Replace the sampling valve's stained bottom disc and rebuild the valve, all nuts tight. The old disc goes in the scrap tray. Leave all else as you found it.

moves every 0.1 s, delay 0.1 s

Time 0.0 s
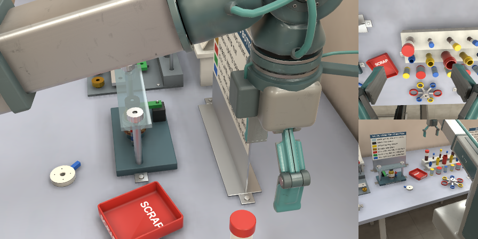C538 R527595346500600500518500402096e503545345

hold
B500495500
B500482500
B500466500
B500454500
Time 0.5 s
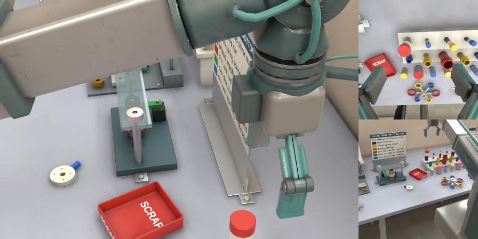C538 R528595342500600500518500402096e504545342

B500452500
B500459500
B500472500
hold
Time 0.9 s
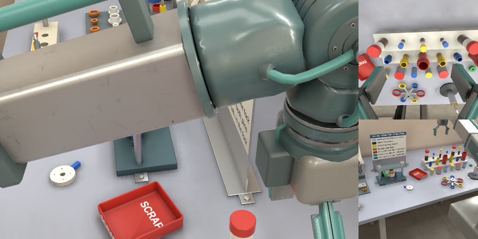C538 R531595322500600500518500402096e507545323

hold
hold
hold
hold
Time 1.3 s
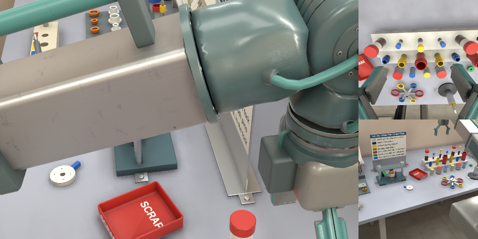C538 R532595322500600500518500402096e508545321

hold
R499500502500500500460
R495501510500498500460
R489503521500495500460
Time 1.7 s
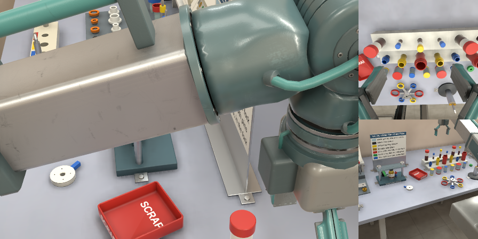C538 R531595322500600500518500402093e507545321

R481506537500491500460
R474508549500487500463
R470509558500485500500
R468509561500484500500
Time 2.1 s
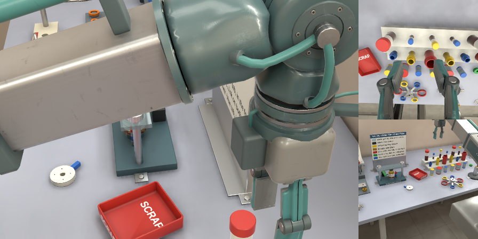C538 R525597333500600500528500404041e503546329

R467509563500484500500
R467509563500484500500
R467510564501484500500
R467510563501484500500
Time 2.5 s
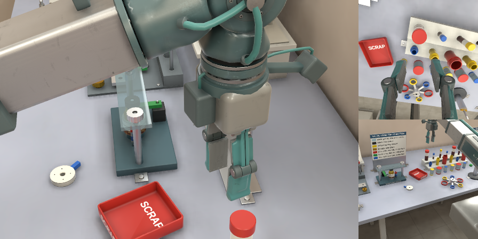C538 R515600353500600499544499410040e492549346

R467510563501484500500
R467510563500485500500
R467510564500485500500
R467510564500484501500
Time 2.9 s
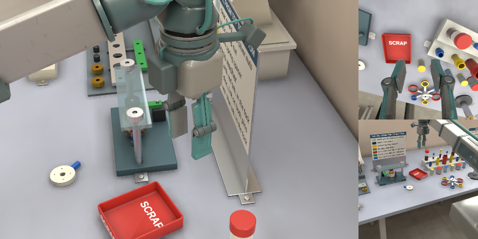C538 R504603373501600500559499419040e482552362

R467510563501484501500
R467511563501484501500
R468511563501484500500
R468512561500485500500
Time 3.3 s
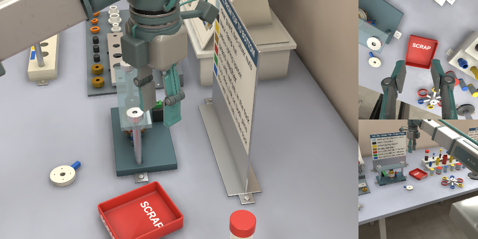C538 R493606393500600500572500431040e473555379

R473511553500487500500
R478510542500489500500
R486507526
hold
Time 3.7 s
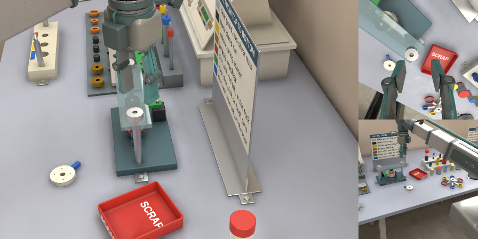C538 R484610409500600499581499442040e465558394

R497501505
hold
hold
hold
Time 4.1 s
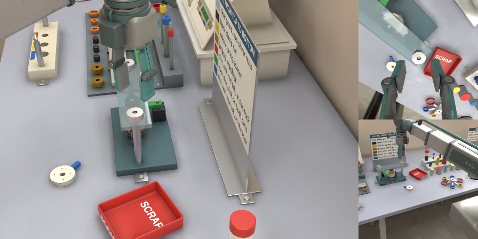C538 R483610411500600499582499443040e463559397

R500506498
R499513497
R498518496
R498520496500501500500
R499521497
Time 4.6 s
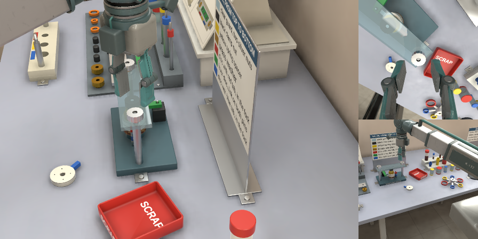C538 R483612411500600500582500443040e463561396

R499522498
R500519499
R500513500
R500508500
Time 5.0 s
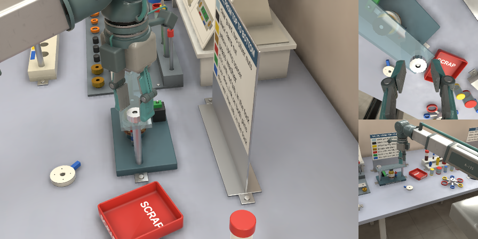C538 R483620410500600500582500442040e463567395

hold
hold
hold
R500500500500500500460
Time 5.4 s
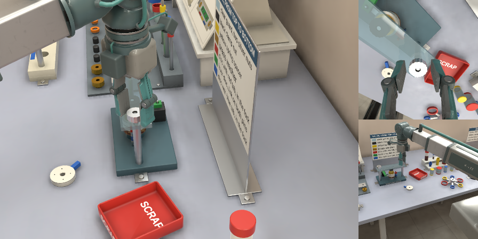C538 R483622410500600500582500442040e463569395

hold
hold
hold
hold
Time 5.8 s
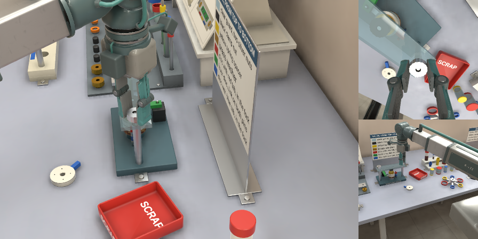C538 R483622410500600500582500442027e463569395

hold
R500500500500499500500
R500500500500496500500
R500500500500495500500
hold
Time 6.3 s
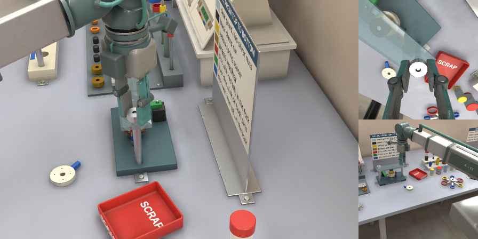C538 R483622410500600500582500443026e463569395

hold
hold
hold
R500500500500475500500
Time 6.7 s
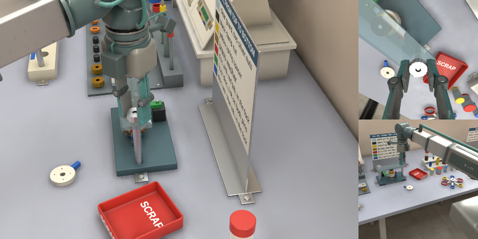C538 R483622410500600500584500445026e463569395

R500500500500451500500
R500499500500432500500
R500499500500425500500
R500499500500423500500
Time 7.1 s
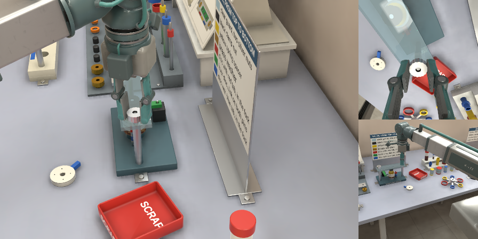C538 R483622410500600500596500472026e463569395

R500499500500422500500
R500499500500421500500
R500499500500421500500
R500499500500421500500
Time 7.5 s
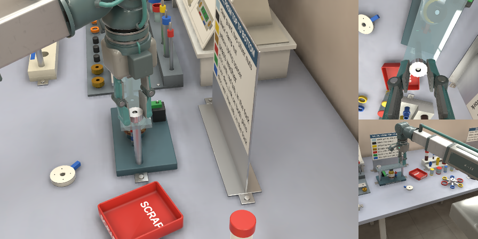C538 R483622410500600500579500562026e463569395

R499499500500421500500
R499499500500421500500
R499499499500425500500
R499499499500445500500
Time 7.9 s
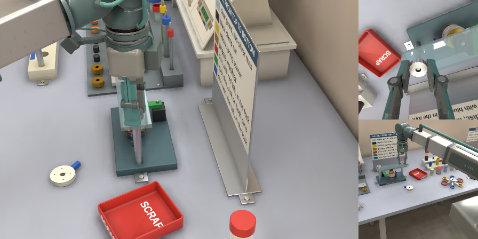C538 R483622410500600500505500600026e463568395

R499499499500468500500
hold
hold
hold
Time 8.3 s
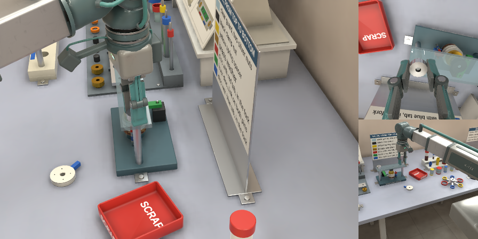C538 R483622410500600500458500591026e463568395

hold
R499500499500500500510
hold
hold
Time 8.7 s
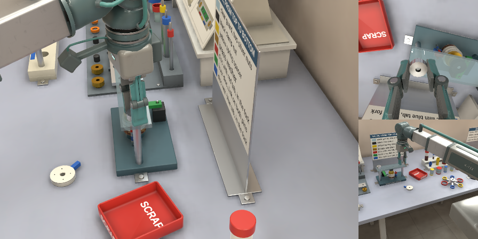C538 R483622410500600500457500590026e463568395

hold
R501500500500504500500
R500500500500525500500
R500500500500549500500
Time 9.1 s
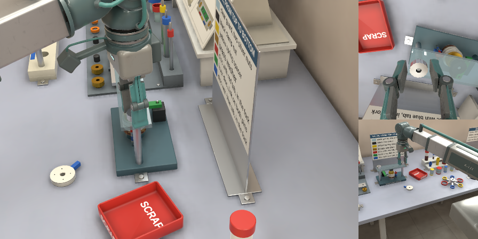C538 R482622410500600500458500591036e463568395

R500500500500568500500
R500500500500577500500
R500500500500581500500
R500500500500582500500
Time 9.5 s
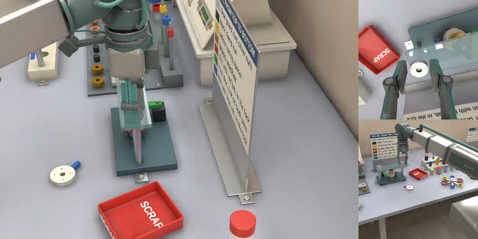C538 R482622410500600500517500599036e462568395

R500500500500582500500
R500500500500582500500
R500500500500583500500
R500500500500583500500
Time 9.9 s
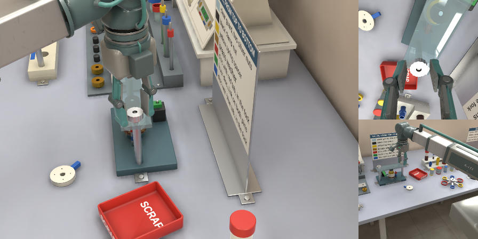C538 R483622410500600500588500548036e462568395

R500500500500583500500
R500500500500582500500
R500500500500582500500
R500500500500582500500
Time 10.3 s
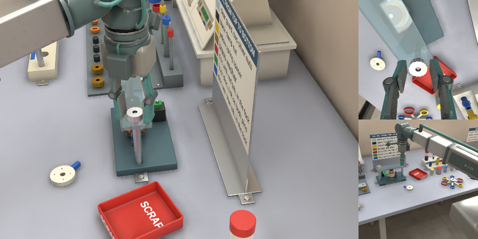C538 R483622410500600500596500472036e462568395

R500500500501583500500
R500500500501583500500
R500500500501583500500
R500500500500582500500
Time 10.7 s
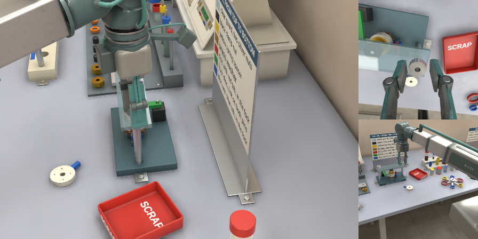C538 R482622410500600500538500407036e462568395

R500500500500582500500
R500500500500582500500
R500500500500582500500
R500500500500583500500
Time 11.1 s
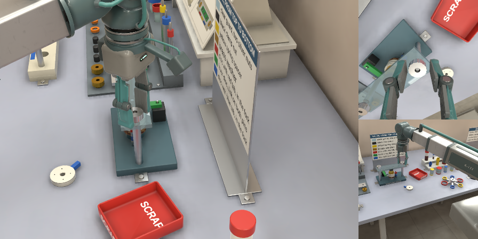C538 R483622410500600500441500419036e463568395

R500500500500583500500
R500500500500583500500
R500500500500582500500
R500500500500578500500
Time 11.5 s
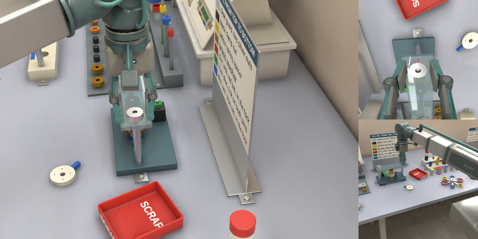C538 R483622410500600500400500496036e463568395

R500500500500557500500
R500500500500533500464
hold
hold
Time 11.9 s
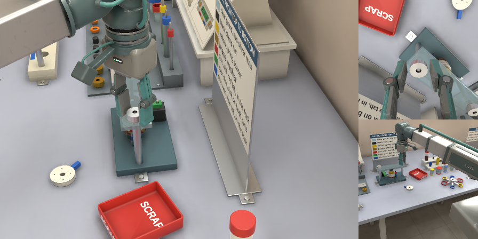C538 R483622410500600500420500560036e463568395

hold
hold
hold
R500500500500496500500
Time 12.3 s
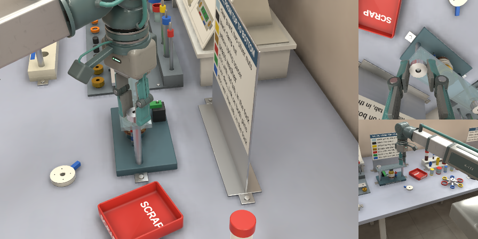C538 R482622410500600500423500563026e463568395

R500500500500476500500
R500499500500451500500
R500499500500432500500
R500499500500423500500
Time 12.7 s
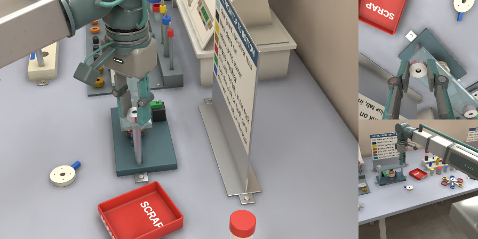C538 R482622410500600500411500546026e463568395

R500499500500420500500
R500499500500418500500
R500499500500418500500
R499499500500417500500
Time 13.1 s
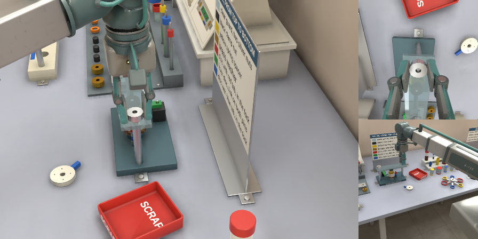C538 R483622410500600500407500464026e463568395

R499499500500417500500
R499499500500417500500
R499499500500418500500
R499499500500418501500
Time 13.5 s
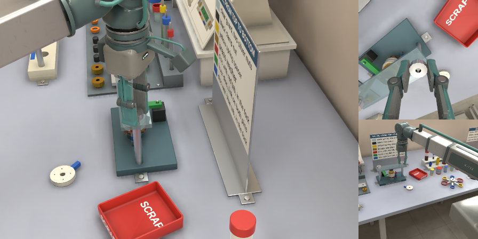C538 R483622410500600500471500404026e463568395

R499499499500417501500
R499499499500417501500
R499499499500417500500
R499499499500418500500
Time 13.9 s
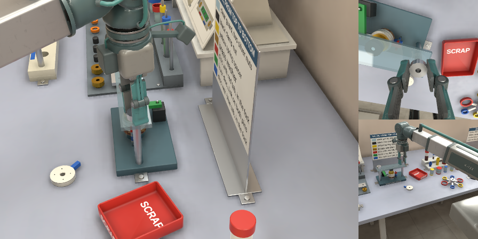C538 R483622410500600500547500412026e463568395

R499499499500418500500
R499499499500418500500
R499499498500417500500
R500499498500417500500
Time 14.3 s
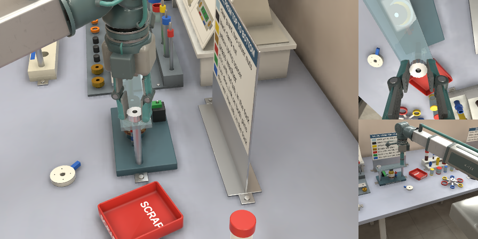C538 R483622410500600500600500493026e463568395

R500499498500417500500
R500499498499418500500
R500499499500418499500
R500499499500418499500
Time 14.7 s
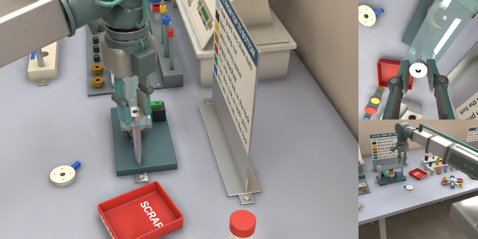C538 R482622410500600500567500574026e463568395

R501499499500417499500
R501499499500421499500
R501499499500442500500
hold
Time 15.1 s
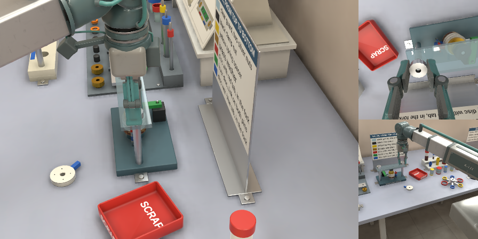C538 R482621410500600500485500599026e463568395

R501499499500486500500
hold
hold
hold
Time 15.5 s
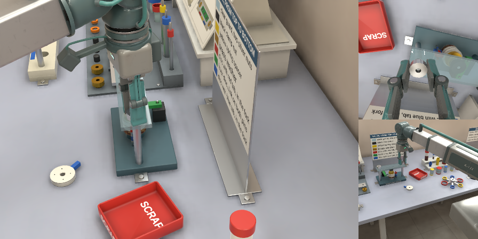C538 R482621410500600500458500591026e463568395

R501499500500500500510
R501499500500500500509
hold
hold
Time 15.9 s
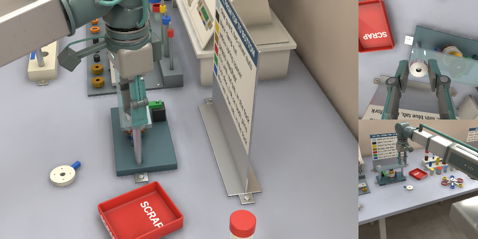C538 R483621410500600500457500590035e463568395

R500501500500505500500
R500501500500525500500
R500500500500549500500
R500500500500568500500
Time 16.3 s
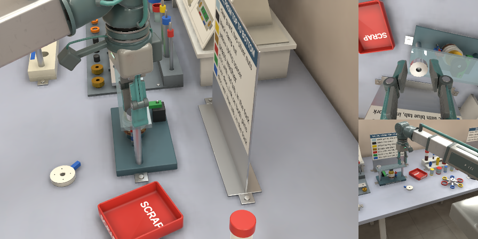C538 R483621410500600500463500593035e463568395

R500500500500577500500
R500500500500581500500
R500500500500582500500
R499500500500582500500
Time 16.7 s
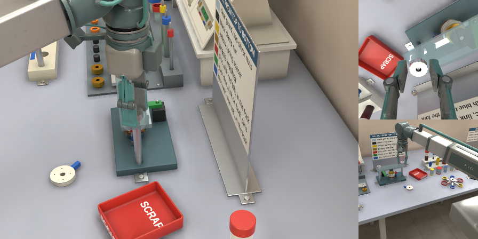C538 R483621410500600500538500592035e463568395

R499500500500582500500
R500500500500583500500
R500500500500583500500
R500500500500583500500
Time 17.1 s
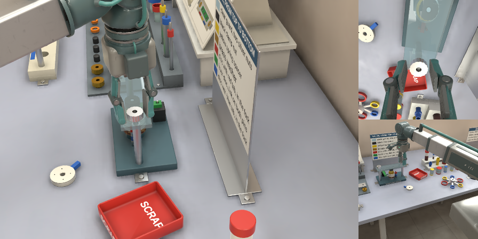C538 R482621410500600500596500527035e463568395

R500500500500582500500
R500500500500582500500
R500500500500582500500
R500500500500583501500
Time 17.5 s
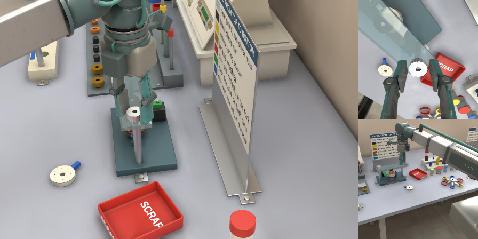C538 R483621410500600500581500442035e462568395

R500500500500583501500
R500500500500583500500
R500500500500582500500
R500500500500582500500
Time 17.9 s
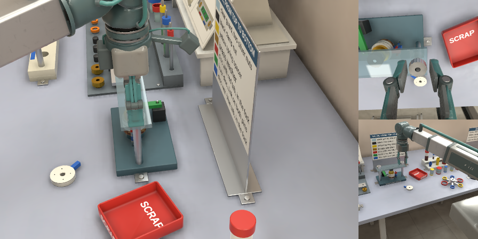C538 R483621410500600500505500400035e463568395

R500500500500582500500
R500500500500583500500
R500500500500583500500
R500500500500582500500
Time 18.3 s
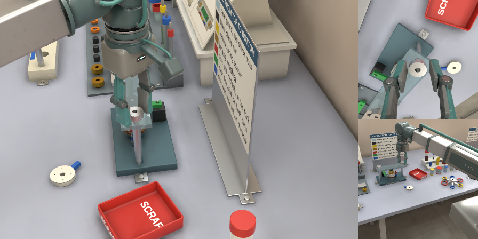C538 R483621410500600500425500434035e463568395

R500500500500582500500
R500500500500582500500
R500500500500579500500
R500500500500558500500
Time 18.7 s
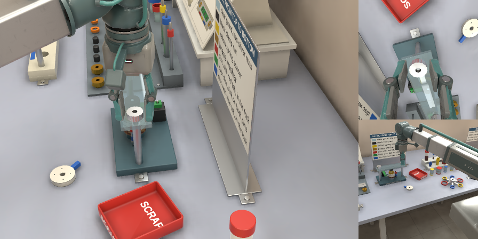C538 R483621410500600500402500518035e463568395

R500500500500534500465
hold
hold
hold
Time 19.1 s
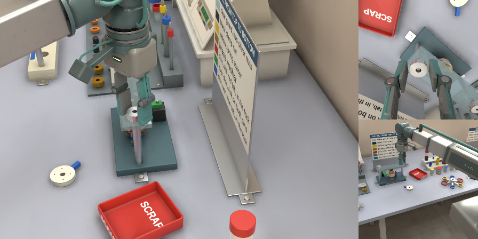C538 R483621410500600500422500563029e463568395

hold
hold
R500500500500495500500
R500500500500475500500
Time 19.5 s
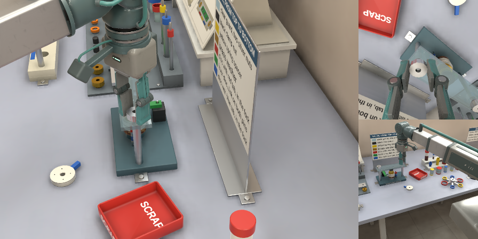C538 R482621410500600500423500564027e463568395

R500500500500451499500
R500500500500432499500
R500500500500423500500
R500500500500419500500
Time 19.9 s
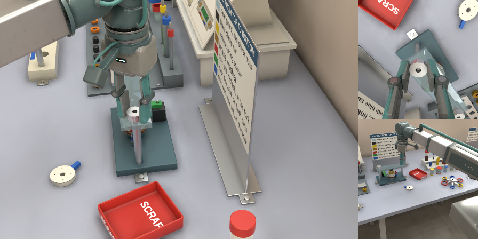C538 R483621410500600500404500528026e463568395

R500500500500418500500
R500500500500417500500
R500500500500417500500
R499500500500417500500
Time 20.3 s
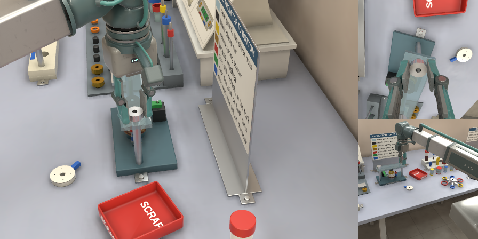C538 R483621410500600500417500444026e463568395

R499500500500418500500
R499500500500418500500
R499500499500418500500
R499500499500417500500
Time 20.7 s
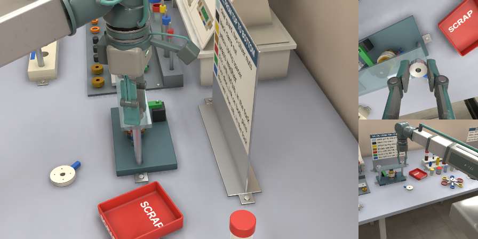C538 R483621410500600500482500402026e463568395

R499500499500417500500
R499500499500417500500
R499500499500418500500
R499500499500418500500
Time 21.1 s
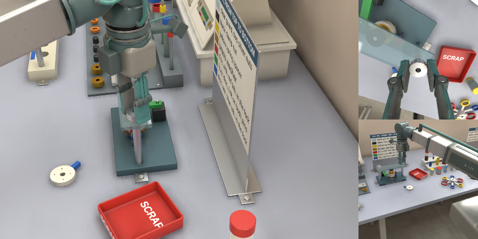C538 R483621410500600500566500425026e463568395

R499500499500418500500
R500500499500417500500
R500500499500417500500
R500500499500417500500
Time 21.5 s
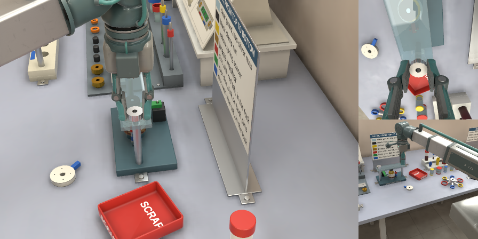C538 R483621410500600500599500515026e463568395

R500500499500418500500
R500500499500418500500
R500500499499418500500
R500500499499417500500
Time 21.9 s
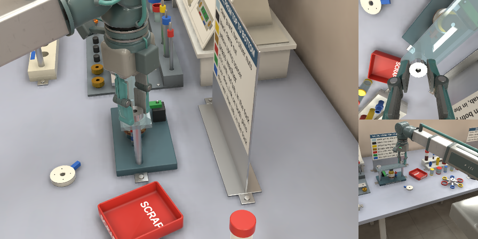C538 R482621410500600500549500587026e463568395

R500500499500421500500
R501500499500442500500
hold
hold
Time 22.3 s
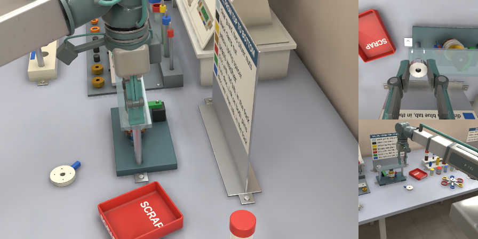C538 R482621410500600500476500597026e463568395

R500500500499495500500
hold
hold
hold
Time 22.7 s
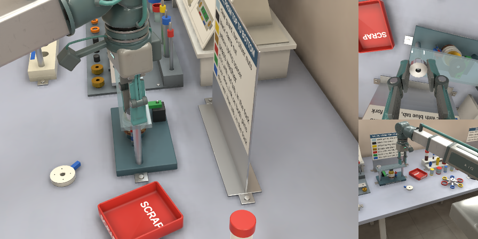C538 R482621410500600500457499590026e463568395

R500500499500500500510
R500500499500500500509
hold
hold
R500500501499504500500
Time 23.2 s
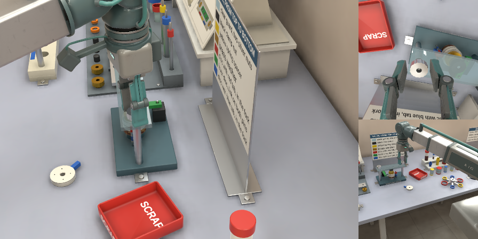C538 R482621410500600501457499590036e463568395

R500500501499525500500
R500500501500549500500
R500500500500568500500
R500500500500577500500
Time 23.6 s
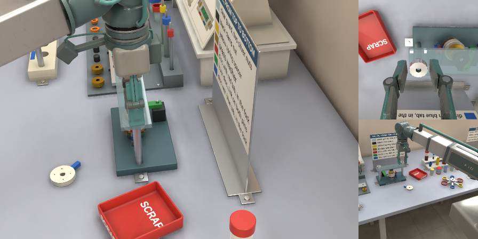C538 R482621410500600500477500597036e463568395

R500500500500581500500
R500500500500582500500
R500500500500582500500
R500500500500582500500
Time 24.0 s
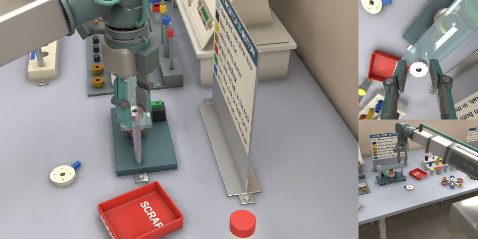C538 R482621410500600500567500574036e463568395

R500500500500582500500
R500500500500583500500
R500500500500583500500
R500500500500583500500
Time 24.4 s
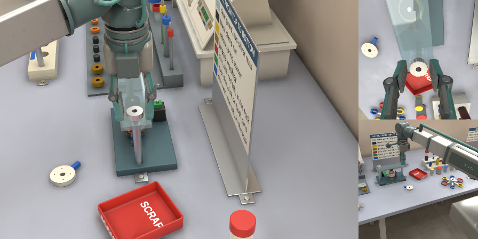C538 R482621410500600500600500494036e463568395

R500500500500582500500
R500500500500582500500
R500500500500582500500
R500500500500582500500
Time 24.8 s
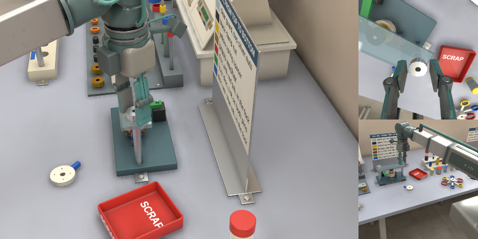C538 R482621410500600500557500418036e462568395

R500500500500583500500
R500500500500583500500
R500500500501583500500
R500500500501582500500
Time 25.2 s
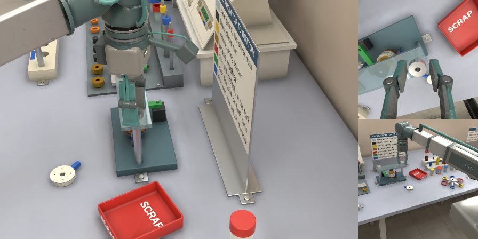C538 R482621410500600500471500404036e462568395

R500500500501582500500
R500500500500582500500
R500500500500583500500
R500500500500583500500
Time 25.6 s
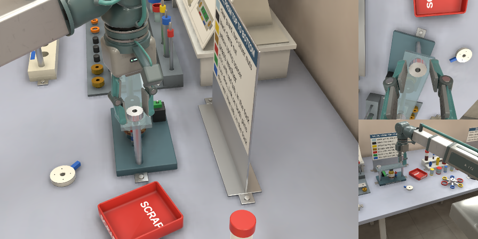C538 R482621410500600500407500463036e463568395

R500500500500583500500
R500500500500578500500
R500500500500557500500
R500500500500533500464
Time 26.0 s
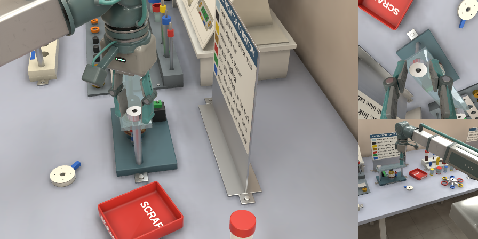C538 R483621410500600500412500547036e463568395

hold
hold
hold
hold
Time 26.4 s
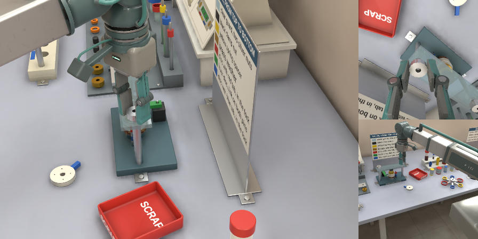C538 R482621410500600500423500563027e463568395

hold
R500500500500496500500
R500500500500475500500
R500500500500451500500
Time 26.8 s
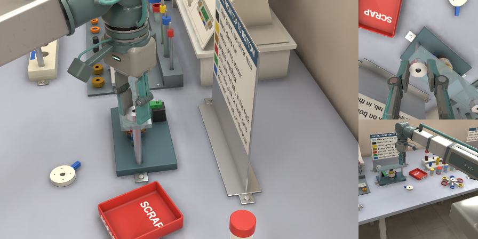C538 R482621410500600500421500562027e463568395

R500500500500432500500
R500500500500423500500
R500500500500419500500
R500500500500418500500
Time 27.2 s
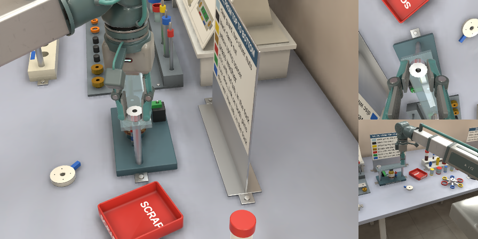C538 R483621410500600500400500496027e463568395

R500500500500418500500
R500500500500418500500
R499500500500418500500
R499500500500417500500
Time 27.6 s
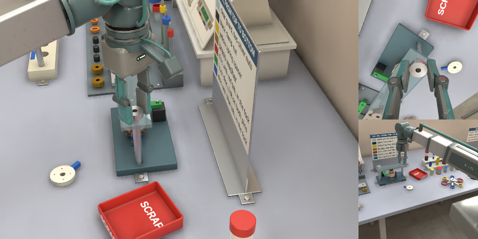C538 R483621410500600500432500427027e463568395

R499500500500417500500
R499500500500417500500
R499500499500417500500
R499500499500418500500
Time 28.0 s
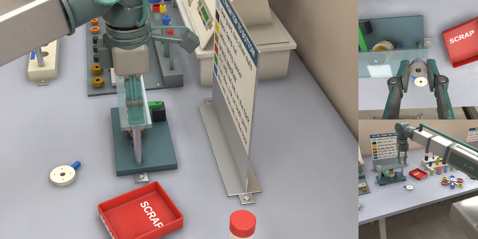C538 R483621410500600500526500404027e463568395

R499500499499418500500
R499500499499418500500
R499500499499417500500
R499500499500417500500
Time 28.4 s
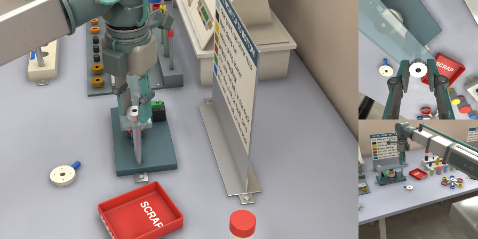C538 R483621410500600500592500460027e463568395

R499500499500417500500
R500500499500418500500
R500500499500418500500
R500500499500418499500
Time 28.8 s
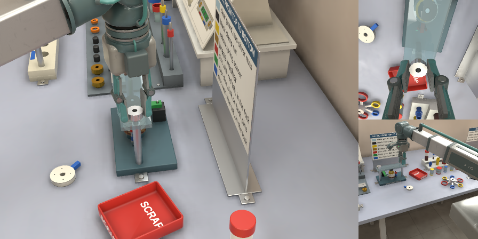C538 R483621410500600500593500537027e463568395

R500500499500417499500
R500500499500417499500
R500500499500417500500
R501500499500422500500
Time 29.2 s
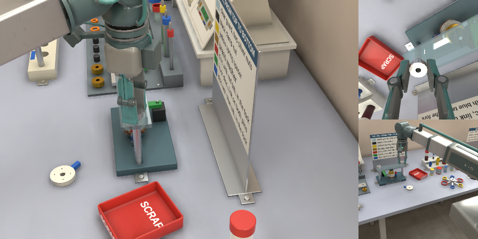C538 R482621410500600500529500596027e463568395

R501500499500442500500
hold
hold
hold
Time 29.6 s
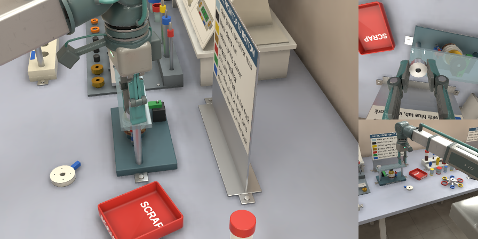C538 R482621410500600500459500591027e463568395

hold
hold
R501500500500500500510
R501500500500500500509
hold
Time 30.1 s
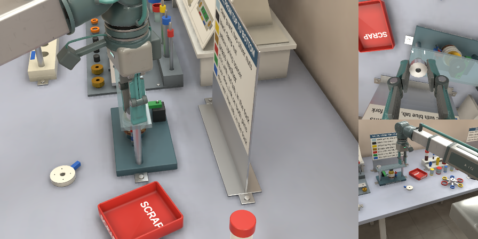C538 R482621410500600500457500590027e463568395

R500500500
R499500500501504500500
R500500500501524500500
R500500500500547500500
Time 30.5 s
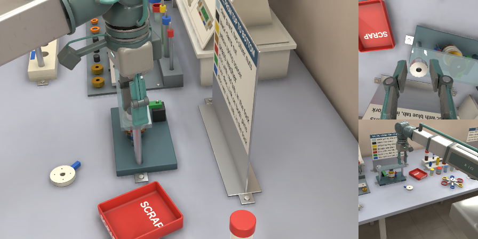C538 R483621410500600500457500590036e463568395

R500500500500565500500
R500500500500573500500
R500500500500577500500
R500500500500578500500
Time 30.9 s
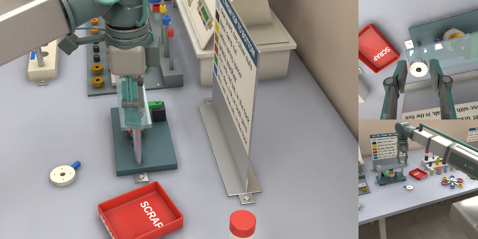C538 R483621410500600500514500599036e463568395

R500500500500578500500
R500500500500578500500
R500500500500578500500
R500500500500578500500
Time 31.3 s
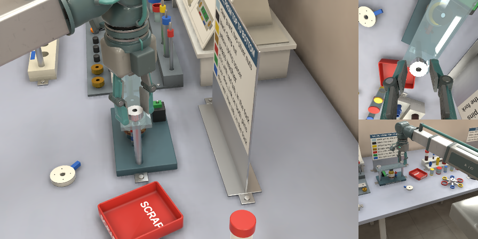C538 R483621410500600500584500555036e463568395

R500500500500578500500
R500500500500579500500
R500500500500579500500
R500500500500579500500
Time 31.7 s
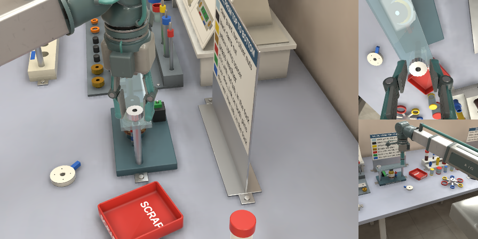C538 R483621410500600500596500473036e463568395

R500500500500578500500
R500500500500578500500
R500500500500578500500
R500500500500578500500
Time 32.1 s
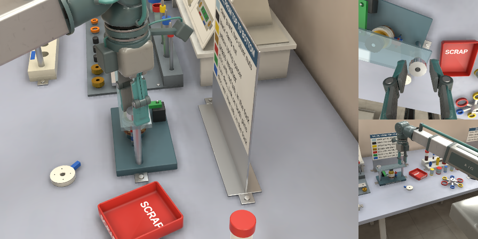C538 R483621410500600500542500409036e463568395

R500500500501578500500
R500500500501578500500
R500500500501579500500
R500500500500579500500
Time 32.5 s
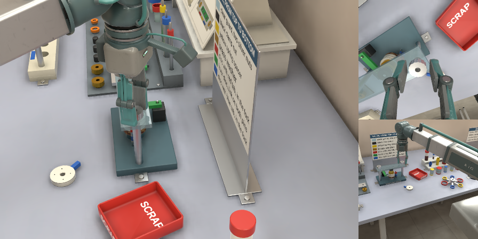C538 R483621410500600500460500408036e463568395

R500500500500579500500
R500500500500578500500
R500500500500578500500
R500500500500574500500
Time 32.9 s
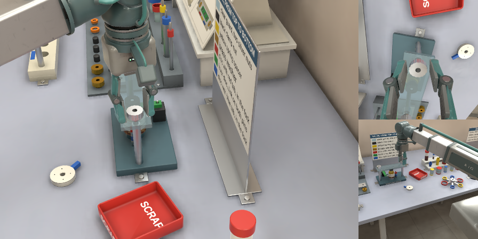C538 R483621410500600500408500461036e463568395

R500500500500555500500
R500500500500532500464
hold
hold
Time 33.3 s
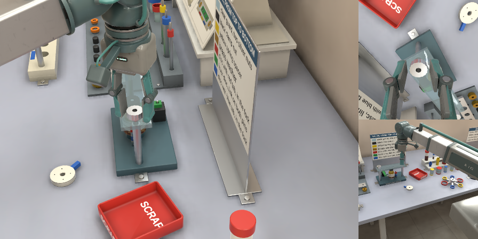C538 R483621410500600500405500532036e463568395

hold
hold
hold
R500500500500496500500
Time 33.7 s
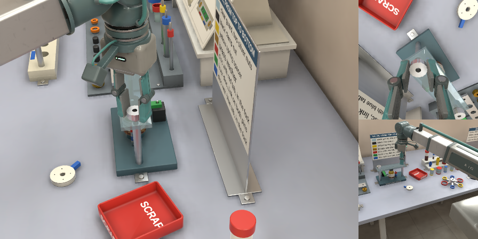C538 R483621410500600500408500539026e463568395

R500500500500476500500
R500500500500453500500
R500500500500435500500
R500500500500427500500
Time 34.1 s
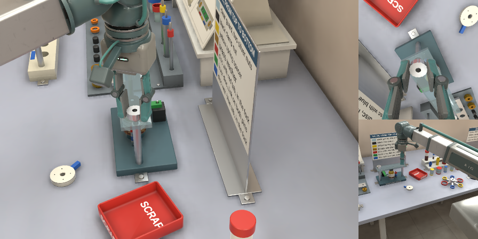C538 R483621410500600500404500527026e463568395

R500500500500424500500
R500500500500422500500
R500500500500422500500
R499500500500421500500
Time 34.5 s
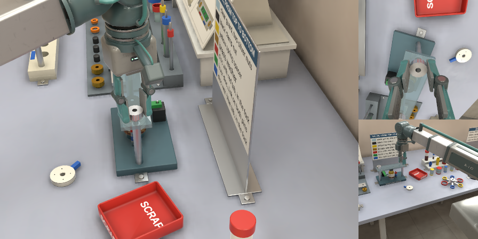C538 R483621410500600500412500452026e463568395

R499500500500422500500
R499500500500421500500
R499500500500422500500
R499500499500421500500
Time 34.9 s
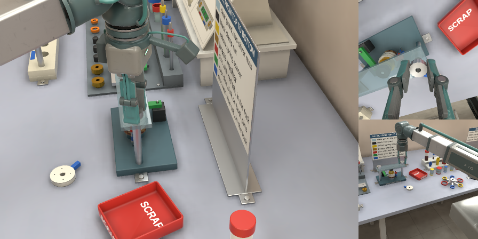C538 R483621410500600500490500401026e463567395

R499500499500422500500
R499500499500421500500
R499500499500422500500
R499500499500422500500
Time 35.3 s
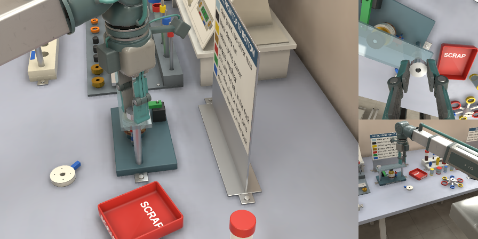C538 R483621410500600500560500420026e463567395

R499500499500422500500
R499500499500421500500
R500500499500421500500
R500500499500421500500
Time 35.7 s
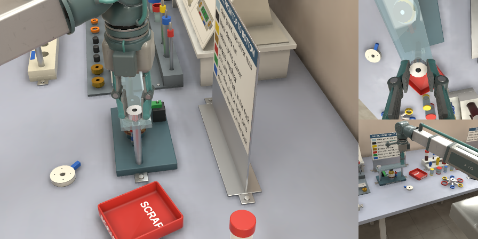C538 R483621410500600500600500493026e463567395

R500499499500422500500
R500498499500422500500
R500498499500422500500
R500497499500422500500
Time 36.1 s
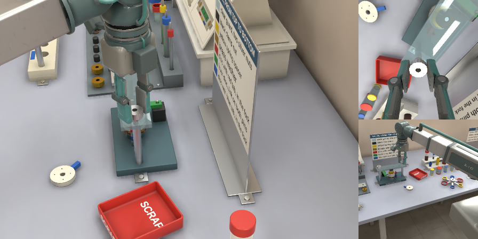C538 R482620410500600500563500578026e463567395

R500497499500421500500
R500496499500425499500
R500496499500445499500
R500498500500468500500
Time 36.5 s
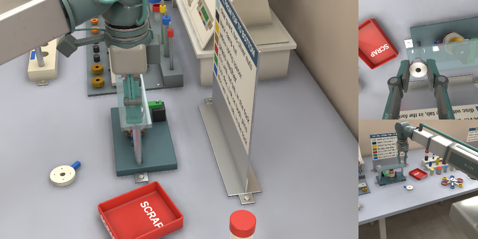C538 R482620410500600500483500599026e463567395

hold
hold
R500500500500499500500
hold
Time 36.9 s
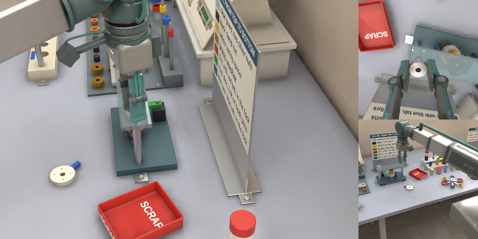C538 R482619410500600500457500590026e463567395

R500499500
R500494500
R499490499500502500500
R491489493500513500500
R481492485500526500500
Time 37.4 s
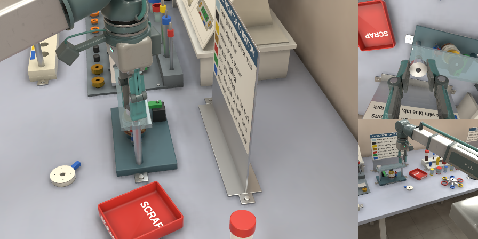C538 R482618410500600500457500590026e463565395

R466503475500545500500
R455515466500560500500
R449528462500570500500
R448537462500575500500
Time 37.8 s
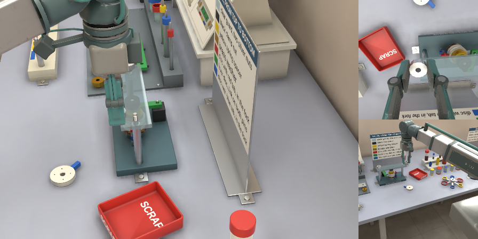C538 R474618403500600500496500600026e454566388

R453547465500577500500
R459554469500577500500
R469558477500574500500
R479556484500566501500
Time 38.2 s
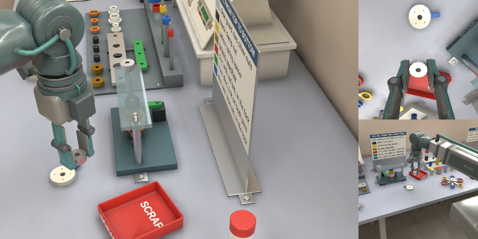C538 R459632391500600500571500571026e439577377

R488544491500546500500
R495530496500526500500
R498518499
R499511500
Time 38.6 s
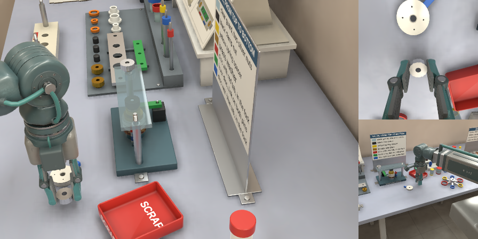C538 R454647387500600500598500521026e433590372

R500506500
R500503500500500500512
hold
hold
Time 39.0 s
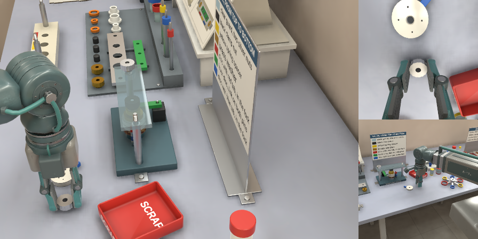C538 R453650387500600500598500517026e433592372

hold
hold
hold
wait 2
R500492500
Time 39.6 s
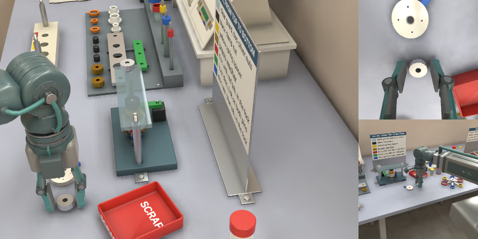C538 R454650387500600500598500518038e433592372

R500482501500501500500
R503466507500506500500
R506453516500512500500
R511447530500517500500
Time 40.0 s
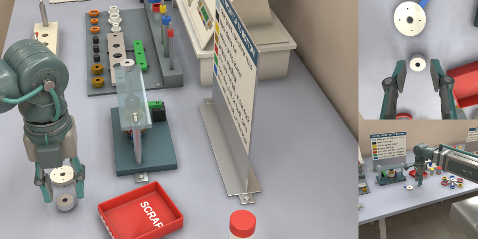C538 R454645388500600500599500516038e433588373

R516448542500520500500
R520454553500522500500
R523460560500522501500
R524465564500522501500
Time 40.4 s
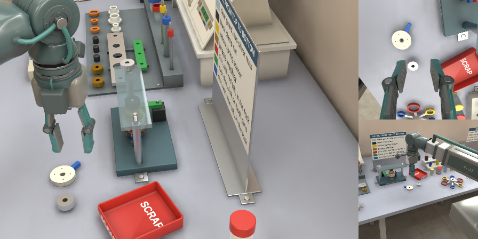C538 R459628401501600500600499493038e438575383

R525470567500522500500
R526475568500522500500
R526479570501522500500
R526484570501522500500
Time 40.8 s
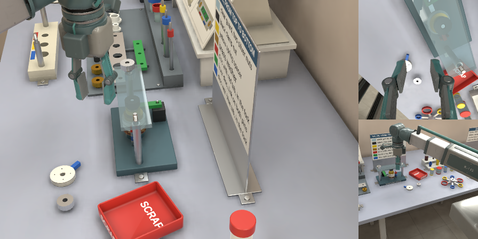C538 R466618423500600499595500469038e447566403

R526490569501522500500
R522499560500519500500
R518507548500516500500
R511515530
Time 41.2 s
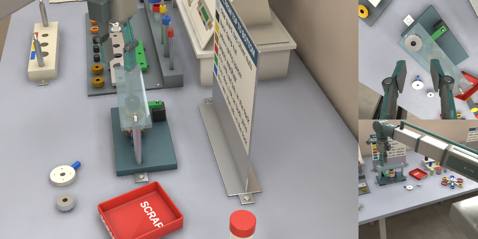C538 R474615444500600499586500448038e456562424

R506518516
R502517506501502500500
R501512502
R500507500
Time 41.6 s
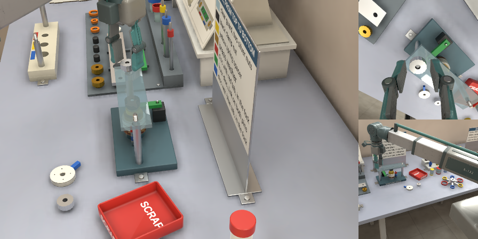C538 R476621449500600500582500443038e459567431

hold
hold
hold
R500500500500500500462
hold
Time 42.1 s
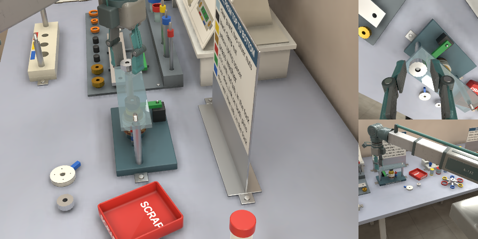C538 R476622449500600500582500443038e459568431

hold
hold
hold
hold
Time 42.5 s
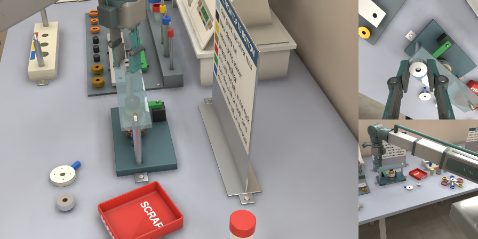C538 R476622449500600500582500443026e459568431

R500500500500499500500
R500500500500496500500
R500500500500495500500
hold
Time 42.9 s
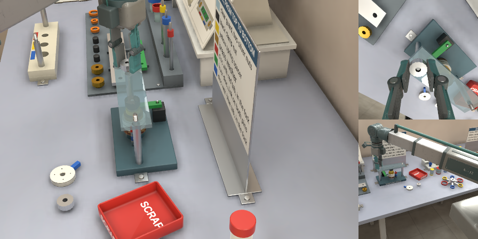C538 R476622449500600500582500443026e459568431

hold
hold
hold
R500500500500477500500
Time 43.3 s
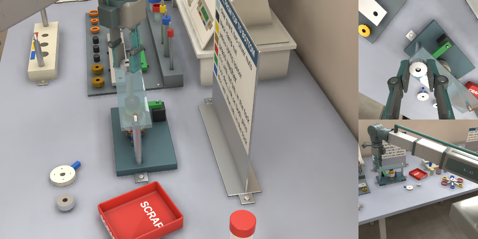C538 R476622449500600500584500446026e459568431

R500500500500455500500
R500500500500438500500
R500500500500431500500
R500500500500429499500
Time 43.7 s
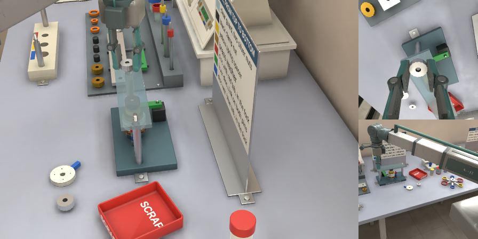C538 R476622449500600500599500488026e459568431

R500500500500427500500
R500500500500427500500
R500500500500427500500
R500500500500427500500
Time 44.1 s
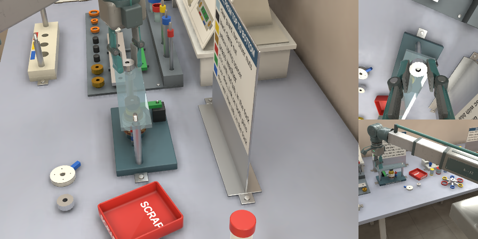C538 R476622449500600500578500562026e459568431

R500500500500427500500
R500500500500427500500
R500500500500427500500
R500500500500428500500
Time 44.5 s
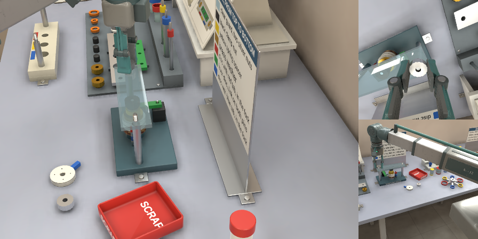C538 R476622449500600500510500599026e459568431

R500500500500431500500
R500500500500449500500
hold
hold
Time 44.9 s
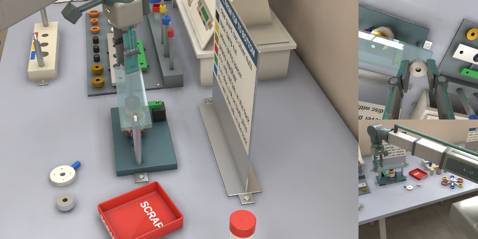C538 R476622449500600500446500584026e459568431

hold
hold
hold
R500500500500500500510
hold
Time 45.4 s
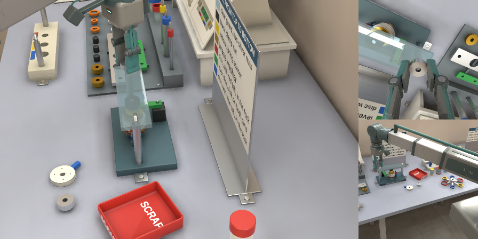C538 R476622449500600500441500580026e459568431

hold
hold
R500500500500504500500
R500500500500525500500
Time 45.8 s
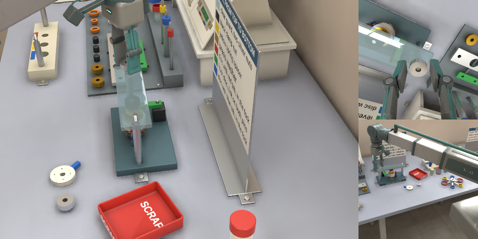C538 R476622449500600500441500580036e459568431

R500500500500549500500
R500500500500568500500
R500500500500577500500
R500500500500580500500
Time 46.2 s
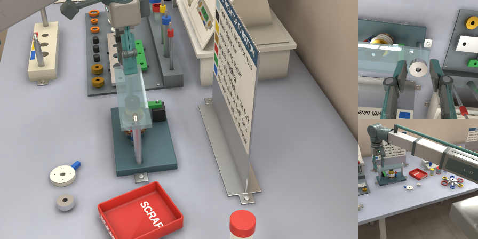C538 R476622449500600500477500597036e459568431

R500500500500582500500
R500500500500582500500
R500500500500582500500
R500500500500582500500
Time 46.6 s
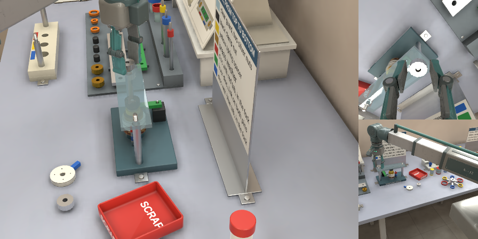C538 R476622449500600500561500580036e459568431

R500500500500583500500
R500500500500583500500
R500500500500583500500
R500500500500582500500
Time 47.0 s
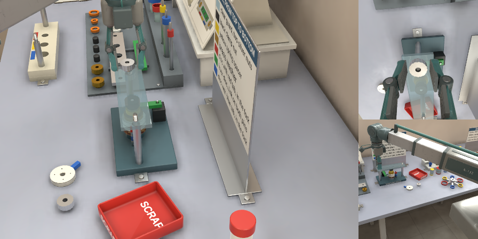C538 R476622449500600500600500502036e459568431

R500500500500582500500
R500500500500582500500
R500500500500583500500
R500500500500583500500
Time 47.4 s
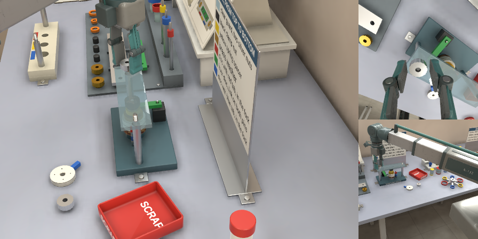C538 R476622449500600500564500423036e459568431

R500500500500582500500
R500500500500582500500
R500500500500582500500
R500500500500583500500
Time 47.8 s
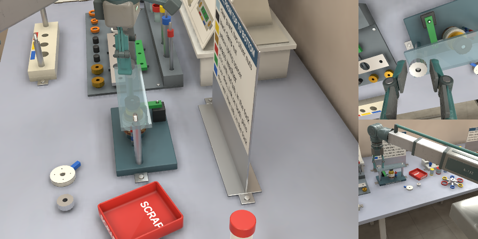C538 R476622449500600500480500402036e459568431

R500500500500583500500
R500500500500583500500
R500500500500582500500
R500500500500582500500
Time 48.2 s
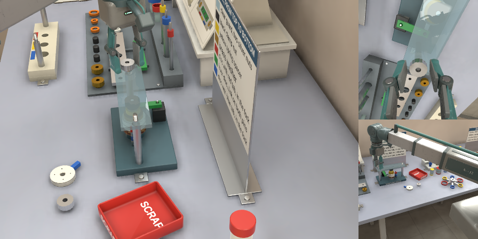C538 R476622449500600500410500455036e459568431

R500500500500578500500
R500500500500558500500
R500500500500534500464
hold
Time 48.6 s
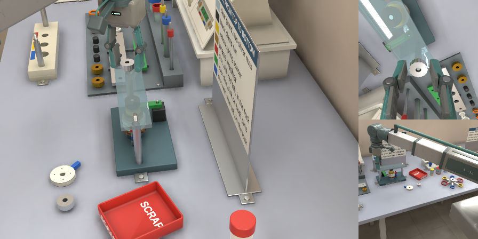C538 R476622449500600500407500536036e459568431

hold
hold
hold
hold
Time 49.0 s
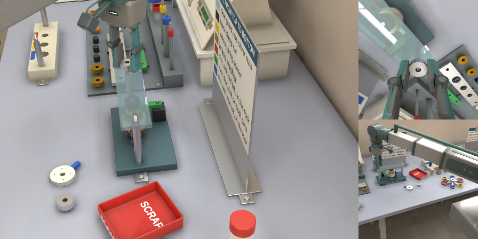C538 R476622449500600500412500548027e459568431

R500500500500496500500
R500500500500475500500
R500500500500450500500
R500500500500431500500
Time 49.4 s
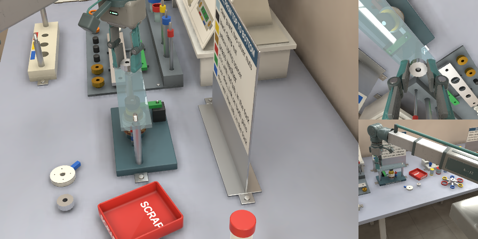C538 R476622449500600500411500546026e459568431

R500500500500423500500
R500500500500420500500
R500500500500418500500
R500500500500418500500
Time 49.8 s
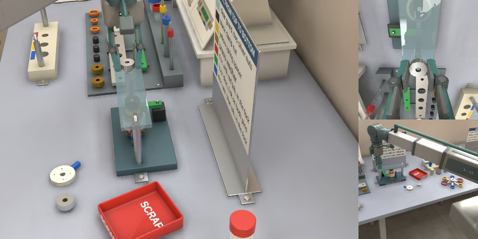C538 R476622449500600500406500466026e459568431

R500500500500417500500
R500500500500417500500
R500500500500417500500
R500500500500418500500
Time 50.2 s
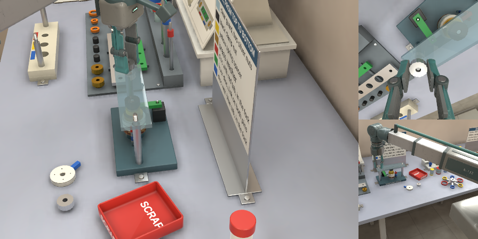C538 R476622449500600500457500410026e459568431

R500500500500418500500
R500500500500418500500
R500500500500417500500
R500500500500417500500
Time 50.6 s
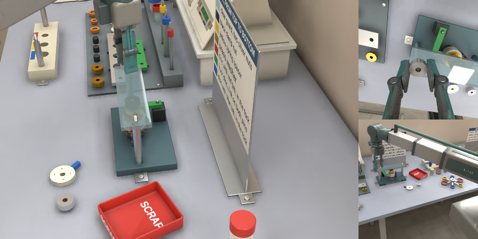C538 R476621449500600500544500410026e459568431

R500500500500417500500
R500500500500418500500
R500500500500418500500
R500500500500417500500
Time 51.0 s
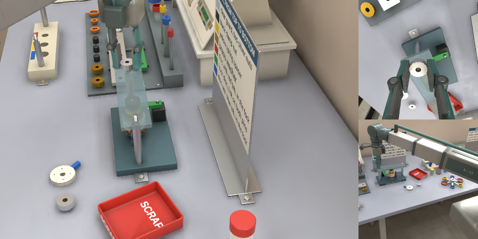C538 R476621449500600500600500490026e459568431

R500500500500417500500
R500500500500417500500
R500500500500418500500
R500500500500418500500
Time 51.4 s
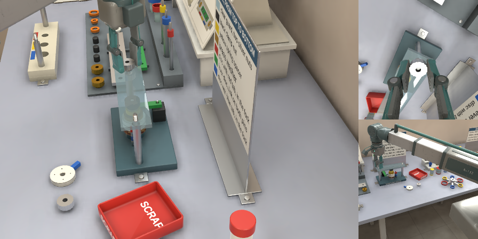C538 R476621449500600500570500572026e459568431

R500500500500418500500
R500500500499417500500
R500500500499421500500
R500500500500442500500
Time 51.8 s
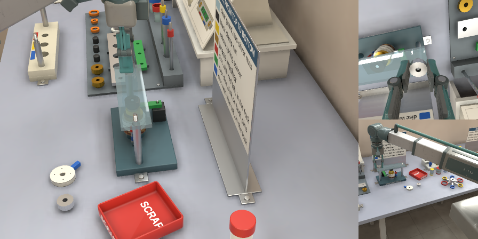C538 R476621449500600500487500599026e459568431

R500500500500466500500
hold
hold
hold
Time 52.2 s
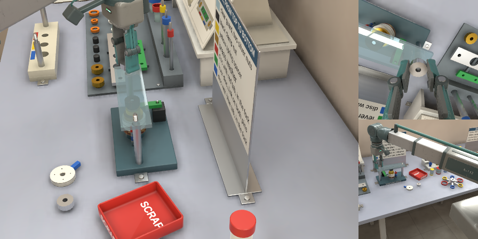C538 R476621449500600500442500582026e459568431

hold
R500500500500500500510
R500500500500500500509
hold
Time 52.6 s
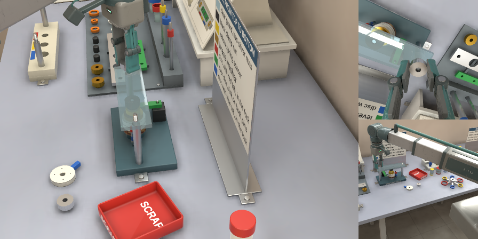C538 R476621449500600500440500580026e459568431

hold
R500500500500504500500
R500500500500525500500
R500500500500549500500
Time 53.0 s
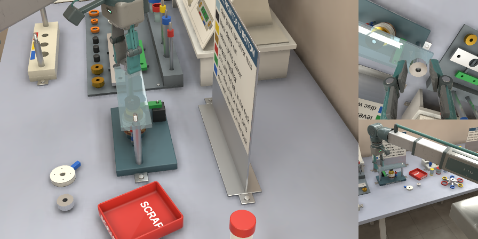C538 R476621449500600500440500580035e459568431

R500500500500568500500
R500500500500577500500
R500500500500581500500
R500500500500582500500
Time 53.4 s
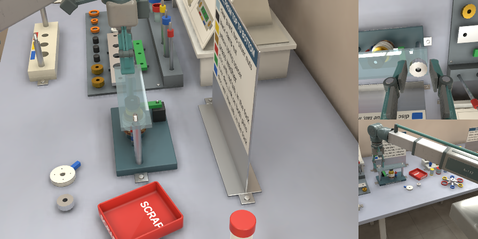C538 R476621449500600500498500600035e459568431

R500500500500583500500
R500500500500583500500
R500500500500583500500
R500500500500582500500
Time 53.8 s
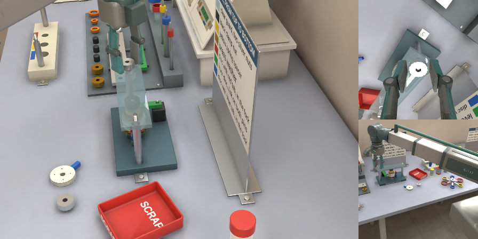C538 R476621449500600500577500564035e459568431

R500500500500582500500
R500500500500582500500
R500500500500582500500
R500500500500583500500
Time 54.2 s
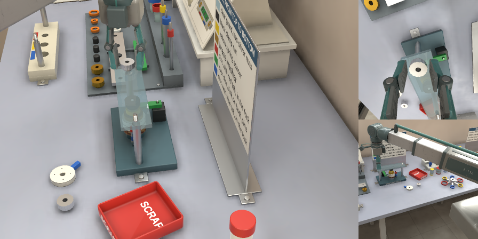C538 R476621449500600500598500480035e459568431

R500500500500583500500
R500500500500583500500
R500500500500582500500
R500500500501582500500
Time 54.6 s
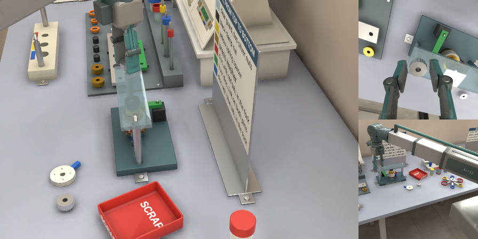C538 R476621449500600500545500411035e459568431

R500500500501582500500
R500500500501583500500
R500500500500583500500
R500500500500583500500
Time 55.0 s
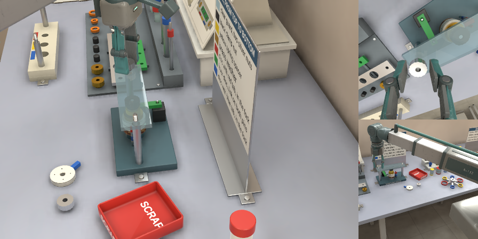C538 R476621449500600500458500409035e459568431

R500500500500582500500
R500500500500582500500
R500500500500582500500
R500500500500578500500
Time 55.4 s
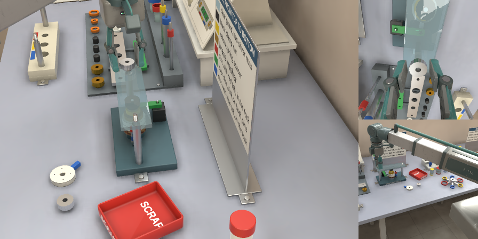C538 R476621449500600500403500476035e459568431

R500500500500558500500
R500500500500534500465
hold
hold
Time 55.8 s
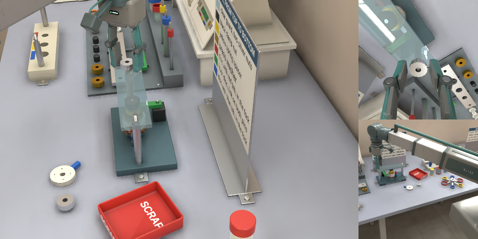C538 R476621449500600500410500544035e459568431

hold
hold
hold
R500500500500496500500
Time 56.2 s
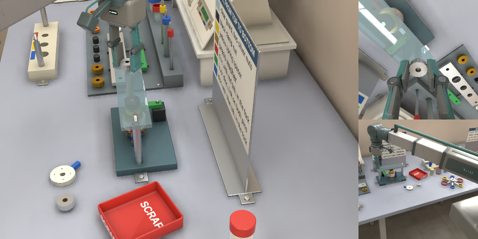C538 R476621449500600500412500548027e459568431

R500500500500475500500
R500500500500451500500
R500500500500432500500
R500500500500423500500
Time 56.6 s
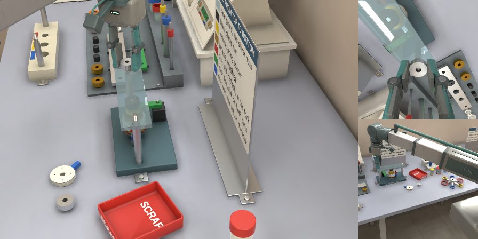C538 R476621449500600500404500528027e459568431

R500500500500419500500
R500500500500418500500
R500500500500417500500
R500500500500417500500
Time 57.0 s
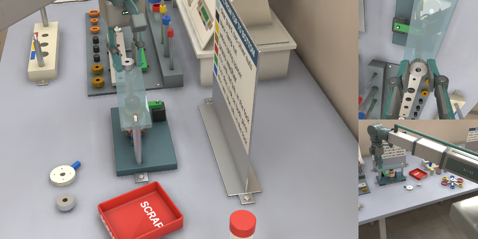C538 R476621449500600500410500456027e459568431

R500500500500417500500
R500500500500418500500
R500500500500418500500
R500500500500418500500
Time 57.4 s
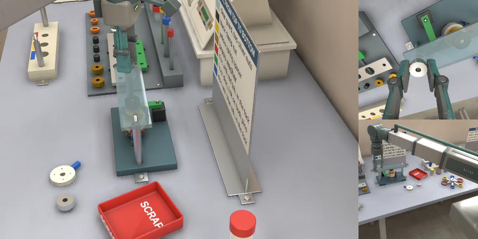C538 R476621449500600500479500402027e459568431

R500500500500417500500
R500500500500417500500
R500500500500417500500
R500500500500417500500
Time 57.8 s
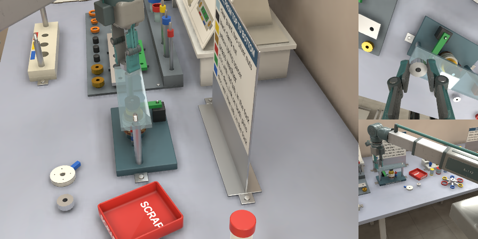C538 R476621449500600500572500430027e459568431

R500500500500418500500
R500500500500418500500
R500500500500418500500
R500500500500417500500
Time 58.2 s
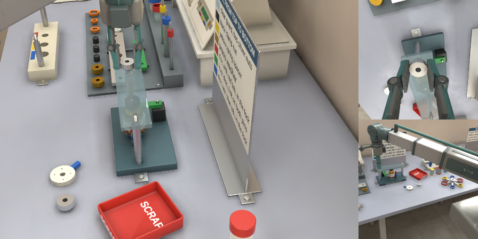C538 R476621449500600500599500512027e459568431

R500500500500417500500
R500500500500417500500
R500500500500417500500
R500500500500418500500
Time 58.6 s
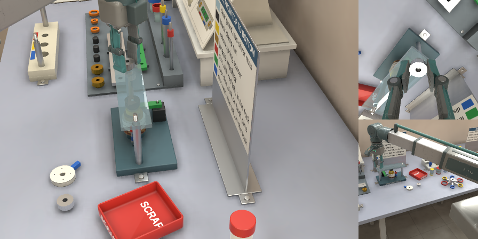C538 R476621449500600500561500579027e459567431

R500500500500418500500
R500500500500422500500
R500500500500442500500
R500500500500466500500
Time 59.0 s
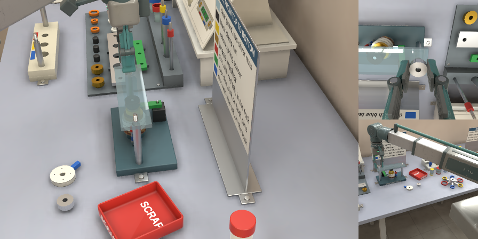C538 R476621449500600500476500597027e459567431

hold
hold
hold
hold
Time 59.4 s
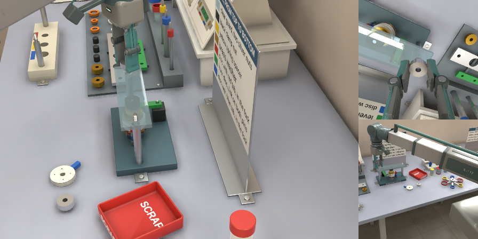C538 R476621449500600500441500581027e459567431

R500500500500500500510
R500500500500500500509
hold
hold
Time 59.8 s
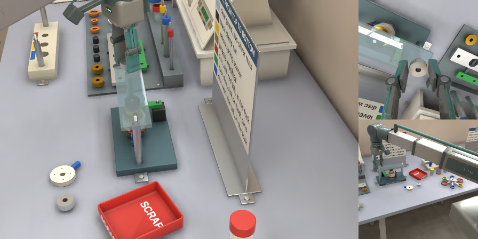C538 R475621449500600500440500580036e459567431

R500500500500504500500
R500500500500525500500
R500500500500549500500
R500500500500568500500
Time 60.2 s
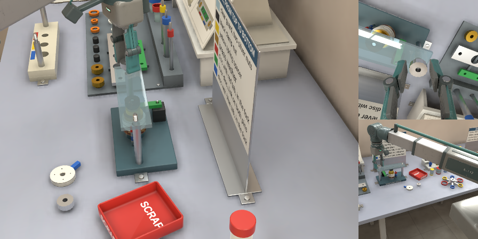C538 R475621449500600500451500587036e459567431

R500500500500577500500
R500500500500581500500
R500500500500582500500
R500500500500582500500
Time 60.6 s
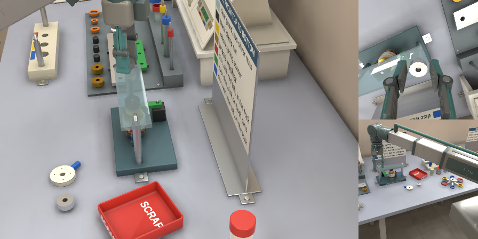C538 R475621449500600500520500598036e459567431

R500500500500582500500
R500500500500582500500
R500500500500583500500
R500500500500583500500
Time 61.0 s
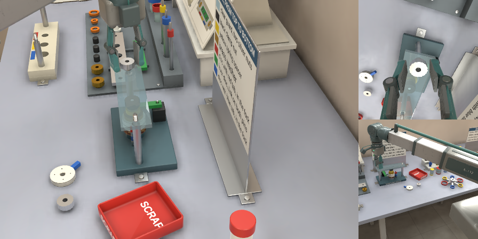C538 R475621449500600500589500546036e459567431

R500500500500583500500
R500500500500582500500
R500500500500582500500
R500500500500582500500
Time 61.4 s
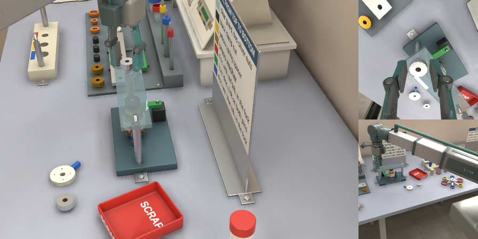C538 R475621449500600500586500449036e459567431

R500500500500583500500
R500500500500583500500
R500500500500583500500
R500500500500582500500
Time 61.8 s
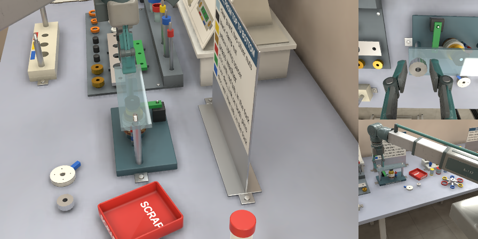C538 R475621449500600500524500403036e459567431

R500500500500582500500
R500500500500582500500
R500500500500583500500
R500500500501583500500
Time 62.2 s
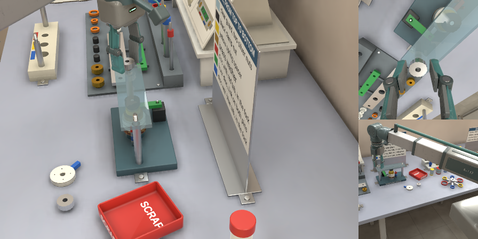C538 R475621449500600500439500421036e459567431

R500500500501582500500
R500500500500582500500
R500500500500578500500
R500500500500558500500
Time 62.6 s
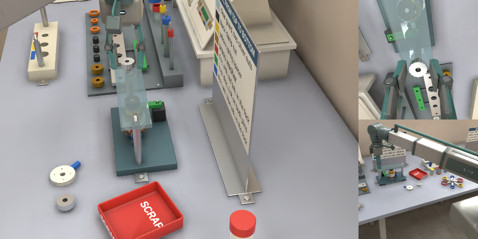C538 R475621449500600500400500498036e459567431

R500500500500534500464
hold
hold
hold
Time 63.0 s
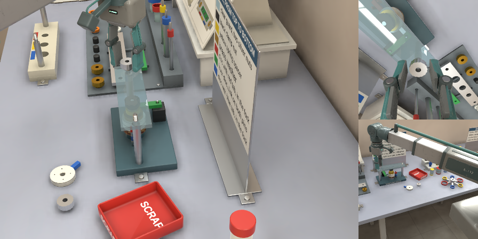C538 R476621449500600500412500547032e459567431

hold
hold
R500500500500496500500
R500500500500475500500
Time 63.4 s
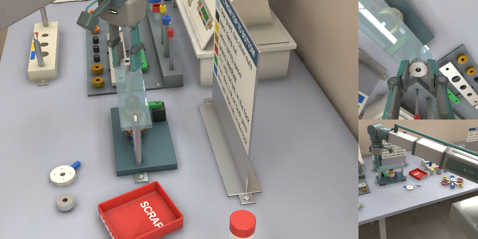C538 R476621449500600500412500548027e459567431

R500500500500451500500
R500500500500432500500
R500500500500423500500
R500500500500419500500
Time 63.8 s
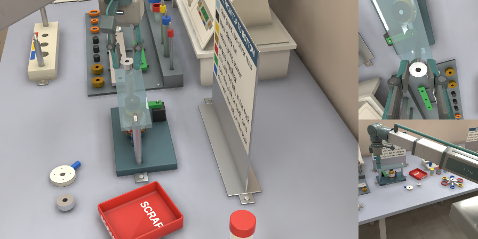C538 R476621449500600500400500509027e459567431

R500500500500418500500
R500500500500417500500
R500500500500417500500
R500500500500417500500
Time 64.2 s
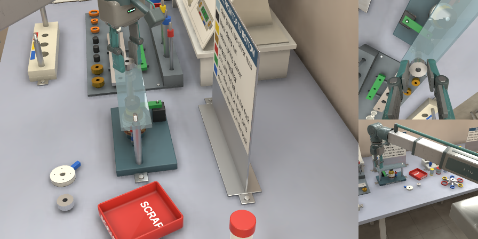C538 R476621449500600500438500421027e459567431

R500500500500418500500
R500500500500418500500
R500500500500418500500
R500500500500417500500
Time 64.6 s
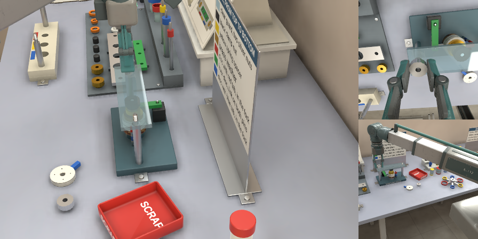C538 R476621449500600500523500403027e459567431

R500500500500417500500
R500500500500417500500
R500500500500417500500
R500500500500418500500
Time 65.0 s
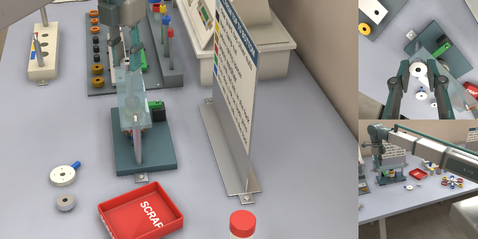C538 R476621449500600500591500458027e459567431

R500500500500418500500
R500500500500418500500
R500500500500417500500
R500500500500417500500
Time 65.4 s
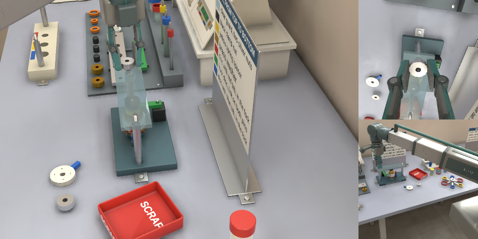C538 R476621449500600500594500534027e459567431

R500500500500417500500
R500500500500417500500
R500500500500418500500
R500500500500418500500
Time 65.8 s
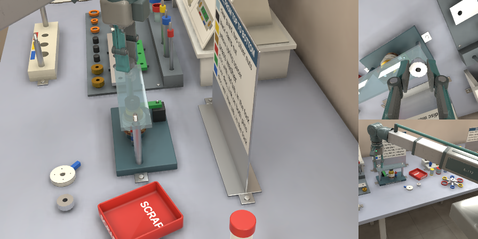C538 R476621449500600500520500598027e459567431

R500500500500422500500
R500500500500442500500
R500500500500466500500
hold
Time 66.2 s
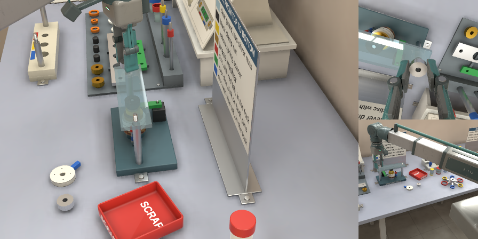C538 R476621449500600500447500585027e459567431

hold
hold
hold
R500500500500500500510
R500500500500500500509
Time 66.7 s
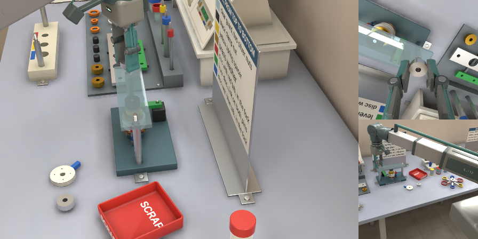C538 R476621449500600500440500580027e459567431

hold
hold
R500500500500504500500
R500500500500525500500
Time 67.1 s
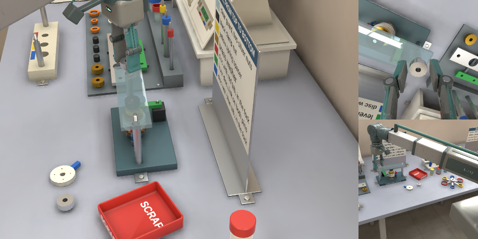C538 R476621449500600500440500580036e459567431

R500500500500549500500
R500500500500568500500
R500500500500576500500
R500500500500580500500
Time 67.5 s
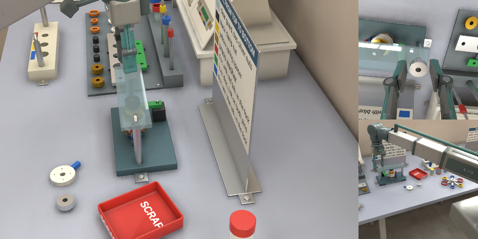C538 R476621449500600500467500594036e459567431

R500500500500581500500
R500500500500582500500
R500500500500582500500
R500500500500582500500
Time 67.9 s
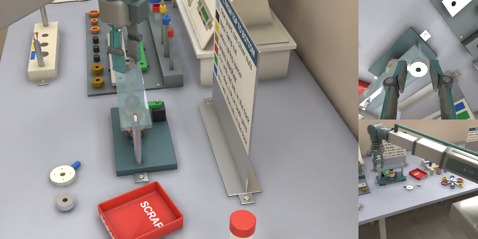C538 R476621449500600500560500580036e459567431

R500500500500582500500
R500500500500582500500
R500500500500582500500
R500500500500582500500
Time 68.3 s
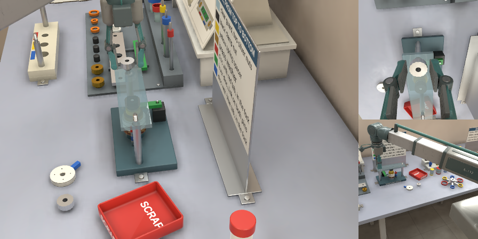C538 R476621449500600500599500515036e459567431

R500500500500582500500
R500500500500582500500
R500500500500582500500
R500500500500582500500
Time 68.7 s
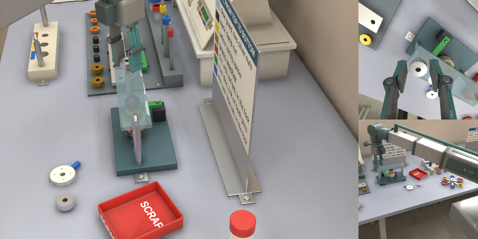C538 R475621449500600500565500424036e459567431

R500500500500582500500
R500500500500582500500
R500500500500582500500
R500500500501582500500
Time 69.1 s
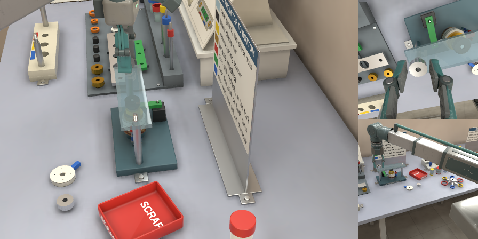C538 R475621449500600500493500400036e459567431

R500500500501582500500
R500500500500582500500
R500500500500578500500
R500500500500557500500
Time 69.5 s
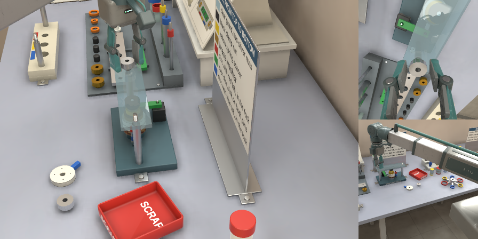C538 R475621449500600500418500443036e459567431

R500500500500533500464
hold
hold
hold
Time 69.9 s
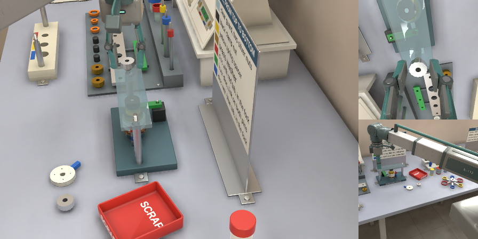C538 R476621449500600500400500499036e459567431

hold
hold
R500500500500496500500
R500500500500475500500
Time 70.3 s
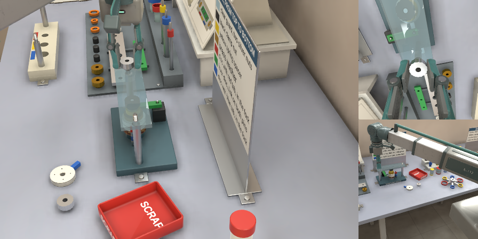C538 R476621449500600500400500501027e459567431

R500500500500451500500
R500500500500432500500
R500500500500423500500
R500500500500420500500
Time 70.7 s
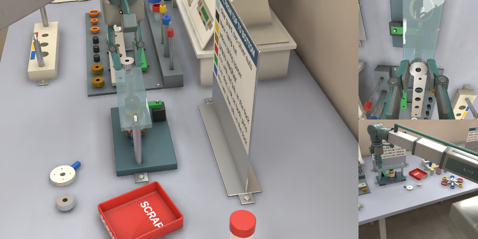C538 R476621449500600500408500462026e459567431

R500500500500419500500
R500500500500418500500
R500500500500418500500
R500500500500418500500
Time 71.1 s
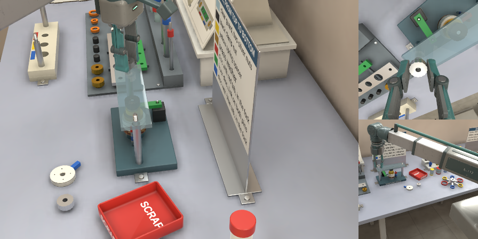C538 R476621449500600500470500404026e459567431

R500500500500418500500
R500500500500418500500
R500500500500418500500
R500500500500418500500
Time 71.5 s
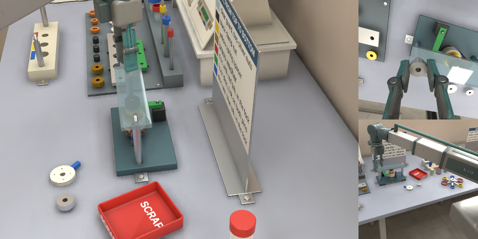C538 R476621449500600500556500417026e459567431

R500500500500418500500
R500500500500418500500
R500500500500418500500
R500500500500418500500
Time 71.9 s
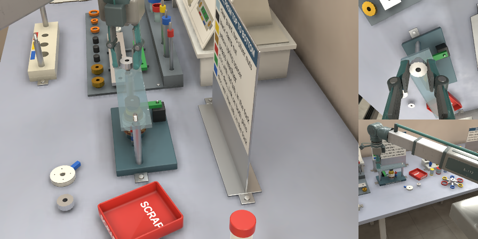C538 R476621449500600500598500481026e459567431

R500500500500418500500
R500499500500418500500
R500498500500418500500
R500498500500418500500
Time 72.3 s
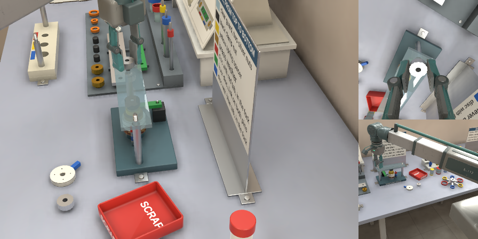C538 R476621449500600500569500572026e459567431

R500497500500418500500
R500497500500418500500
R500496500500422500500
R500496500500443500500
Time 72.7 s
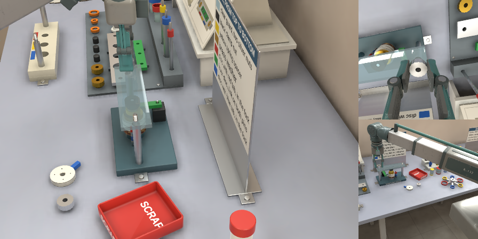C538 R476620449500600500487500599026e459567431

R500498500500467500500
hold
hold
R500500499500498500500
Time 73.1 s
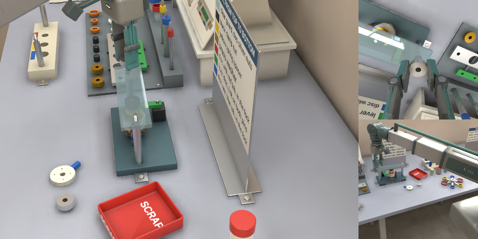C538 R476619449500600500442500581026e459566431

hold
hold
hold
R500494500
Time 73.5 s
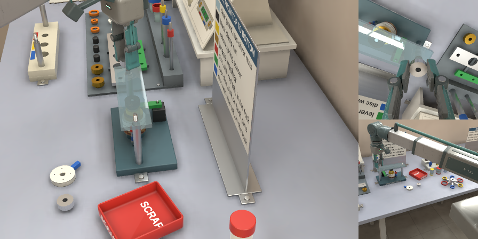C538 R476619449500600500440500580026e459566431

R499489500500502500500
R493486497500510500500
R485489493500522500500
R472500486500538500500
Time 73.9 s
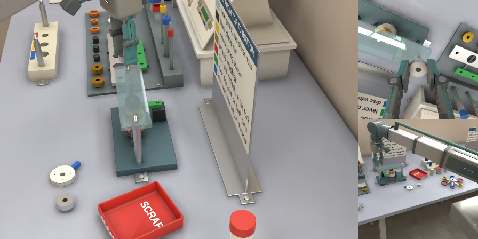C538 R475616449500600500445500583026e459564431

R461512480500552500500
R454524476500562500500
R451531475500567500500
R451536475500570500500
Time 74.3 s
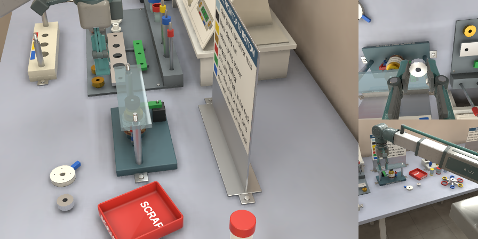C538 R465619444500600500488500599026e449566425

R452539476500571500500
R455542477500571500500
R458545479500571501500
R466546482500567500500
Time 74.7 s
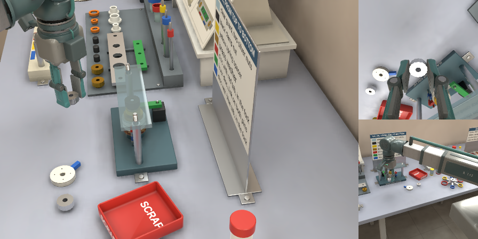C538 R450631436500600500560500580026e434576416

R474545486500560500500
R484536492500542500500
R491526496500524500500
R497516499
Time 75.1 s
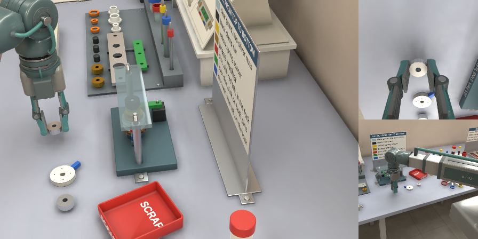C538 R440646430500600500597500523026e425588411

R499511499
R500506500
R500503500500500500511
hold
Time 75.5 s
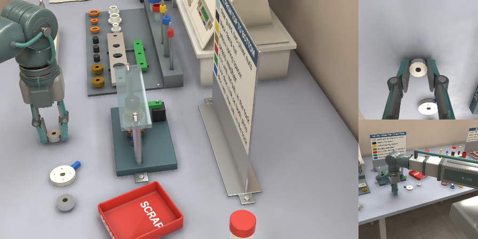C538 R440650430500600500598500518026e425592410

hold
hold
hold
hold
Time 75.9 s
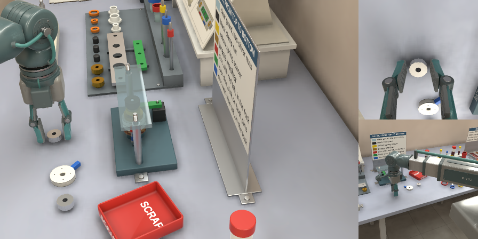C538 R439650430500600500598500518038e425592410

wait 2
R500492500
R501482500500500500526
R504464500
R509449499
R521440499
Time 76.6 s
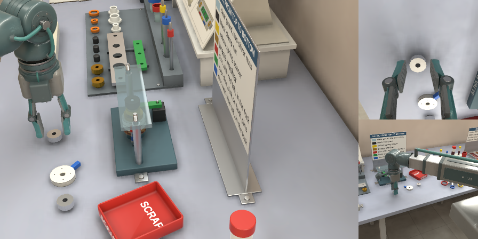C538 R440645430500600500598500518038e425588410

R534440499
R549447499
R560457498
R569471497
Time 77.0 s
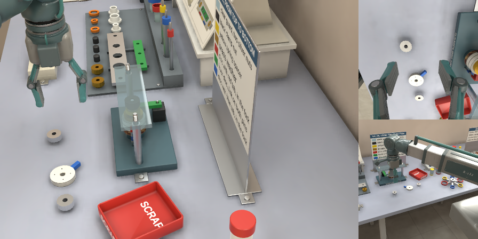C538 R449627430500600500598500518064e433573411

R572483497
R566497498500500500500
R554507498
R535513499
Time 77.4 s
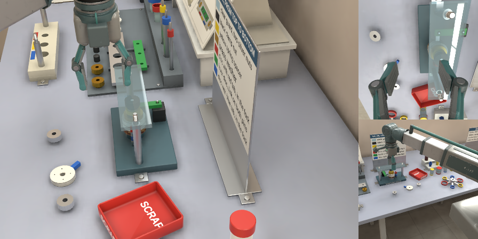C538 R470619430500600500598500518064e453566412

R518514499
R506512499
R502510500
hold
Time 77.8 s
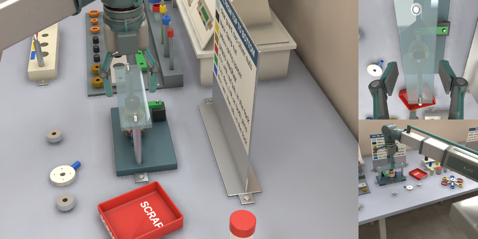C538 R479623430500600500598500518064e461570413

hold
hold
R499500500500500500460
R499500500500500500460
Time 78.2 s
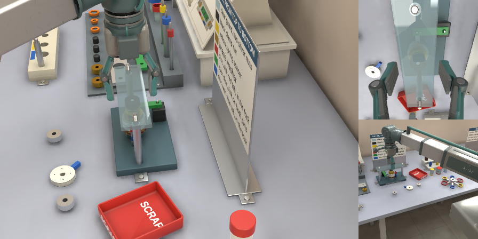C538 R479625430500600500598500518064e461571413

R500500500500500500460
R500500500500500500460
R500500500500500500460
R500500500500500500490
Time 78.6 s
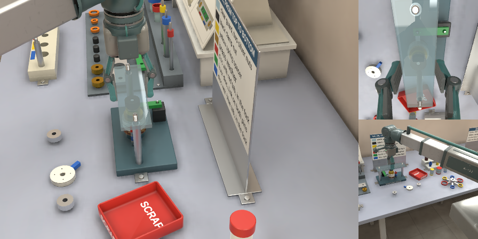C538 R479625430500600500598500518051e461571413

R500500500500500500490
R500500500500500500490
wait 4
R500495500
R500489500
R500481500
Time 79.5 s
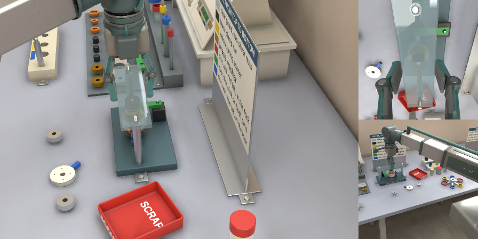C538 R479625430500600500598500518051e461571413

R499477499
R492477498
R483481497
R467494495
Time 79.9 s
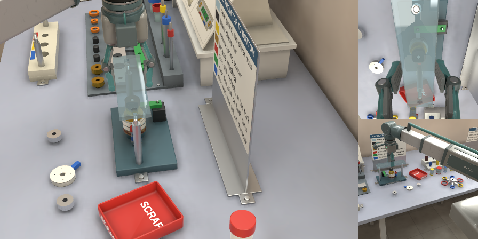C538 R479619429500600500598500518051e460566413

R453506493
R443518491
R439526490
R439531489
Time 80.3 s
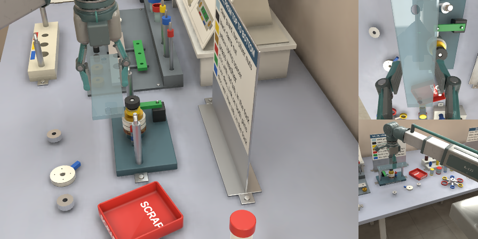C538 R468618428500600500598500518051e448566410

R439534490
R440536490
R441537490
R442539490
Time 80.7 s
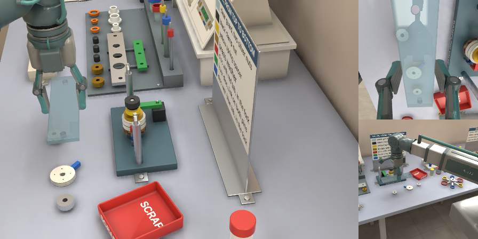C538 R447629424500600500598500518051e430575405

R444540490
R451539492
R460536493
R474528496
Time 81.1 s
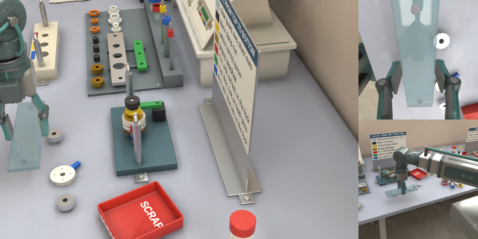C538 R431640421500600500598500518051e414586400

R487520497
R495514499
R499510500
hold
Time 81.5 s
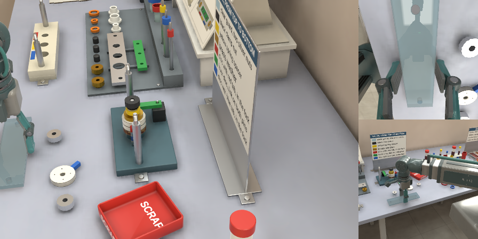C538 R423650419500600500598500518051e409592398

R500503500500500500510
hold
hold
hold
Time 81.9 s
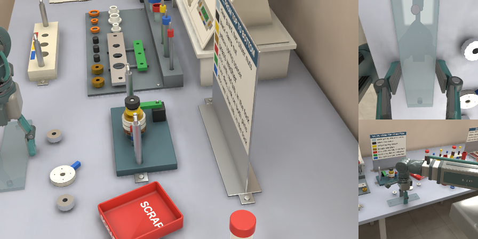C538 R423651419500600500598500518059e409593399

hold
hold
R500494500
R502487500500501500479
R511474502500507500500
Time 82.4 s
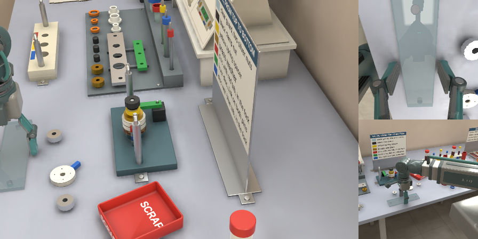C538 R423651419500600500598500518061e409593398

R524463504500514500500
R540458507500520500500
R553458509500523500500
R563462510500525500500
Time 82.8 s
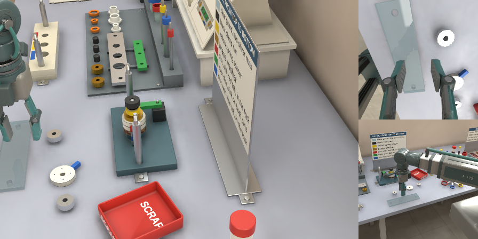C538 R430640421500600500600500503040e414585400

R568465511500526500500
R571469511500527500500
R572473511500527500500
R573477512500527500500
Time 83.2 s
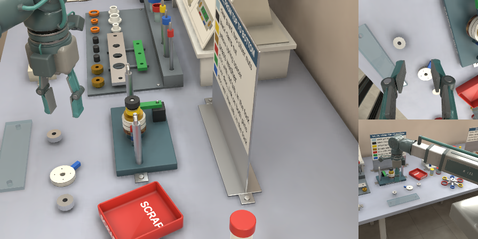C538 R449630424500600500598500478040e433575405

R572483511500526500500
R563493510500523499500
R550502508500518499500
R531511505500512499500
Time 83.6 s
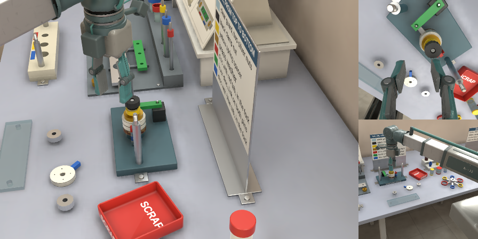C538 R471624428499600500587501452040e454570411

R516517502
R506516500
R501512500
R500507500
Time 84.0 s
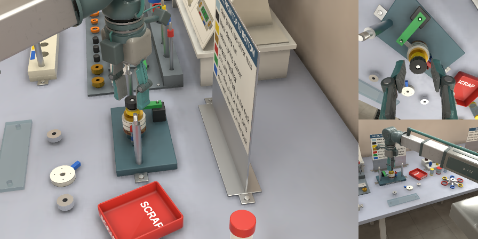C538 R479628430500600500582500443040e461573413

hold
hold
hold
R500500500500500500460
hold
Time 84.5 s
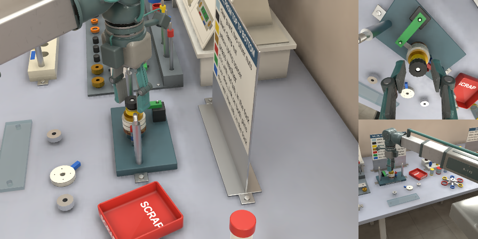C538 R479630430500600500582500443040e461575412

hold
hold
hold
hold
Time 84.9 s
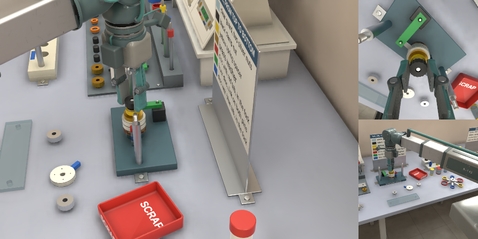C538 R479630430500600500582500443027e461575412

hold
hold
R500500500500498500500
R500500500500496500500
R500500500500495500500
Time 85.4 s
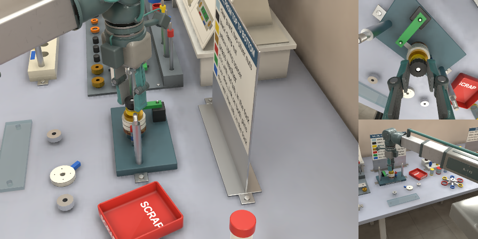C538 R479630430500600500582500443026e461575412

hold
hold
hold
hold
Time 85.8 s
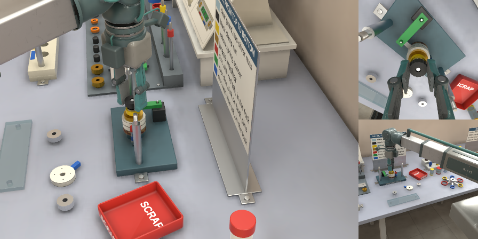C538 R479630430500600500584500446026e461575412

R500500500499475500500
R500500500499450500500
R500500500500430500500
R500500500500422500500
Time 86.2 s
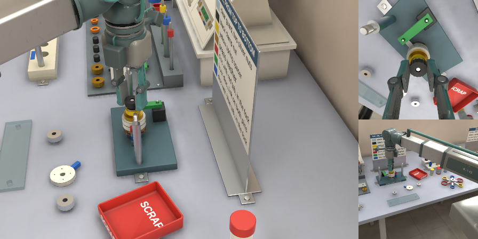C538 R479630430500600500590500456026e461575413

R500500500500419500500
R500500500500418500500
R500500500500418500500
R500500500500418500500
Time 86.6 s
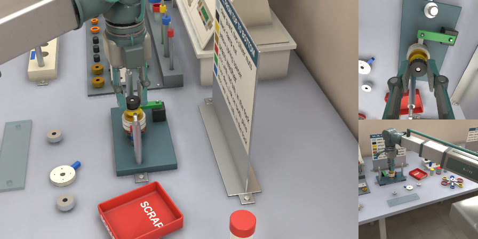C538 R479630430500600500593500537026e461575413

R500500500500418500500
R500500500500418500500
R500500500500418500500
R500500500500422500500
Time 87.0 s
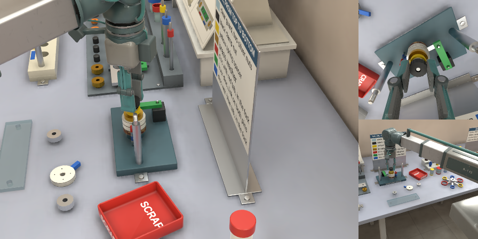C538 R479629430500600500518500598026e461575413

R500500500500443500500
R500500500500467500500
hold
hold
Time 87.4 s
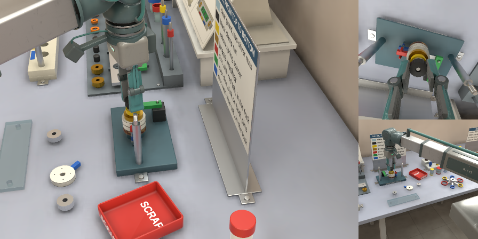C538 R479629430500600500452500588026e461575413

R500500500500498500500
hold
hold
R500500500500500500510
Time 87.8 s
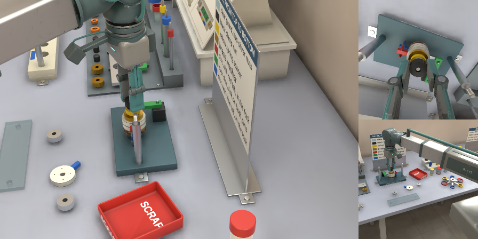C538 R479629430500600500448500585026e461575413

hold
hold
hold
hold
hold
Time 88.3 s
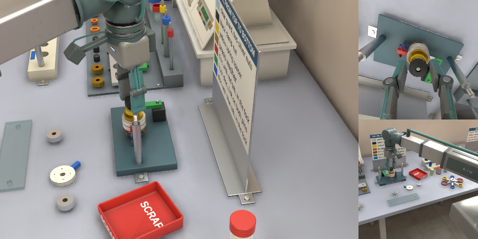C538 R479629430500600500448500585036e461575413

R500500500500504500500
R500500500500525500500
R500500500500549500500
R500500500500568500500
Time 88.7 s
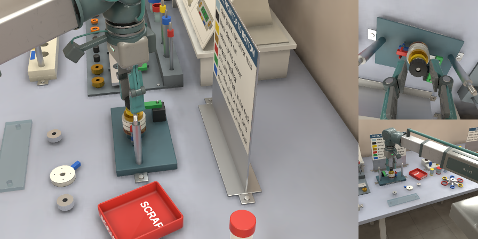C538 R479629430500600500460500591036e461575413

R500500500500577500500
R500500500500581500500
R500500500500582500500
R500500500500582500500
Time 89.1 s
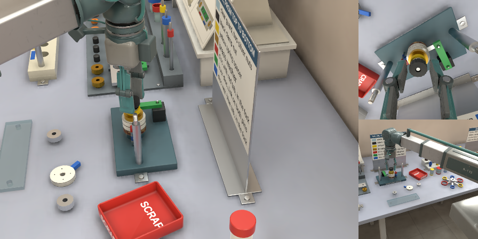C538 R479629430500600500540500592036e461575413

R500500500500582500500
R500500500500582500500
R500500500500583500500
R500500500500583500500
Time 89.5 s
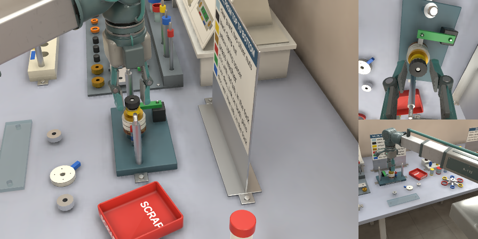C538 R479629430500600500596500527036e461575413

R500500500500583500500
R500500500500582500500
R500500500500582500500
R500500500500582500500
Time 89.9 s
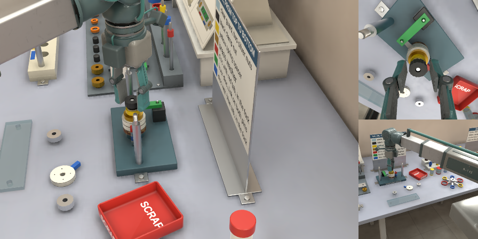C538 R479629430500600500581500441036e461575413

R500500500500583500500
R500500500500583500500
R500500500500583500500
R500500500500582500500
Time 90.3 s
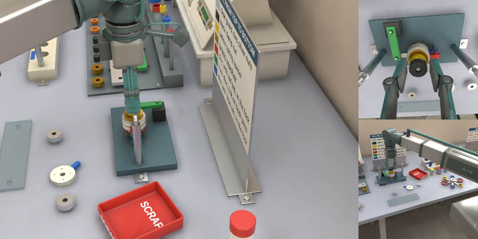C538 R479629430500600500504500400036e461575413

R500500500501582500500
R500500500501582500500
R500500500500582500500
R500500500500583500500
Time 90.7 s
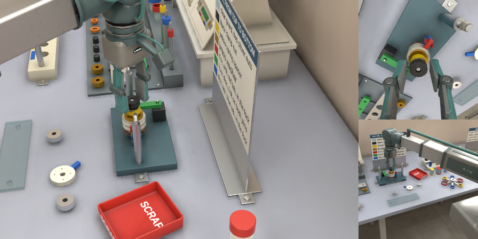C538 R479629430500600500424500435036e461575413

R500500500500583500500
R500500500500583500500
R500500500500578500500
R500500500500557500500
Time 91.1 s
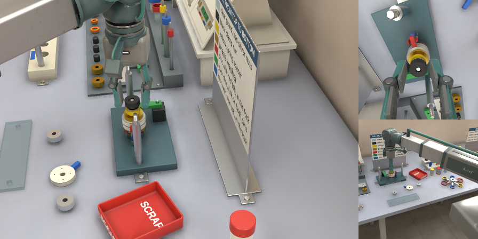C538 R479629430500600500402500519036e461575413

R500500500500533500464
hold
hold
hold
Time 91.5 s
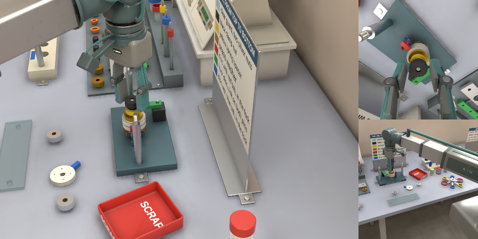C538 R479629430500600500416500555033e461575413

hold
hold
R500500500500496500500
R500500500500475500500
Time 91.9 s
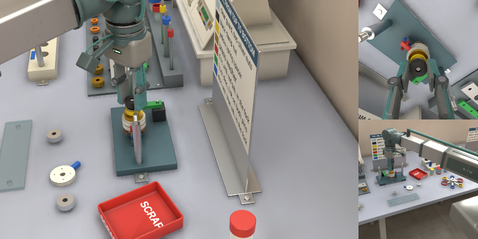C538 R479629430500600500417500555026e461575413

R500500500500451500500
R500500500500432500500
R500500500500423500500
R500500500500420500500
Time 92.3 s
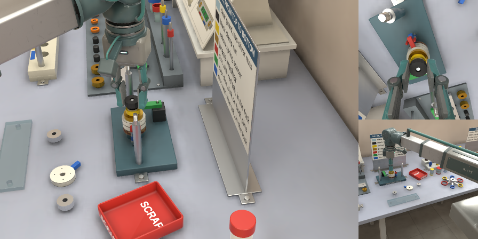C538 R479629430500600500400500507026e461575413

R500500500500418500500
R500500500500418500500
R500500500500417500500
R500500500500417500500
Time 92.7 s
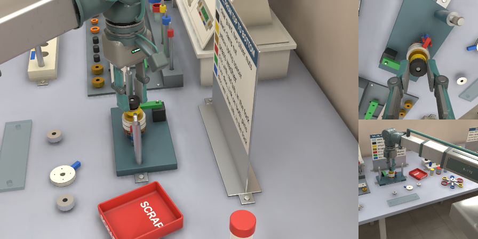C538 R479629430500600500431500427026e461575413

R500500500500417500500
R500500500500418500500
R500500500501418500500
R500500500501418500500
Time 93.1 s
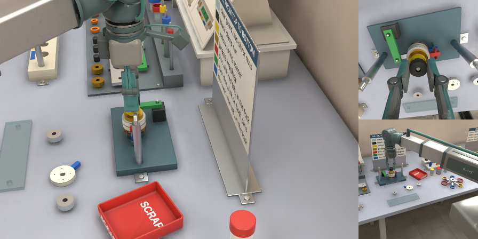C538 R479629430500600500503500400026e461575413

R500500500500417500500
R500500500500417500500
R500500500500417500500
R500500500500418501500
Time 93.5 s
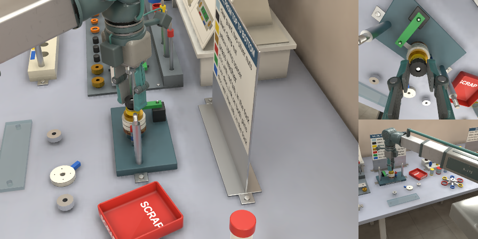C538 R479629430500600500586499450026e461575413

R500500500500418501500
R500500500500418501500
R500500500500417501500
R500500500500417501500
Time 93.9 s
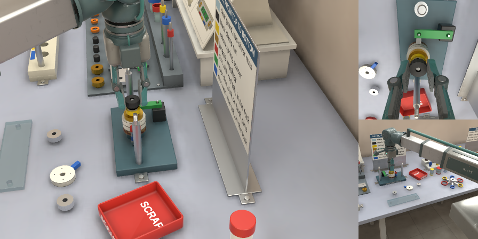C538 R479629430500600500593500536026e461575413

R500500500500417501500
R500500500500417500500
R500500500500417500500
R500500500500418500500
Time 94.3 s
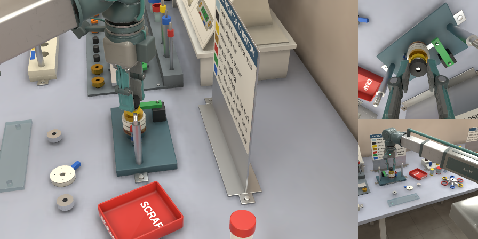C538 R479629430500600500540500592026e461575413

R500500500499422500500
R500500500499443500500
R500500500499466500500
hold
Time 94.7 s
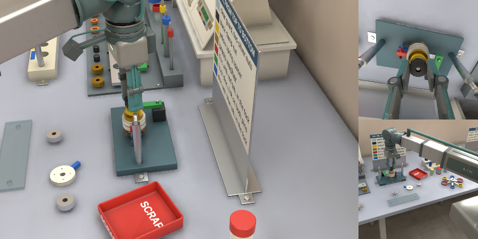C538 R479629430500600500455500589026e461575413

hold
hold
hold
R500500500500500500510
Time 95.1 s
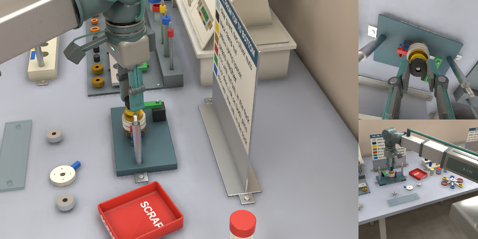C538 R479629430500600500448500585026e461575413

R500500500500500500509
hold
hold
R500500500499504500500
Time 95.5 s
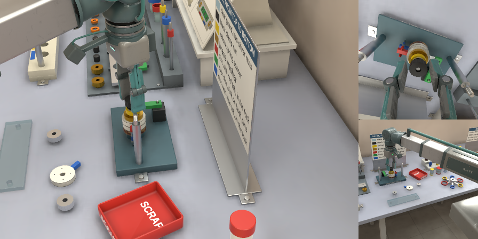C538 R479629430500600500448500585035e461575413

R500500500500525500500
R500500500500549500500
R500500500500568500500
R500500500500577500500
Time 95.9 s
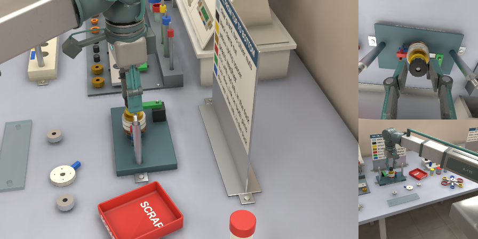C538 R479629430500600500476500597035e461575413

R500500500500581500500
R500500500500582500500
R500500500500582500500
R500500500500582500500
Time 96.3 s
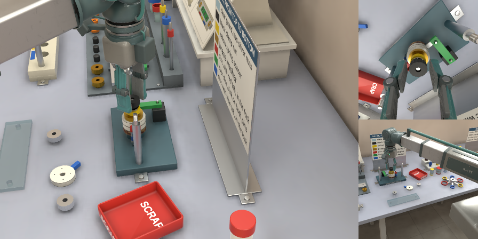C538 R479629430500600500559500581035e461575413

R500500500500583500500
R500500500500583500500
R500500500500583500500
R500500500500582500500
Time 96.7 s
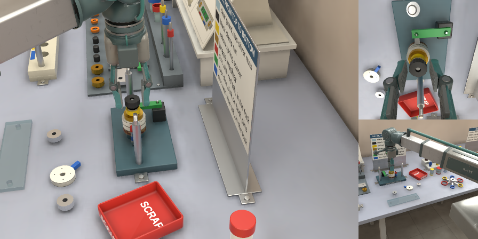C538 R479629430500600500600500504035e461575413

R500500500500582500500
R500500500500582500500
R500500500500583500500
R500500500500583500500
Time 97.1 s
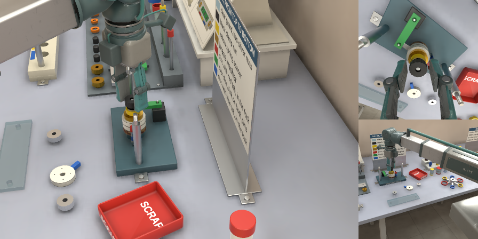C538 R479629430500600500566500424035e461575413

R500500500500583500500
R500500500501582500500
R500500500501582500500
R500500500500582500500
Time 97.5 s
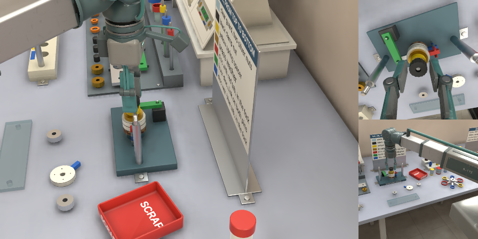C538 R479629430500600500492500400035e461575413

R500500500500583500500
R500500500500583500500
R500500500500583500500
R500500500500582500500
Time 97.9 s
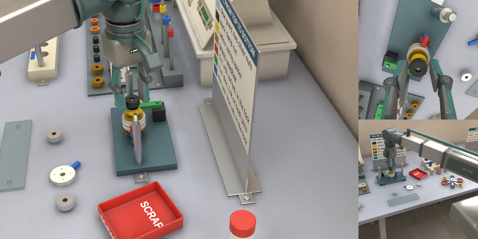C538 R479629430500600500411500454035e461575413

R500500500500582500500
R500500500500578500500
R500500500500558500500
R500500500500534500465
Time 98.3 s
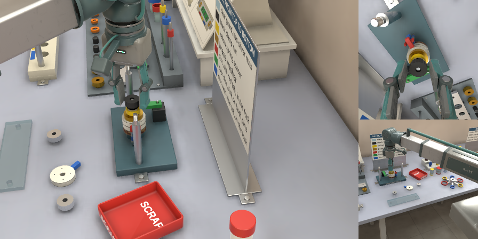C538 R479629430500600500407500538035e461575413

hold
hold
hold
hold
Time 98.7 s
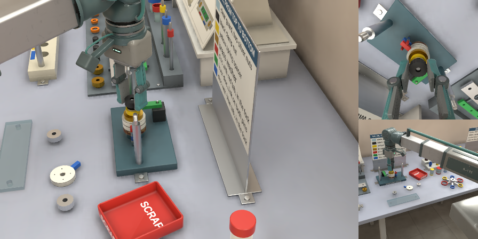C538 R479629430500600500417500555028e461575413

hold
R500500500500496500500
R500500500500475500500
R500500500500450500500
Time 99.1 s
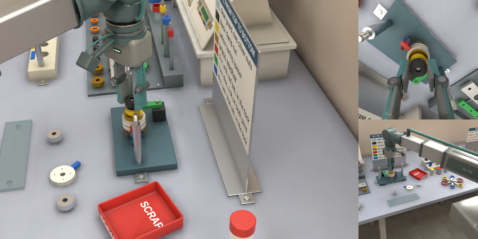C538 R479629430500600500416500554027e461575413

R500500500500431500500
R500500500500423500500
R500500500500420500500
R500500500500418500500
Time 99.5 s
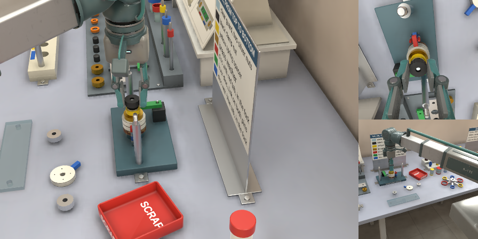C538 R479629430500600500401500486027e461574413

R500500500500418500500
R500500500500417500500
R500500500500417500500
R500500500500417500500
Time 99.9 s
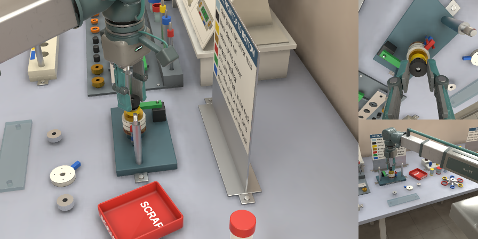C538 R479629430500600500449500414027e461574413

R500500500500418500500
R500500500500418500500
R500500500500418500500
R500500500500417500500
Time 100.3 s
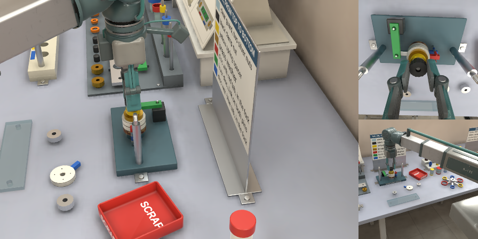C538 R479629430500600500536500407027e461574413

R500500500500417500500
R500500500500417500500
R500500500500418500500
R500500500500418500500
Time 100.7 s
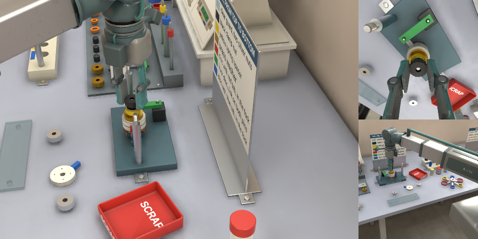C538 R479629430500600500595500470027e461574413

R500500500500417500500
R500500500500417500500
R500500500500417500500
R500500500500418500500
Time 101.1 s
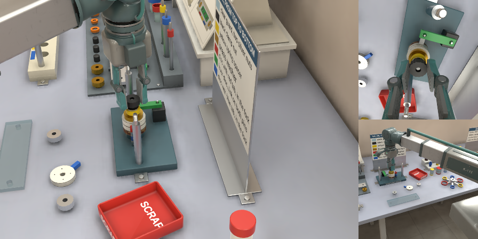C538 R479629430500600500583500556027e461574413

R500500500500418500500
R500500500500417500500
R500500500500417500500
R500500500500421500500
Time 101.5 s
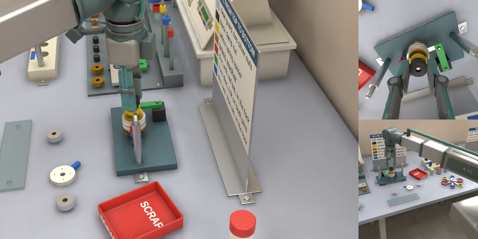C538 R479629430500600500508500600027e461574413

R500500500500442500500
hold
hold
hold
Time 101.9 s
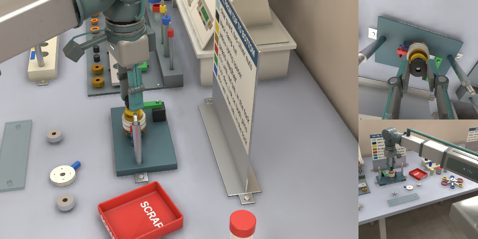C538 R479629430500600500452500588027e461574413

hold
hold
R500500500500500500510
R500500500500500500509
hold
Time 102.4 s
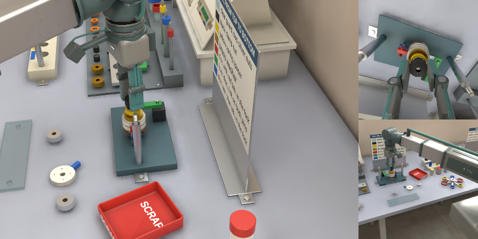C538 R479629430500600500448500586027e461574413

hold
R500500500500504500500
R500500500500525500500
R500500500500549500500
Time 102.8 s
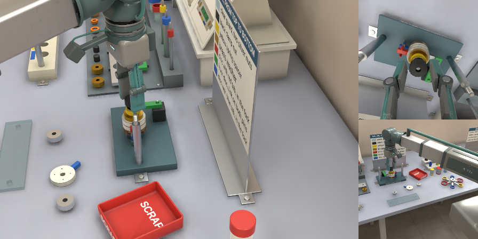C538 R479629430500600500448500586036e461574413

R500500500500568500500
R500500500500577500500
R500500500500580500500
R500500500500582500500
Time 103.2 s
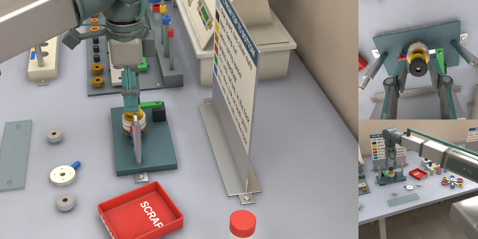C538 R479629430500600500497500600036e461574413

R500500500500582500500
R500500500500582500500
R500500500500582500500
R500500500500583500500
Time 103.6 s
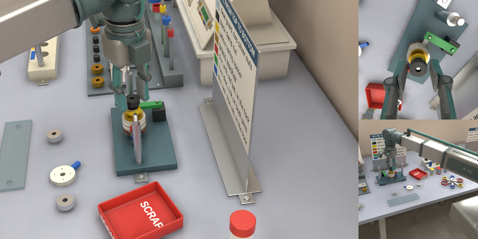C538 R479629430500600500582500557036e461574413

R500500500500583500500
R500500500500583500500
R500500500500582500500
R500500500500582501500
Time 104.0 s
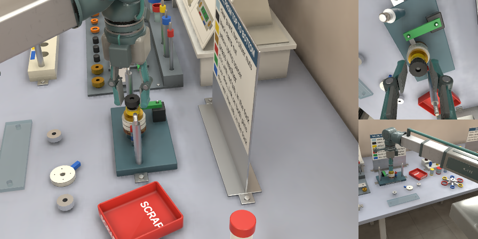C538 R479629430500600500596500471036e461574413

R500500500500582501500
R500500500500583500500
R500500500500583500500
R500500500500582500500
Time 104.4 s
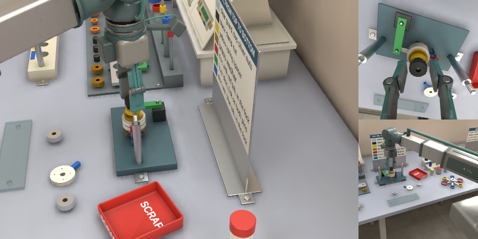C538 R479629430500600500537500407036e461574413

R500500500500582500500
R500500500500582500500
R500500500500583500500
R500500500500583500500
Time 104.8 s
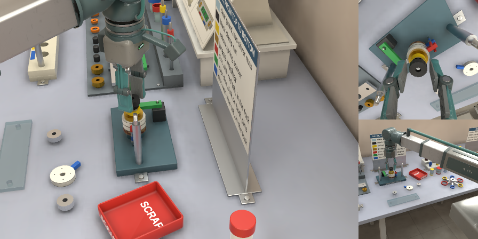C538 R479629430500600500450500413036e461574413

R500500500500583500500
R500500500500582500500
R500500500500582500500
R500500500500578500500
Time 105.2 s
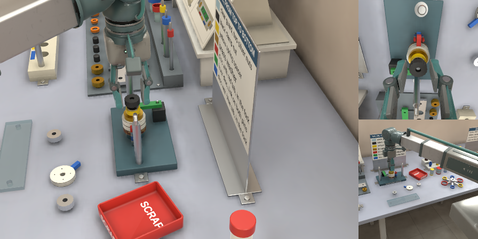C538 R479629430500600500403500475036e461574413

R500500500500558500500
R500500500500534500464
hold
hold
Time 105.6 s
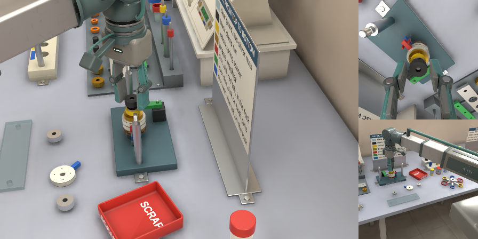C538 R479629430500600500413500549036e461574413

hold
hold
hold
R500500500500496500500
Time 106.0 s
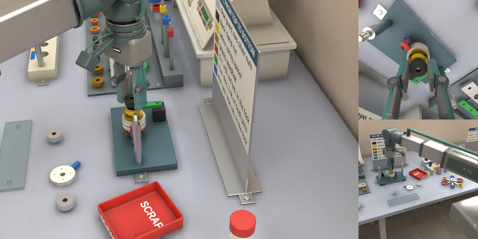C538 R479629430500600500417500556027e461574413

R500500500500475500500
R500500500500451500500
R500500500500432500500
R500500500500423500500
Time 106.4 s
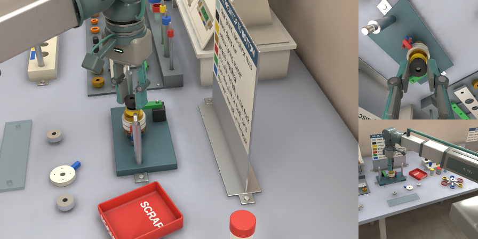C538 R479629430500600500407500537027e461574413

R500500500500419500500
R500500500500418500500
R500500500500417500500
R500500500500417500500
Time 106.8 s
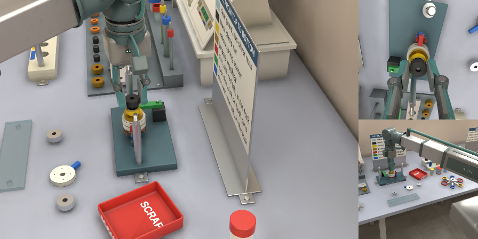C538 R479629430500600500411500454027e461574413

R500500500500417500500
R500500500500418500500
R500500500500418500500
R500500500500418500500
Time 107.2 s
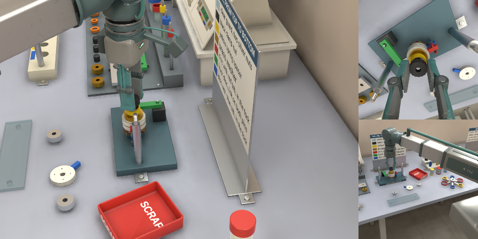C538 R479629430500600500481500402027e461574413

R500500500500417500500
R500500500500417500500
R500500500500417500500
R500500500500417500500
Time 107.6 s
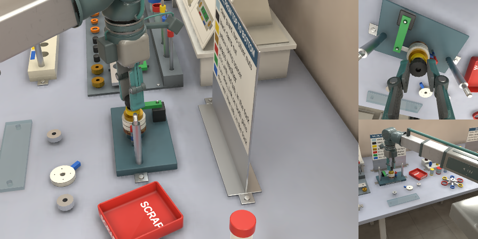C538 R479629430500600500565500424027e461574413

R500500500500418500500
R500500500500418500500
R500500500500418500500
R500500500500417500500
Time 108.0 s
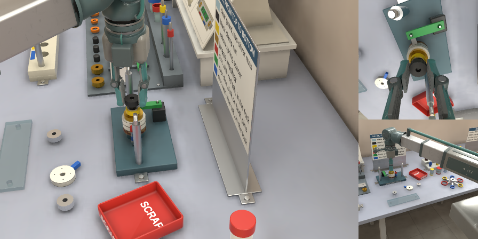C538 R479629430500600500600500503027e461574413

R500500500500417500500
R500500500500417500500
R500500500500417500500
R500500500500417500500
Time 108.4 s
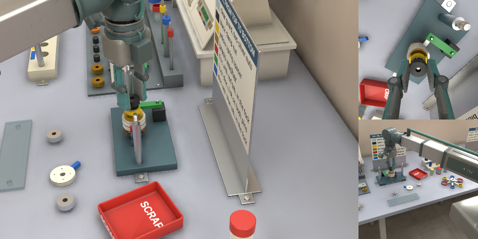C538 R479628430500600500560500580027e461574413

R500500500500418500500
R500500500500422500500
R500500500500443500500
R500500500500466500500
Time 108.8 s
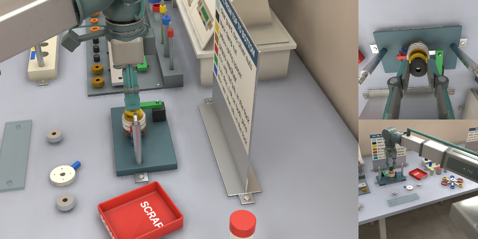C538 R479628430500600500475500597027e461574413

hold
hold
hold
hold
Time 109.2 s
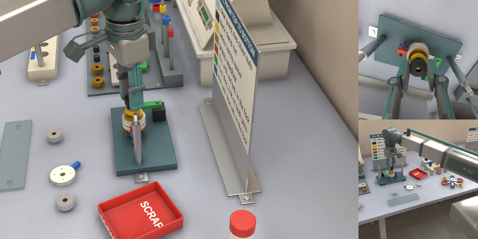C538 R479628430500600500448500585027e461574413

R500500500500500500510
R500500500500500500509
hold
hold
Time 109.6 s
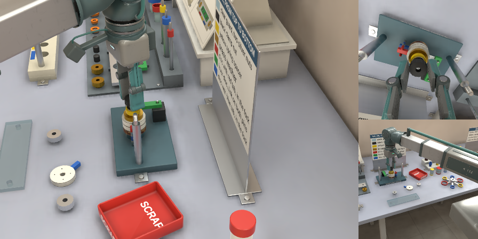C538 R479628430500600500448500585034e461574413

R500500500500504500500
R500500500500523500500
R500500500500546500500
R500500500500564500500
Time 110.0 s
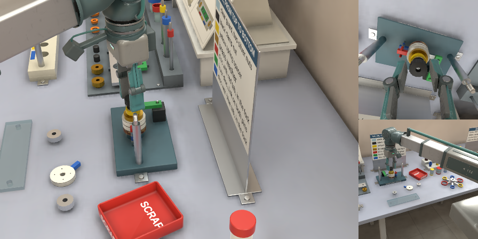C538 R479628430500600500459500591036e461574413

R500500500500572500500
R500500500500575500500
R500500500500576500500
R500500500500577500500
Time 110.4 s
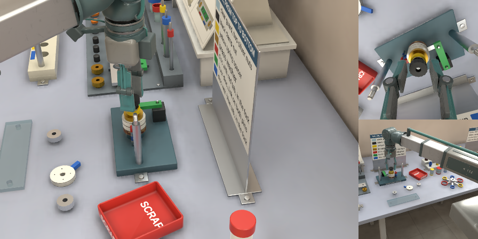C538 R479628430500600500524500597036e461574413

R500500500500577500500
R500500500500577500500
R500500500500577500500
R500500500500577500500
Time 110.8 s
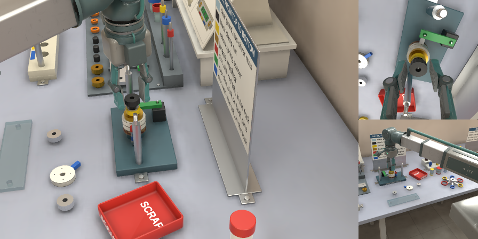C538 R479628430500600500588500547036e461574413

R500500500500577500500
R500500500500577500500
R500500500500577501500
R500500500500577501500
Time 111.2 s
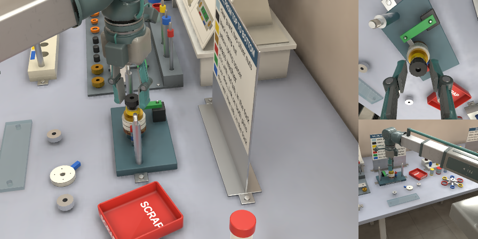C538 R479628430500600500590500456036e460574413

R500500500500577500500
R500500500500577500500
R500500500500577500500
R500500500500577500500
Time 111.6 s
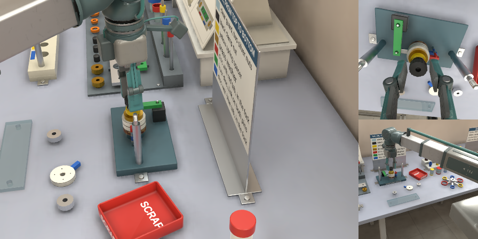C538 R479628430500600500528500404036e461574413

R500500500500577500500
R500500500500577500500
R500500500500577500500
R500500500500577500500
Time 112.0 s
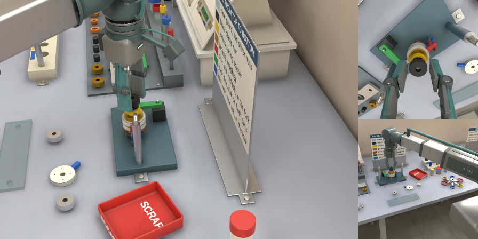C538 R479628430500600500447500415036e461574413

R500500500500577500500
R500500500500577500500
R500500500500573500500
R500500500500554500500
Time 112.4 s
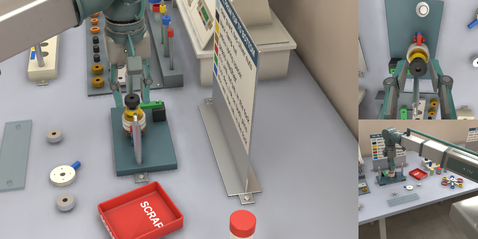C538 R479628430500600500401500483036e461574413

R500500500500531500464
hold
hold
hold
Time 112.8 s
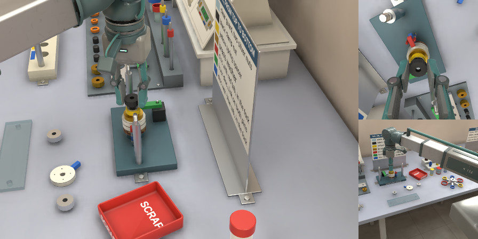C538 R479628430500600500402500519027e461574413

hold
hold
R500500500500496500500
R500500500500477500500
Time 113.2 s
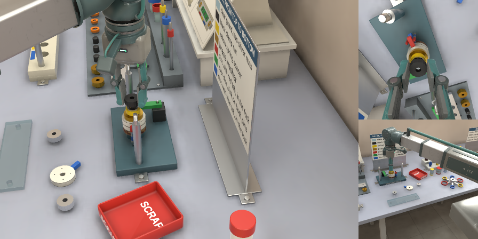C538 R479628430500600500402500520026e461574413

R500500500500454500500
R500500500500436500500
R500500500500428500500
R500500500500425500500
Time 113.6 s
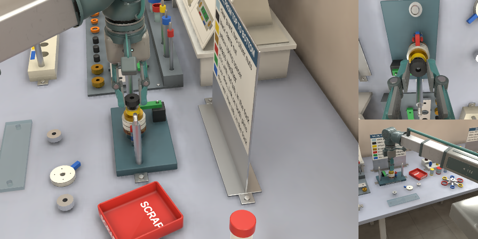C538 R479628430500600500402500482026e461574413

R500500500500424500500
R500500500500423500500
R500500500500423500500
R500500500500423500500
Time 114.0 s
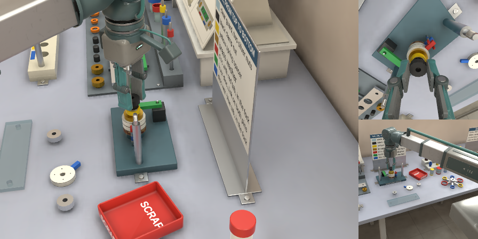C538 R479628430500600500455500410026e461574413

R500500500500423500500
R500500500500423500500
R500500500500423500500
R500500500500423500500
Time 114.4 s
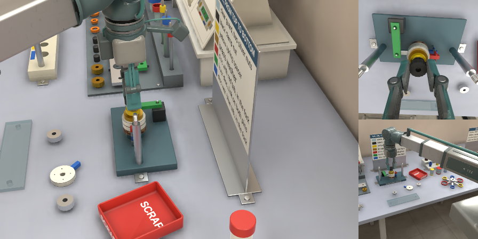C538 R479628430500600500537500407026e461574413

R500500500500423500500
R500500500500423500500
R500500500500423500500
R500500500500423500500
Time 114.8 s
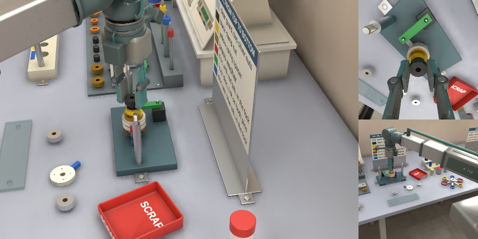C538 R479628430500600500594500465026e461574413

R500500500500423500500
R500500500500423500500
R500500500500423500500
R500499500500423500500
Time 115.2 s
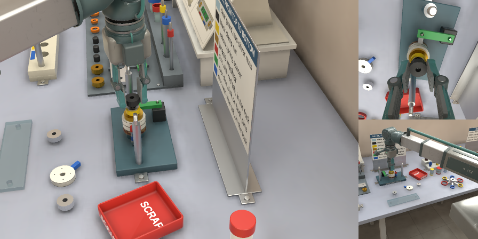C538 R479628430500600500588500547026e461574413

R500499500500423500500
R500498500500423500500
R500498500500423500500
R500497500500423500500
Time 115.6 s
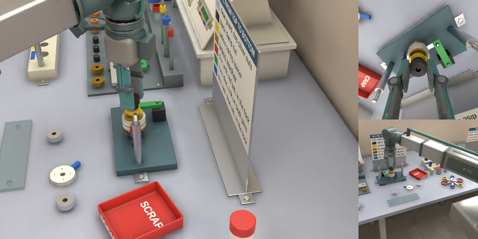C538 R479628430500600500524500597026e461574413

R500497500500426500500
R500496500500446500500
R500498500500469500500
hold
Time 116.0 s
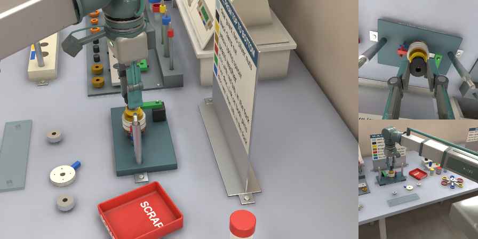C538 R479627430500600500454500589026e461573413

hold
hold
hold
R500495500
R498489500500503500500
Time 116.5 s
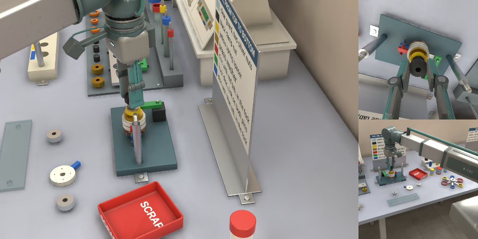C538 R479627430500600500448500586026e461573413

R489486502500517500500
R477487504500535500500
R464495506500552500500
R456504507500564500500
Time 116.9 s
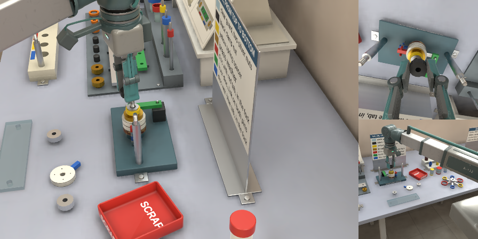C538 R477624430500600500456500590026e458570413

R455517507500571500500
R459528507500575500500
R467539506500576500500
R475545504500576500500
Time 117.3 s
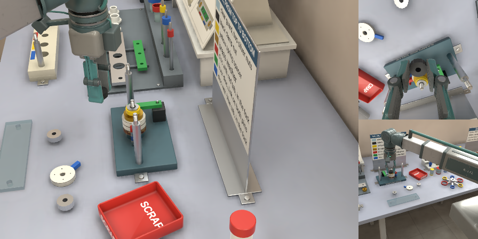C538 R463627432500600500533500595026e446573414

R484549503501574500500
R490548501501569500500
R495539501500550500500
R497527500500529500500
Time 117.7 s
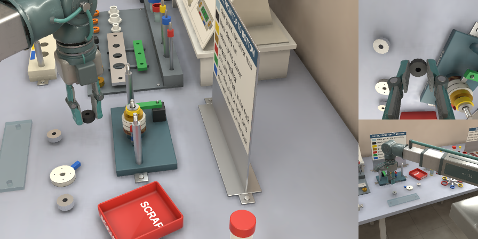C538 R456642433500600500591500542026e440586414

R499516500
R500510500
R500506500
R500503500500500500511
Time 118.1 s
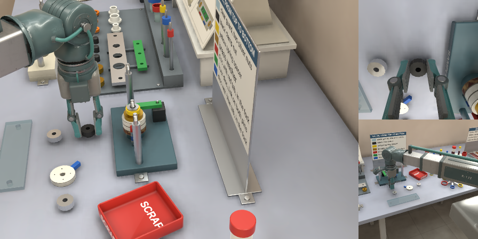C538 R456649433500600500598500518026e439592414

hold
R500501500
hold
hold
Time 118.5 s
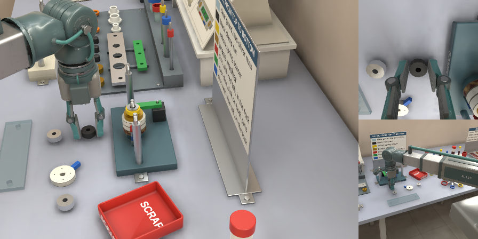C538 R456650433500600500598500518037e439592414

hold
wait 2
R500492500
R501482500500500500540
R505465501
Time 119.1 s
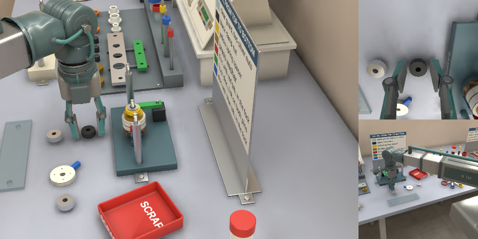C538 R456649433500600500598500518037e439592414

R511453503
R525450507
R540455511
R554471514
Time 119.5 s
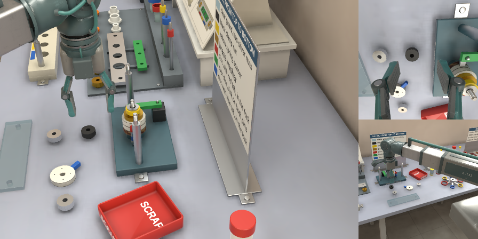C538 R460635435500600500598500518066e442582415

R562489516
R557508515
R546522512
R529526508
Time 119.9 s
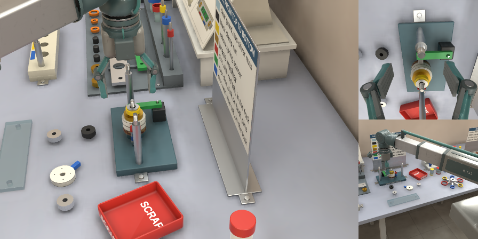C538 R478632440500600500598500518077e459576421

R515524504
R506518501
R501512500
hold
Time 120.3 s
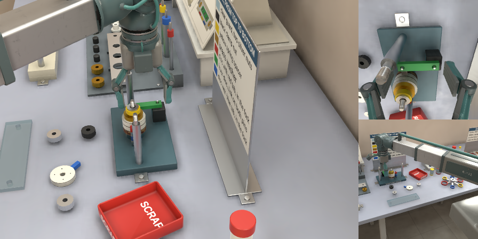C538 R483639441500600500598500518077e466583424

hold
hold
R500501500500500500460
R500500500500500500460
R500500500500500500460
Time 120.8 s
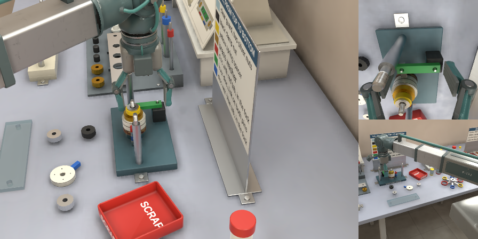C538 R483640441500600500598500518077e465584424

hold
R500500500500500500460
R500500500500500500490
R500500500500500500490
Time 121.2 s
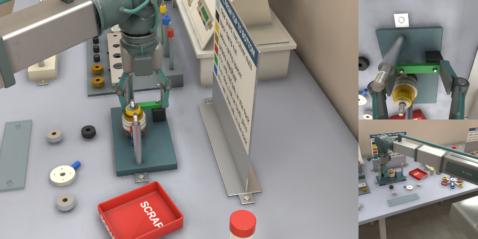C538 R483640441500600500598500518066e465584424

R500500500500500500490
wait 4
R500497500
R500493500
R500487500
R499482500
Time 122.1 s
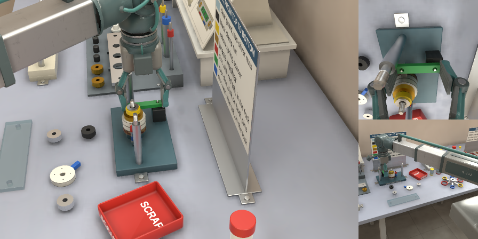C538 R483640441500600500598500518065e465583424

R495472497
R487464493
R474463485
R462469478
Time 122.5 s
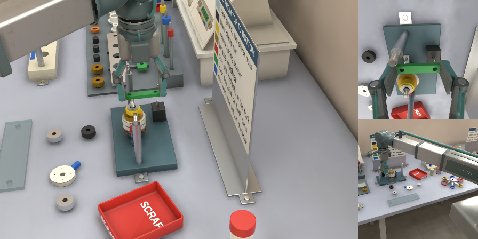C538 R482632440500600500598500518065e464577423

R452483472
R447497470
R447513470
R450527473
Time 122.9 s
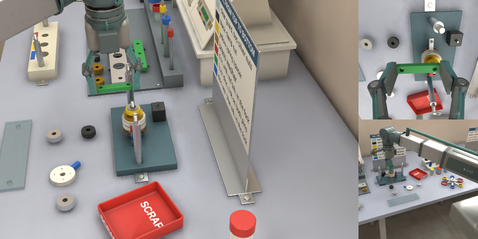C538 R469625432500600500598499518065e451571415

R458540477
R467549481
R478553487
R486551492
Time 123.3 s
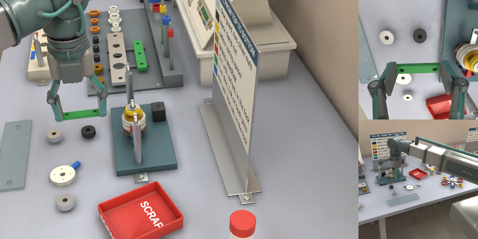C538 R455635424500600500598500518065e438580406

R493539496
R497527498
R499517499
R500511500
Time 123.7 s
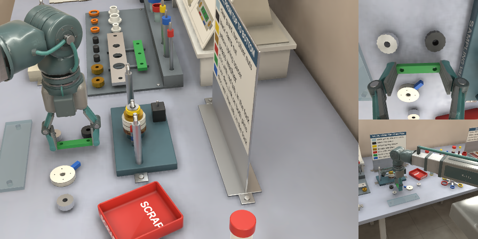C538 R451649422500600500598500518065e434592404

hold
R500503500500500500510
hold
hold
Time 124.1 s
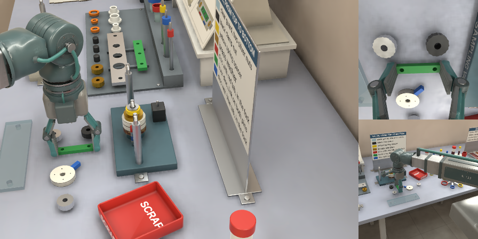C538 R451652422500600500598500518065e434594404

hold
hold
hold
R500494500
R500486500500500500479
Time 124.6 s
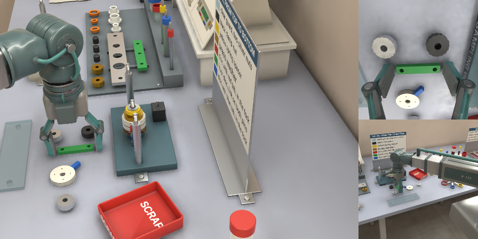C538 R451652422500600500598500518075e434594404

R502472501500503500500
R505458501500506500500
R512448503500508500500
R520444505500510500500
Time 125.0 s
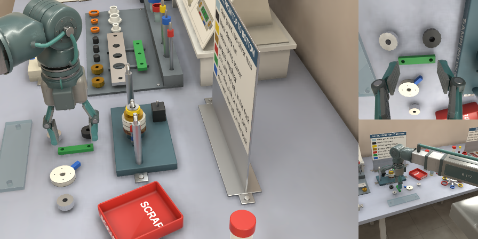C538 R452643422500600500599500514054e435588404

R532449508500510500500
R543457511500511500500
R553472513500511500500
R557487514500510500500
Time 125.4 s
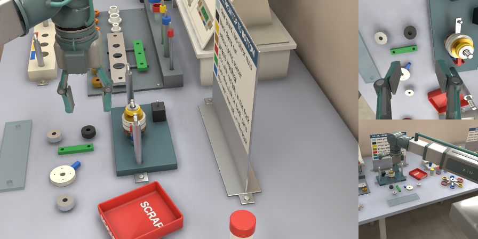C538 R462627425500600500600500503054e443574407

R550505512500509500500
R539519510500508500500
R524530506
R512534503
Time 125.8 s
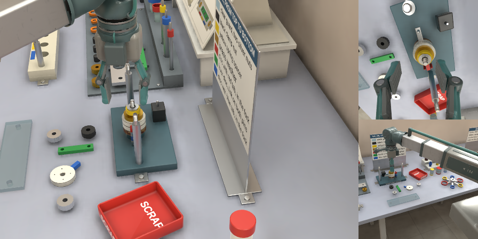C538 R477629429500600500600500493054e458573412

R505533501
R501527500
R500520500
R500513500
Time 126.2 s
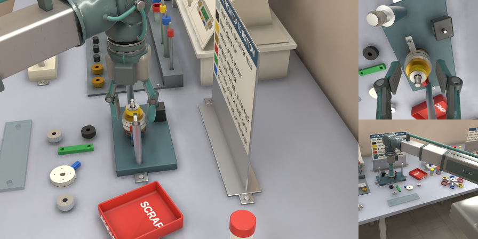C538 R479638430500600500600500492054e461582413

R500507500
hold
hold
R500500500500500500460
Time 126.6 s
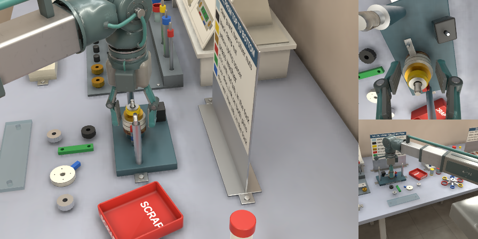C538 R479641430500600500600500492054e461585413

R500500500500500500460
R500500500500500500460
hold
R500500500500500500460
R500500500500500500490
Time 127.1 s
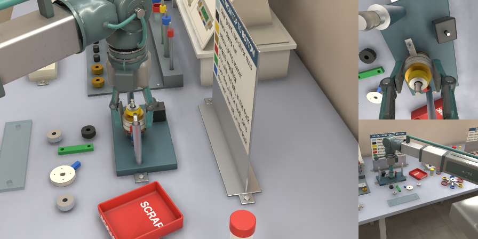C538 R479641430500600500600500492042e461585413

R500500500500500500490
R500500500500500500490
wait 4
R500495500
R500488500
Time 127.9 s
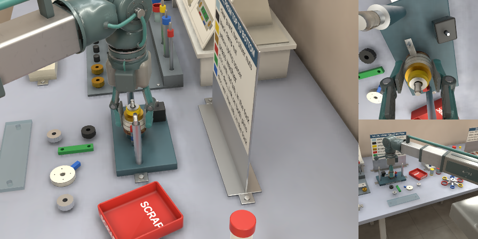C538 R479641430500600500600500492042e461585413

R500479500
R500471500
R500463500
R498459501
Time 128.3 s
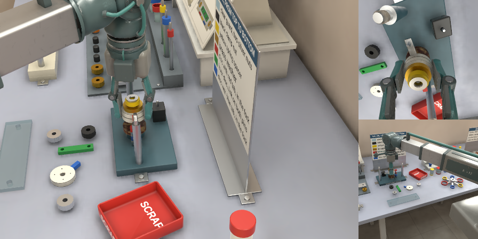C538 R479634430500600500600500492042e461580413

R492463505
R483472511
R468489520
R455506528
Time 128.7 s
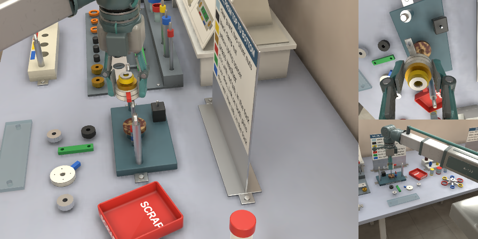C538 R476624432500600500600500492042e459570414

R446521533
R444531535
R445539534
R448543533
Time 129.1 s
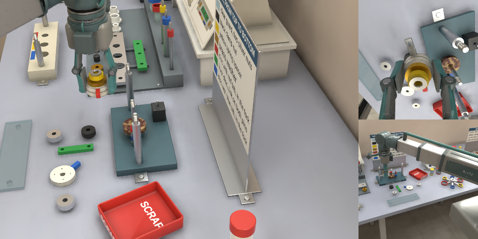C538 R460630442501600500600499492042e445574421

R454547529
R463546523
R476537515
R487526507
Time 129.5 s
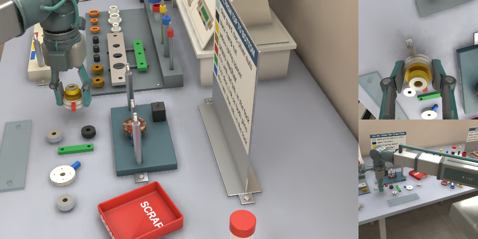C538 R447643450500600500600499492042e432587429

R495516503
R499510501
hold
R500503500500500500510
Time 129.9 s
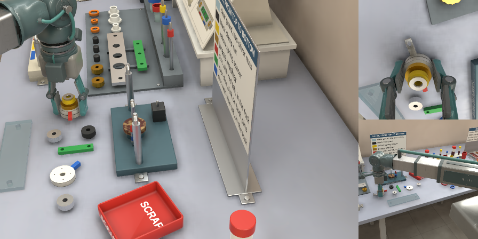C538 R443651451500600500600500492042e430593430

hold
hold
hold
hold
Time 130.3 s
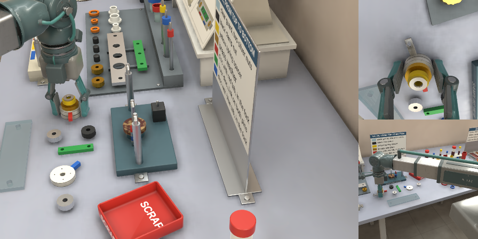C538 R443651451500600500600500492052e430593430

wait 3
R500492500
R500482500
R500471500
R502463499500500500503
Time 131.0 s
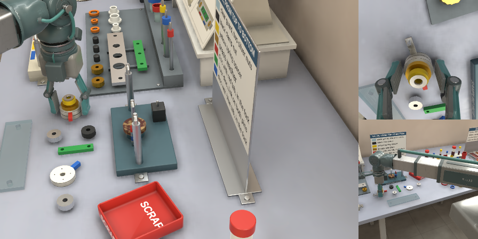C538 R443649451500600500600500492052e430592430

R510458494500500500503
R520456487500500500503
R534457478
R546461471
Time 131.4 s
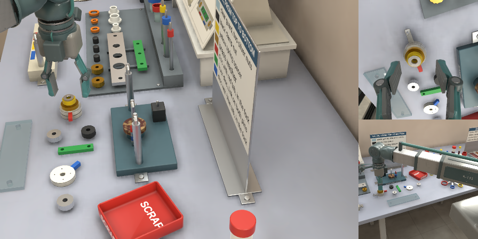C538 R445638451500600500600500492055e432581429

R555468465
R559476462
R559490462
R556504464
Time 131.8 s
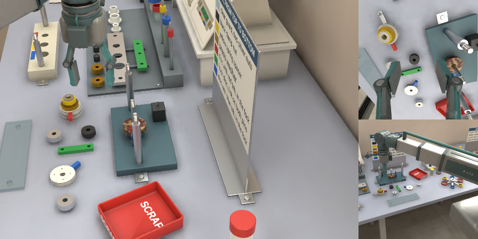C538 R462626440500600500600500492055e446572421

R544523472
R531535481
R517538489
R508535495
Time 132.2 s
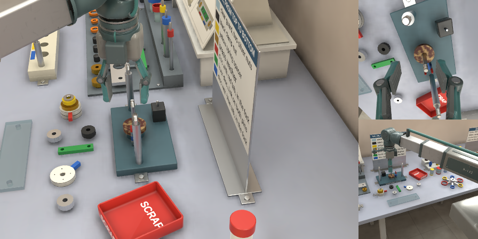C538 R476628431500600500600500492055e459575414

R503529498
R500525499
R500518500
R500513500
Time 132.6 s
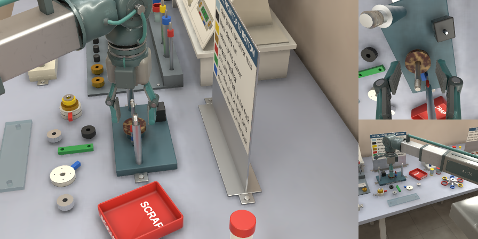C538 R479639430500600500600500492055e461584413

hold
hold
hold
R500500500500500500460
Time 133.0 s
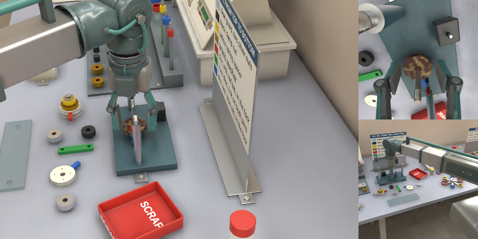C538 R479643430500600500600500492055e461587413

R500500500500500500460
R500500500500500500460
R500500500500500500460
R500500500500500500490
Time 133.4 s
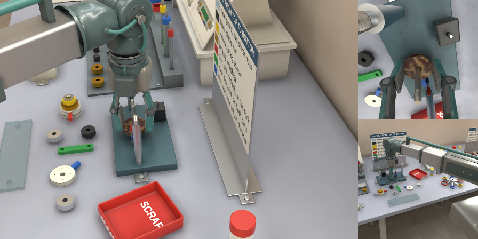C538 R479643430500600500600500492043e461587413

R500500500500500500490
R500500500500500500490
hold
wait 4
R500494500
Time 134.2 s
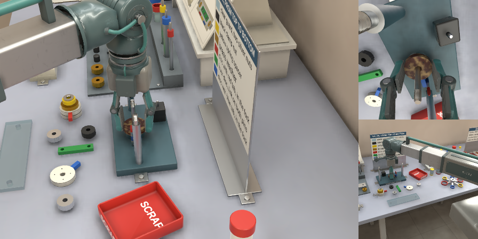C538 R479643430500600500600500492042e461587413

R500486500
R500475500
R500467500
R500459500
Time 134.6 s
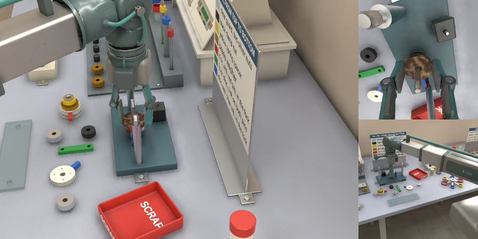C538 R479640430500600500600500492042e461584413

R500453499
R500451492
R501452482
R503460465
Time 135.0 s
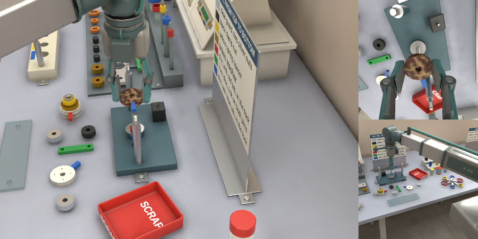C538 R479624429500600500600500492042e461572412

R505469451
R506482440
R506493434
R506505433
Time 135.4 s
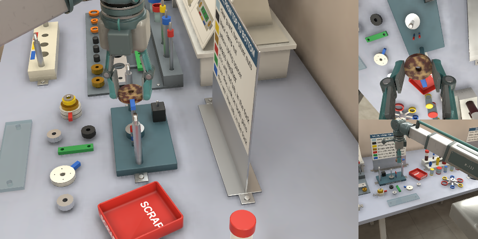C538 R481615413500600501600500492042e462563400

R506515434
R506526438
R506536443
R505545452
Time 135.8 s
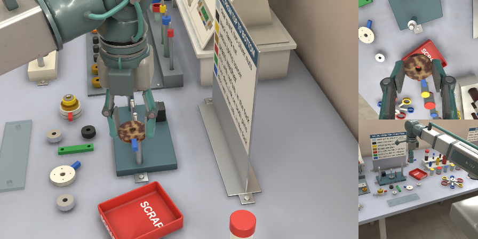C538 R483620393500600501600500492042e462566382

R504551462
R502549475
R501542485
R500527493
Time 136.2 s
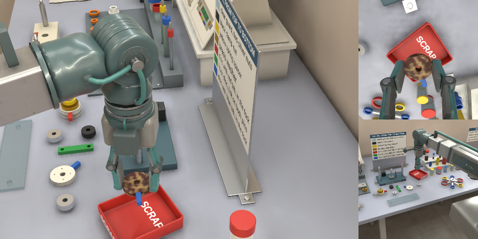C538 R485633382500600500600500492042e463579370

R500514497
hold
hold
hold
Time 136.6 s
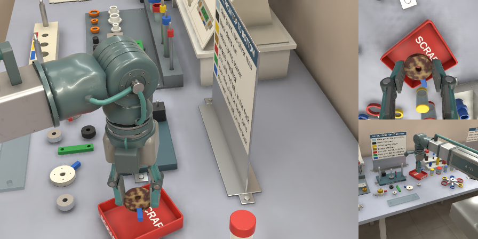C538 R485640380500600500600500492042e462584369

hold
R500508502
R500516503
R500520503
R500519502
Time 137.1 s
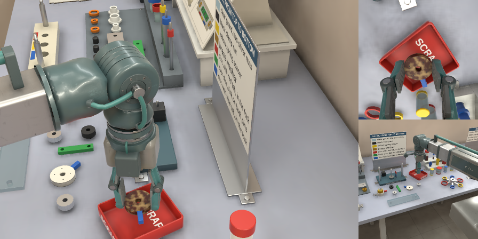C538 R485643381500600500600500492042e463586369

R500515501
R500513500
R500511500
R500508500
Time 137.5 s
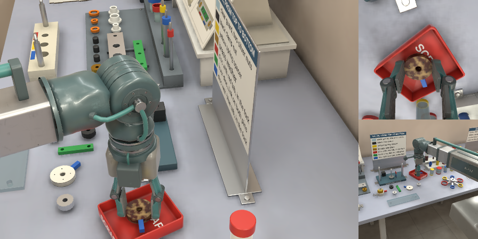C538 R485648381500600500600500492042e463591370

R500505500
R500503500500500500510
R500501500500500500509
hold
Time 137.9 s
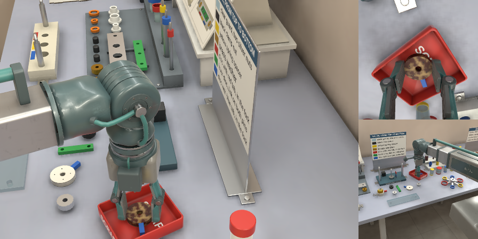C538 R485650381500600500600500492042e463592369

hold
hold
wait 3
R500495500
R500490500
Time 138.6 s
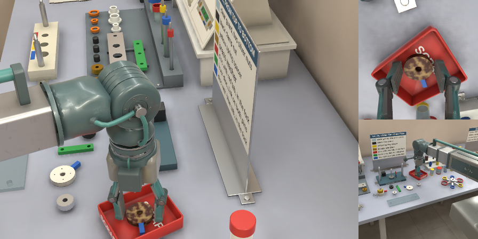C538 R485650381500600500600500492051e463592370

R500484500
R499480501500501500503
R492480505500502500500
R482483512500504500500
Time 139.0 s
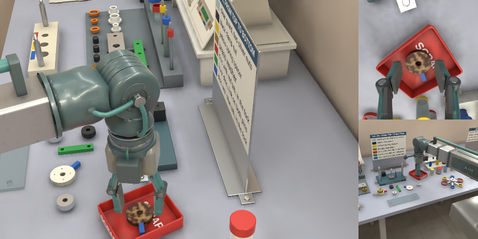C538 R485645381500600500600500491051e463589370

R468489521500507500500
R456494529500509500500
R447499534500511500500
R443502537500511500500
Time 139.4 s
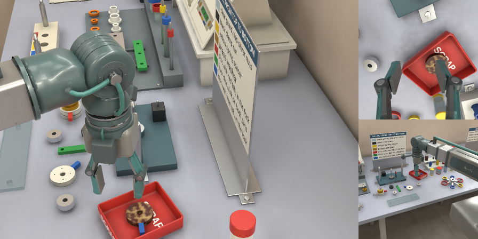C538 R475642388500600500599500484054e455585374

R443505538500511501500
R445507536500511501500
R452508531500510501500
R462508524501508500500
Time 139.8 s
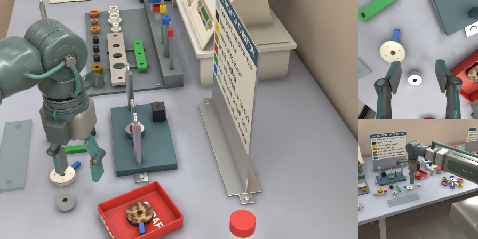C538 R459643398500600499596500473054e439586382

R476506515501505500500
R488504508
hold
hold
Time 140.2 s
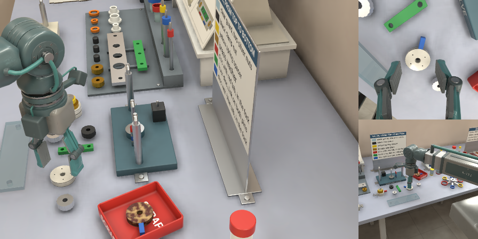C538 R449645404500600500594500466054e430588386

hold
hold
R501506500
R501511500
R501514500
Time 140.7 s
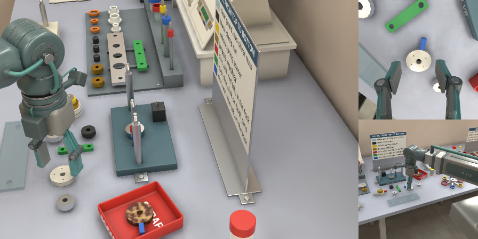C538 R449646404500600500594500466054e430588387

R500513500
R500511500
R500509500
hold
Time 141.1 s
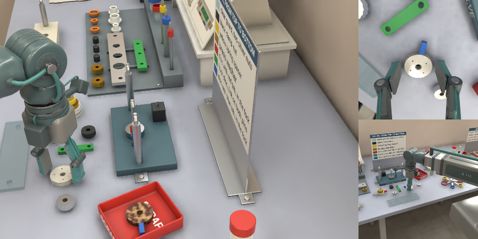C538 R449650404500600500594500466054e431592387

hold
hold
R500500500500500500460
R500500500500500500460
R500500500500500500460
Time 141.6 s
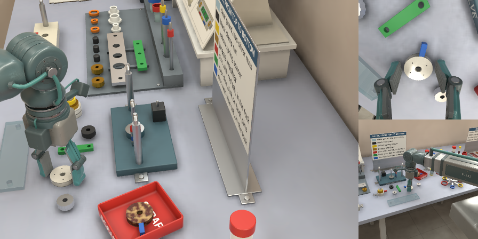C538 R449651404500600500594500466054e431593387

hold
R500500500500500500460
R500500500500500500490
R500500500500500500490
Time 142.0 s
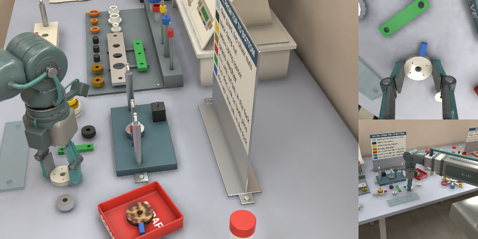C538 R449651404500600500594500466042e431593387

R500500500500500500490
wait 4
R500496500
R500490500500504500500
R502475502500522500500
R505461504500544500500
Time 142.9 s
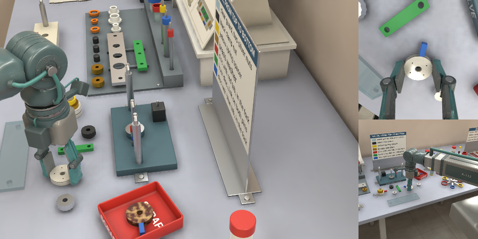C538 R449650404500600500594500466042e431592387

R511451509500562500500
R518449514500571500500
R526454521500574501500
R533461527500575501500
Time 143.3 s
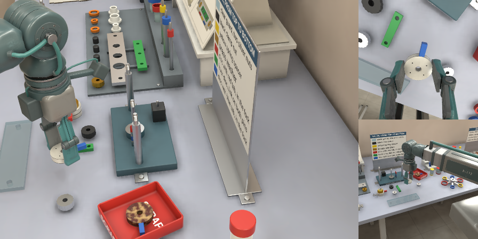C538 R452636406500600500562500421042e433581389

R539469532500576500500
R543477535500576500500
R545485536500576500500
R545492537500575500500
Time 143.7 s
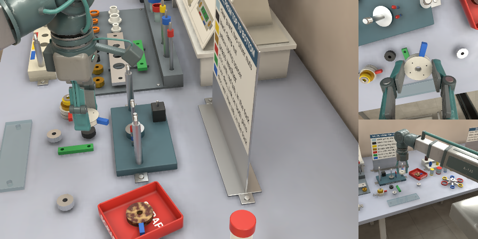C538 R461626414500600500494500400042e445572399

R542499534500569500500
R536504529500560499500
R524507520500541499500
R513507511
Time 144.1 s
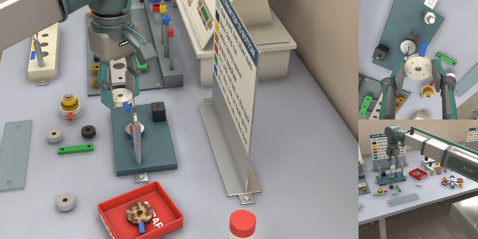C538 R475624426499600500425499434042e458570410

R505505504
R501503501
R500501500500501500500
hold
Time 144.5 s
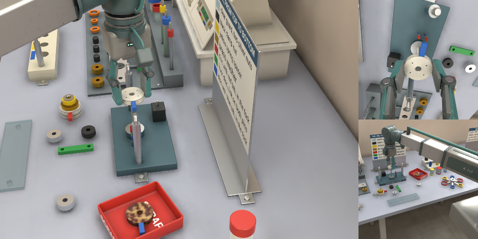C538 R479626430500600500410500457042e461572413

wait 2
R500501500
R500502500
R500504500500501500500
R500505500
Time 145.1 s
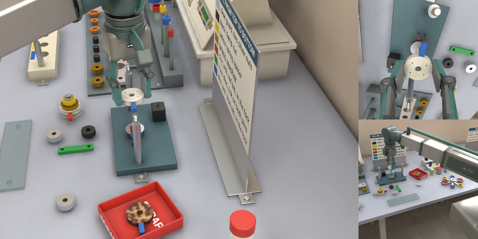C538 R479627430500600500410500457042e461572413

R500506500
R500507500
R500507500
R500508500
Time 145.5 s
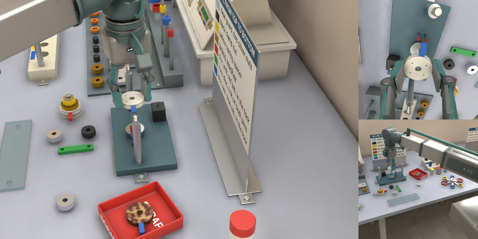C538 R479628430500600500409500458042e461574413

R500508500
R500508500
R500507499
R500507499
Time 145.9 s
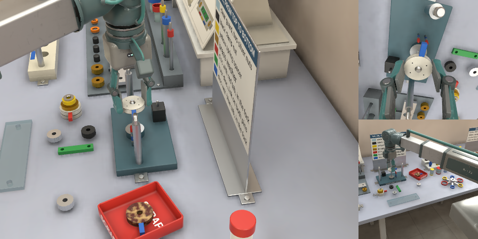C538 R479631430500600500409500458042e461576413

R500507500
R500507500
R500507500
R500507500
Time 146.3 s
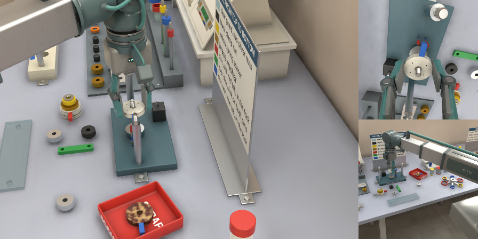C538 R479633430500600500409500458042e461578413

R500507500
R500508500
R500508500
R500508500
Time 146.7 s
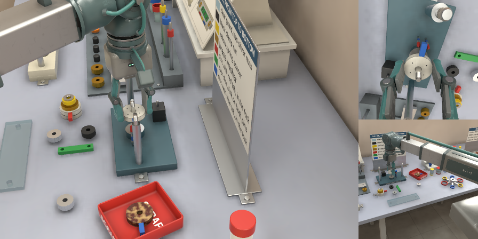C538 R479635430500600500409500458042e461580413

R500507500
R500507500
R500507500
R500507500
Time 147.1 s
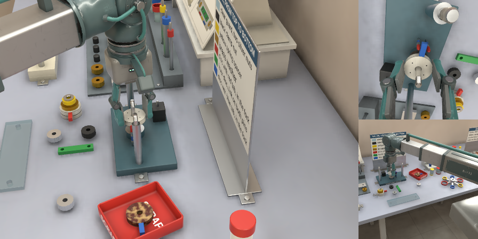C538 R479638430500600500409500458042e461582413

R500507500
R500507500
R500507500
R500508500
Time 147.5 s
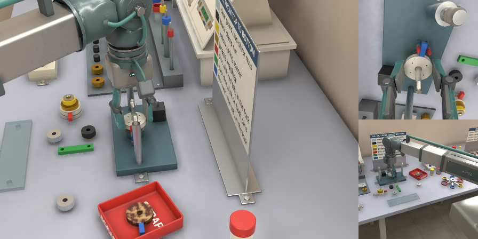C538 R479640430500600500409500458042e461584413

R500508500
R500508500
R500506500
hold
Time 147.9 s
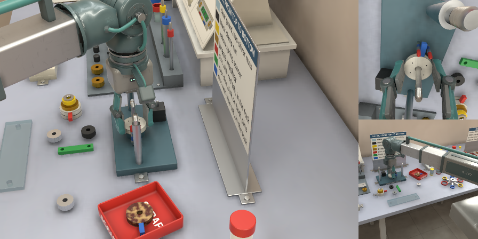C538 R479643430500600500409500458042e461586413

R500501500500500500510
hold
hold
hold
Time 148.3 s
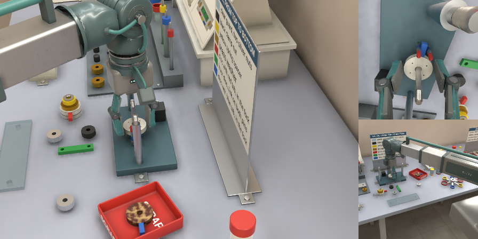C538 R479644430500600500409500458052e461587413

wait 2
R500493500
R500486500
R500477500
R499470500500496500503
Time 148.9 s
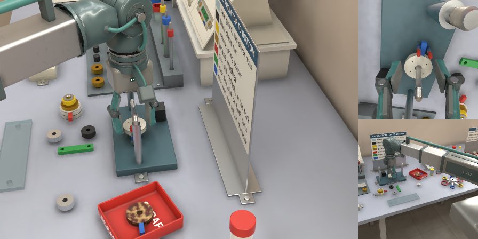C538 R479642430500600500409500458052e461586413

R496463502500478500500
R491459505500458500500
R482462511500441500500
R473469517500433500500
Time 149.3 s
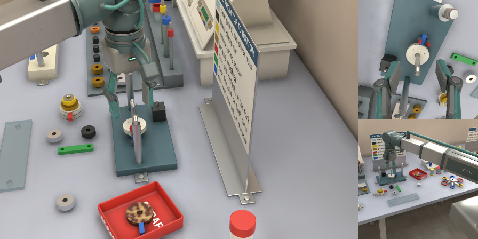C538 R478631430500600500419500442055e460576413

R465481523500430500500
R460492526500429501500
R459502526500428501500
R459509526500428500500
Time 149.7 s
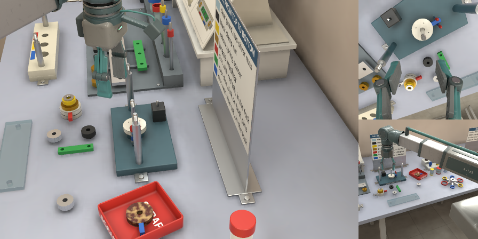C538 R468624436500600500479500402055e451570418

R459514526500428500500
R460519526500428500500
R462523524500429500500
R464526523500430500500
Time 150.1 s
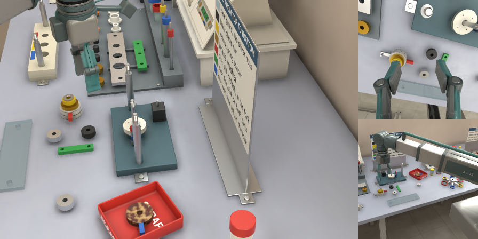C538 R455627444500600500555500416055e440573425

R470528518500436500500
R478528514500445501500
R487520508500462501500
hold
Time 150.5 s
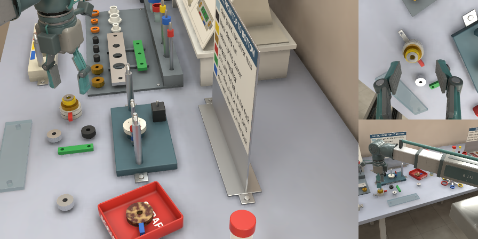C538 R445636450500600500596499473055e431580430

hold
hold
hold
hold
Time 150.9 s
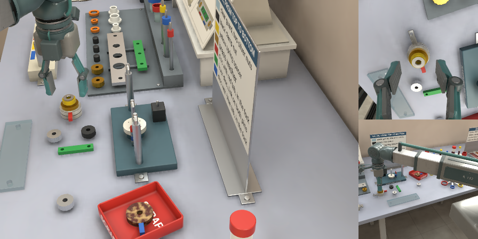C538 R443638451500600500600500491055e430583431

R500505500
R500511500
R500519500
R500526500
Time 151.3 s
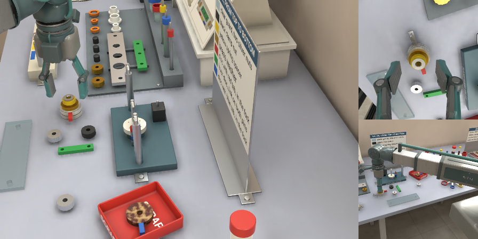C538 R443640451500600500600500491055e430584430

R500527500
R500525500
R500519500
R500513500
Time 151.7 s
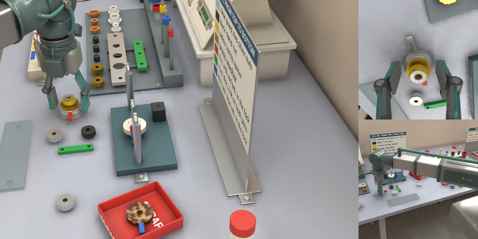C538 R443648451500600500600500491055e430590431

hold
hold
hold
R500500500500500500460
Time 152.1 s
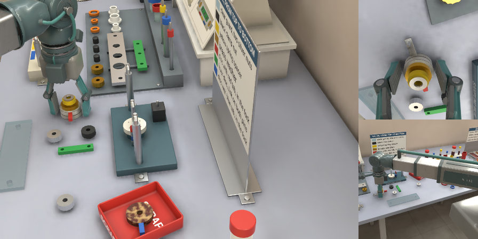C538 R443651451500600500600500491055e430593431

R500500500500500500460
R500500500500500500460
R500500500500500500460
R500500500500500500460
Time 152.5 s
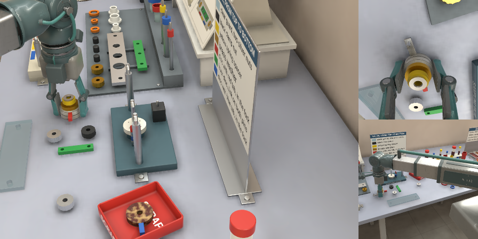C538 R443651451500600500600500491042e430593431

R500500500500500500490
R500500500500500500490
R500500500500500500490
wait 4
R500496500
R501490500
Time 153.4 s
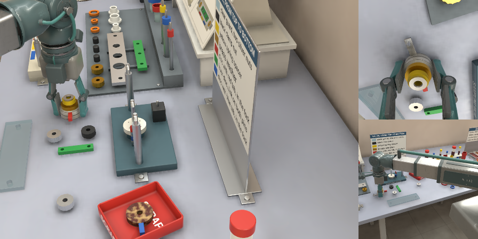C538 R443651451500600500600500491042e430593431

R505473497
R512456492
R524445485
R535445477
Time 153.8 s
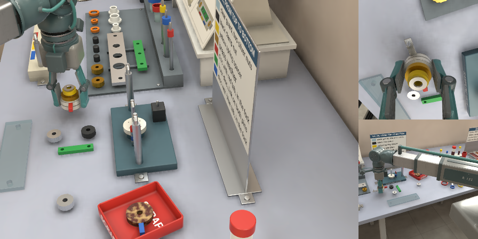C538 R446642450500600500600500491042e431588430

R547452470
R554461465500499500500
R559470462
R560479462
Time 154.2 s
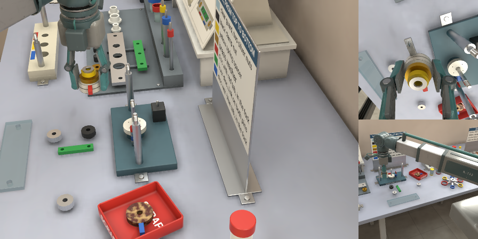C538 R460627441499600500600501491042e442574423

R553490466
R543500472
R527506482
R515507490
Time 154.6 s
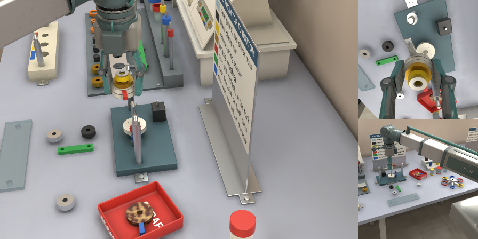C538 R477624431499600500600501492042e458570415

R506505496
hold
hold
hold
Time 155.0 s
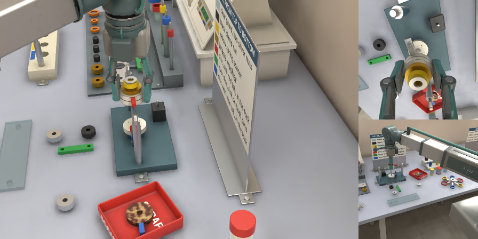C538 R479626430500600500600500492042e461572413

R499500500
R499501500
R499502501
R499504501
R499505500
R500506500
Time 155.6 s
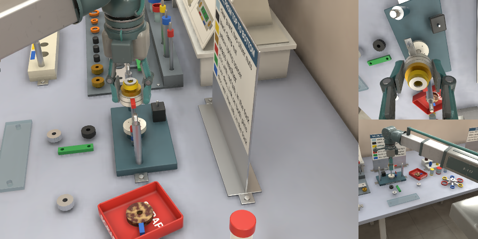C538 R479627430500600500600500492042e461573413

R500507500
R500507500
R500507500
R500507500
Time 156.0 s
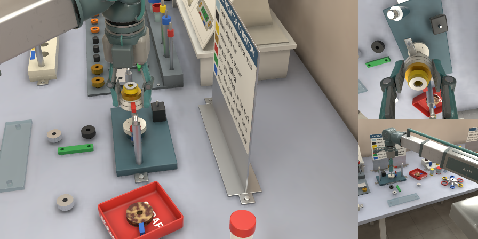C538 R479629430500600500600500492042e461575413

R500507500
R500507500
R500507500
R500507500
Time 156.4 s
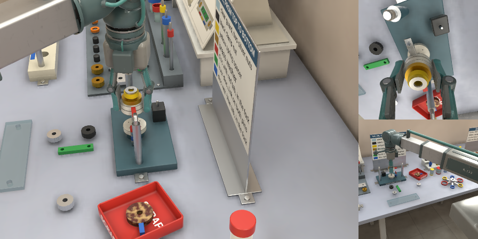C538 R479632430500600500600500492042e461577413

R500507500
R500507500
R500507500
R500507500
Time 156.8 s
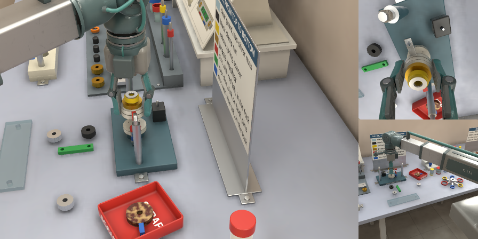C538 R479634430500600500600500492042e461579413

R500507500
R500506500
R500506500
R500506500
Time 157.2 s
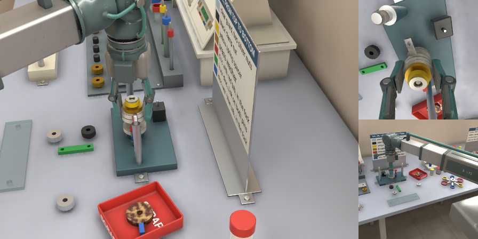C538 R479636430500600500600500492042e461581413

R500507500
R500507500
R500507500
R500507500
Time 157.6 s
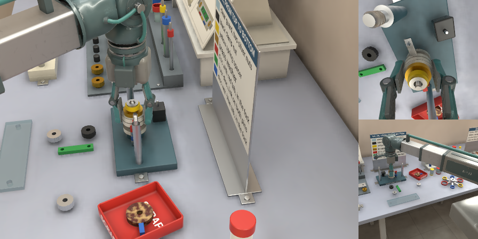C538 R479639430500600500600500492042e461583413

R500506500
R500505500
R499503500500500500510
hold
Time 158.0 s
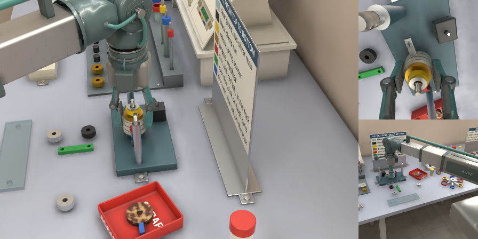C538 R479641430500600500600500492042e461585413

hold
hold
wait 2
R500492500
R500482500
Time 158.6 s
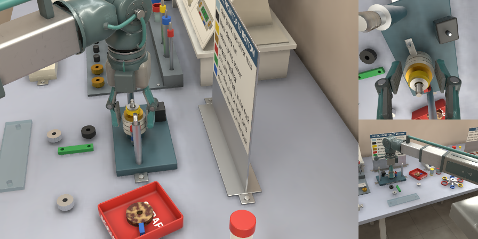C538 R479641430500600500600500492052e461585413

R500471500
R499464499500499500526
R493461498500497500500
R484463496500495500500
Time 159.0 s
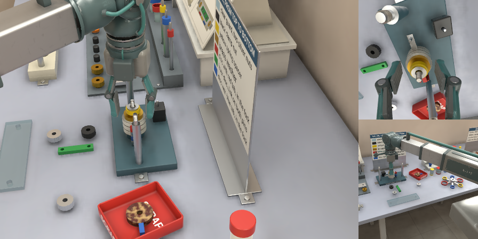C538 R479634430500600500600500492052e461579413

R468474492500493500500
R453489488500491500500
R445508485500490500500
R444525486500489500500
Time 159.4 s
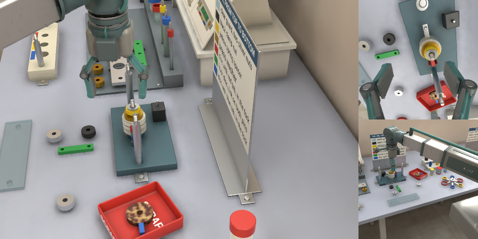C538 R471625427500600500600500498078e453571410

R452540488500489500500
R462549490500489500500
R475549493500491500500
R486542496500492500500
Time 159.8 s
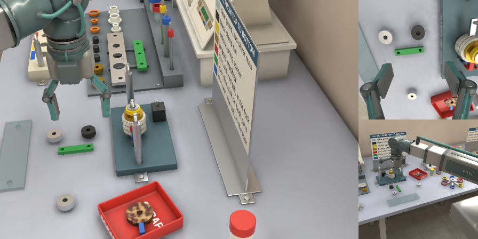C538 R456633424500600500600500509078e438580405

R493527498
R497514499
R499505500
hold
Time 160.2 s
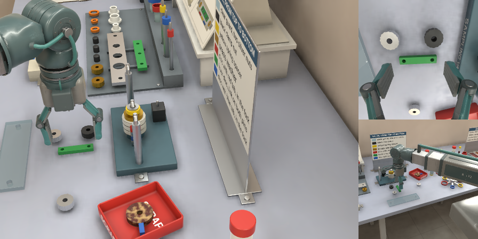C538 R451646422500600500599500517078e434589403

hold
hold
R500506500
R500511500
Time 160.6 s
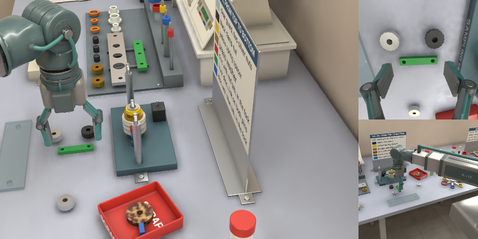C538 R451646422500600500598500517078e434589403

R500514500
R501513500
R501511500
R500509500
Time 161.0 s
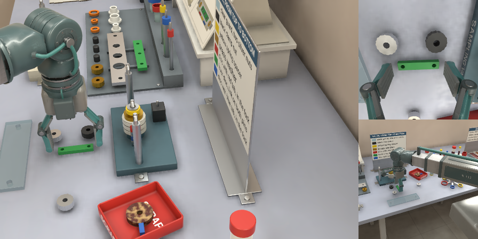C538 R451650422500600500598500517078e434592403

R500506500
hold
hold
R500500500500500500460
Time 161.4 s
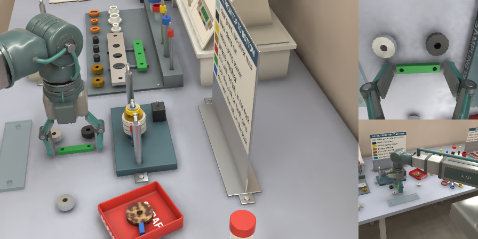C538 R451652422500600500598500517078e434594403

R500500500500500500460
R500500500500500500460
hold
R500500500500500500460
R500500500500500500490
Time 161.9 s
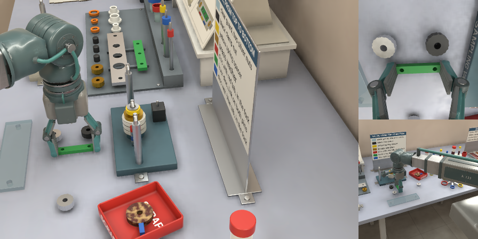C538 R451652422500600500598500517066e434594403

R500500500500500500490
R500500500500500500490
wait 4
R500496500
R500489500
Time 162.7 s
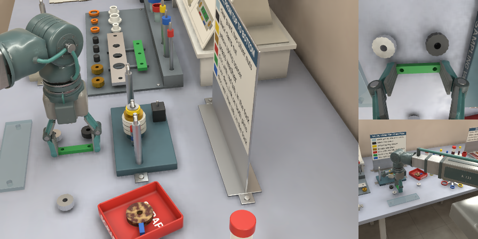C538 R451652422500600500598500517065e434594403

R502471501
R505453503
R514440508
R524437514
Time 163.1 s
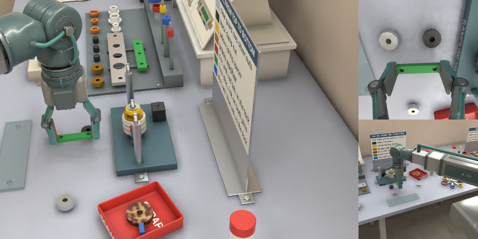C538 R452642423500600500598500517065e435588404

R539447522
R551462529
R560483534
R563503535
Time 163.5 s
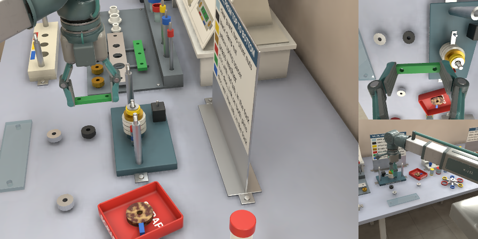C538 R462627428500600500598500517065e445573410

R556522531
R545533526
R529530516
R515521508
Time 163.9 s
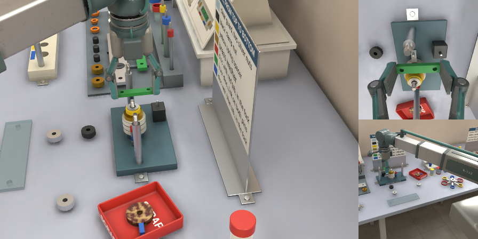C538 R481633440500600500598500517065e462576421

R506511503
hold
hold
hold
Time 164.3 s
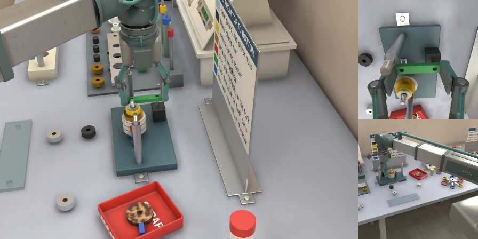C538 R483636441500600500598500517065e465581423

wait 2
R500502500500499500500
R500504500
R500505500
R500506500
R500507500
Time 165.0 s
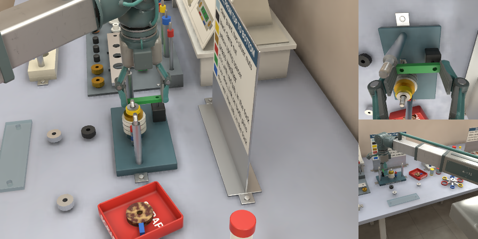C538 R483637441500600500598500518065e465582424

R500507500
R500507500
R500506500
hold
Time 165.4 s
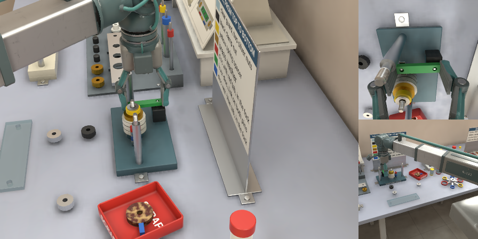C538 R483640441500600500598500518065e465583424

R500502500500500500510
hold
hold
hold
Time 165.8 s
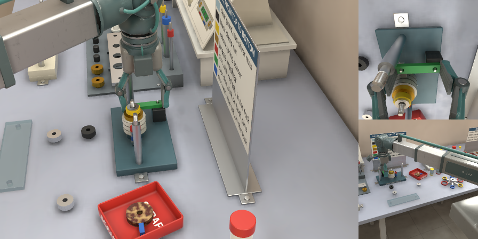C538 R483640441500600500598500518070e465584423

hold
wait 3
R499493500
R499485500500500500464
R497470499500501500500
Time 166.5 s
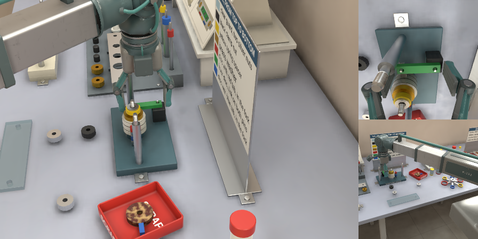C538 R483640441500600500598500518075e465584423

R494458498500502500500
R486453496
R477457494500502500500
R465473491500502501500
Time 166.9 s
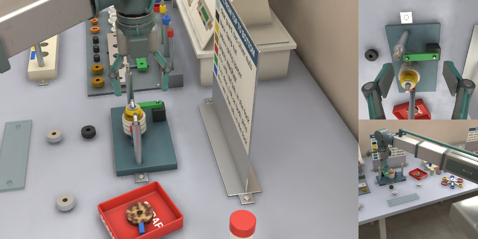C538 R482631441500600500599500517075e464574423

R456491488500503500500
R451512487
R451529487500503500500
R457542489
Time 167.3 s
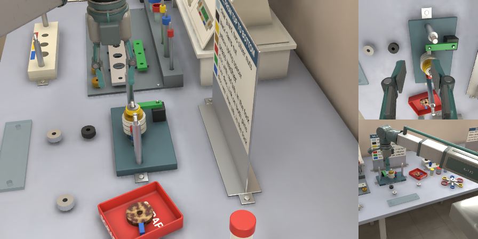C538 R469624437500600500599500514039e452570419

R465549491500503501500
R476546494
R486539496
R493526498500501500500
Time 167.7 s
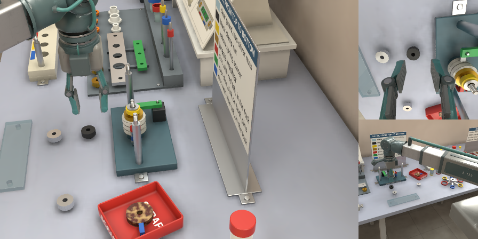C538 R458636434500600500599500512039e441582415

hold
hold
hold
hold
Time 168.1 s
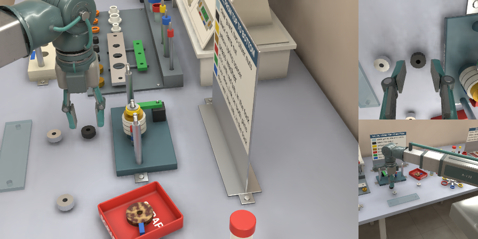C538 R456644433500600500599500511039e439587414

R500505500
R500510499
R500513499
R500514500
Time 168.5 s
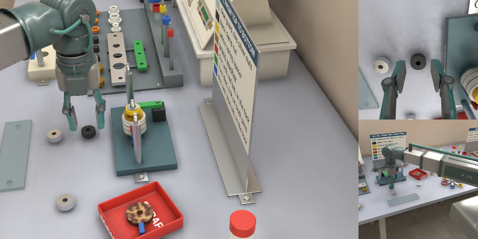C538 R456645433500600500599500511039e439588414

R500512500
R500510500
hold
hold
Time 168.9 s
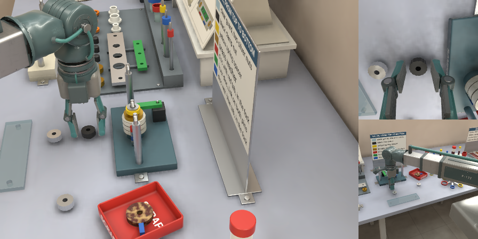C538 R456650433500600500599500511039e439592414

hold
R500501500500500500461
hold
hold
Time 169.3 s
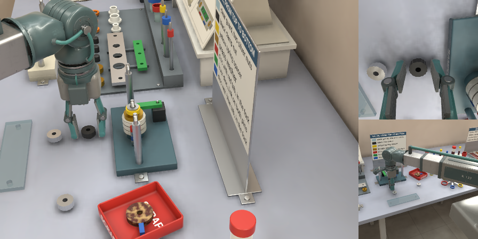C538 R456650433500600500599500511038e439592414

hold
hold
hold
hold
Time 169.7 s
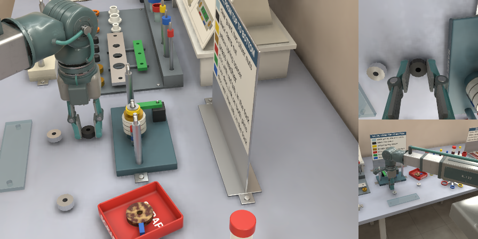C538 R456650433500600500599500511026e439592414

hold
R500496500
R500489500
R503472500
R508456499
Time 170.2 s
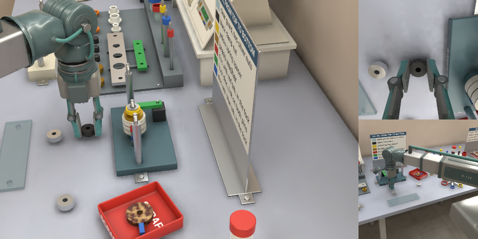C538 R456648433500600500599500511026e439592414

R518444497
R530441495
R543447492
R552458491
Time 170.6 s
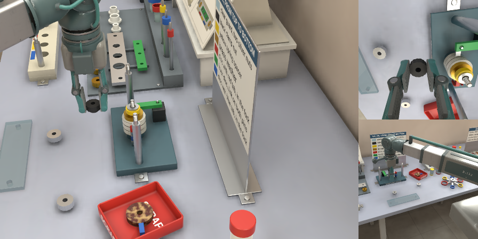C538 R460634432500600500599500511026e443579414

R550475491
R542491493
R527502495
R514506498
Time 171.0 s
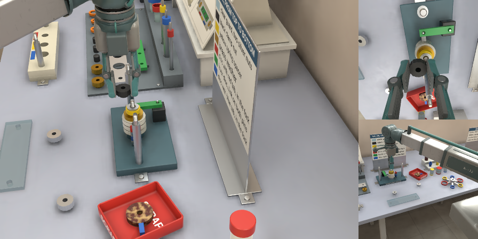C538 R477624430500600500599500511026e458570413

R506505499
hold
hold
hold
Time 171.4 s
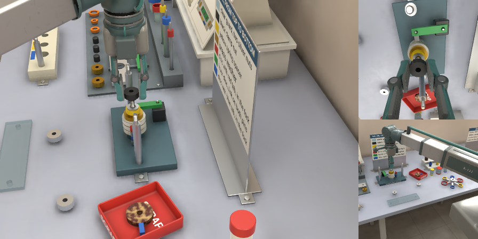C538 R479625430500600500599500511026e461571413

hold
R500501500
R500503500
R500504500
R500505500
R500505500
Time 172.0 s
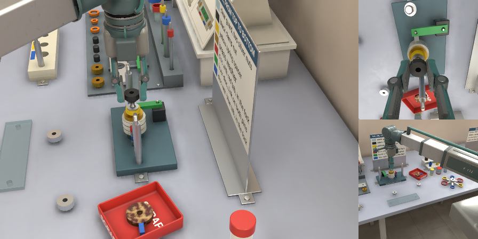C538 R479626430500600500599500511026e461572413

R500506500
R500506500
R500506500
R500505500
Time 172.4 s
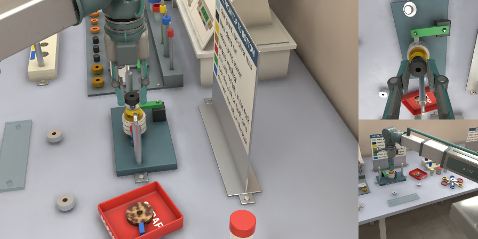C538 R479628430500600500599500511026e461573413

hold
hold
R500502500500524500500
R500502500500548500500
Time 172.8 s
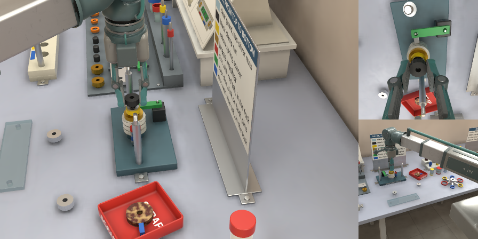C538 R479628430500600500600500510026e461574413

R500502500500567500500
R500502500500575500500
R500502500500577500500
R500502500500579500500
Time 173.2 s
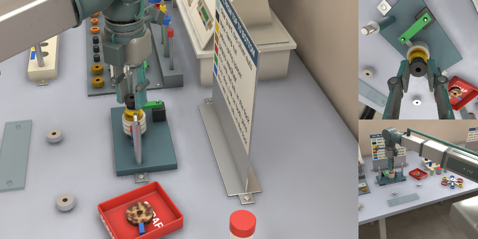C538 R479628430500600500583500445026e461574413

R500502500500579500500
R500502500500579500500
R500502500500579500500
R500502500500580500500
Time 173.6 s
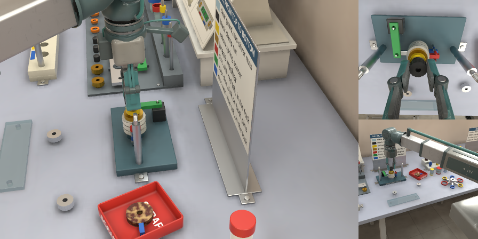C538 R479628430500600500524500403026e461574413

R500502500500580500500
R500502500500580500500
R500502500500579500500
R500502500500579500500
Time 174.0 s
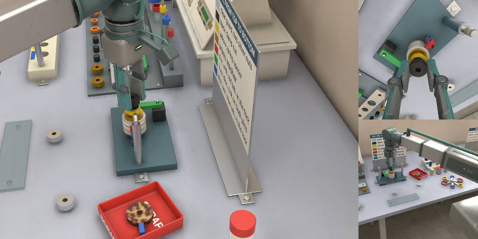C538 R479629430500600500433500425026e461574413

R500502500500579500500
R500502500500579500500
R500502500500580500500
R500502500500576500500
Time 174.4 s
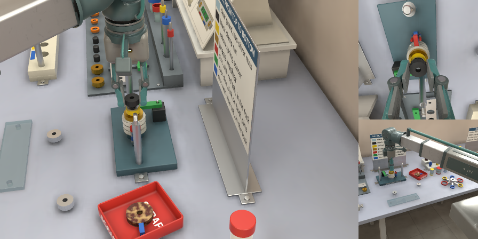C538 R479629430500600500400500501026e461574413

R500502500500556500500
hold
R500502500500514500500
hold
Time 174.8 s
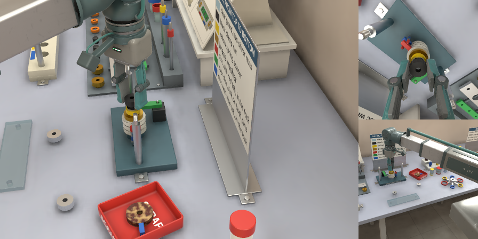C538 R479629430500600500416500555026e461574413

hold
hold
R500500500500500500500
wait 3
R500500500500500500510
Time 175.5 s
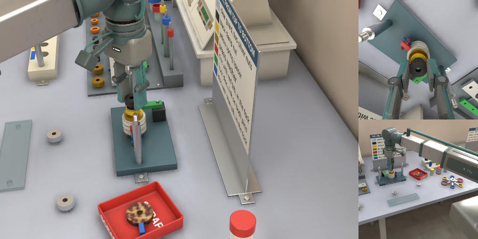C538 R479629430500600500418500557026e461574413

R500500500500500500509
hold
hold
R500500500500498500500
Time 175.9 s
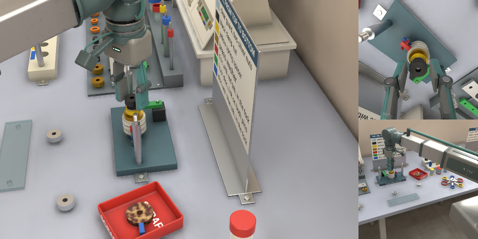C538 R479629430500600500418500557035e461574413

R500501500500481500500
R500501500500457500500
R500501500500436500500
R500501500500425500500
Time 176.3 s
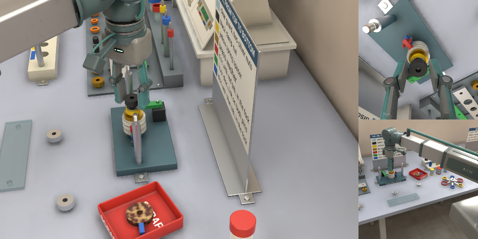C538 R479629430500600500406500534035e461574413

R500501500500421500500
R500500500500420500500
R500500500500419500500
R500500500500419500500
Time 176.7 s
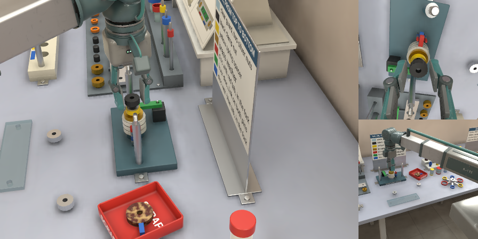C538 R479629430500600500408500462035e461574413

R500500500500419500500
R500500500500419500500
R500500500500419500500
R500500500500419500500
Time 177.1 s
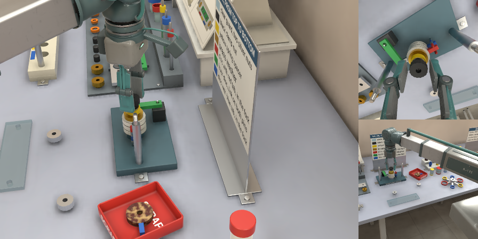C538 R479629430500600500482500402035e461574413

R500500500500419500500
R500500500500419500500
R500500500500419500500
R500500500500418500500
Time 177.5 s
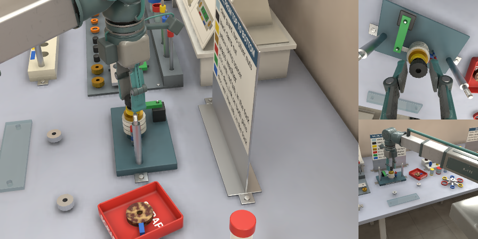C538 R479629430500600500556500417035e461574413

R500500500500418500500
R500499500500419500500
R500499500500419500500
R500500501500419500500
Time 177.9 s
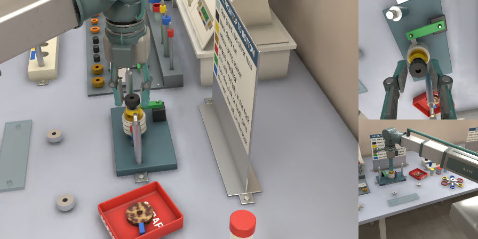C538 R479629430500600500600500502035e461574413

R500500501500419499500
R500500500500419499500
R500500500500419500500
R500500500500419500500
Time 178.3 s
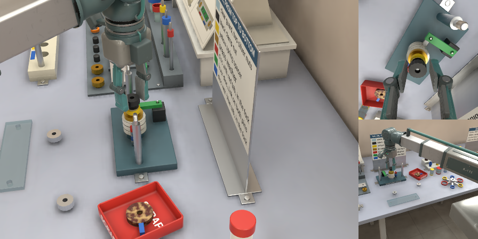C538 R479629430500600500562500578035e461574413

R500500500500418500500
R500500500500420500500
R500500500500438500500
R500500500500463500465
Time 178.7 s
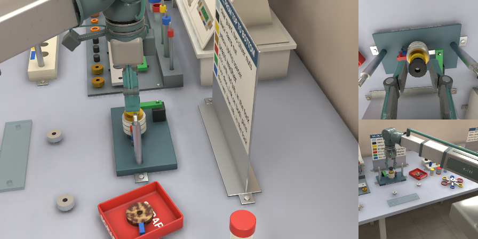C538 R479629430500600500489500599035e461574413

hold
R500500500500494500500
hold
hold
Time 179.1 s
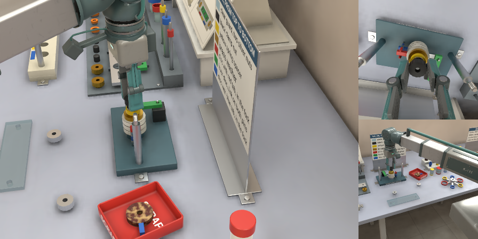C538 R479629430500600500458500591027e461574413

hold
R500500500500502500500
R500500500500520500500
R500500500500544500500
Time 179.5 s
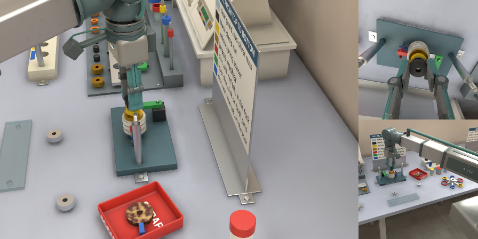C538 R479629430500600500459500591026e461574413

R500500501500564500500
R500500501500575500500
R499500501500579500500
R500500501500580500500
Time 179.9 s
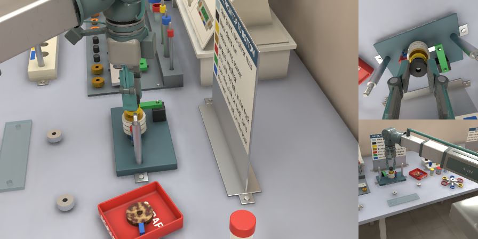C538 R479629430500600500524500597026e461574413

R500500501500581500500
R500500501500581500500
R500500501500581500500
R500500501500581500500
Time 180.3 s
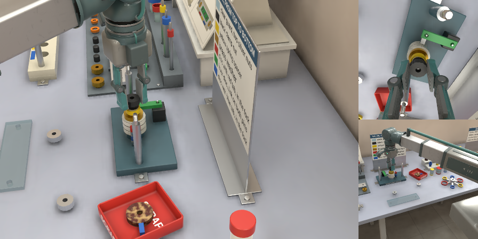C538 R479629430500600500590500543026e461574413

R500500501500581500500
R500500501500582500500
R500500501500582500500
R500500501500582500500
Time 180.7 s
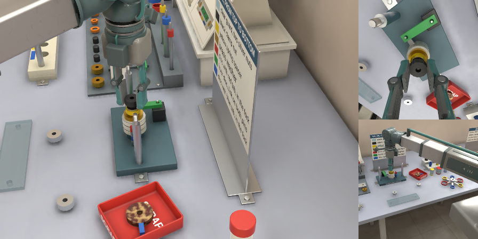C538 R479629430500600500591500458026e461574413

R500500501500581500500
R500500501500581500500
R500500501500581500500
R500500501500581500500
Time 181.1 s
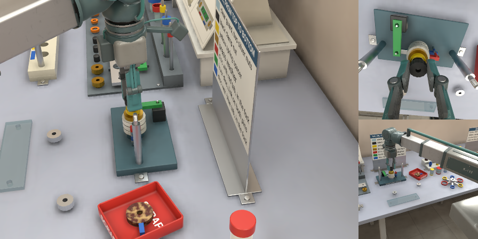C538 R479629430500600500524500403026e461574413

R500500501500581500500
R500500501500581500500
R500500501500581500500
R500500501500582500500
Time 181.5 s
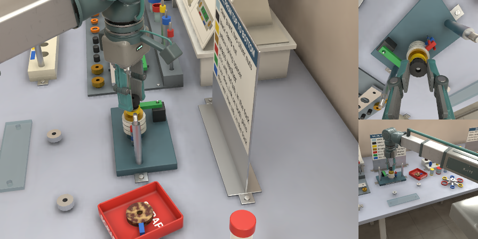C538 R479629430500600500440500420026e461574413

R500500500500582500500
R500500500500582500500
R500500500500581500500
R500500500500579500500
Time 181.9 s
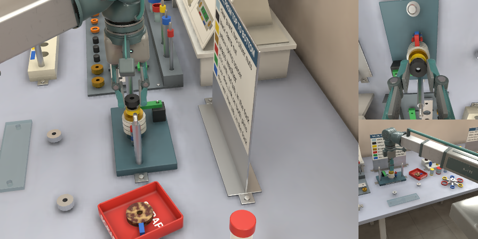C538 R479629430500600500400500496026e461574413

R500500500500561500500
R500500500500538500500
hold
hold
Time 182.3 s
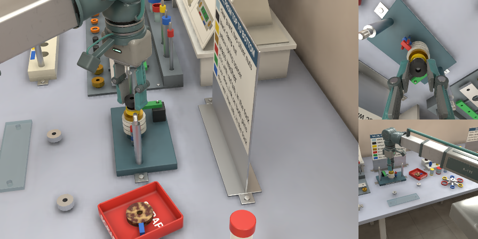C538 R479629430500600500415500553026e461574413

hold
hold
R500500500500500500510
R500500500500500500509
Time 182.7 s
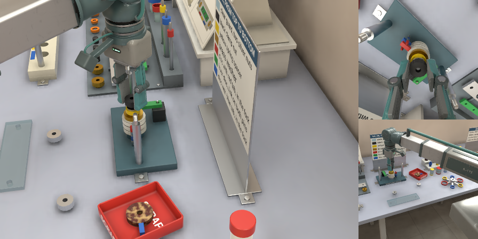C538 R479629430500600500418500558026e461574413

hold
hold
R500500500500498500500
R500500500500480500500
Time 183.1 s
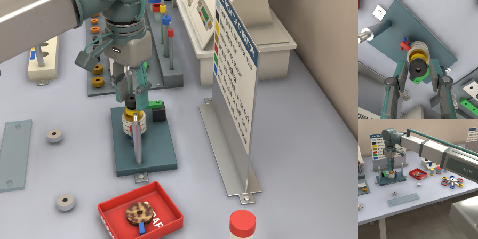C538 R479629430500600500418500558035e461574413

R500500500500456500500
R500500500500436500500
R500500500500425500500
R500500500500421500500
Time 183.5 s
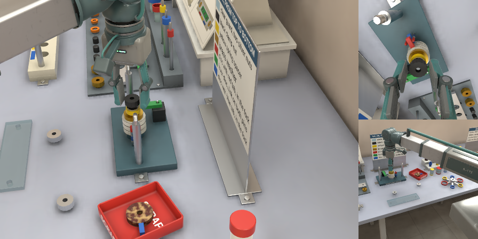C538 R479629430500600500401500515035e461574413

R500500500500419500500
R500500500500419500500
R500500500500419500500
R500500500500419500500
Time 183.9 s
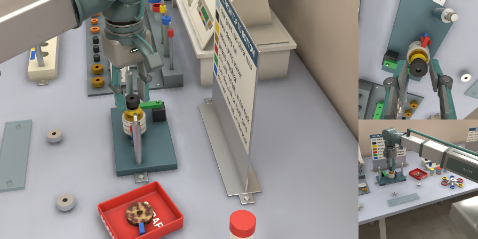C538 R479629430500600500418500442035e461574413

R500500500500419500500
R500500500500419500500
R500500500500419500500
R500500500499419500500
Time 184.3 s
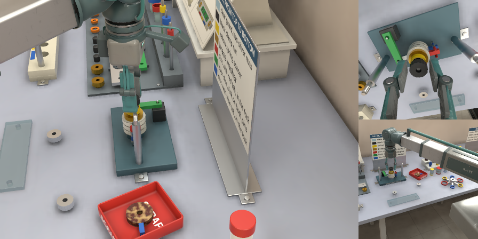C538 R479629430500600500504500400035e461574413

R500500500499419500500
R500500500500419500500
R500500500500419500500
R500500500500419500500
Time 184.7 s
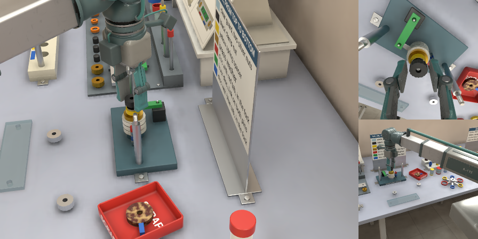C538 R479629430500600500573500431035e461574413

R500500500500418500500
R500500500500418500500
R500500500500419500500
R500500500500419500500
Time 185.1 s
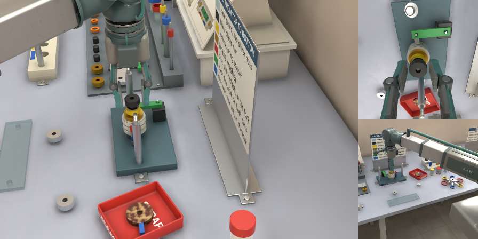C538 R479629430500600500599500513035e461574413

R500500500500419500500
R500500500500419500500
R500500500500419500500
R500500500500419500500
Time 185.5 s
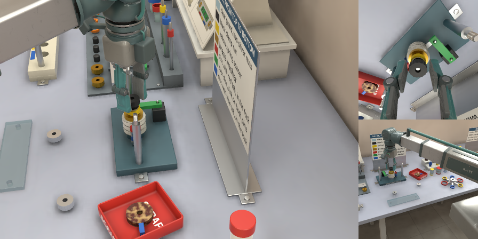C538 R479629430500600500543500590035e461574413

R500500500500420500500
R500500500500438500500
R500500500500462500465
hold
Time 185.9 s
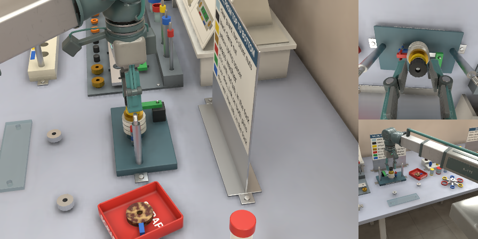C538 R479629430500600500466500594035e461574413

hold
hold
hold
hold
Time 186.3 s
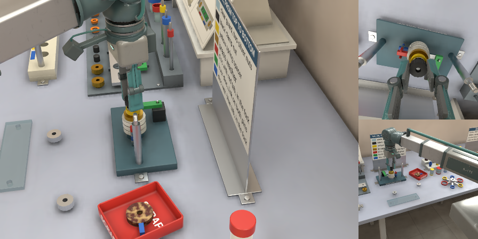C538 R479629430500600500458500591027e461574413

R500500501500502500500
R500500501500520500500
R500500501500544500500
R500500501501564500500
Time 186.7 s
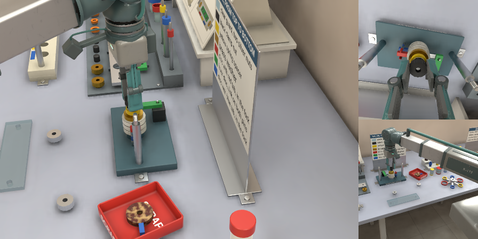C538 R479629430500600500462500593026e461574413

R500500501500575500500
R500500501500580500500
R500500501500581500500
R500500501500582499500
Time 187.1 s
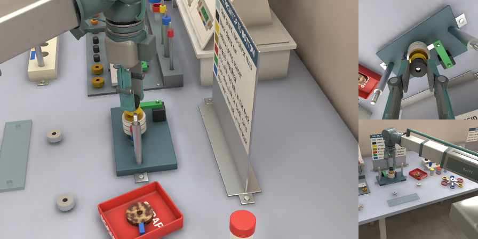C538 R479629430500600500544500590026e461575413

R500500501500582499500
R500500501500582499500
R500500501500582500500
R500500501500581500500
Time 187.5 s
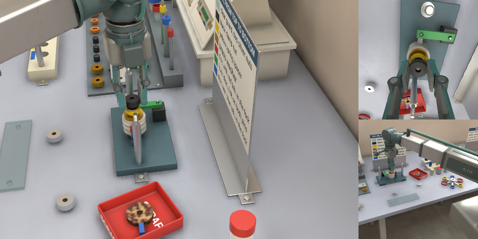C538 R479629430500600500597500523026e461575413

R500500501500581499500
R500500501500582499500
R500500501500582499500
R500500501500582499500
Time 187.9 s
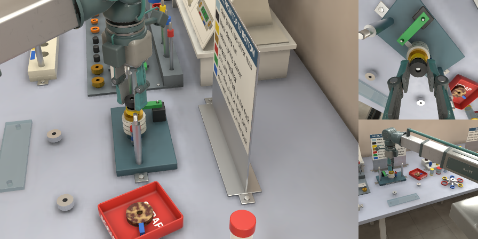C538 R479629430499600500579500439026e461575413

R500500501500582499500
R500500501500582500500
R500500501500582500500
R500500501500582500500
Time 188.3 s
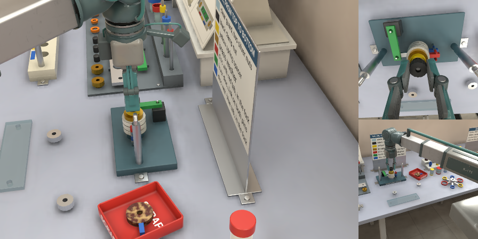C538 R479629430500600500503500400026e461575413

R500500501500581500500
R500500501500581500500
R500500501500581500500
R500500501500581500500
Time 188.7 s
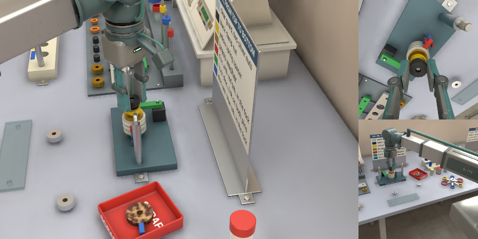C538 R479629430500600500424500435026e461575413

R500500501500581500500
R500500501500581500500
R500500500500580500500
R500500500500562500500
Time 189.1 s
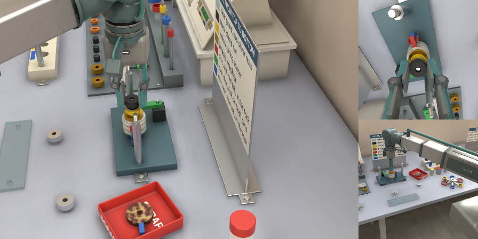C538 R479629430500600500400500506026e461575413

R500500500500538500500
hold
hold
hold
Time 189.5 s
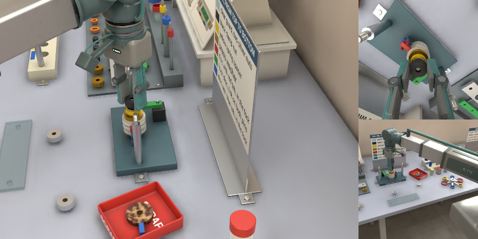C538 R479629430500600500417500556026e461575413

hold
R500500501500500500510
R500500501500500500509
hold
hold
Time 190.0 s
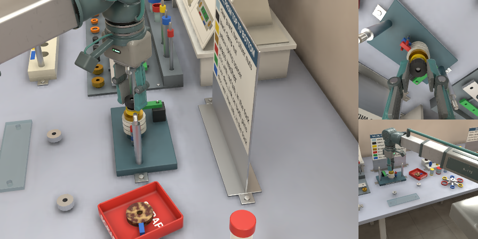C538 R479629430500600500418500558026e461575413

R500500499500498500500
R500500499500480500500
R500500500500456500500
R500500500500436500500
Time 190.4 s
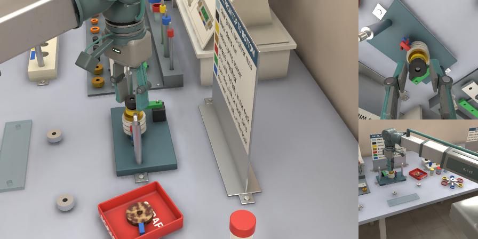C538 R479629430500600500416500554035e461575413

R500500500500425500500
R500500500500421500500
R500500500500420500500
R500500500500419500500
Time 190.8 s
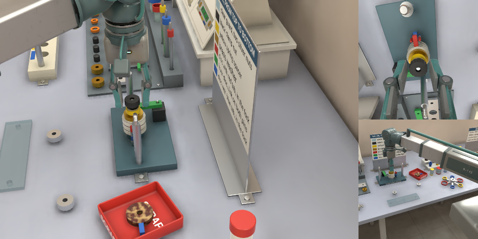C538 R479629430500600500402500483035e461575413

R500500500500419500500
R500500500500419500500
R500500500500419500500
R500500500500419500500
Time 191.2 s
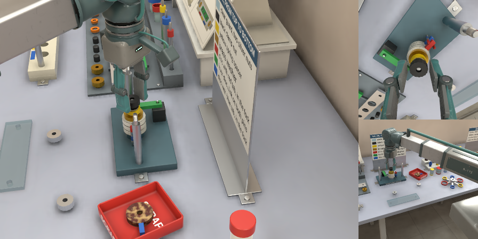C538 R479629430500600500451500413035e461575413

R500500500499419500500
R500500500499419500500
R500500500500419500500
R500500500500419500500
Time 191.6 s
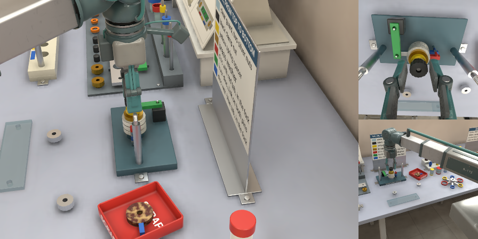C538 R479629430500600500536500407035e461575413

R500500500500419500500
R500500500500418500500
R500500500500418500500
R500500500500419500500
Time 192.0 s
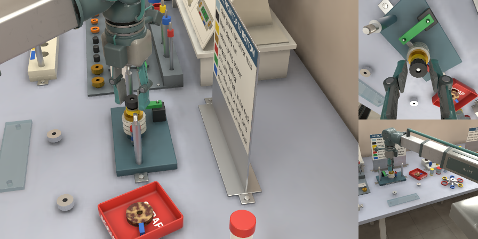C538 R479629430500600500591500458035e461575413

R500500500500419500500
R500500500500419500500
R500500500500419500500
R500500500500419500500
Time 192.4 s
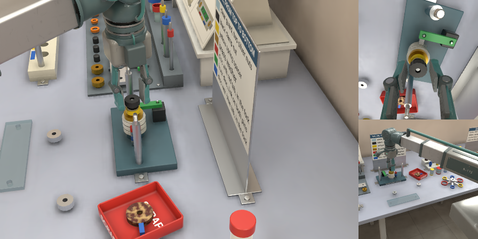C538 R479629430500600500584500554035e461575413

R500500500500419500500
R500500500500419500500
R500500500500420500500
R500500500500438500500
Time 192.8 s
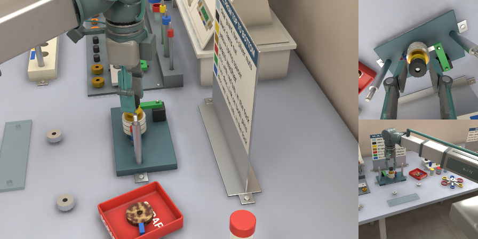C538 R479629430500600500512500599035e461575413

R500500500500462500465
hold
hold
hold
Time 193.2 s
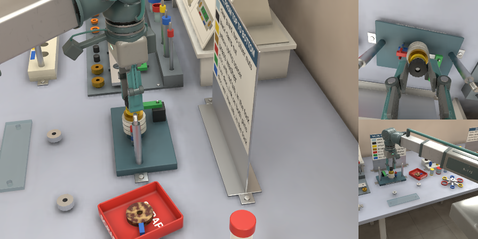C538 R479629430500600500459500591027e461575413

hold
hold
R500500501500502500500
R500500501500520500500
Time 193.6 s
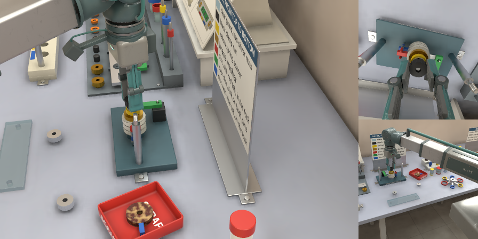C538 R479629430500600500458500591026e461575413

R500501501500544500500
R500501501500564500500
R500501501500575500500
R500501501500580500500
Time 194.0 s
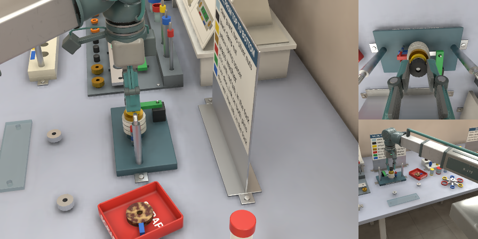C538 R479629430500600500482500598026e461575413

R500501501500582500500
R500501501500582500500
R500501501500582499500
R500501501500582499500
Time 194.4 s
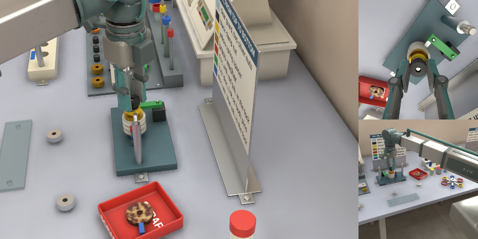C538 R479629430500600500571501571026e461575413

R500501501500582499500
R500501501500582499500
R500501501500582499500
R500501501500582499500
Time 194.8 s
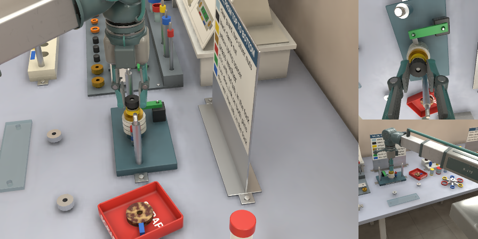C538 R479629430500600500599500490026e461575413

R500501501500582500500
R500501501500582500500
R500501501500582500500
R500501501500582500500
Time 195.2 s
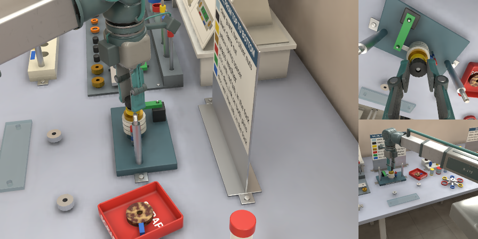C538 R479629430500600500564500423026e461575413

R500501501500582500500
R500501501500582500500
R500501501500581500500
R500501501500581500500
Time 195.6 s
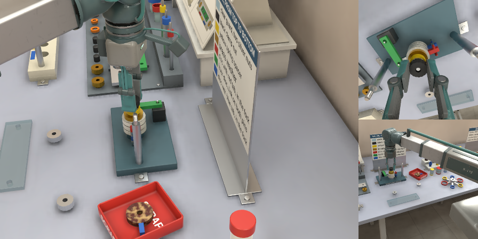C538 R479629430500600500470500405026e461575413

R500501501500581500500
R500501501500582500500
R500501501500582500500
R500501501500581500500
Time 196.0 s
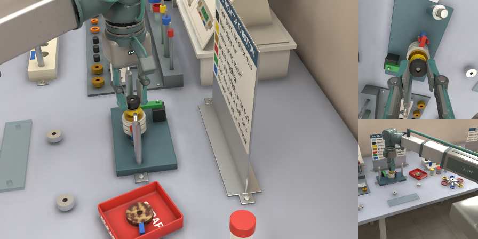C538 R479629430500600500407500463026e461575413

R500501500500580500500
R500501500500561500500
R500501500500538500500
hold
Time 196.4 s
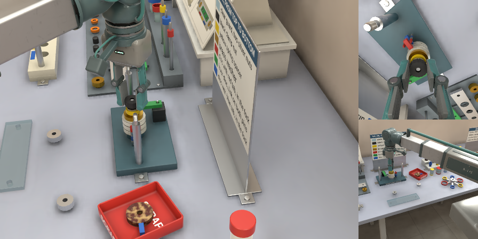C538 R479630430500600500411500545026e461575413

hold
hold
hold
R500501501500500500510
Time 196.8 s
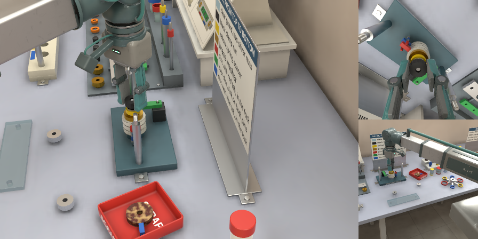C538 R479630430500600500418500558026e461575413

R500501501500500500509
hold
hold
R500499499500498500500
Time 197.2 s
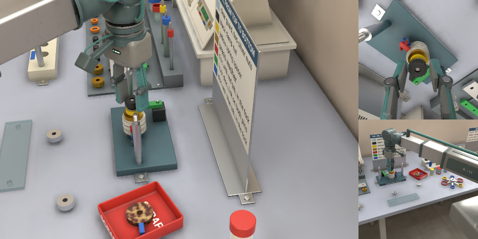C538 R479630430500600500418500558035e461575413

R500499499500480500500
R500500500500456500500
R500500500500437500500
R500500500500426500500
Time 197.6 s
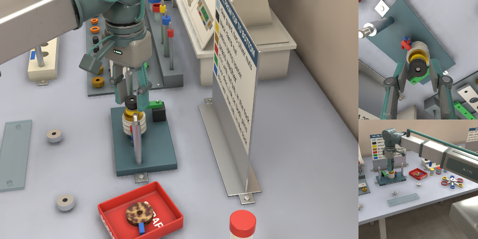C538 R479630430500600500410500543035e461575413

R500500500500422500500
R500500500500421500500
R500500500500420500500
R500500500500420500500
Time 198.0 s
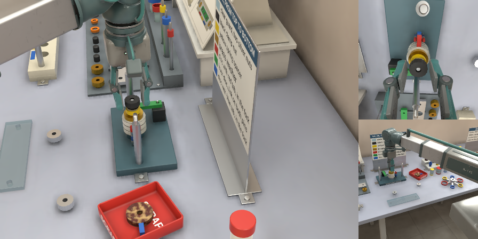C538 R479630430500600500407500463035e461575413

R500500500500420500500
R500500500500420500500
R500500500500420500500
R500500500500420500500
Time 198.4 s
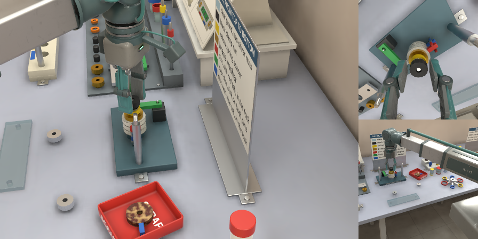C538 R479630430500600500469500405035e461575413

R500500500500420500500
R500500500500420500500
R500500500500420500500
R500500500500420499500
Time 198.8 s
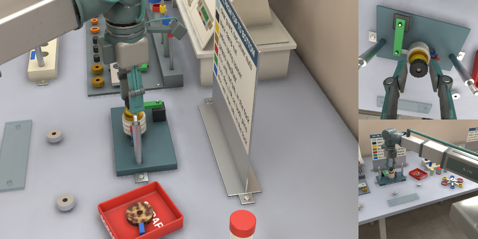C538 R479630430500600500553501415035e461575413

R500500500500420499500
R500500500500420499500
R500500500500420500500
R500500500500420500500
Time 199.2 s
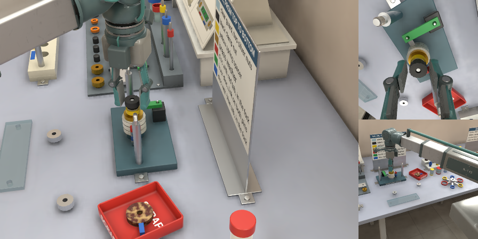C538 R479630430500600500597500475035e461575413

R500500500500420500500
R500500500500420500500
R500500500500420500500
R500500500500422500500
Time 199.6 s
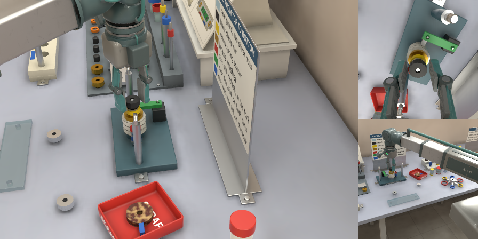C538 R479630430500600500581500558035e461575413

R500500500500440500500
R500500500500463499465
hold
hold
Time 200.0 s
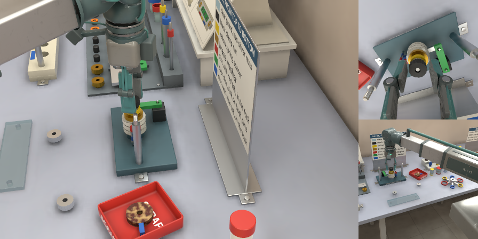C538 R479630430500600500514500599035e461575413

hold
hold
hold
R500500501500502500500
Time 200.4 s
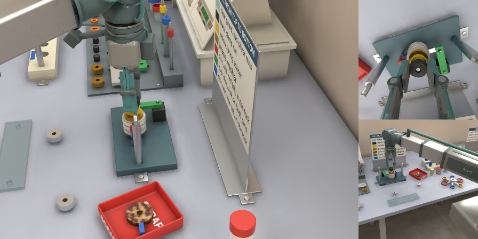C538 R479630430500600500509500600026e461575413

R500500501500518500500
R500500501500540500500
R500500501500559500500
R500500501500569500500
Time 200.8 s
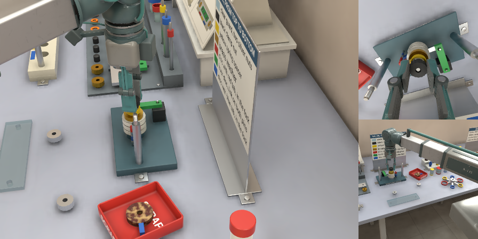C538 R479630430500600500518500598026e461575413

R500501501500573500500
R500501501500574500500
R500501501500574500500
R500501501501574500500
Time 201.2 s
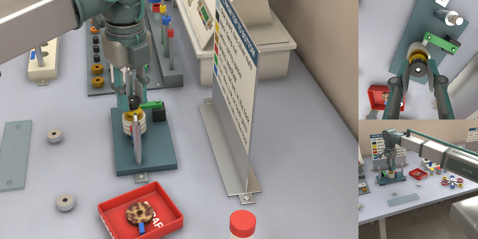C538 R479630430500600500584500554026e461575413

R500501501501575500500
R500501501500575500500
R500501501500575500500
R500501501500574500500
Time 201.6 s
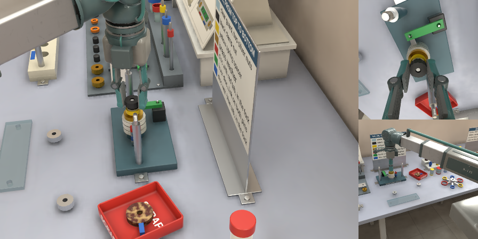C538 R479630430500600500597500477026e461575413

R500501501500574499500
R500501501500574499500
R500501501500575499500
R500501501500575500500
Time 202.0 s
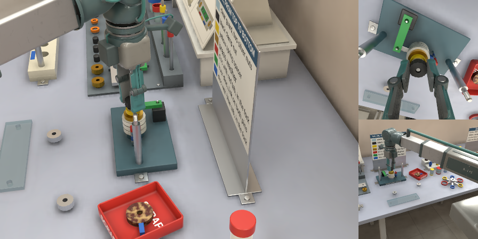C538 R479630430500600500551500414026e461575413

R500501501500575500500
R500501501500574500500
R500501501500568500500
R500501501500560500500
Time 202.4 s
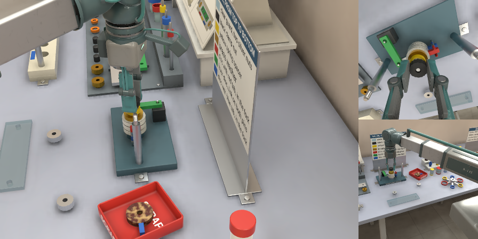C538 R479630430500600500473500404026e461575413

R500501501500549500500
R500501501500540500500
R500500501500528500500
hold
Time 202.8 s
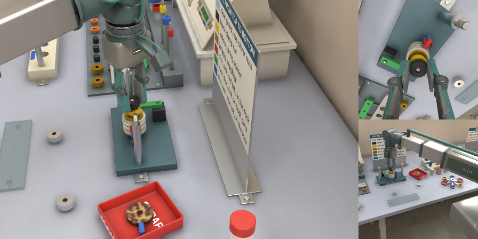C538 R479630430500600500425500434026e461575413

hold
hold
hold
hold
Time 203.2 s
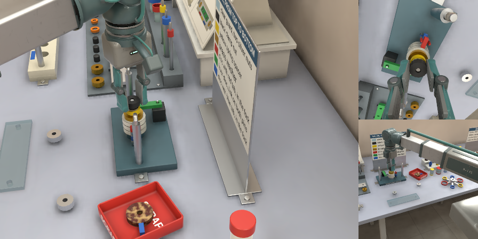C538 R479630430500600500417500444026e461575413

R500500501500502500514
hold
hold
hold
hold
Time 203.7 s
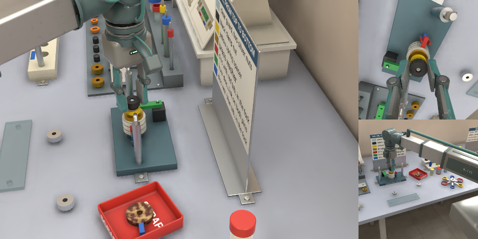C538 R479630430500600500417500445028e461575413

hold
hold
hold
R500492500
R498485499500497500523
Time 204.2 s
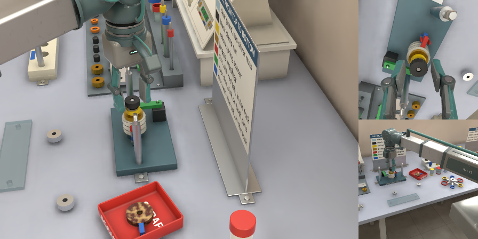C538 R479630430500600500416500446040e461575413

R489481498500484500500
R476482496500467500500
R461490494500448500500
R448498491500434500500
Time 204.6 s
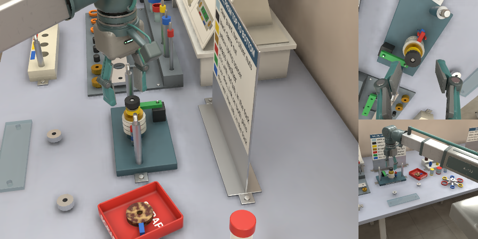C538 R475624429500600500429500430060e458571412

R441507490500426500500
R438512490500423500500
R438516490500421500500
R439519490500421500500
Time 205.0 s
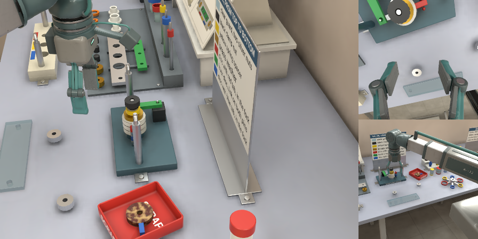C538 R457626426500600500500500400063e442572408

R439521490500420501500
R441524490499421501500
R443528490500421500500
R446531491500422500500
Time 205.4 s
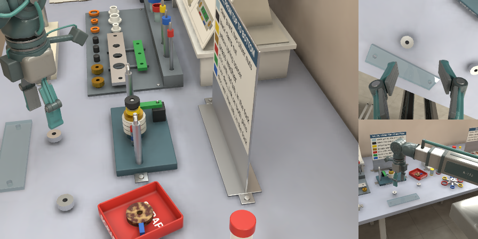C538 R440632423500600500569500428063e424577403

R456533492500429500500
R468532494500440500500
R481524496500460501500
hold
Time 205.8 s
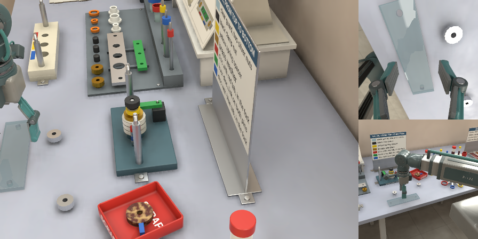C538 R424643420501600500600499505063e411586399

hold
R499501500500497500500
hold
hold
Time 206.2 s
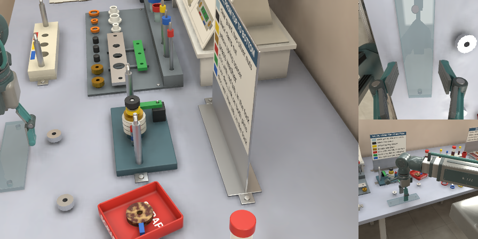C538 R423645419500600500598500517063e409589398

R500506500
R500511500
R500514500
R500513500
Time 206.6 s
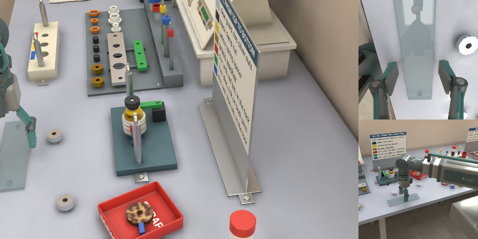C538 R423648419500600500598500518063e409590398

R500511500
R500509500
R500506500
hold
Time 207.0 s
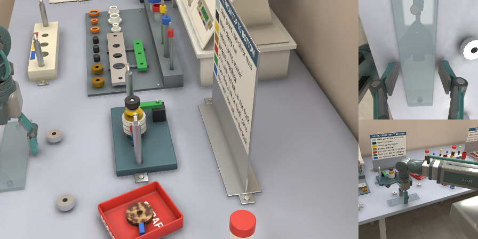C538 R423651419500600500598500517063e409593398

hold
R500500500500500500460
R500500500500500500460
R500500500500500500460
R500500500500500500460
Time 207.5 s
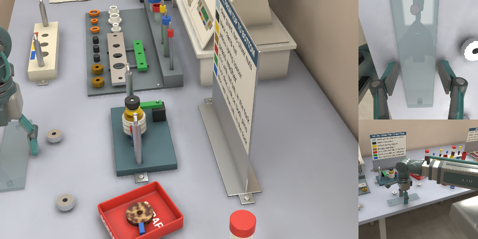C538 R423651419500600500598500517061e409593398

R500500500500500500460
R500500500500500500490
R500500500500500500490
R500500500500500500490
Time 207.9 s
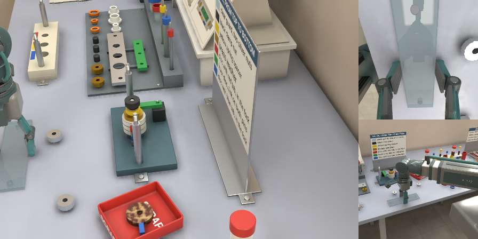C538 R423651419500600500598500517051e409593398

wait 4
R500496500
R502491501
R512482502
R524474504
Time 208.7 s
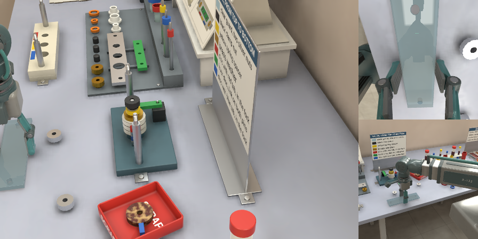C538 R423650420500600500598500517051e409593398

R538467506
R548462508
R553460509
R556460509
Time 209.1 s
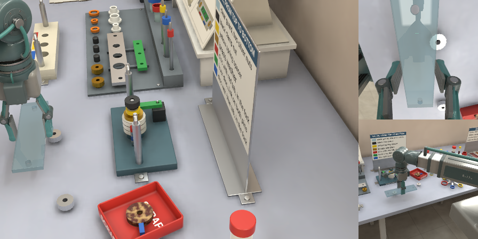C538 R432641421500600500598500517051e418585401

R557460509
R558461509
R559463510
R560464510
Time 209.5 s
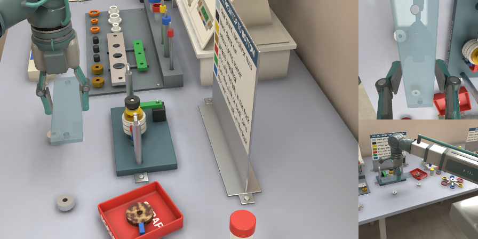C538 R453627425500600500598500517051e434574406

R561468510
R559473509
R549486508
R537498506
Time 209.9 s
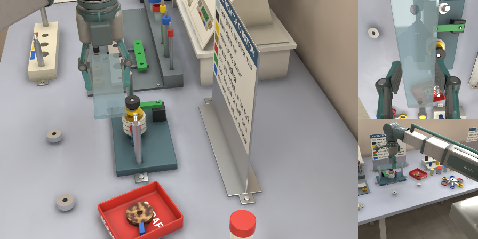C538 R471617428500600500598500517051e452565411

R522506504
R511508502
R504506500
hold
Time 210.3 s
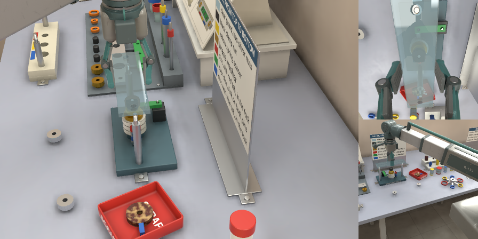C538 R479618430500600500598500517051e461565413

hold
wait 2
R500501500
R500502500
R501504500
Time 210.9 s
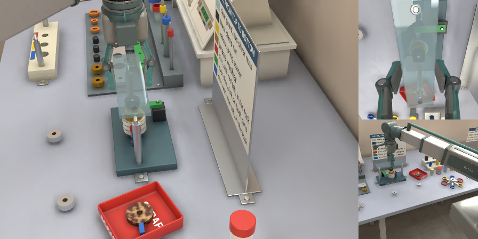C538 R479619430500600500598500517051e461566413

R501505500
R500506500
R500506500
R500506500
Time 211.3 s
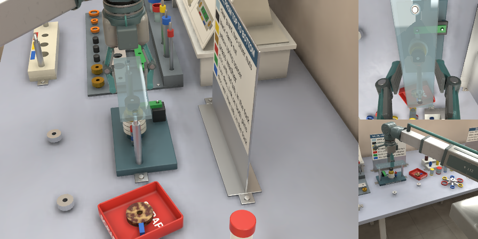C538 R479621430500600500598500517051e461567413

R500506500
R500507500
R500507500
R500507500
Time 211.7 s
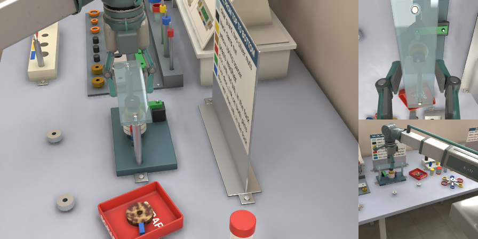C538 R479623430500600500598500517051e461569413

R500507500
R500505500
R500503500
R500502500500500500510
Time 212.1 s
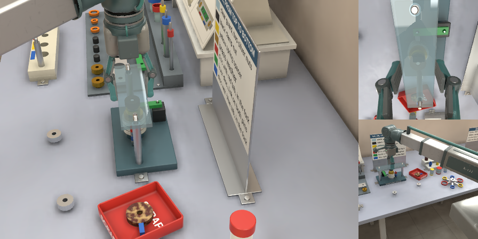C538 R479625430500600500598500517051e461571413

hold
hold
hold
hold
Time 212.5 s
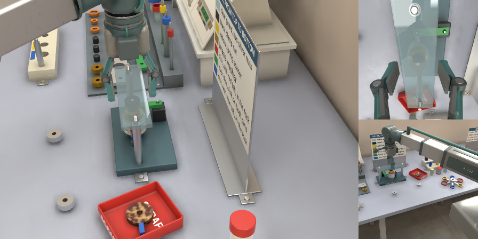C538 R479626430500600500598500517061e461571413

hold
R500494500
R498488500500500500479
R491482500500501500500
R481481501500502500500
R465487501500503500500
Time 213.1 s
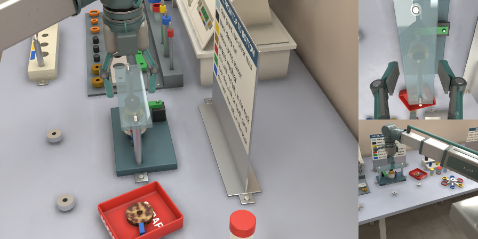C538 R478623430500600500599500517060e460569413

R450495501500505500500
R440507502500505500500
R437516502500506500500
R439526502500506500500
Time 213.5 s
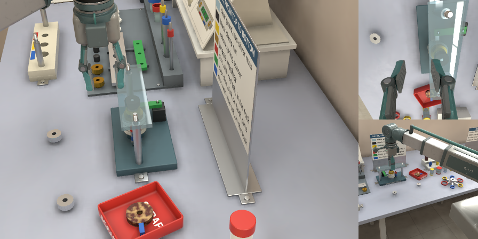C538 R465620430500600500599500513040e448567412

R443534501500506501500
R452542501500506501500
R461548501500505501500
R473546501500505500500
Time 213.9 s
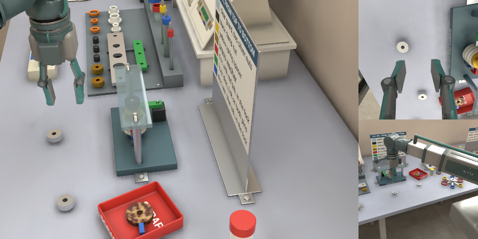C538 R447630430500600500600500506040e431575411

R484539500500504500500
R492526500
hold
hold
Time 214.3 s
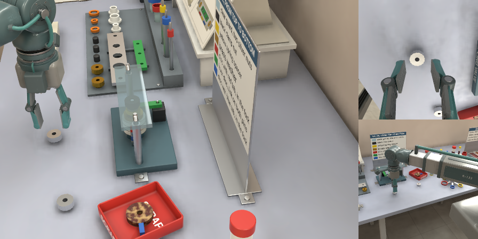C538 R440643430500600500600500502040e425586410

hold
hold
R500505500
R500510500
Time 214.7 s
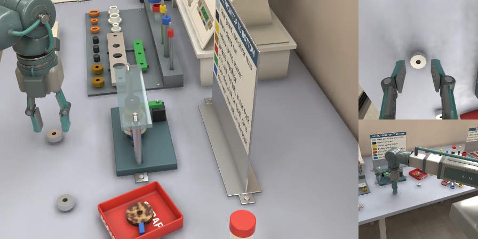C538 R440644430500600500600500501040e425587410

R500513500
R500514500
R500512500
R500510500
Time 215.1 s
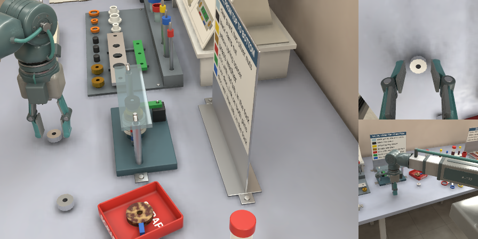C538 R439648430500600500600500501040e425590410

hold
hold
hold
R500501500500500500460
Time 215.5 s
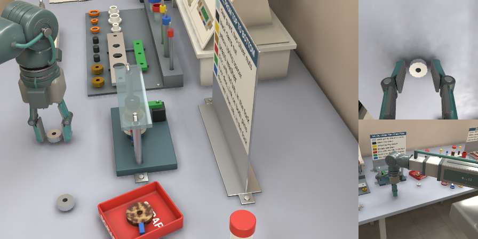C538 R440650430500600500600500501040e425592410

hold
R500500500
hold
hold
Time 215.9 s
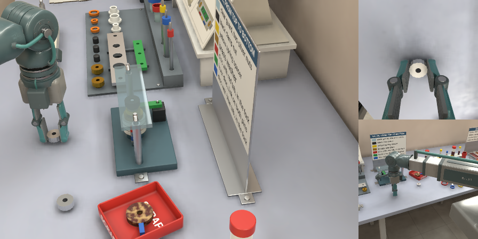C538 R440650430500600500600500501026e425592410

hold
hold
hold
R500496500
R501490500
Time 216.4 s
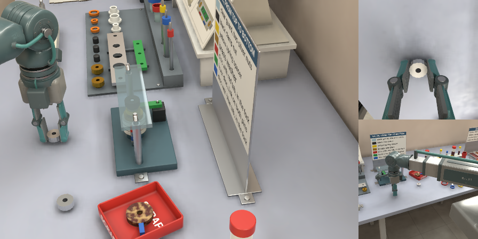C538 R440650430500600500600500501026e425592410

R504475502
R508461504
R517451509
R526448513
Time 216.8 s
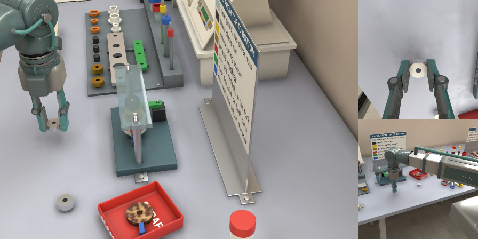C538 R441642431500600500600500501026e426587411

R535450518
R541453521
R547459524
R551464525
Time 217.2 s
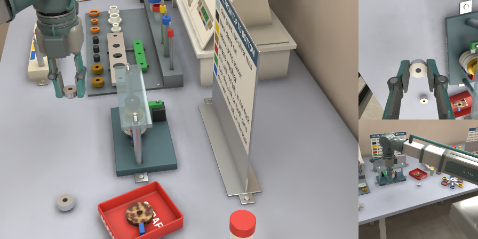C538 R450628436500600500600500501026e434574416

R553471527
R553476527
R546486523
R536495519
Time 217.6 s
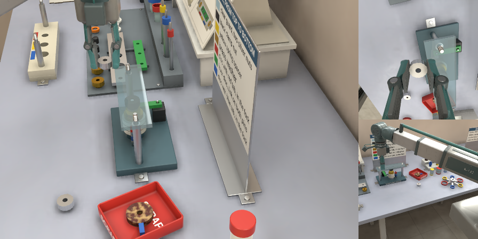C538 R468617445500600500600500501026e450565426

R523502511
R512506506
hold
hold
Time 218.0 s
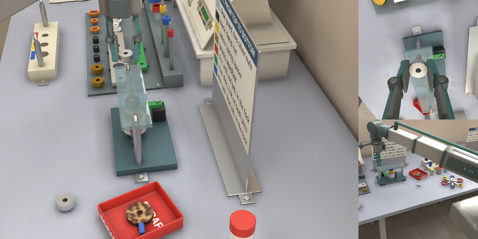C538 R475617449500600500600500501026e459564431

hold
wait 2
R500502500
R500503500
R500504499
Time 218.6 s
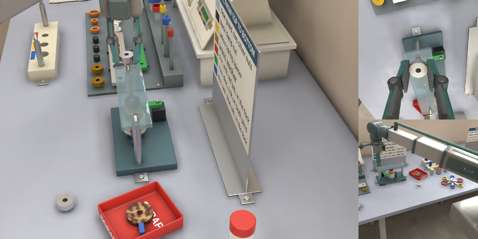C538 R476618449500600500600500501026e459565431

R500505499
R500505500
R500506500
R500505500
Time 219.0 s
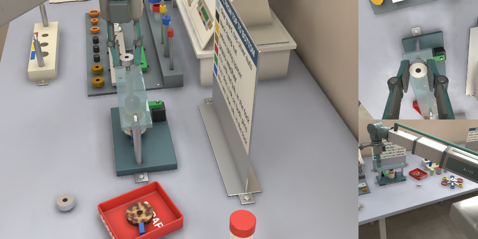C538 R476619449500600500600500501026e459566431

R500505500
hold
R500502500
hold
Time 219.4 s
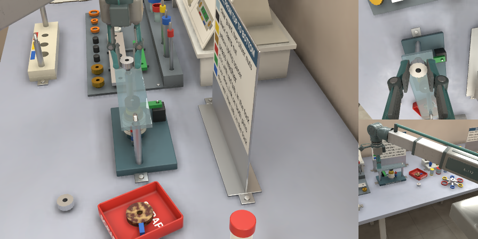C538 R476621449500600500600500501026e459567431

hold
R500501500500523500500
R500501500500545500500
R500501500500564500500
R500501500500571500500
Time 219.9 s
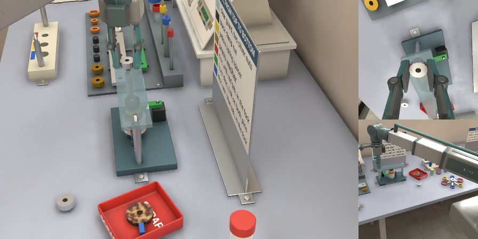C538 R476621449500600500600500491026e459567431

R500501500500573500500
R500501500500574500500
R500501500500575500500
R500501500500575500500
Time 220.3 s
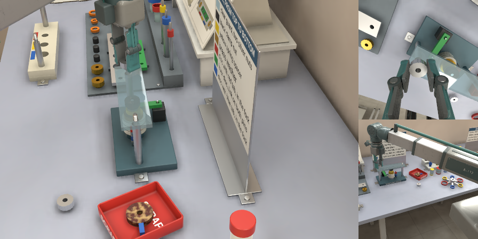C538 R476621449500600500558500419026e459567431

R500501500500575500500
R500501500500575500500
R500501500500575500500
R500501500500575500500
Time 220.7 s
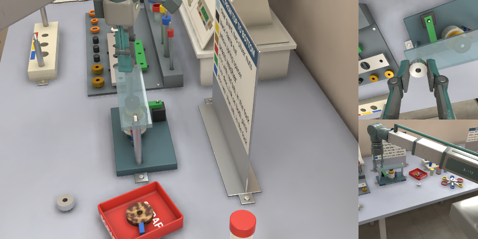C538 R476621449500600500480500402026e459567431

R500501500500575500500
R500501500500575500500
R500501500500575500500
R500501500500575500500
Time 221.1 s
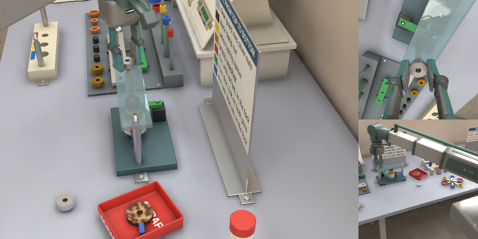C538 R476621449500600500415500447026e459567431

R500501500500575500500
R500501500500571500500
R500501500500552500500
R500501500500530500500
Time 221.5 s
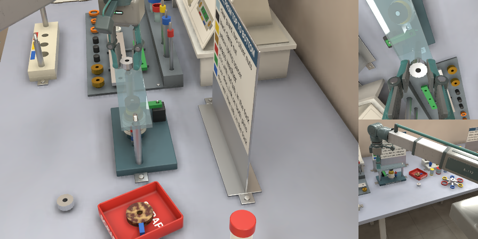C538 R476621449500600500403500525026e459567431

hold
hold
hold
hold
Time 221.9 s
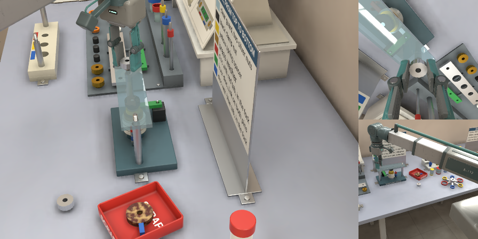C538 R476621449500600500413500550026e459567431

R500501500500500500510
R500501500500500500509
hold
hold
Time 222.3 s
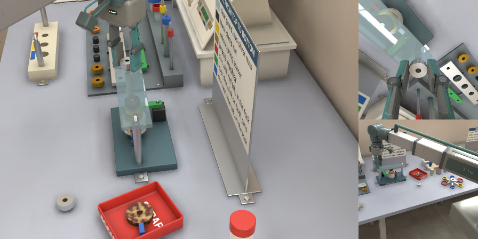C538 R476621449500600500413500550028e459568431

R500500500500495500500
R500500500500475500500
R500500500500451500500
R500500500500433500500
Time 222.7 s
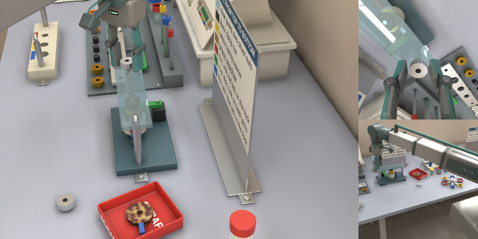C538 R476621449500600500408500538035e459568431

R500500500500424500500
R500500500500421500500
R500500500500419500500
R500500500500419500500
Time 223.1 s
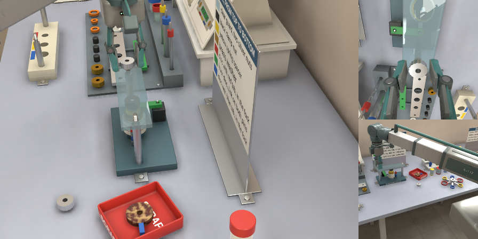C538 R476621449500600500409500459035e459568431

R500500500500419500500
R500500500500419500500
R500500500500419500500
R500500500500419500500
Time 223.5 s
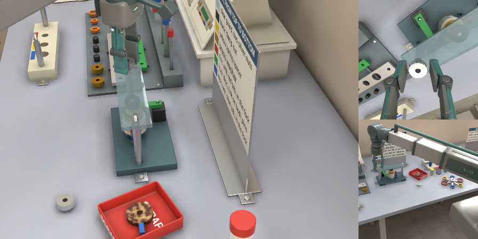C538 R476621449500600500474500404035e459568431

R500500500500419500500
R500499500500419500500
R500499500500419500500
R500500500500419500500
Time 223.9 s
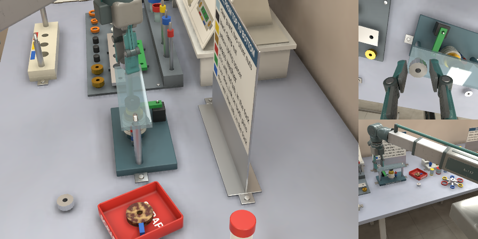C538 R476621449500600500558500418035e459568431

R500500500500418500500
R500500500500418500500
R500500500500419500500
R500500500500419500500
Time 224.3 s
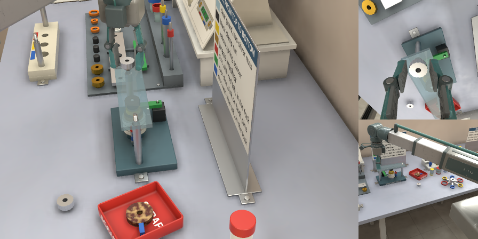C538 R476621449500600500600500494035e459568431

R500500500500419500500
R500500500500419500500
R500500500500419500500
R500500500500419500500
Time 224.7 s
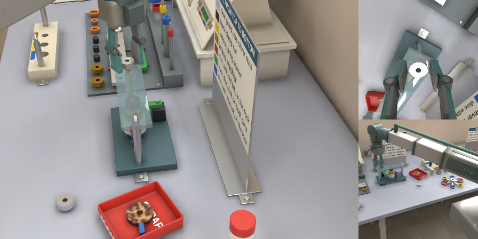C538 R476621449500600500568500573035e459567431

R500500500500419500500
R500500500500419500500
R500500500500423500500
R500500500500443500500
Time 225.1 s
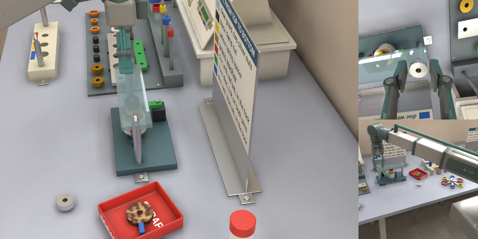C538 R476621449500600500487500599035e459567431

R500500500500467500465
hold
hold
hold
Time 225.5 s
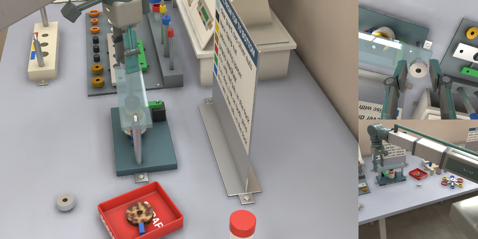C538 R476621449500600500451500587033e459567431

hold
hold
R500500500500504500500
R500500500500524500500
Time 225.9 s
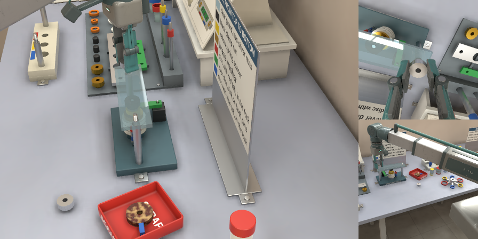C538 R475621449500600500450500587026e459567431

R500500500500548500500
R500500500500567500500
R500500500500576500500
R500500500500579500500
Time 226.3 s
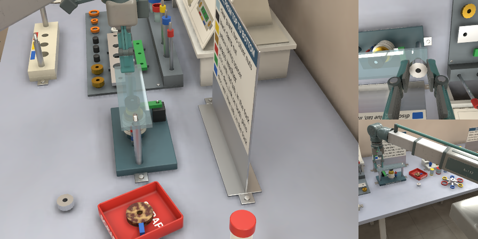C538 R475621449500600500498500600026e459567431

R500500500500581500500
R500500500500581500500
R500500500500581500500
R500500500500581500500
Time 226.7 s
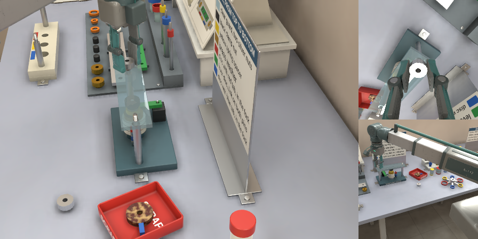C538 R476621449500600500575500566026e459568431

R500500500500581500500
R500500500500581500500
R500500500500581500500
R500500500500582500500
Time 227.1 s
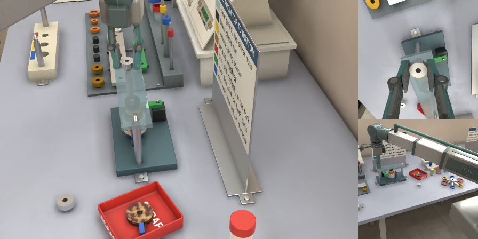C538 R476621449500600500600500494026e459568431

R500500500500582500500
R500500500500582500500
R500500500500581500500
R500500500500581500500
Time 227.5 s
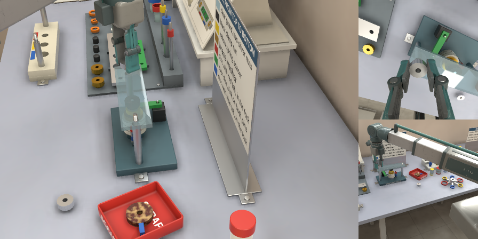C538 R476621449500600500549500413026e459568431

R500500500500581500500
R500500500500581500500
R500500500500581500500
R500500500500581500500
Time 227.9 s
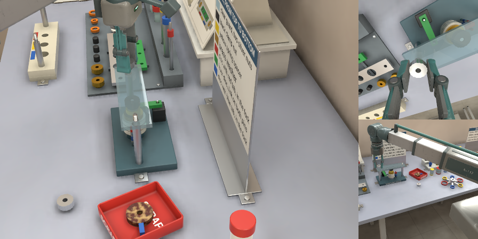C538 R476621449500600500464500407026e459568431

R500500500500582500500
R500500500500582500500
R500500500500582500500
R500500500500581500500
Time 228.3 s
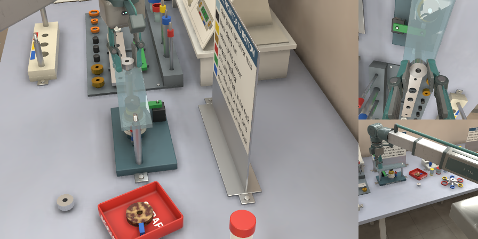C538 R476621449500600500405500469026e459568431

R500500500500577500500
R500500500500557500500
hold
hold
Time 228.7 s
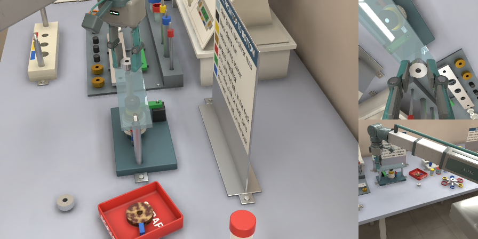C538 R476621449500600500408500539026e459568431

hold
hold
hold
R500500500500500500510
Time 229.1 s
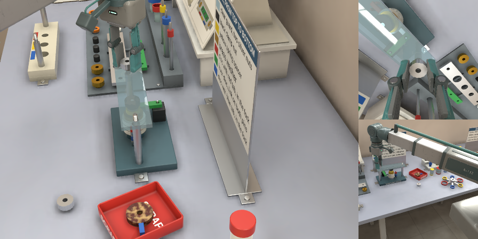C538 R476621449500600500413500549026e459568431

hold
hold
hold
R500500500500496500500
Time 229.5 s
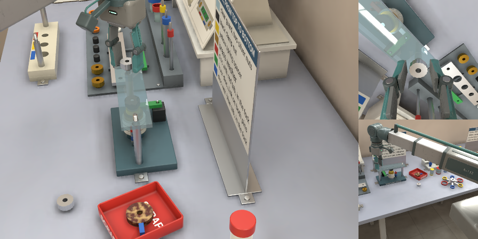C538 R476621449500600500413500550036e459568431

R500500500500476500500
R500500500500452500500
R500500500500433500500
R500500500500424500500
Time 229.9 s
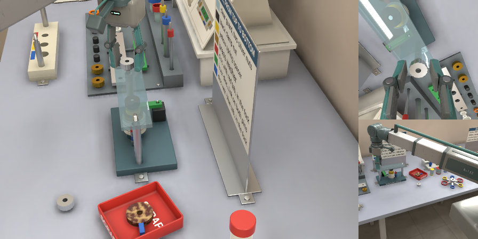C538 R476621449500600500402500522036e459568431

R500500500500421500500
R500500500500419500500
R500500500500419500500
R500500500500419500500
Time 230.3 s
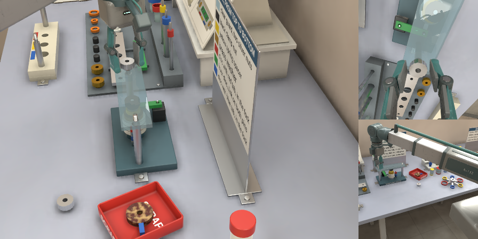C538 R476621449500600500420500440036e459568431

R500500500500419500500
R500500500500419500500
R500500500500419500500
R500500500500419500500
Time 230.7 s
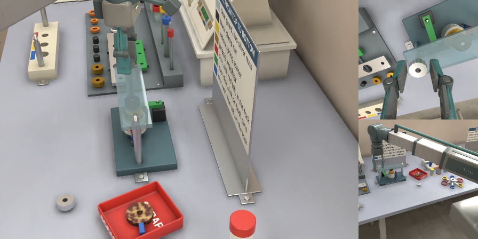C538 R476621449500600500495500400036e459568431

R500500500500419500500
R500500500500419500500
R500500500500418500500
R500500500500418500500
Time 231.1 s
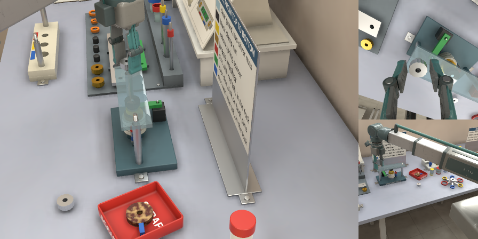C538 R476621449500600500566500425036e459568431

R500500500500419500500
R500500500500419500500
R500500500500419499500
R500500500500419499500
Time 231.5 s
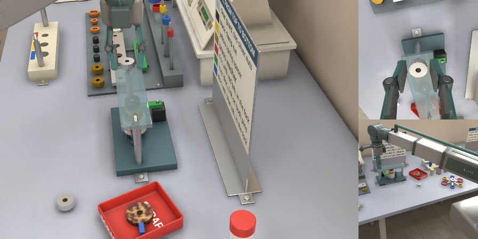C538 R476621449499600500599500515036e459568431

R500500500500419499500
R500500500500419500500
R500500500500419500500
R500500500500419500500
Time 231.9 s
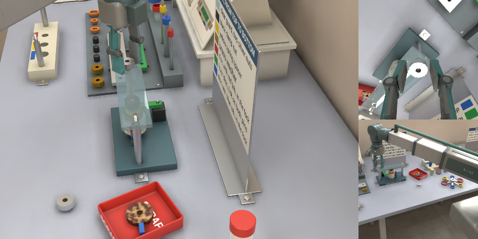C538 R476621449500600500551500586036e459568431

R500500500500419500500
R500500500500422500500
R500500500500443500500
R500500500500467500464
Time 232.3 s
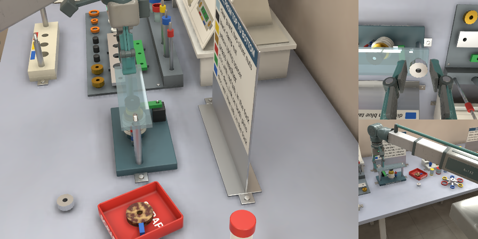C538 R476621449500600500467500595036e459568431

hold
hold
hold
hold
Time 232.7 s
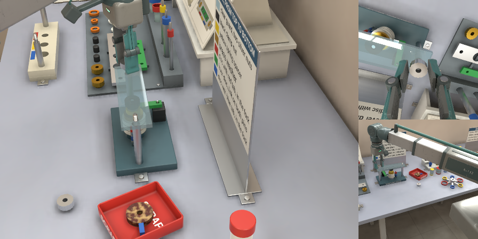C538 R476621449500600500450500587031e459568431

hold
hold
hold
R500500500500504500500
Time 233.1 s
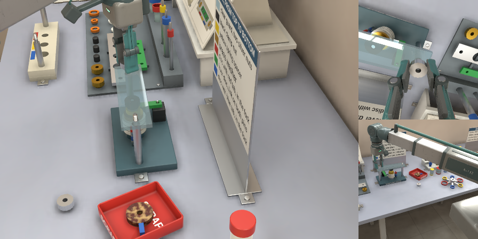C538 R476621449500600500450500587026e459568431

R500500500500524500500
R500500500500548500500
R500500500500567500500
R500500500500576500500
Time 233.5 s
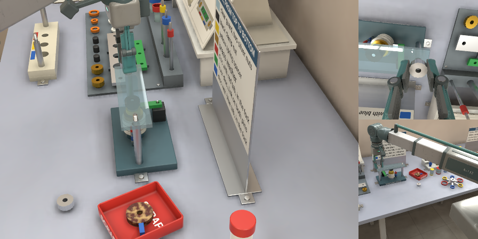C538 R476621449500600500469500595026e459568431

R500500500500579500500
R500500500500581500500
R500500500500581500500
R500500500500581500500
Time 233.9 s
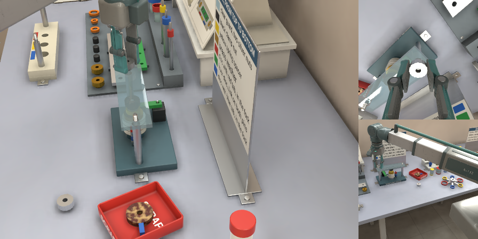C538 R476621449500600500559500581026e459568431

R500500500500581500500
R500500500500581500500
R500500500500582500500
R500500500500582500500
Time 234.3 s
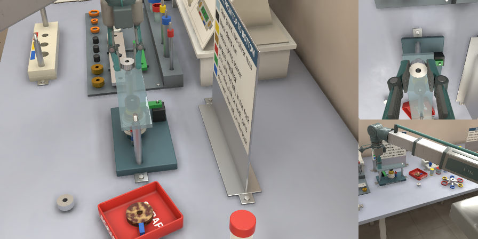C538 R476621449500600500600500506026e459568431

R500500500500582500500
R500500500500581500500
R500500500500581500500
R500500500500581500500
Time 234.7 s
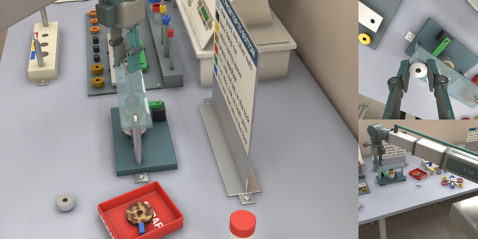C538 R476622449500600500567500426026e459568431

R500500500500581500500
R500500500500581500500
R500500500500581500500
R500500500500582500500
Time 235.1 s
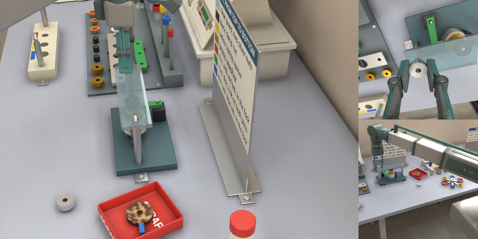C538 R476622449500600500485500401026e459568431

R500500500500582500500
R500500500500582500500
R500500500500581500500
R500500500500581500500
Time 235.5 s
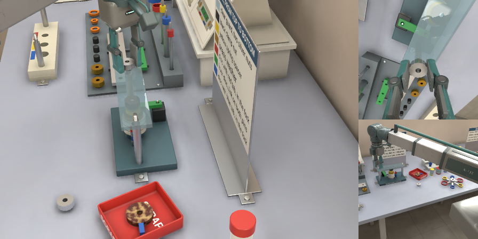C538 R476622449500600500414500449026e459568431

R500500500500581500500
R500500500500577500500
R500500500500557500500
R500500500500533500500
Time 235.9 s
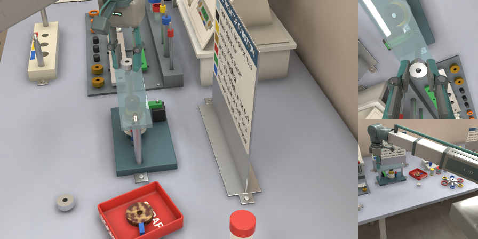C538 R476622449500600500405500532026e459568431

hold
hold
hold
hold
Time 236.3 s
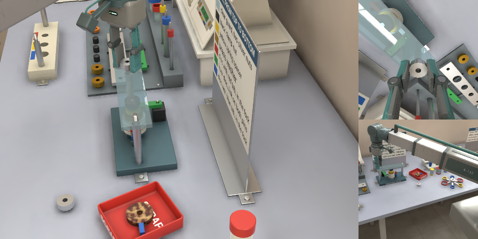C538 R476622449500600500413500549026e459568431

R500500500500500500510
R500500500500500500509
hold
hold
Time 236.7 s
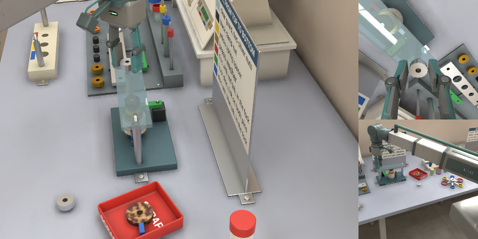C538 R476622449500600500413500550032e459568431

R500500500500496500500
R500500500500476500500
R500500500500452500500
R500500500500433500500
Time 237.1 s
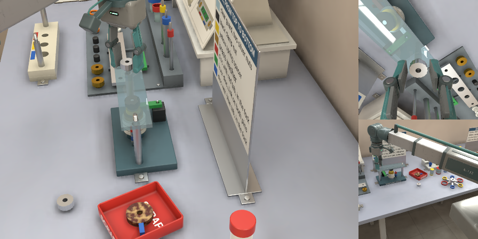C538 R476622449500600500410500544035e459568431

R500500500500424500500
R500500500500420500500
R500500500500419500500
R500500500500419500500
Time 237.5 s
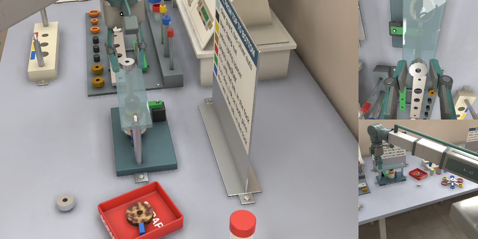C538 R476622449500600500409500459035e459568431

R500500500500419500500
R500500500500419500500
R500500500500419500500
R500500500500419500500
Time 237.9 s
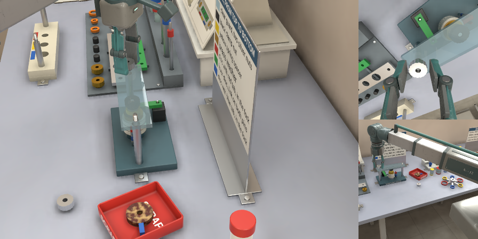C538 R476622449500600500474500404035e459568431

R500500500500419500500
R500500500500419500500
R500500500500419500500
R500500500500419500500
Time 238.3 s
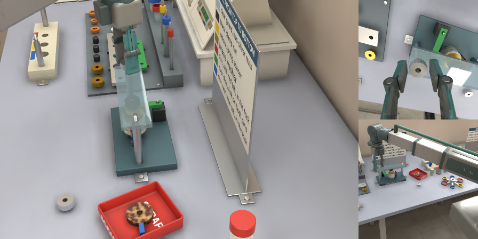C538 R476622449500600500558500418035e459568431

R500500500500419500500
R500500500500418500500
R500500500500418500500
R500500500500419500500
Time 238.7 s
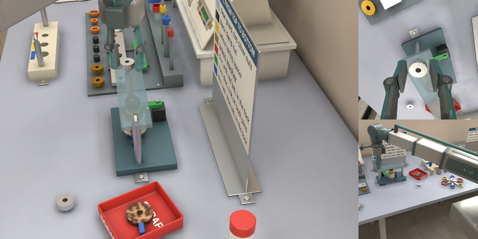C538 R476622449500600500600500493035e459568431

R500500500500419500500
R500500500500419500500
R500500500500419500500
R500500500500419500500
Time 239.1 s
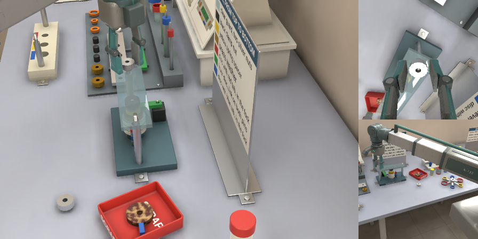C538 R476622449500600500568500573035e459568431

R500500500500419500500
R500500500500419500500
R500500500500423500500
R500500500500443500500
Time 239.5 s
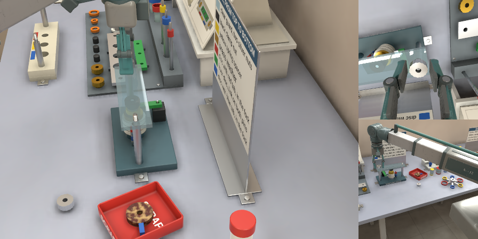C538 R476622449500600500487500599035e459568431

R500500500500467500465
hold
hold
hold
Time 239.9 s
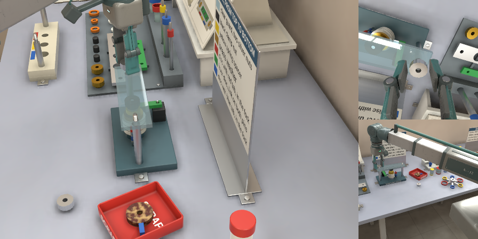C538 R476622449500600500451500587033e459568431

hold
hold
R500500500500504500500
R500500500500524500500
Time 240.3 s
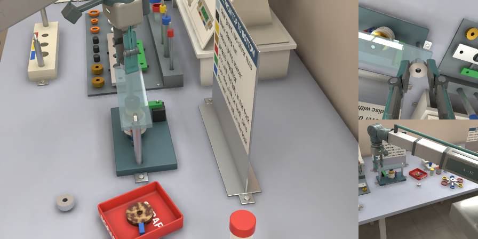C538 R476622449500600500450500587026e459568431

R500500500500548500500
R500500500500567500500
R500500500500576500500
R500500500500579500500
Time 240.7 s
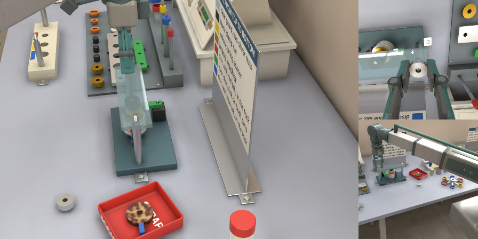C538 R476622449500600500498500600026e459568431

R500500500500581500500
R500500500500581500500
R500500500500581500500
R500500500500581500500
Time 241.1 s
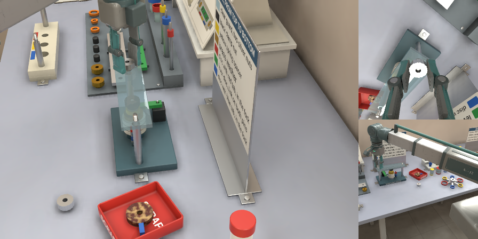C538 R476622449500600500568500574026e459568431

R500500500500581500500
R500500500500582500500
R500500500500582500500
R500500500500581500500
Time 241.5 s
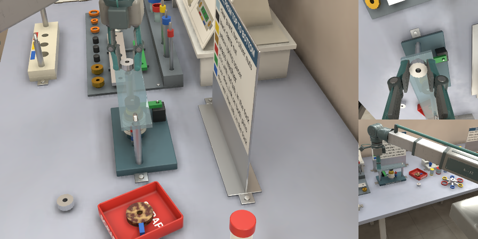C538 R476622449500600500599500483026e459568431

R500500500500581500500
R500500500500581500500
R500500500500581500500
R500500500500581500500
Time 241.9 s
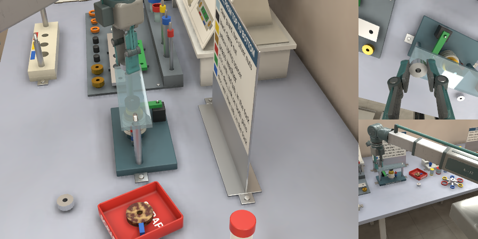C538 R476622449500600500549500413026e459568431

R500500500500582500500
R500500500500582500500
R500500500500582500500
R500500500500581500500
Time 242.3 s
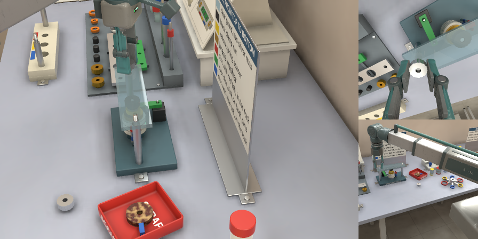C538 R476622449500600500464500407026e459568431

R500500500500581500500
R500500500500581500500
R500500500500581500500
R500500500500581500500
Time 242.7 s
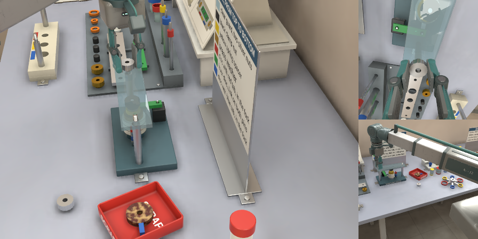C538 R476622449500600500405500469026e459568431

R500500500500577500500
R500500500500557500500
R500500500500533500500
hold
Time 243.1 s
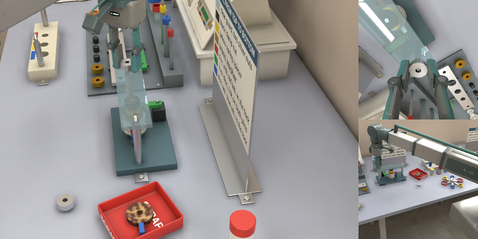C538 R476622449500600500410500543026e459568431

hold
hold
hold
R500500500500500500510
R500500500500500500509
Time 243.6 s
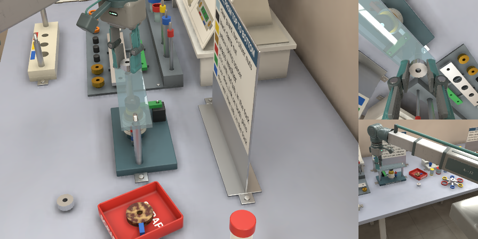C538 R476622449500600500413500549026e459568431

hold
hold
R500500500500496500500
R500500500500476500500
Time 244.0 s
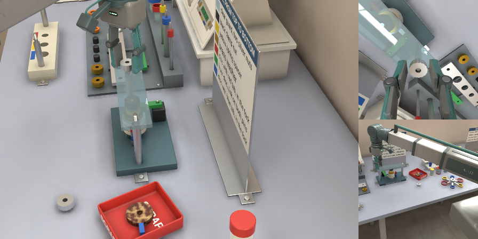C538 R476622449500600500413500549035e459568431

R500500500500453500500
R500500500500434500500
R500500500500425500500
R500500500500422500500
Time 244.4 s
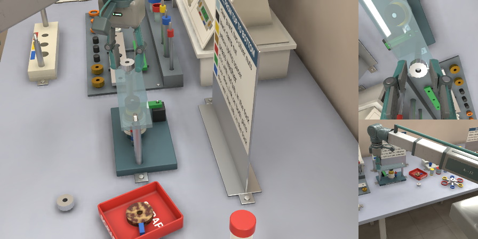C538 R476622449500600500401500513035e459568431

R500500500500421500500
R500500500500420500500
R500500500500420500500
R500500500500420500500
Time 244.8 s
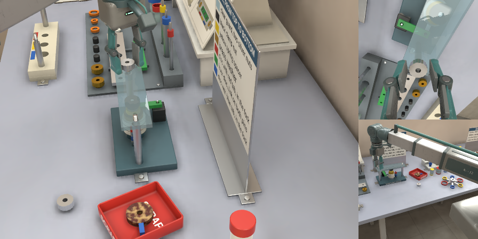C538 R476622449500600500419500442035e459568431

R500500500500420500500
R500500500500420500500
R500500500500420500500
R500500500500420500500
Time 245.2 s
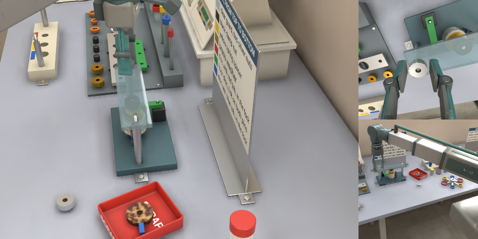C538 R476622449500600500503500400035e459568431

R500500500500420500500
R500500500500420500500
R500500500500420500500
R500500500500420500500
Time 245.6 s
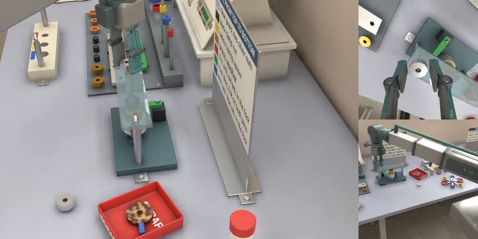C538 R476622449500600500572500430035e459568431

R500500500499420500500
R500500500500420500500
R500500500500420500500
R500500500500420500500
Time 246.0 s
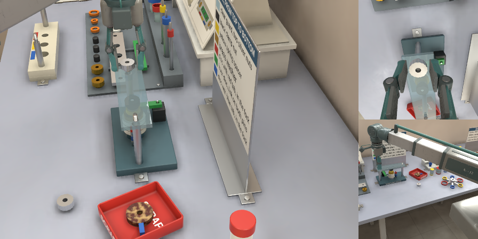C538 R476622449500600500598500521035e459568431

R500500500500420500500
R500500500500420500500
R500500500500424500500
R500500500500444500500
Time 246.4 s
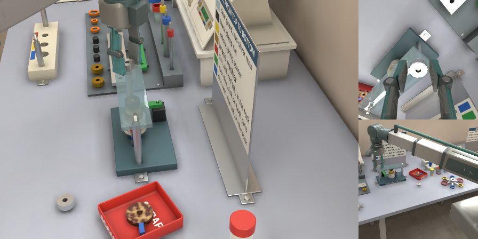C538 R476622449500600500547500588035e459568431

R500500500500468500465
hold
hold
hold
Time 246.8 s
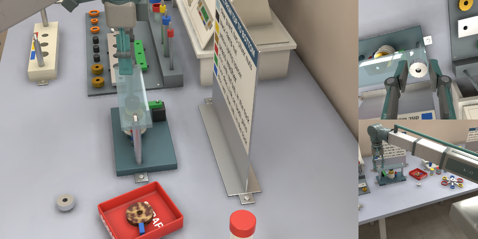C538 R476622449500600500501500600029e459568431

hold
hold
R500500500500504500500
R500500500500524500500
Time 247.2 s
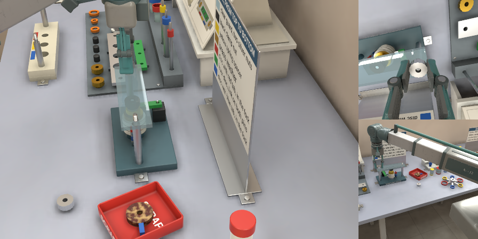C538 R476622449500600500500500600026e459568431

R500500500500547500500
R500500500500566500500
R500500500500575500500
R500500500500578500500
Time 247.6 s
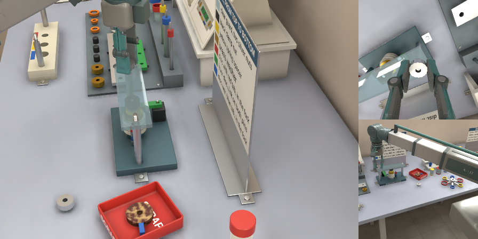C538 R476622449500600500529500596026e459568431

R500500500500579500500
R500500500500579500500
R500500500500580500500
R500500500500580500500
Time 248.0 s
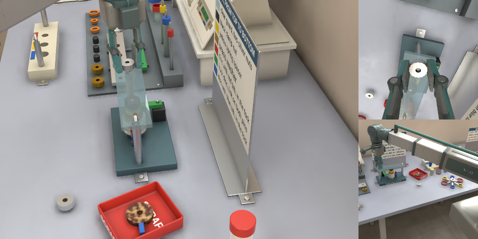C538 R476622449500600500595500532026e459568431

R500500500500580500500
R500500500500580500500
R500500500500580500500
R500500500500580500500
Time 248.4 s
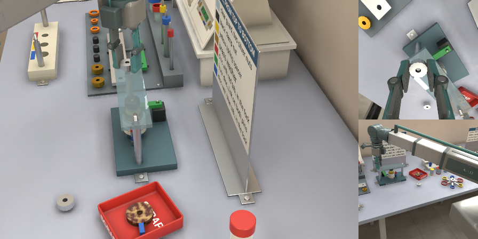C538 R476622449500600500586500448026e459568431

R500500500500580500500
R500500500500580500500
R500500500500580500500
R500501500500580500500
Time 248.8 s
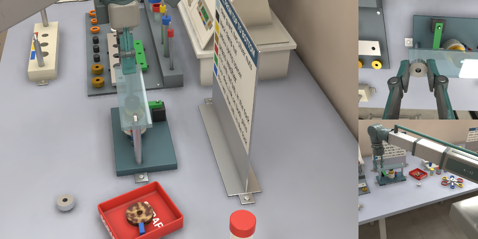C538 R476622449500600500526500403026e459568431

R500501500500578500500
R500500500500570500500
R500500500500560500500
R500500500500548500500
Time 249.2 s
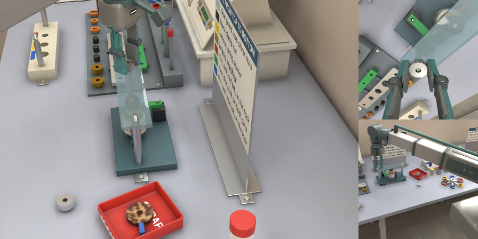C538 R476622449500600500444500417026e459568431

R500500500500537500500
R500500500500524500500
R500500500500514500500
hold
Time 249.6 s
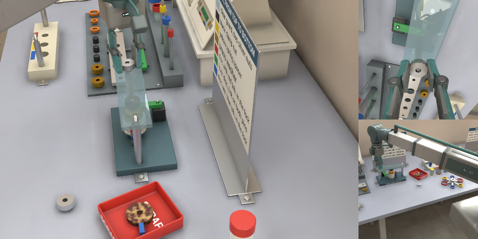C538 R476622449500600500410500457026e459568431

hold
hold
hold
R500500500500502500514
hold
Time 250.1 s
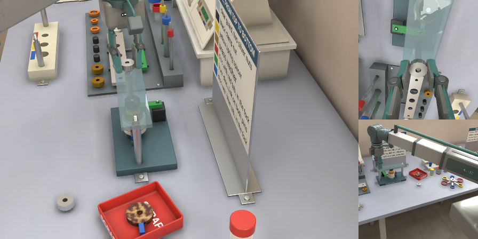C538 R476622449500600500408500462026e459568431

hold
hold
hold
hold
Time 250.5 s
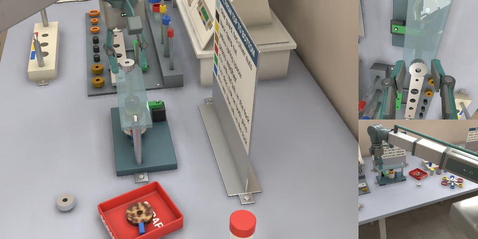C538 R476622449500600500407500463040e459568431

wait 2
R500492500
R499484498500497500500
R496481490500486500500
R492483478500471500500
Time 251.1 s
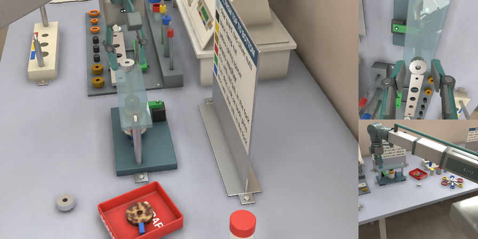C538 R475619449500600500408500462040e459567431

R486491463500453500500
R482499451500439500500
R479506443500430500500
R478511439500427500500
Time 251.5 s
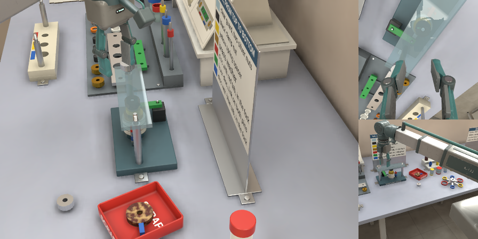C538 R471617438500600500438500422040e455564422

R477515439500425500500
R477518440499425500500
R477521440499424500500
R478524441499424500500
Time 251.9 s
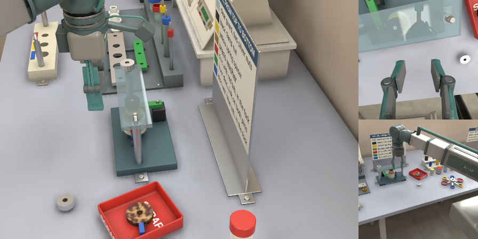C538 R465621418500600501514500401040e447568403

R478527442499424500500
R479530444500424500500
R480534447500424500500
R481538452499426500500
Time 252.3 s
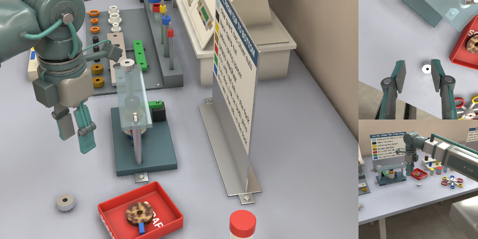C538 R458630400500600501582500443040e440575386

R486538463499434500500
R490536474499446500500
R495525486500465500500
R498514494500481500500
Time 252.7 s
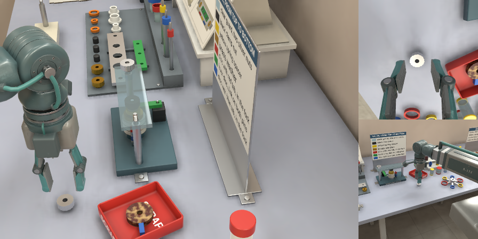C538 R454642388500600500600500509040e434585374

R499505498
hold
hold
hold
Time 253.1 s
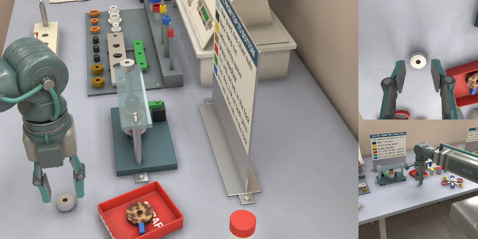C538 R454644387500600500598500520040e434588372

R500505500
R500509500
R500513500
R500514500
R500513500
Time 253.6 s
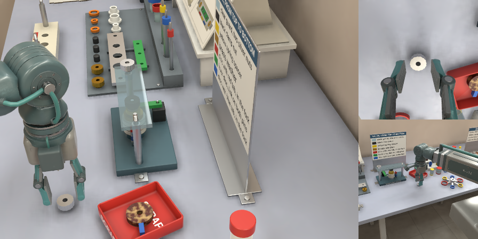C538 R454646387500600500598500520040e434589372

R500510500
hold
hold
hold
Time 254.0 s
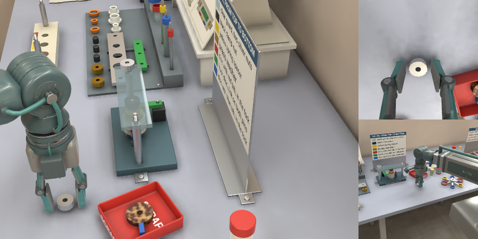C538 R454650387500600500598500520040e434592372

R500500500500500500460
hold
hold
hold
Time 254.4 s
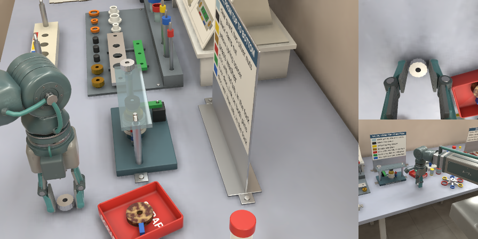C538 R454650387500600500598500520029e434592372

hold
hold
hold
hold
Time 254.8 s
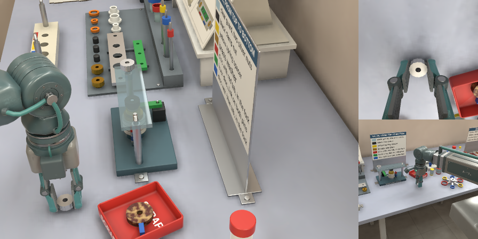C538 R454650387500600500598500520026e434592372

R500496500
R500490500
R502472502
R506455505
R515441511
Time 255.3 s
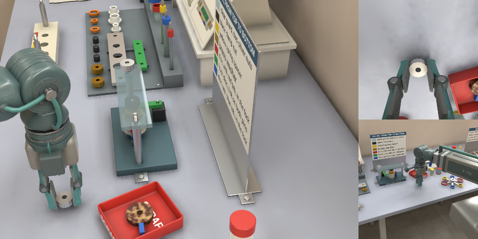C538 R454647387500600500598500520026e434590372

R524438518
R535441526
R543448533
R550458538
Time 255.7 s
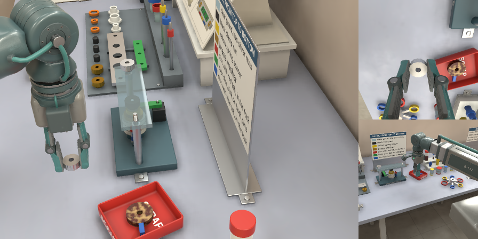C538 R460629392500600500598500520026e440575377

R554469541
R551481538
R543491532
R528499522
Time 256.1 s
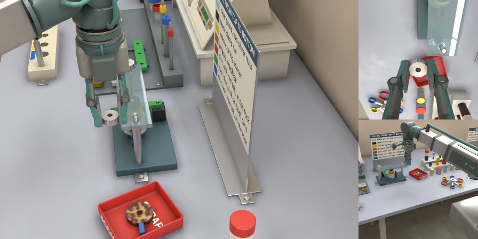C538 R476617404499600500598501520026e456565390

R515503512
R505504505
hold
R500501500
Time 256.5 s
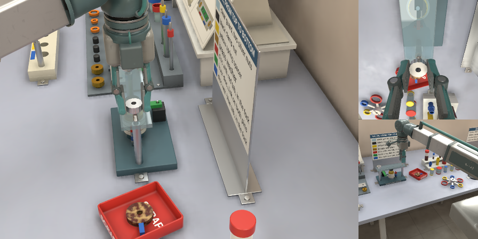C538 R483617410500600500598500520026e463565395

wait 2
R500501500
R500502500
R500503500
R500504500
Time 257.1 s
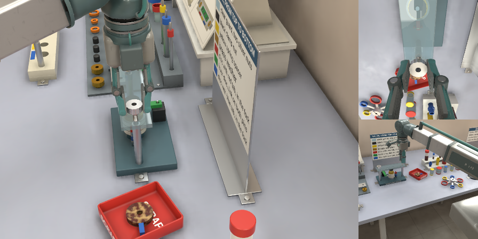C538 R483618410500600500598500520026e463565395

R500505500
R500506500
R500506500
R500506500
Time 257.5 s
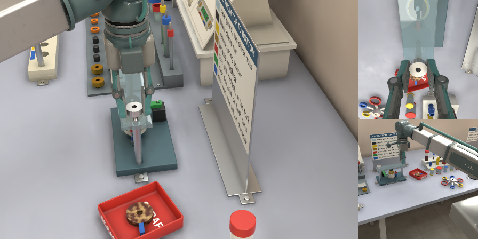C538 R483619410500600500598500520026e463566395

hold
R500503500
hold
hold
R500501500500522500500
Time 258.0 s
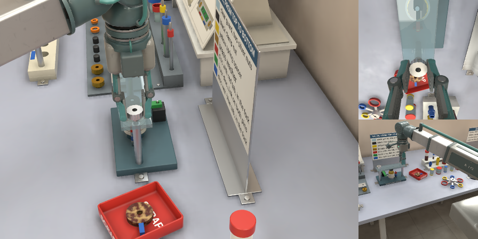C538 R483621410500600500598500520026e463568395

R500501500500545500500
R500501500500563500500
R500501500500571500500
R500501500500573500500
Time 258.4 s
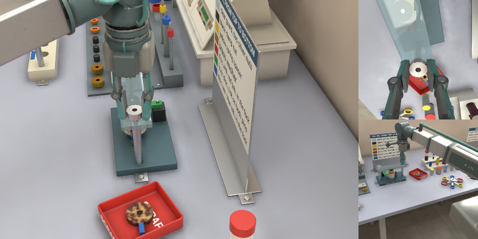C538 R483621410500600500600500494026e463568395

R500501500500574500500
R500501500500574500500
R500501500500575500500
R500501500500575500500
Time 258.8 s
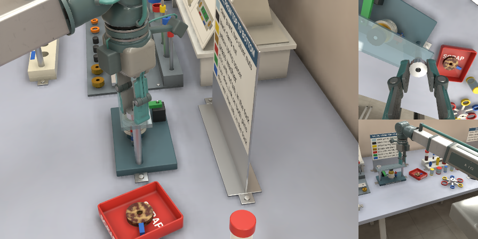C538 R483621410500600500558500418026e463568395

R500501500500575500500
R500501500500574500500
R500501500500574500500
R500501500500574500500
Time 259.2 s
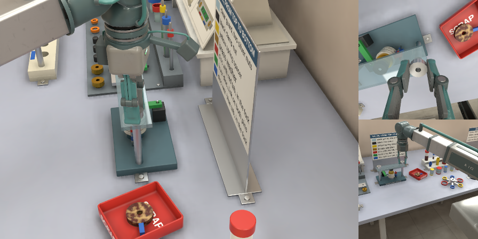C538 R482621410500600500480500402026e463568395

R500501500500575500500
R500501500500575500500
R500501500500575500500
R500501500500574500500
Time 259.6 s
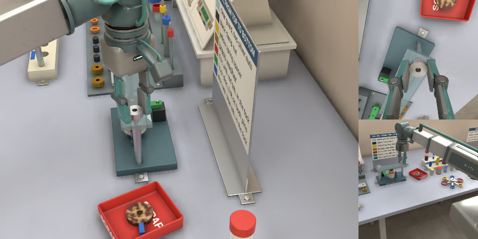C538 R483621410500600500415500447026e463568395

R500501500500574500500
R500501500500574500500
R500501500500571500500
R500501500500552500500
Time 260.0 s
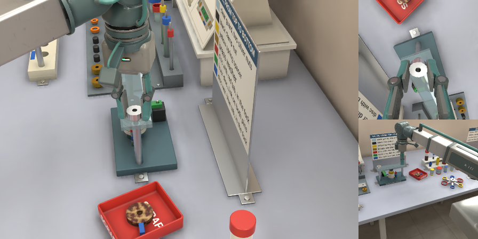C538 R483621410500600500401500515026e463568395

R500501500500530500500
hold
hold
hold
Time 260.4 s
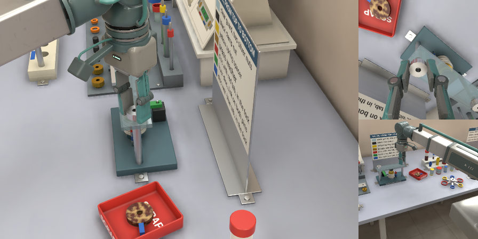C538 R483621410500600500423500564026e463568395

hold
R500501500500500500510
R500501500500500500509
hold
hold
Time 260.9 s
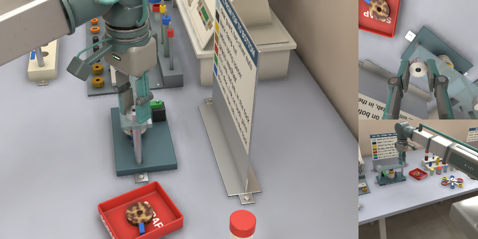C538 R483621410500600500425500566026e463568395

hold
R500500500
R500500500500496500500
R500500500500475500500
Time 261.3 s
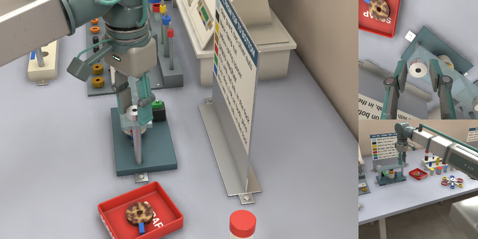C538 R483621410500600500425500566035e463568395

R500500500500451500500
R500500500500433500500
R500500500500424500500
R500500500500421500500
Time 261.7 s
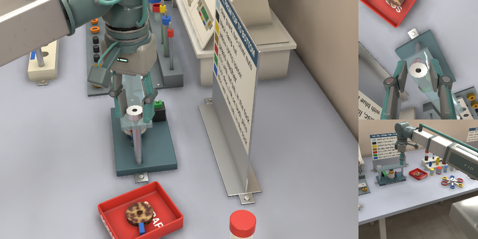C538 R483621410500600500405500531035e463568395

R500500500500419500500
R500500500500419500500
R500500500500419500500
R500500500500419500500
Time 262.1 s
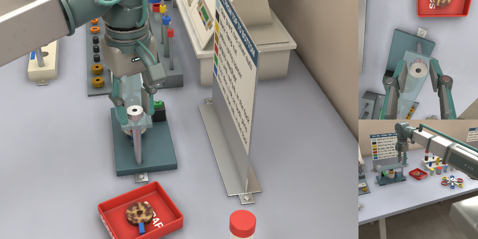C538 R483621410500600500421500438035e463568395

R500500500500419500500
R500500500500419500500
R500500500500419500500
R500500500499419500500
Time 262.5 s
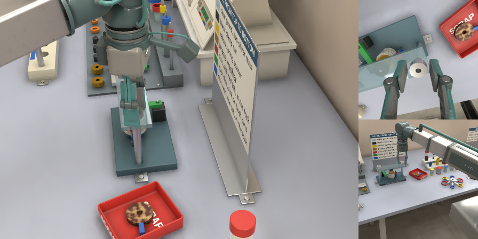C538 R483621410500600500487500401035e463568395

R500500500499419500500
R500500500500418500500
R500500500500418500500
R500499500500419500500
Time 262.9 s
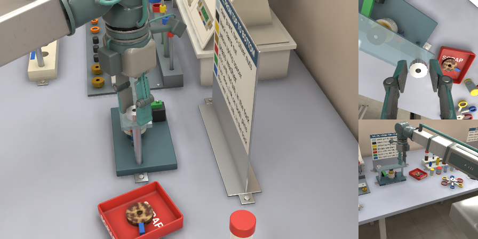C538 R483621410500600500576500435035e463568395

R500499500500419500500
R500500500500419500500
R500500500500419500500
R500500500500419500500
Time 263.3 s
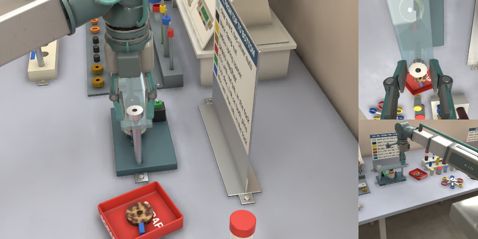C538 R483621410500600500600500507035e463568395

R500500500500419500500
R500500500500419500500
R500500500500419500500
R500500500500419500500
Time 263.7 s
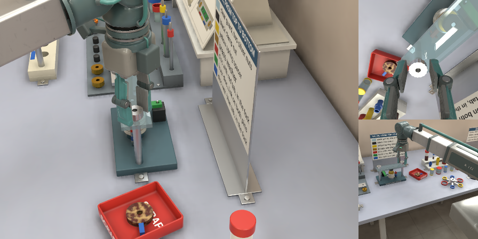C538 R483621410500600500548500587035e463568395

R500500500500422500500
R500500500500443500500
R500500500500467500465
hold
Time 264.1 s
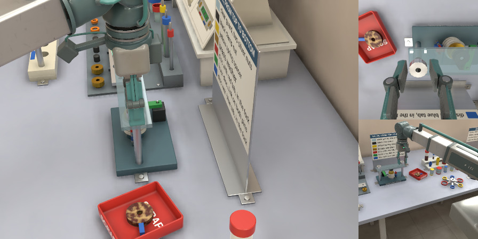C538 R483621410500600500479500598035e463568395

hold
hold
hold
hold
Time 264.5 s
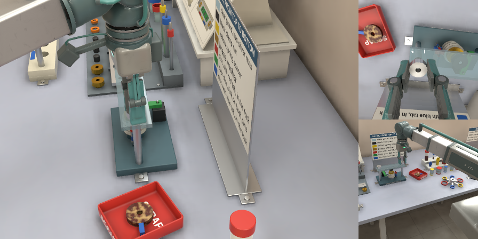C538 R483621410500600500468500595026e463568395

R500500500500504500500
R500500500500524500500
R500500500500548500500
R500500500500567500500
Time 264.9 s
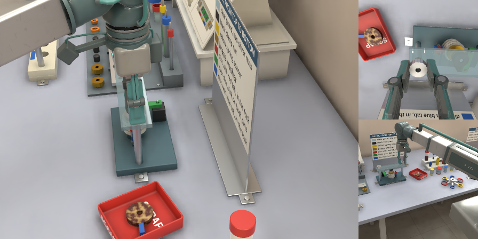C538 R483621410500600500480500598026e463568395

R500500500500576500500
R500500500500579500500
R500500500500581500500
R500500500500581500500
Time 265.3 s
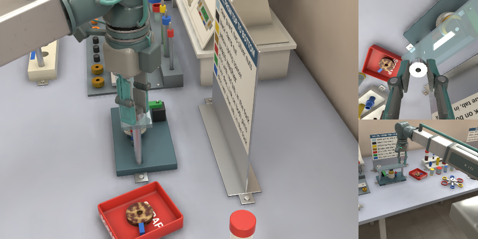C538 R483621410500600500557500582026e463568395

R500500500500581500500
R500500501500581500500
R500500501500582500500
R500500501500582500500
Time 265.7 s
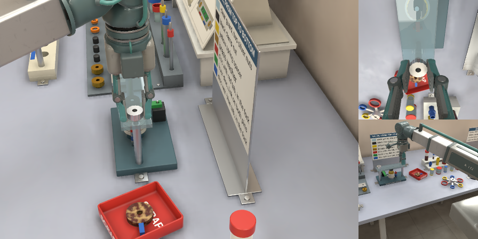C538 R483621410500600500600500508026e463568395

R500500501500581500500
R501500501500581500500
R501500500500581500500
R501500500500581500500
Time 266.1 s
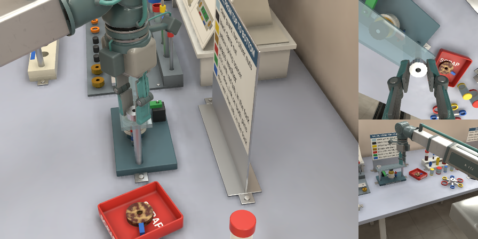C538 R483621410500600500569500428026e463568395

R501500500500581500500
R501500501500582500500
R501500501500582500500
R501500500500582500500
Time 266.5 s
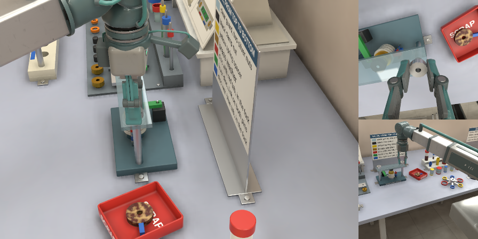C538 R483621410500600500488500401026e463568395

R501500500500581500500
R501500500500581500500
R501500500500581500500
R501500500500581500500
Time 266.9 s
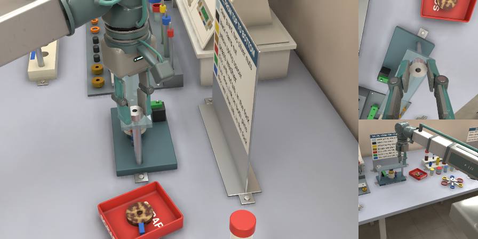C538 R483621410500600500415500447026e463568395

R501500500500581500500
R500500500500581500500
R500500500500578500500
R500500500500557500500
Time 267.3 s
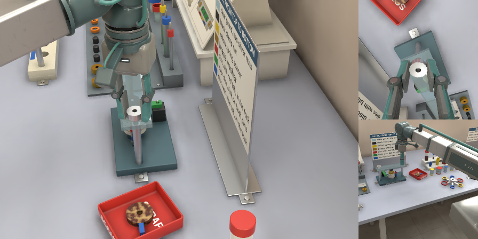C538 R483621410500600500405500531026e463568395

R500500500500533500500
hold
hold
hold
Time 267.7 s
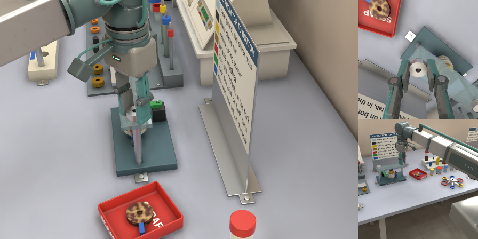C538 R483621410500600500423500564026e463568395

hold
R500500500500500500510
hold
hold
hold
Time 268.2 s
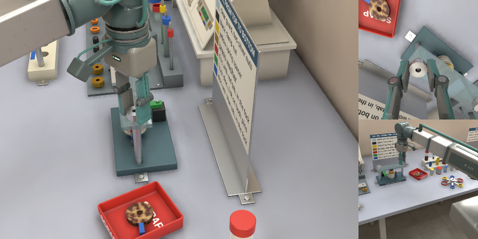C538 R483621410500600500424500565031e463568395

R500500500500496500500
R500500500500476500500
R500500500500452500500
R500500500500433500500
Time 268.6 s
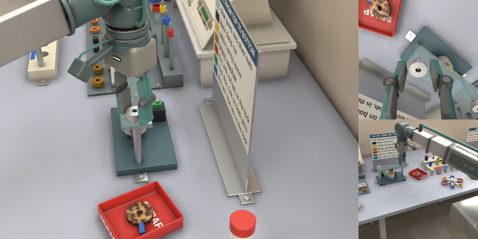C538 R483621410500600500420500560036e463568395

R500500500500424500500
R500500500500421500500
R500500500500420500500
R500500500500419500500
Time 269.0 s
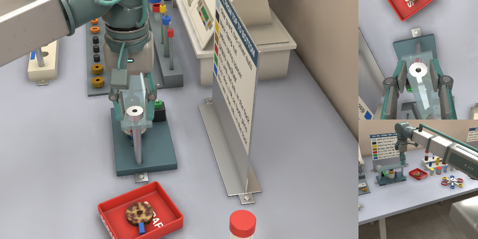C538 R483621410500600500400500499036e463568395

R500500500500419500500
R500500500500419500500
R500500500500419500500
R500500500500418500500
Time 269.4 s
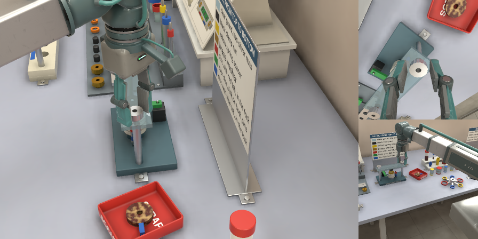C538 R483621410500600500446500416036e463568395

R500500500499418500500
R500500500499419500500
R500500500500419500500
R500500500500419500500
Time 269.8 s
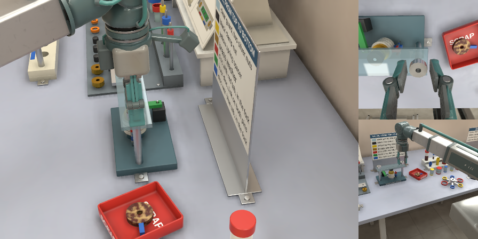C538 R483621410500600500531500405036e463568395

R500500500500419500500
R500500500500419500500
R500500500500419500500
R500500500500419500500
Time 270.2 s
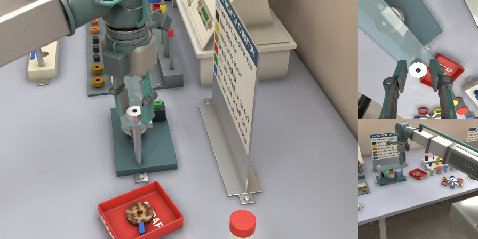C538 R483621410500600500593500464036e463568395

R500500500500419500500
R500500500500418500500
R500500500500418500500
R500500500500419500500
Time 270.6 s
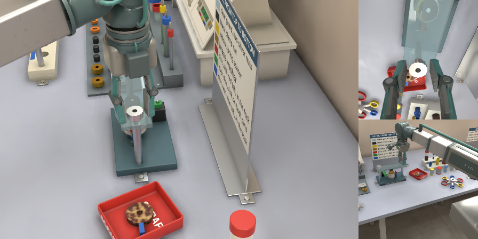C538 R483621410500600500587500549036e463568395

R500500500500419500500
R500500500500419500500
R500500500500423500500
R500500500500443500500
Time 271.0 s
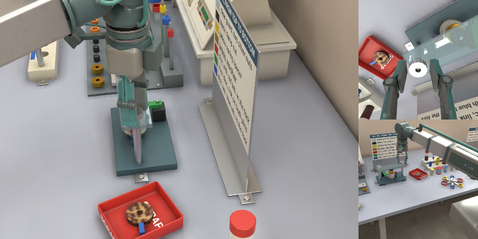C538 R483621410500600500528500596036e463568395

R500500500500467500464
hold
hold
hold
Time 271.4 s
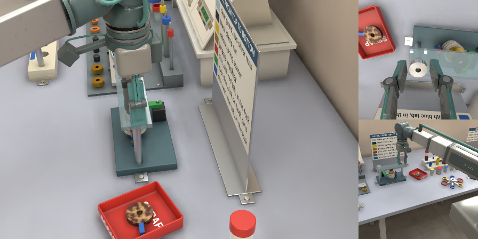C538 R483621410500600500469500595036e463568395

hold
hold
R500500500500504500500
R500500500500524500500
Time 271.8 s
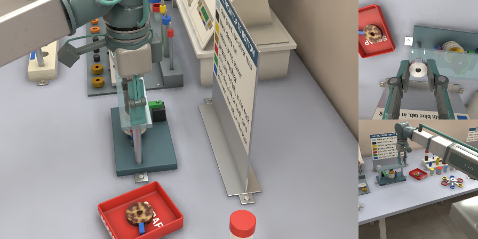C538 R483621410500600500467500595026e463568395

R500500500500548500500
R500500500500567500500
R500500500500576500500
R500500500500580500500
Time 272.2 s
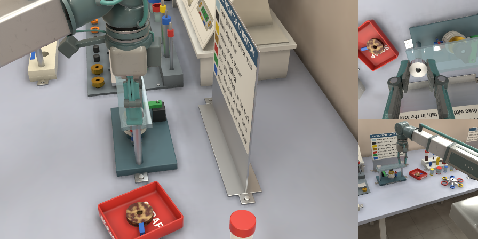C538 R483621410500600500497500600026e463568395

R500500500500581500500
R500500500500581500500
R500500500500581500500
R500500501500581500500
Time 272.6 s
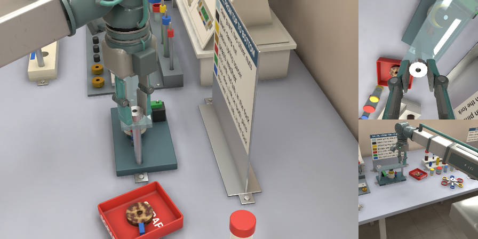C538 R483621410500600500574500568026e463568395

R500500501500581500500
R500500501500581500500
R500500501500581500500
R501500501500582500500
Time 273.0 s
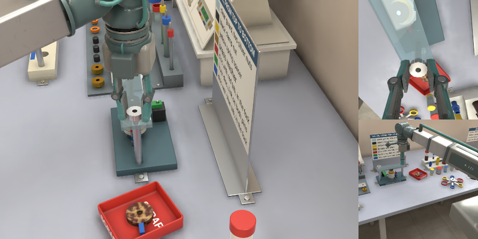C538 R483621410500600500597500475026e463568395

R501500500500582500500
R501500500500582500500
R501500500500581500500
R501500501500581500500
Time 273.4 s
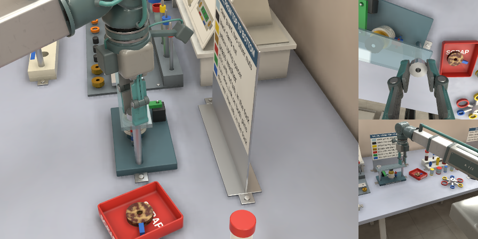C538 R483621410500600500542500409026e463568395

R501500501500581500500
R501500500500581500500
R501500500500581500500
R501500500500581500500
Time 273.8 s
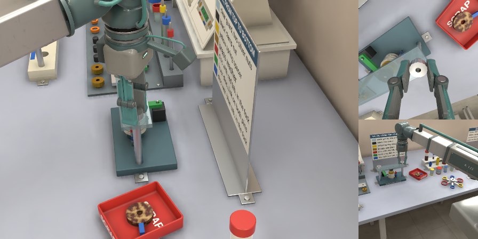C538 R483621410500600500466500406026e463568395

R501500500500582500500
R501500500500582500500
R501500500500582500500
R501500500500581500500
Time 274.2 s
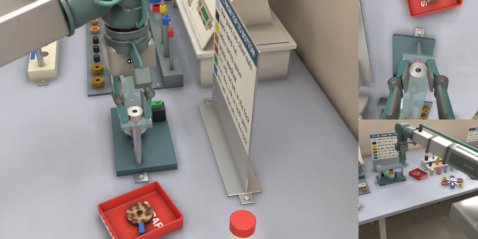C538 R483622410500600500403500477026e463568395

R500500500500577500500
R500500500500557500500
hold
hold
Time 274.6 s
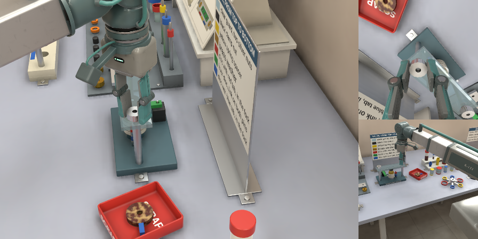C538 R483622410500600500417500556026e463568395

hold
hold
hold
R500500500500500500510
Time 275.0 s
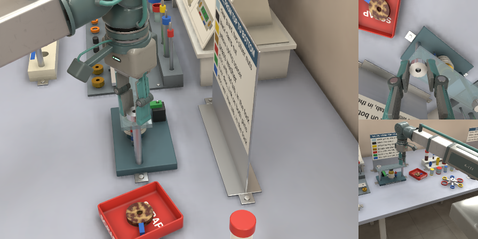C538 R483622410500600500424500565026e463568395

hold
hold
hold
R500500500500496500500
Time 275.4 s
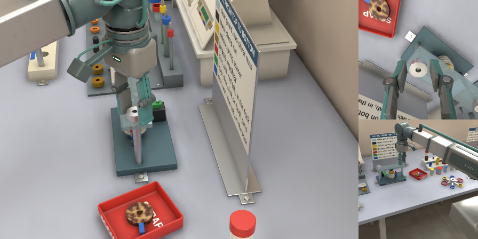C538 R483622410500600500424500565036e463568395

R500500500500476500500
R500500500500452500500
R500500500500433500500
R500500500500424500500
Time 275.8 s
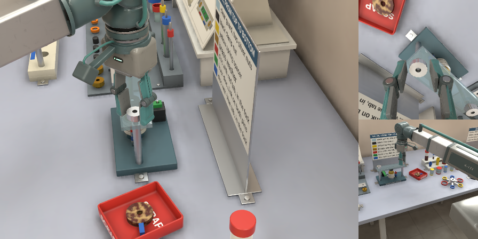C538 R483622410500600500413500548036e463568395

R500500500500421500500
R500500500500420500500
R500500500500419500500
R500500500500419500500
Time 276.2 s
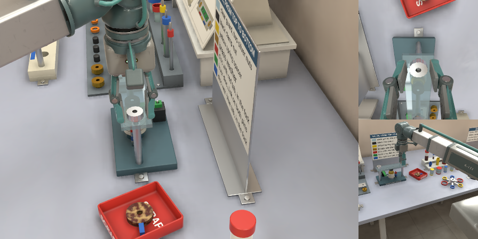C538 R483622410500600500405500467036e463568395

R500500500500419500500
R500500500500419500500
R500500500500419500500
R500500500499418500500
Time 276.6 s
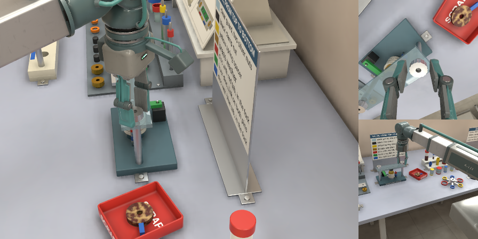C538 R483622410500600500465500406036e463568395

R500500500499418500500
R500500500499419500500
R500500500500419500500
R500500500500419500500
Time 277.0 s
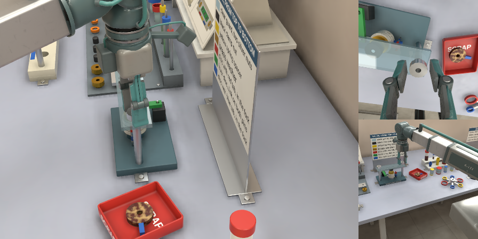C538 R483622410500600500551500414036e463568395

R500500500500419500500
R500500500500419500500
R500500500500419500500
R500500500500419500500
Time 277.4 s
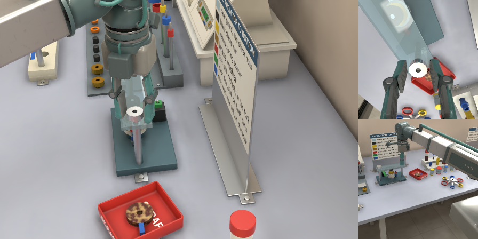C538 R483622410500600500597500474036e463568395

R500500500500418500500
R500500500500418500500
R500500500500419500500
R500500500500419500500
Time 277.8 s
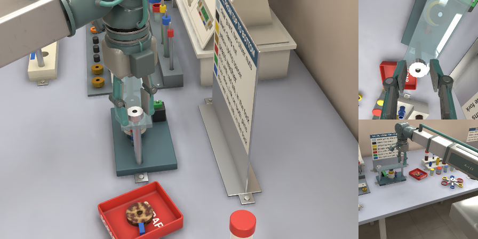C538 R483622410500600500574500567036e463568395

R500500500500419500500
R500500500500423500500
R500500500500443500500
R500500500500467500464
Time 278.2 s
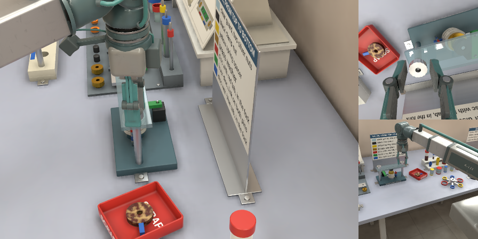C538 R483622410500600500496500600036e463568395

hold
hold
hold
hold
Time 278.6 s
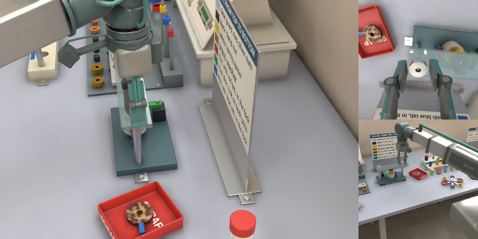C538 R483622410500600500468500595031e463568395

hold
hold
hold
R500500500500504500500
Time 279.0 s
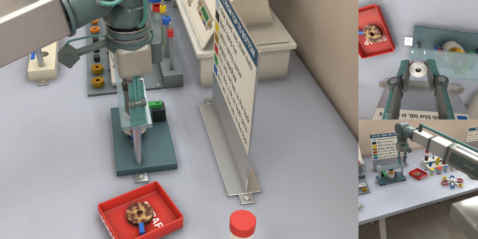C538 R483622410500600500467500595026e463568395

R500500500500525500500
R500500500500548500500
R500500500500567500500
R500500500500576500500
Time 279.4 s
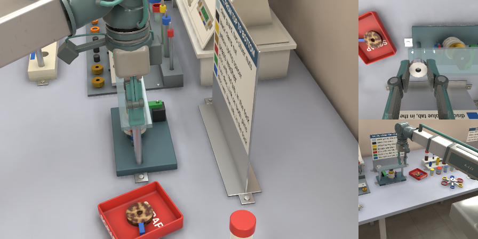C538 R483622410500600500480500598026e463568395

R500500500500579500500
R500500500500581500500
R500500500500581500500
R500500501500581500500
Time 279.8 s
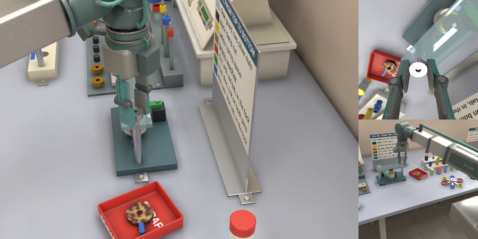C538 R483622410500600500566500575026e463568395

R500500501500581500500
R500500501500581500500
R500500501500581500500
R501500501500582500500
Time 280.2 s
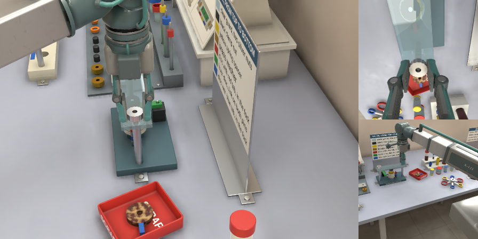C538 R483622410500600500600500497026e463568395

R501500501500582500500
R501500501500581500500
R501500501500581500500
R501500501500581500500
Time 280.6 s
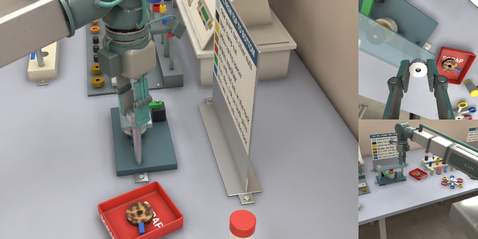C538 R483622410500600500561500421026e463568395

R501500500500581500500
R501500500500581500500
R501500500500582500500
R501500500500582500500
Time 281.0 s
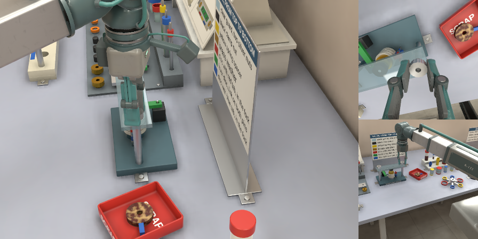C538 R483622410500600500488500401026e463568395

R501500500500582500500
R501500500500581500500
R501500500500581500500
R501500500500581500500
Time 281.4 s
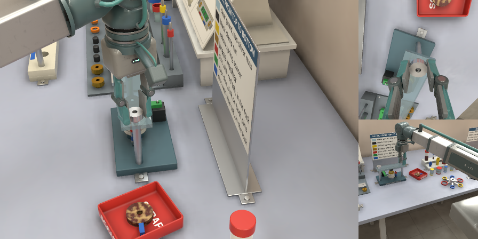C538 R483622410500600500410500456026e463569395

R500500500500581500500
R500500500500577500500
R500500500500557500500
R500500500500533500500
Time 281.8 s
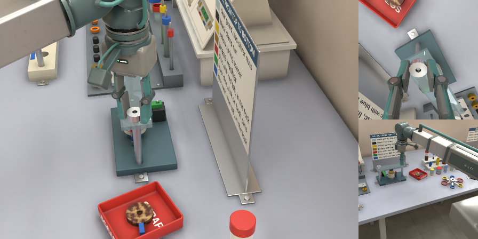C538 R483622410500600500405500531026e463569395

hold
hold
hold
hold
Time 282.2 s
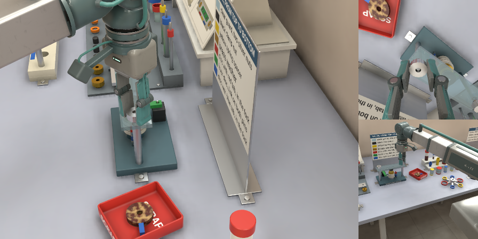C538 R483622410500600500424500565026e463569395

R500500500500500500510
hold
hold
hold
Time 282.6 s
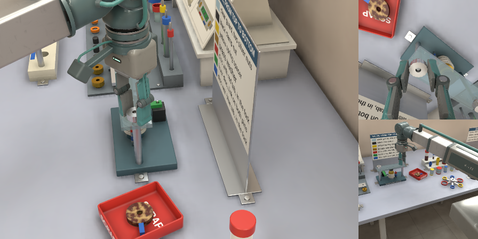C538 R483622410500600500424500565033e463569395

R500500500500496500500
R500500500500476500500
R500500500500453500500
R500500500500434500500
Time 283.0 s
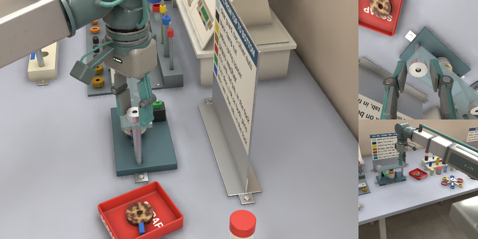C538 R483622410500600500417500555036e463569395

R500500500500425500500
R500500500500422500500
R500500500500421500500
R500500500500420500500
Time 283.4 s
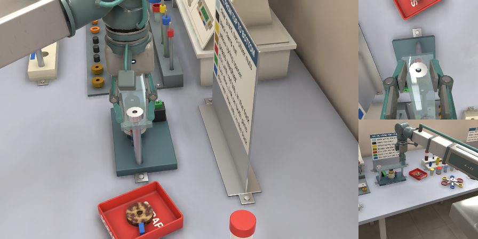C538 R483622410500600500402500479036e463569395

R500500500500420500500
R500500500500420500500
R500500500500420500500
R500500500500420500500
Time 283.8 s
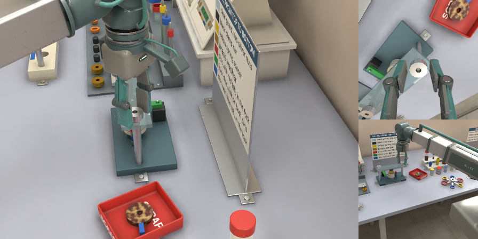C538 R483622410500600500444500417036e463569395

R500500500500420500500
R500500500500420500500
R500500500500420500500
R500500500500420500500
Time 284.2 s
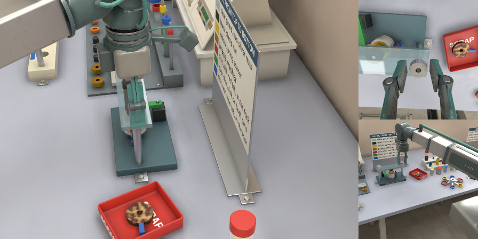C538 R483622410500600500538500407036e463569395

R500500500500420500500
R500500500500420500500
R500500500500420500500
R500500500500420500500
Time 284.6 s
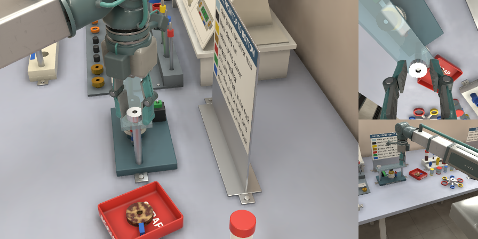C538 R483622410500600500595500469036e463569395

R500500500500420499500
R500500500500420499500
R500500500500420499500
R500500500500420500500
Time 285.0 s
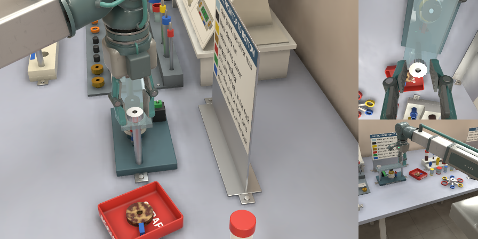C538 R483622410500600500585500553036e463569395

R500500500500424500500
R500500500500444500500
R500500500500468500464
hold
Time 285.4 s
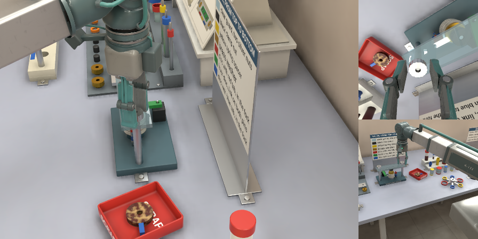C538 R483622410500600500531500595036e463569395

hold
hold
hold
hold
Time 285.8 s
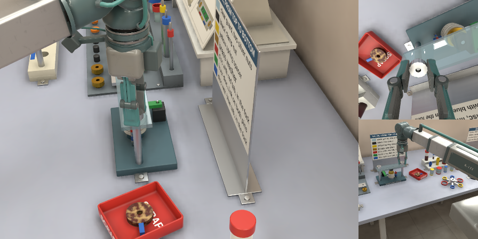C538 R483622410500600500519500598026e463569395

hold
hold
R500500500500504500500
R500500500500524500500
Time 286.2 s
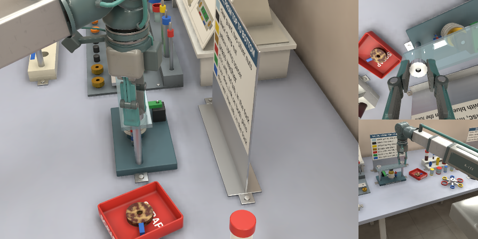C538 R483622410500600500519500598026e463569395

R500500500500548500500
R500500500500567500500
R500500500500576500500
R500500500500579500500
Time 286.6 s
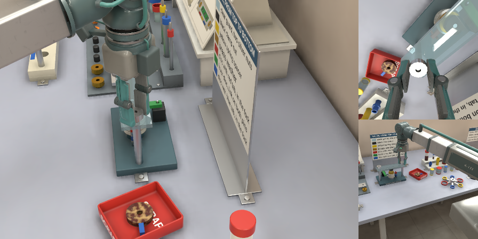C538 R483622410500600500564500577026e463569395

R500500501500580500500
R500500501500581500500
R500500501500581500500
R500500501500581500500
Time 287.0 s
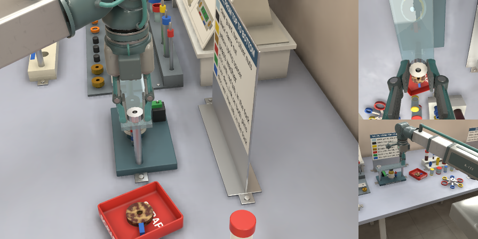C538 R483622410500600500600500500026e463569395

R501500501500581500500
R501500500500581500500
R501500500500581500500
R501500500500581500500
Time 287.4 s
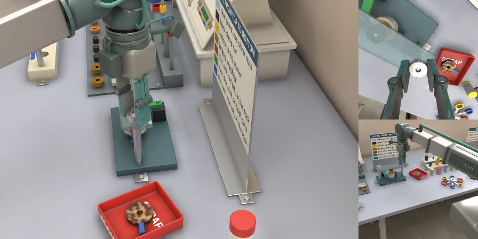C538 R483622410500600500564500423026e463569395

R501500501500581500500
R501500501500581500500
R501500500500579500500
R501500500500571500500
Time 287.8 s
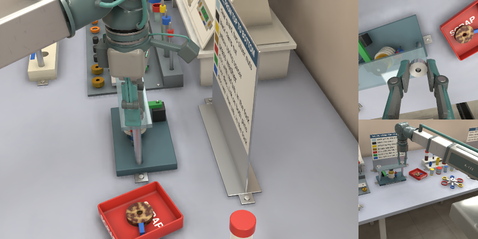C538 R483622410500600500481500402026e463569395

R501500500500561500500
R501500500500548500500
R501500500500537500500
R501500500500524500500
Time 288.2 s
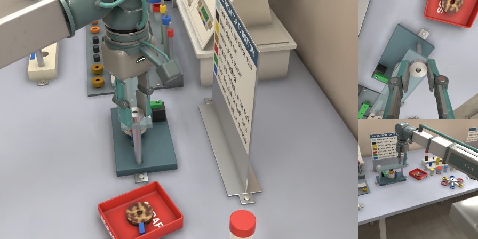C538 R483622410500600500426500433026e463569395

hold
R501500500500506500500
hold
hold
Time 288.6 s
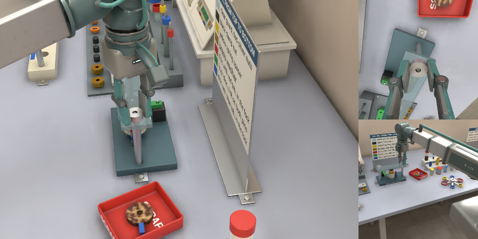C538 R483622410500600500416500445026e463569395

hold
R501500500500510500500
R501500500500518500500
R501500500500518500500
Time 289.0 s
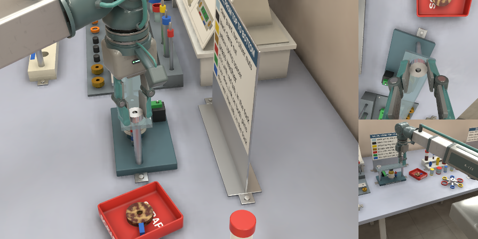C538 R483622410500600500414500449026e463569395

hold
hold
hold
hold
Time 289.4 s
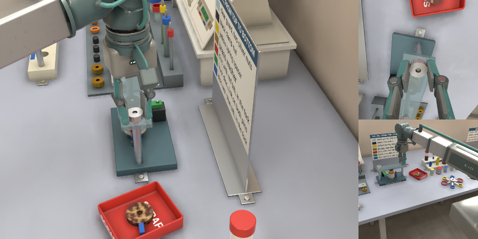C538 R483622410500600500409500459026e463569395

hold
R500500500500502500514
hold
hold
R500500500
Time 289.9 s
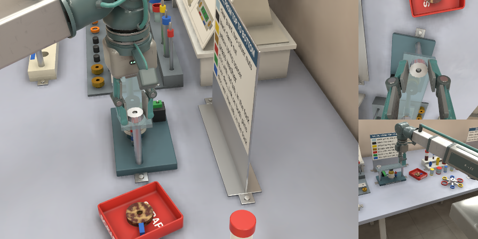C538 R483622410500600500408500461036e463569395

hold
hold
R500492500
R498482500500500500540
R491468501500500500540
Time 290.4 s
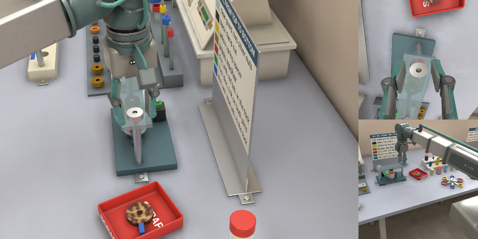C538 R483622410500600500408500461040e463568395

R481459502500500500540
R468454504500500500540
R458456505500500500540
R457466505500500500536
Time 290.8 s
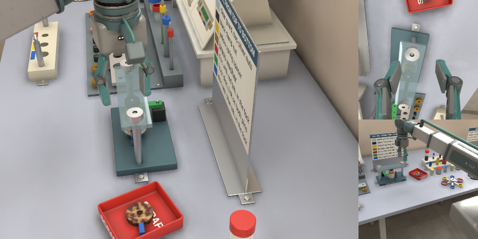C538 R478610411500600500408500461060e459559396

R462477504
R475488503
hold
hold
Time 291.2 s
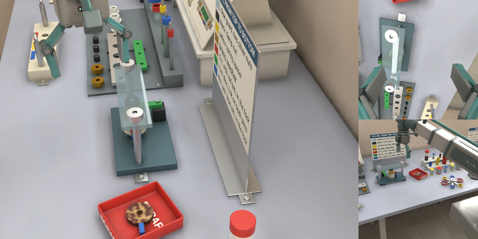C538 R466601412500600500408500461096e448551396

hold
hold
hold
hold
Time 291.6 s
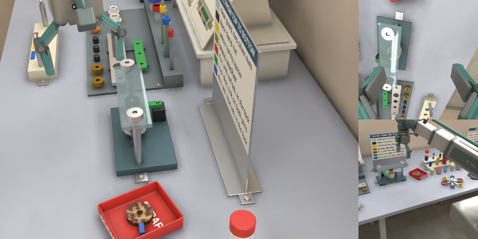C538 R464601412500600500408500461096e447551396

hold
hold
hold
hold
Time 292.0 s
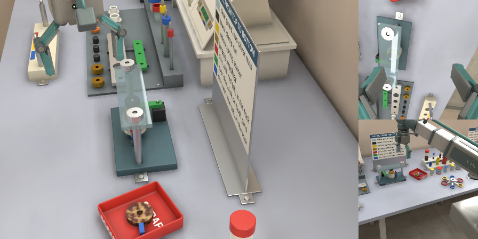C538 R465601412500600500408500461096e447551396

hold
hold
hold
hold
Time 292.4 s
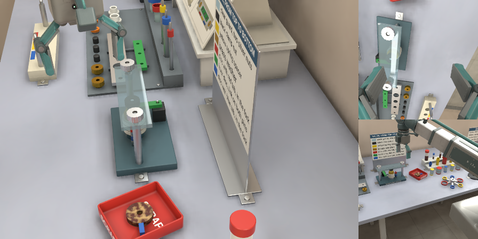C538 R465601412500600500408500461096e447551396

done
